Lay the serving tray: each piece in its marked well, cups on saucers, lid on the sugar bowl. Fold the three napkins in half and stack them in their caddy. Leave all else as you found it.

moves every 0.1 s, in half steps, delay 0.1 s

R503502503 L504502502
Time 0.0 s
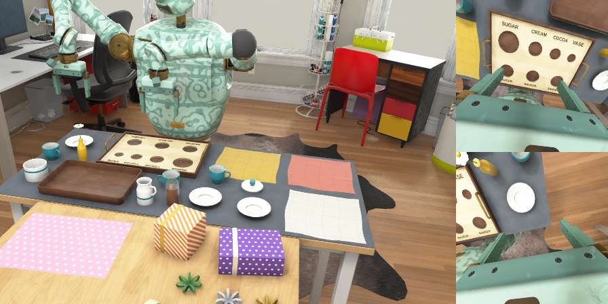C527 R356637616500600501401500516110e341550680 L444638582500600501401500517110e516570565

L510502497500502500500
L520504486500504500500
L534508475500508500500
L545510466500510500500
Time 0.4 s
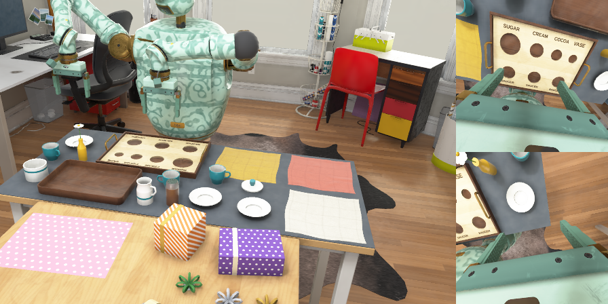C527 R356637616501600501401500516110e341550680 L446638580500600501402500519110e518570565

L556512455500514500500
L567514443500516500500
L578516437500518500500
L579518436499520498500
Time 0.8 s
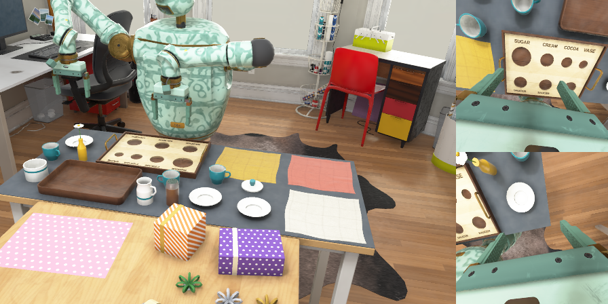C527 R356637616501600501401500516110e341550680 L458640570500600501404499529110e530575564

L578516437499520498500
L576516435499518498500e552538507
L576516435500518500500
L579518436500520500500
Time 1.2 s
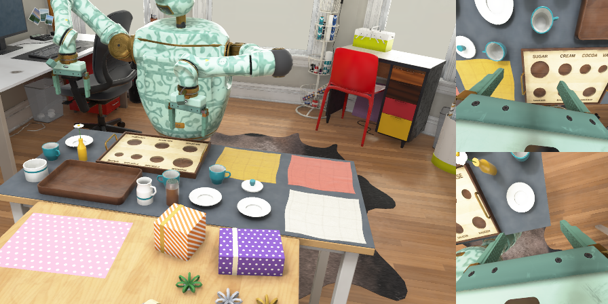C527 R356637616501600501401500516110e341550680 L473643556500600501409500542110e546583566

L579516436499520498500
L576516435497518500500
L575516437497518500500
L576516435499518498500
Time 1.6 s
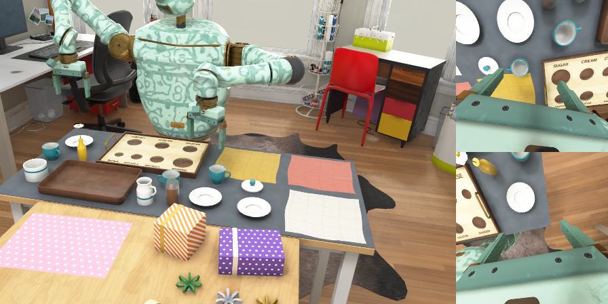C527 R356637616501600501401500516110e341550680 L489646542500600500416499554110e557590570

L576516435500520500500
L578516437500520500500
L576516438499520498500
L573516438499520498500
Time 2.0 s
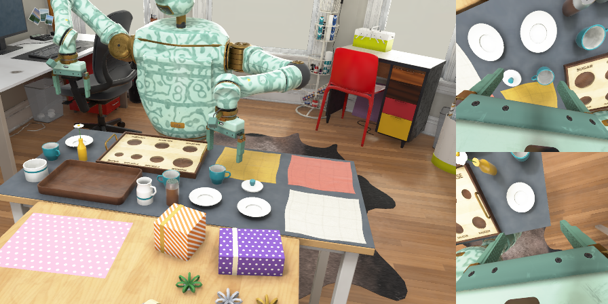C527 R356637616501600501401500516110e341550680 L504649528500600501424499565110e563595574

L569518442500520500500
L566522444498520501500
L564532446497518500500
L564546446497514500500
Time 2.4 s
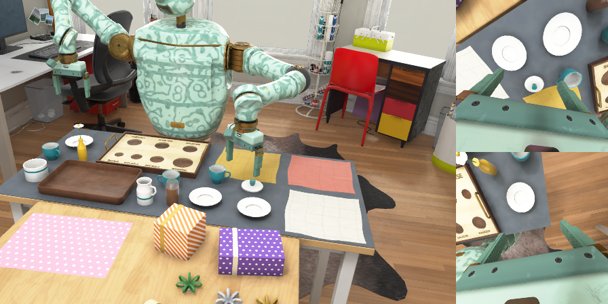C527 R356637616501600501401500516110e341550680 L518653515500600501435499576110e564599574

L553550452499510498500
L543550460499508498500
L530542470497506500500
L522534480497506500500
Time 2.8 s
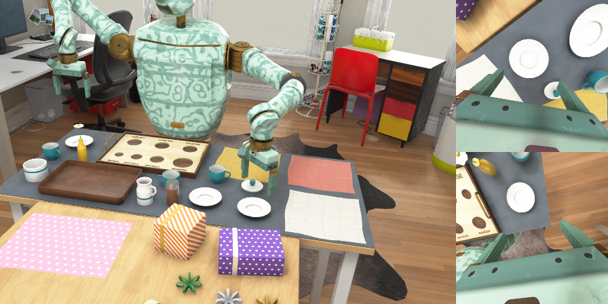C527 R356637616500600501401500516110e341550680 L529663505500600501440500580110e561604573

L511520488
L503508495
L500504500
hold
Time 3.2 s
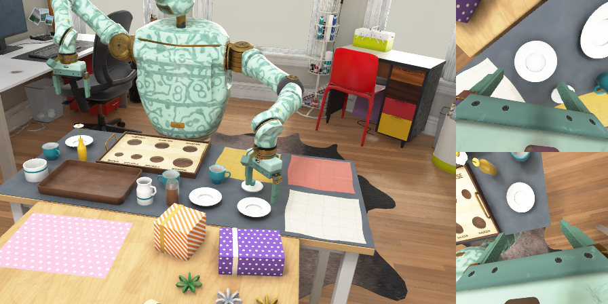C527 R356637616500600501401500516110e341550680 L531666503500600500442500581110e559607572

hold
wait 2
L505502503
hold
hold
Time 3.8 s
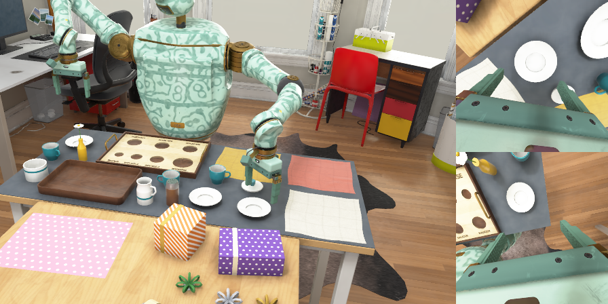C527 R356637616500600501401500516110e341550680 L531666503500600500442501581110e559607572

hold
L497510500
L492516499501500502500
L487526497
L486530496
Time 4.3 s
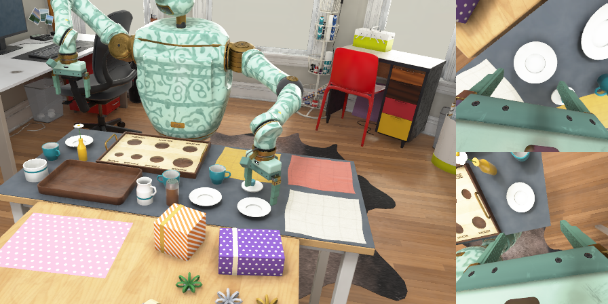C527 R356637616500600501401500516110e341550680 L530668503500600500442500581110e558608571

L486534496
L487534497
L494532499
L498524501
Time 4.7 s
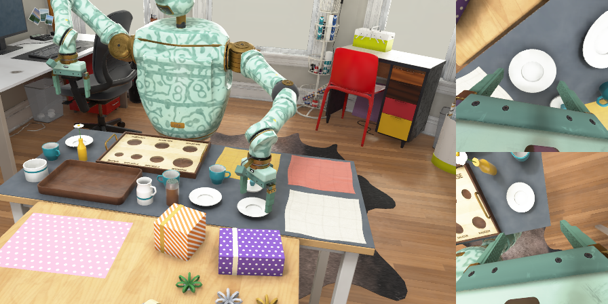C527 R356637616500600501401500516110e341550680 L527674501500600500442500581110e554611570

hold
hold
hold
hold
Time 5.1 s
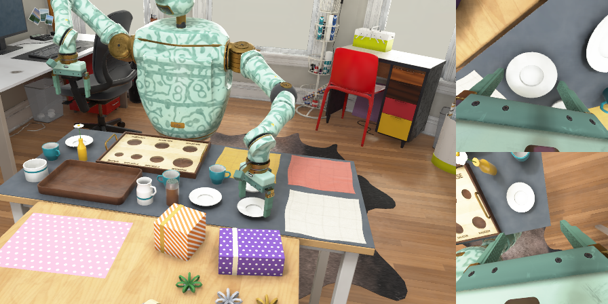C527 R356637616500600501401500516110e341550680 L526677501500600500442500581110e554612570

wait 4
L503504503
L501508502
L503512500
L503512500
L501512502
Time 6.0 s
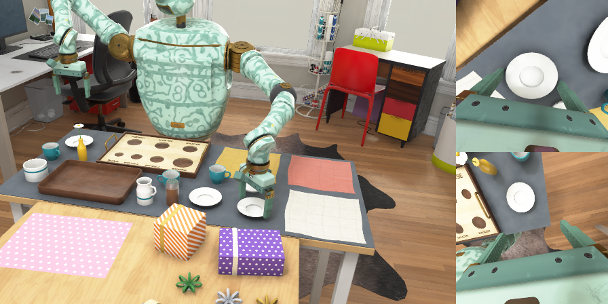C527 R356637616500600501401500516110e341550680 L526678501500600500442500581110e553613570

L501512502
L501510502
hold
L503504503
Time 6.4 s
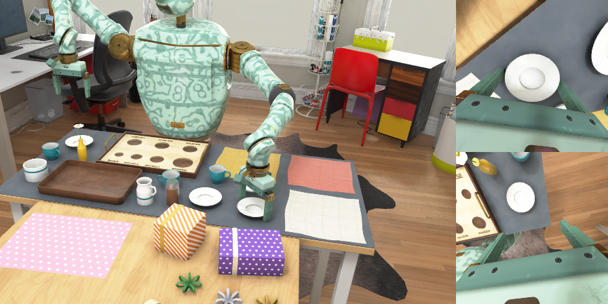C527 R356637616500600501401500516110e341550680 L526680501500600500442500581110e552614569

hold
hold
L501502502500500500495
hold
L503502503500500500495
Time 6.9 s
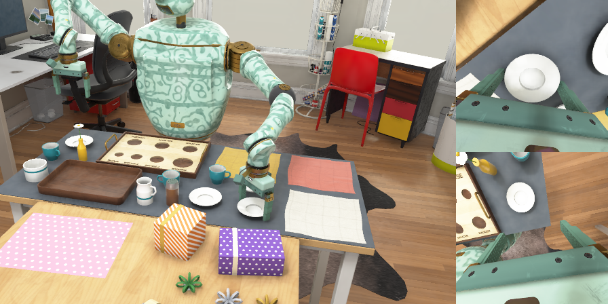C527 R356637616500600501401500516110e341550680 L526681501500600500442500581105e552614569

hold
L503500503500500500495
hold
hold
L501502502
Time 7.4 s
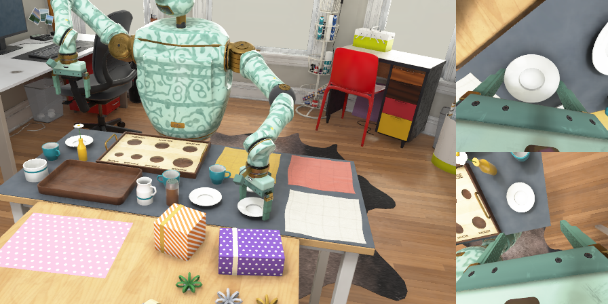C527 R356637616500600501401500516110e341550680 L526680501500600500442500581103e552614569

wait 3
L503488503
L503474503
L503456500
L501442502
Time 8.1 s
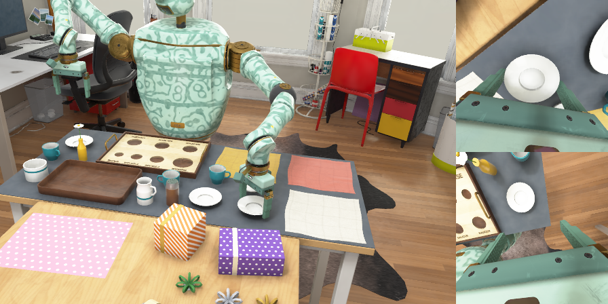C527 R356637616500600501401500516110e341550680 L526678501500600500442500581103e553613570

L499426508
L492418519
L480430542
L466452563501502502500e526466513
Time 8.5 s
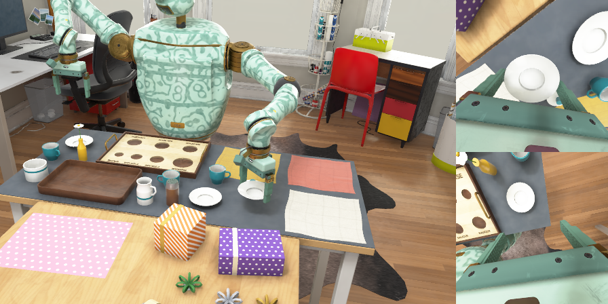C527 R356637616500600501401500516110e341550680 L525663502500600500442500581103e557606570

L458476578501504502500
L453490585501506502500
L452500587501506502500
L454502586501506502500
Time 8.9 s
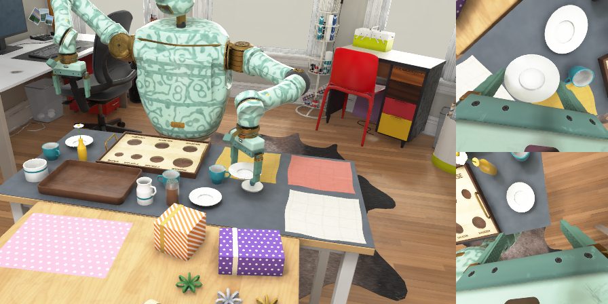C527 R356637616501600501401500516110e341550680 L517656517500600499444501583103e565602575

L454504586
L453504585501504502500
L454502583501504502500
L454502583503504500500
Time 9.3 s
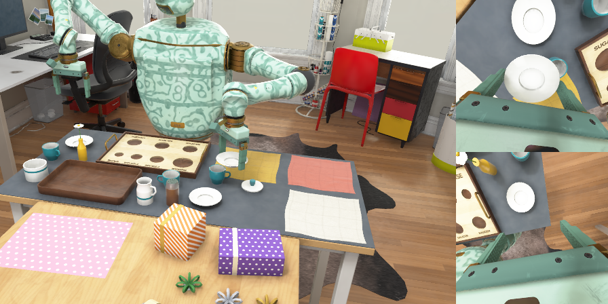C527 R356637616501600501401500516110e341550680 L507656534500600499447501585103e569601578

L454502583503504500500
L453504585501506502500
L453504585501506502500
L453502585
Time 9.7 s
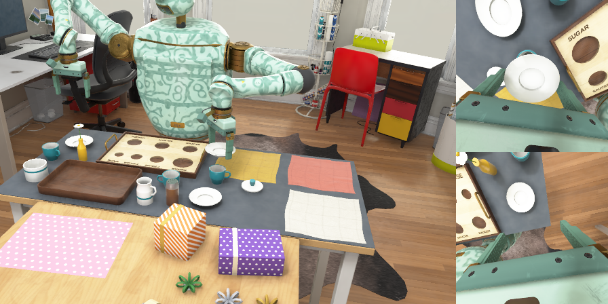C527 R356637616500600501401500516110e341550680 L497656551500600500449500586103e568600578

L453502585501504502500
L453502585500506500500
L453502585500506500500
L453502585501504502500
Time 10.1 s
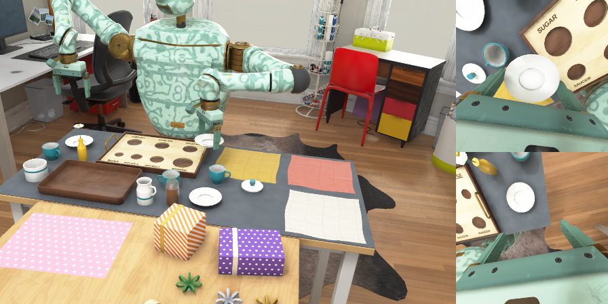C527 R356637616500600501401500516110e341550680 L487656568500600499452500588103e563598573

L453502585501506502500
L453504585501506502500
L456512582501506502500
L458524575
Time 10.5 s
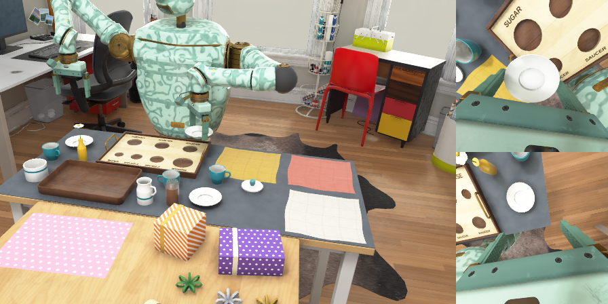C527 R356637616500600501401500516110e341550680 L477656586500600499456500590103e549596566

L473542553
L489554527
L499550511e473546496
L503536503500500500500e480536498
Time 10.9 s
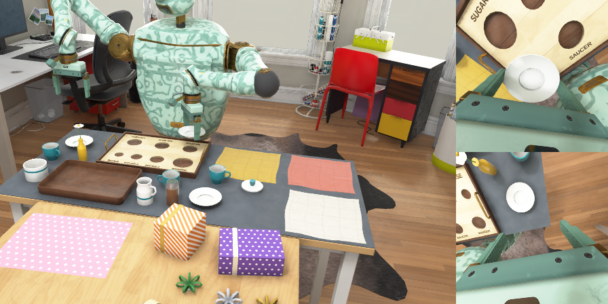C527 R356637616500600501401500516110e341550680 L471664597500600500457500590103e537600562

L503520500
R503500500
hold
hold
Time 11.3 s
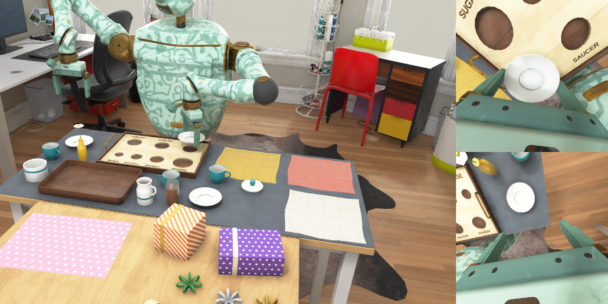C527 R356637616500600501401500516110e341550680 L471669597500600500457500590103e537606563

hold
R504500502 L501508502
L500516503
L497526503
L495530504
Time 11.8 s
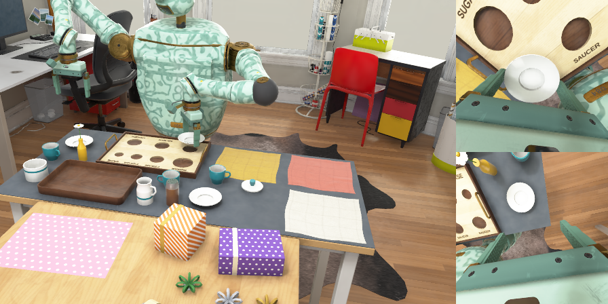C527 R356637616500600501401500516110e341550680 L471670597500600500457500590103e536607563

L497526503
L500520503
hold
hold
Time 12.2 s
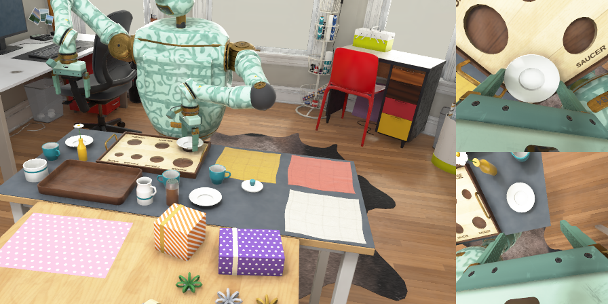C527 R356637616500600501401500516110e341550680 L469675597500600500457500590103e535611563

L503502500
hold
hold
L504504502
L504506502
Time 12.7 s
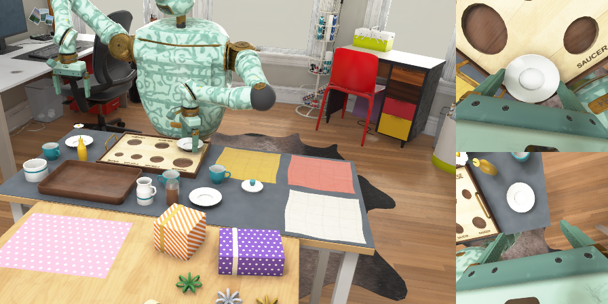C527 R356637616500600501401500516110e341550680 L469675597500600500457500590103e535611563

L504508502
L501508502
L501508502
L503508500
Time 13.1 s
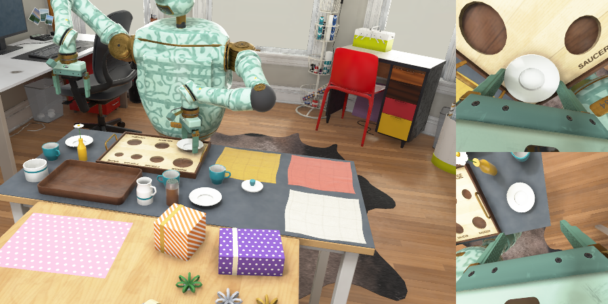C527 R356637616500600501401500516110e341550680 L469677597500600500457500590103e535612563

L504508502
L504508502
L503508500
L503508500
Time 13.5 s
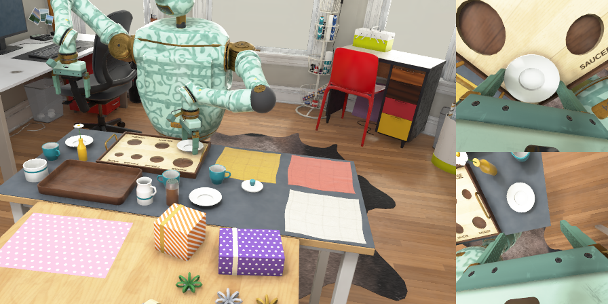C527 R356637616500600501401500516110e341550680 L470678597500600500457500590103e535613563

L503508503
L503510503
L503502503
hold
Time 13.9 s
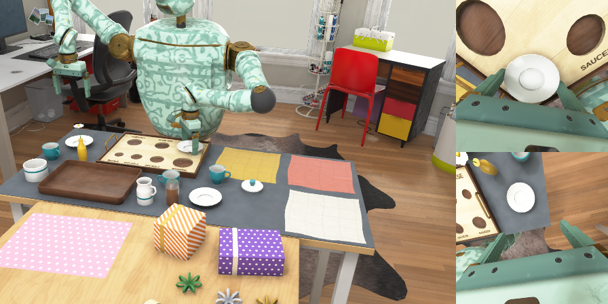C527 R356637616500600501401500516110e341550680 L469679597499600500457500590103e535614564

hold
hold
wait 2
L503502500500500500510
hold
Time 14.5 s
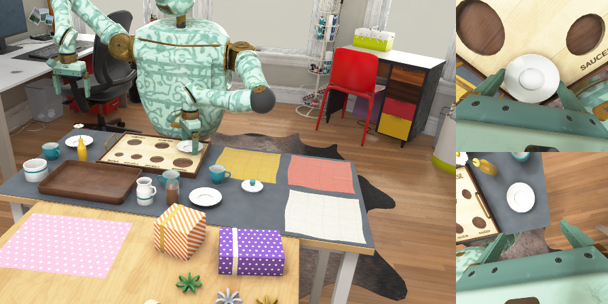C527 R356637616500600501401500516110e341550680 L469679597500600500457500590103e535614564

hold
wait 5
L504488502
L504474502
L501458502
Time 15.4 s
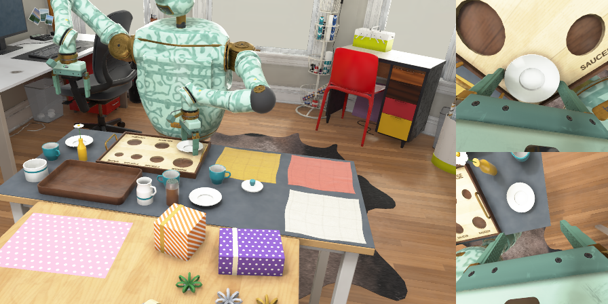C527 R356637616500600501401500516110e341550680 L470678597500600500457500590110e535613563

L501444502
L501428492
L502424477499502498495
L501438453499504498500e504452499
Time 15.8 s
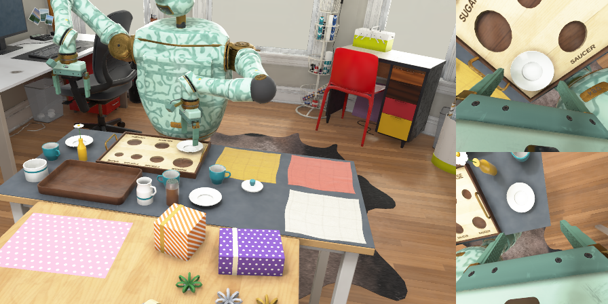C527 R356637616500600501401500516110e341550680 L469666596500600500457500590110e535602562

L500458428500506500495
L501480412502508499494
R504500502 L501494406500508500495
L500500408500508500496
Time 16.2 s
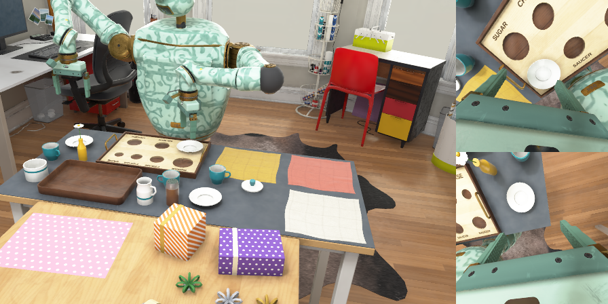C527 R356637616500600501401500516110e341550680 L469656583500600500461500592099e541596563

L500500408499508498495
L500500408497508500495
L500500408497508500495e477518493
L501500406498508501495
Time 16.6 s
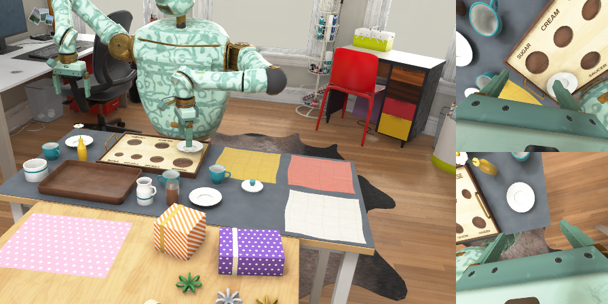C527 R356637616500600501401500516110e342550680 L468655564501600500466500594090e543597564

L500500405500508500495
L500502405499508498495
L500500408497508500495
L499500410497510500500
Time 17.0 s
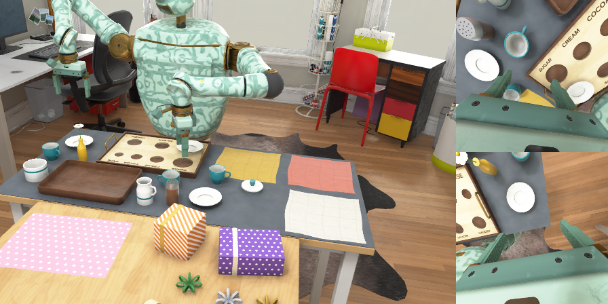C527 R356637616500600501401500516110e341550680 L467654543501600501472499596080e540600563

L499502410497510500495
L498508409497508500500
L498514412497506500500
L497520423497506500500
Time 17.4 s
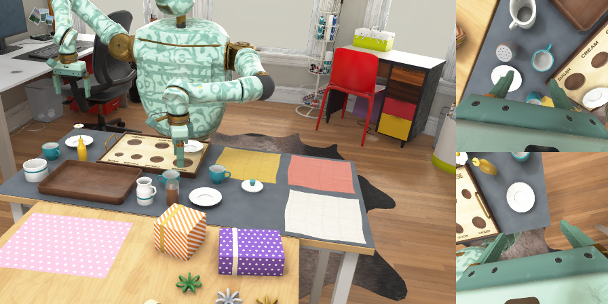C527 R356637616500600501401500516110e341550680 L466654524500600501478499598071e531602561

L498526440
L497524458497504500500
L499518473
L500512487
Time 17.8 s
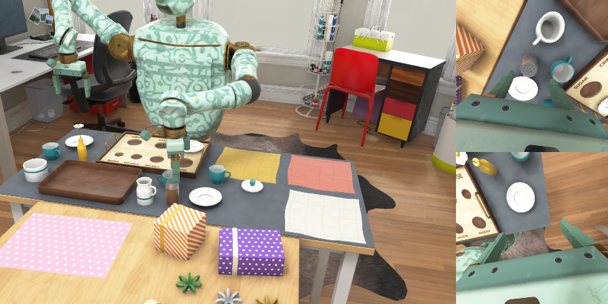C527 R356637616500600501401500516110e341550680 L465658510500600500481500598071e521605561

hold
hold
L504502505500500500500
hold
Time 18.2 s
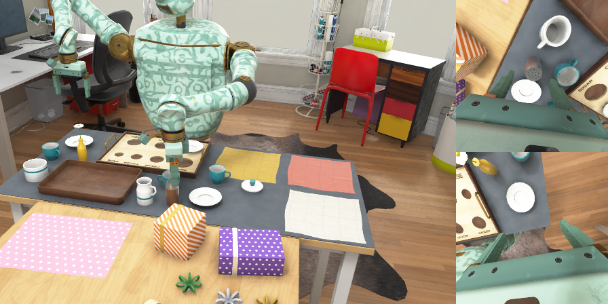C527 R356637616500600501401500516110e341550680 L465659508501600500482500598071e519606561

L503502503
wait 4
L504500505
hold
hold
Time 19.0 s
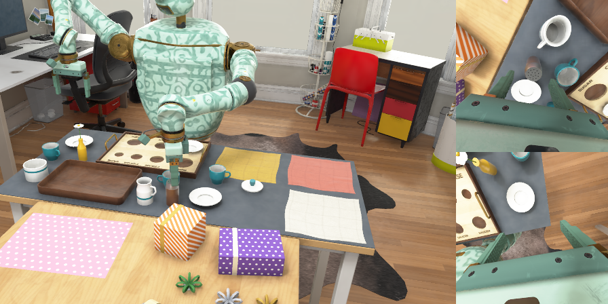C527 R356637616500600501401500516110e341550680 L465659508501600500482500598071e518606561

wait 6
L501506504
L498514504
L497524505
L495530504500500503500
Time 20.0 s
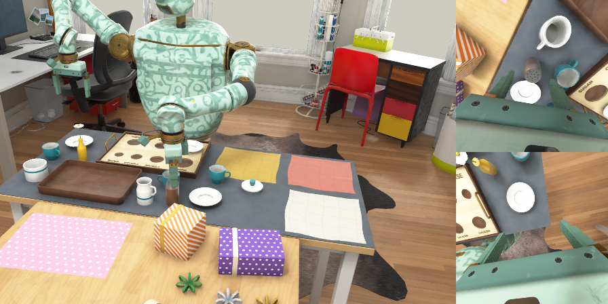C527 R356637616500600501401500516110e341550680 L464661508501600500482500598071e518606561

L498538504
L501544504
L501542504
L501536504
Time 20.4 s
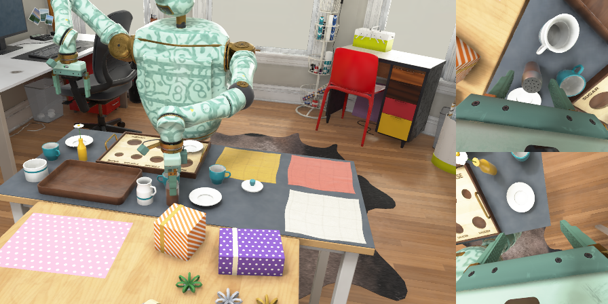C527 R356637616500600501401500516110e341550680 L463669508499600500482500598071e517610561

L503526503
L505520503
hold
hold
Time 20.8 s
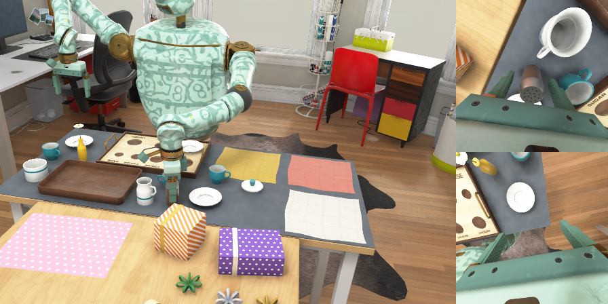C527 R356637616500600501401500516110e341550680 L463674508499600500482500598071e515613562

hold
L504500505500500500495
hold
hold
L503502503500498500495
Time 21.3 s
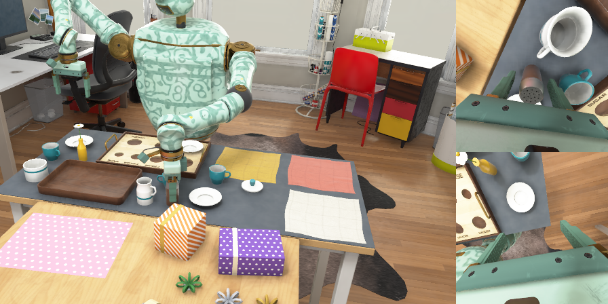C527 R356637616500600501401500516110e341550680 L463674509500600500482500598066e515614562

hold
L503500503500500500495
hold
L504500505498500501495
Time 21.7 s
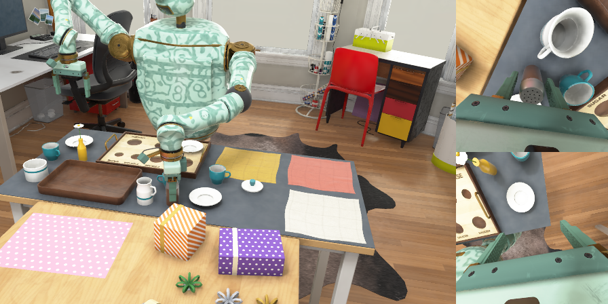C527 R356637616500600501401500516110e341550680 L463675508500600500481500598056e515614562

hold
L504502505500500500495
hold
L503500503500500500495
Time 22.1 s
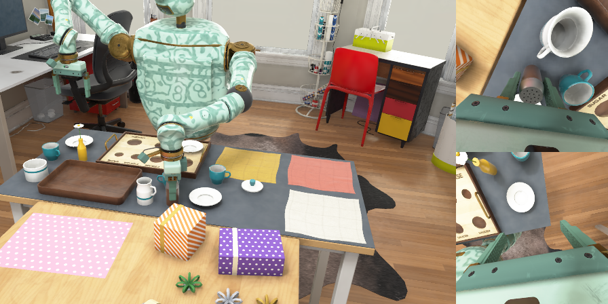C527 R356637616500600501401500516110e341550680 L463674508500600500481500598046e515614562

hold
L504500505500500500495
hold
hold
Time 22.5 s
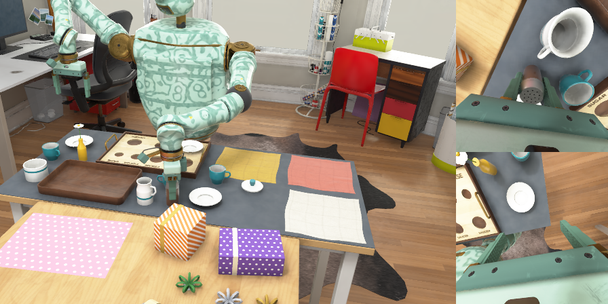C527 R356637616500600501401500516110e341550680 L463674508500600500481500598040e515614562

hold
L504500505498500501495
hold
L503500503500500500500
hold
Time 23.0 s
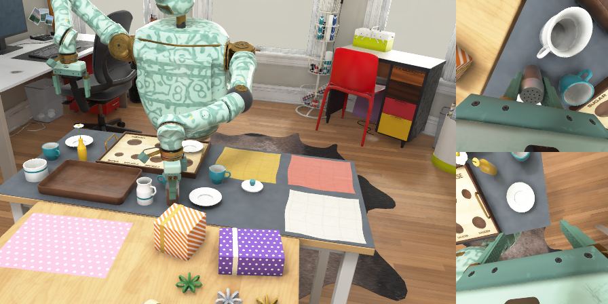C527 R356637616500600501401500516110e341550680 L463674509499600500481500598039e516614562

hold
hold
L504488505
L504472505
L504454505
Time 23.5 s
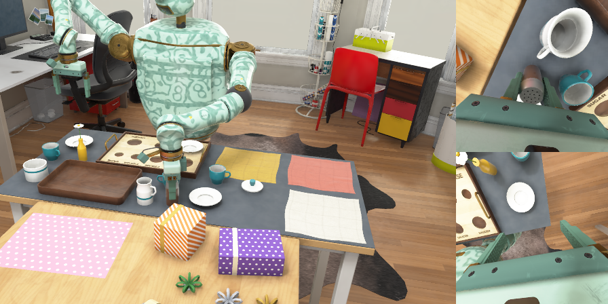C527 R356637616500600501401500516110e341550680 L463674508500600500482500598039e515613562

L504440505
L499426508
L494418518
L480428539
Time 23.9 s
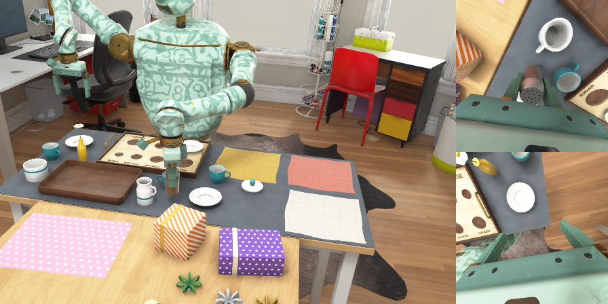C527 R356637616500600501401500516110e341550680 L463662509500600500481500598039e517607561

L467448561
L458474575
L454492583
L451500586
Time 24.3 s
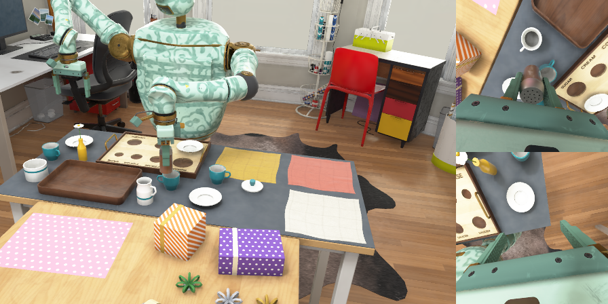C527 R356637616500600501401500516110e341550680 L456650519500600499482501598039e520601560

L451502586
L451502586
L453502585
L452502583
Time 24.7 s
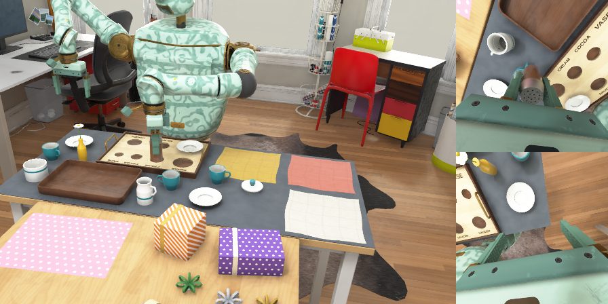C527 R356637616500600501401500516110e341550680 L446650537500600500482500598039e517600560

L452502583
L451502586
L451500586498502501500
L453500585
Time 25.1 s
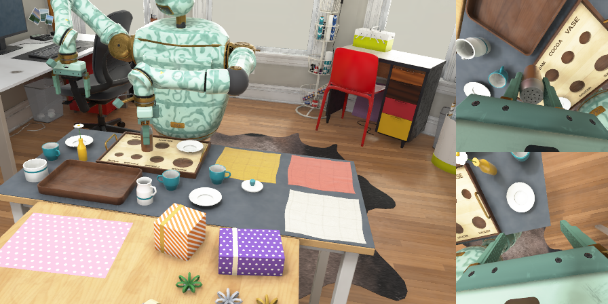C527 R356637616500600501401500516110e341550680 L435650554500600500482500598039e510597561

L455504581
L456516577
L460532571
L475546549501500502500
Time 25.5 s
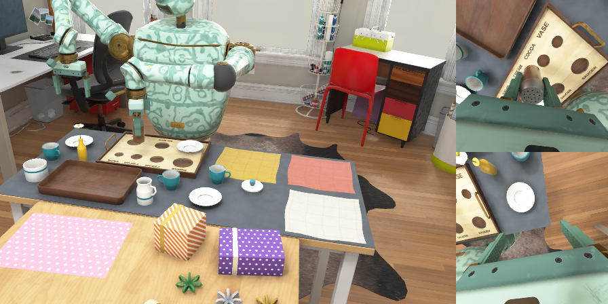C527 R356637616500600501401500516110e341550680 L425651571500600499482501598039e500596563

L492554522
L502550506
L504538502
L504520502
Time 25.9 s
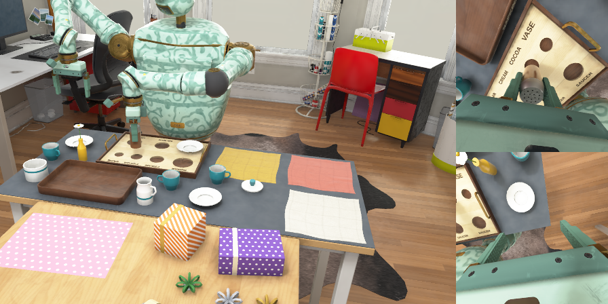C527 R356637616500600501401500516110e341550680 L422661577500600500482500598039e495602564

L503508500
hold
L504500502
hold
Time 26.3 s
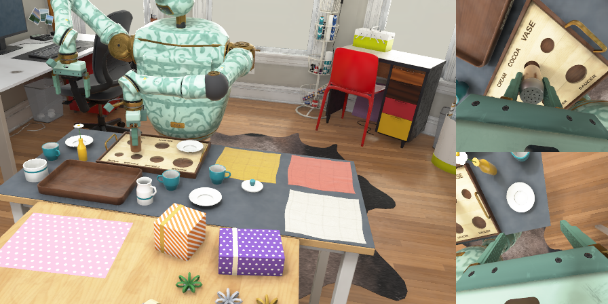C527 R356637616500600501401500516110e341550680 L422664577500600500482500598039e495604564

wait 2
L503504500
L501508502
L503510503
L504510502
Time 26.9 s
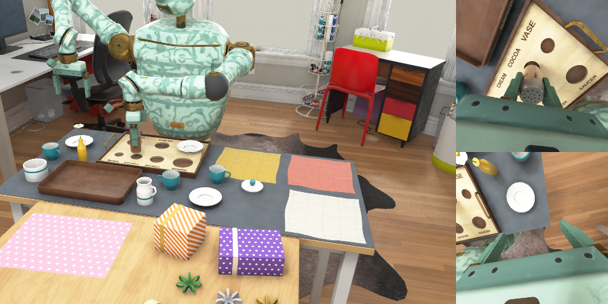C527 R356637616500600501401500516110e341550680 L421665577500600500482500598039e495604564

L504510502
L504512502
L503510503
L503510503
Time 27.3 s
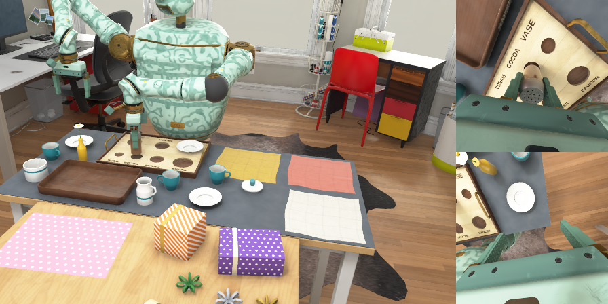C527 R356637616500600501401500516110e341550680 L422667577500600500482500598039e495606564

L504510502
L504510502
L504510502
L503510503
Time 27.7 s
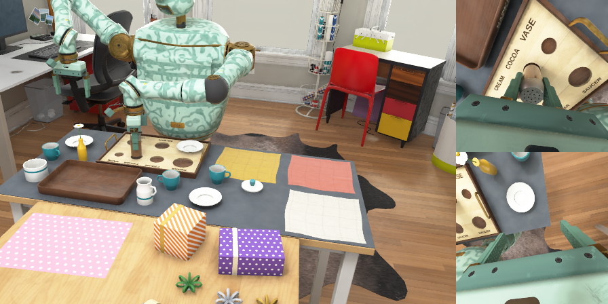C527 R356637616500600501401500516110e341550680 L422669577500600500482500598039e495607565

L503510503
L503510500
L503510500
L504510502
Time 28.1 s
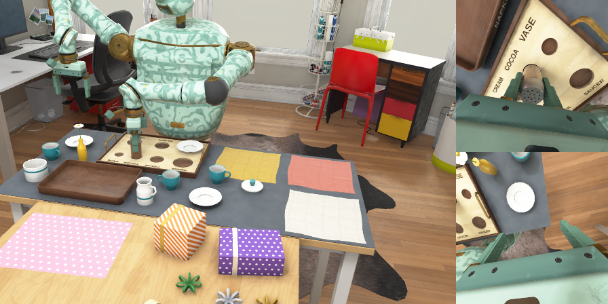C527 R356637616500600501401500516110e341550680 L422671577500600500482500598039e495608565

L503510503
L504510502
L504510502
L504500502
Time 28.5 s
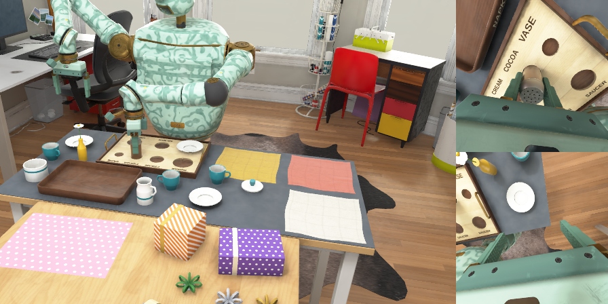C527 R356637616500600501401500516110e341550680 L421672577500600500482500598039e495609565

hold
hold
R503500503
L503500503
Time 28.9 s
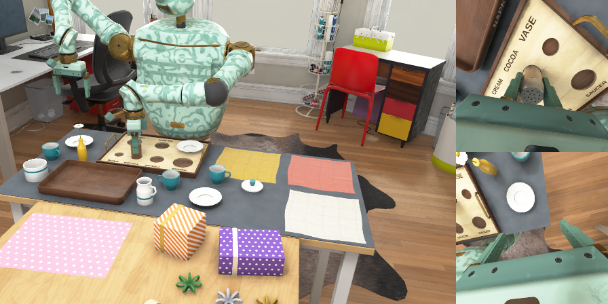C527 R356637616500600501401500516110e341550680 L422672577500600500482500598039e495609565

hold
L503502503500500500527
hold
L504500502
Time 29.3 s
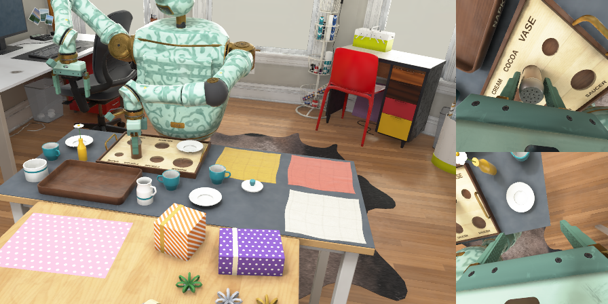C527 R356637616500600501401500516110e342550680 L422673577500600500482500598062e495609565

hold
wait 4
L504488502
L504474502
L501456502
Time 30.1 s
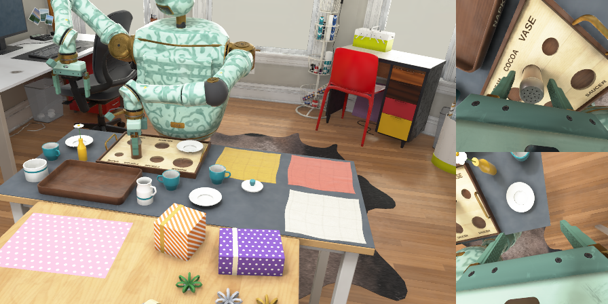C527 R356637616500600501401500516110e342550680 L422672577500600500482500598066e495609565

L503442500
L507426492500498500500
L510422481500498500503
L519444454498500504500
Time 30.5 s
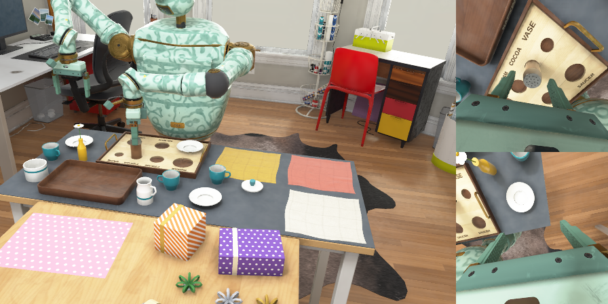C527 R356637616500600501401500516110e342550680 L422660576500600500482500598066e496600564

L527474429499500508500
L535496413498500510500
L537504409498500510505
L535506410498500510500
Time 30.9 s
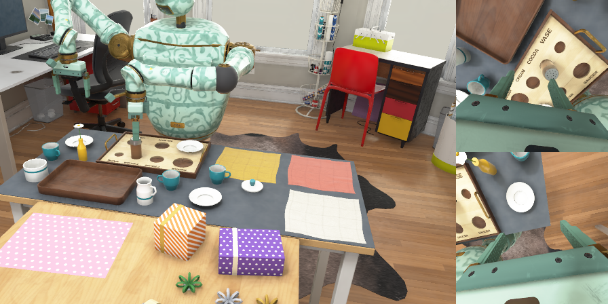C527 R356637616501600501401500516110e342550680 L427652560494600499482500598075e507598561

L533504411498500510503e517530499
L532504412498500510500e508528501
L533506414498500510500e503524500
L533506414496498508500
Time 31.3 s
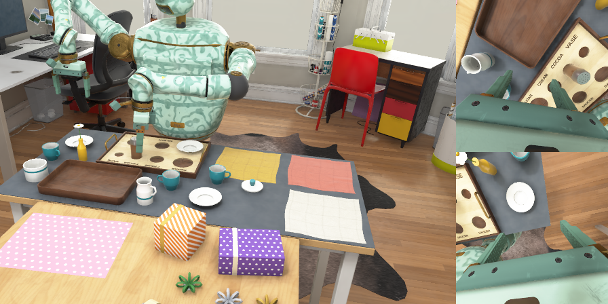C527 R356637616500600501401500516110e341550680 L432652543488599498482500598077e512603561

L535504413496498508505
L533506414498500510500
L534514418498500510500
L530526432
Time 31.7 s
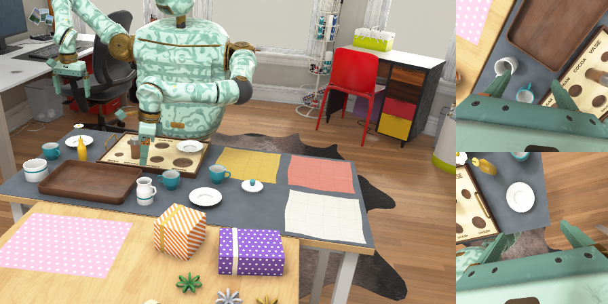C527 R356637616500600501401500516110e342550680 L438653525482598497482500598082e515606561

L525532449
L518532468
L512524480
L508514491
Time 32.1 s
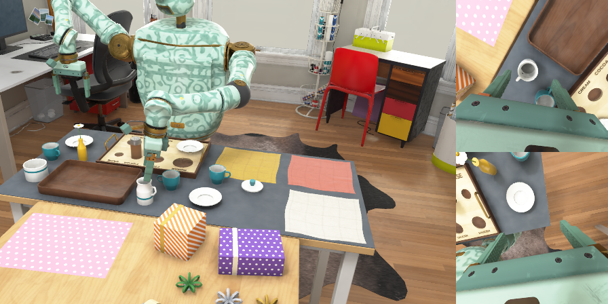C527 R356637616500600501401500516110e342550680 L443659512479598496481500598082e513609561

hold
hold
hold
hold
L501508504
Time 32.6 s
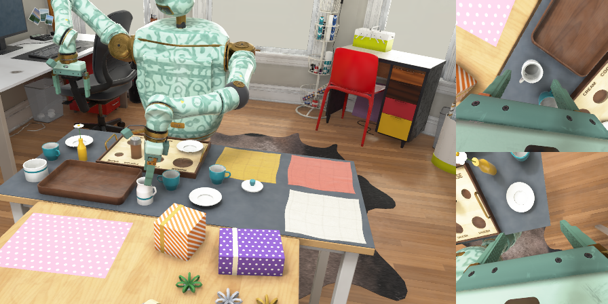C527 R356637616500600501401500516110e342550680 L444661511479598496481500598082e513610561

L500514503
L497524503
L496530501
L494540502500502500500
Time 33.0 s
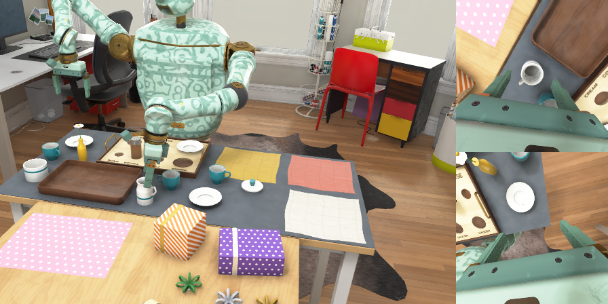C527 R356637616500600501401500516110e342550680 L443663510479598496481500598082e511611562

L493544503
L493540503
L495534504
L498526504
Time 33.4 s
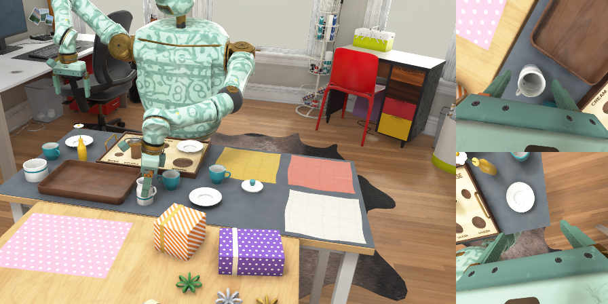C527 R356637616500600501401500516110e342550680 L441672510479598496482500598082e507615563

L500518503
L503510503
hold
hold
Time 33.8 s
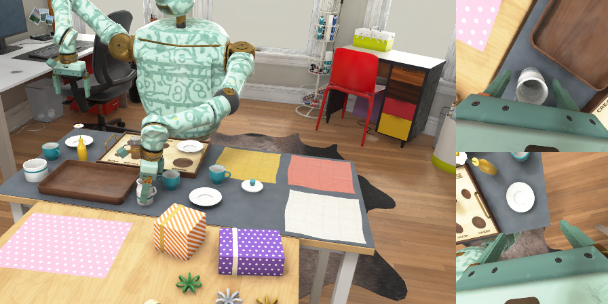C527 R356637616500600501401500516110e342550680 L440676510480598496482500598082e505617564

L504500505500500500494
hold
L504500505500500500494
hold
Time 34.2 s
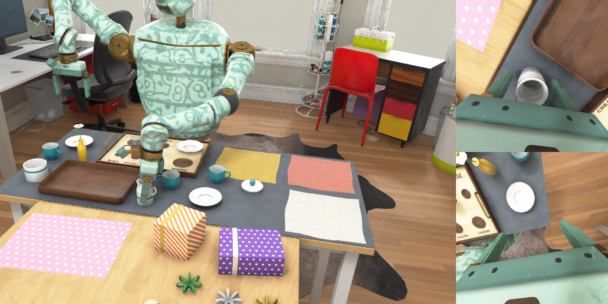C527 R356637616500600501401500516110e342550680 L440676510480598496482500598076e505617564

L505500506500500500494
hold
L504500505500500500494
hold
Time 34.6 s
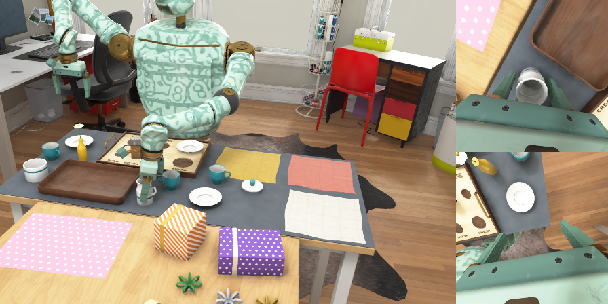C527 R356637616500600501401500516110e342550680 L440676510480598497482500598064e505617564

L504500505498500501494
hold
L504500505500500500494
hold
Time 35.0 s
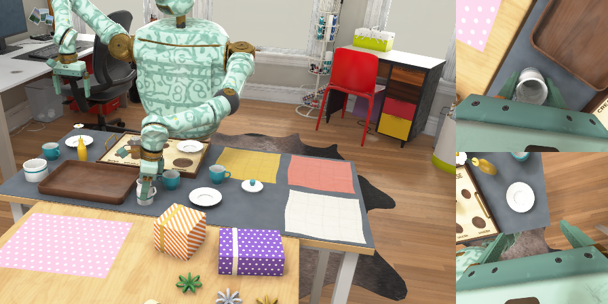C527 R356637616500600501401500516110e342550680 L440676510480598496482500598052e505617564

L502500506500500500494
hold
hold
hold
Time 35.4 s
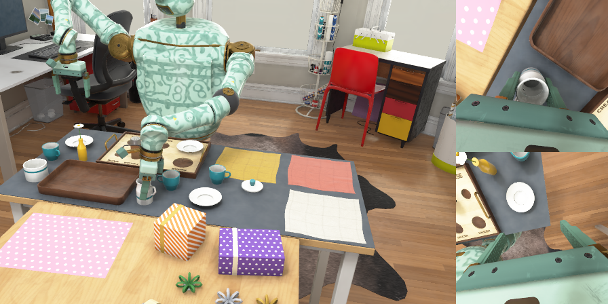C527 R356637616500600501401500516110e342550680 L440676510480598496482500598049e505617564

L505488503
L505476503
L504462505
L504452505
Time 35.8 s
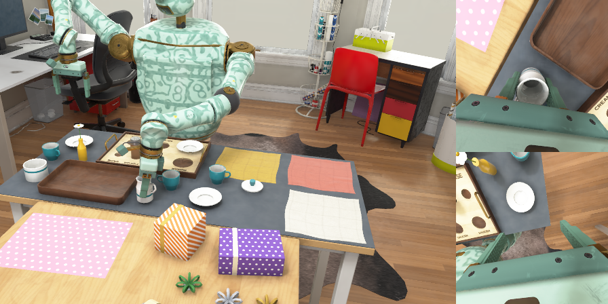C527 R356637616500600501401500516110e342550680 L440673510480598496482500598049e505616564

L505436506
L504430512
L502436532500500503500
L502450553e521476494
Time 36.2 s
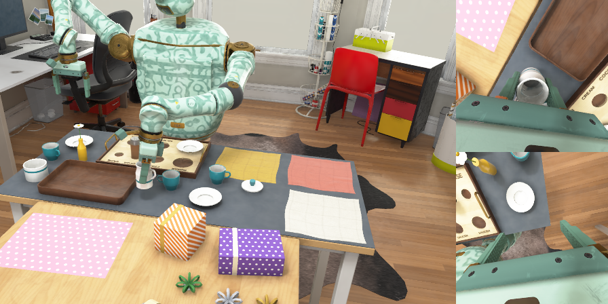C527 R356637616500600501401500516110e342550680 L440660511480598496482500598049e508611562

L504470569
L503488577
L503500583
L503504583
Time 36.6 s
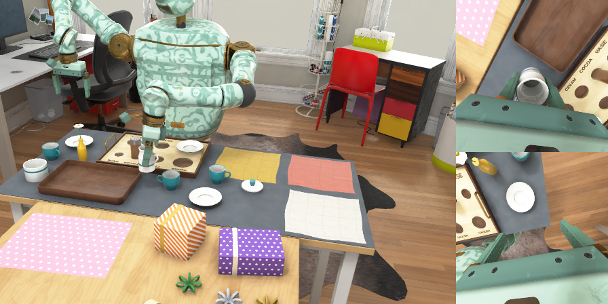C527 R356637616501600501401500516110e341550680 L440654525479598495482501598049e518608561

L503504583
L503502580
L503502580
L501502581
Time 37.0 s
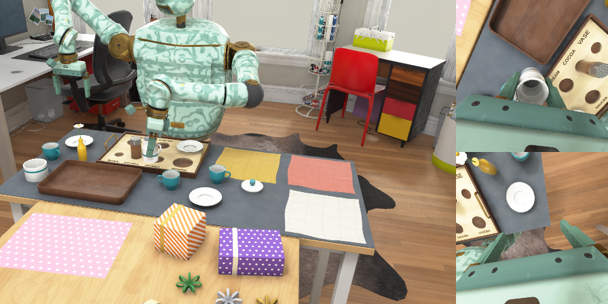C527 R356637616501600501401500516110e341550680 L440654541479598496482501598049e524608561

L501502581
L501502581
L501502581
L502504578
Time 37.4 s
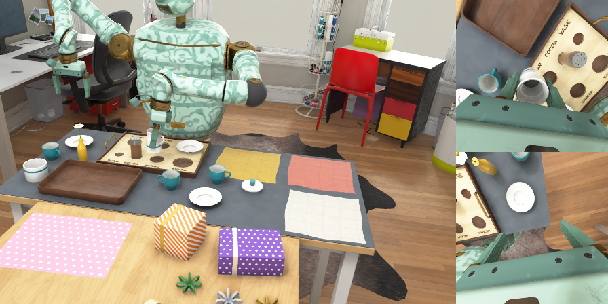C527 R356637616501600501401500516110e341550680 L440655558479598496482500598049e527607561

L502514576
L503526570
L502540547
L502546522
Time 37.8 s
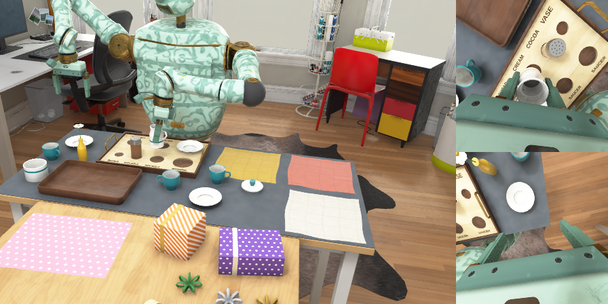C527 R356637616500600501401500516110e341550680 L441658572479598496482500598049e526607561

L503542507
L504530502
L503516500
hold
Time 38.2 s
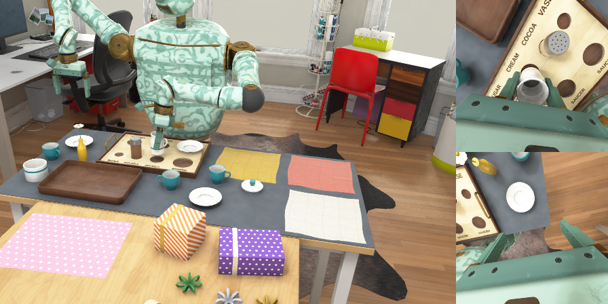C527 R356637616500600501401500516110e341550680 L441666573479598496482500598049e526613562

hold
L504502502
hold
L503504503
L501506502
L501510502
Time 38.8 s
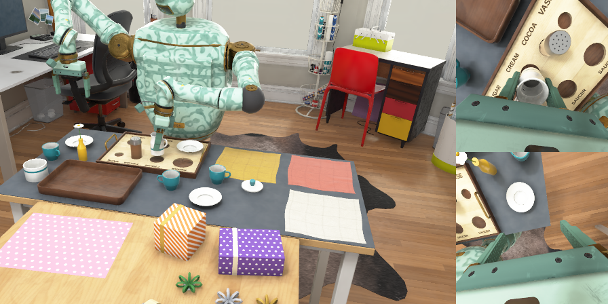C527 R356637616500600501401500516110e341550680 L440666573479598496482500598049e526613562

L503510500
L503510500
L503510500
L501510502
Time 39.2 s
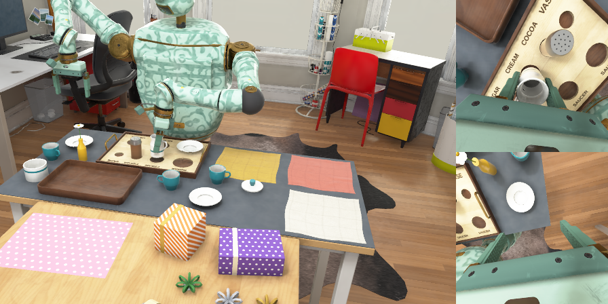C527 R356637616500600501401500516110e341550680 L440668573479598496482500598049e525614562

L501510502
L503510503
L503510503
L504510502
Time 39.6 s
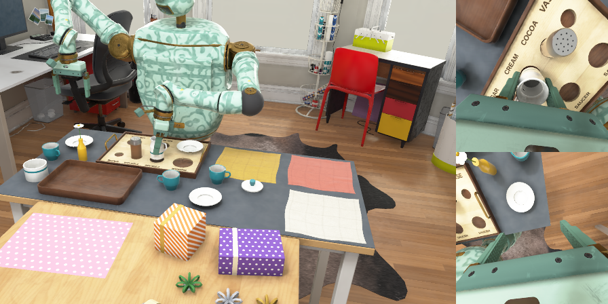C527 R356637616500600501401500516110e341550680 L440670573479598496482500598049e525616563

L503510500
L503510500
L503510503
L503510503
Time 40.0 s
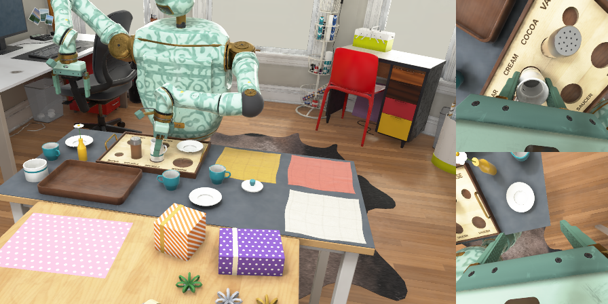C527 R356637616500600501401500516110e341550680 L440672573479598496482500598049e525617563

L503510503
L504510502
L504512502
L503512500
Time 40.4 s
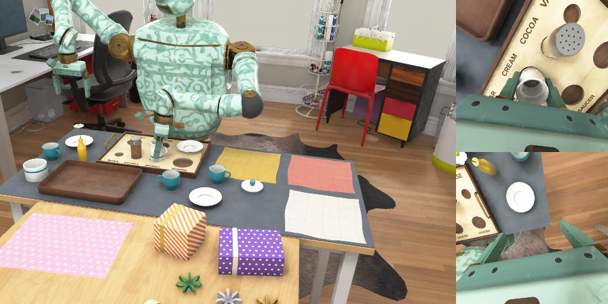C527 R356637616500600501401500516110e341550680 L440674573479598496482500598049e525619563

L504500502
R503502500 L504500502
hold
hold
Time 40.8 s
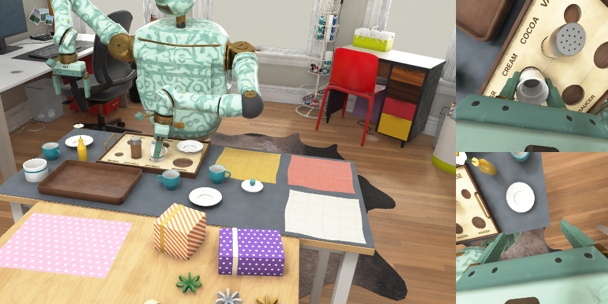C527 R356637616501600501401500516110e341550680 L440674573479598496482500598049e526619563

hold
hold
L501500502500500500526
hold
hold
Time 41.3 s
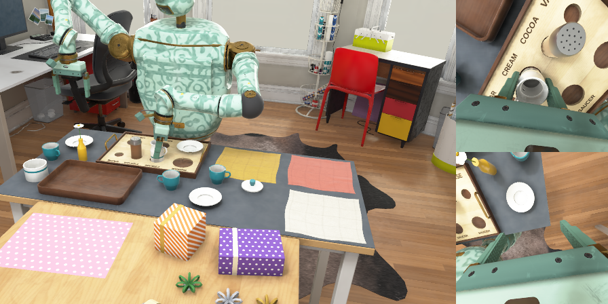C527 R356637616500600501401500516110e341550680 L440674573479598496482500598067e525619563

hold
hold
L504502502
hold
hold
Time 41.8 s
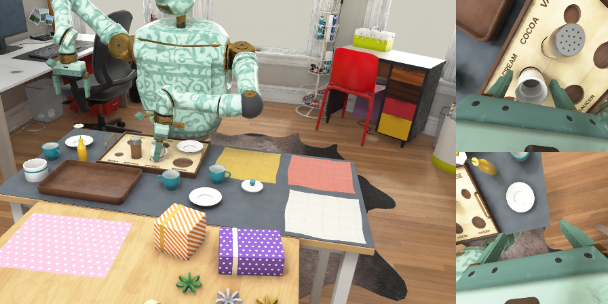C527 R356637616500600501401500516110e341550680 L440674573479598496482500598075e525618563

R504500502
R504492502e493502498 L503494500e483482498
R503478503e487492500 L503478500e482454499
R503462503e486480501 L503460503498500501500e481432502
R504450505e487472503 L503448503e481422505
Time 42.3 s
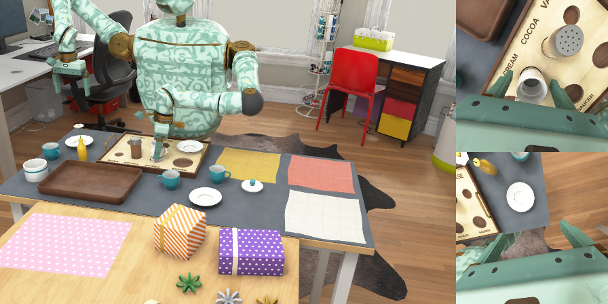C527 R356633616500600501401500516110e341548681 L440670573479598496482500598075e525610563

R505448503e488470502 L503450503e481428505
R506454501e489470499 L503454500e481436508
R504460499e488470494 L504460502e481444508
R504464499e488472494 L504464502e481448508
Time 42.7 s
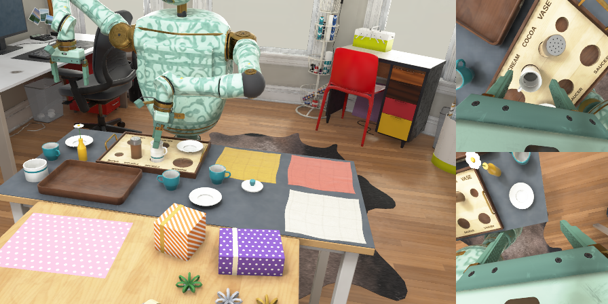C527 R356624617500600501401500516110e340542682 L440661573479598496482500598075e525599564

R503464500e488472494 L504466502e481450508
R503474500e484476490 L503476500e479456509
Re486488489 Le478472505
L503502503
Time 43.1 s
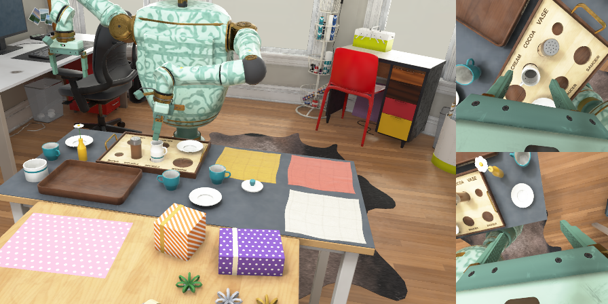C527 R356617616500600501401500516110e338535681 L440654573479598496482500598075e525588566

hold
L504500502500500500500
hold
L504500499
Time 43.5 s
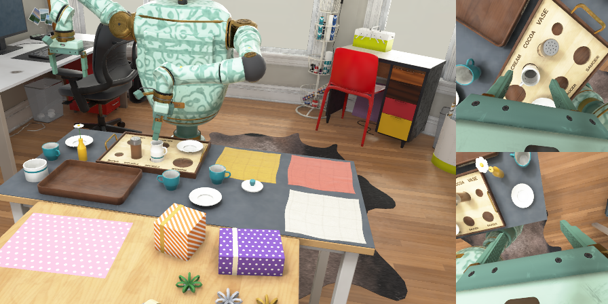C527 R356617616500600501401500516110e338535681 L440654573479598496482500598075e525587567

L512500490500498500500
L524502478500496497505
L535502467502494496500
L542504456502494496506
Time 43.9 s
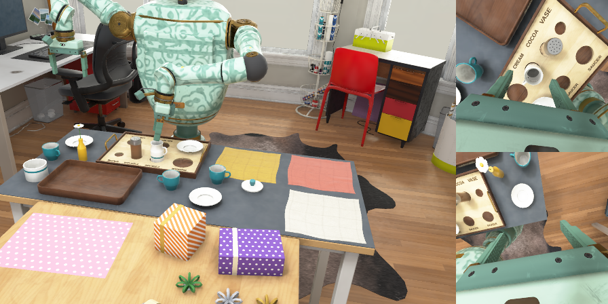C527 R355617616500600501401500516110e338535681 L442654571480598496481500598079e527587567

L551504443502492493500
L560506434502492493504
L564504430502490493500
L564504430502490493505
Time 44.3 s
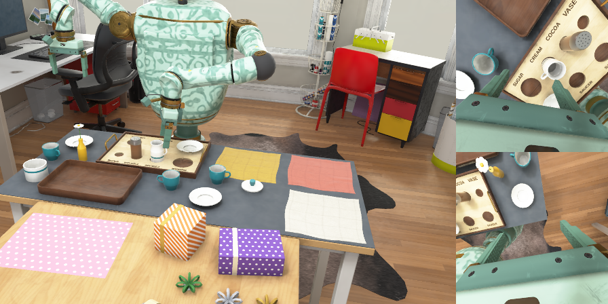C527 R356617616500600501401500516110e338535681 L451654559484599497476499597089e534586567

L566504429501490492500
L566506429502492490505
L564504430502492490500
L564504430502490493505
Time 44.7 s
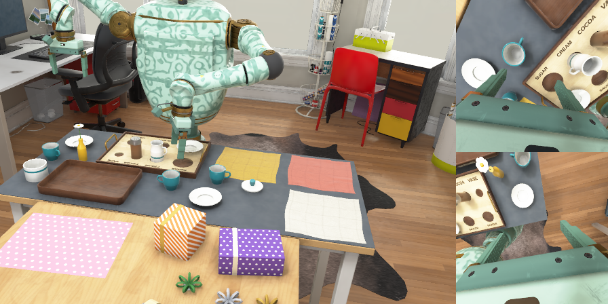C527 R356617616500600501401500516110e338535681 L464655544490599498469499595099e540586569

L564504430502490493500
L565506431501490492506
L563512431501490492500
L560524434501488492500
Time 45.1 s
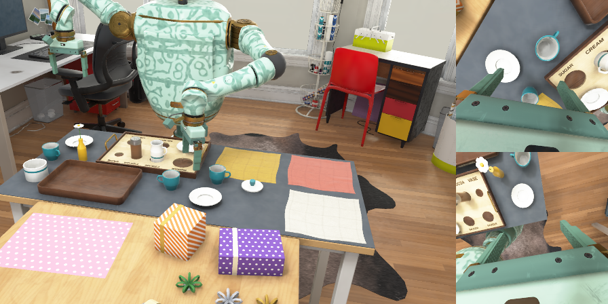C527 R356617616500600501401500516110e338535681 L477656529496600500463499593110e541586569

L550544444501492494500
L538562459499496496500
L525568474
L513562487
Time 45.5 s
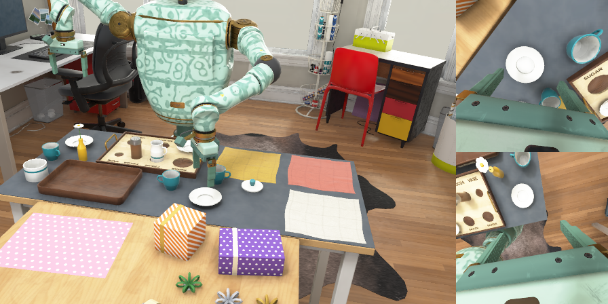C527 R356617616500600501401500516110e338535681 L487664516500600501457499590110e537591569

L508550494
L505536496498498501500
L504518499
hold
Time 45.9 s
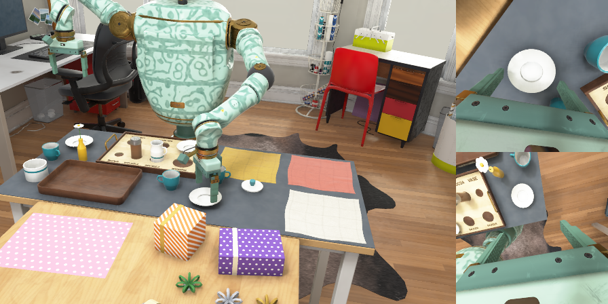C527 R356617616500600501401500516110e338535681 L489675513500600501457500590110e533597569

hold
hold
hold
L501504502
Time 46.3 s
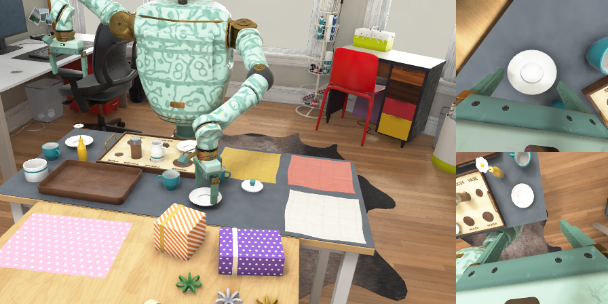C527 R356617616500600501401500516110e338534681 L489675513500600500456500590110e533598570

L501508502
L500510503
L500510503
L501510502
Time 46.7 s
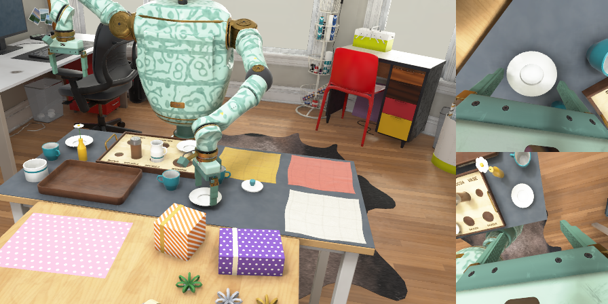C527 R356617616500600501401500516110e338535681 L488677513500600500456500590110e532598570

L501510502
L501510502
L503510503
L504510505
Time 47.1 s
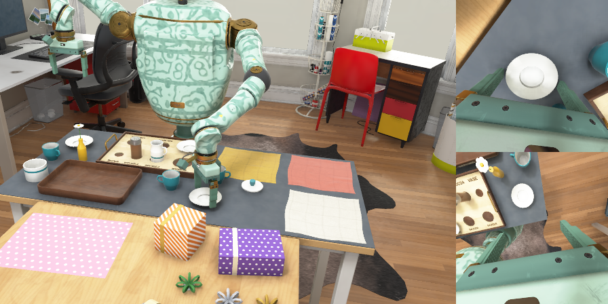C527 R356617616500600501401500516110e338535681 L488678513500600500456500590110e530600570

L504512505
hold
hold
hold
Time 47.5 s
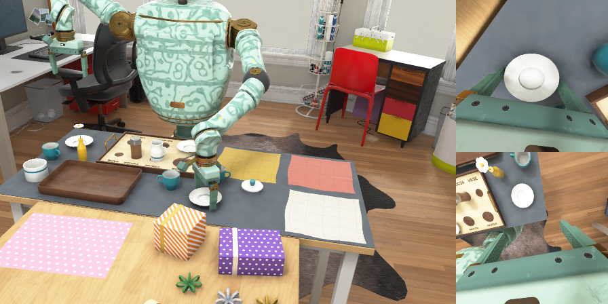C527 R356617616500600501401500516110e338535681 L488680513500600500456500590110e530601570

L503500503500500500495
hold
L503502503500500500495
hold
L503502503500500500495
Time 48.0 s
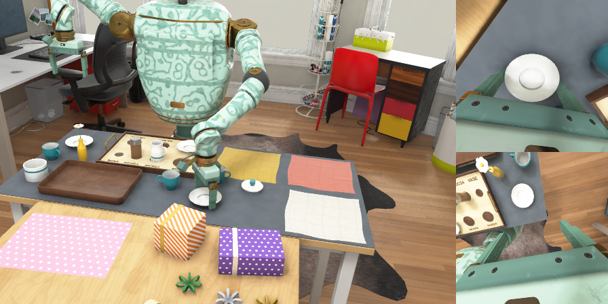C527 R356617616500600501401500516110e338534681 L488680513500600500456500590102e529601570

hold
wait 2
L503488503
L503474503
L504454502
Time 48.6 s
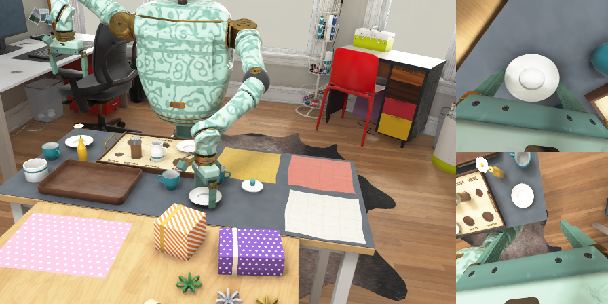C527 R356617616500600501401500516110e338535681 L488679513500600500456500590102e530600570

L504442505e502462490
L503424503
L502414506498502501500
L495416519
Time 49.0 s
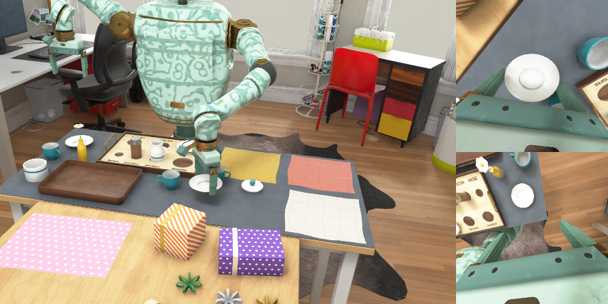C527 R356617616500600501401500516110e338535681 L488665513500600500457500590102e534593569

L486426540
L471454562502502499500
L461480578502504499500
L458498585
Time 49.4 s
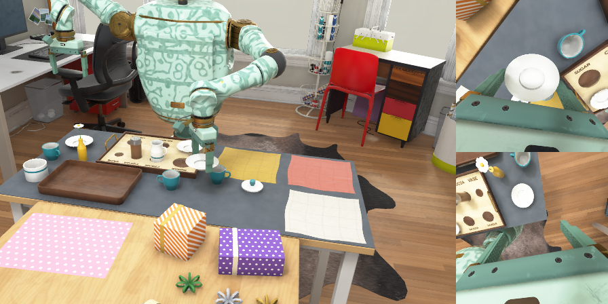C527 R356617616500600501401500516110e338535681 L484652522500600499458501591102e541584569

L457502586501504502500
L457504586
L457504589501504502500e472488491
L457502589
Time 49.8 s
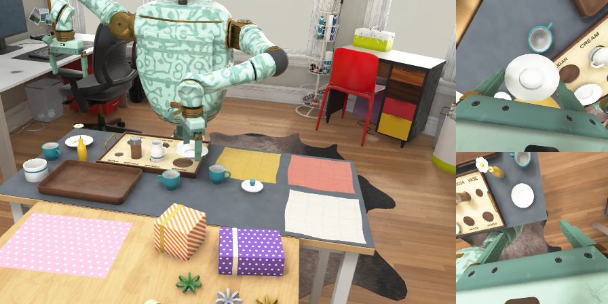C527 R356617616500600501401500516110e338535681 L475652540500600499460501592102e543583569

L457502586501504502500
L456502585501504502500
L457502586500504500500
L458502585500504500500
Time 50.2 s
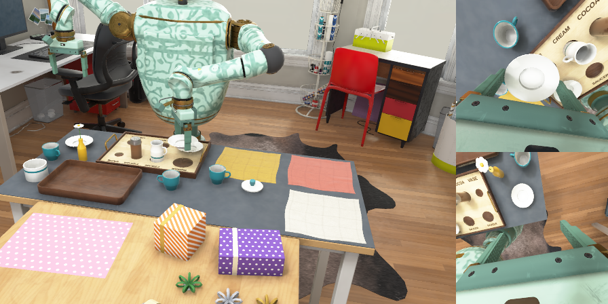C527 R356617616500600501401500516110e338535681 L465652557500600499463501593102e539581568

L460502584
L458502585503504500500
L457500586
L457500586500504500500
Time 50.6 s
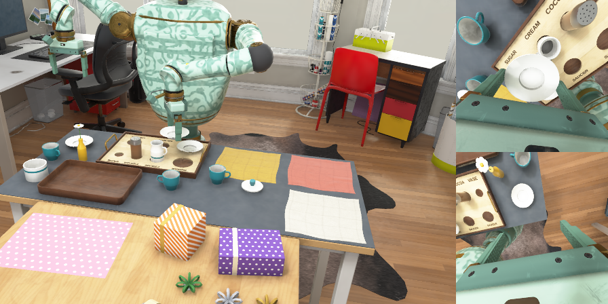C527 R356617616500600501401500516110e338535681 L456652575500600500465500594102e530579566

L458502585
L458502585501504502500
L460504584501504502500
L464522576
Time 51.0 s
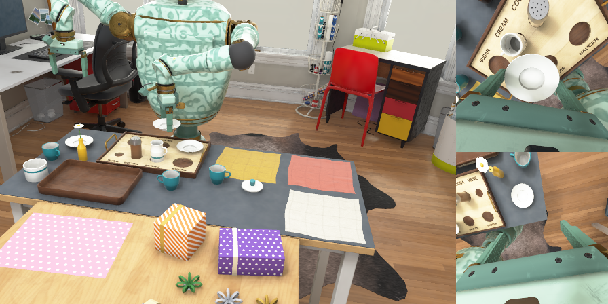C527 R356617616500600501401500516110e338535681 L447652592500600500467500594102e516578566

L471544562500502500500
L485558538e452554513
L496560514e478558510
L503552503e488544507
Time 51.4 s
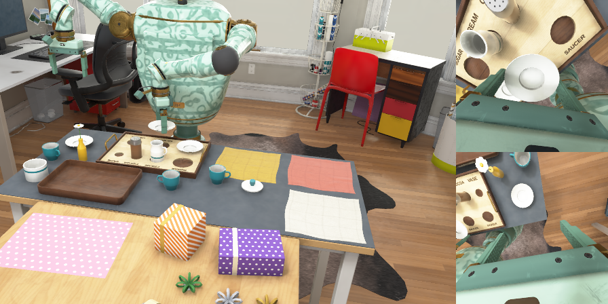C527 R355617616500600501401500516110e338534681 L442661603501600500468500595102e503583568

L503538500
L503520500
hold
hold
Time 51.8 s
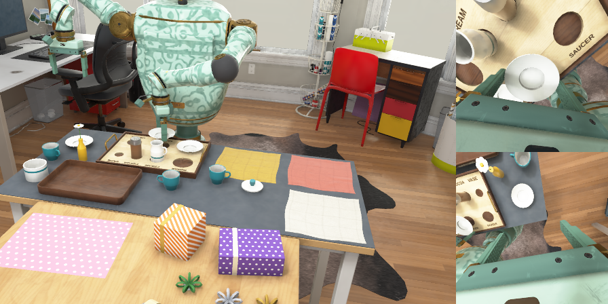C527 R355617616500600501401500516110e338535681 L442668603500600500468500595102e503590569

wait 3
L504504502
L504508499
L504512499
L503512500
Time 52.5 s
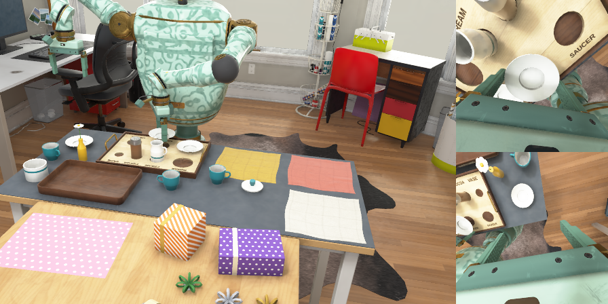C527 R356617616500600501401500516110e338535681 L442669603500600500468500595102e503591569

L503510500
L503510500
L503510500
L504512502
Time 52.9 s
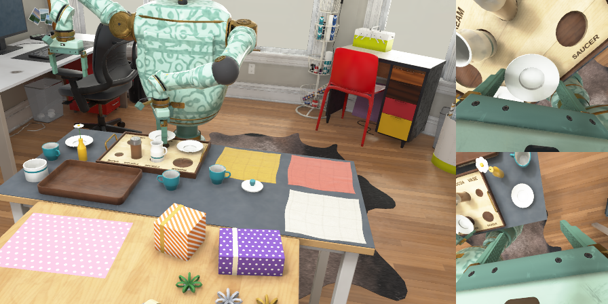C527 R356617616500600501401500516110e338535681 L442671602500600500468500595102e504592569

L504510502
L504510502
L503510500
L504512502
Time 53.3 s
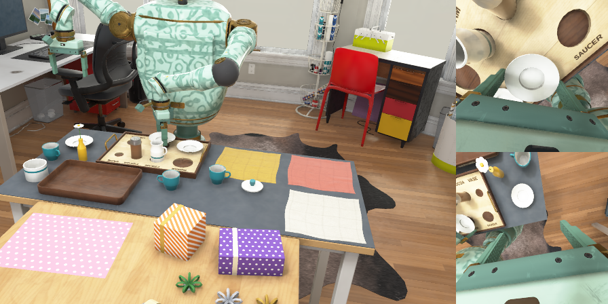C527 R356617616500600501401500516110e338535681 L442673602500600500468500595102e504594569

L503512503
L503510503
L503510500
L503510500
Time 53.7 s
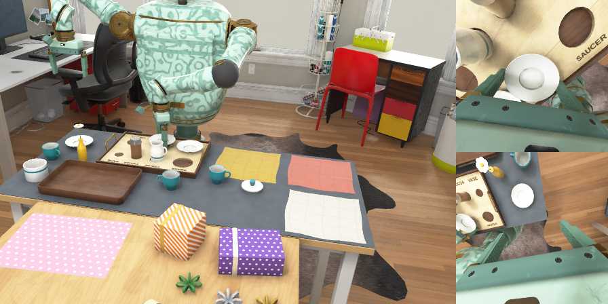C527 R356617616500600501401500516110e338535681 L442675602500600500468500595102e503595570

L504510502
L503510503
L504512502
L504512502
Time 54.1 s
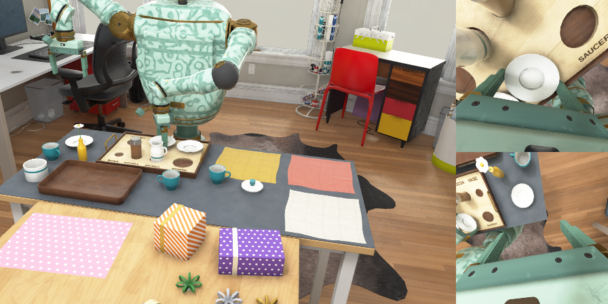C527 R356617616500600501401500516110e338535681 L442677602500600500468500595102e504596570

L504510502
L501510502
L503500503
R503502503
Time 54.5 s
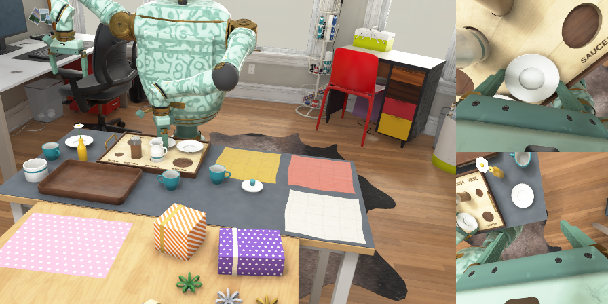C527 R356617616500600501401500516110e338535681 L442678602500600500468500595102e504598570

hold
R504500502
hold
hold
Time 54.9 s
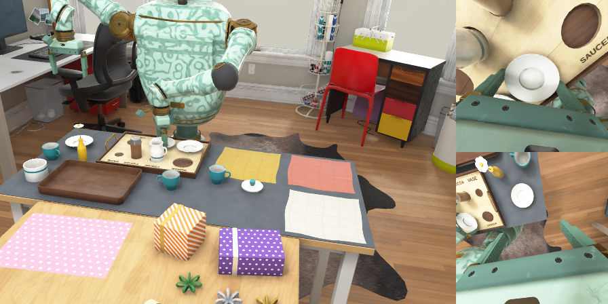C527 R355617616500600501401500516110e338535681 L442678602500600500468500595102e503598570

L503502500500500500510
hold
hold
hold
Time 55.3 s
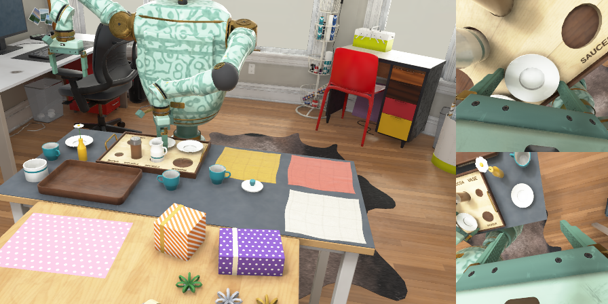C527 R355617616500600501401500516110e338535681 L442678602500600500468500595110e504598570

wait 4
L504488502
L503472503
L503456503
L503444500
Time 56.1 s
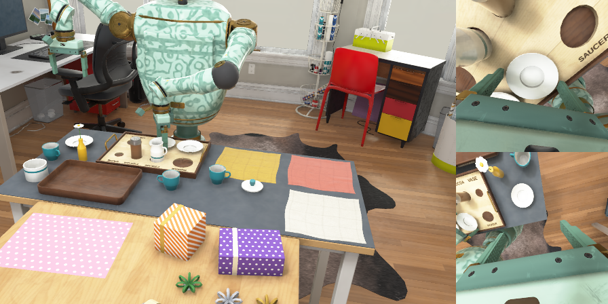C527 R355617616500600501401500516110e338535681 L442675602500600500468500595110e504595570

L506428498
L513420494500502500500
L532426479
L552442463500502500496
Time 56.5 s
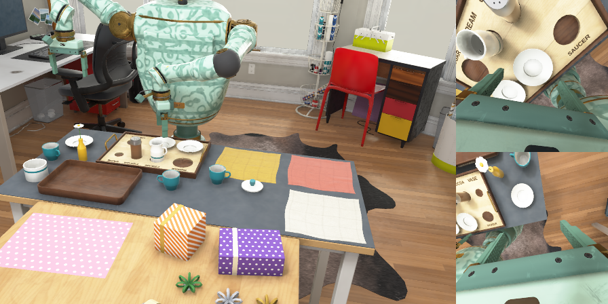C527 R355617616500600501401500516110e338535681 L443661602500600500469500595110e505584568

L568466450500506500500
L576486444500508500495e584496496
L579498441500508500500
L577502443500506500496
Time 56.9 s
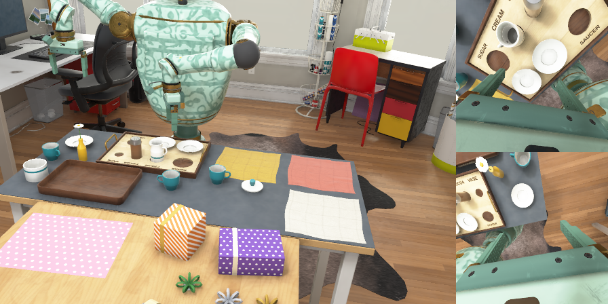C527 R356617616501600501401500516110e338535681 L455652592499600500472500596105e522577566

L577502443499506498500
L577500443500506497500
L577500443500506497500
L577500443500506500496
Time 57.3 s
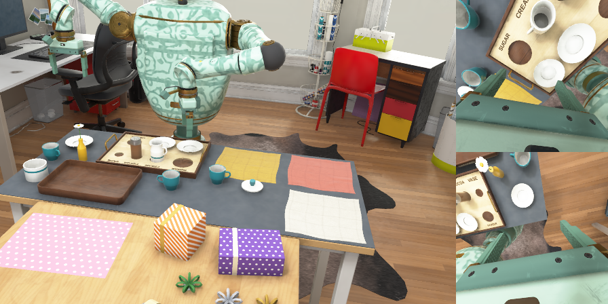C527 R355617616501600501401500516110e338535681 L470652579499600500477500597101e542578569

L579500441500506500500
L579500441499506498500
L577500443499506498500
L576500444500506500495
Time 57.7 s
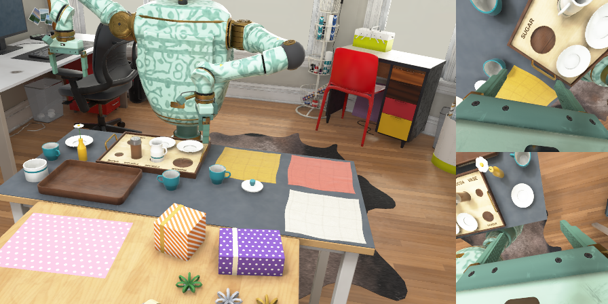C527 R356617616501600501401500516110e338535681 L487651565500600500482500598097e561579577

L576500444500506500500
L577500443499506498500
L577500443499506498500
L574500445500506500497
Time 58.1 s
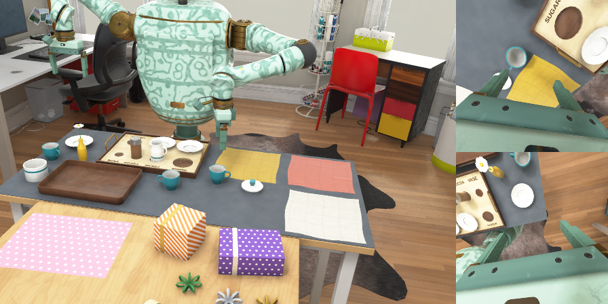C527 R356617616500600501401500516110e338535681 L501651554500600500486500599092e569579583

L566500451500506500500
L557500459499506498500
L543500470
L529502482
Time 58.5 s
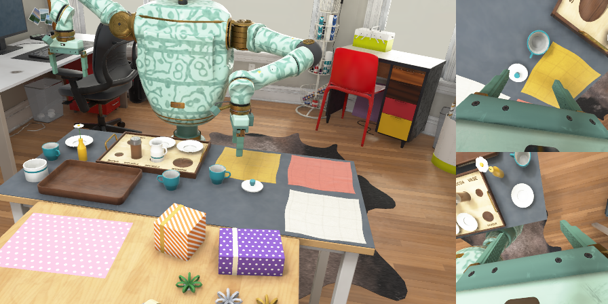C527 R356617616500600501401500516110e338535681 L514650543500600500490500599089e574580587

L517502492498500501500
hold
hold
hold
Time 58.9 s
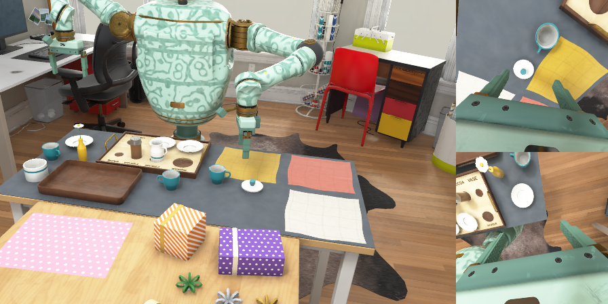C527 R355617616500600501401500516110e338535681 L518650541500600500491500600089e575580588

hold
hold
L500502500
hold
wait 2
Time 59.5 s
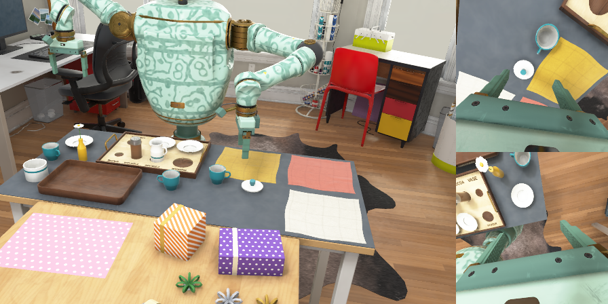C527 R355617616500600501401500516110e338535681 L517650540500600500490500600089e574580588

hold
R509502498497504497500
R519504492495510491500e492510496
R531506488493518482500e491514495
R542506482493524475500e487518497
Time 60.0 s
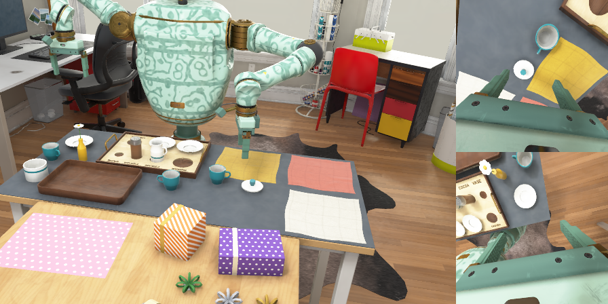C527 R358617615505600499402505521110e337535681 L517650540500600500490500600089e574580588

R551504474489532468500e484524500
R559500465488542460500e483528501
R564492456487550452500e482532499
R570484446489558445500e480538501 L504504502
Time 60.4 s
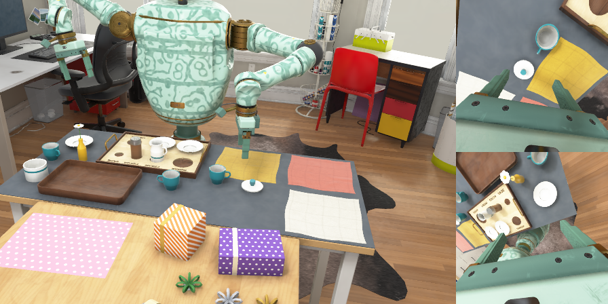C527 R368617609527595488415530544110e335538681 L517650541500600500490500600089e575580588

R566472436492568437500e479542499
R559464427496576428500e477546500
R547452418500582420500e476550499
R529446412508588414500e476554496
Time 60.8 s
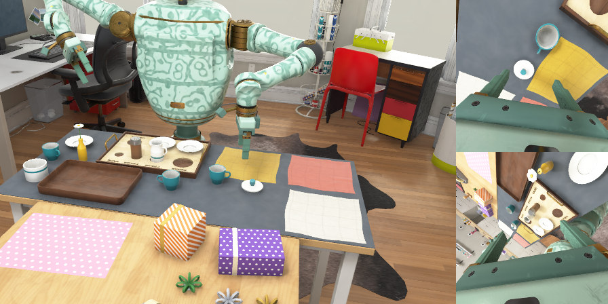C527 R380611595555575463468560573110e332545682 L518650540500600500490500600089e575580588

R507446407514592406500e477558493
R482452404522596400500
R458464408526598396500
R436482415533598391500
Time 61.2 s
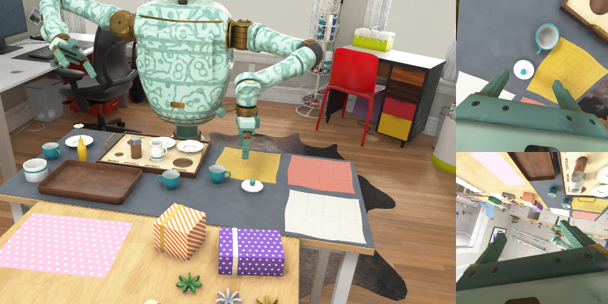C527 R379601575558542430557541571110e329553681 L518650540500600500490500600089e575580588

R421508428537596390500
R411536441541596389500
R410564459546598391500
R418590481548596397500
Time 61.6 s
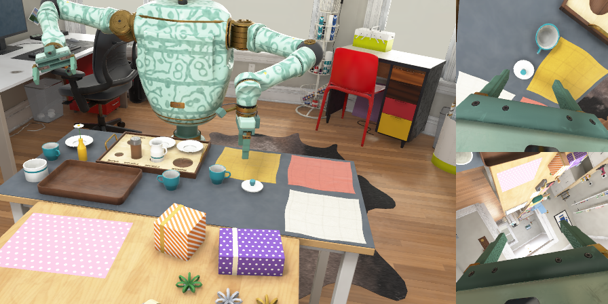C527 R362604561527531409592463515110e325564678 L518650540500600500490500600089e575580588

R431612504550592403500
R449626526552590409500
R470632545554586417500
R491630562556582429500
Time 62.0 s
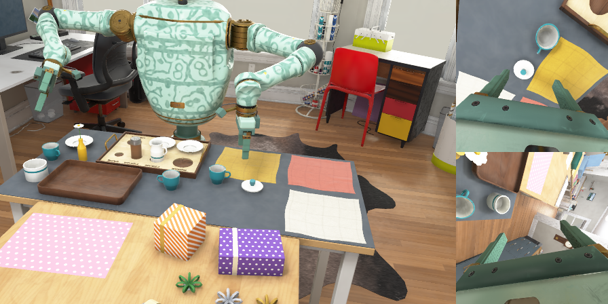C527 R348627563498556417535423447110e323574673 L518650540500600500490500600089e575580588

R510622572557576441500
R524608581557568449500e499538473
R532592584556560457500e501532473
R536574582553552467500e501526473
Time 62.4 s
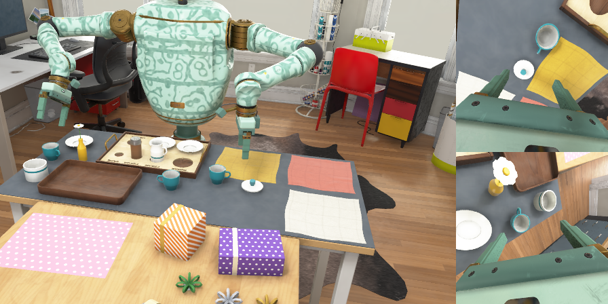C527 R350651577492586449470449419110e323583668 L518650540500600500490500600089e575580588

R540562581550544475500
R538544572543538483500
R534532565538532487500
R530522553534524491500
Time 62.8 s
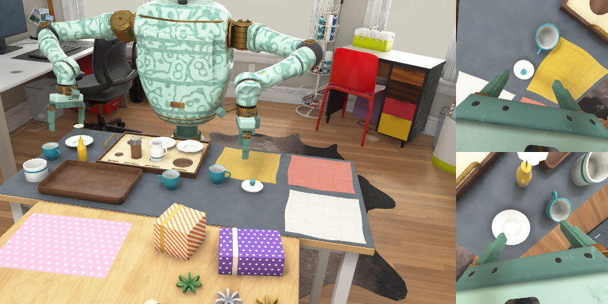C527 R356662593497598482440484422110e323588663 L518650540500600500490500600089e575580588

R524516542526518494500
R518512532517512496500
R511506520512506498500
R508502509
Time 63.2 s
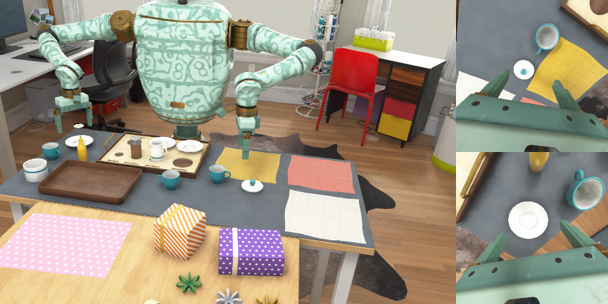C527 R360665601500600499430499428110e324590661 L518650540500600500490500600089e575580588

hold
R504500502500500500500
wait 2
R503500500
hold
R506500501
hold
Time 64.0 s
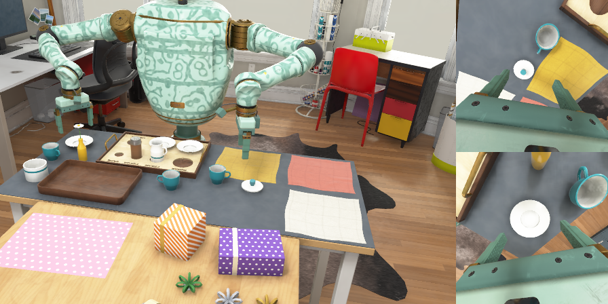C527 R360665601500600500430500429110e324591660 L518650540500600500490500600089e575580588

hold
hold
R505508503
R507520502
R508538504
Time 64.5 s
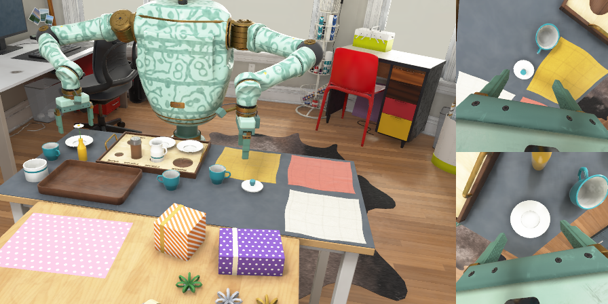C527 R361666601500600500430500429110e324591660 L518650540500600500490500600089e575580588

R509548505
R509542505
R508528504
hold
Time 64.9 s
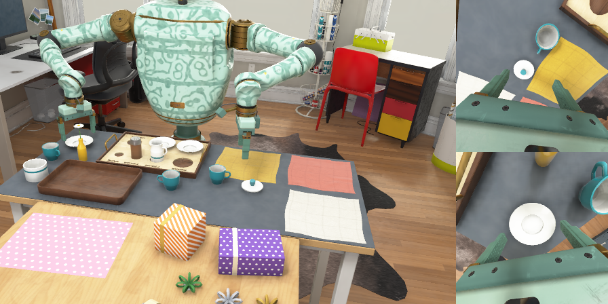C527 R362674601500600500430500428110e325595659 L518650540500600500490500600089e575580588

R504504502
hold
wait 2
R504502502
R503506500
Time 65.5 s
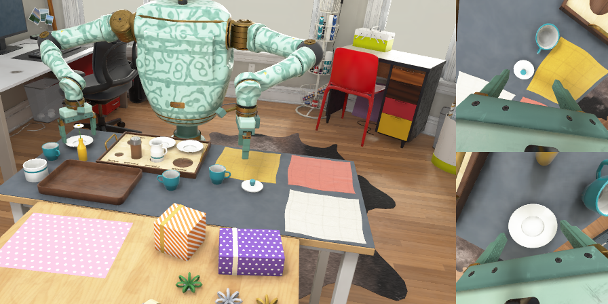C527 R362676601500600500430500429110e325596658 L518650540500600500490500600089e575580588

R501510502
R501510502
R501510502e499496496
R503510500
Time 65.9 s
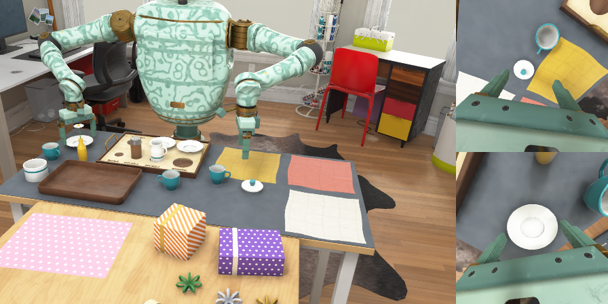C527 R362677601500600500430500429110e325597658 L518650540500600500490500600089e575580588

R503510500
R504510502
R503510503
R503510503
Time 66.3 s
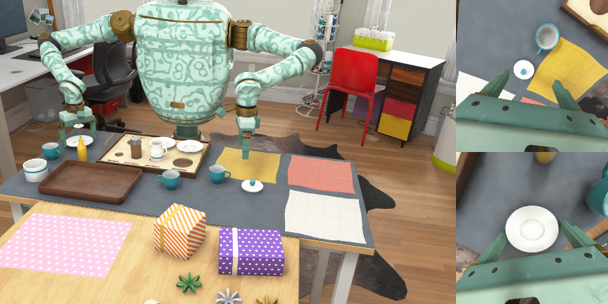C527 R362679601500600500430500429110e325597657 L518650540500600500490500600089e575580588

R503508503
R503504500
hold
hold
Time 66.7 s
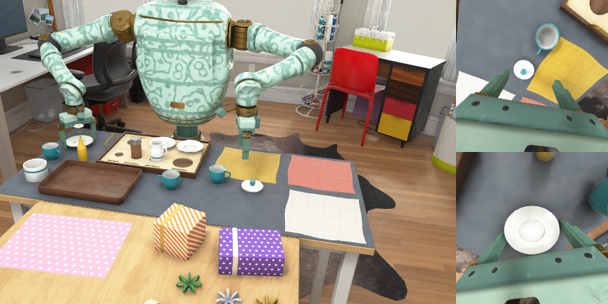C527 R362681601500600500430500429110e326597657 L518650540500600500490500600089e575580588

hold
R504500502500500500495
hold
R503500503498500501495
hold
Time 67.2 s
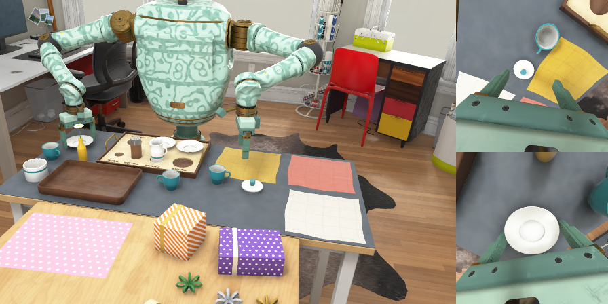C527 R362681601500600500430500429103e326597657 L518650540500600500490500600089e575580588

hold
hold
R504500502500500500495
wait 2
R504490502
R504478502
R503462500
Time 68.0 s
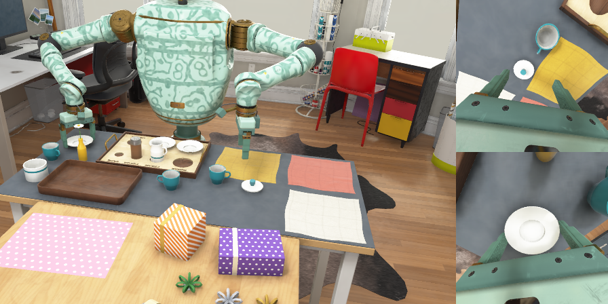C527 R362680601500600499430500429103e326597657 L518650540500600500490500600089e575580588

R504452502
R504438502503500500500
R507428502
R523432502
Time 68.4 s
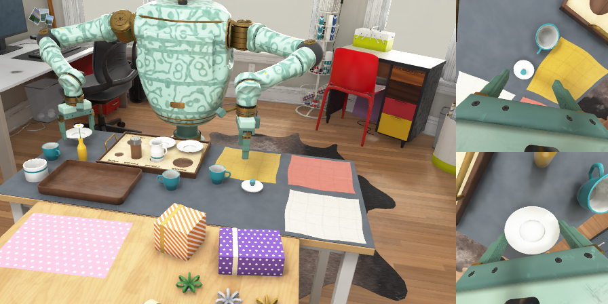C527 R362670601500600500430500429103e324593659 L518650540500600500490500600089e575580588

R542444504500502500500
R565466507
R576486508
R583500507
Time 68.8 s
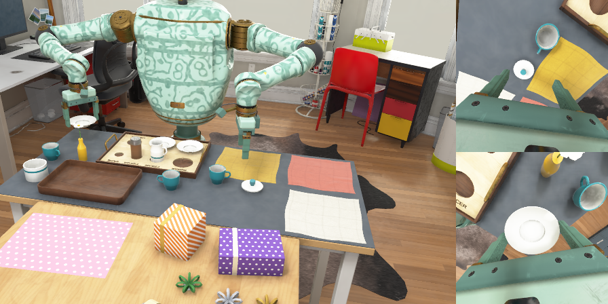C527 R369658602500600500429500429103e324591657 L518650541500600500490500600089e575580588

R584502509
R584500509
R582500509
R583500510
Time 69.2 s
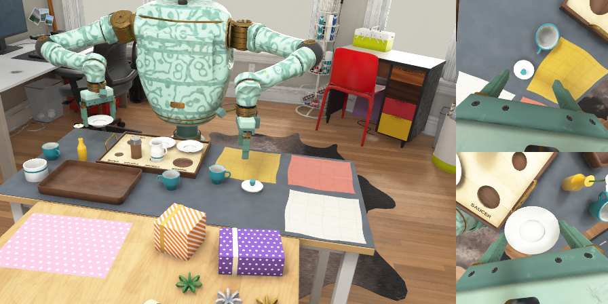C527 R385658603500600500429500429103e328599645 L518650540500600500490500600089e575580588

R583500510
R583500510
R582502509
R580512510
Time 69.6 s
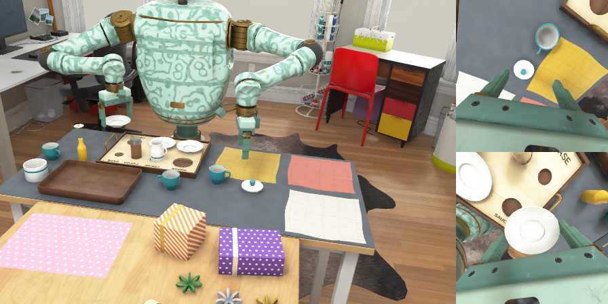C527 R401658605500600500430500429103e336606630 L518650540500600500490500600089e575580588

R572522509
R548536508
R522544505
R507540505
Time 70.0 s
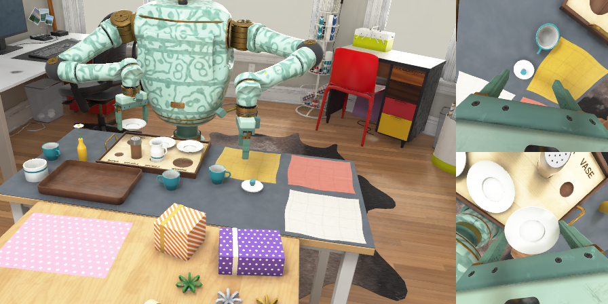C527 R414663606499600501430500429103e346612620 L518650540500600500490500600089e575580588

R503530503
R504516502
hold
hold
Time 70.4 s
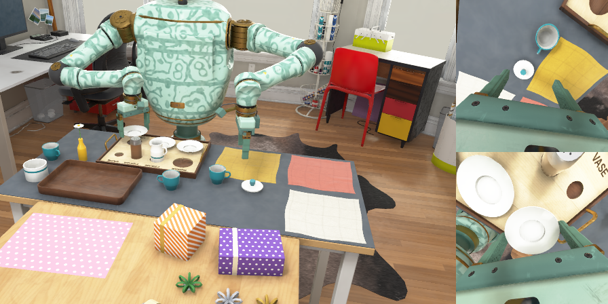C527 R415669606500600501430500429103e347617623 L517650540500600500490500600089e575580588

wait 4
R505500503
hold
hold
hold
R503500503
R503504503
R503508503
R501510504
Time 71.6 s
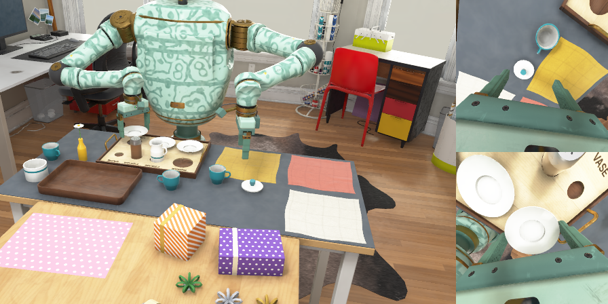C527 R415669606500600501430500429103e347617623 L518650540500600500490500600089e575580588

R501510504
R501510502
R501508502
R503508503
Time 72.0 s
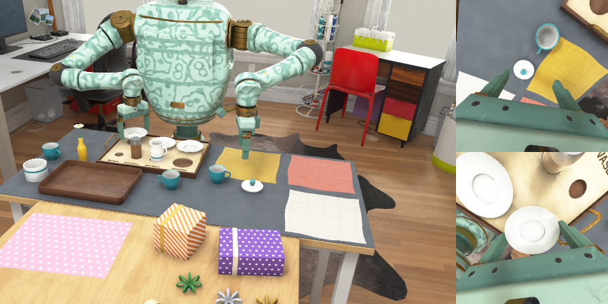C527 R415672607500600501430500429103e347618624 L518650540500600500490500600089e575580588

R503508503
R504510502
R504510502
R504510502
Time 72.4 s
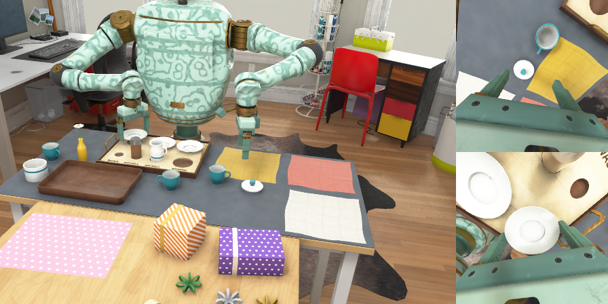C527 R414673607500600501429500429103e347619625 L518650540500600500490500600089e575580588

R503508503
R503508503
R504508502
R504510502
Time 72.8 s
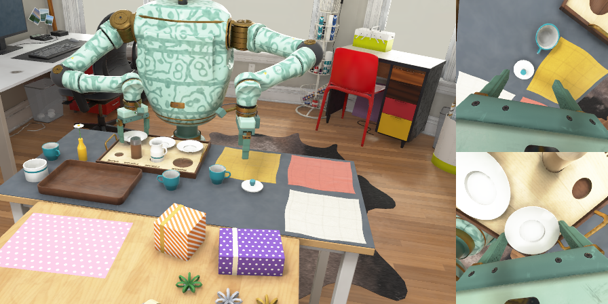C527 R414675607500600501430500429103e347620626 L518650540500600500490500600089e575580588

R504510502
R504508502
R504508502
R503510503
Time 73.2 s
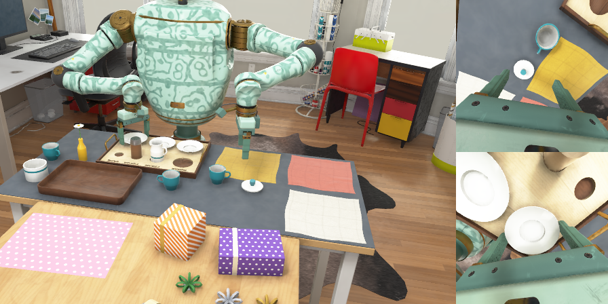C527 R415677607500600501430500429103e347621627 L518650540500600500490500600089e575580588

R503510503
R504508502
R504500502
hold
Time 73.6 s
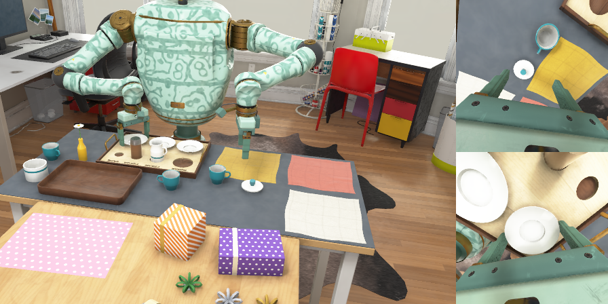C527 R414678607500600501429500429103e348621628 L518650541500600500490500600089e575580588

hold
hold
hold
hold
R504500502500500500510
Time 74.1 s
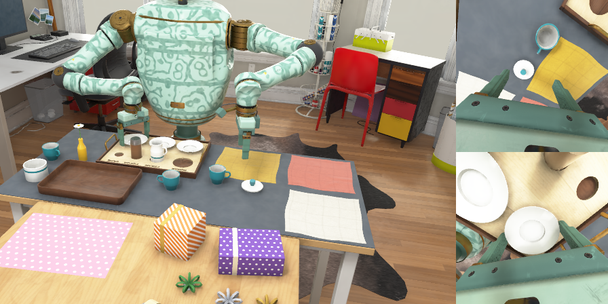C527 R415678607500600501429500429103e348621627 L518650540500600500490500600089e575580588

hold
hold
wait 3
R501488502
R503472503
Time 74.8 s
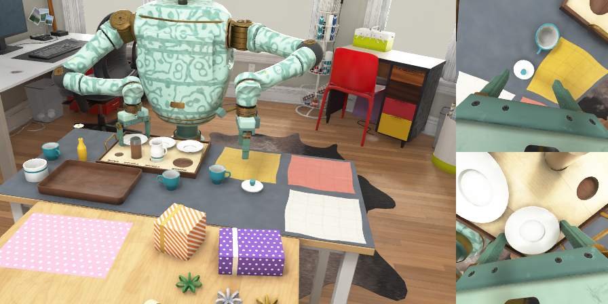C527 R415678607500600501430501429110e348621627 L518650540500600500490500600089e575580588

R504454502
R503442500498498501500
R487432497
R471428496499500498495
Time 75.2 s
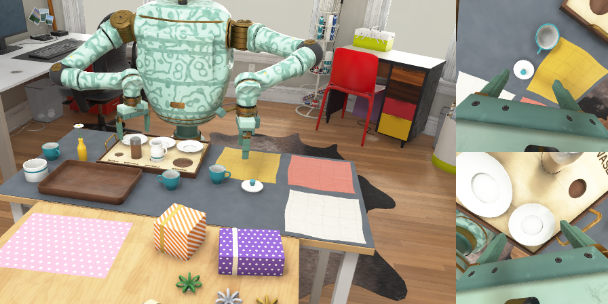C527 R414670607500600500430500429110e346617624 L518650540500600500490500600089e575580588

R447448489495502494500
R428472484490502490495
R414490482488504489500
R411496482488504489495
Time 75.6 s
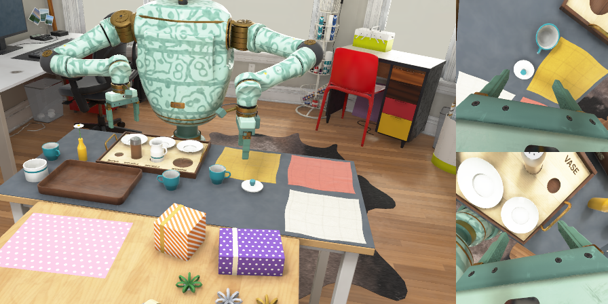C527 R404659604504600496429500429101e336606632 L518651540500600500490500600089e575580588

R411498479488502492500
R413496478488502492495
R414498477486504489500
R423502475483504485495
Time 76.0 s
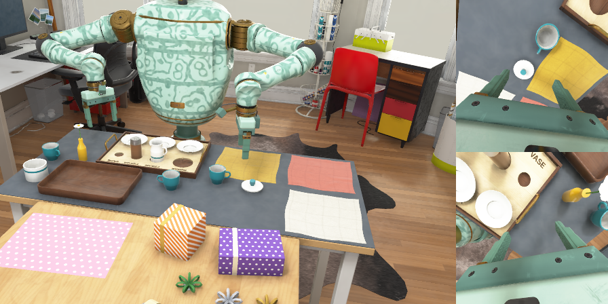C527 R384658600512599488428500431091e326595654 L518650540500600500490500600089e575580588

R443506471481504482500
R466510471476506480495
R482516468472506479500
R492518465472506479495
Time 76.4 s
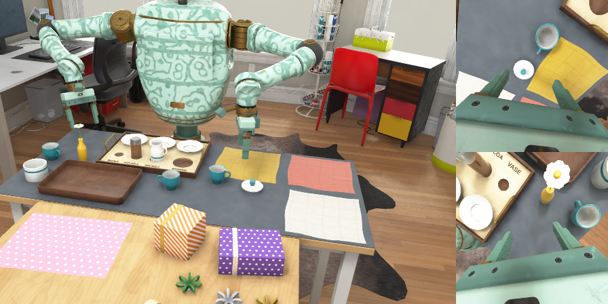C527 R371659594523594474425500434081e323585667 L518650540500600500490500600089e575580588

R500520462472506479500
R507522464474506477495
R512522467474506477500
R516520469474506477495
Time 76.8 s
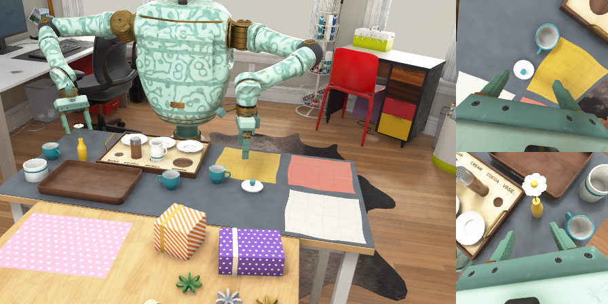C527 R369663586535582456422499437071e323584669 L518650540500600500490500600089e575580588

R517516473476506480500
R515512477482504484500
R515508483486502489500
R514506489491502492500
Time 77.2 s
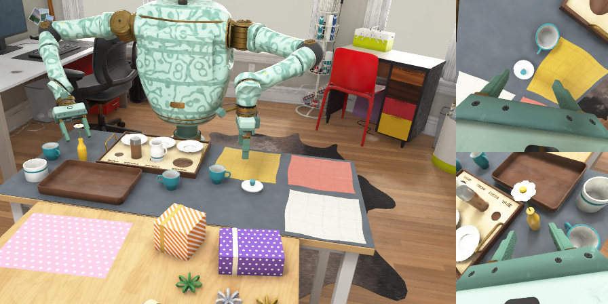C527 R370666579545567441420500440066e324588668 L518650540500600500490500600089e575580588

R515502493495502497500
hold
hold
hold
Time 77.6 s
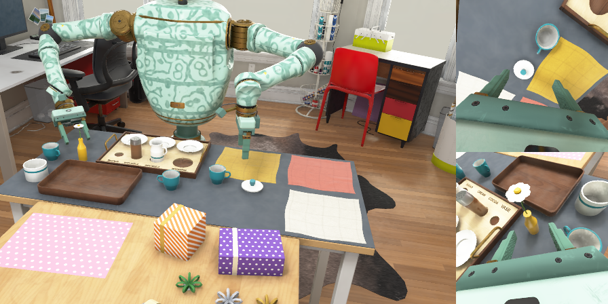C527 R370667578546564438419500441066e324589667 L518650540500600500490500600089e575580588

R516502497
R521506494
R524512488
R527514486500502500500
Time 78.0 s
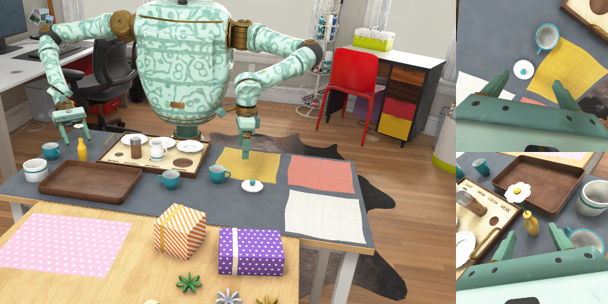C527 R371668577546564438419500441066e324590666 L518650540500600500490500600089e575580588

R530518483
R530522480501502502500
R529522482
R527518486
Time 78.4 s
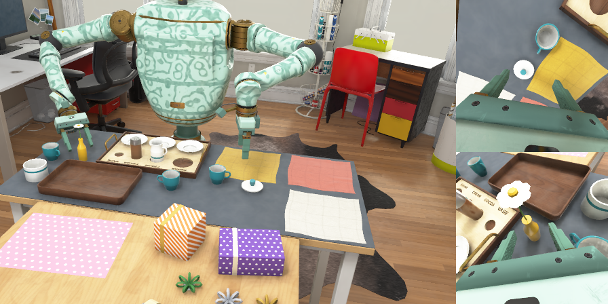C527 R374672572545564438419501441066e325596663 L518650540500600500490500600089e575580588

R522512492
R519508495500502503500
hold
hold
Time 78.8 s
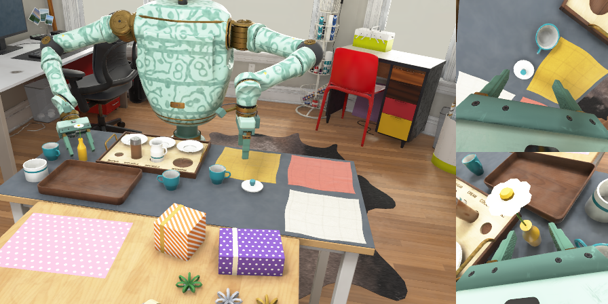C527 R376675570544565438419500442066e326600660 L518650540500600500490500600089e575580588

hold
R512500506500500500500
hold
R514500504500500500496
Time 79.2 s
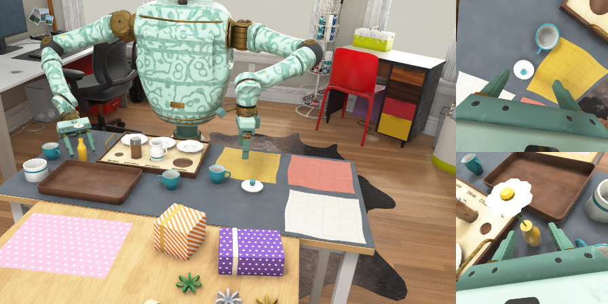C527 R376675570544565438419500442066e326601660 L518650540500600500490500600089e575580588

hold
R512498506500500500496
hold
R511498504500500500496
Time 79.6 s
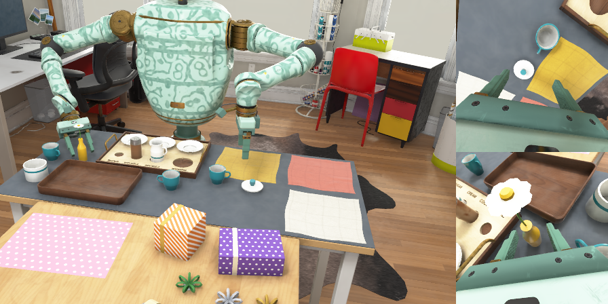C527 R376675570545564438419500442058e326601660 L518650540500600500490500600089e575580588

hold
R513498503498500501496
R514498504
R514500504500500500496
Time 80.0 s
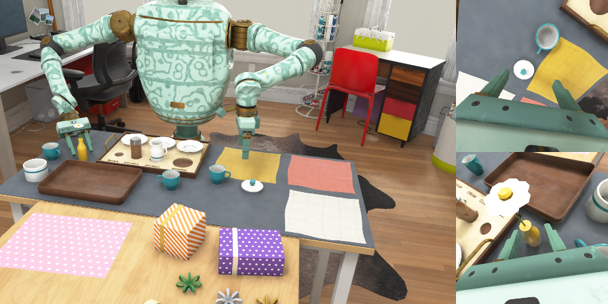C527 R376675570545564438419500442050e326600660 L518650540500600500490500600089e575580588

hold
R514498504501502502496
hold
R514498504500500500496
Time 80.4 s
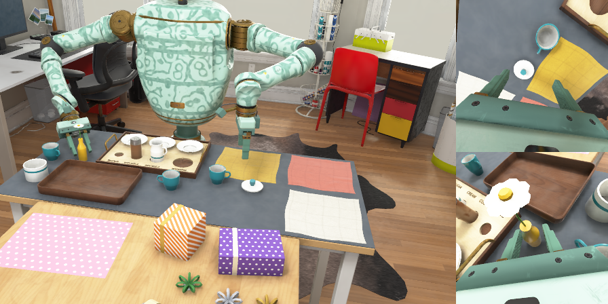C527 R376675569544565438418500442042e326601660 L518650540500600500490500600089e575580588

hold
R511500504500500500496
hold
R512498506498500501496
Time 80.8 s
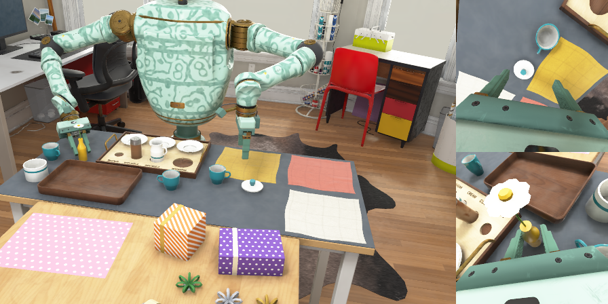C527 R376675569545564438419501442034e326601660 L518650540500600500490500600089e575580588

hold
R514498504500500500496
hold
R514498504501500502496
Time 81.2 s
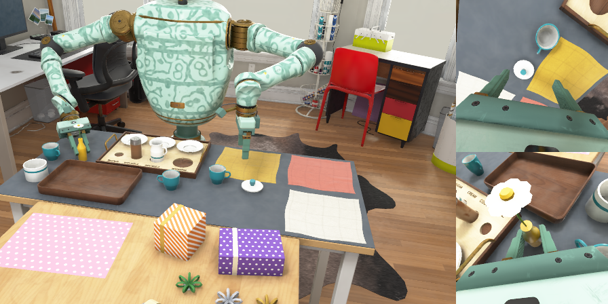C527 R376675570545564438419501442030e326600660 L518650540500600500490500600089e575580588

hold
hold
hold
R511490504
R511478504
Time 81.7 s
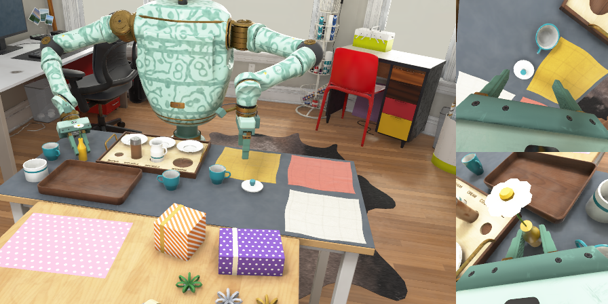C527 R376675570545565438419500442030e326600660 L518650540500600500490500600089e575580588

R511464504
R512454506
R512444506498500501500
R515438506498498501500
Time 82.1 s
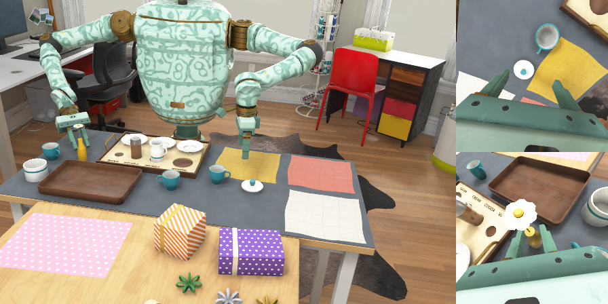C527 R376668570544565438419500442031e325597661 L518650540500600500490500600089e575580588

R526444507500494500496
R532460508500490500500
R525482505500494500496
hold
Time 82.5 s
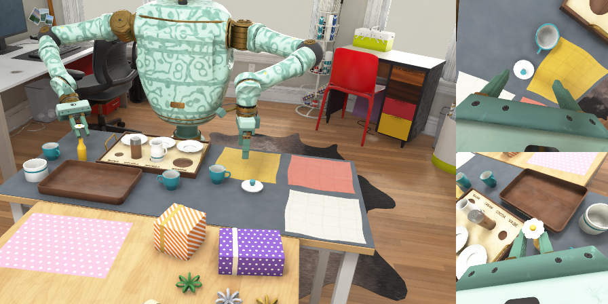C527 R379657570546565440421500439022e324592663 L518650540500600500490500600089e575580588

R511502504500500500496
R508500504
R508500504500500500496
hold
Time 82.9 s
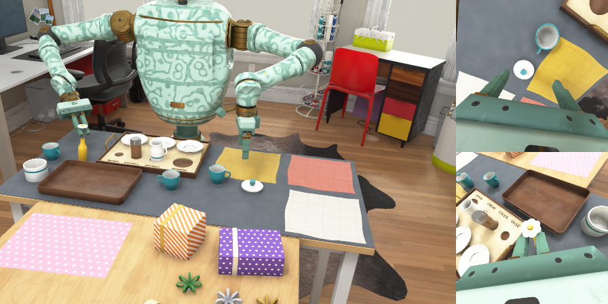C527 R379656570547565440421500438014e324591663 L518650540500600500490500600089e575580588

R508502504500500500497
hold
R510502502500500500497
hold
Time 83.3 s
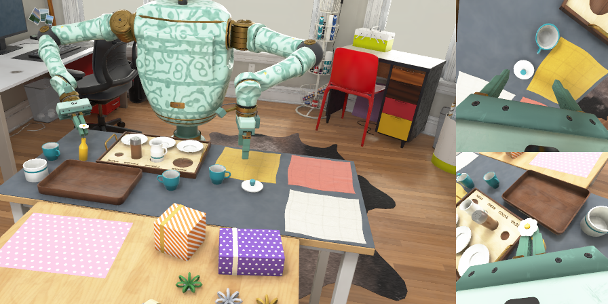C527 R379656570547564440421500438005e324591663 L518650540500600500490500600089e575580588

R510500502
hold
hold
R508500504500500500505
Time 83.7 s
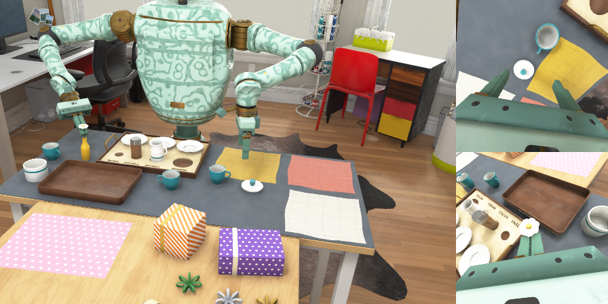C527 R379656570548564440421500438002e324591663 L518650540500600500490500600089e575580588

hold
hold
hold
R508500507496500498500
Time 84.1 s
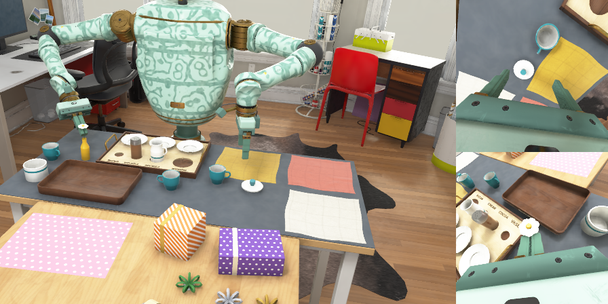C527 R379656570548564440422500438002e324591663 L518650540500600500490500600089e575580588

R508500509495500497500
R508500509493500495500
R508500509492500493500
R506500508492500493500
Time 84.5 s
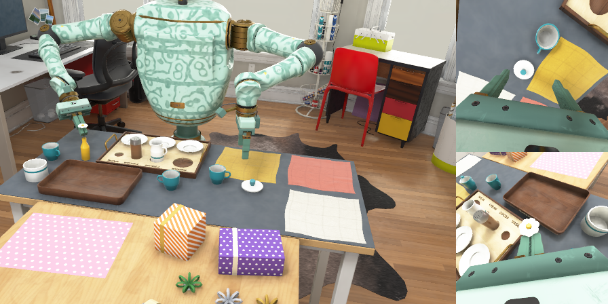C527 R379656571549561438422500438002e324590664 L518650540500600500490500600089e575580588

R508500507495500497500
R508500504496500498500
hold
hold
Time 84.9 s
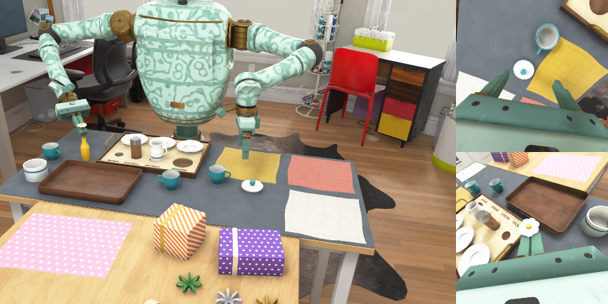C527 R378656573552556436422501438002e324590666 L518650540500600500490500600089e575580588

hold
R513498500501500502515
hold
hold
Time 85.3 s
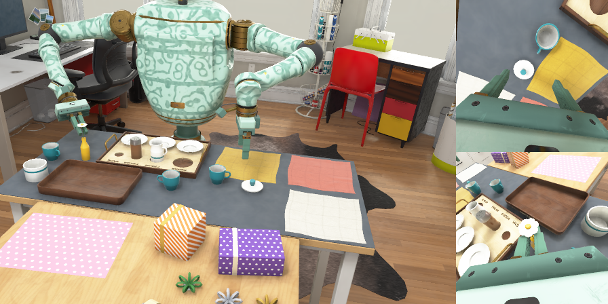C527 R377656573552556436422501438017e324589666 L518650540500600500490500600089e575580588

hold
R513498500500502500522
hold
hold
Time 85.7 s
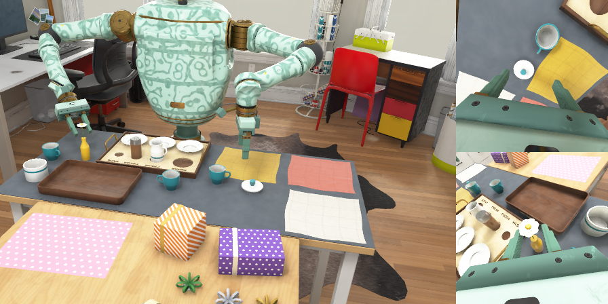C527 R377656573552556435422501438039e324589666 L518650540500600500490500600089e575580588

hold
R513500500500500503527
hold
hold
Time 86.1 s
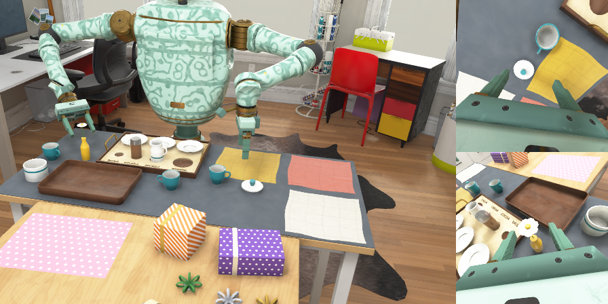C527 R377656573552556435422501438066e324589666 L518650540500600500490500600089e575580588

R516498500500500500500
hold
hold
hold
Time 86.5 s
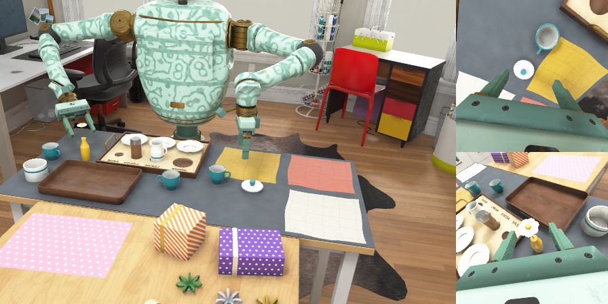C527 R378656573552556435422501438066e324589666 L518650540500600500490500600089e575580588

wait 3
R513504503501500502500
R511512504504500505500
R509520505505502506500
R508526507508502507500
R507536512510502510500
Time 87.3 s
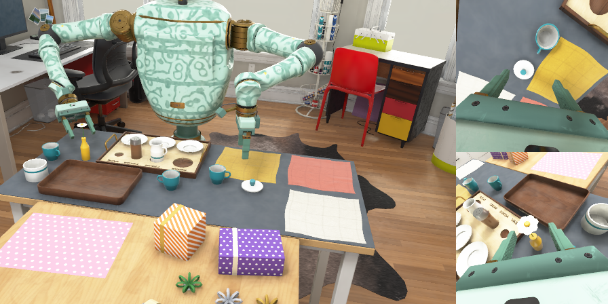C527 R377659573551558436422500438066e324590665 L518650540500600500490500600089e575580588

R506540513512502511500
R505544509512502511500
R507544505510502510500
R512542498509502508500
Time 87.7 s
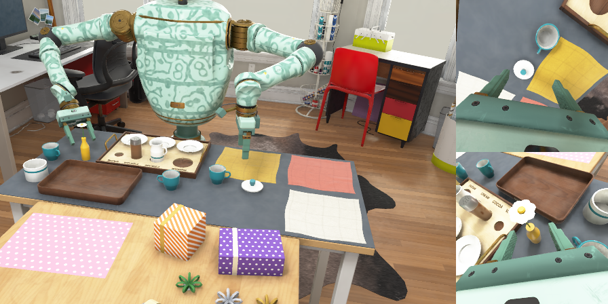C527 R376667575546566441421500439066e324593664 L518650541500600500490500600089e575580588

R516540495508502507500
R519534492
R517526492503500503500
R513518494503500503500
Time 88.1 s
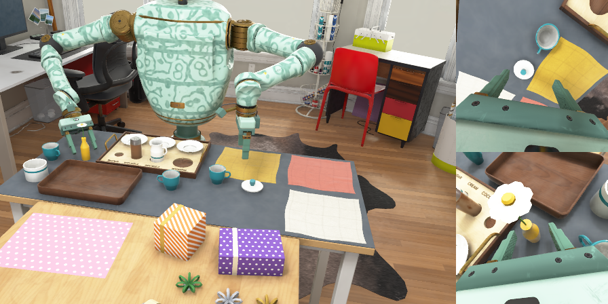C527 R377675573543571444420500439066e326600660 L518650540500600500490500600089e575580588

R513514497503500503500
hold
hold
hold
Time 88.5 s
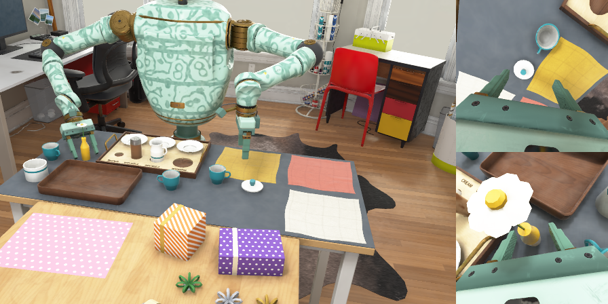C527 R378678571542572445420500439066e327603658 L518650540500600500490500600089e575580588

hold
hold
R505500503
hold
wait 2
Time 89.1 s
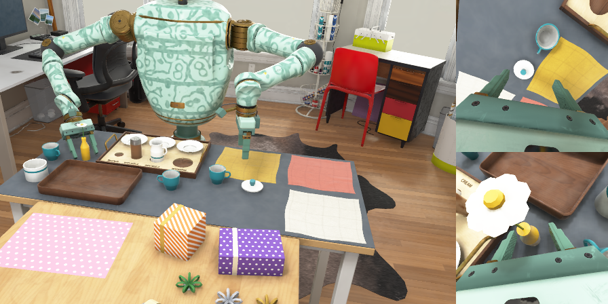C527 R378678571542572445420500439066e327602658 L518650540500600500490500600089e575580588

R508500504500500500460
R508500504500500500460
R508502504500500500460
R508502504500500500490
R508502504500500500490
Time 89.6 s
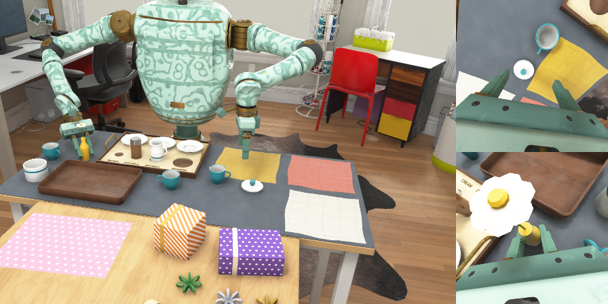C527 R378678571542572445420500439030e327602658 L518650540500600500490500600089e575580588

R508502504500500500490
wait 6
R508500504
R508496504
R508494504
R508490504
R509490505
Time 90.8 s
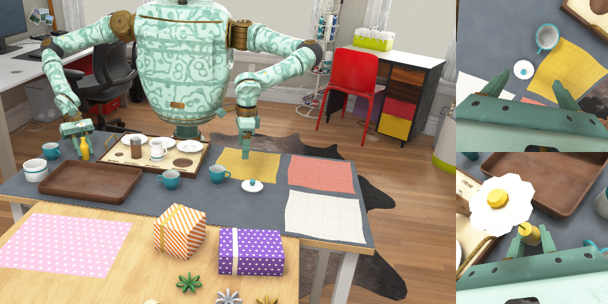C527 R378677571542572445420500439030e327602658 L518650540500600500490500600089e575580588

R507490505
R507492505
hold
R508498504
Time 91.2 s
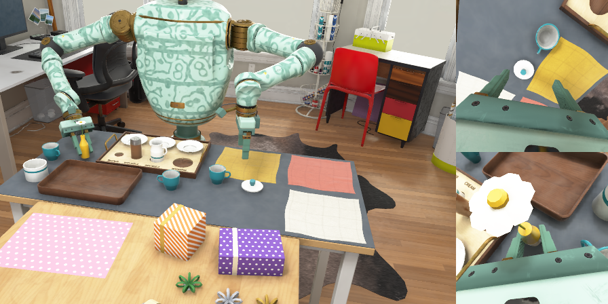C527 R378675571542572445421500439030e327601659 L518650540500600500490500600089e575580588

hold
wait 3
R508494504
R508486504
R507478505
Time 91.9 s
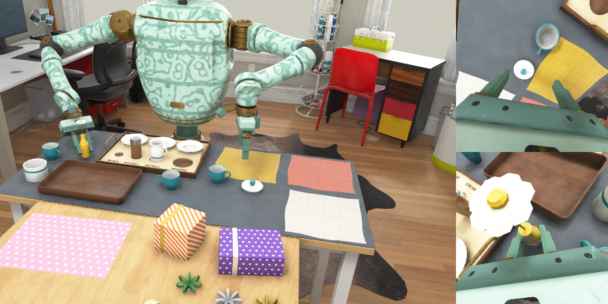C527 R378674571542572445421500439030e327601659 L518650540500600500490500600089e575580588

R508472504
R507464502
R507458502501498502500
R511456504
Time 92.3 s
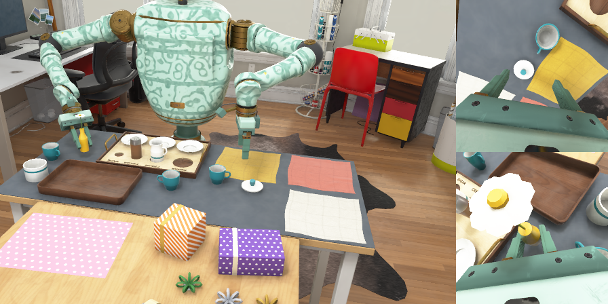C527 R378668571542572445420500439030e326598660 L518650540500600500490500600089e575580588

R517458505500498500500
R523466507500494500500
R529476507498488501500
R535486508500482500500
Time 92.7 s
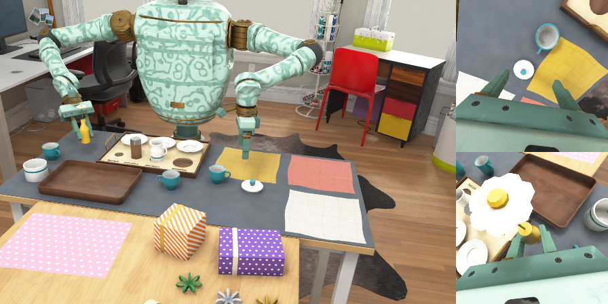C527 R381660572543573447423500437030e325594661 L518650540500600500490500600089e575580588

R538494508500480500500
R543498509500478500500
R548502512500476500500
R548502512500476500500
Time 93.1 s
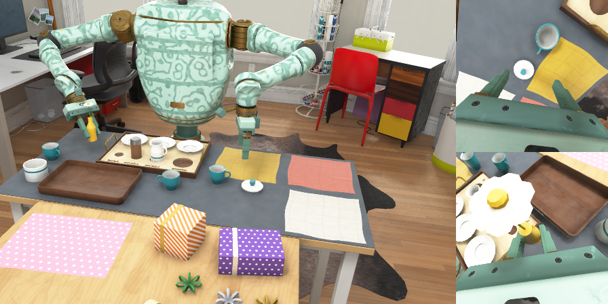C527 R388658573551572453433499426030e325595658 L518650540500600500490500600089e575580588

R548500512500478500500
R548500512500478500500
R548502512500478500500
R547502511500476500500
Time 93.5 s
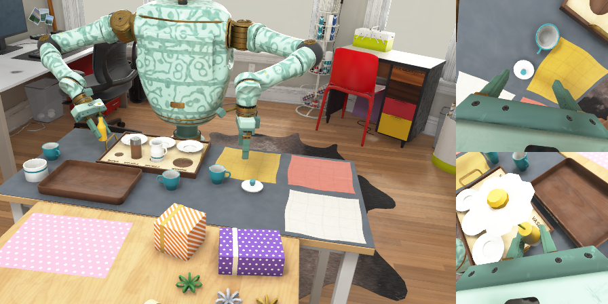C527 R397659575558572462446499416030e326599654 L518650540500600500490500600089e575580588

R544500510501476502500
R537502511501478502500
R532506510500480500500e506506479
R528512509500484500500
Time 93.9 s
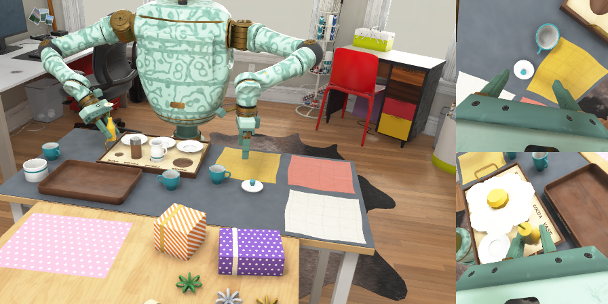C527 R405659577564573473462499408030e329603648 L518650540500600500490500600089e575580588

R529522507500490500500
R522534505
R514540504
R505540503
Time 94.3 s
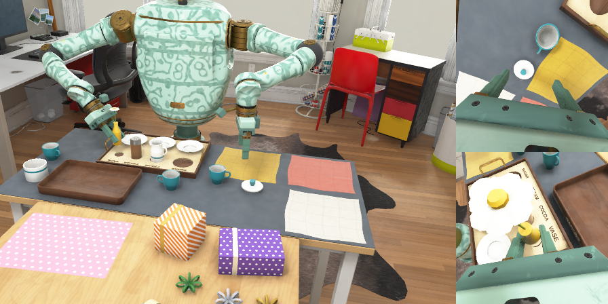C527 R409664577565572476466500406030e330605645 L518650540500600500490500600089e575580588

R504534505
R503526503
R503518503
R504508502
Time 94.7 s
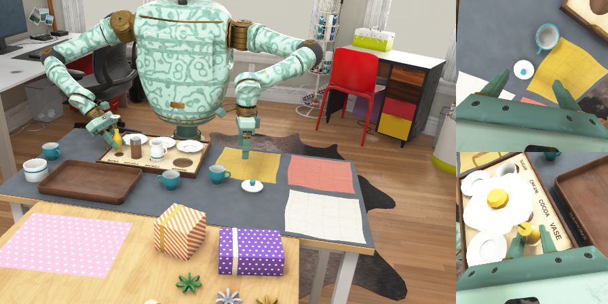C527 R409671578565572476466500406030e332609645 L518650540500600500490500600089e575580588

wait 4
R505500503
hold
hold
hold
R505502503
R505504503
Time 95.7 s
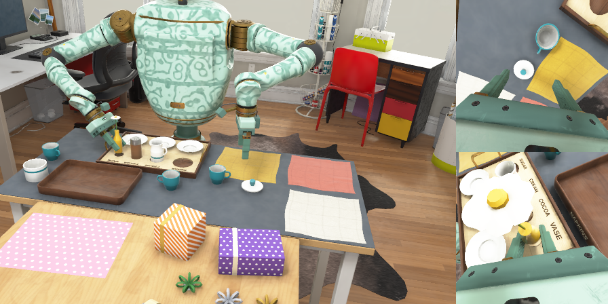C527 R409671578565572476466499406030e332609645 L518650540500600500490500600089e575580588

R505506503
R507508505
R507508505
R505508503
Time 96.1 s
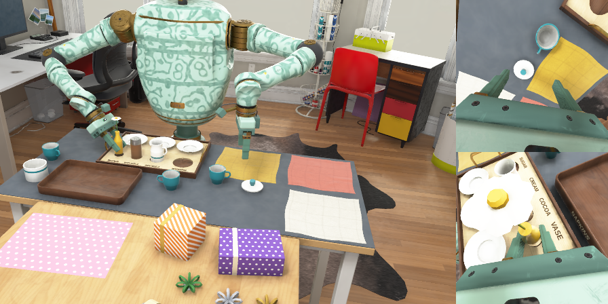C527 R409672578565572476466500406030e332610645 L518650540500600500490500600089e575580588

R504506502
R504506502
R505506503
R505506503
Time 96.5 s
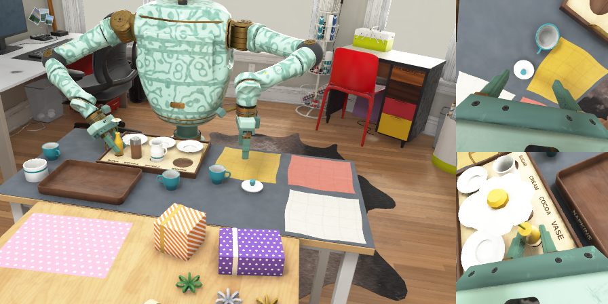C527 R409674578565572476466500406030e332610645 L518650540500600500490500600089e575580588

R503506503
R503508503
R504508502
R504506502
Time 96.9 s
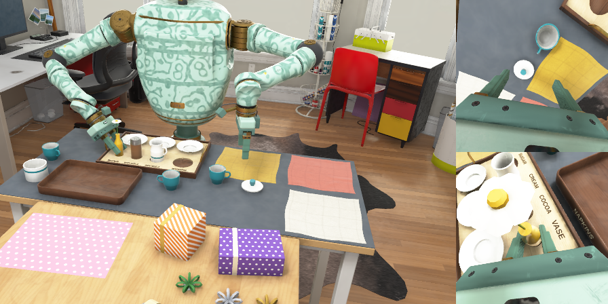C527 R409675578565572476466500406030e333611645 L518650540500600500490500600089e575580588

R504506502
R505506503
R504508505
R505500503
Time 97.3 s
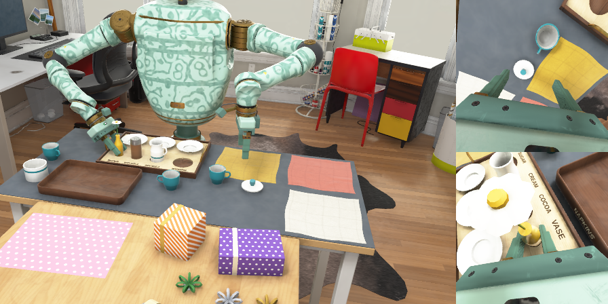C527 R409676578565572476466499406030e333611645 L518650541500600500490500600089e575580588

hold
hold
hold
hold
hold
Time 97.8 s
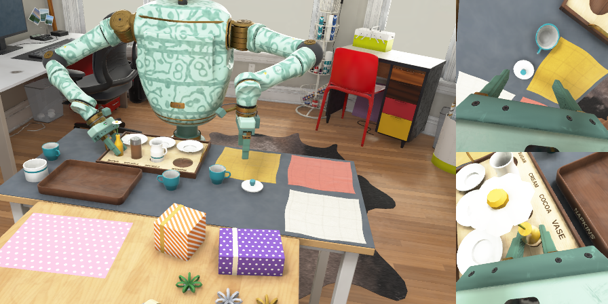C527 R409676578565572476466499406030e333611645 L518650540500600500490500600089e575580588

R503500503501500502531
hold
hold
hold
hold
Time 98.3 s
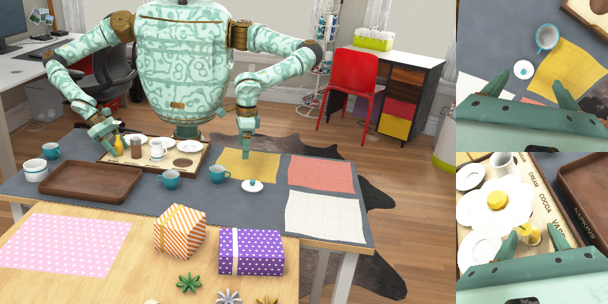C527 R409676578564573477466500406061e333611645 L518650540500600500490500600089e575580588

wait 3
R499490506
R492480506
R482466509
R477456513
R467444514499500498500
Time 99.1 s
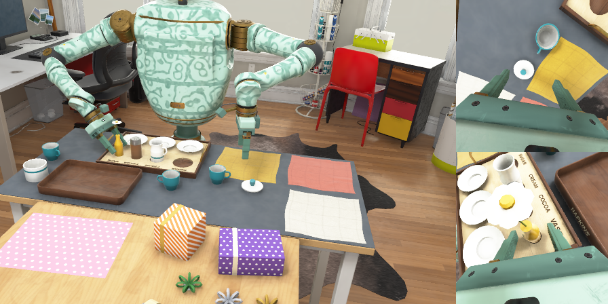C527 R407672579564573476466500406061e331608647 L518650540500600500490500600089e575580588

R459438510500500500505
R447442504502500506500
R438454494506502513510
R429468483509506521500
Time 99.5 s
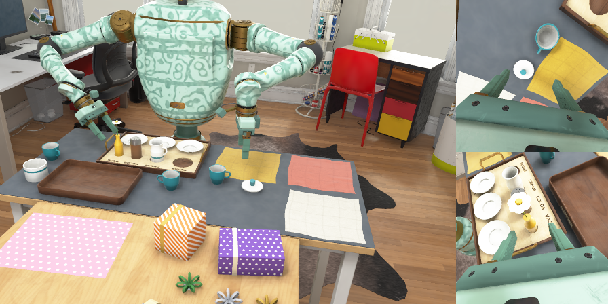C527 R397660581563574476466499406066e327599653 L518650541500600500490500600089e575580588

R425480474511508527508
R422488468511508527500
R424492464511506527506
R428500456511506527500
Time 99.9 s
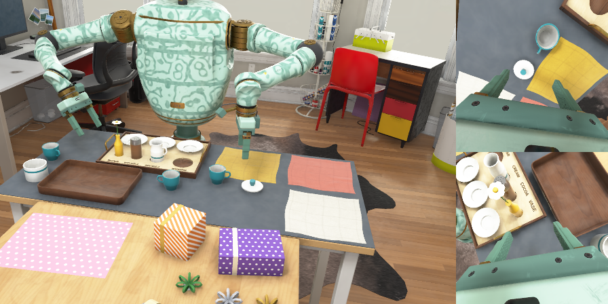C527 R381655575549585479461500408084e325594652 L518650540500600500490500600089e575580588

R434506448513508528504
R444514440513508528500
R450520435511506527504
R453524433513506526500
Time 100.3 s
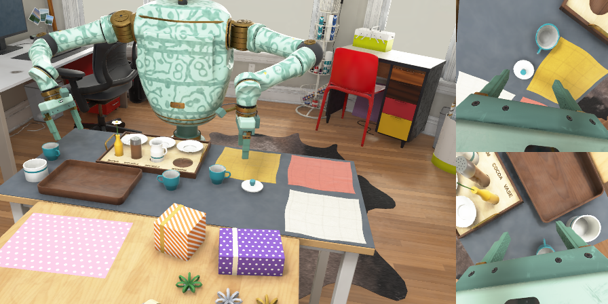C527 R366655565531594485457500410094e328595642 L518650540500600500490500600089e575580588

R453524433513506526503
R453522433510506525500
R454522434509504524500
R461520442508504522500
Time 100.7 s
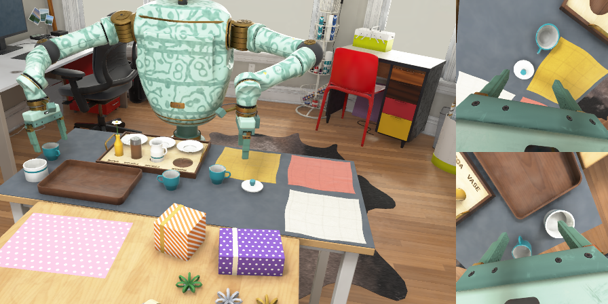C527 R356660550515599494454501411101e336598626 L518650540500600500490500600089e575580588

R468516454508504519504
R478512469504504515500
R488508479503502510500
R495506491
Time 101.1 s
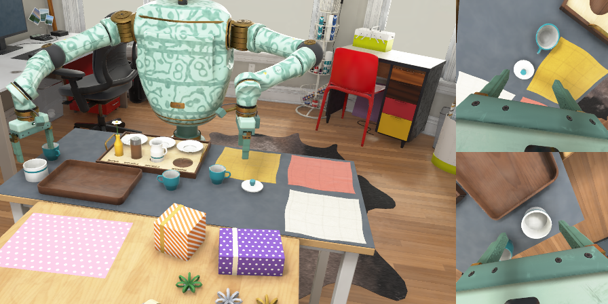C527 R348663540503600499451501413105e345598613 L518650540500600500490500600089e575580588

hold
hold
hold
R503504503
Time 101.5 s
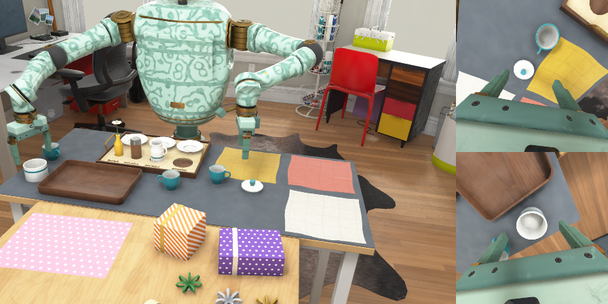C527 R347664538500600500451500413105e347598611 L518650540500600500490500600089e575580588

R501512504
R502520506
R501526507500500503500
R501534507
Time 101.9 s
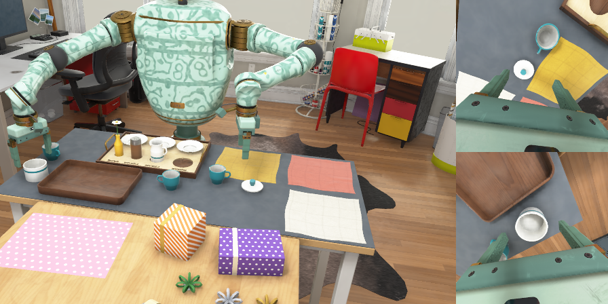C527 R347667538500600500451500413105e347599611 L518650540500600500490500600089e575580588

R501538504
R503536503
R504530505
R504522505
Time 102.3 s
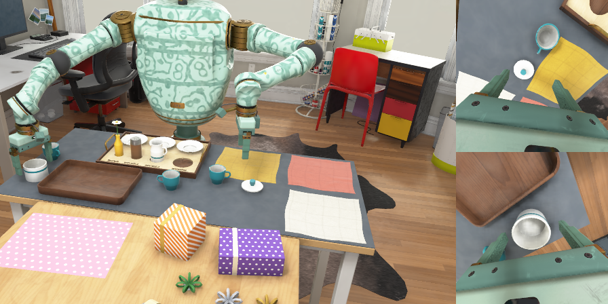C527 R346675538499600500451500413105e350603611 L518650540500600500490500600089e575580588

R504516505
hold
hold
R504498505
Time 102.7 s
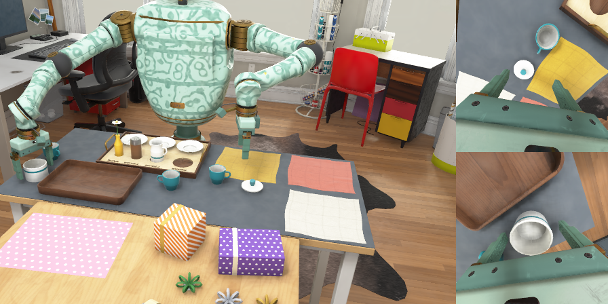C527 R346678538499600500451500413105e351604610 L518650540500600500490500600089e575580588

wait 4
R501496504
hold
hold
hold
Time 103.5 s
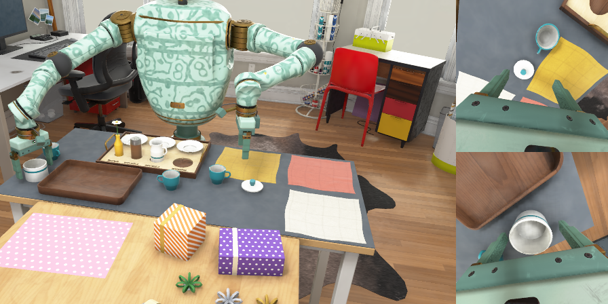C527 R346677539499600500451499413105e351604610 L518650540500600500490500600089e575580588

R504500505500500500493
hold
R504498505500500500493
hold
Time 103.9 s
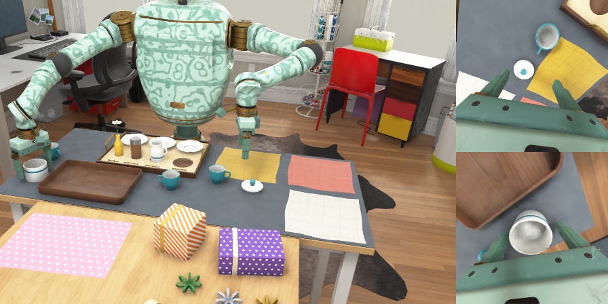C527 R346678539500600500451500413090e351604610 L518650540500600500490500600089e575580588

R505498503500500500493
hold
R504498505500500500493
hold
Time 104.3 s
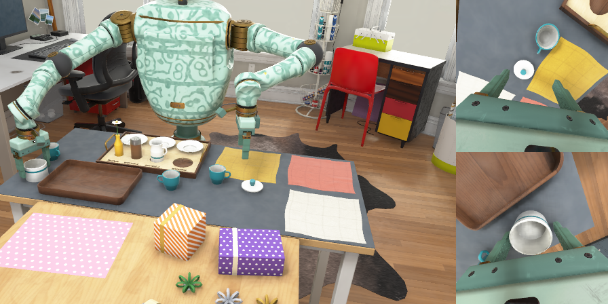C527 R346678538500600500451500413076e351604610 L518650540500600500490500600089e575580588

R504498505500500500493
hold
R504498505498500501493
hold
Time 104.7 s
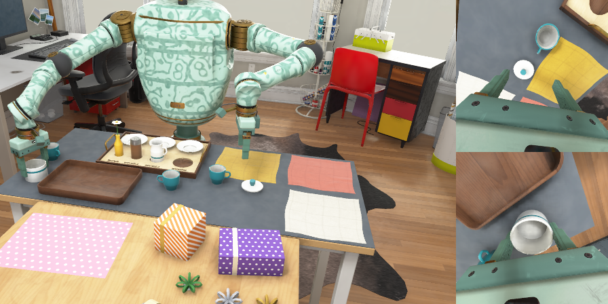C527 R346677539500600500451500413070e351604610 L518650540500600500490500600089e575580588

R504498505500500500493
hold
hold
hold
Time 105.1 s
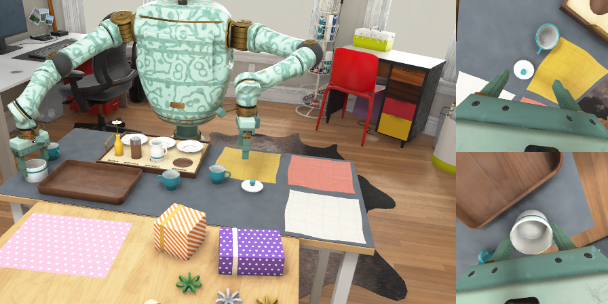C527 R346678539500600500451500413070e351604610 L518650540500600500490500600089e575580588

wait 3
R504490505e502492493
R504480505
R504466505
R504458505
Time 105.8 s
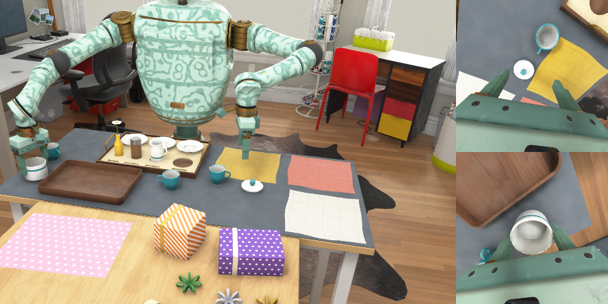C527 R346675539500600500451500413070e350603610 L518650540500600500490500600089e575580588

R505446503
R505438503
R515428503
R529428504
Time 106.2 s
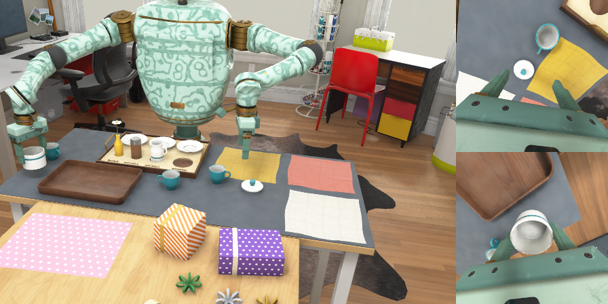C527 R346664539500600500451500413070e347598611 L518650540500600500490500600089e575580588

R553444506
R575466504
R586486505
R591494504
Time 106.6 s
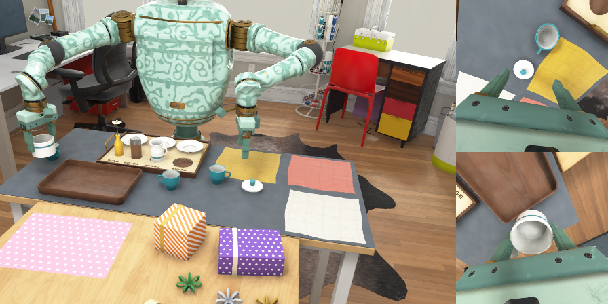C527 R358654539499600500451500413070e345594611 L518650540500600500490500600089e575580588

R591496504
R592496505
R590498507e524498478
R590498507
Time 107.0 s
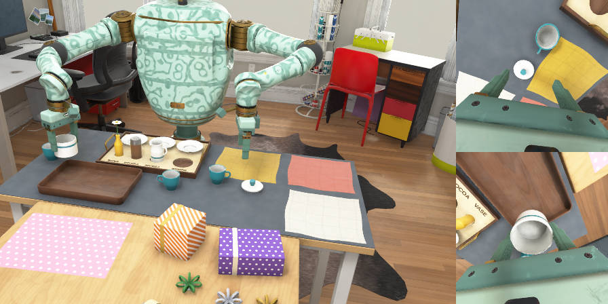C527 R376653540499600500451500413070e349594607 L518650540500600500490500600089e575580588

R589498505
R589498505500498500500
R586498505
R589498505
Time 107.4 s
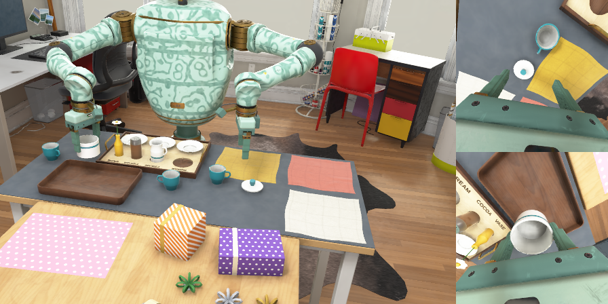C527 R394653540499600500451500413070e356593602 L518650540500600500490500600089e575580588

R589498505
R592498505
R589498505499498498500
R589498508
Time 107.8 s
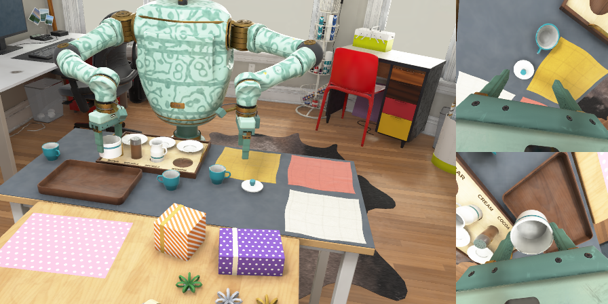C527 R412653541499600500452500412070e365593596 L518650540500600500490500600089e575580588

R585498513
R584498522
R580500533
R578500542
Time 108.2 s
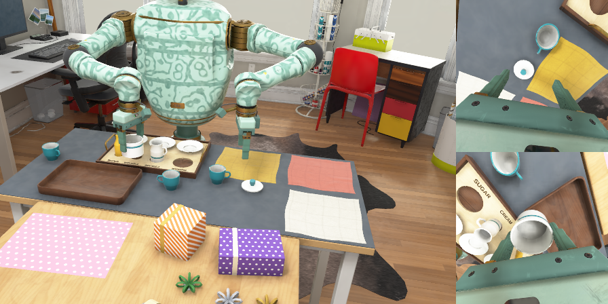C527 R429652544500600500452500412070e376593591 L518650540500600500490500600089e575580588

R575500548
R574500550500498500500
R573500552
R574500550
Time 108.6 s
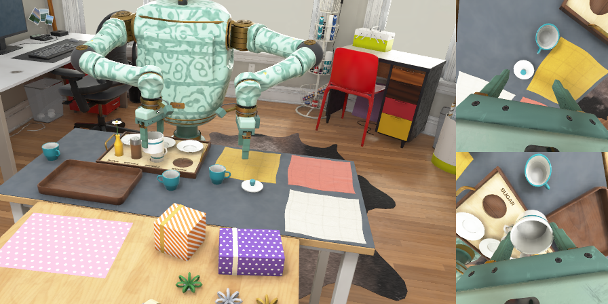C527 R446653555500600500453499412070e385593589 L518650540500600500490500600089e575580588

R574500550
R573502552
R572510550500498500500
R565522545
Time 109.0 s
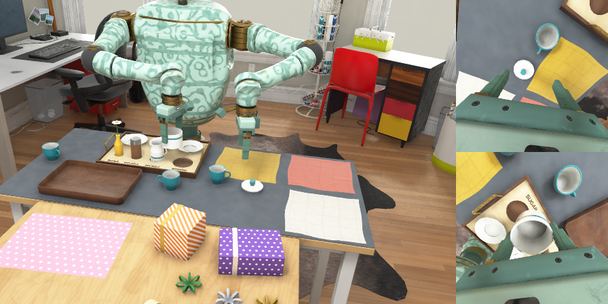C527 R459653564499600500453499412070e392592587 L518650540500600500490500600089e575580588

R546540532
R525552518
R512554508
R504546502
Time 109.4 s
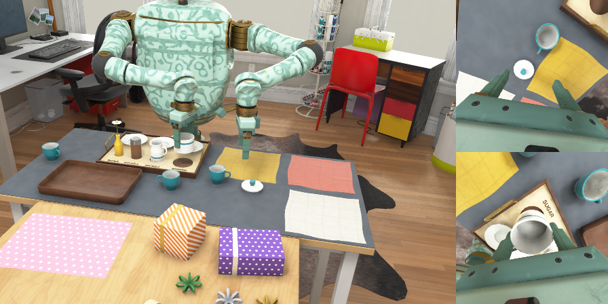C527 R467661569499600500454500411070e400597588 L518650540500600500490500600089e575580588

R501536502
R501524502
R501512502
hold
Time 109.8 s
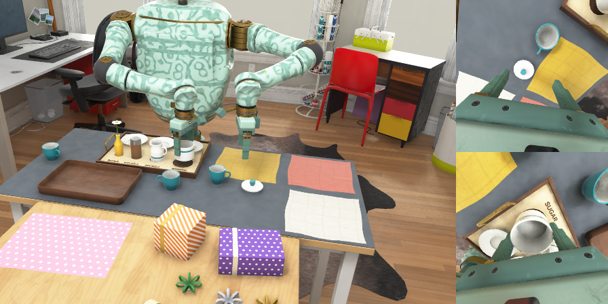C527 R467668569499600500454500411070e401602589 L518650540500600500490500600089e575580588

R504502502
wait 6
R503502500
hold
hold
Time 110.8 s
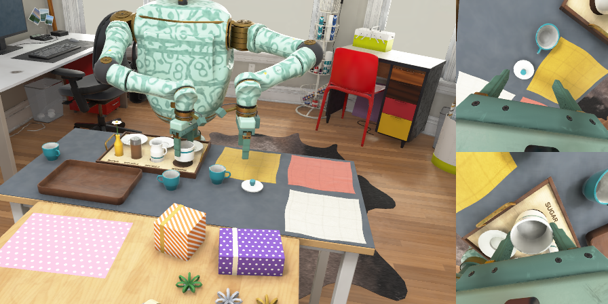C527 R467668569500600500454500411070e401602589 L518650540500600500490500600089e575580588

hold
R501502502
R500506503
R497510503
R497510503
R498510501
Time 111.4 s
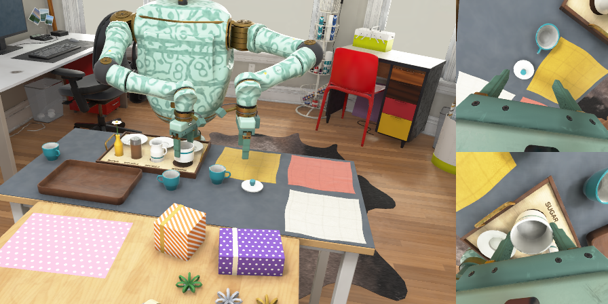C527 R467669569500600500454500411070e401603590 L518650540500600500490500600089e575580588

R500510503
R500510503
R500510503
R501510502
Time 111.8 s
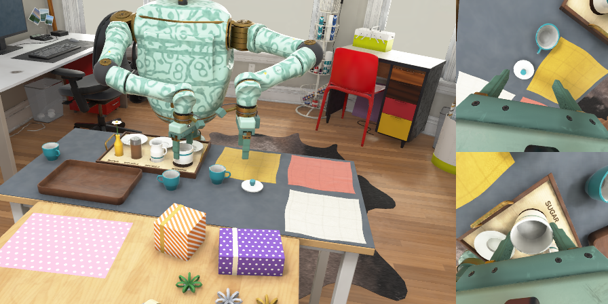C527 R466671569500600500454500411070e400604590 L518650540500600500490500600089e575580588

R503510500
R503510500
R501510502
R501510502
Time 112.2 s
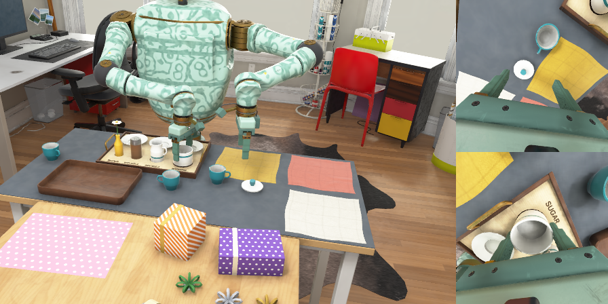C527 R466673569500600500454500411070e400605591 L518650540500600500490500600089e575580588

R503510500
R504510502
R503510503
R503510503
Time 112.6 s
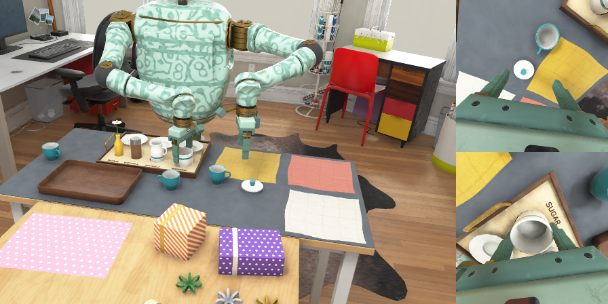C527 R466675569500600500454500411070e401606591 L518650540500600500490500600089e575580588

R501500502
hold
hold
hold
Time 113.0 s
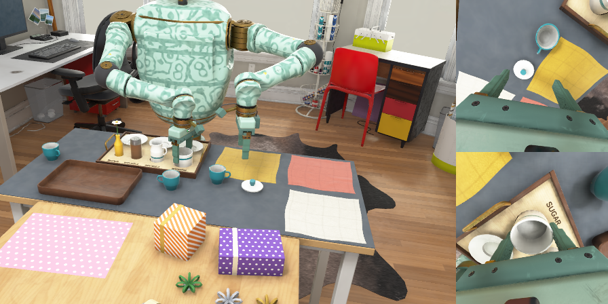C527 R466675569500600500454500411070e401606591 L518651540500600500490500600089e575580588

hold
hold
R504502502500500500523
hold
hold
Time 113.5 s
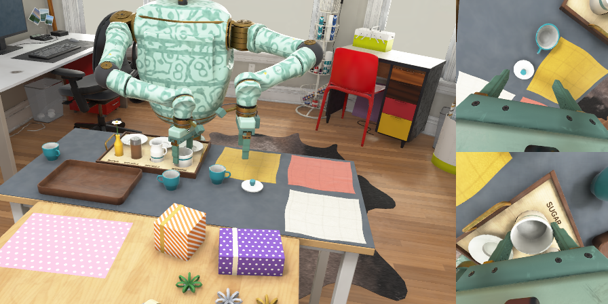C527 R466675569500600500454500411090e401607591 L518650540500600500490500600089e575580588

hold
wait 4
R501488502
R501472502
R503456500
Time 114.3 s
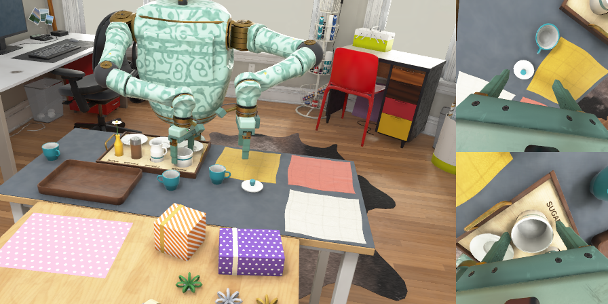C527 R466673570500600500454500411093e400605590 L518650540500600500490500600089e575580588

R502442499
R491428495
R477424488
R453442474
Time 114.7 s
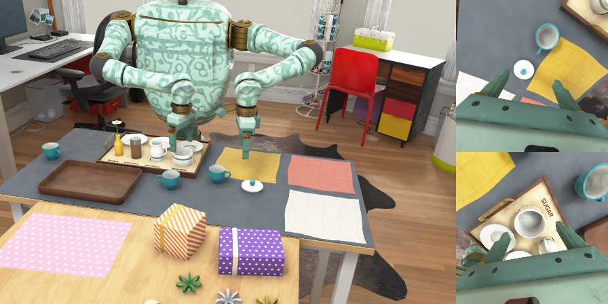C527 R464660569500600499454499411093e398598588 L518650540500600500490500600089e575580588

R433466462
R422488455502502499500
R421498453
R418502453
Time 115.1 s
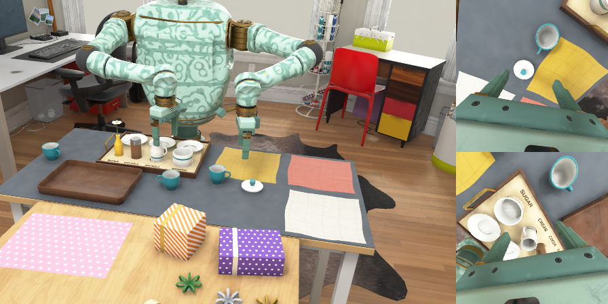C527 R450654560501600500453500412093e387592588 L518650540500600500490500600089e575580588

R418502453500502503500
R419502455
R419500457500502500500
R414502467500502500500
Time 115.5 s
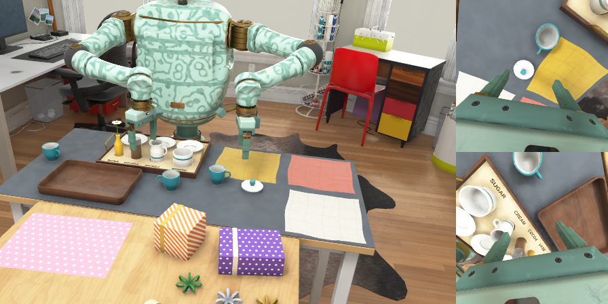C527 R433654550500600500452500412093e377592591 L518650540500600500490500600089e575580588

R410502478
R408504492498502501500
R407504506
R407504516500502500500
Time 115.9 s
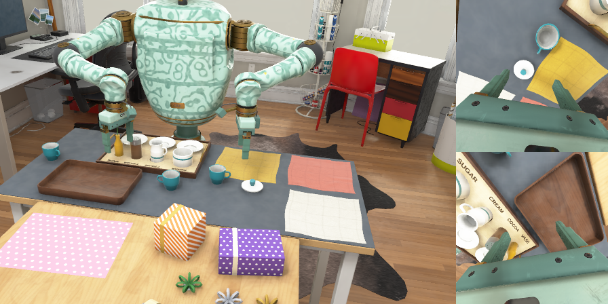C527 R413654546500600500451500413093e365593596 L518650540500600500490500600089e575580588

R410504519501504502500
R411504521
R410504522501502502497
R410504522
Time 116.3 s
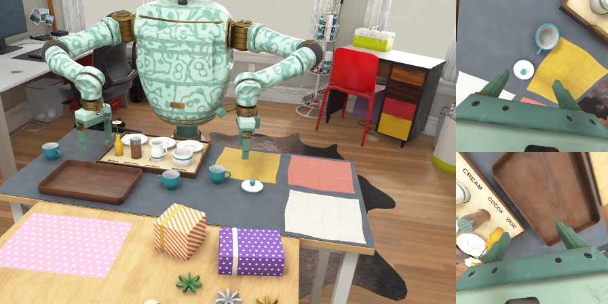C527 R394655550500600500450500414093e352593605 L518650540500600500490500600089e575580588

R407506522500502500500
R408506523
R409506525498502501500
R414510531
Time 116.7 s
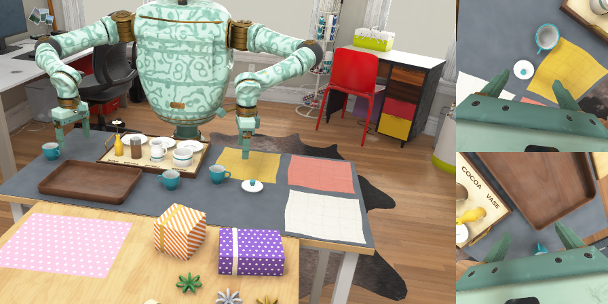C527 R374656554501600500449500414090e341593616 L518650540500600500490500600089e575580588

R418516538501504502500
R424524546
R429528550500504500497
R441528548498502501497
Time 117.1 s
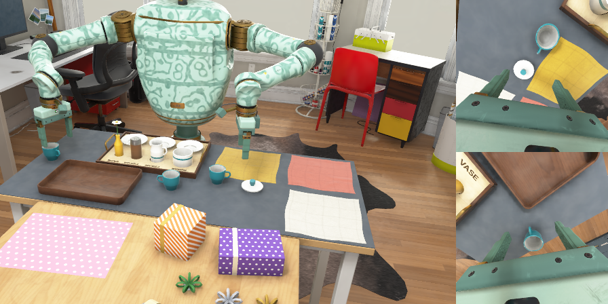C527 R357660562500600500447500415090e333593628 L518650540500600500490500600089e575580588

R453524543500502500500
R465520533501502502500
R478512523
R490506513
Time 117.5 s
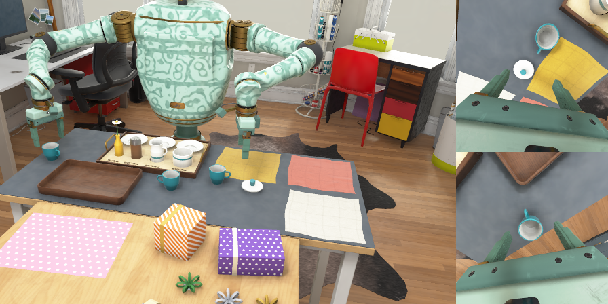C527 R347665570500600500445500416087e329593638 L518650541500600500490500600089e575580588

R499502506
hold
hold
R504506505500502500500
R502514506
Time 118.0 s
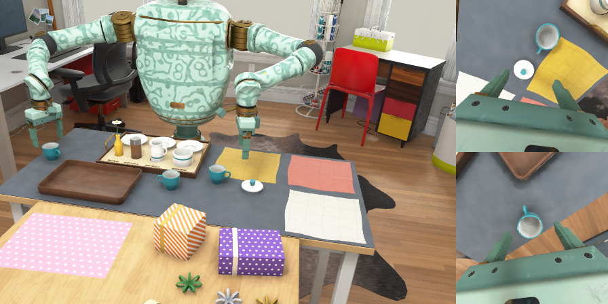C527 R346665571500600500445500416087e328593639 L518650540500600500490500600089e575580588

R502524509
R505530509
R505534506
R504534505
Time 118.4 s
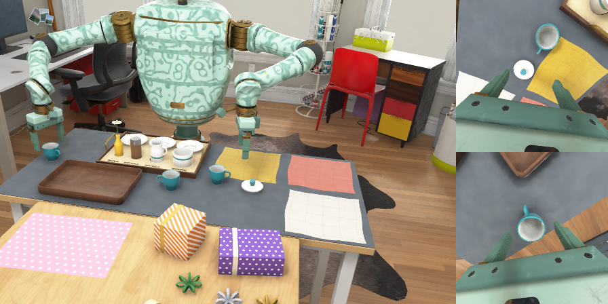C527 R346671572500600500445500417087e328594640 L518650540500600500490500600089e575580588

R503528503
R503520503
R504510502
hold
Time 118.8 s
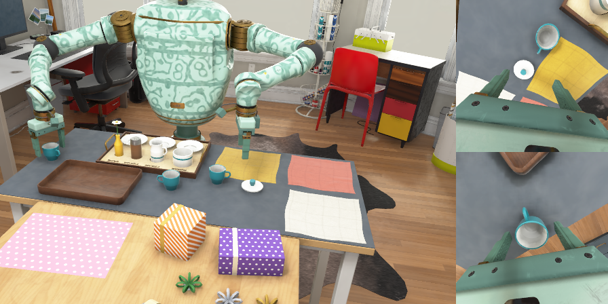C527 R346676572500600500445500417087e329597639 L518650540500600500490500600089e575580588

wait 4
R503498503
hold
hold
hold
R504500502500500500494
hold
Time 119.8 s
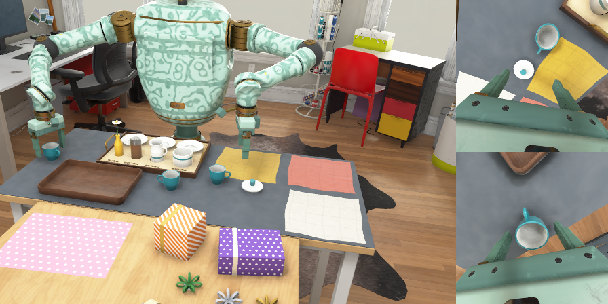C527 R346676572500600500445500417087e329597639 L518650540500600500490500600089e575580588

R504500502500500500494
hold
R503500503500500500494
hold
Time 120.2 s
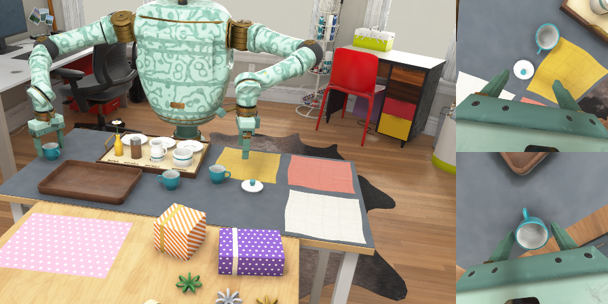C527 R346676572500600500445500417069e329597639 L518650540500600500490500600089e575580588

R503500503500500500494
hold
R504500502498500501494
hold
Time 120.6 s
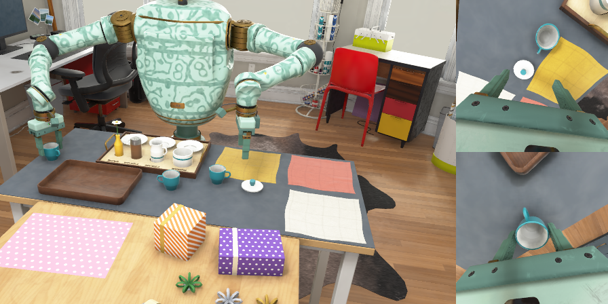C527 R346676572500600500445500417057e329597639 L518650540500600500490500600089e575580588

R503500503500500500494
hold
hold
hold
R504492502
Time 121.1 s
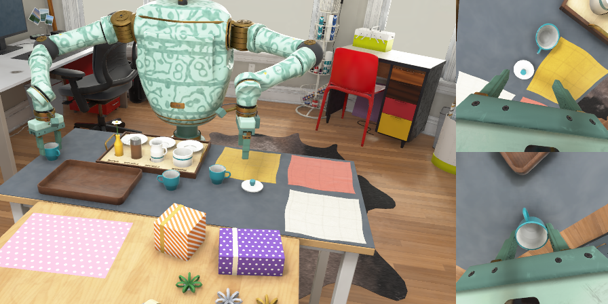C527 R346676572501600500445500417056e329597639 L518650540500600500490500600089e575580588

R504482502
R504472502
R504464502
R504454502
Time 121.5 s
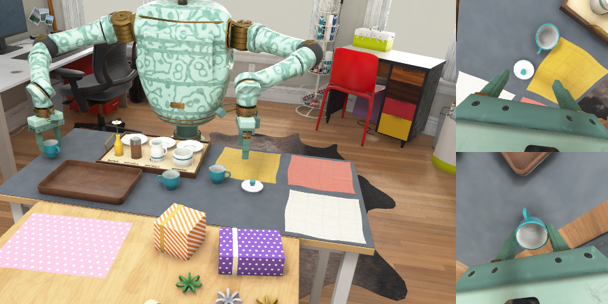C527 R346672572500600500445500417056e329596640 L518650540500600500490500600089e575580588

R505446503501500502500
R513440510
R525442521
R540460537500504500500
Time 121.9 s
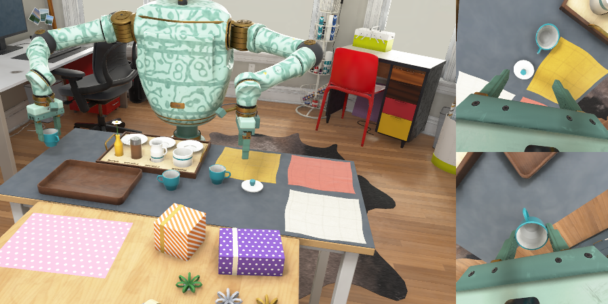C527 R347661573500600500445500417056e327592641 L518650540500600500490500600089e575580588

R552480548500506500500
R558496553500506500500
R560500552502506499500
R560500552
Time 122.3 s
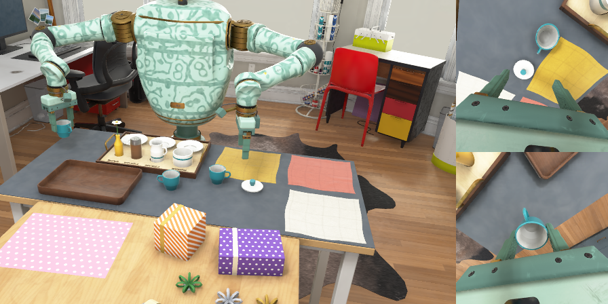C527 R357657583499600499441499419056e326589646 L518650540500600500490500600089e575580588

R561500553502504499500
R558500553500506500500
R558500553500506500500
R560500549500504500500
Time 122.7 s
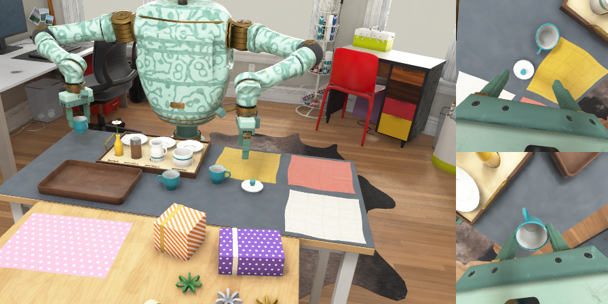C527 R369656593499600499438499421056e325589648 L518650540500600500490500600089e575580588

R563500546502504499500
R570500539503506500500
R574502528
R576502518500504500500
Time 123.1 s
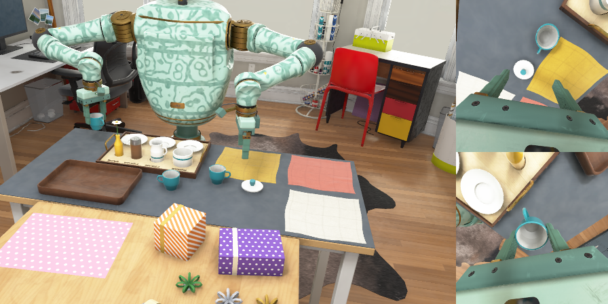C527 R382656602499600500435500424056e326591646 L518650541500600500490500600089e575580588

R580502513500506500500
R580502510500506500500
R580502510500506500500
R580502510499506498500e534512444
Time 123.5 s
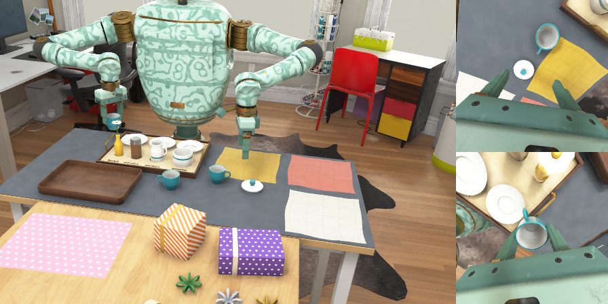C527 R397657604499600500433499426056e332596632 L518650540500600500490500600089e575580588

R578504511500506497500
R570508510502504499500
R559516509
R536526507500502500500
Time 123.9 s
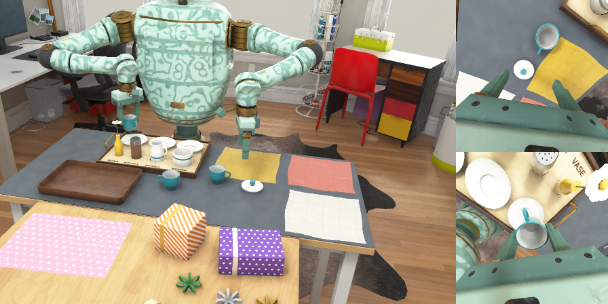C527 R412658606499600500430500428056e342599617 L518650540500600500490500600089e575580588

R519532505
R508528504
R504520505
R503510503
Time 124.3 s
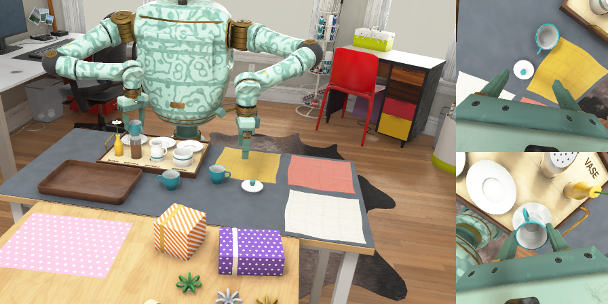C527 R415664606499600500430500429056e346604615 L517650541500600500490500600089e575580588

hold
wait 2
R504502502
R503506503
R501510504
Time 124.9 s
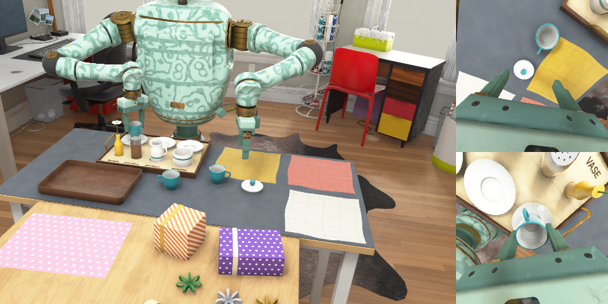C527 R415665606500600500430500429056e346605615 L518650540500600500490500600089e575580588

R501510504
R501510504
R501510504
R501510504
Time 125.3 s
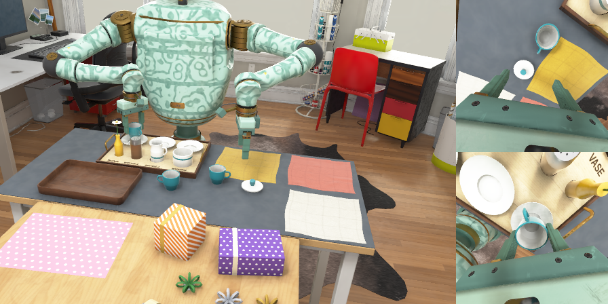C527 R414667607500600500430500429056e346606616 L518650540500600500490500600089e575580588

R501510504
R503508503
R503508503
R504510502
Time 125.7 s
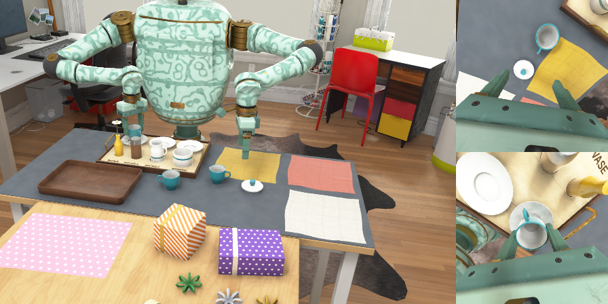C527 R414669607500600500430500429056e345607618 L518650540500600500490500600089e575580588

R504510502
R505510503
R504510502
R504510502
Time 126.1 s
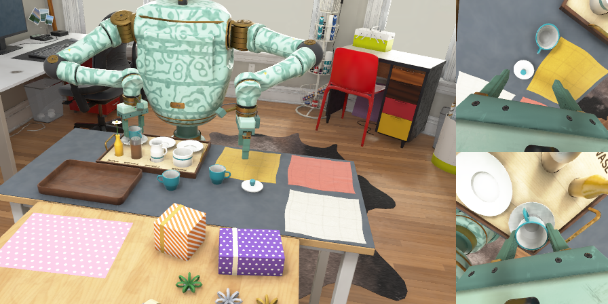C527 R414671607500600500430500429056e346609618 L518650540500600500490500600089e575580588

R503510503
R503510503
R503510503
R504500502
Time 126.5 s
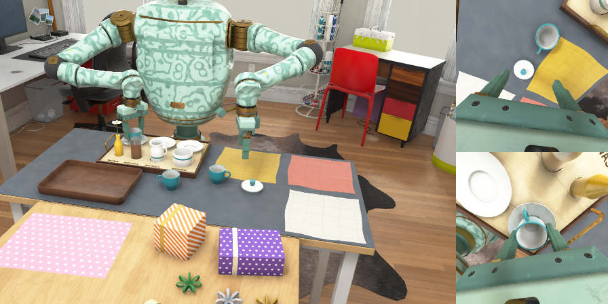C527 R414673607500600500430500429056e346610619 L518650541500600500490500600089e575580588

hold
R504500502
hold
hold
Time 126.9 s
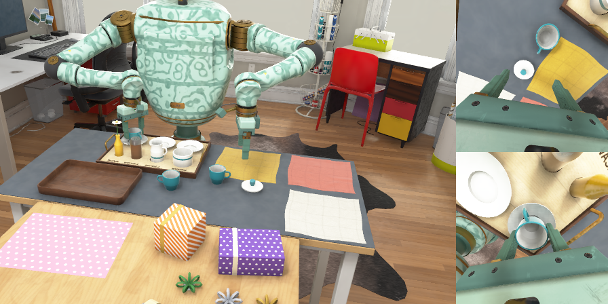C527 R414673607500600500430500429056e346610619 L518650540500600500490500600089e575580588

hold
R504500502500500500523
hold
hold
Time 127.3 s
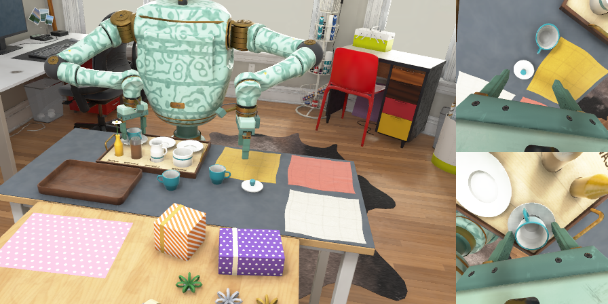C527 R414672607500600500430500429079e346610619 L518650540500600500490500600089e575580588

hold
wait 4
R504488502 L493502501
R503476503 L480504498
R504460502 L465506495
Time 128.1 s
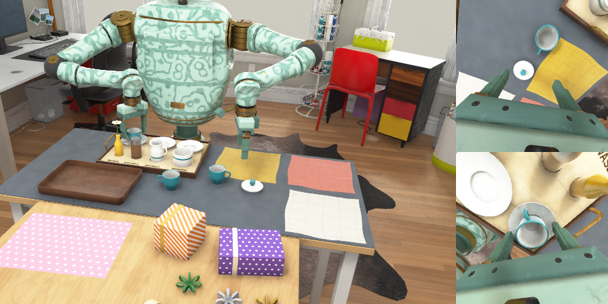C527 R414671607500600500430500429079e346609619 L516650540500600500490500600089e574580587

R500448500 L455506492
R485440497 L443506490
R463442496500502500500 L434508489
R441458494500504500500 L427508490
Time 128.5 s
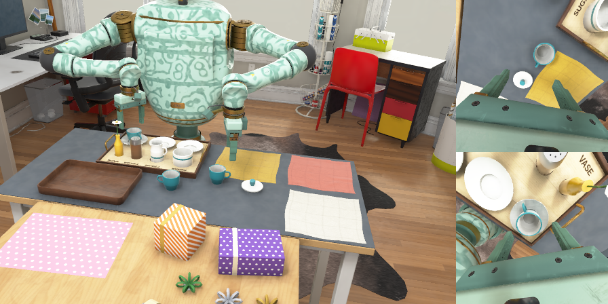C527 R411660607500600500430500429079e343602617 L506652538500600500490500600089e568581582

R424476492500506500500 L426508488
R418488491500506500500 L429508488
R418490491501506502500 L429510488
R419490489500506503500 L429510488
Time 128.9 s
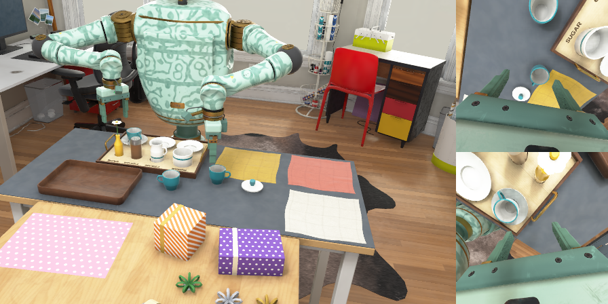C527 R395655605500600500427500432079e332594630 L490653535500600500490500600089e555582574

R419488486498508501500 L429508488
R421482482500510500500 L429510488
R424476479500512500500 L430514490
R430470474501516502500 L434524492
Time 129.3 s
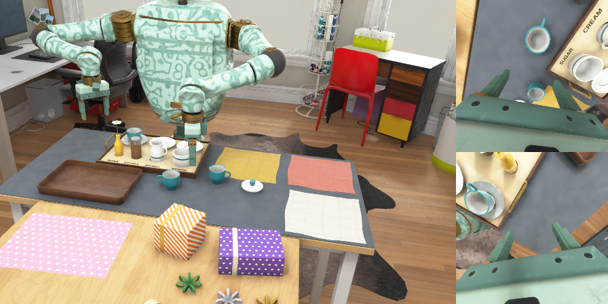C527 R378651601500600500423500436079e325588646 L474655533500600500490500600089e541584569

R435466470500518503500 L440532492
R443468471498516501500 L452538495
R453474477500512500500 L465536498
R465480482500510500500 L474532500
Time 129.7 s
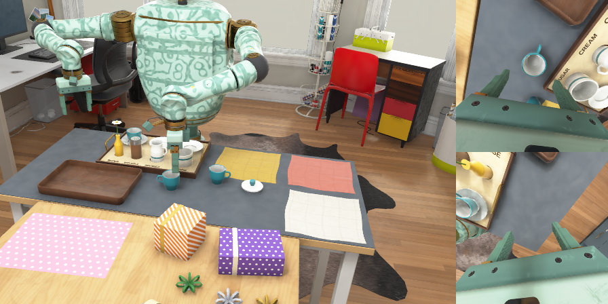C527 R364645595500600500416500445079e324583654 L462661531500600501490499600089e527588567

R477486488498508501500 L484522500
R491494495 L494512502
R500498500
hold
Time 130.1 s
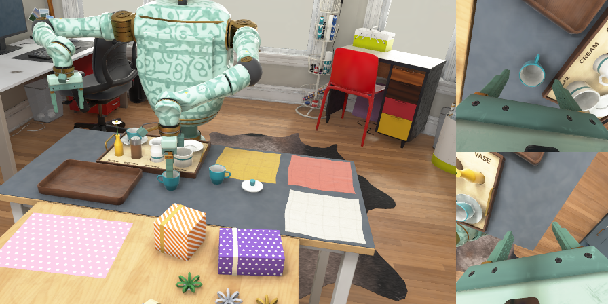C527 R359643593500600500414500449079e323582655 L459665531500600500490500600089e522591567

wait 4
L504500502
R506502501
hold
hold
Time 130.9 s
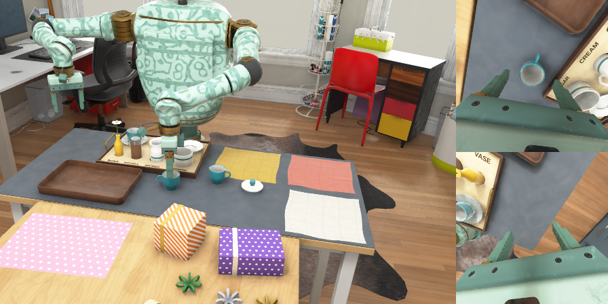C527 R360643593500600499414500449079e323582655 L459665531500600500490500600089e522591567

hold
L504508505
L504516505499500498500
L505526503
L505532503
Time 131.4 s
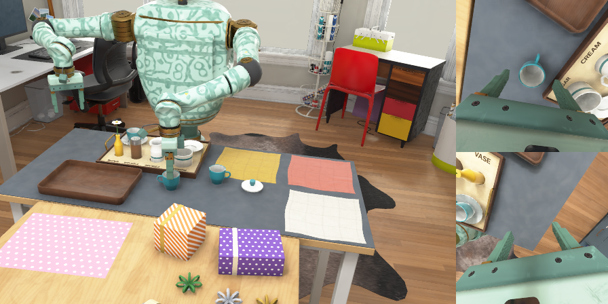C527 R360643593500600499414500449079e323582655 L459667531500600500490500600089e522592567

L505536503e470516504
L505534503500500500500
L503528503
L503520503
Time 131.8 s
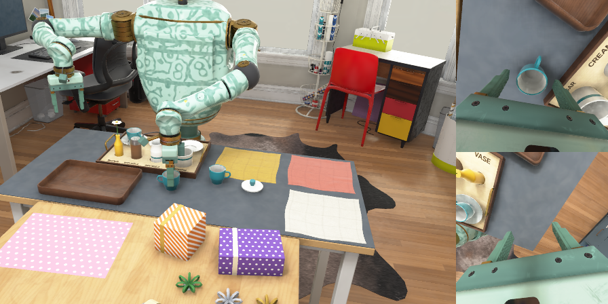C527 R360643593500600499414500449079e323582655 L459674531500600500490500600089e521595568

L503510503
hold
hold
hold
L504500502500500500494
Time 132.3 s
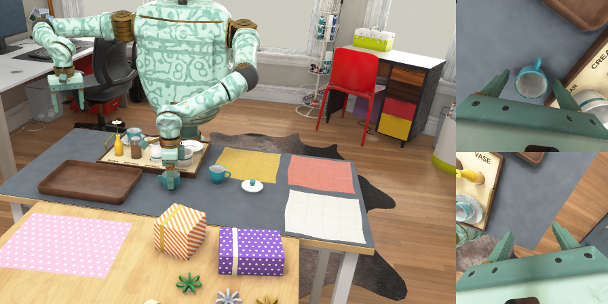C527 R360643593500600499414500449079e323582655 L459676531500600500490500600089e520597568

hold
L503502503500500500494
L503502503
L503502503500500500494
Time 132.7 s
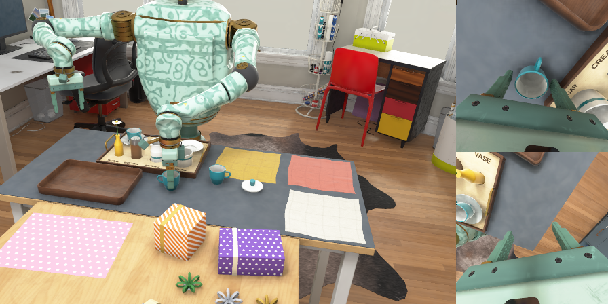C527 R360643593500600499414500449079e323582655 L459676531500600500490500600077e520597568

L504500502
L504500502500500500494
hold
L503500503498500501494
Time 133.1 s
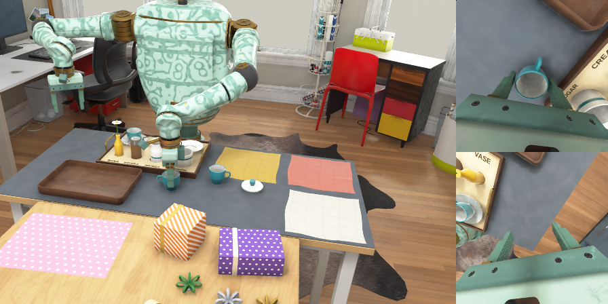C527 R360643593500600499414500449079e323582655 L459676531501600500490500600065e520597568

hold
L503502503500500500494
L503502503
hold
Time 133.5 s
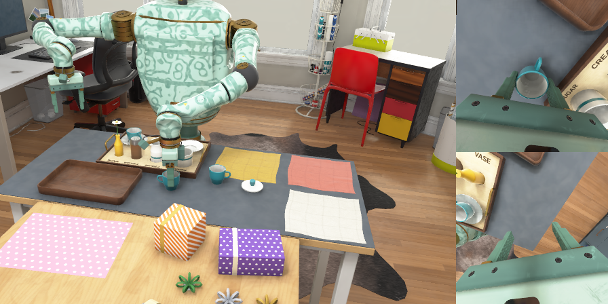C527 R360643593500600499414500449079e323582655 L459676531500600500490500600057e520597568

hold
L503502503500500500494
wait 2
L503494503
L503484503
L504472502
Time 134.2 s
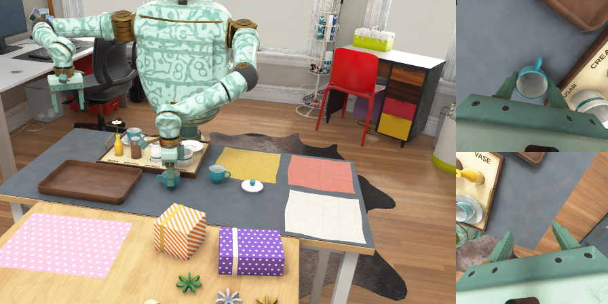C527 R360643593500600500414500449079e323582655 L459675531501600500490500600057e520596568

L504464502
L504454502
L503444503
L502434506
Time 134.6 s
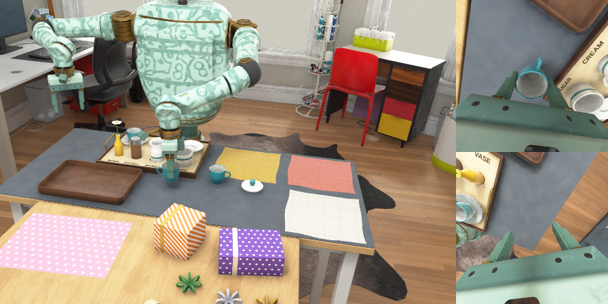C527 R360643593500600500414500449079e323582655 L459666531500600500490500600057e522592567

L500430513
L495440532498498501500
L490458552498496501500
L486478568501494502500e487472497
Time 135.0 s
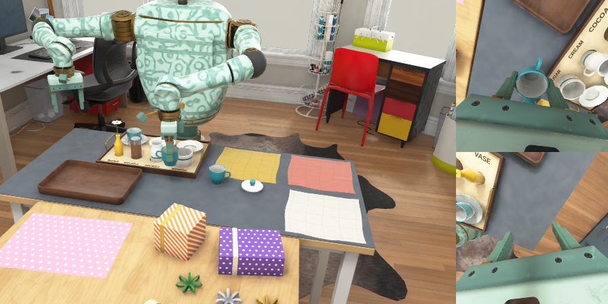C527 R360643593500600500414500449079e323582655 L458653535500600499490501599057e525584566

L485494574503494500500
L485500577502494499500
L483502578500494500500
L482502576501494502500
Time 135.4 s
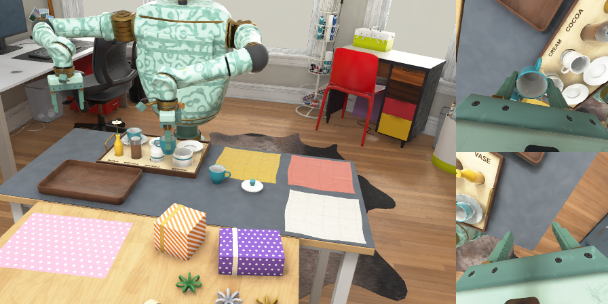C527 R360643593500600500414500449079e323582655 L455651550500600499485501599057e526579566

L483502578501494502500
L483502578500494500500
L483502578500494500500
L482502576500494500500
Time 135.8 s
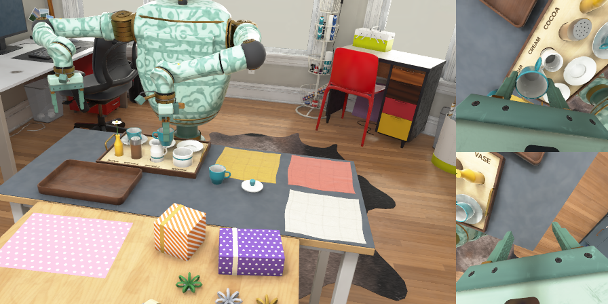C527 R360643593500600500414500449079e323582655 L450652568500600499480501598057e523576566

L484500575
L485500577501494502500
L483502578501494502500
L482502576500494500500
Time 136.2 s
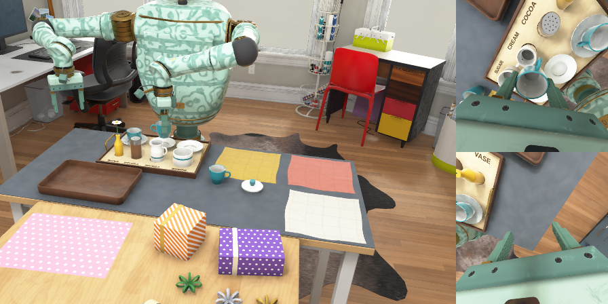C527 R360643593500600500414500449079e323582655 L447651582500600499476500597057e518575566

L483502578500494500500
L484508575500494500500
L486516568501494502500
L490532552
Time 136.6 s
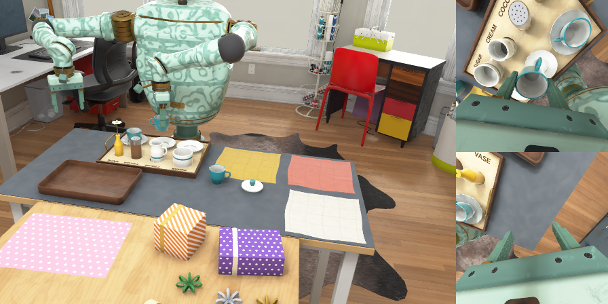C527 R360643593500600500414500449079e323582655 L443653597500600499472501596057e508573567

L497546531
L501548514500500500500
L504542505
L504532502
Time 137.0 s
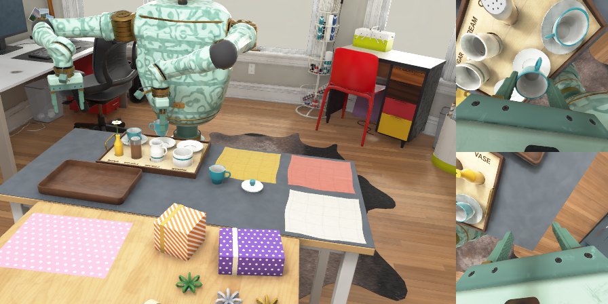C527 R360643593500600500414500449079e323582655 L442661603500600500471500596057e502578568

L503522500
L501512502
hold
hold
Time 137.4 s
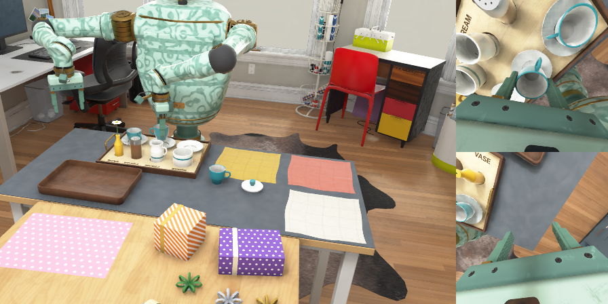C527 R360643593500600499414500449079e323582655 L441665603500600500471500596057e501582568

L504500502
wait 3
L504506502
L504510502
L506510501
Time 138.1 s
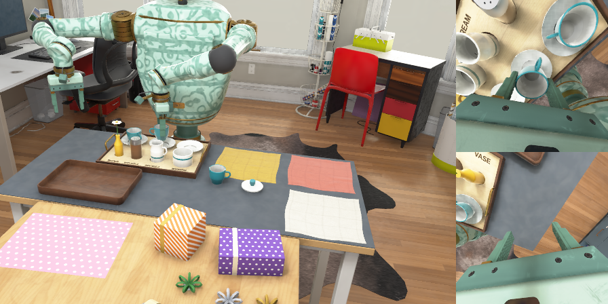C527 R360643593500600499414500449079e323582655 L442665603500600500471500596057e501582568

L506510501
L506510501
L504512502
L504512502
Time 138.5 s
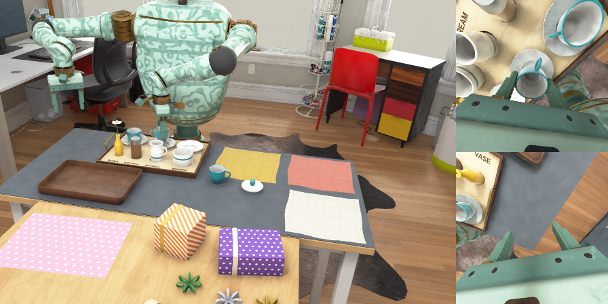C527 R360643593500600499414500449079e323582655 L442667602500600500471500596057e501584568

L503510503
L504510502
L504510502
L504510502
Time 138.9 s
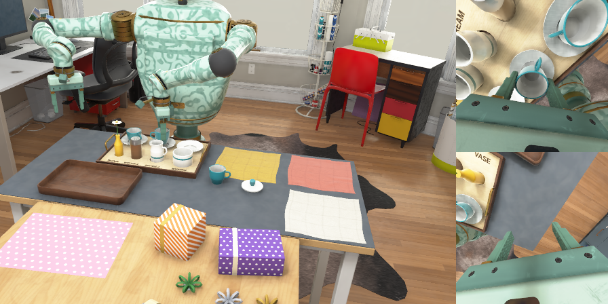C527 R360643593500600499414500449079e323582655 L442669603500600500471500596057e501585568

L503510503
L503512503
L504512502
L504510502
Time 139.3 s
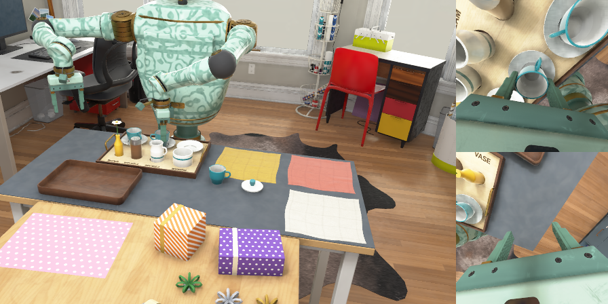C527 R360643593500600499414500449079e323582655 L442671603500600500471500596057e501587569

L503510500
L503510500
L503500503
hold
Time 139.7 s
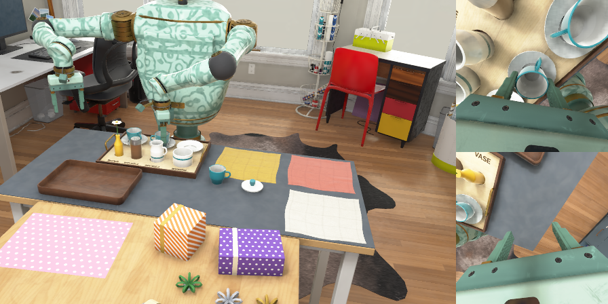C527 R360643593500600499414500449079e323582655 L442673602500600500471500596057e501588569

hold
hold
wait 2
L503502500500500500522
hold
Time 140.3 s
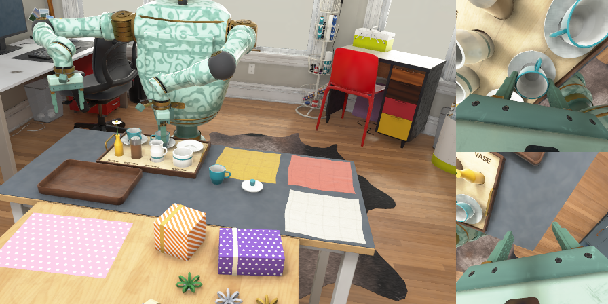C527 R360643593500600499414500449079e323582655 L442672603500600500471500596057e501588569

hold
hold
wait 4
L504488502
L504474502
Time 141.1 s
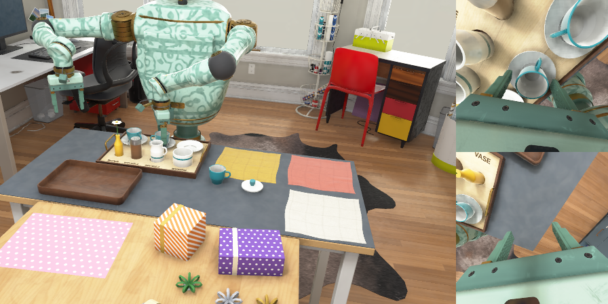C527 R360643593500600499414500449079e323582655 L442672603500600500471500596079e501588569

L504458502
L507448499
L520442486500502500500
L538446467500504500503
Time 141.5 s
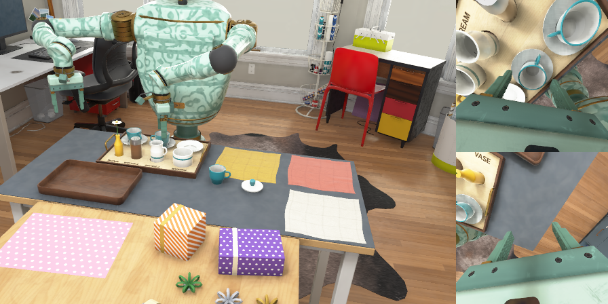C527 R360643593500600499414500449079e323582655 L442664602500600500471500596079e502581568

L554466449500506500500
L563490438502508499500
L568500432500510500500
L567502433500508500500
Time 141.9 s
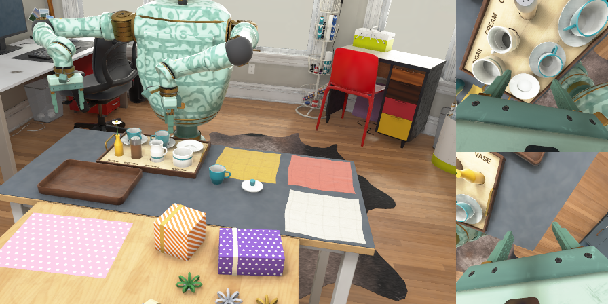C527 R360643593500600499414500449079e323582655 L452656593500600500475500597082e516575566

L568502435499508498500
L566504436499508498503
L565504434499508498500
L565502434500508500500
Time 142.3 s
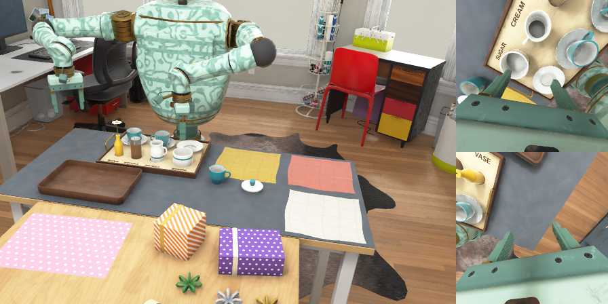C527 R360643593500600499414500449079e323582655 L465656578499600500482500598085e534575567

L568502435500508500500
L566502436499508498503
L565502434499508498500
L565504434499508498500
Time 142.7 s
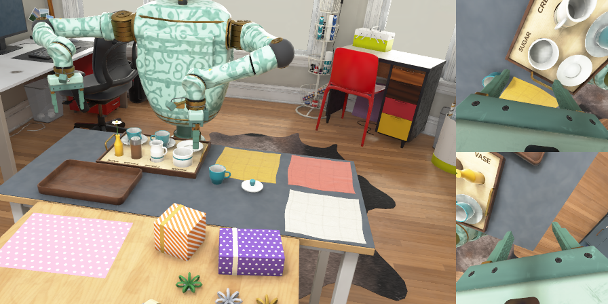C527 R360643593500600499414500449079e323582655 L478657564499600500487500599088e548576571

L565512437500508500500
L562520440500508500500
L552530450
L540536460499504498500
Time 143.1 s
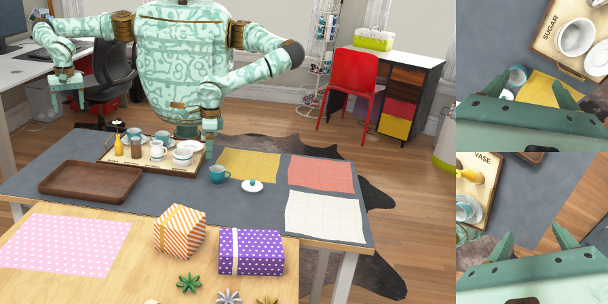C527 R360643593500600499414500449079e323582655 L490658550500600501493499600088e557579575

L527534473
L519526482498502501500
L512514493498502501500
hold
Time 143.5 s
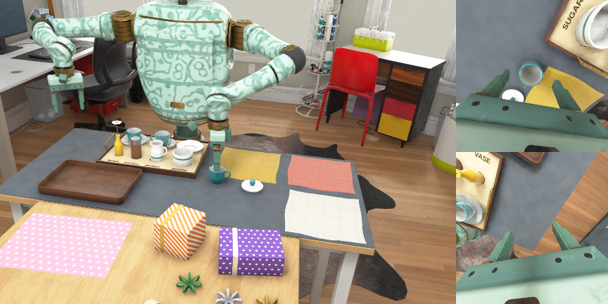C527 R360643593500600499414500449079e323582655 L496665544500600500495500600088e559583576

hold
hold
L503508503
L503516503
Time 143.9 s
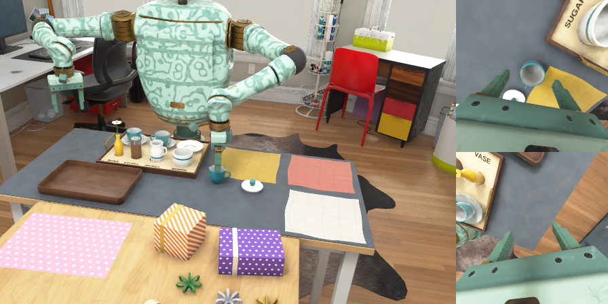C527 R360643593500600499414500449079e323582655 L497665543500600500496500600088e559583576

L504526505
L505532503
L504536502
L503534503
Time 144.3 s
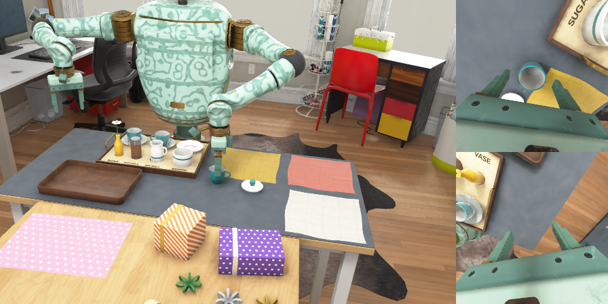C527 R360643593500600499414500449079e323582655 L497671544500600500496500600088e558586576

L503528503
L504520502
L503512500
L501506502500498500500
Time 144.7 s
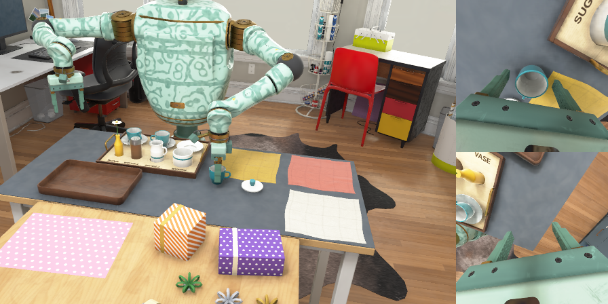C527 R360643593500600499414500449079e323582655 L497675544500600500496500600088e557589576

hold
hold
L504500502500500500494
hold
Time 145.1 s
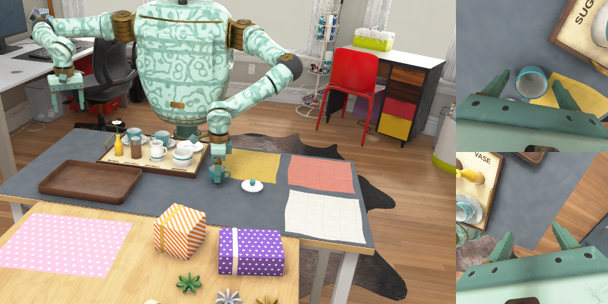C527 R360643593500600499414500449079e323582655 L497676544500600500495500600088e557589576

hold
L503502503500500500494
hold
L501502502500500500494
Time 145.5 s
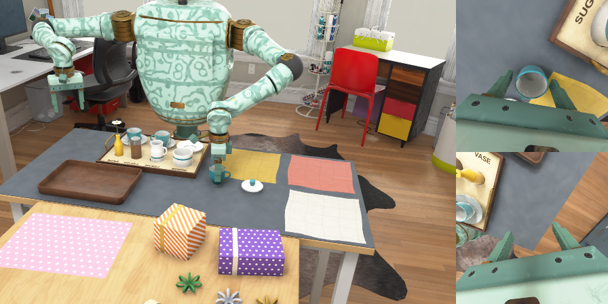C527 R360643593500600499414500449079e323582655 L497676544500600500495500600076e557589576

hold
L503502500500500500494
L504502502
L503502503498500501494
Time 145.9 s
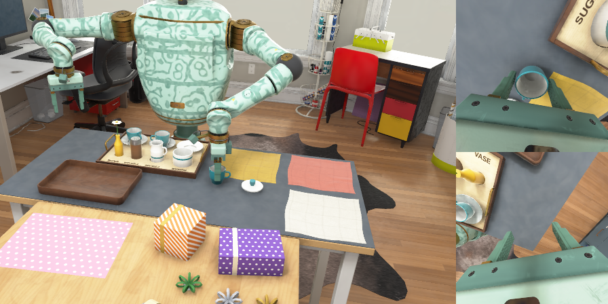C527 R360643593500600499414500449079e323582655 L497676544500600500495500600064e557589576

hold
L503502503500500500494
hold
hold
hold
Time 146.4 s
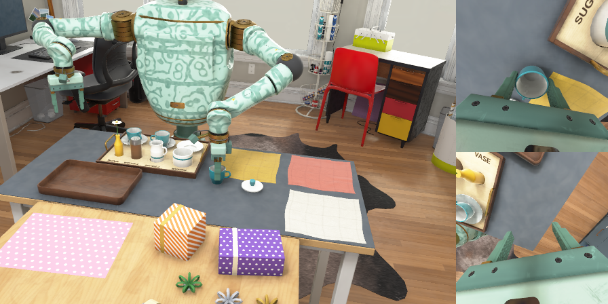C527 R360643593500600499414500449079e323582655 L497676544500600500495500600058e557589576

hold
L503494500
L503486500
L503474500
L503466503
L503456503
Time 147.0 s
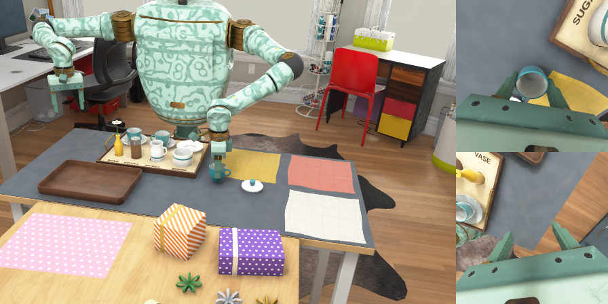C527 R360643593500600500414500449079e323582655 L497673544500600500495500600058e558588576

L503450503
L498440507500502500500
L494438518
L485454538500496500500
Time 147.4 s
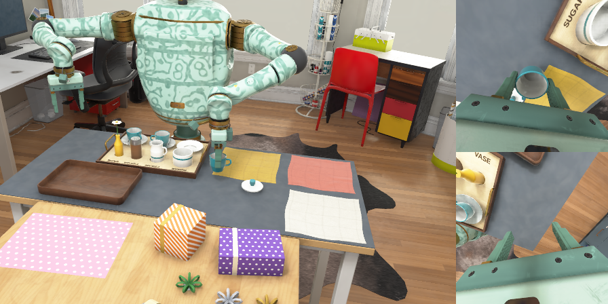C527 R360643593500600500414500449079e323582655 L497662544500600500496500600058e560582577

L476476556501492502500
L472492567501492502500
L470500568500492500500
L467502568500492500500
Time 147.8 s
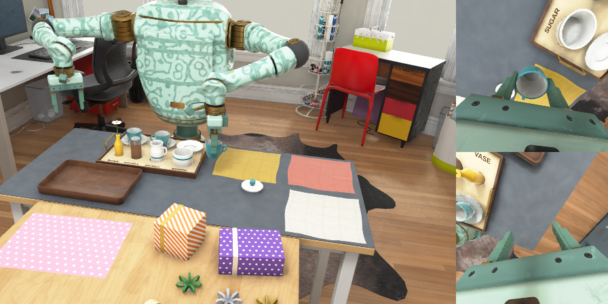C527 R360643593500600500414500449079e323582655 L492655554500600500492500600058e560577577

L469502566500494500500
L470502568501494502500
L470502568501492502500
L470502568501492502500
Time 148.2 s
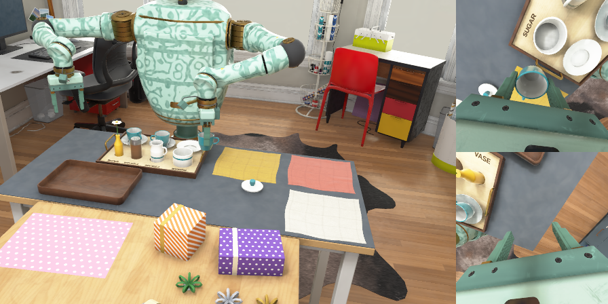C527 R360643593500600500414500449079e323582655 L485655568500600499487501599058e556577574

L469502566500494500500
L469502569500494500500
L469500569500492500500
L470502568501490502500
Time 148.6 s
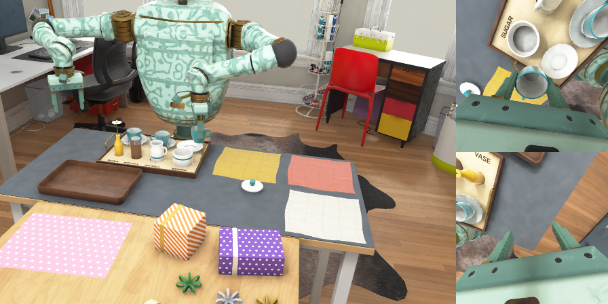C527 R360643593500600500414500449079e323582655 L478655582500600499481501598058e548576571

L472506564501490502500
L477518555
L482528541
L492536525
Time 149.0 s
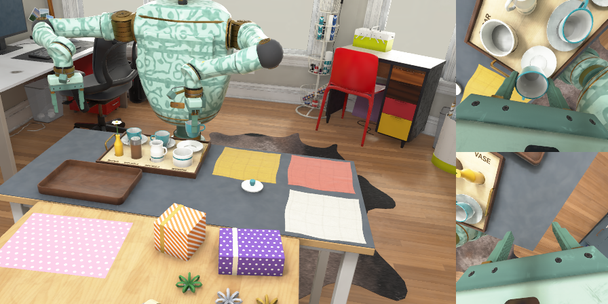C527 R360643593500600499414500449079e323582655 L472657595500600500475500597058e537577567

L500536510
L504530502
L503522500
L503514500
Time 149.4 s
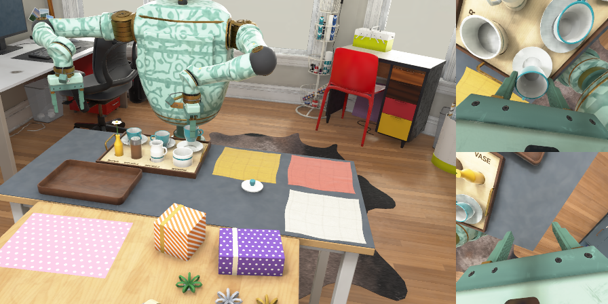C527 R360643593500600499414500449079e323582655 L471663598500600500475500597058e533583567

L503506500
L504502502
hold
hold
hold
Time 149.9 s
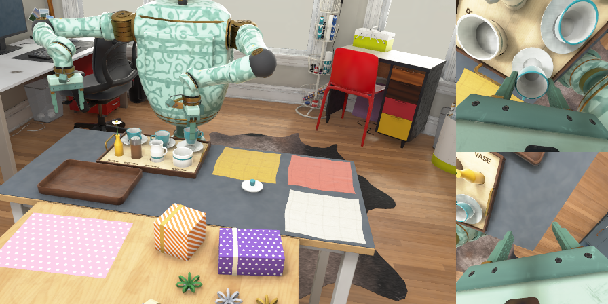C527 R360643593500600499414500449079e323582655 L471665598500600500476500597058e533584567

L501504502
L501508502
L501510502
L501510502
L500512503
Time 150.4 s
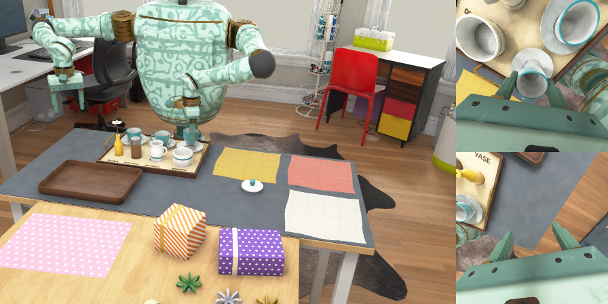C527 R360643593500600499414500449079e323582655 L470666598500600500476500597058e533585567

L500512503
L501510502
L504510502
L504512502
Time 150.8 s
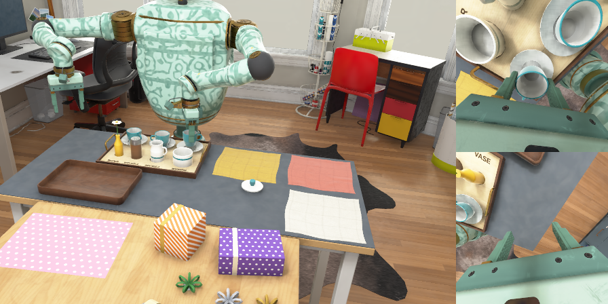C527 R360643593500600499414500449079e323582655 L470668598500600500476500597058e532586567

L504512502
L501512502
L501510502
L503510500
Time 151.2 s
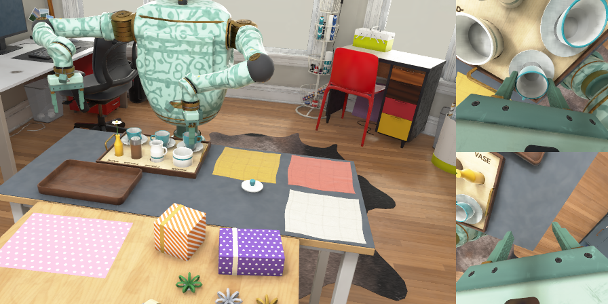C527 R360643593500600499414500449079e323582655 L470670598500600500475500597058e532588567

L504510502
L504512502
L504512502
L504512502
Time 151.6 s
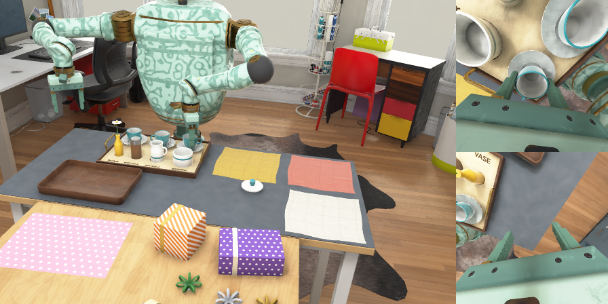C527 R360643593500600499414500449079e323582655 L470672598500600500475500597058e532589567

L504510502
L503500503
hold
L503502500
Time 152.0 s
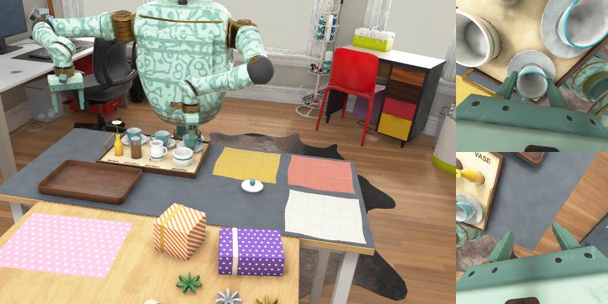C527 R360643593500600500414500449079e323582655 L470672598500600500475500597058e532590568

hold
hold
hold
L503500500500500500522
hold
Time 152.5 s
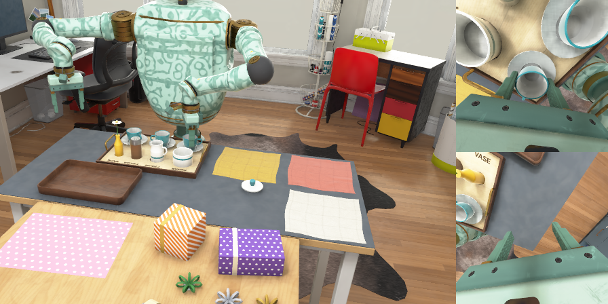C527 R360643593500600499414500449079e323582655 L470673598500600500475500597057e532590568

hold
hold
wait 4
L503490503
L503474503
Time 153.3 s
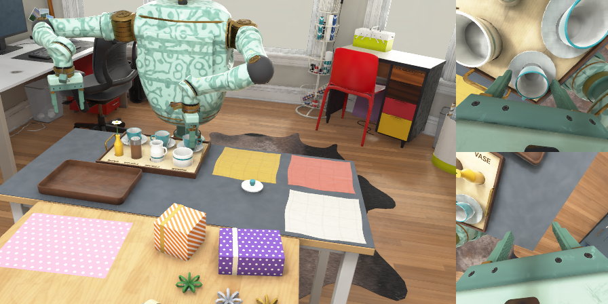C527 R360643593500600499414500449079e323582655 L470672598500600500475500597079e532590568

L504456502
L507446497499498498497
L525448480
L544456459500498500497
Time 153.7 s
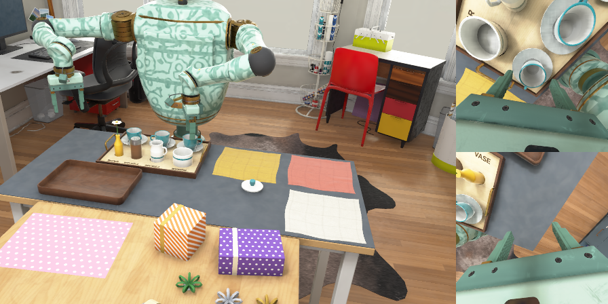C527 R360643593500600499414500449079e323582655 L470662597500600500475500597076e532583567

L560476441500498500500
L568494432500496500496
L571504429
L570504431499498498496
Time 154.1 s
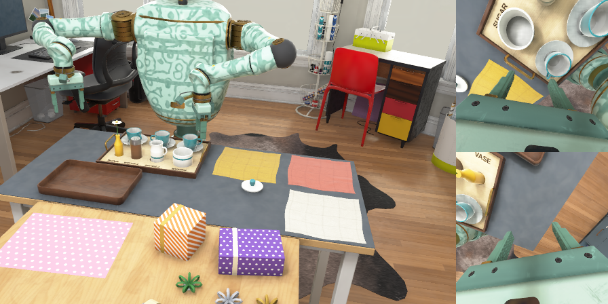C527 R360643593500600499414500449079e323582655 L482658584500600500473500596069e549577571

L570504431499498498500
L568506432499496498497
L568506432
L567504433500498500497
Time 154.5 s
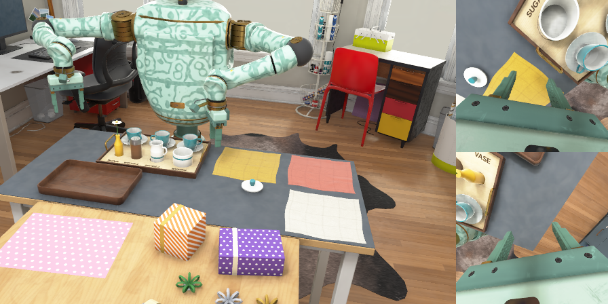C527 R360643593500600499414500449079e323582655 L496658569500600500471500596062e564576579

L567504433500498500500
L568504432499496498495
L568508432499496498500
L567514433500496500496
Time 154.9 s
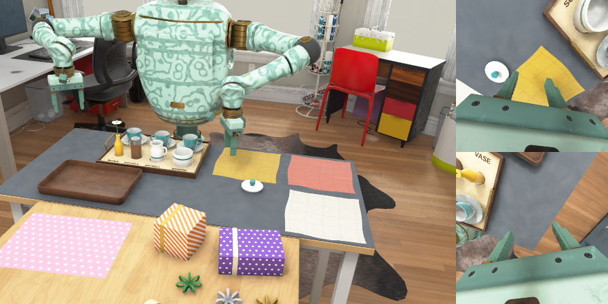C527 R360643593500600499414500449079e323582655 L509659555500600500469500595054e572577585

L565530437498496501500
L563542444497496500500
L553546454
L542542463499498498496
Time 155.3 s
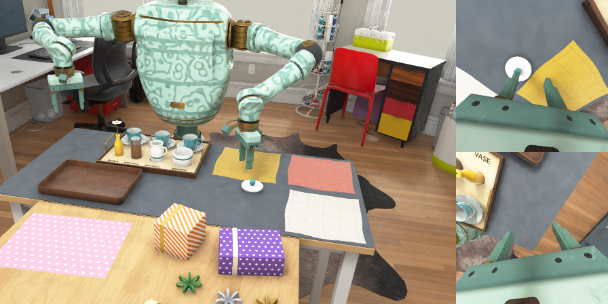C527 R360643593500600499414500449079e323582655 L522665542500600500466500594050e574580587

L530534473500498500500
L522526482500498500500
L512516493
hold
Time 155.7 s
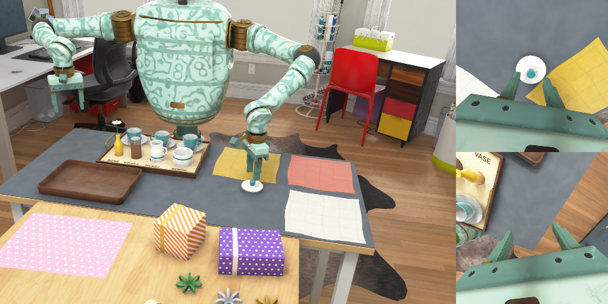C527 R360643593500600499414500449079e323582655 L527671536500600500465500594046e573584586

L501502502
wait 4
L501504502
L501508502
L501512502
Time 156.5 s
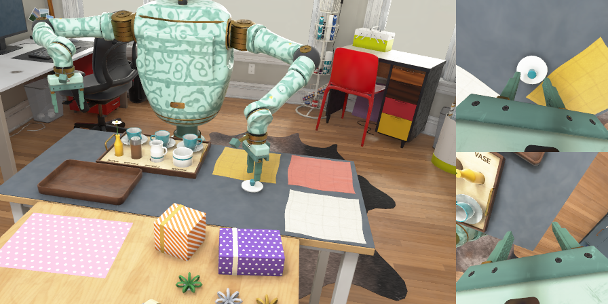C527 R360643593500600499414500449079e323582655 L527671536500600500465500594046e572584586

L500514500
L500514500
L501512502
L503512500
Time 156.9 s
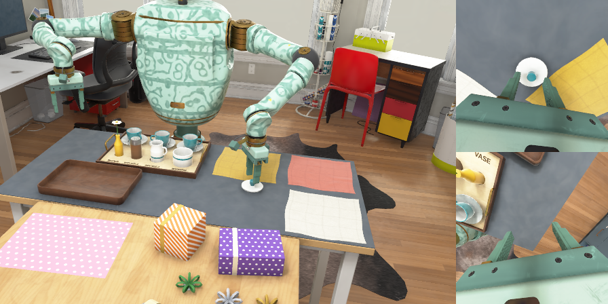C527 R360643593500600499414500449079e323582655 L527674536500600500465500594046e571586585

L503512500
L501514502
L503514503
L503512503
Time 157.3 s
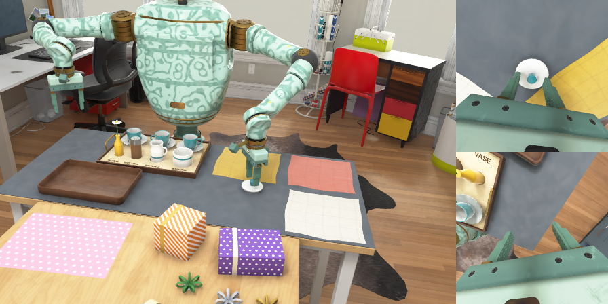C527 R360643593500600499414500449079e323582655 L527676536500600500465500594046e571587585

L503512500
L503514500
L501514502
L501510502
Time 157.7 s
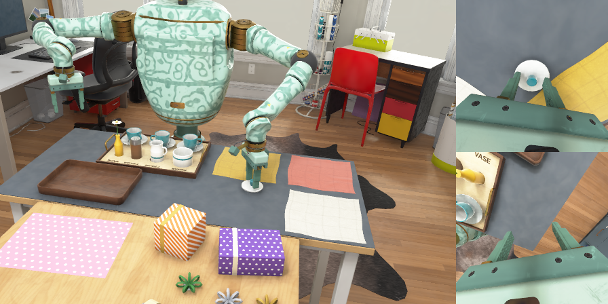C527 R360643593500600499414500449079e323582655 L527678536500600500465500594046e570588585

hold
hold
hold
L503502503498500501493
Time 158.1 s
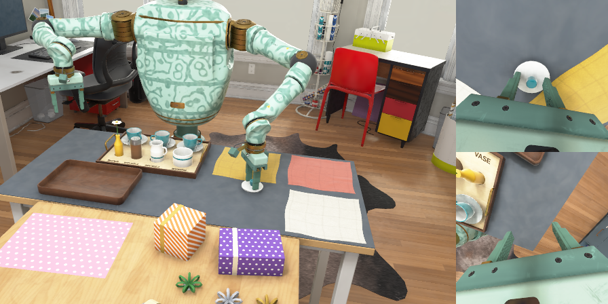C527 R360643593500600499414500449079e323582655 L527679536500600500465500594046e570589584

hold
L504502502500500500493
L503502500
L501502502500500500493
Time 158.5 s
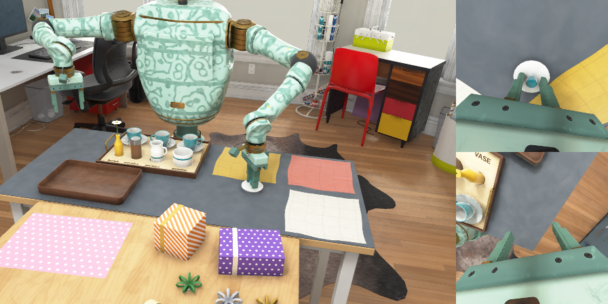C527 R360643593500600499414500449079e323582655 L527679536500600500465500594032e570588585

L501502502
L503502500500500500493
L503502500
L501502502500500500493
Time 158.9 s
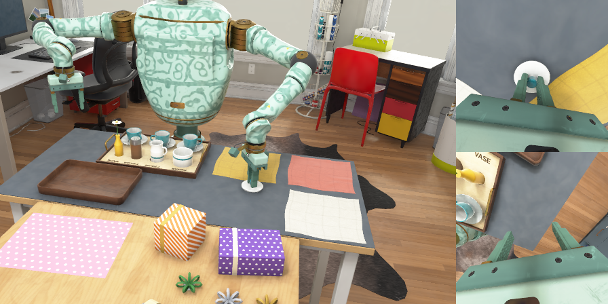C527 R360643593500600499414500449079e323582655 L527679536500600500465500594019e570588585

hold
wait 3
L503494503
L503486503
L503476500
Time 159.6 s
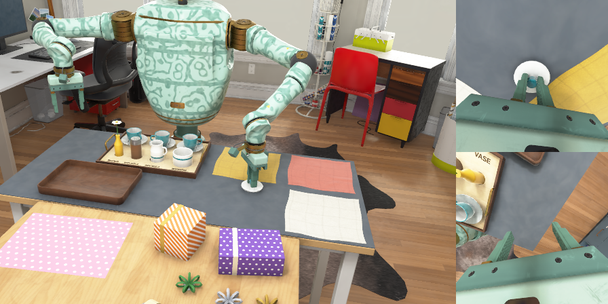C527 R360643593500600500414500449079e323582655 L527679536500600500465500594019e570588585

L503468500
L504456502
L503448503
L500440503501500502500e499466496
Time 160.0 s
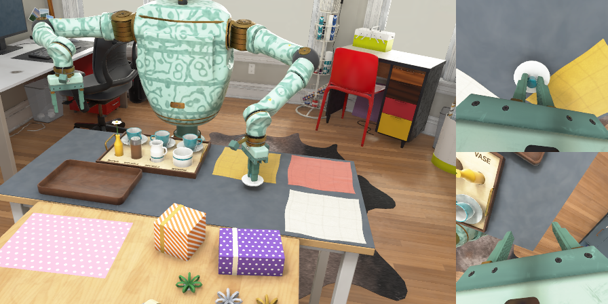C527 R360643593500600500414500449079e323582655 L527672536500600499465501594019e572585586

L494436505e494464492
L479444515e488468489
L460458524
L446480531
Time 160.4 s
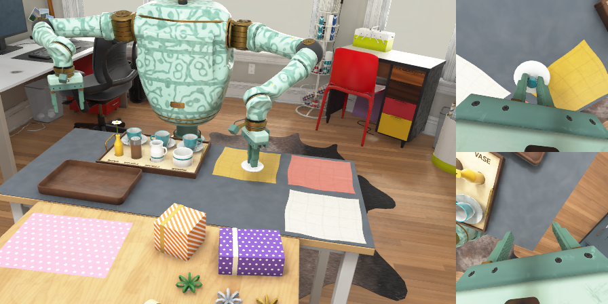C527 R360643593500600499414500449079e323582655 L525659537500600500465500594019e574578587

L438492535
L435500537
L435500537
L438498538
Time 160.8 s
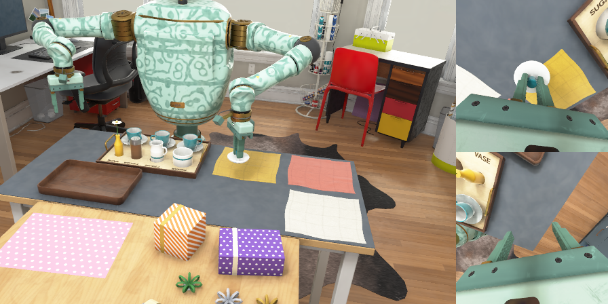C527 R360643593500600500414500449079e323582655 L512656544500600500465500594019e571577584

L437498536
L437498536
L438500535
L439500536e436488462
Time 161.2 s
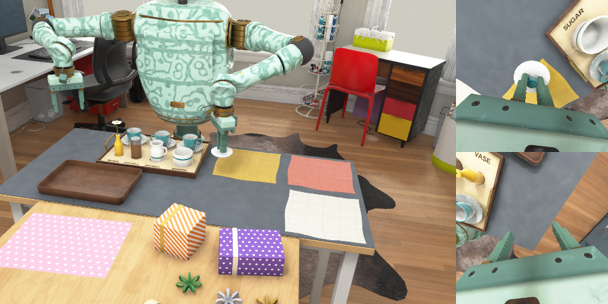C527 R360643593500600500414500449079e323582655 L498655551500600500465500594019e564576579

L438500538
L439498536
L438496538
L437498536
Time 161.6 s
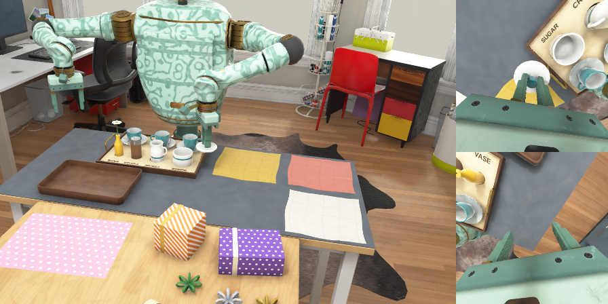C527 R360643593500600500414500449079e323582655 L485655559500600500465500594019e554574573

L437498536
L444500533500500503500
L453502528
L465510523
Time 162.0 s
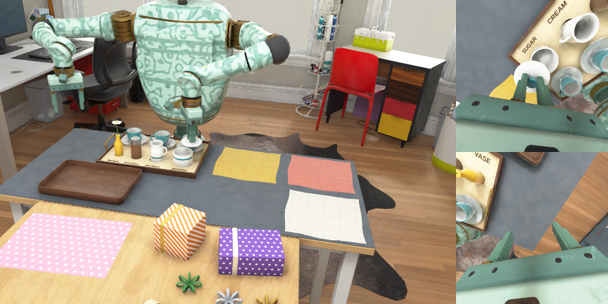C527 R360643593500600500414500449079e323582655 L472654566500600500465500594019e542573569

L477516516
L489520509
L500518503
L504512502
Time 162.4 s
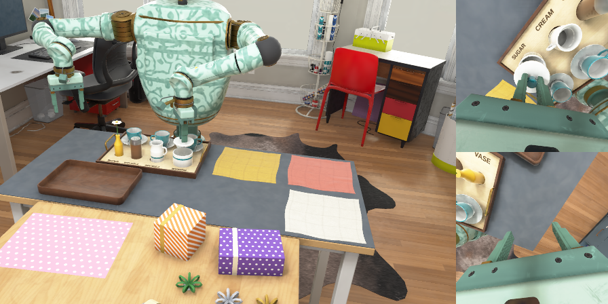C527 R360643593500600500414500449079e323582655 L466657569500600500465500594019e536575567

hold
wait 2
L503504500
L501506502
L503510503
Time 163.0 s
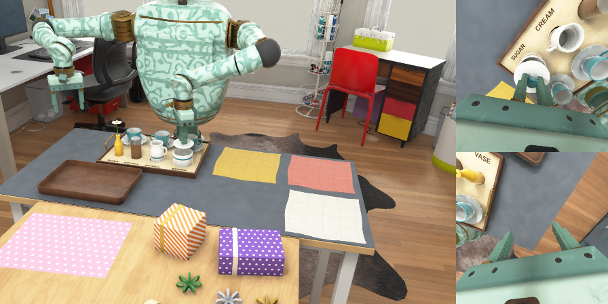C527 R360643593500600499414500449079e323582655 L466658569499600500465500594019e536576567

L503510503
L501512502
L501510502
L503510503
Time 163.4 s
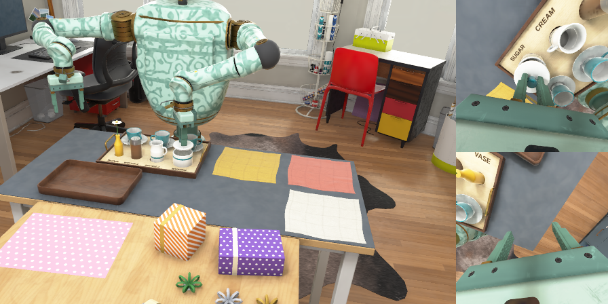C527 R360643593500600499414500449079e323582655 L465660569499600500465500594019e535577567

L504512502
L504512502
L504510502
L504510502
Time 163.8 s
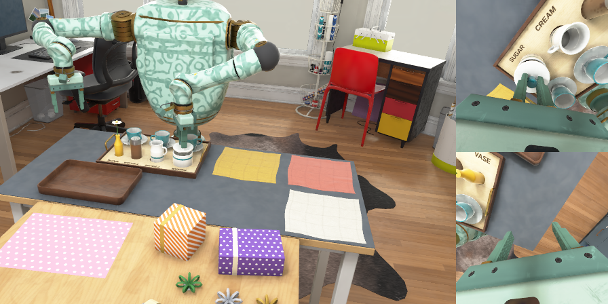C527 R360643593500600499414500449079e323582655 L465662569499600500465499594019e535578567

L504512502
L503512500
L501510502
L503510503
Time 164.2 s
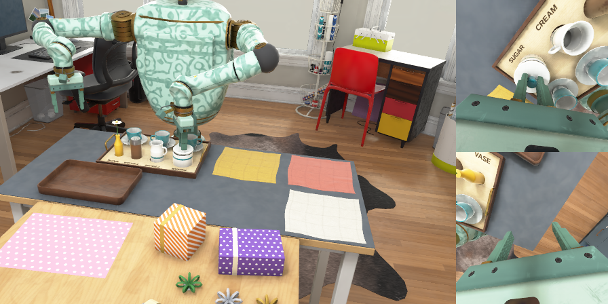C527 R360643593500600499414500449079e323582655 L466664569499600500465500594019e535580567

L504510502
L504512502
L504500502
hold
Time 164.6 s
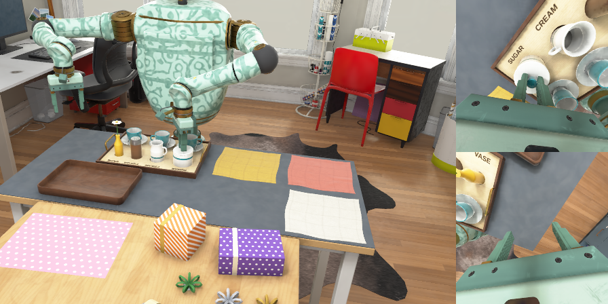C527 R360643593500600499414500449079e323582655 L465665569499600500465499594019e534581567

L504498502
hold
hold
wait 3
L501500502
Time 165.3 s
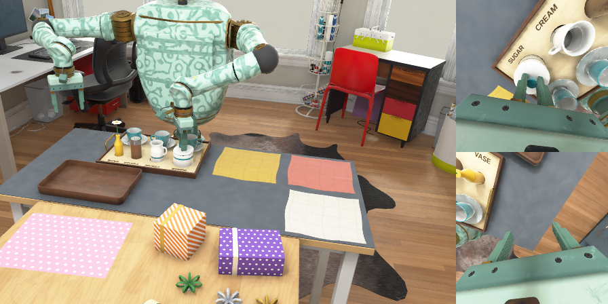C527 R360643593500600499414500449079e323582655 L465665569499600500465500594019e535580567

hold
L500502500498500501500
L501502502497500505500
L503502503496500508500
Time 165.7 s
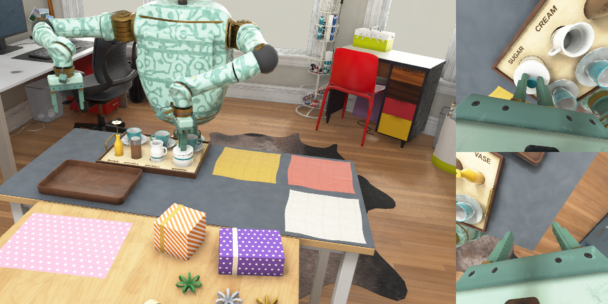C527 R360643593500600499414500449079e323582655 L465665569499600500465500594019e534580567

L505502503496500508500
L504504502496500508500
L503504503496500508500
L503504503498500507500
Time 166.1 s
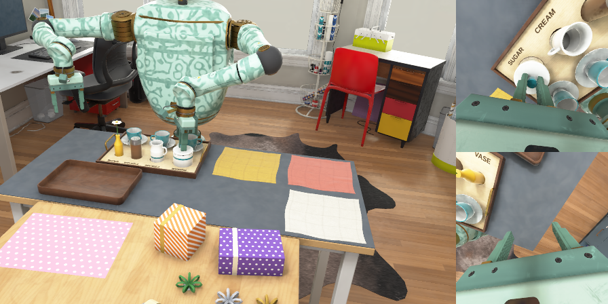C527 R360643593500600499414500449079e323582655 L465665569493600497465500594019e538582568

L504506502
L503506500
L503506500
L504506502
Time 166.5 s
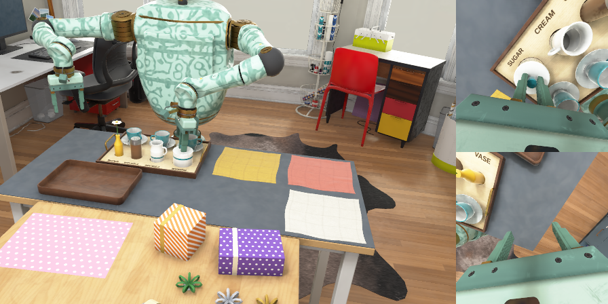C527 R360643593500600499414500449079e323582655 L465666569491599497465500594019e539583568

L504506502
L504508502
hold
L504500502
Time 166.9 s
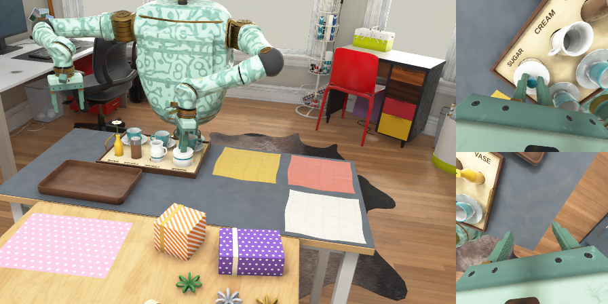C527 R360643593500600499414500449079e323582655 L465666569491600496465500594019e539583568

hold
hold
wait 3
L503502503500500500527
hold
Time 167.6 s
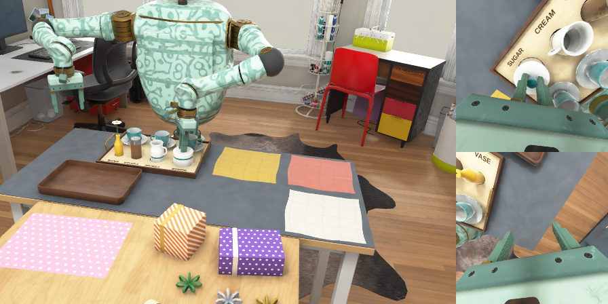C527 R360643593500600499414500449079e323582655 L465666569491599497465500594019e540583568

hold
L503502500
hold
hold
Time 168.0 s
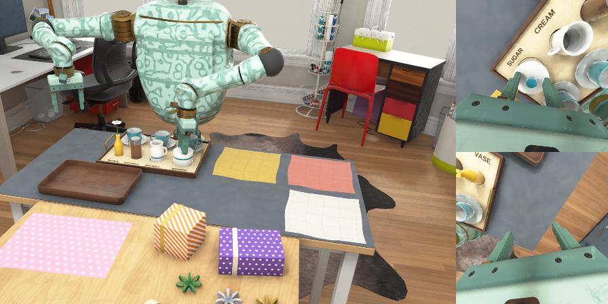C527 R360643593500600499414500449079e323582655 L465666569491600497465500594046e539583568

hold
hold
L504488502
L507474502500500497503
L510458502502500496500
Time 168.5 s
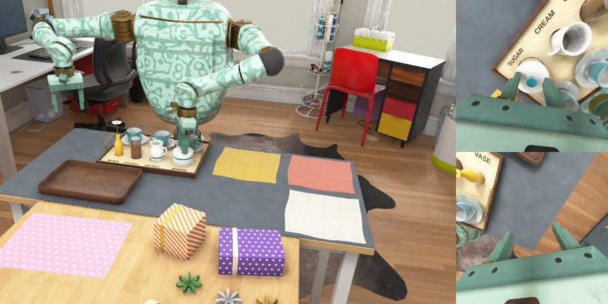C527 R360643593500600500414500449079e323582655 L465664569491600497465500594046e540583568

L517448505502500496500
L541446506502498496500
L569454509502496496500
L588470511502492496500
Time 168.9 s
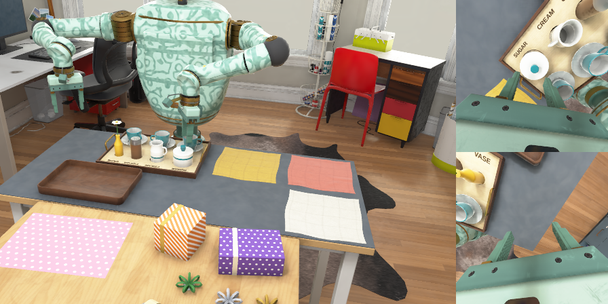C527 R359643593500600499414500449079e323582655 L471654570494600498464500593049e543575569

L597484512502490496500
L600490512502488496500
L600492512503490497500
L600492512502490499500
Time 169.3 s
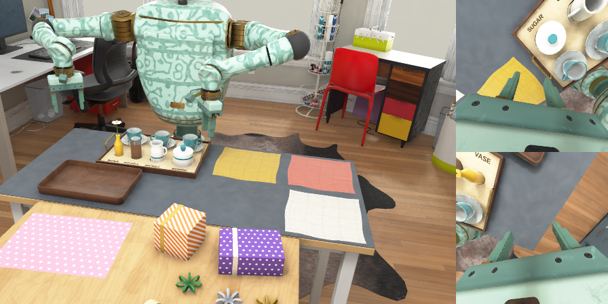C527 R360643593500600499414500449079e323582655 L490649571496600498458500591049e560571577

L601492513500490497500
L601492513502490496500
L600492512502492496500
L600492512502492496500
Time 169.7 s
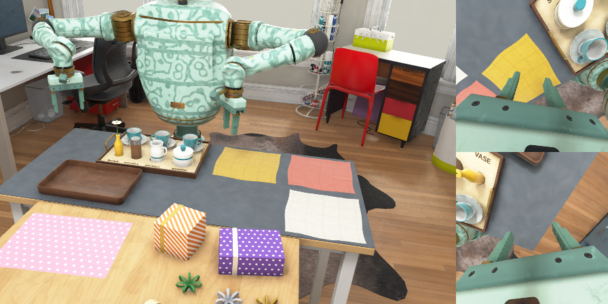C527 R360643593500600499414500449079e323582655 L509647574497600499452500587049e579571592

L600492512500490497500
L598492513502490499500
L598492513503490497500
L599494517502488496500
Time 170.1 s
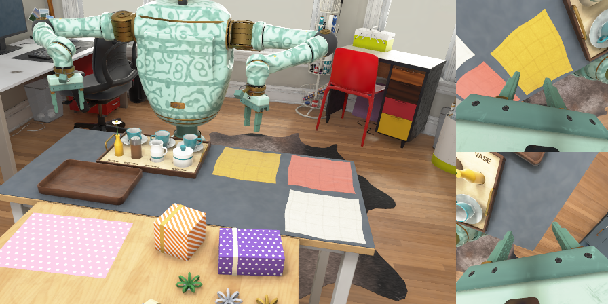C527 R360643593500600499414500449079e323582655 L529644576498600499446499584049e592575612

L599494523502486496500
L596496533500482497500
L592500541502480499500
L586502549502480499500e502532586
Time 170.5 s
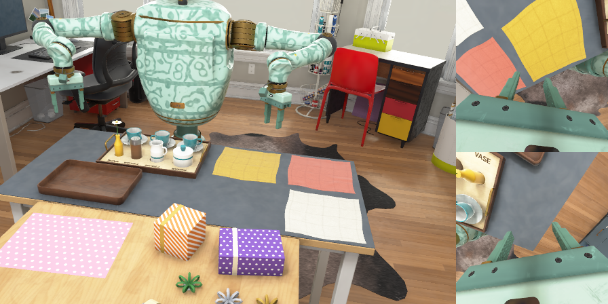C527 R360643593500600499414500449079e323582655 L547643581499600500437500578049e598582634

L584504553502478499500e495534586
L582504557500476497500e489530588
L582504557500476497500e485518579
L574504550502478499500e485510564
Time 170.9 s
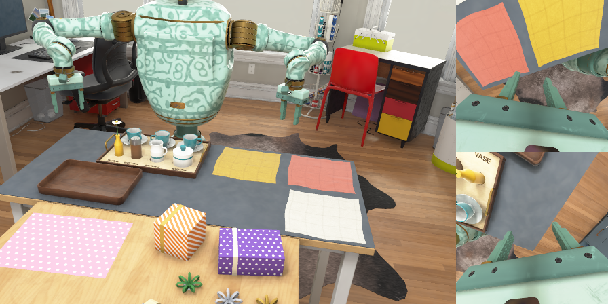C527 R360643593500600499414500449079e323582655 L566642593499600499424500565049e595592661

L562504542502482499500e486508550
L548504533502486499500e490500529
L535504524502490499500
L521504514
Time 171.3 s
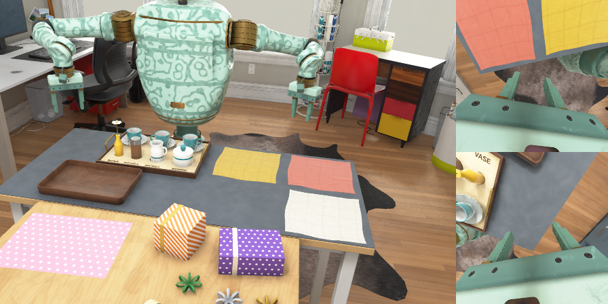C527 R360643593500600499414500449079e323582655 L574643599499600500418500558049e592594670

hold
hold
hold
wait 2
L503506500
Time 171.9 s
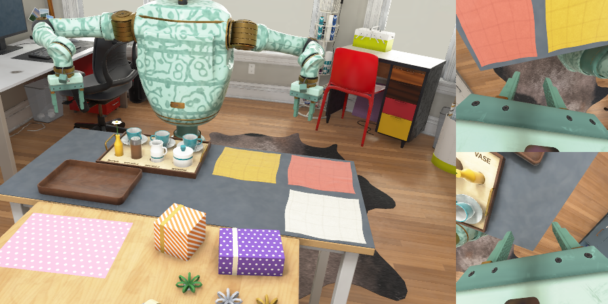C527 R360643593500600499414500449079e323582655 L576643600500600500418500557049e592594672

hold
hold
hold
R507498499500498500500 L494502492498504501500
R513494497500494500497 L482500481498508501500
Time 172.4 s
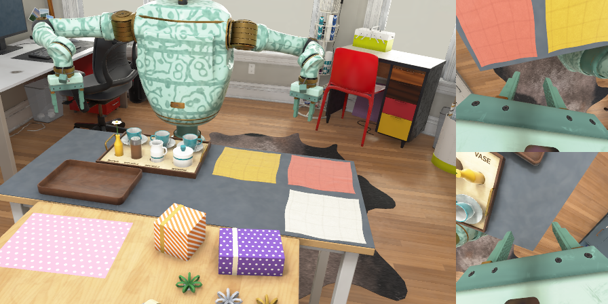C527 R360643593500600500414500449079e323582655 L576643600500600500418500557049e592594672

R521490494500490500500 L470500470500514500500
R526488491500486500495 L460498463500518500500e525482429
R532484489500482500500 L448496452500522500500
R536482487500480500497 L439494444498526501500
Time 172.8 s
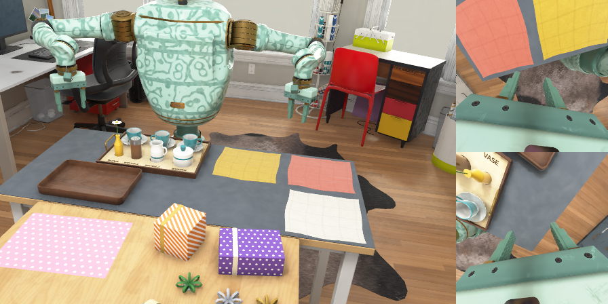C527 R363641591500600499418500442073e324582652 L568642593500600500424500565049e595592664

R539482484500480500500 L434494440498528501500
R541482484500480500500 L434494440498528501500
R550484488500478500500 L432494442500528500500
R555486489500478500495 L431494443498528501500
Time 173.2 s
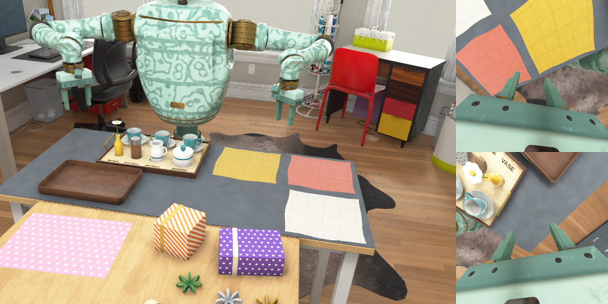C527 R371637588500600499428500431070e325583644 L554640580500600500439500579049e598586644

R558490492500480500500 L429494447498528501500
R557492495500480500497 L425494452498528501500
R559494496500480500500 L420494459498528501500e460452378
R559496496500478500500 L417494467498530501500e451454383
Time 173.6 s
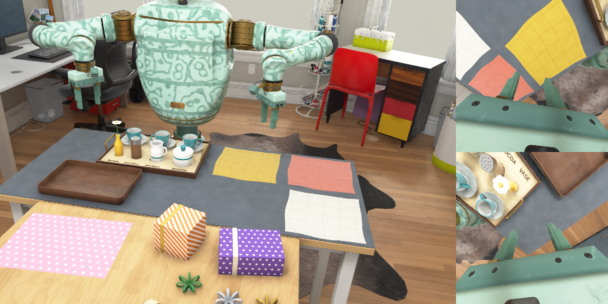C527 R382635586500600499439499420062e329583634 L538639570500600500456500590049e595577621

R560500498500478500500 L413494478498528501500e443456392
R562500501500480500496 L412496489498526501500e438462398
R564500500500480500500 L411494498498526501500e433464405
R564500500500482500500 L410496506500526503500e427470410
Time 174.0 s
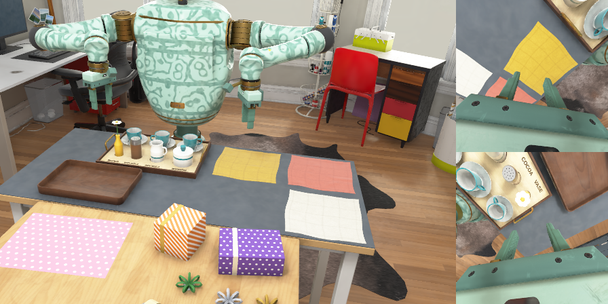C527 R394634585500600500452499412058e334583624 L519637566501600500475501597049e586570602

R562502501500482500500 L410496513500524503500e421474415
R565502501500482500496 L410498519498524501500e413474418
R565502501500482500500 L411498523498522501500e407476423
R564502502502482499500 L411498523501522502500e404478429
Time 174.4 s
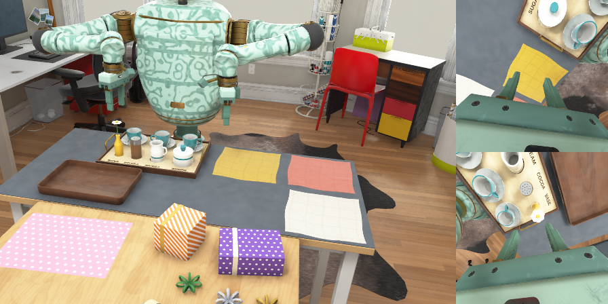C527 R407635585499600500464499407054e342584613 L500636569501600499492501600049e573565588

R562502501500482497500 L412496522501522502500
R561502502499482498496 L414496521500524503500
R555502502500484500500 L423498519500520503500
R547502501500486500500 L437500518500516503500
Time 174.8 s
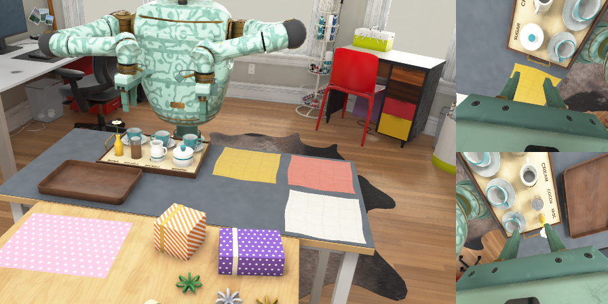C527 R419635584500600500477500403050e351584604 L481635573500600500508500600049e556562576

R537502501500490500500 L456500512498512501500
R525500503499494498500 L469500510498508501500
R515500503 L487500506500504500500
R507500502500498500500 L497500503
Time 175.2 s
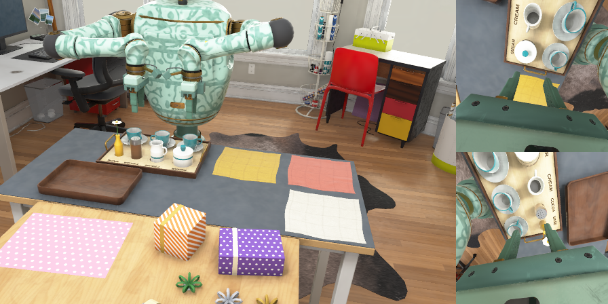C527 R425635584500600500483500401050e357584600 L472635576500600499516501599049e545561572

hold
hold
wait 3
R503500503
L504500502
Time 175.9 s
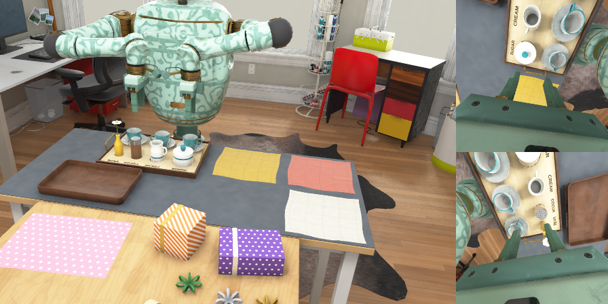C527 R425635584500600500484500401050e357584599 L472635575500600500516500599049e544561571

hold
hold
hold
B500502500
B499507500
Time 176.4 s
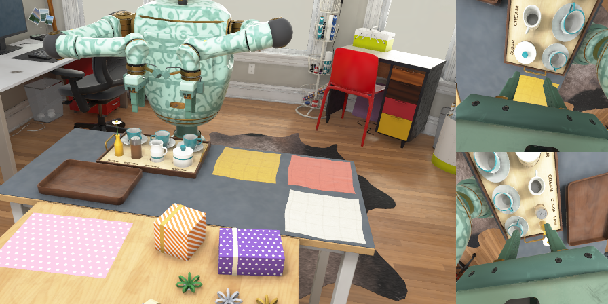C527 R425635585500600500484500401050e357584600 L472635575500600500516500599049e544560571

B498516500
B497525500
B496533500
B494539500
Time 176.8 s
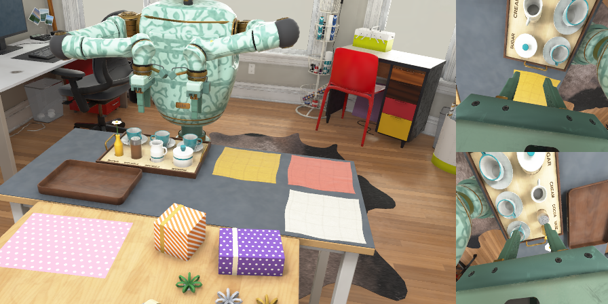C527 R432635584500600500484500401050e363584599 L479635575500600500516500599049e550560571

R504502502 B493545500
L504502502 B493550500
B493554500
B493556500
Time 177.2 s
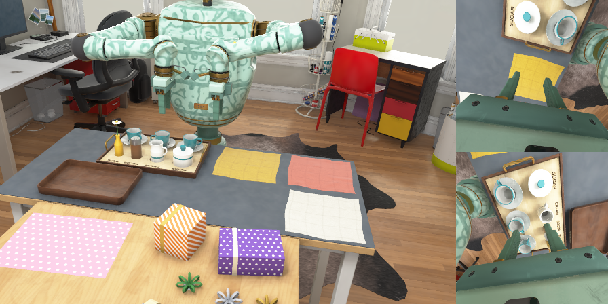C527 R452635584500600500484500401050e381584599 L499635575500600499516500599049e568560571

B493557500
B491557499
B491556500
B493551500
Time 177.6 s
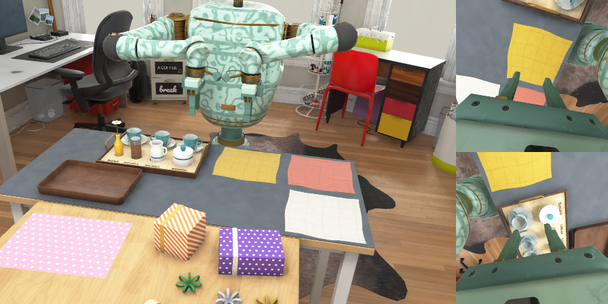C527 R477635583499600500484500401050e404585599 L524635574500600499516501599049e590561569

B494546500
B495541501
B496535501
B497527500
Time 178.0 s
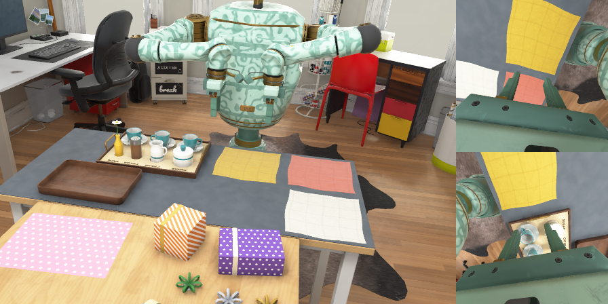C527 R496635582499600500484500401050e423586599 L543635573500600500516500599049e610561568

B498519500
B499510500
hold
hold
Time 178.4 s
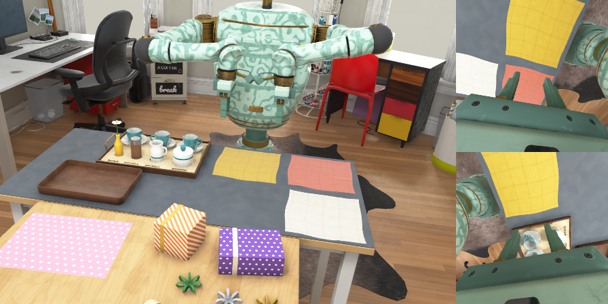C527 R503635582499600500484500401050e432585599 L550635573500600500516500599049e619561568

hold
hold
hold
hold
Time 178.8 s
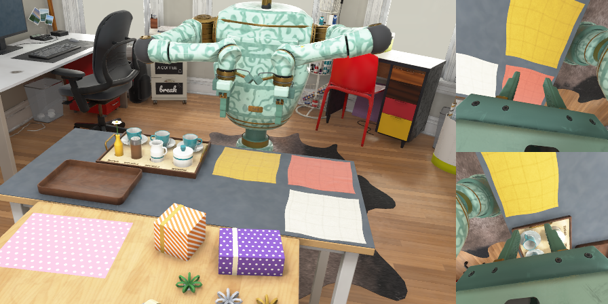C527 R502635582500600500484500401050e432586599 L549635573500600500516500599049e618561568

hold
hold
R500512500e497484497 L500512500e499506498
R500528500e497480493 L500528500e499520496
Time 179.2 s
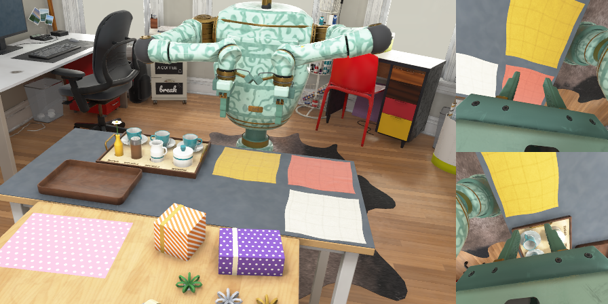C527 R502635582500600500484500401050e432586599 L549635573500600499516500599049e618561568

R500544500e498488488 L500546500e498534491
R500554500e500502487 L500556500e497542490
R502552499e500510487 L500554500e497540490
R500546500e500512487 L501546502e497536490
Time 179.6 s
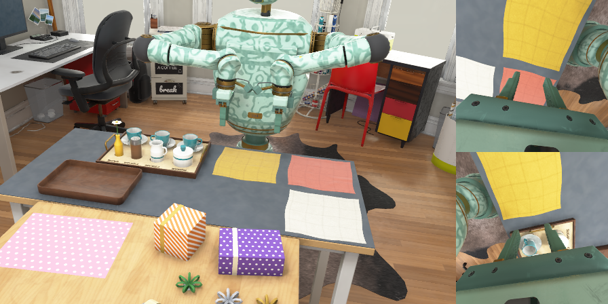C527 R502645582499600500484500401050e432584597 L549645573500600500516500599049e618567566

R501544502e500514487 L501544502e498536488
R501546502e500514487 L498544501e498538488
R500536500e501504489 L498536501e498528491
R498520501e502492493 L500520503e499514496
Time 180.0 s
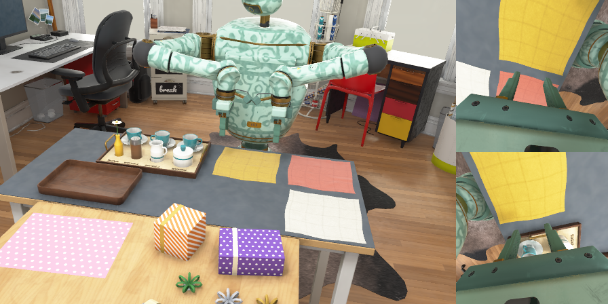C527 R502654582500600500484500401050e432588594 L549654573500600500516500599049e617576564

R500506503e500486497
L501500502
hold
hold
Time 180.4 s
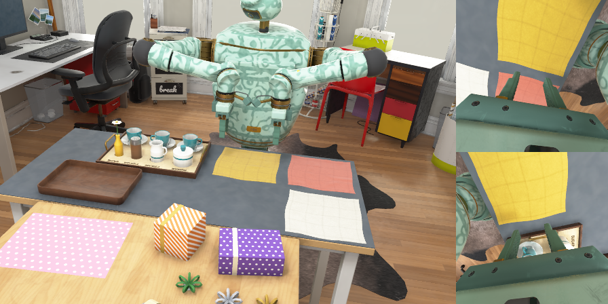C527 R502655582500600500484500401050e432586593 L549655573500600499516501599049e617578563

hold
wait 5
R500510503 L500510503
R501520504 L500522503
R503532503 L500534503500502500500
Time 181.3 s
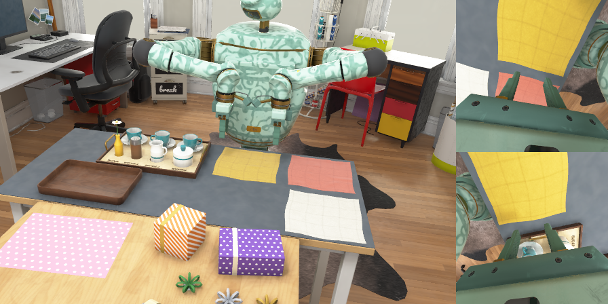C527 R502656582499600500484500401050e432587592 L549656573500600499516500599049e617579563

R501542502499502498500 L500542503
R501552502 L500552503500502500500
R501560504500504500500 L498560504500504500500
R502566506 L498564504
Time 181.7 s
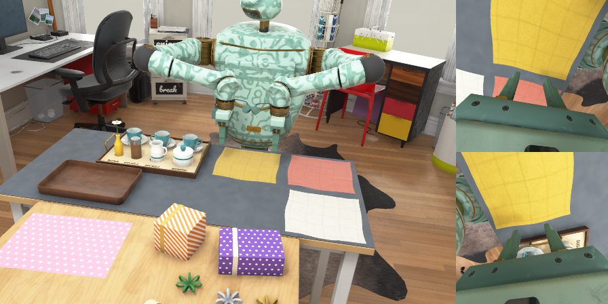C527 R502663582500600500483500402050e432592592 L549663573500600500517500598049e616584561

R503564503 L500564503500502500500
R501556502 L503556503
R500546503 L501548502
R500536503 L500536503
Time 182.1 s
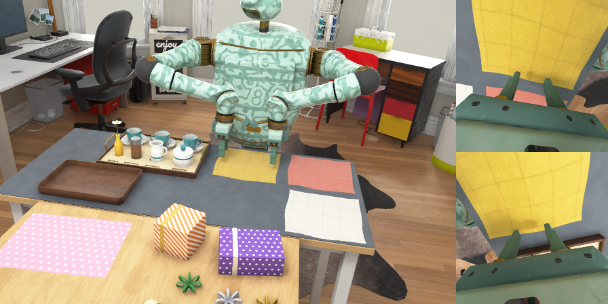C527 R503676583500600500481500402050e434602591 L549676574501600500519500598049e614593560

R500526500 L500526503
R500514500 L500514500
L500506500
hold
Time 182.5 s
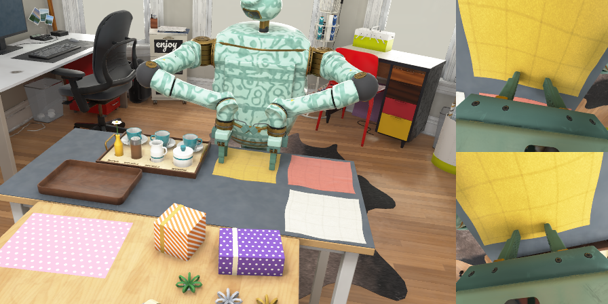C527 R503681583500600500481500402050e434606591 L549681574500600500519500598049e613598559

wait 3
R498504501 L500502500
R497504500 L497502500
hold
hold
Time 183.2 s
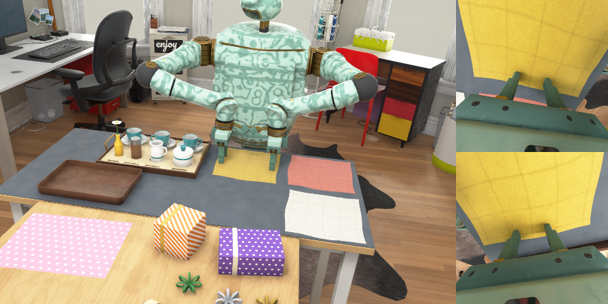C527 R502682583500600500481500402050e434606591 L549681574500600500519500598049e613598559

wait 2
R501504502 L500504500
R501506502 L500506500
R500506500 L501508502
R500506500
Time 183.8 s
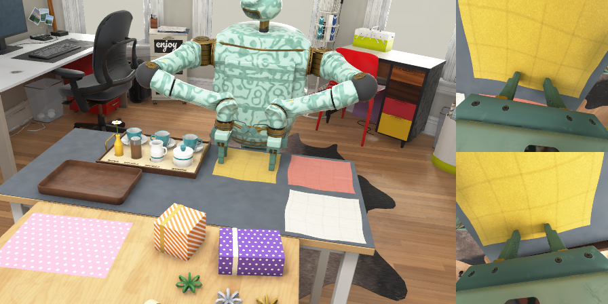C527 R502682583500600500481500402050e434606591 L548682574500600500519500598049e613598559

R500508503 L501508502
R500508503
hold
hold
hold
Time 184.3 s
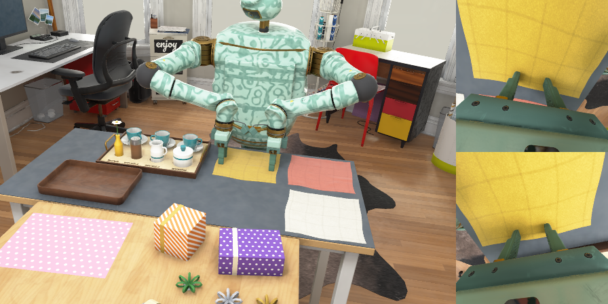C527 R502682583500600500481500402049e434606591 L548682574500600500519500598049e613598559

L501506502
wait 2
R501506502
R501506502497502500493 L501506502500500500494
hold
L500508500
R499506498500500500500
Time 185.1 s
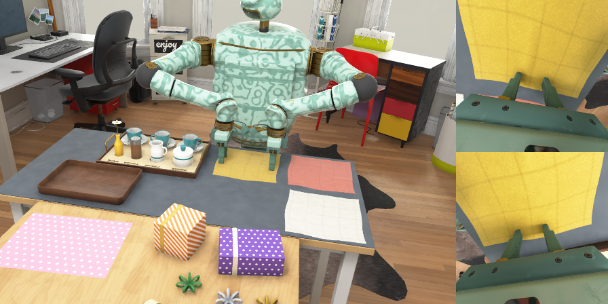C527 R502682583500600500481500402043e434606591 L548682574500600500519500598043e613598559

R499506498500500500494 L500506500500500500493
hold
R499508498498500501493 L500506500500500500493
L500508500
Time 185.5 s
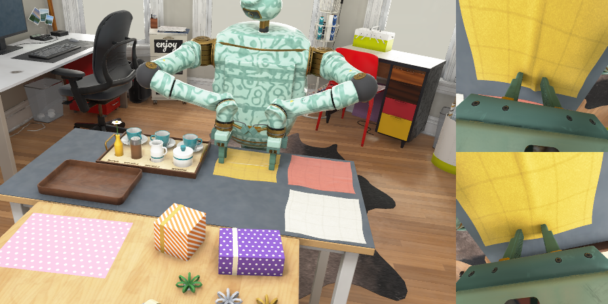C527 R502682583500600500481500402037e434606591 L548682574500600500519500598037e613598559

R499506498500500500493 L500508500500500500494
R499506498499500498500
R500506497497500500494 L500506500500500500493
hold
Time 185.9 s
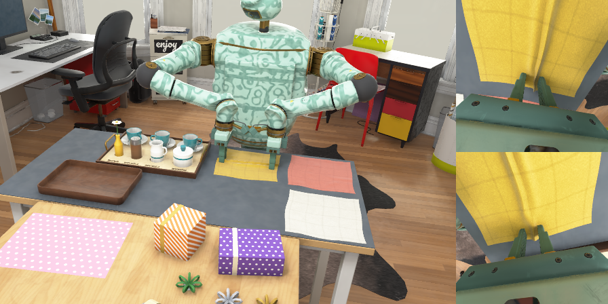C527 R502682583500600500481500402024e434606591 L548682574500600500519500598025e613598559

R499508498500500500493 L500508500500500500493
hold
R499506498500500500496 L500506500500500500495
hold
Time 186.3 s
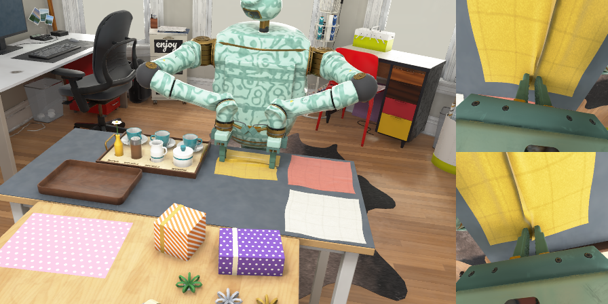C527 R503682583500600500481500402012e434606591 L548682574500600500519500598013e613598559

R499506498498500501495 L502508499
R499508498
hold
L500506500
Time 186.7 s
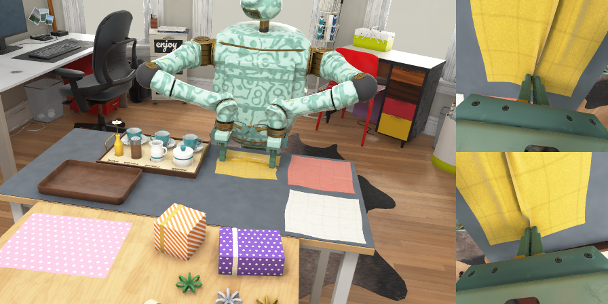C527 R502682583500600500481500402002e434606591 L548682574500600500519500598007e613598559

hold
R500506500 L500508500500500500495
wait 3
L501506502
R500508500
hold
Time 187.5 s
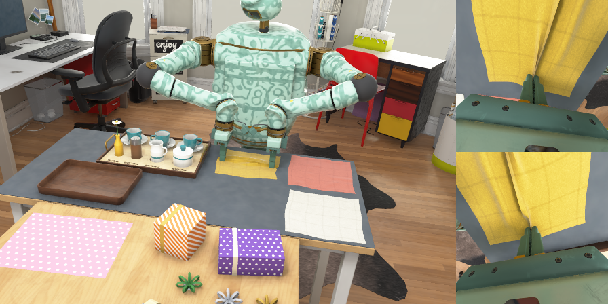C527 R502682583500600500481500402002e434606591 L548682574500600500519500598002e613598559

L501508502
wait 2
R500500500 L501500502
R500492500 L501492502
R498482501 L502482499
R498472501 L500474500
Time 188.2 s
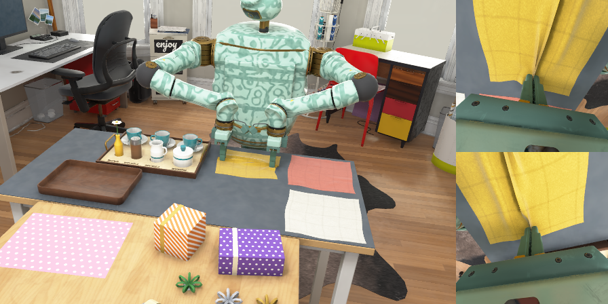C527 R502681583500600500481500402002e434606591 L548681574500600500519500598002e613598559

R500464500 L500464500
R500458500 L501458502
R500456500 L501456502
R498454501500500500500 L500454500
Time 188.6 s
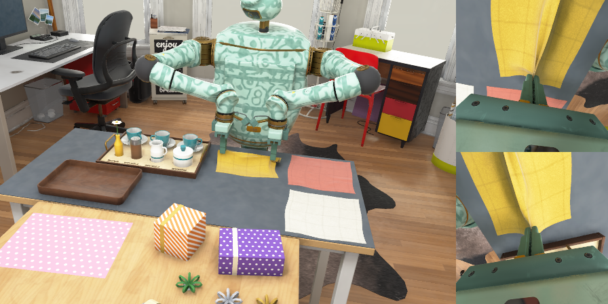C527 R502673583500600499481499402002e433600591 L548673574500600500519500598002e614592560

R498454501 L500454500
R501454502 L500456500
R501456502 L501456502
R500456500 L500456500
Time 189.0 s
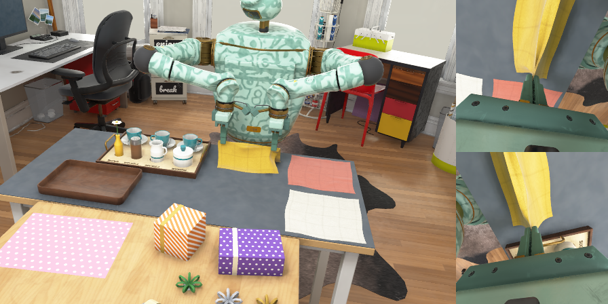C527 R502663583500600499481499402002e432592592 L548663574500600500519500598002e615585561

R499456498 L499456498
R499456496 L499456496
R497460487 L499460486
R497464477 L497464477
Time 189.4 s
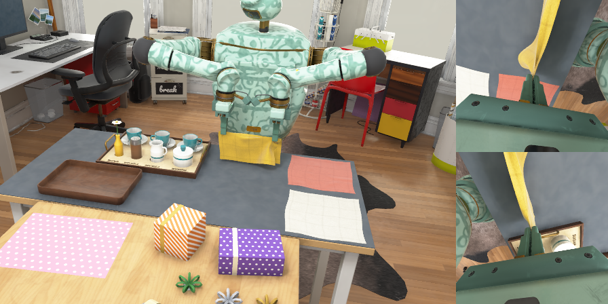C527 R502653582500600499481499402002e432585593 L548653573500600500519500598002e616578563

R495472468 L495472468
R493478462 L494478464
R492484465 L494486464
R494490471 L496490470
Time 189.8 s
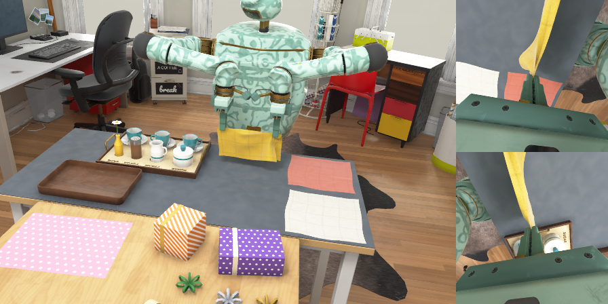C527 R501647575500600500481500402002e432581594 L547647566500600500519499598002e617574564

R497494477 L498492478
R497496484 L497494484
hold
R499500498 L500502497
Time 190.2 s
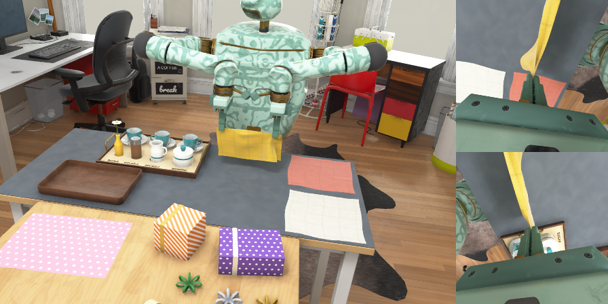C527 R500646571500600500481500402002e432581594 L546645562500600500519500598002e617574564

hold
hold
hold
hold
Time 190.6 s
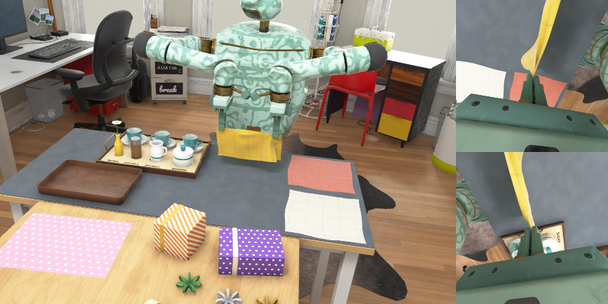C527 R500645571500600500481500402002e432580594 L546645561500600500519500598002e617574564

hold
R497502487497500500500 L498502488497500500500
R494502471496500501500 L496502473493500501500
R491502454491500502500 L493502454491500502500
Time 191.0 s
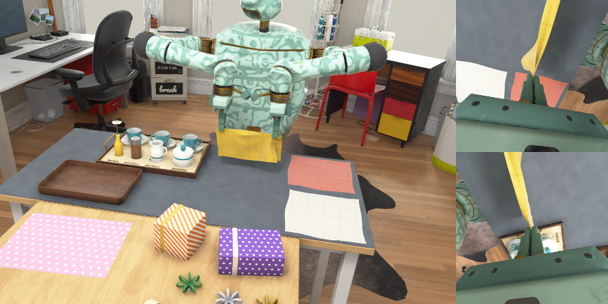C527 R500645569500600498481498402002e432581594 L546645560500600499519501598002e616574564

R489504439487500503500 L491502441488498502500
R488502422484498503500 L489502424484498503500
R485502409483498504500 L487502410480498504500
R483502403480500504500 L486500403480500504500
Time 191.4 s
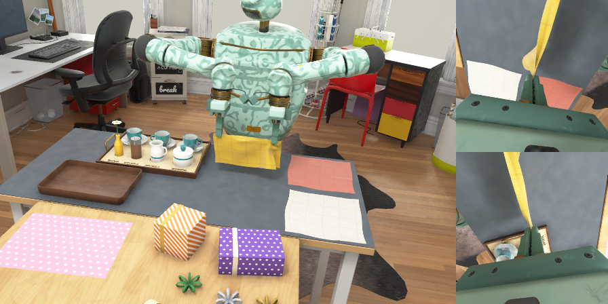C527 R498646555499600490482490402002e434583592 L544645546498599490519510598002e615576563

R482502401480500504500 L486500403480500504500
R482500401478498505500 L485500402480498504500
R482500401478498505500 L486502403477498503500
R483500400478500505500 L486500403477500503500
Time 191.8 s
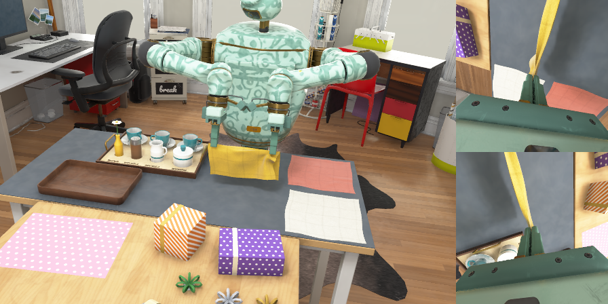C527 R494646535496597477483477404002e437586589 L540645526496597477517523596002e611580561

R483500403480500504500 L486500403477500503500
R483502403480500504500 L486500403480498504500
R483500403480498504500 L487498405480498504500
R483500413480498504500 L489498416481498502500
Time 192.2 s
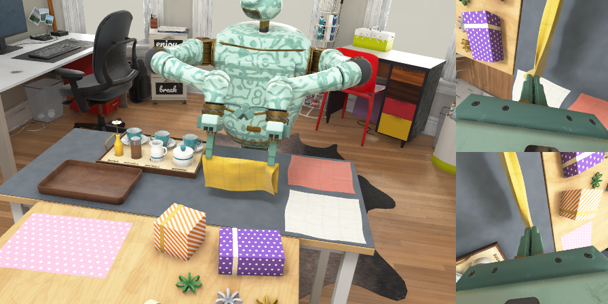C527 R491646514494593465484464408002e443591586 L537645506494593464516537592002e605585559

R486500429483500504500 L490498431484500503500
R488500448487500503500 L494500448486500501500
R491498464491500502500 L497500464488498502500
R495500481 L499500480
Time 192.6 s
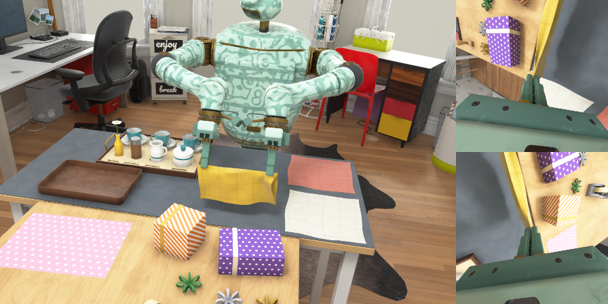C527 R489646501493589456486455412002e449595583 L534645493492589455515546588002e599589558

hold
hold
hold
B500499500
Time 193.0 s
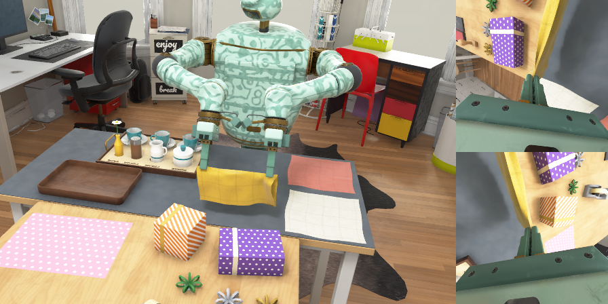C527 R488646499493589455486454412002e450596582 L534645492492588453514547587002e598590558

B500495500
B500488500
B500480500
B500473500
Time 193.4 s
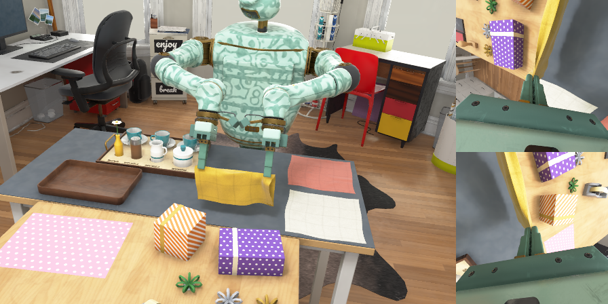C527 R486646499492589455486454412002e448596583 L531645492492588453514547587002e596590558

B500466500
B500459500
B500453500
B500448500
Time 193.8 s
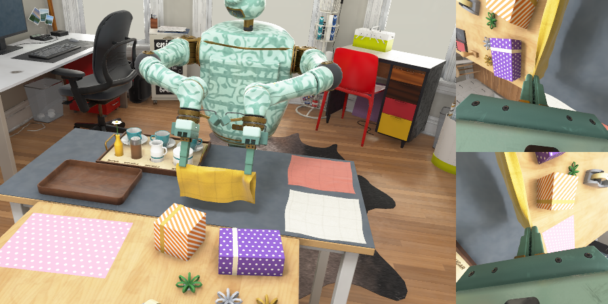C527 R471646502492589455486454412002e434596585 L517645494492588453514547587002e582590561

B500443500
B500439500
B500436500
B500434500
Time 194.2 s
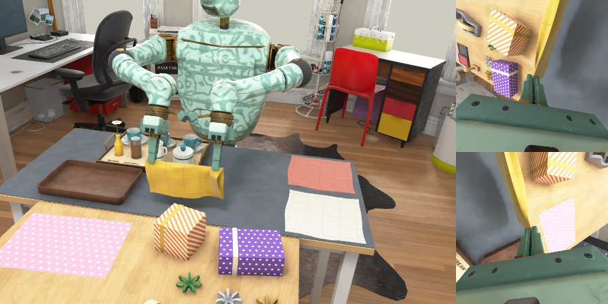C527 R447646506493589455486454412002e411596589 L492645498492588453514547587002e559590564

B500433500
B500432500
L511496504 B500433499
R520488509497500503500 B500434501
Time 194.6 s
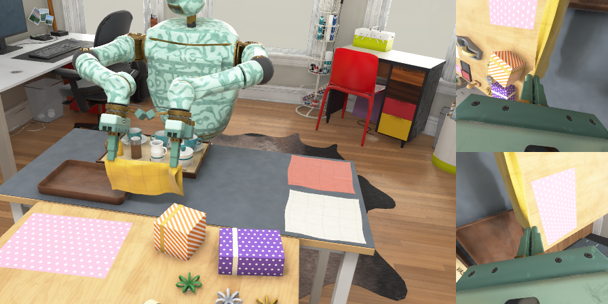C527 R416647509493589455485454412002e384595593 L462646502493588454515547587002e533590569

B500437501
B500440500
B500444499
L507500502500500500500 B500449500
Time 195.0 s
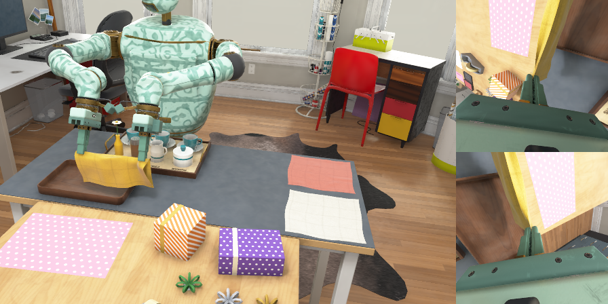C527 R393646514493588454485453413002e358595598 L438645507492588454514547587002e509589574

B500455501
B500461500
B500467500
B500474500
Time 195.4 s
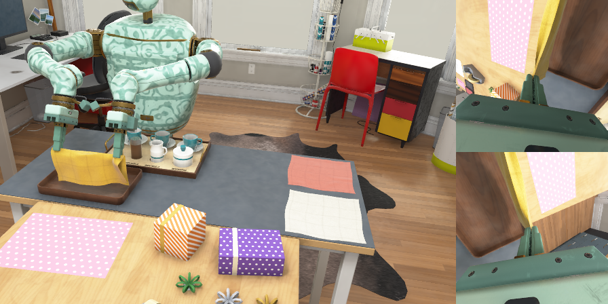C527 R375646518493588454485453413002e339595601 L421645510492588454515547587002e490589577

B500482500
B500490500
hold
hold
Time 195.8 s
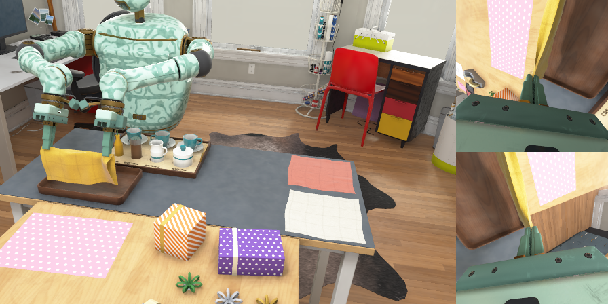C527 R368646519493588454485453413002e331595602 L414645511492588454515547587002e481589578

hold
hold
hold
R503500503 L503500503500500500500
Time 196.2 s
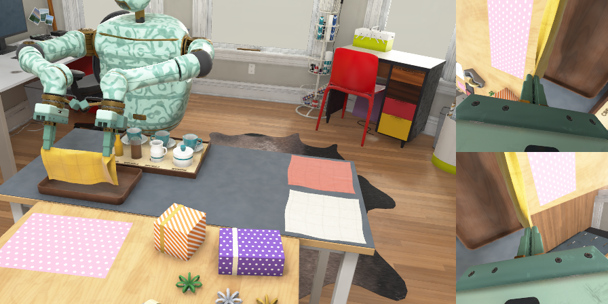C527 R369646519493588454486453413002e331595602 L414645511492588454515547587002e481589578

hold
hold
hold
hold
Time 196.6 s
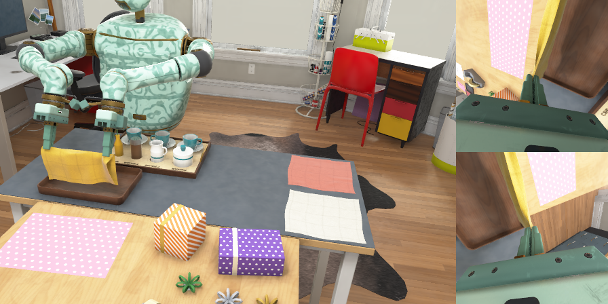C527 R369646519493588454485453413002e331595602 L414645511492588454515547587002e481589578

hold
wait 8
R501506502 L505506503
R501510502 L504512505
R503516503 L503518503
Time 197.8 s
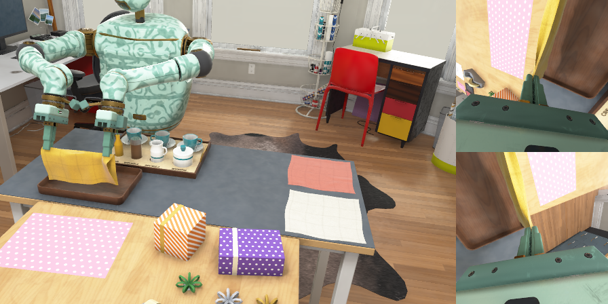C527 R369647519493588454485453413002e331595602 L414646511492588454515547587002e481590578

R503520503 L503520503
R504526502 L504526502
R504528502 L503532503
R504532505 L504534505
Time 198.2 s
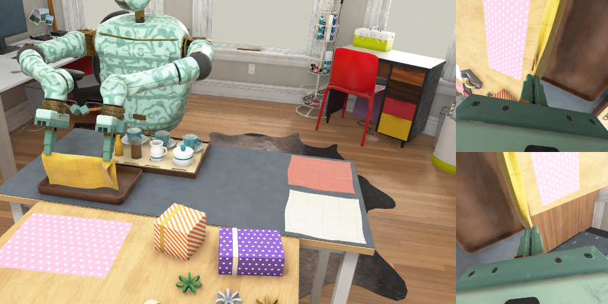C527 R369651518493588454485453413002e331597602 L414650511492588454515547587002e481592578

R505532509 L503532507
R506528513 L506530513
R507526518 L505528519
R506526521 L505526522
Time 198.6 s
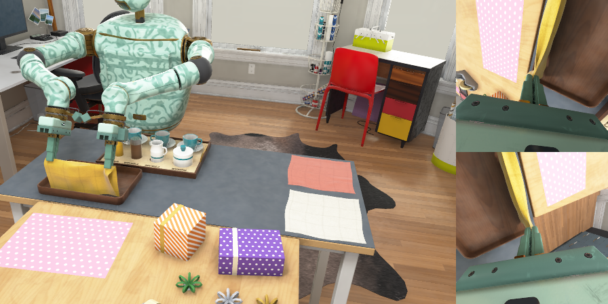C527 R369658521493588454485453413002e330601602 L414657513492588454514547587002e482596578

R506524523498500501500 L506526523
R506522526 L507524525
R506522526 L507524525498500501500
R507522525 L506522526
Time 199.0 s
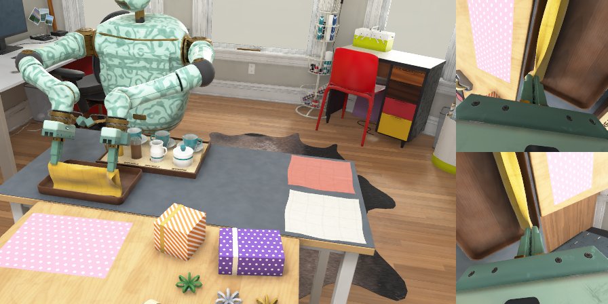C527 R370662525492588453486453413002e328602603 L415661517492588454514547587002e484597578

R507522525497500500500 L506522526497500500500
R506520526 L507522528
R506520526 L506522526
R507522525 L507522525498500501500
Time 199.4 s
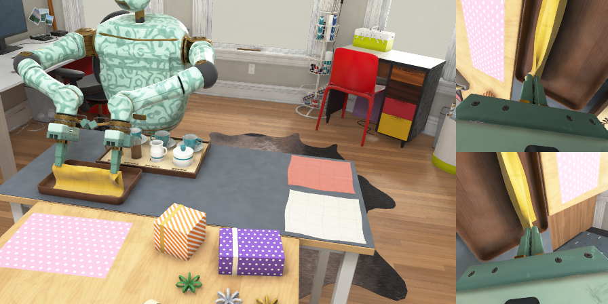C527 R371666530493587452486451414002e325605605 L416666522492588452514548586002e486599578

R507524525498500501500 L507522525e489504499
R506522523 L507522525
R506520523 L506522526498500501500
R506522523498500501500 L507524525
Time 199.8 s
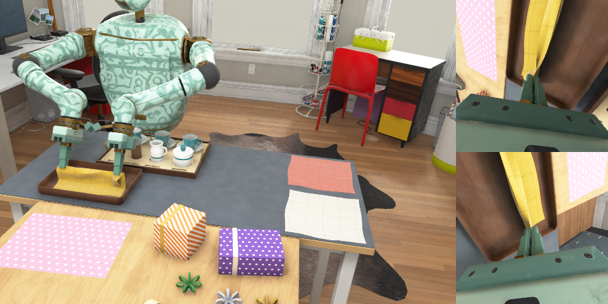C527 R372671534492587451486451414002e323607606 L417670527492587452514549586002e488599578

R507524525 L506524523497500500500
R506522526 L506522523
R505520525e485508510 L506522526
R505518522e486506509 L506520523
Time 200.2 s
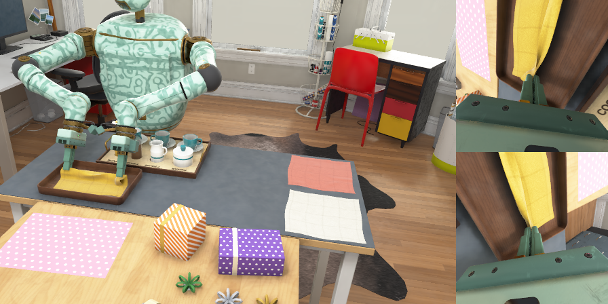C527 R373675539492587451486450414002e322609607 L417675532492586450514550585002e489602579

R508516519e488506507 L506516521
R505512516 L504512515
R503508510 L503508510
R502504506 L503506507
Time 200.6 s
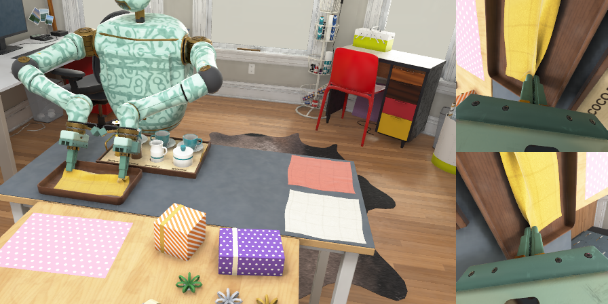C527 R373678542492587451486450414002e321610607 L418678535492586450514550585002e490603579

hold
hold
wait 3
R505500503 L505500503
hold
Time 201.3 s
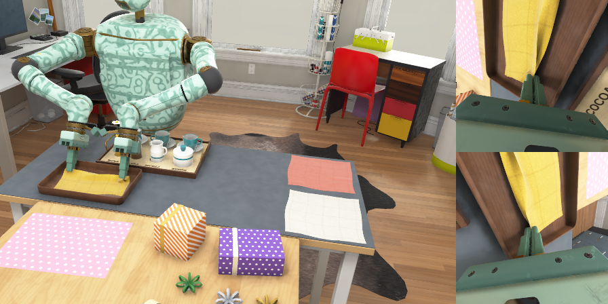C527 R373678543492587451486450414002e321610607 L418678536492587451514550585002e490604579

hold
hold
R503500503499500498512 L503500500500500500512
hold
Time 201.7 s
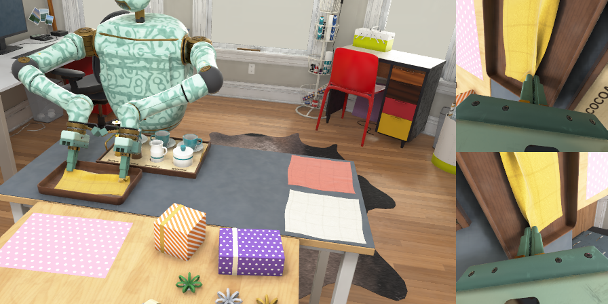C527 R373678543492587451486450414007e321610607 L418678536492587451514550585002e491604579

hold
L503502503
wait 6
R504496505 L504496505
R505490509501500502503 L503490507500500500503
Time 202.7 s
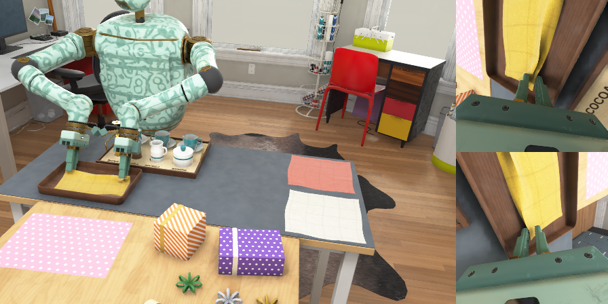C527 R373678543492587450486450415014e321610608 L418678536492587451514550585014e491604579

R504484512 L504482512501500502500
R506478513503500500500 L506478513503500500500
R504472512506502501500 L504472512506500501500
R505466509510502500503 L503468507509500498503
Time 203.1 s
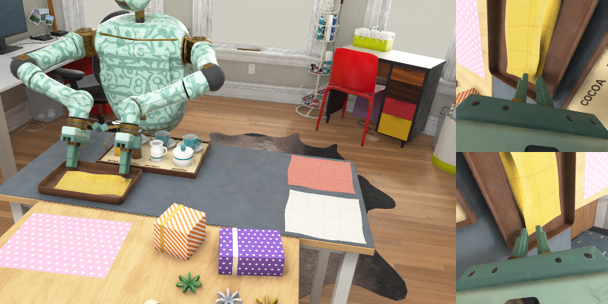C527 R374674545492587452486451414017e320608607 L419674538492587452514549586017e492601579

R505464503514500499500 L503464503513500497500
R502462499516500497500 L502464499516500497500
R502462496516500497500 L502462496514500499500
R502462496514500499505 L503462495514500499505
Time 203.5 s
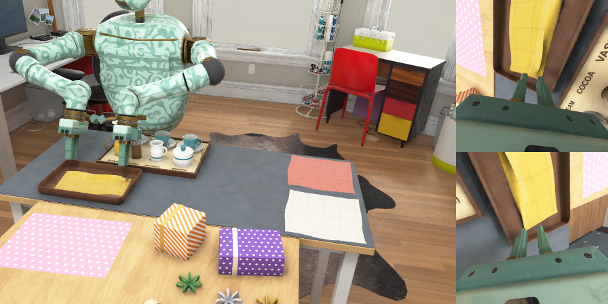C527 R374667545493592461485460410020e321603607 L419666538493592460515540590020e492596579

R503462495513500497500 L502462493514500499500
R502462493513500497500 L501462492516500497500
R500460490513500497500 L501462492513500497500
R500460490514500499505 L501462492512500498505
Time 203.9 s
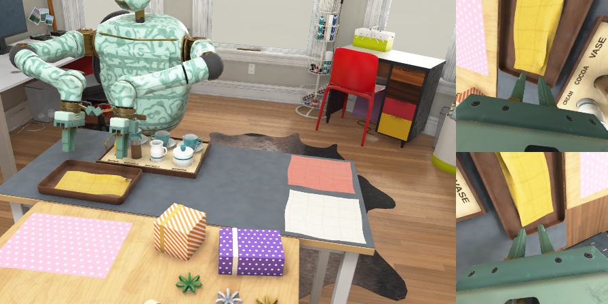C527 R374658543495596471484471406025e323596605 L418657536495596471516529594025e490591579

R502462490513500500500 L502462490512500498500
R502464490512500498500 L502464490512500498500
R501466492509500498500 L501468492512500498500
R501472494507500499503 L502472493509500498503
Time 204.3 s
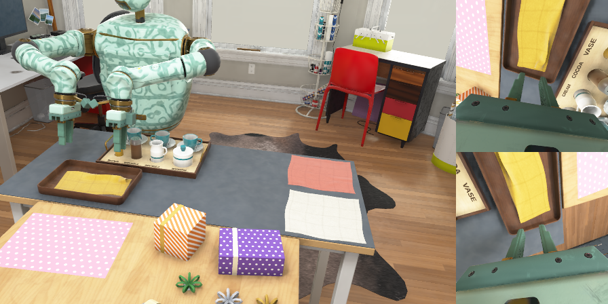C527 R373651541496598479484478404030e326593604 L418650534496598479516522596030e488588579

R502480496507500499500 L502480496
R503486497 L502488499503500500500
R503492500 L503494500
hold
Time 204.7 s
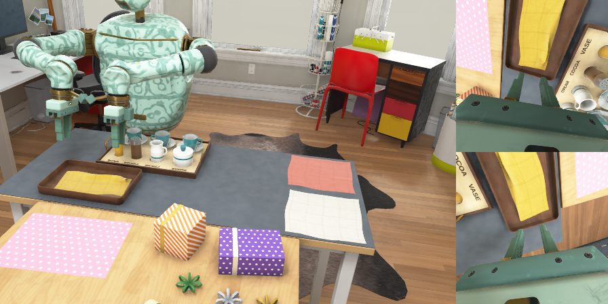C527 R373647540497598483484482403033e328591603 L418646532496598483516518597033e486586579

hold
hold
B500501500
B500505500
B500511500
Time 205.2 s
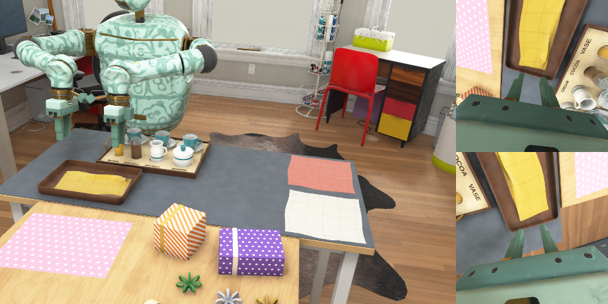C527 R373646540497598483484482403033e328590603 L418646532497598482516518597033e486586579

B500517500
B500522500
B500527500
B500532500
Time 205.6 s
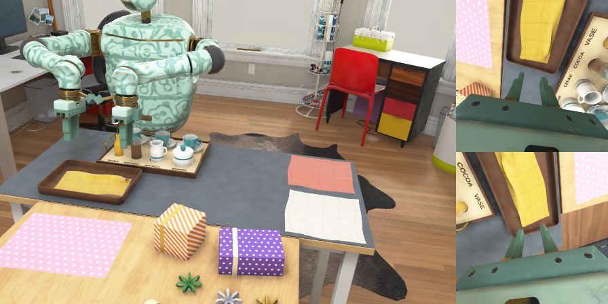C527 R381646539497598483484482403033e335590602 L426646531497598482516518597033e492586578

B500538501
B500543501
B500547500
B500551500
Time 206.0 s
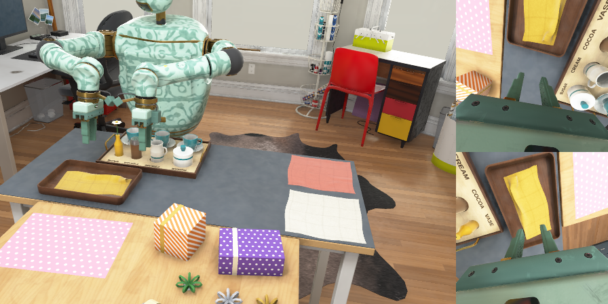C527 R397646536497598483484482403033e350590600 L442646528497598482516518597033e507586576

B500555500
B500559501
B500562501
B500565501
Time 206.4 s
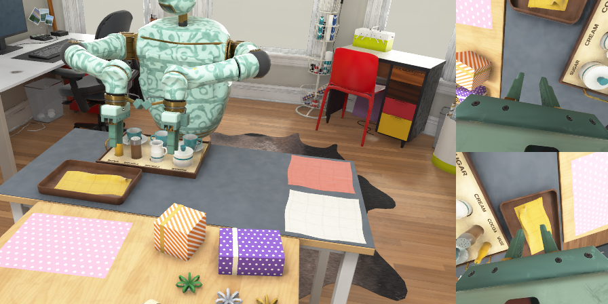C527 R421646532497598483484482403033e372590596 L465646525497598482516518597033e530586572

B500567500
B500569500
B498572499
B498573498
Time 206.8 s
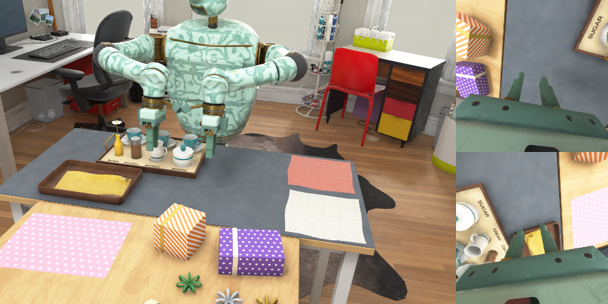C527 R450646527496598482485482403033e399591590 L495645520496598482516518597033e556586567

B499572500
B501571501
B501571501
B501570502
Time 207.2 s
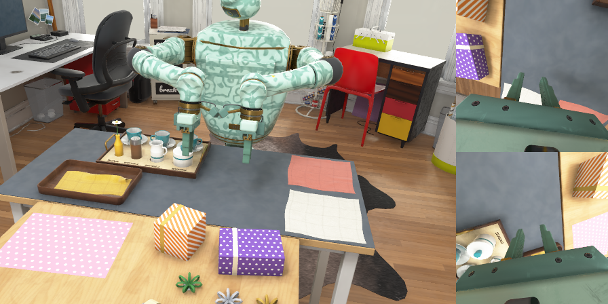C527 R478647523497598483484482403033e428592587 L523646515497598482516518597033e584586563

B500569501
B500567501
B500565500
B501563501
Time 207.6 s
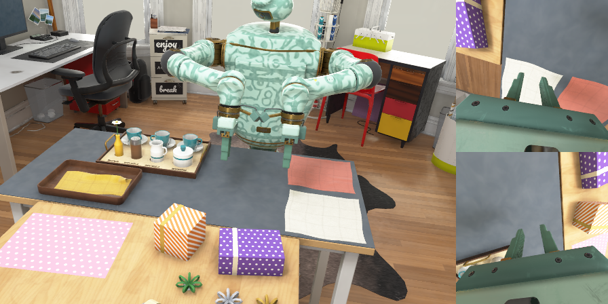C527 R507646518497598483484482403033e457591582 L552646511497598482516518597033e613586558

B500560501
B500556501
R498502501 B500552500
B500548500
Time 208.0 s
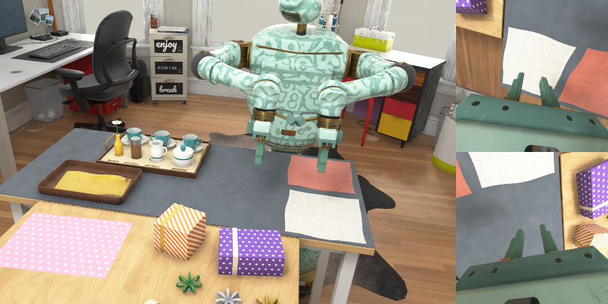C527 R532646514497598483485482403033e482591578 L577646507496598482516518597033e638586554

B500544500
B500539500
B500534500
B500529500
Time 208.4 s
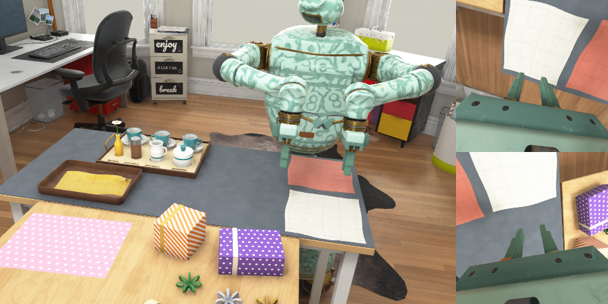C527 R550646511497598483485482403033e501592575 L594646504496598482516518597033e656586551

B500523501
B500517501
B499512501
B499506500
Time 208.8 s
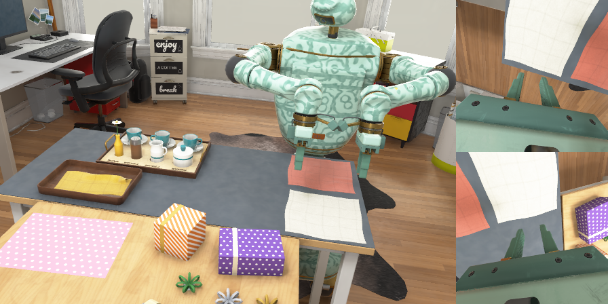C527 R559647509496598483485482403033e511592573 L604646502496598483515518597033e666586550

hold
hold
hold
hold
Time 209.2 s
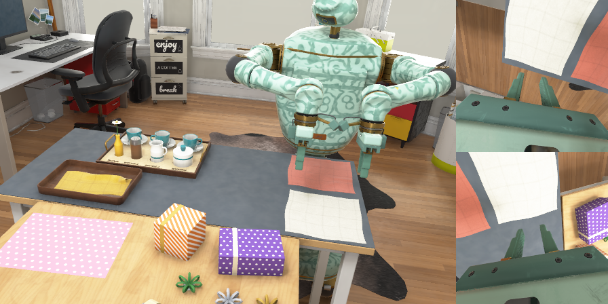C527 R559646510497598483485482403033e511591573 L604646503497598482516518597033e668586549

hold
hold
hold
hold
hold
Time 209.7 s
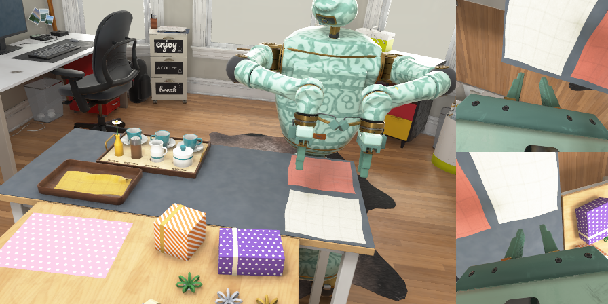C527 R559646510497598483485482403033e512591574 L604646503496598482516518597033e668586550

R501504514 L501504514
R503508529502500499500 L503506529502500499500
R502510544504502499500 L506510542504500499500
R506512555504502499500 L507512553504502499500
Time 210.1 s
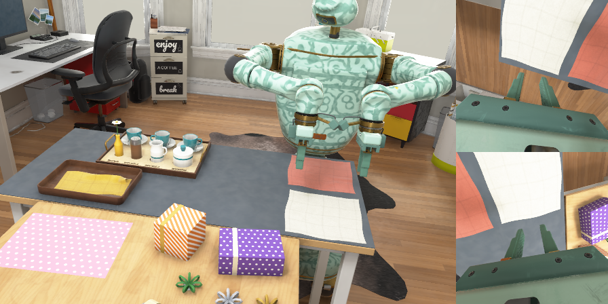C527 R560647513497599483485483403033e510591574 L605647506497599483516517597033e669586550

R508516571504500499500 L509516568504502499500
R513518582506500498503 L513518580506502498503
R512520588509502498500 L514520584509500498500
R511520586509502498500 L512522585509500498500
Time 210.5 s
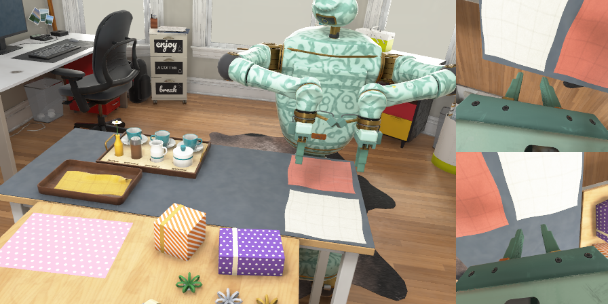C527 R562650528498599487484487402036e504591577 L608650520497599487517514598036e675585551

R511522586509502498500 L512522585509502498500
R512522588509502498500 L512522585509502498500
R512520588507502499500 L512520585509502498500
R514520587507502499500 L512520585509502498500
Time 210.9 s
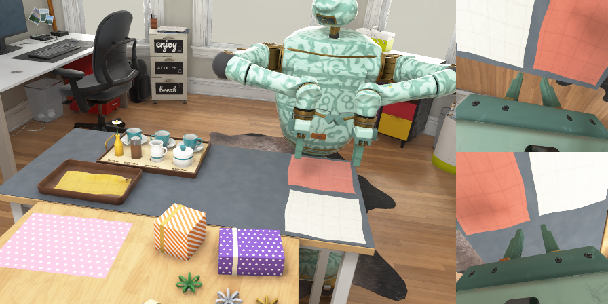C527 R565654546498600492482492402036e500590580 L611654537498600492518508598036e681585552

R514520587509502498500 L512520585509502498500
R512520585509502498500 L513520582
R509518578506500498500 L511518574506500498500
R508516563506500498500 L509516562506500498500
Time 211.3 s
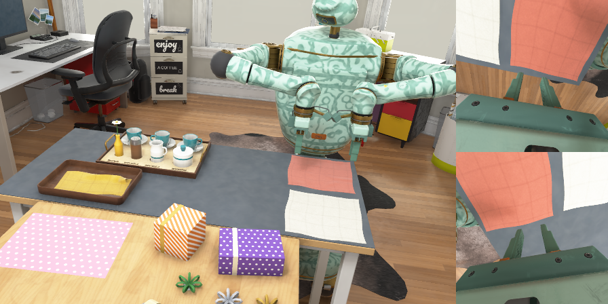C527 R568658563499600497481497402036e498590581 L614658554499600496519504598036e683585553

R505512547 L507512546506502498500
R504510533 L504508533
R502506519 L502504519503500500500
R499504508502500499500 L499502508
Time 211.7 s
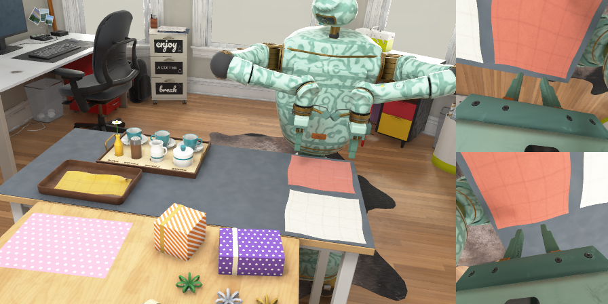C527 R569660572500600499481499402036e498591581 L616660563500600499520501598036e683585553

hold
R498500501
hold
hold
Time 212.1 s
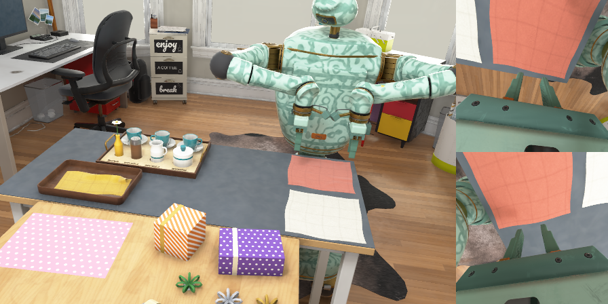C527 R569660572500600500481500402036e498591581 L616660563500600500519500598036e684585553

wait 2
L497502503
R496504501 L494502502
R494504502 L494502502
L494502502
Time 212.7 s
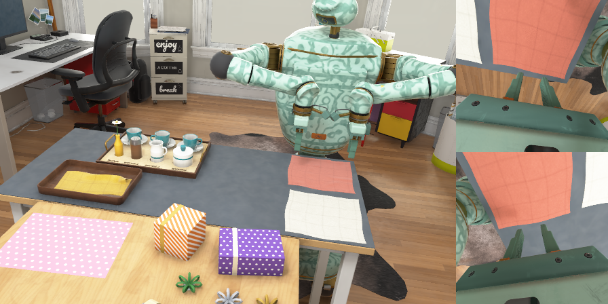C527 R569660572500600500481500402036e498591581 L615660563500600500519500598036e683585553

hold
hold
R498502501
R498510501 L500510503
R500522503 L500520503
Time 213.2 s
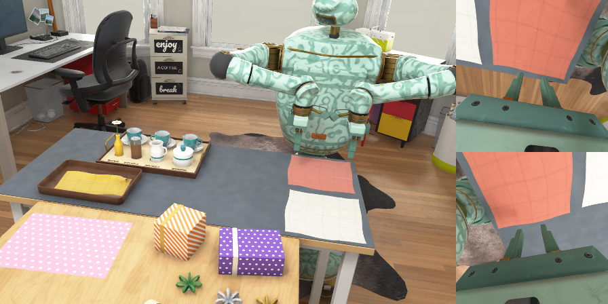C527 R569660572500600500481500402036e498591581 L615660563500600500519500598036e683585552

R498534504 L501532502
R498542504501502502500 L500542500
R498554501 L501554502499502498500
R500562503 L501562502
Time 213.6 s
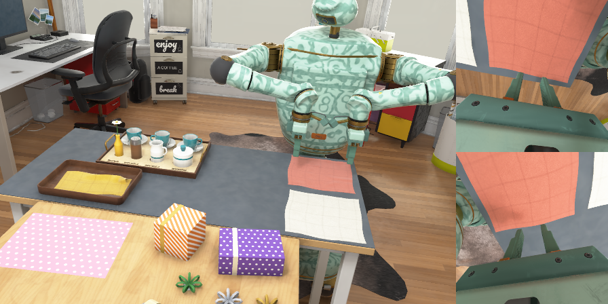C527 R569668572500600501480500402036e498595581 L615668563500600500519500598036e682590552

R498560504 L501558502
R498550504 L500550503
R498536501 L500536503
R498526501 L500526503
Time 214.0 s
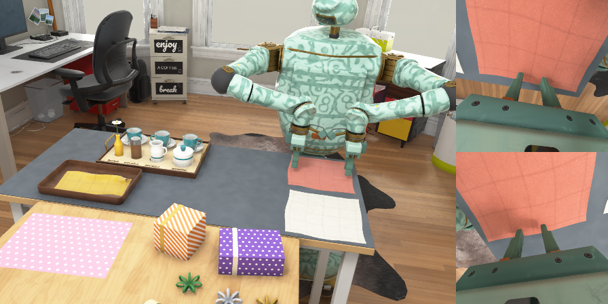C527 R569679572500600501480501402036e499604580 L616679563501600500520500598036e681598551

R498514501 L498514501
hold
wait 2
R497504503 L498502501
R497506503 L498504501
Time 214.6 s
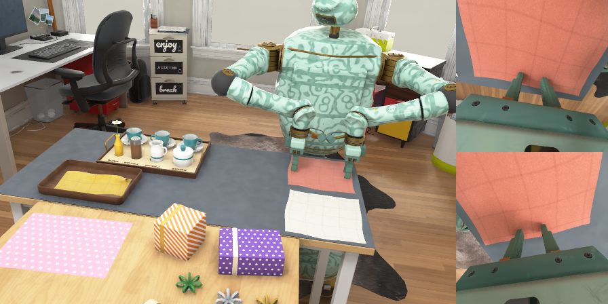C527 R569681572500600500480500402036e500606580 L616681563500600500520500598036e681600551

R500506503 L498506501
R500506503 L498506501
R498506501 L500506503
R498506501 L498506504
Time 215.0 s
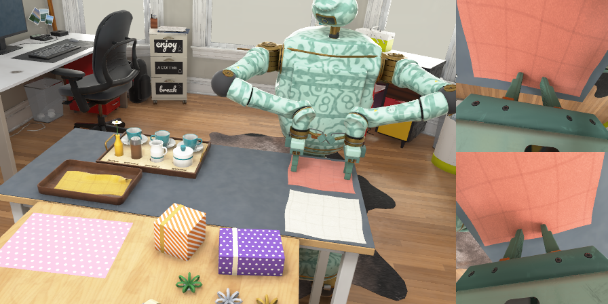C527 R569682572500600501480500402036e500607580 L616682563500600500520500598036e681601551

R498506501 L498508504
R498508501
L500506503
hold
hold
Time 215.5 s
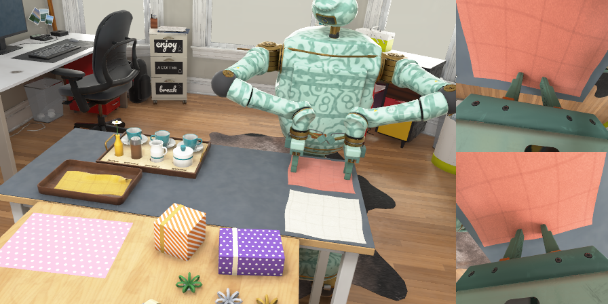C527 R569682572500600501480501402036e500607580 L616682563500600500520500598036e681601551

R498506501
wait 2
R498504501498500501497 L498506504500500500497
hold
R498506501499500498497 L498506501
R498506501499500498490
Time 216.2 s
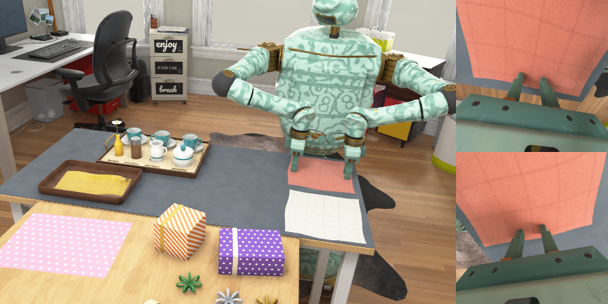C527 R569682572499600500480500402030e500607580 L616682563500600500520500598033e681601551

R497506500500500500497 L498506501500500500494
hold
hold
R498506501
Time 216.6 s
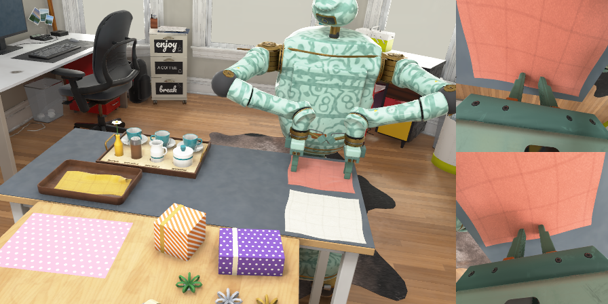C527 R569682572499600501480501402027e500607580 L616682563500600500520500598028e681601551

R498506501497500500496 L498506501498500501495
hold
hold
R497506500500500500500
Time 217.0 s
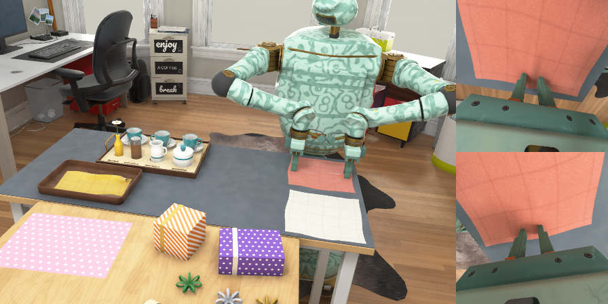C527 R569682573500600500480500402024e500607580 L616682563500600500521500598023e681601551

R497506500500500500494 L498508501500500500495
hold
L499506498
hold
R497508500500500500495 L497506500499498498495
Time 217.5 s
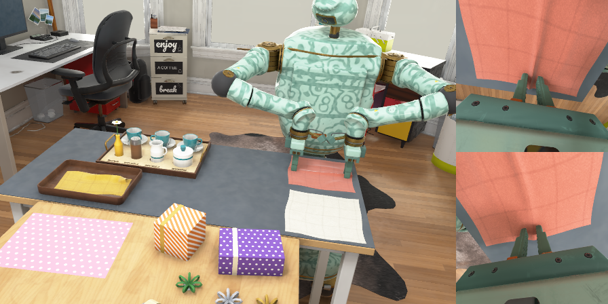C527 R569682573500600500480500402018e500607580 L616682563500600500521500598019e681601551

R497506500
hold
hold
R497506500497500500496 L498506501500500500495
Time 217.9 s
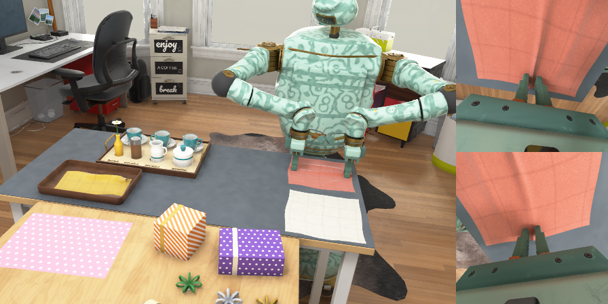C527 R569682573500600501480501402014e500607580 L616682563501600500520500598014e681601551

hold
R497506500500502500497
hold
R497508500500500500497 L498508501500500500497
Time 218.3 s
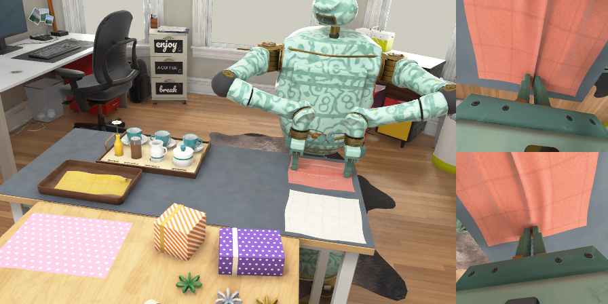C527 R569682572500600500479500402006e500607580 L616682563500600500520500598009e681601551

hold
R497506500500500500505 L500506500500500500504
hold
R498506501500500500495 L498506501500500500495
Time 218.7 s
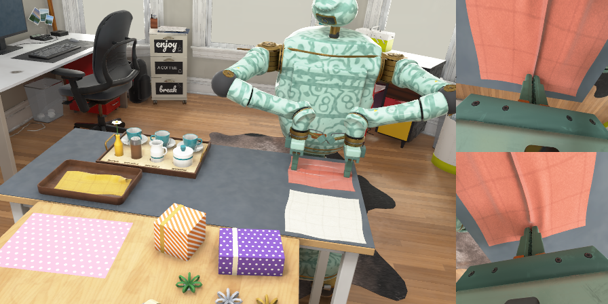C527 R569682572500600501480501402003e500607580 L616682563500600500520500598004e681601551

hold
hold
L498508501
hold
L498506501
hold
R496508501
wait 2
R497500500 L498500501
R498492501 L498490501
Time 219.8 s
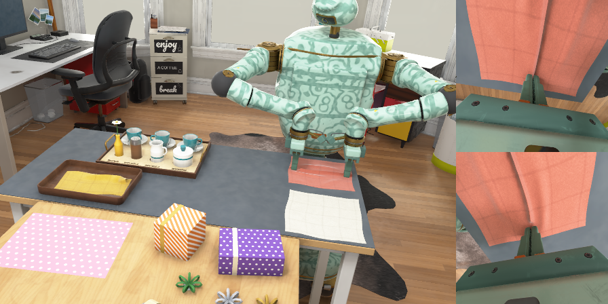C527 R569682572500600501480501402002e500607580 L615682563500600500520500598002e681601551

R498478501 L498478501
R498468504 L500468503
R498458504 L500460503
R500452503 L498452501
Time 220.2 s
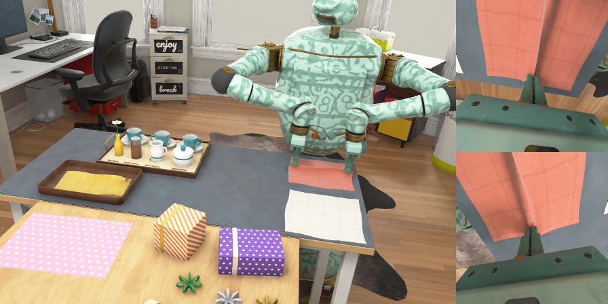C527 R569677572500600500480500402002e499604580 L616677563500600500520500598002e682598551

R498442501 L497442503
R500434503 L497434503
R500430503 L497432503
R499432498 L497432500
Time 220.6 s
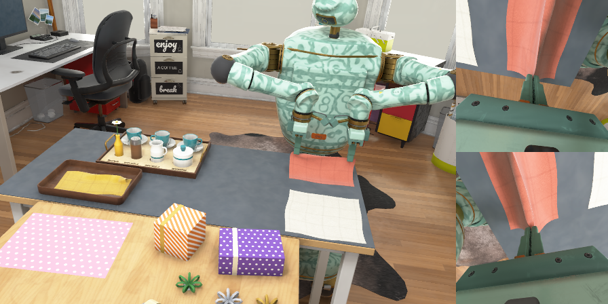C527 R569664572500600500480500402002e499594580 L615664563500600500520500598002e683589552

R496438485500500500500 L496436488
R493448469497500500500 L493446472497500500500
R491466451491500502500 L489466452493500501500
R487484436487500503500 L486482439487498503500
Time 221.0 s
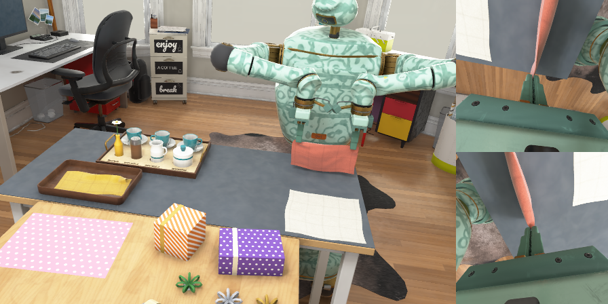C527 R569652568500600499480499402002e498585582 L615651559500600499520501598002e684579554

R486492429484498503500 L486492432484498503500
R486496429486498501500 L487496430486500501500
R485496427486500501500 L486496429486500501500
R486496426487500503500 L485496427487498503500
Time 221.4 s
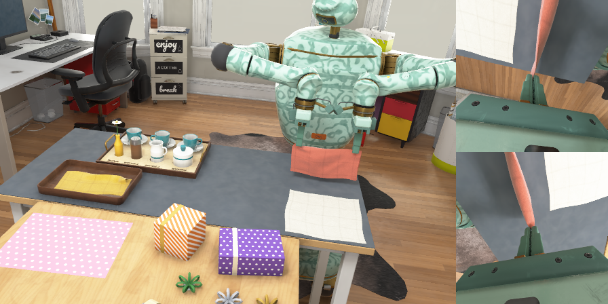C527 R566650553498599490481490402002e499584582 L612649544498599490519510598002e683579554

R486496426485498504500 L486496429487498503500
R486496429484498503500 L487496430487500503500
R486496432486500501500 L487496430486500501500
R487496430486500501500 L486496429486500501500
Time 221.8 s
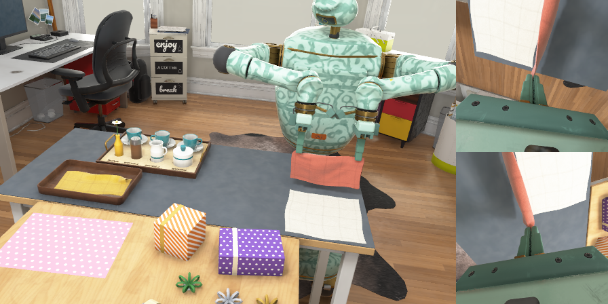C527 R564648537496598480482480404002e500586580 L609648529497598481518519596002e681581553

R486496429487498503500 L486496432487500503500
R486496429487498503500 L486496432487498503500
R487496430486500501500 L487494430486498501500
R487494430486500501500 L486494429486500501500
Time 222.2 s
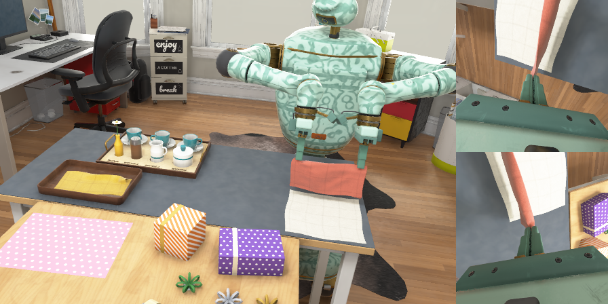C527 R561647520494595471483470406002e504589578 L606647512496596471517529594002e676584551

R486494432486500501500 L485496430487500503500
R487496430487498503500 L486496429485500504500
R486496429487498503500 L486494432485498504500
R487496430486498501500 L487494433487498503500
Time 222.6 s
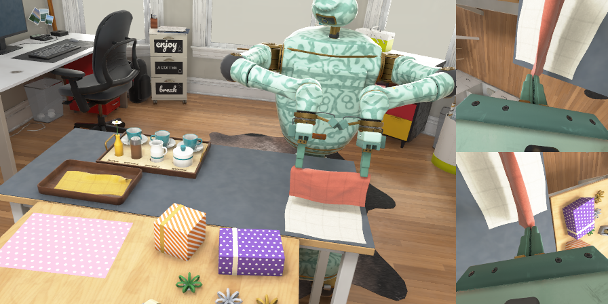C527 R559646507493593464484463408002e507591576 L604646498494593464517537592002e672587550

R488494438487500500500 L486494439488500502500
R489496445488500502500 L487496446488500502500
R491496454491500502500 L491496454488500502500
R493498462491498502500 L491498464491500502500
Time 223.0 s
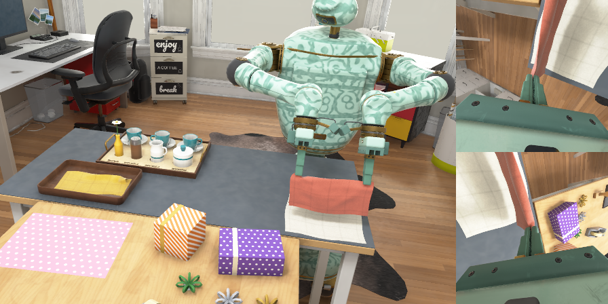C527 R556645493492590457485456411002e512594573 L602645486493590457515543589002e666590549

R495498475 L493498475
R495498484494500499500 L493498485496500501500
L497498493
hold
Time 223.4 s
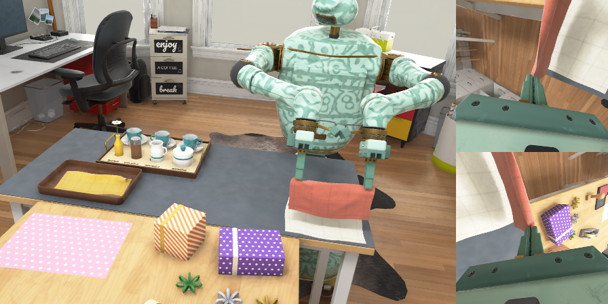C527 R555644488492588453485453413002e515595572 L601644480492588454515547587002e663592549

R500502503
hold
hold
B500498500
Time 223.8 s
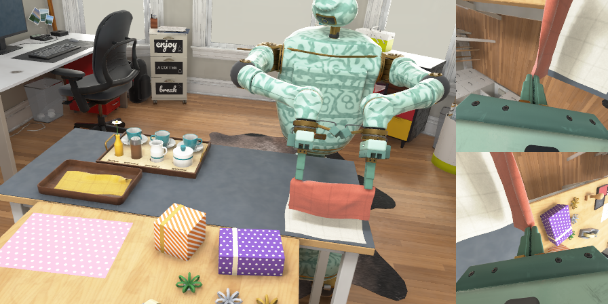C527 R556644488492588453485453413002e515595572 L601644480492588454515547587002e663592549

B500494500
B500489500
B500483500
B500477500
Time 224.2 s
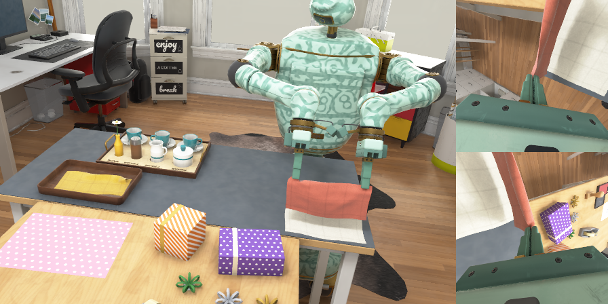C527 R553644488492588453485453413002e513595572 L598644481492588454515547587002e661592549

B500471499
B500467499
B501462499
B501458499
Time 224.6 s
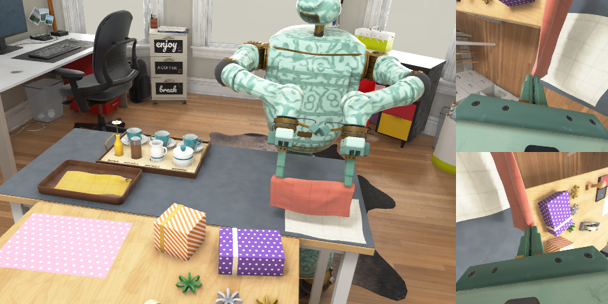C527 R540644491492588453485453413002e503595574 L585644483492588454515547587002e650592551

B501453499
B500449499
B500444499
B500441499
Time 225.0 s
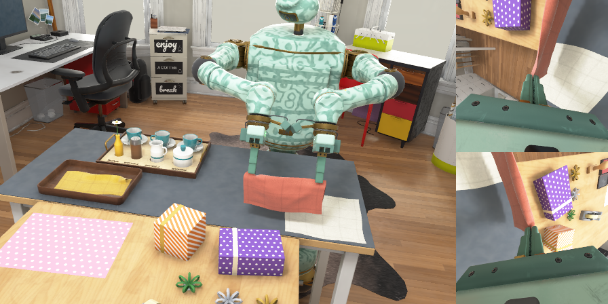C527 R520644494492588453485453413002e484595577 L565644486492588454515547587002e630592554

B500438499
B500436499
B500434499
B500432499
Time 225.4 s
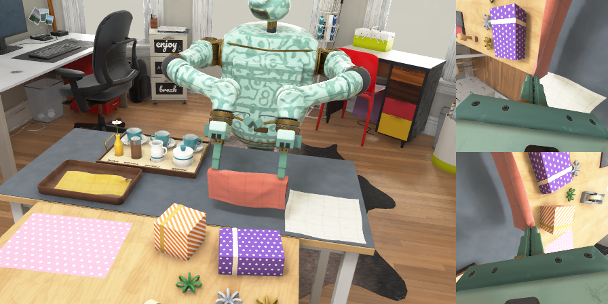C527 R494644498492588453485453413002e458595581 L539644490492588454515547587002e605592558

B499430499
B499429499
B500429499
B500429499
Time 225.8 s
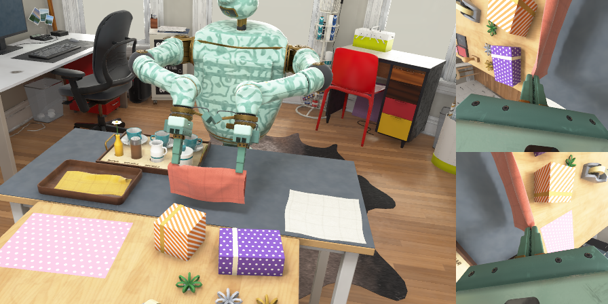C527 R464644503492588453484453413002e429595586 L509644495492588454516547587002e576592562

B500429499
B500431499
B500431499
B499433499
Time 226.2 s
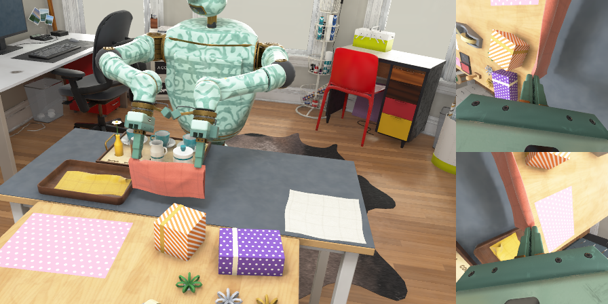C527 R435644508492588453484453413002e400595591 L480644500492588454516547587002e547592567

B499436499
B499439499
B500442500
B500445500
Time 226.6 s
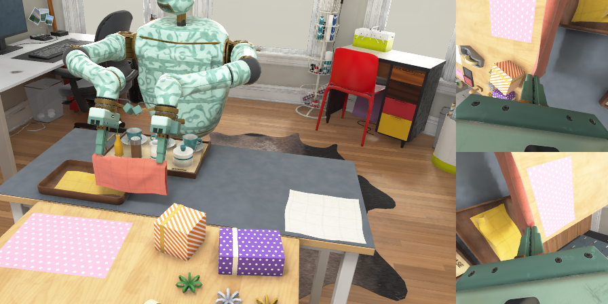C527 R408644513492588453484453413002e374594596 L453644504491588454516547587002e522592572

B500448499
B500451499
B500457499
B500462499
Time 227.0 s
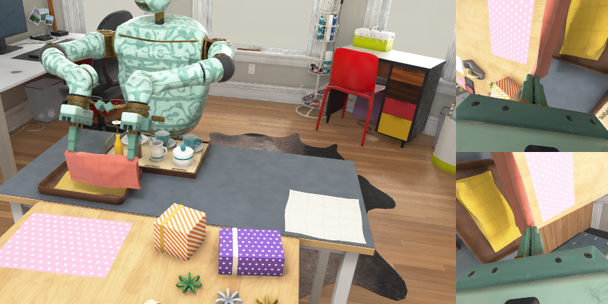C527 R386645516492588453484453413002e352594600 L431644508492588454516547587002e501592575

B500467500
B500472500
B500477500
B500483499
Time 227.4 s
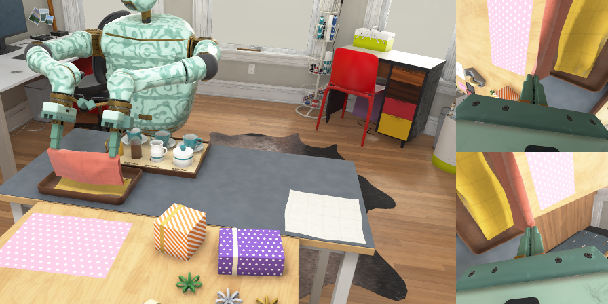C527 R373645519492588453484453413002e338594603 L418644510491588454516547587002e487592578

B500488500
B500494500
hold
hold
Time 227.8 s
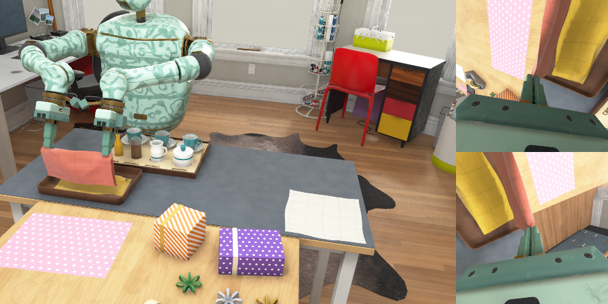C527 R369645519492588453484453413002e333594604 L414644511491588454517547587002e481592579

hold
hold
hold
hold
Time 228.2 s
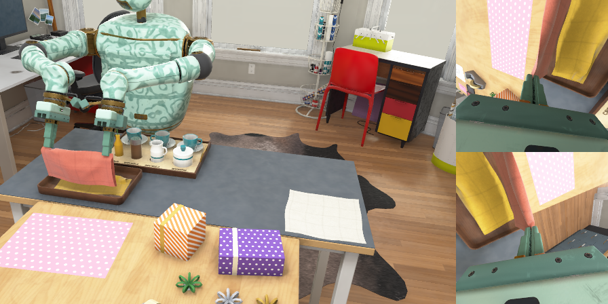C527 R369645519491588453484453413002e333594604 L414644511491588454516547587002e481592579

hold
hold
hold
hold
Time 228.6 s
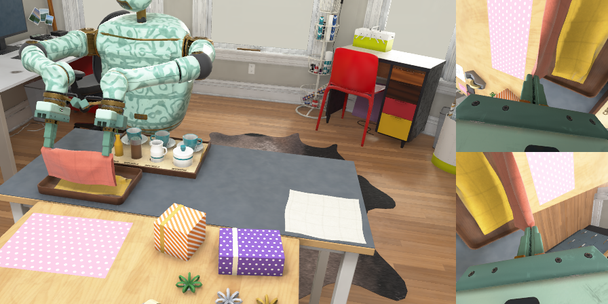C527 R369645519491588453484453413002e333594604 L414644511491588454516547587002e481592579

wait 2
R503504503 L504504505
R504510502 L505510503
R504516502 L505516503
R506520501500498500500 L507520502500498500500
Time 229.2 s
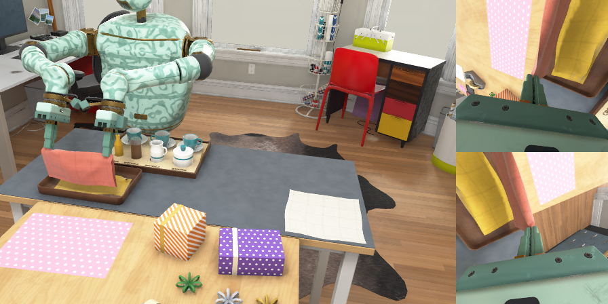C527 R369646519491588453484453413002e333595604 L414645511491588454516547587002e482592579

R506526501 L507526505
R506530501500498500500 L508532507498498501500
R508532504 L509534508498498501500
R508530509 L509530511
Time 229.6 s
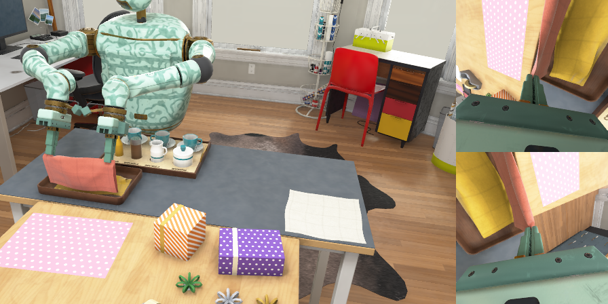C527 R370651519492588454485453413002e333598603 L415651511492588454515547587002e482595578

R507528515 L507528518
R505526519 L506526521
R506526523 L506526523
R506524523 L506524523
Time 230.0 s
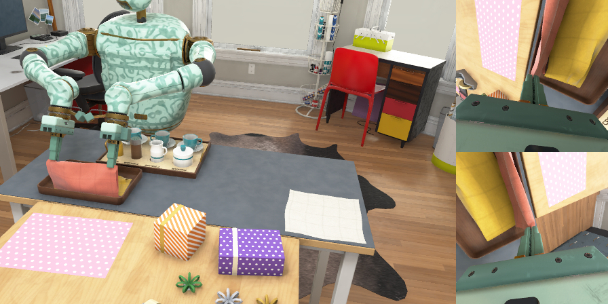C527 R371657522492588453485453413002e332601604 L416656514492588453515547587002e484597579

R507522525501498502500 L506522526
R506520526 L509522526
R507520528500500500500 L509522526
R507522528 L506522526
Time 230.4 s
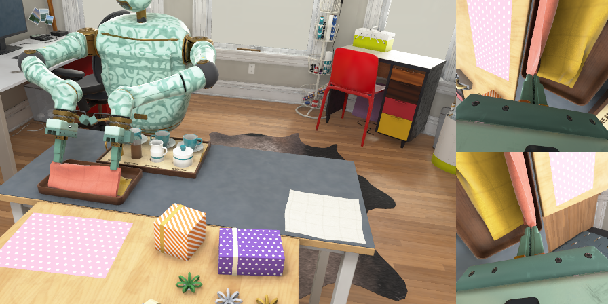C527 R372661527492588454486453413002e329602605 L417661519492588454515547587002e487599579

R506522526 L506520526
R506522526 L509522526
R507520525 L509522526
R507520525 L506522526
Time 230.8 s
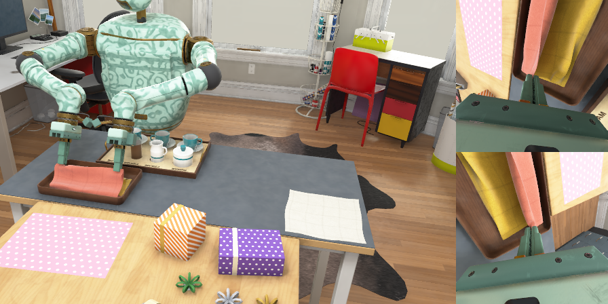C527 R373666532492588454485453413002e327604606 L418665524492588454515547587002e489600579

R506522526 L506522526e485502497
R506522526 L506522526
R506522526 L507520525
R509520526e486506509 L507522525
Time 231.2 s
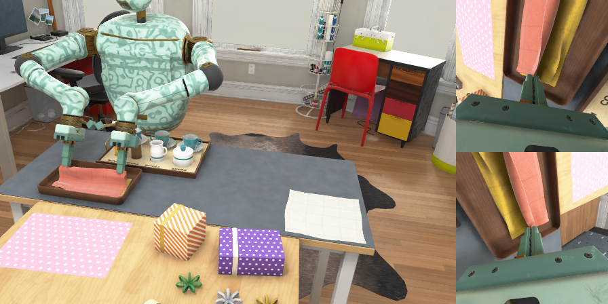C527 R373670537492588454485453413002e325607607 L418670529492588453515547587002e491601579

R509520526 L507522528
R507520525 L506520526
R506518523 L506518523
R504516520 L505516519
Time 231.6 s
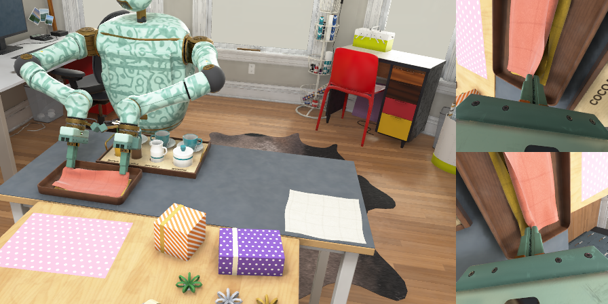C527 R374674542492588454485453413002e323608608 L419674534492588454515547587002e493603580

R504512515 L505512516
R503508510 L504508512
R503504507
hold
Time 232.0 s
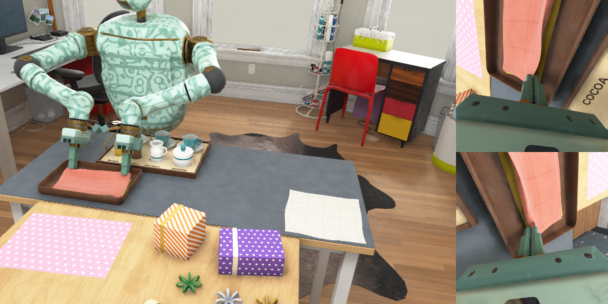C527 R375676544492588454485453413002e323609609 L420676537492588454515547587002e493604580

L504502502
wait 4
R504500502
R507498502 L506500501
L507500502
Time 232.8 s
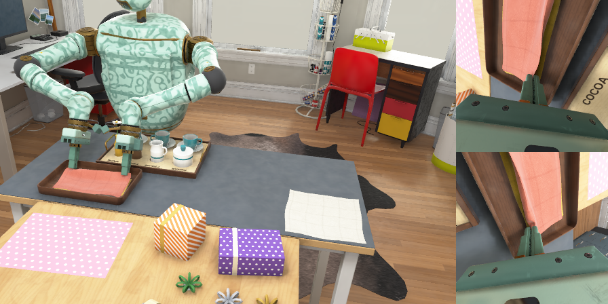C527 R375676545492588454485453413002e323609609 L420676537492588454515547587002e493604580

R506500501
L504502502
hold
hold
R503500503500500500513 L503500503500500500512
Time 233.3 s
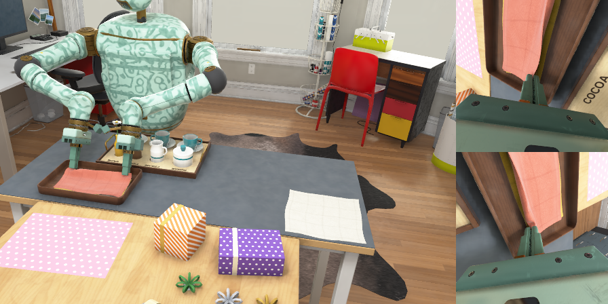C527 R375676544492588454485453413002e323609609 L420676537492588454515547587002e494604580

hold
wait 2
L503502500
hold
hold
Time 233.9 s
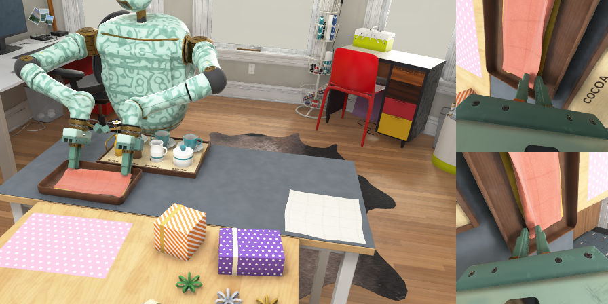C527 R375676544493588454485453413015e323609609 L420676537492588454515547587014e494604580

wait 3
R504496505 L502496506
R503490507501500502500 L505490509502498499503
R503482510503500500500 L504484512504498499500
R503478513506500501503 L503480513504500499500
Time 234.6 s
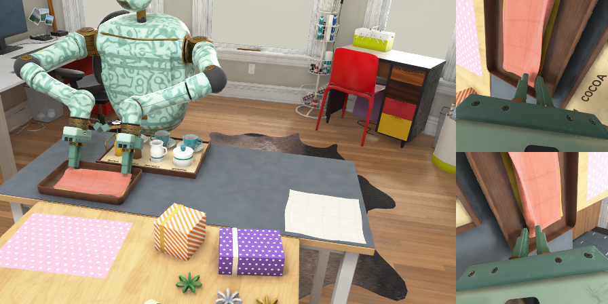C527 R376675545492589454486454413015e323608609 L421674538493589454514546588017e494603580

R505472509510500500500 L503472510507500499500
R505468503512500498503 L504468505512500498503
R504464499513500497500 L503464497514500499500
R502464496514500499500 L501464494514500499500
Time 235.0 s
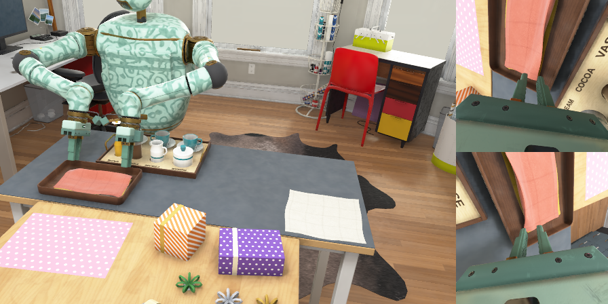C527 R376669546493592460485460410020e323604608 L421668539494592460515540590020e495599580

R501462492514500499500 L499462493514500499500
R500462490513500497506 L502464490513500497506
R501464489513500497500 L501466489513500497500
R501468489516500497504 L500468487516500497504
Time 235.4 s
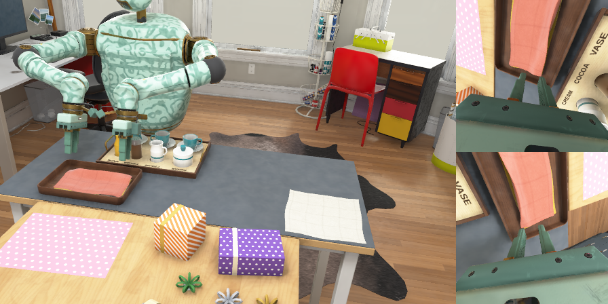C527 R375661544495595470484469406026e324599607 L420661537495595470516531594026e493595580

R501468486516500497500 L501468486516500497500
R500468484516500497503 L501468486514500499504
R500466484514500499500 L500466484514498499500
R500466484514500499503 L500468484514498499500
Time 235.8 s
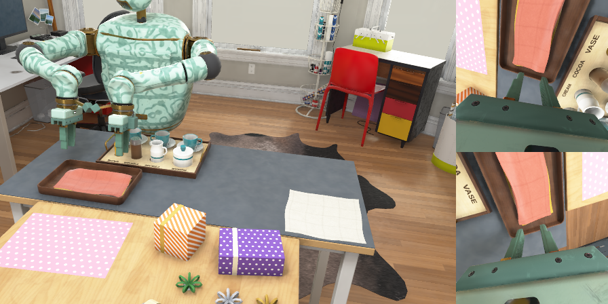C527 R375654541497598481484481403033e329596605 L420653534497598481516520597034e489592579

R499470486512502498500 L501472486513500497500
R498476488510502500500 L501476489510500497504
R501482494507500499500 L502482493507500499500
R503488497504500499500 L502488496504500499500
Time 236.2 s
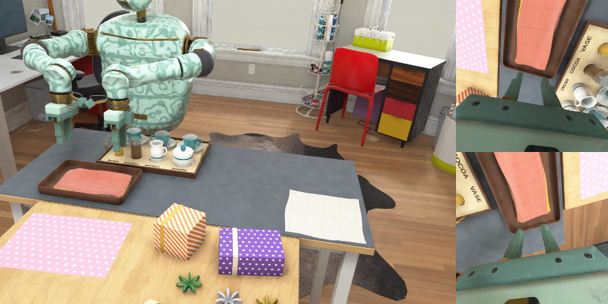C527 R374648538498599490483489402036e335593603 L419647530499599490516510598038e483589579

R504494499503500500500 L503494500
R503498500 L504498502500500500500
hold
hold
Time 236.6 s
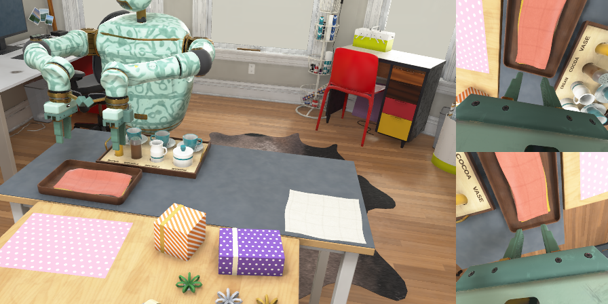C527 R374647537498600492484491402036e337592602 L419646530499600491516509598038e481589579

L503502503
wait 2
B500503500
B500508500
B500514500
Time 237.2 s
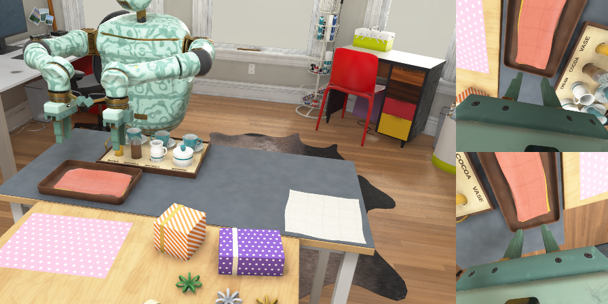C527 R374647537498600491483491402036e337592602 L419646530499600491516509598038e481589579

B500519500
B500525500
B500530500
B500536500
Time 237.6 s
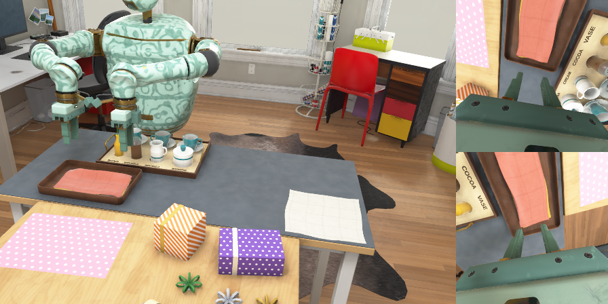C527 R382647536498600491483491402036e345592601 L427646528499600491516509598038e489589578

B500541500
B500545500
B500549501
B500554501
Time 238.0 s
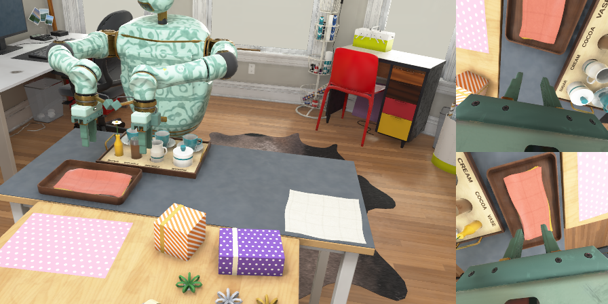C527 R398647533498600491483491402036e361592598 L443646526499600491516509598038e505589575

B500557500
B500561500
B500564500
B500567500
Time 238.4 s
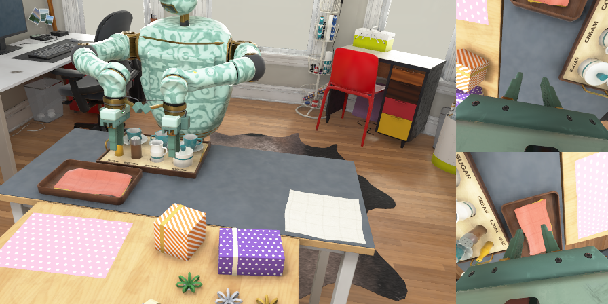C527 R422647529498600491484491402036e384592594 L467646521499600491516509598038e528589571

B500568500
B498571499
B498572499
B500572500
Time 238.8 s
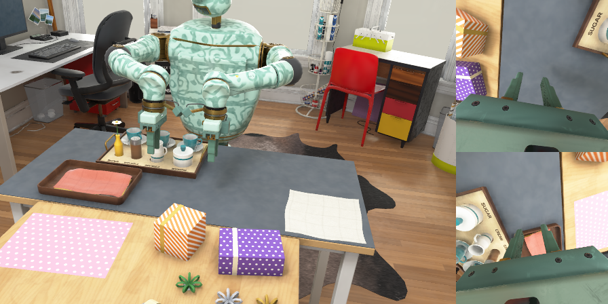C527 R452646524497600491484491402036e412592589 L497646517498600491516509598038e555589566

B501571500
B501571501
B501571502
B501570501
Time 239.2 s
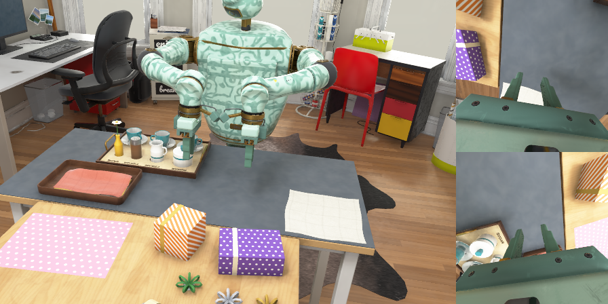C527 R480647519498600491484491402036e441593584 L525646512499600491516509598038e583589561

B501568500
B500567500
B500564501
B500561501
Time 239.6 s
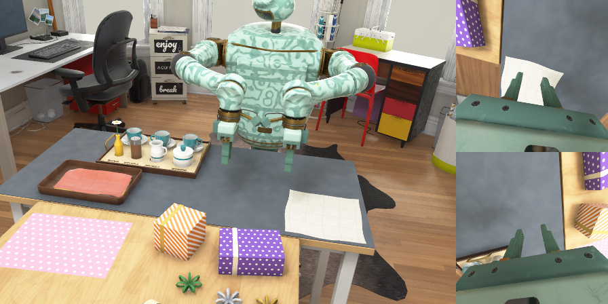C527 R508647514498600491484491402036e469593579 L553646507499600491516509598038e611589556

B500557500
B500554500
B500550500
B500545500
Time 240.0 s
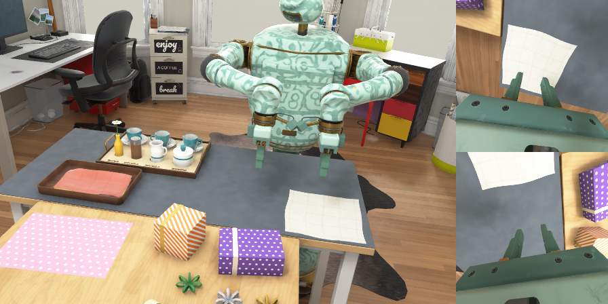C527 R532647510498600491484491402036e494593575 L577646503499600491516509598038e636589552

B500540500
B500536500
B500531500
B500525500
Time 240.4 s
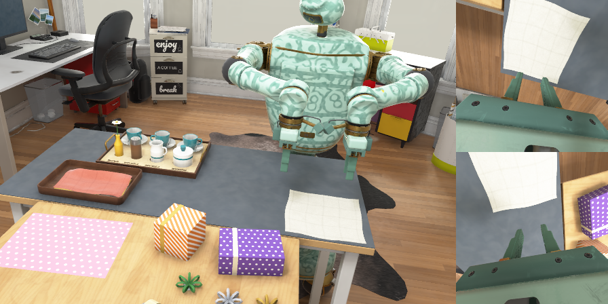C527 R550647507498600491484491402036e511593572 L595646500499600491516509598038e653589549

B500519501
B499513501
B498507501
hold
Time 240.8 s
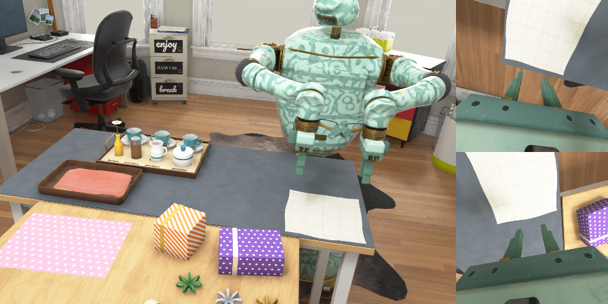C527 R559647504497600492484491402036e518593571 L604647497498600491516509598038e661589547

hold
hold
hold
hold
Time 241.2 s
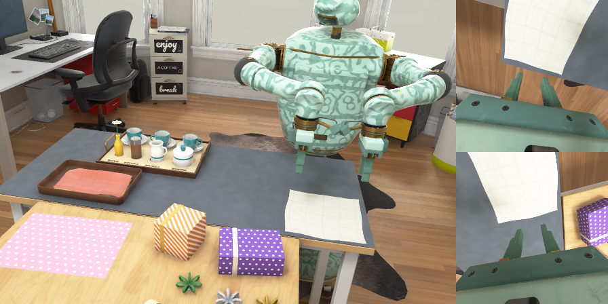C527 R558646505498600491484491402036e517592571 L604646498499600491516509598038e661588548

hold
hold
hold
hold
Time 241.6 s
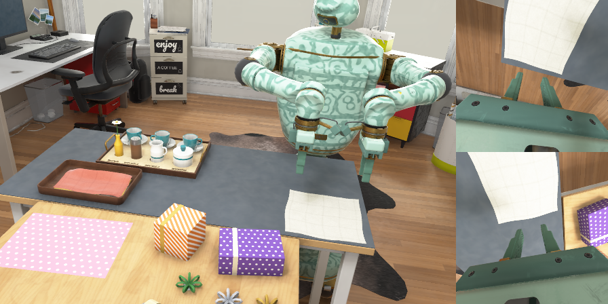C527 R559647505498600491484491402036e518592571 L604646498499600491515509598038e661589548

R498508504 L500508503
R498516507502502499500 L500514503502502499500
R496524508504502499500 L500524503504502499500
R496530508506502498500 L498530501504502499500
R498538510506502498500 L500540503507502499500
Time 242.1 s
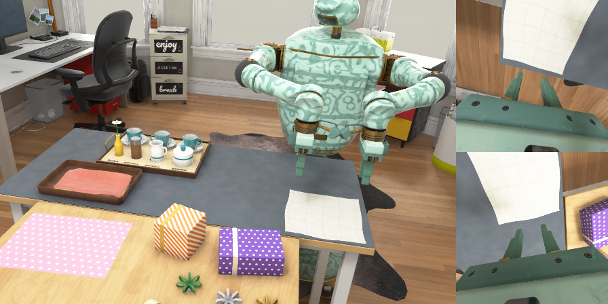C527 R559649506498600493483493402036e518594571 L604649498499600493516507598038e661590547

R496544511506504498500 L501544502507504499500
R496540511506504498500 L501542502506504498500
R498534510506502498500 L501534502504502499500
R498526507 L500526503504502499500
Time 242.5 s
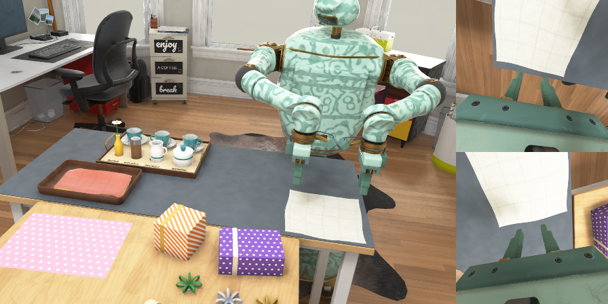C527 R559657507499600498481498402036e519599571 L605657498499600498519502598038e659596547

R498520507502502499500 L500518503
L498510504
R498504504500500500500
L500500503
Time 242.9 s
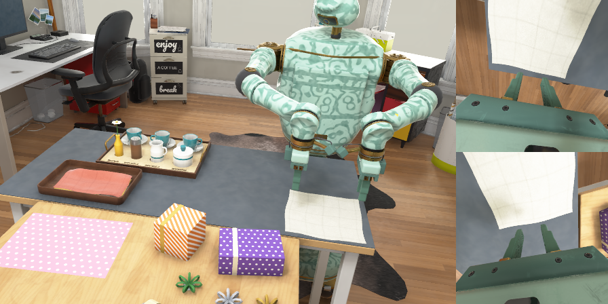C527 R559661508500600500480500402036e519601571 L605661498500600500520500598038e657598547

hold
R498500504
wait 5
R494502505 L495500504
hold
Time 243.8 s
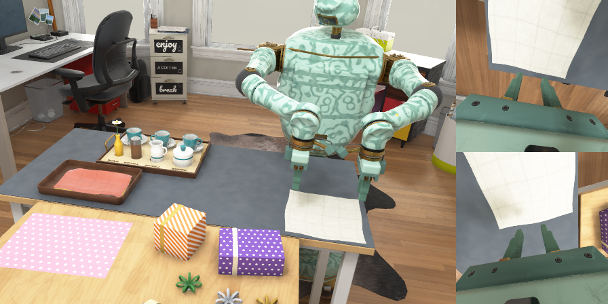C527 R559661508500600500480500402036e519601571 L605661498500600500520500598038e657598547

L495500504
R497500503
hold
hold
R498506504 L497506503
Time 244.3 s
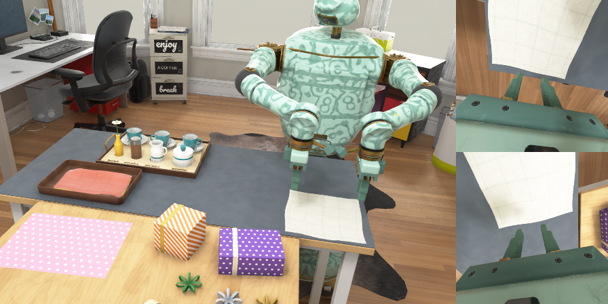C527 R558661508500600500480500402036e519601571 L604661498500600500519500598038e657598547

R498514504 L497514503
R498526501 L498526501
R498536501 L498536501502502499500
R500548500 L498546501
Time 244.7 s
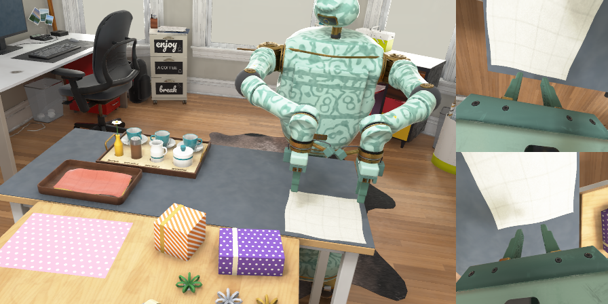C527 R558665507500600500480500402036e519604571 L604665498500600500520500598038e656601547

R499556498500500500500 L497554503
R500558500 L500556503
R500550503500500500500 L500550503
R498538504 L498540501
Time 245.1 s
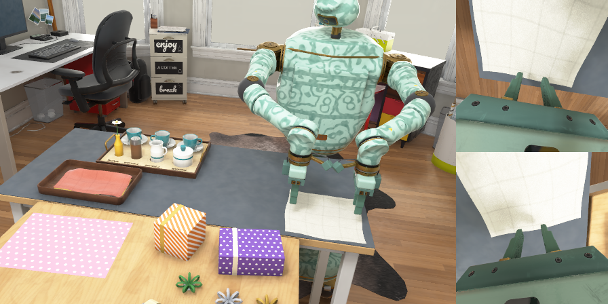C527 R558675507500600500480500402036e522609571 L604675498500600501520499598038e654607548

R498528504 L497528503
R497516503 L498516504
R498508504
L500502503
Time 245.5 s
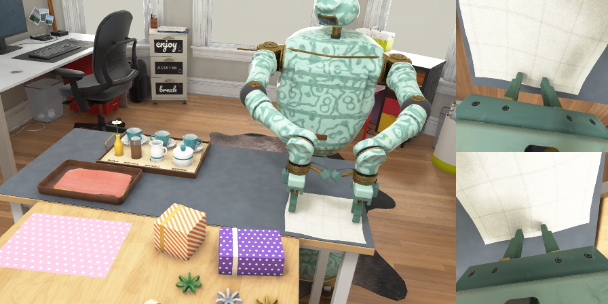C527 R558681507500600500480500402036e524612571 L604681497500600501520499598038e653610549

hold
hold
R498502504 L500502503
R498504504 L500504503
R498506504 L500506503
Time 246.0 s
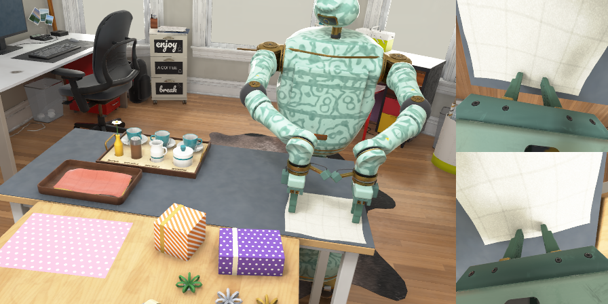C527 R558681507500600500480500402036e524613571 L604681497500600500520500598038e653610549

R498508504 L498506504
R498508504 L500506503
R498506504 L500508503
R497506503
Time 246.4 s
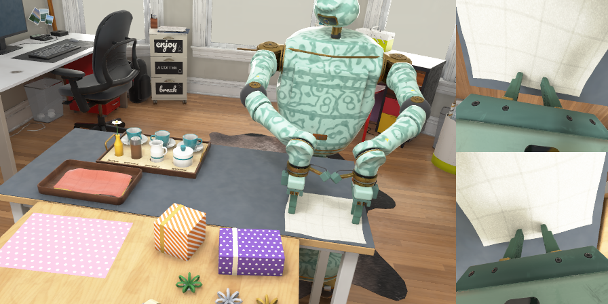C527 R558683507500600500480500402036e524613571 L604682497500600500520500598038e652611549

R498508501
hold
hold
hold
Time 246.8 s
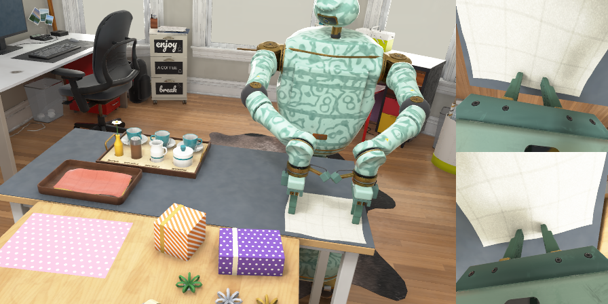C527 R558683507500600500480500402036e525614571 L604682497500600500520500598038e652611549

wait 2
R498506504500500500496 L498506504502500499494
hold
L500508503
L500508503500500500500
R497508503500500500495 L498506504500500500496
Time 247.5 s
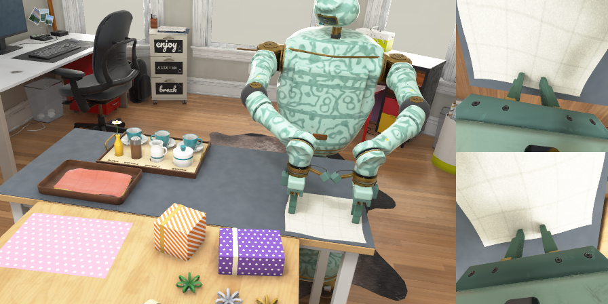C527 R558683507500600500480500402033e524613571 L604682497500600500520500598032e652611549

hold
R497508503500500500494 L500508503500500500494
hold
R498506504500500500496 L500508503502500499496
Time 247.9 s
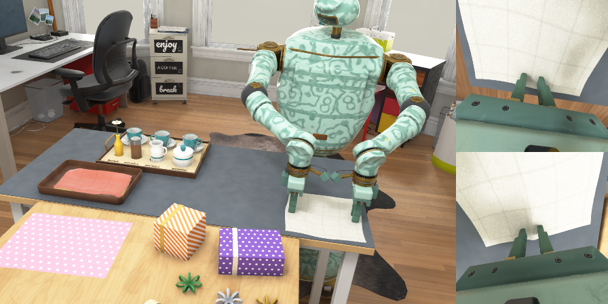C527 R558683507500600500480500402023e525613571 L604682498500600500520500598023e652611549

hold
R498508504500500500497 L500506503500500500497
hold
R498508504500500500497 L500508503500500500497
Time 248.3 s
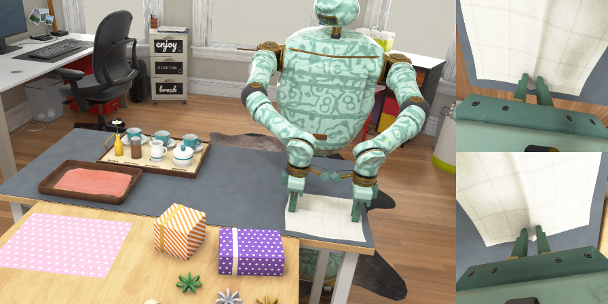C527 R558683507500600500480500402017e525613571 L604682497500600500520500598018e652611549

hold
L500508503502500499497
R498506501500500500497
R497508503500500500494 L500508503500500500497
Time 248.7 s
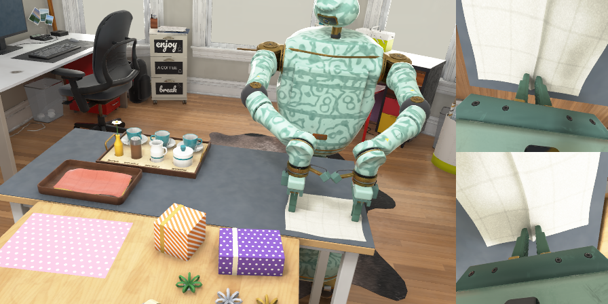C527 R558683507500600500480500402015e525613571 L604682498500600500521500598013e652611549

hold
R498506504 L500506503502500499497
L500508503
R498508504
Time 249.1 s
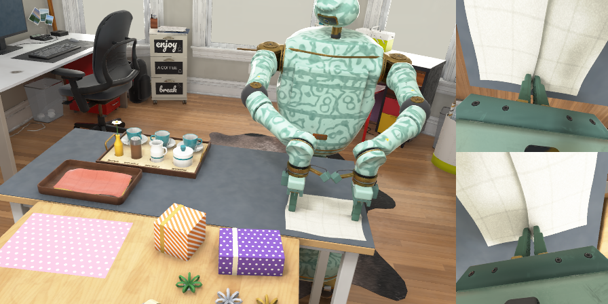C527 R558683507500600500480500402008e525614571 L604682497500600500521500598006e652611549

R498508504500500500497 L500508503500498500497
hold
R498508504500500500505 L498508504500500500505
R498508504500500500495 L498508504500500500495
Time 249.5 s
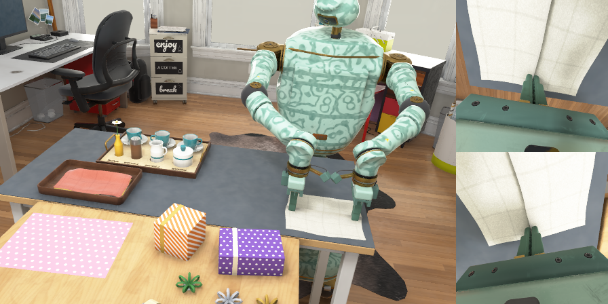C527 R558683507500600500480500402002e525614571 L604682497500600500520500598002e652611549

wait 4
L500506503
hold
R498506504 L500508503
hold
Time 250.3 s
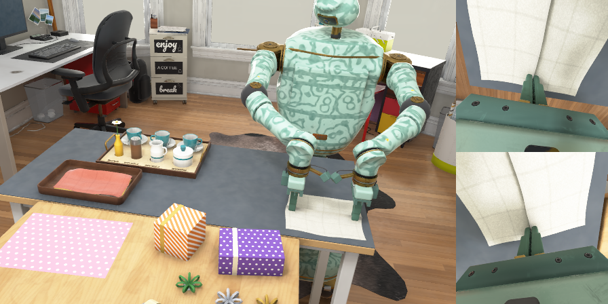C527 R558683507500600500480500402002e525613571 L604682497500600500520500598002e652611549

hold
R498500504 L498500504
R498492504 L498492504
R497478503 L500480503
R498468504 L500468503
R498458504 L498458504
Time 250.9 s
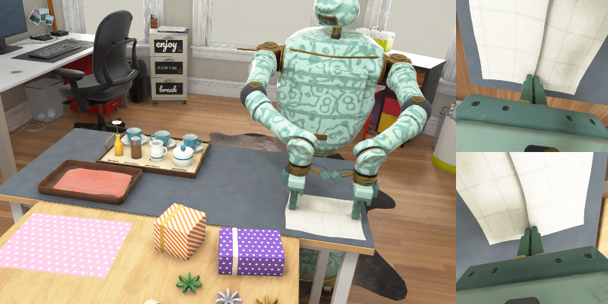C527 R558681507500600500480500402002e524612571 L604680497500600500520500598002e653610548

R498454504 L498452504
R500444503 L497444503
R501438504 L497438503
R498432504 L497432503
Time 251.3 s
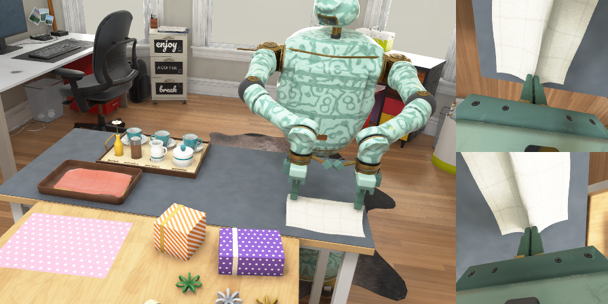C527 R559669507500600500480500402002e521605570 L604668497500600500520500598002e655603547

R497434503 L497434503
R497440497497500500500 L496442498497500500500
R498450491493498501500 L495450491492500499500
R496464485486498501500 L496462485486500501500
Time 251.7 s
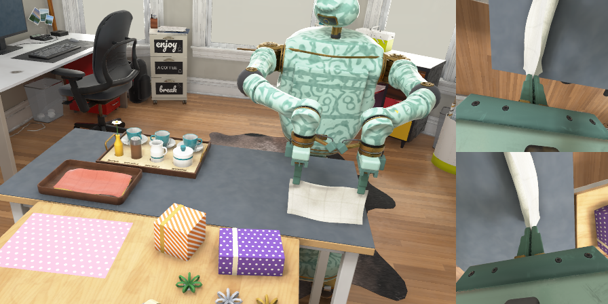C527 R559657506500600499480499402002e520600570 L604657497500600499520501598002e656598547

R495474481480498504500 L495474481480500504500e520482499
R493480475477498503500 L494480477478498505500
R493482472475498505500 L493484475477498503500
R492488471477498503500 L494486474477498503500
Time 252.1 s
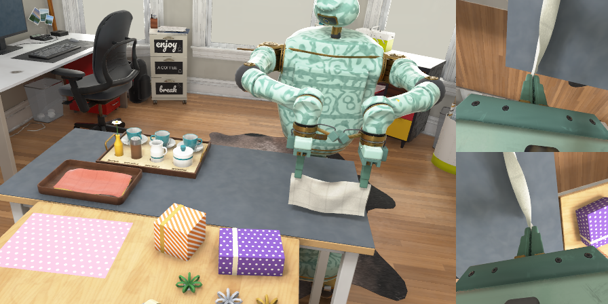C527 R558650501498599487482487403002e518597571 L603650493498599487519513597002e658593547

R493490469477498503500e506492498 L493488472475500505500
R494492471477498503500 L494490474475500505500
R494490474475498505500 L494490474477498503500
R492490478480500504500 L494490477480498504500
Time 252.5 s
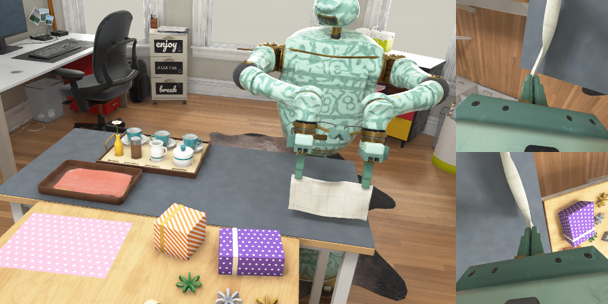C527 R557648495495596471483471406002e516596572 L602647487495595471518530594002e661593547

R492492481481500502500 L493492482483498504500
R496494483484498503500 L496496485484500503500
R497496487487498503500 L497496487488500502500
R495498491491500502500 L497496493491500502500
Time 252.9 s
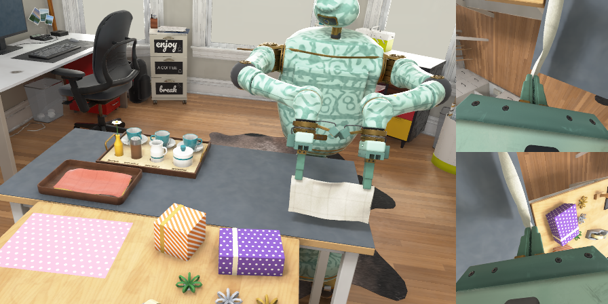C527 R556646490493591458485458411002e515596572 L601645482493591458516542589002e663593547

R496498495493500501500 L496496495493500501500
hold
R498500501
hold
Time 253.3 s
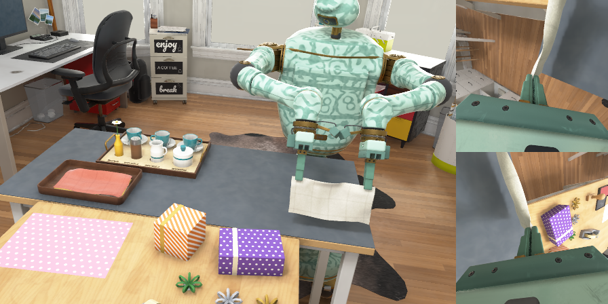C527 R556645488493588454486453413002e514596572 L601645480493589454515546587002e663593547

hold
hold
B500498500
B500494500
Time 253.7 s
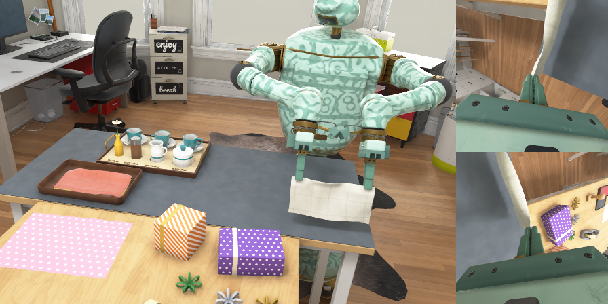C527 R556645488493588454486453413002e515596572 L600645480492589454515546587002e663593547

B500488500
B500482500
L498502501 B500477500
B500472500
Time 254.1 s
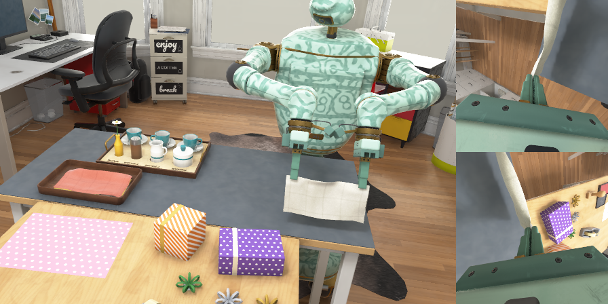C527 R551645489493588454486453413002e511596573 L596644481492589454516546587002e659593548

B500467500
B501462499
B502457499
B502453499
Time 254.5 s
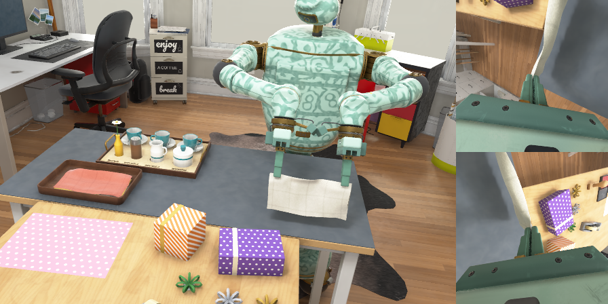C527 R539645491493588454486453413002e499596575 L583645484492589454515546587002e646594551

B501448500
B501444500
B500440500
B500438500
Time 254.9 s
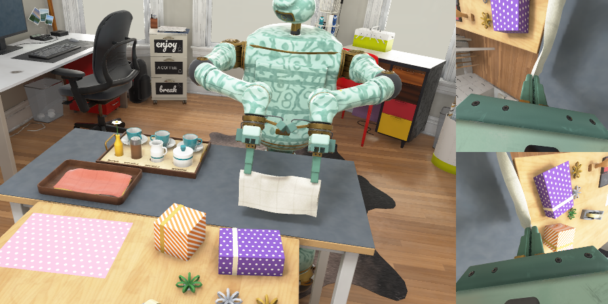C527 R517645494493588454486453413002e478596578 L562645487492589454515546587002e625594554

B500435500
B500432500
B500430500
B500429500
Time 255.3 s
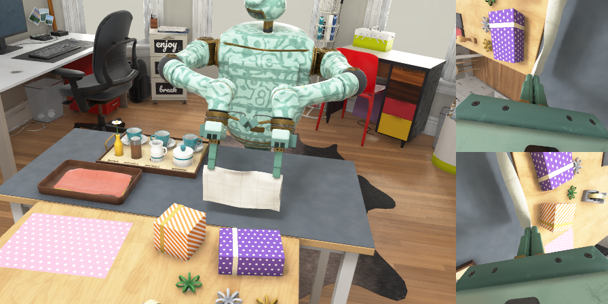C527 R491645499493588454486453413002e451596582 L535645491492589454515546587002e598594558

B500428500
B500428500
B500428500
B500428500
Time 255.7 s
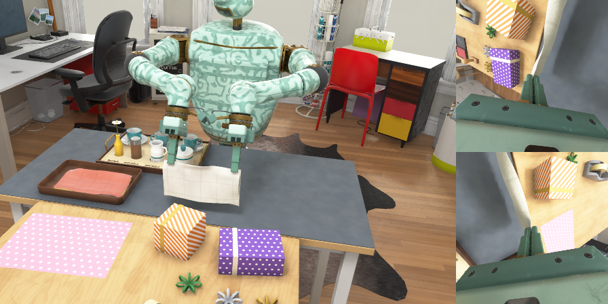C527 R461645504493588454486453413002e422596587 L506645496493589454515546587002e569594563

B500429500
B500431500
B500433500
B500436499
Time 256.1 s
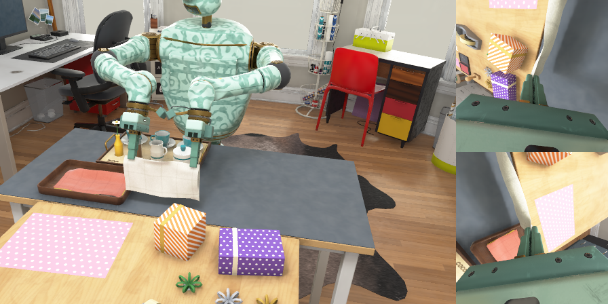C527 R431645508493588454486453413002e393596592 L476645501493589454515546587002e540594568

B500437500
B500441501
B500445501
B500448500
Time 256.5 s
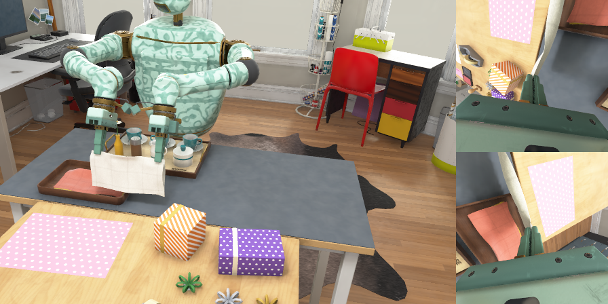C527 R406645513493588454486453413002e368595596 L451644506493588454515547587002e517593573

B500452500
R507498505 B500456500
B500462500
B500467500
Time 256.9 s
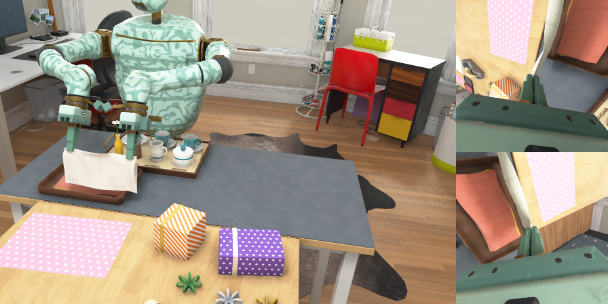C527 R386645516493588454486453413002e348596600 L430644509493589454515546587002e497593576

B500472500
B500477500
B500483500
B500489500
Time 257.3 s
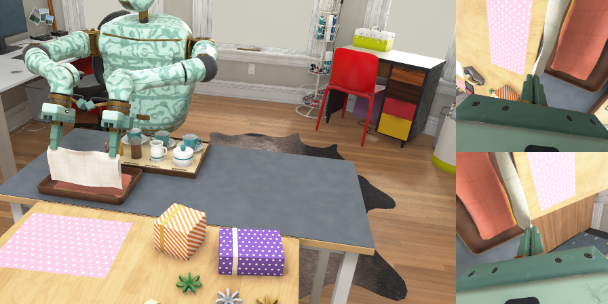C527 R373645518493588454486453413002e335596602 L418645511493589454515546587002e485593578

B500494500
hold
hold
hold
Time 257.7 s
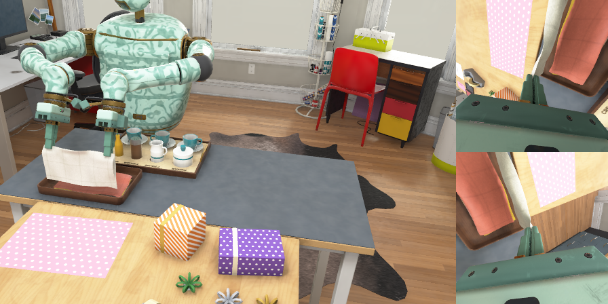C527 R370645519493588454486453413002e332596602 L415645511493589454515546587002e482593578

hold
hold
hold
hold
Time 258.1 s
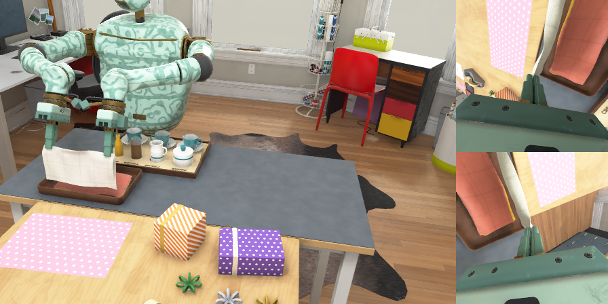C527 R370645519493588454486453413002e332596602 L415645511493589454515546587002e482593578

hold
hold
R503504503 L504504505
R502510506 L505510506
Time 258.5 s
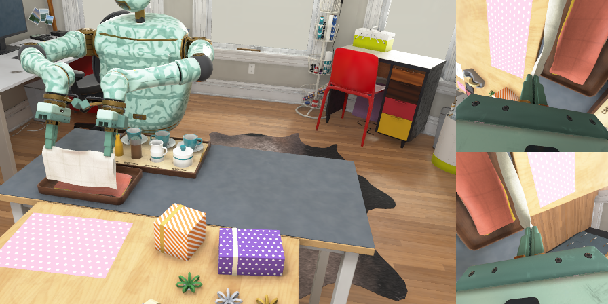C527 R370645519493588454486453413002e332596602 L415645511493589454515546587002e482593578

R503516507 L503516507
R503518507 L505520509
R505524509501500502500 L506524511501500502500
R504528512503502500500 L506528511
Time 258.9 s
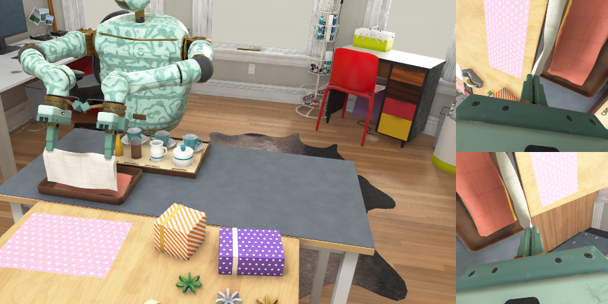C527 R371648519493588454486453413002e332597602 L415647512493589454515546587002e483594578

R506530513 L506530513
R505528516 L507528518
R506526521 L506526521
R506524523 L506524523
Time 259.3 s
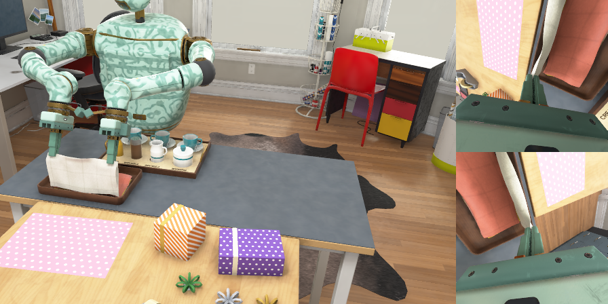C527 R371654522492589455485455412002e331600603 L416653514492589455515546588002e484597579

R506522523 L506524523
R506522523 L507524525
R505522525 L506522526503500500500
R506522526503500500500 L506520526
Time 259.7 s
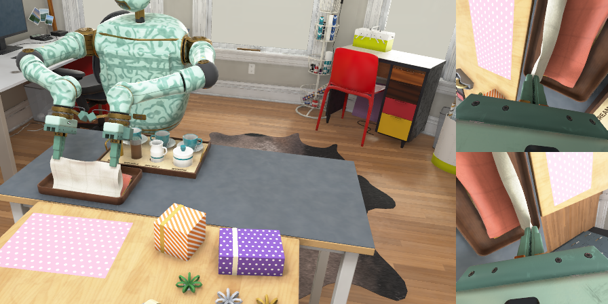C527 R372658526492589455485454412002e328602604 L417658519492589455515546588002e487599579

R507520528 L506520526
R507520528 L509522526
R506520526 L507522528503500500500
R507520525503500500500 L507520528
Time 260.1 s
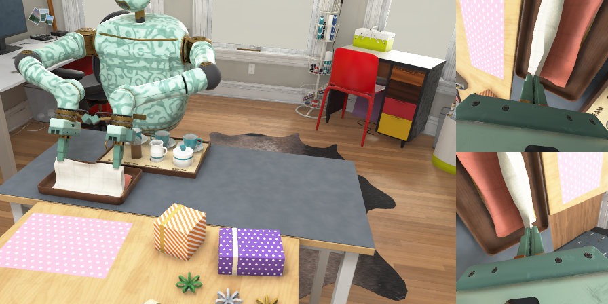C527 R373663531492590456485455412002e326603605 L418662524492589456515545588002e489601579

R509520526 L507520525
R507520528 L507520525
R507520528502500499500 L506520526502500499500
R506520526 L507520528
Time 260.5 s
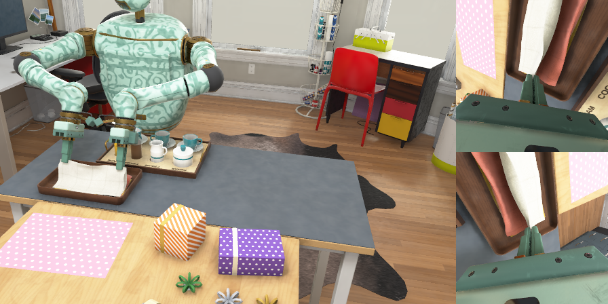C527 R374667536492590457485457411002e324605606 L419666529492590457515544589002e492602580

R506520526 L507522528
R509520526 L507522528501500502500
R507518525501500502500 L506520526e487502497
R506518526 L506518526
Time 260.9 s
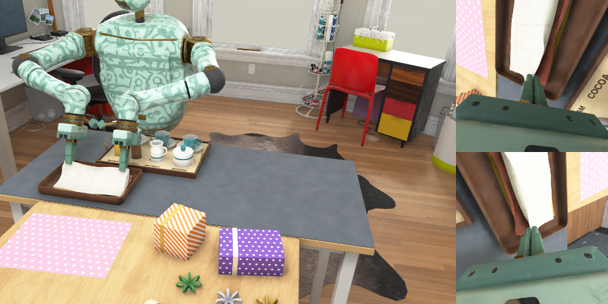C527 R374671542493590458485457411002e323607607 L419670534493590458515543589002e493604580

R505518525 L506516523
R505514519 L506514521
R506510513 L504512515
R504508512 L505510509
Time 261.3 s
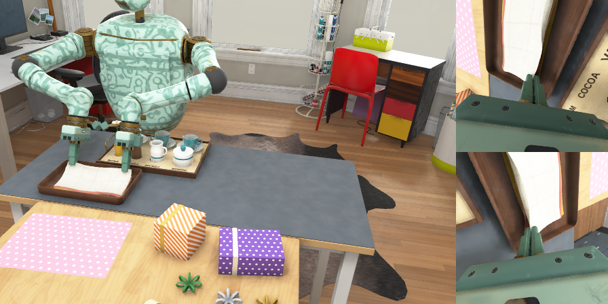C527 R375674546493591458485458411002e322609607 L420673539492590458515543589002e494604580

L505506506
L504502505
hold
hold
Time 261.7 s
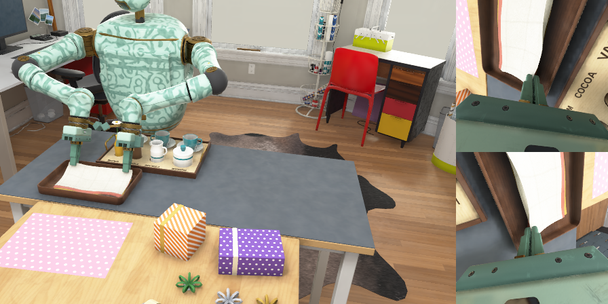C527 R375675547493591458485458411002e321609608 L420675540493591458515543589002e495605581

hold
hold
R506500501e493496503 L506502501
R507500499
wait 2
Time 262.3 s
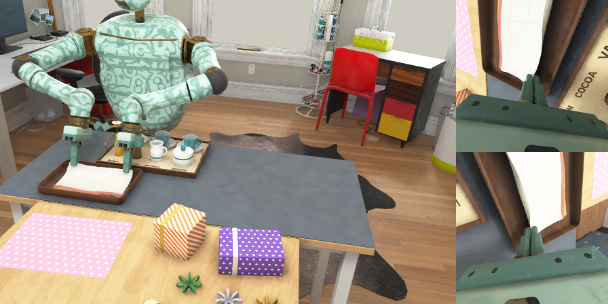C527 R376675547493591458485458411002e322608607 L421675540492591458515543589002e495605581

hold
R503500503500500500512 L504500502500500500512
hold
hold
hold
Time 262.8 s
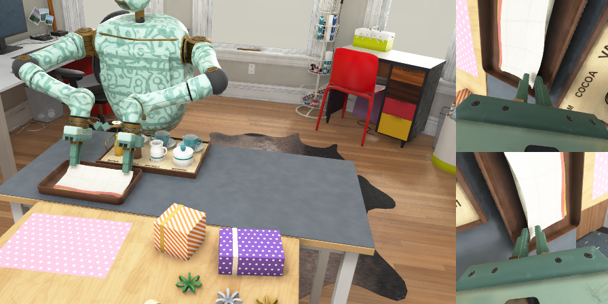C527 R376675547493591459485458411014e322608607 L421675540493591458515542589014e495605581

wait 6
R502496506502500499500 L502496506502500499500
R503488510504500499503 L502490509504500499503
R504480512504500499500 L503482510507498499500
R506474511507498499506 L506476511509498498506
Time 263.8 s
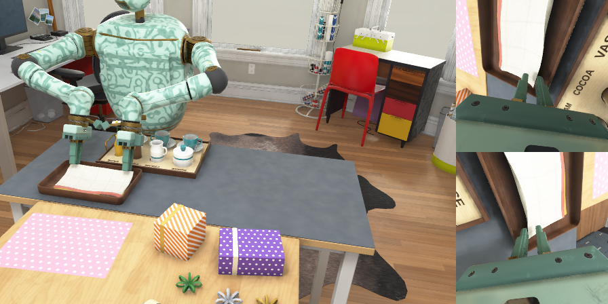C527 R376673548493591460485460410017e321607607 L421673541493591460515540590017e495604581

R504470505512500498500 L505470506512500498500
R502468499516500497507 L502468499514500499507
R501466494516500497500 L502466493516500497500
R497462493516500497512 L505464491516500497511
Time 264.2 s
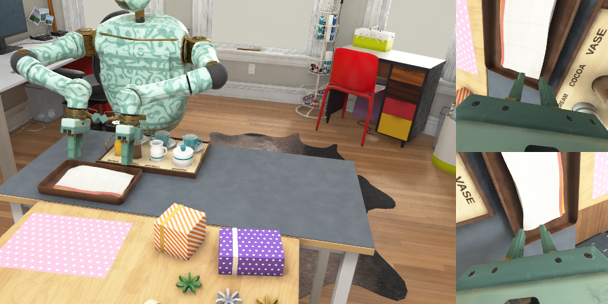C527 R376667548495595468485468407030e322603607 L421667541495595468515532593030e495600580

R486464496516500497500 L512464490514500499500
R479468499515500496511 L522470492513500497512
R468474502513500497500 L534476491513500497500
R463476505510500500512 L539478491512500498511
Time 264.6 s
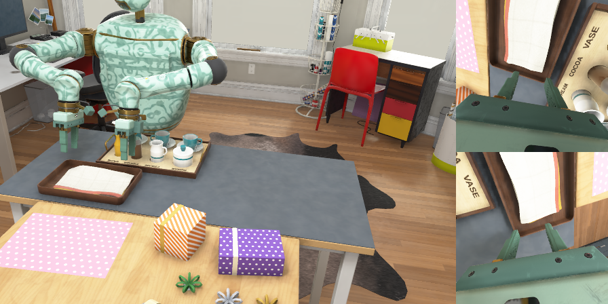C527 R372660547497598479484478404053e322599606 L424659539497598478516522596053e494596580

R463478505510500500500 L542478492510498500500
R463478505510500500511 L543478493509498498512
R463478505510500500500 L542480492509500498500
R461478506510500500512 L541480493510500500511
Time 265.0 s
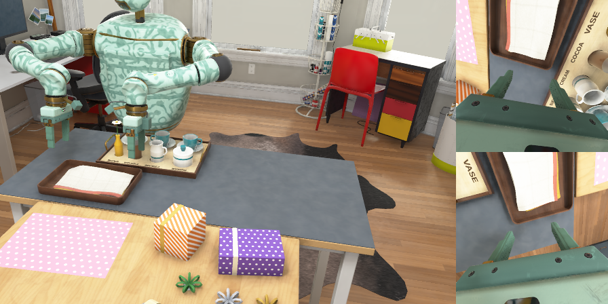C527 R364655548498599486484486402076e318596609 L432655537498599485516515598076e498593581

R461476506509500498500 L542478492512500498500
R461476506509500498511 L543478493510500497512
R461478506510502500500 L541478493509500498500
R464478506510500500508 L541480493509500498508
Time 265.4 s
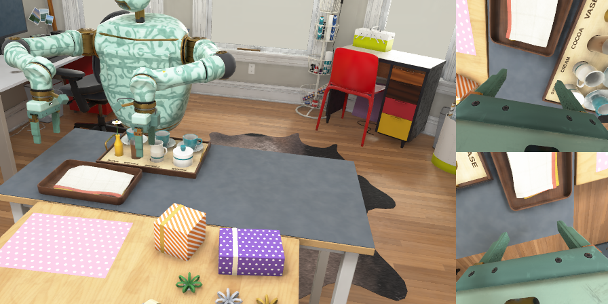C527 R355650549499600492484492402099e314593611 L440650534499600493516507598099e501591582

R467480504510500500500 L538482493509500498500
R474484503507500499503 L532484495507500499503
R483488504504500499500 L523488497504500499500
R488492504503500500500 L516494500504500499500
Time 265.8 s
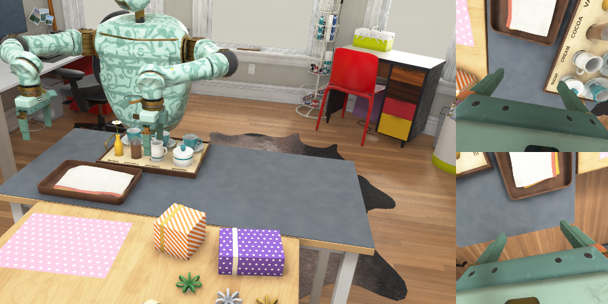C527 R348646549500600499484499401110e313591612 L446646533500600499516501599110e503590583

R494496502 L510498502
hold
L504502502
hold
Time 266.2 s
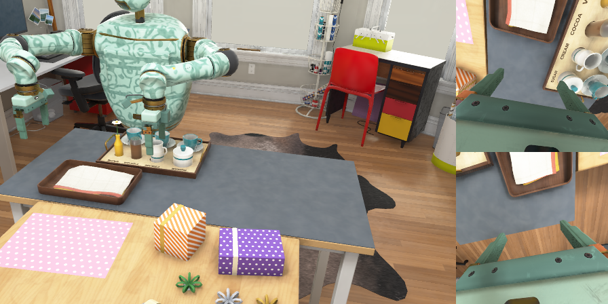C527 R347645549500600500484500401110e312591613 L448645532500600500516500599110e503589583

hold
hold
hold
hold
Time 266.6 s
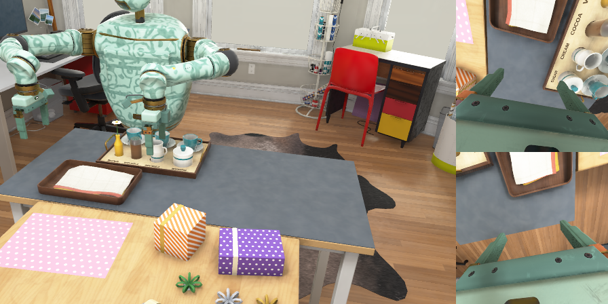C527 R347645549500600499484500401110e312591613 L448645532500600500516500599110e503589583

hold
hold
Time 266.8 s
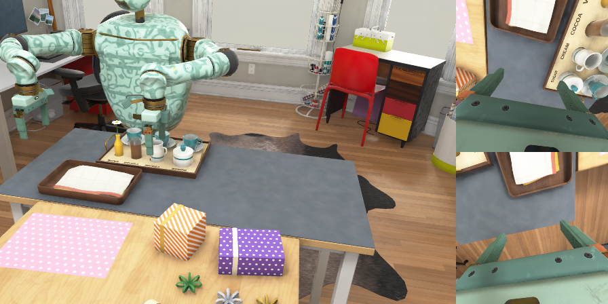C527 R347645549500600499484499401110e312591613 L448645532500600500516500599110e503589583

R503500503
done
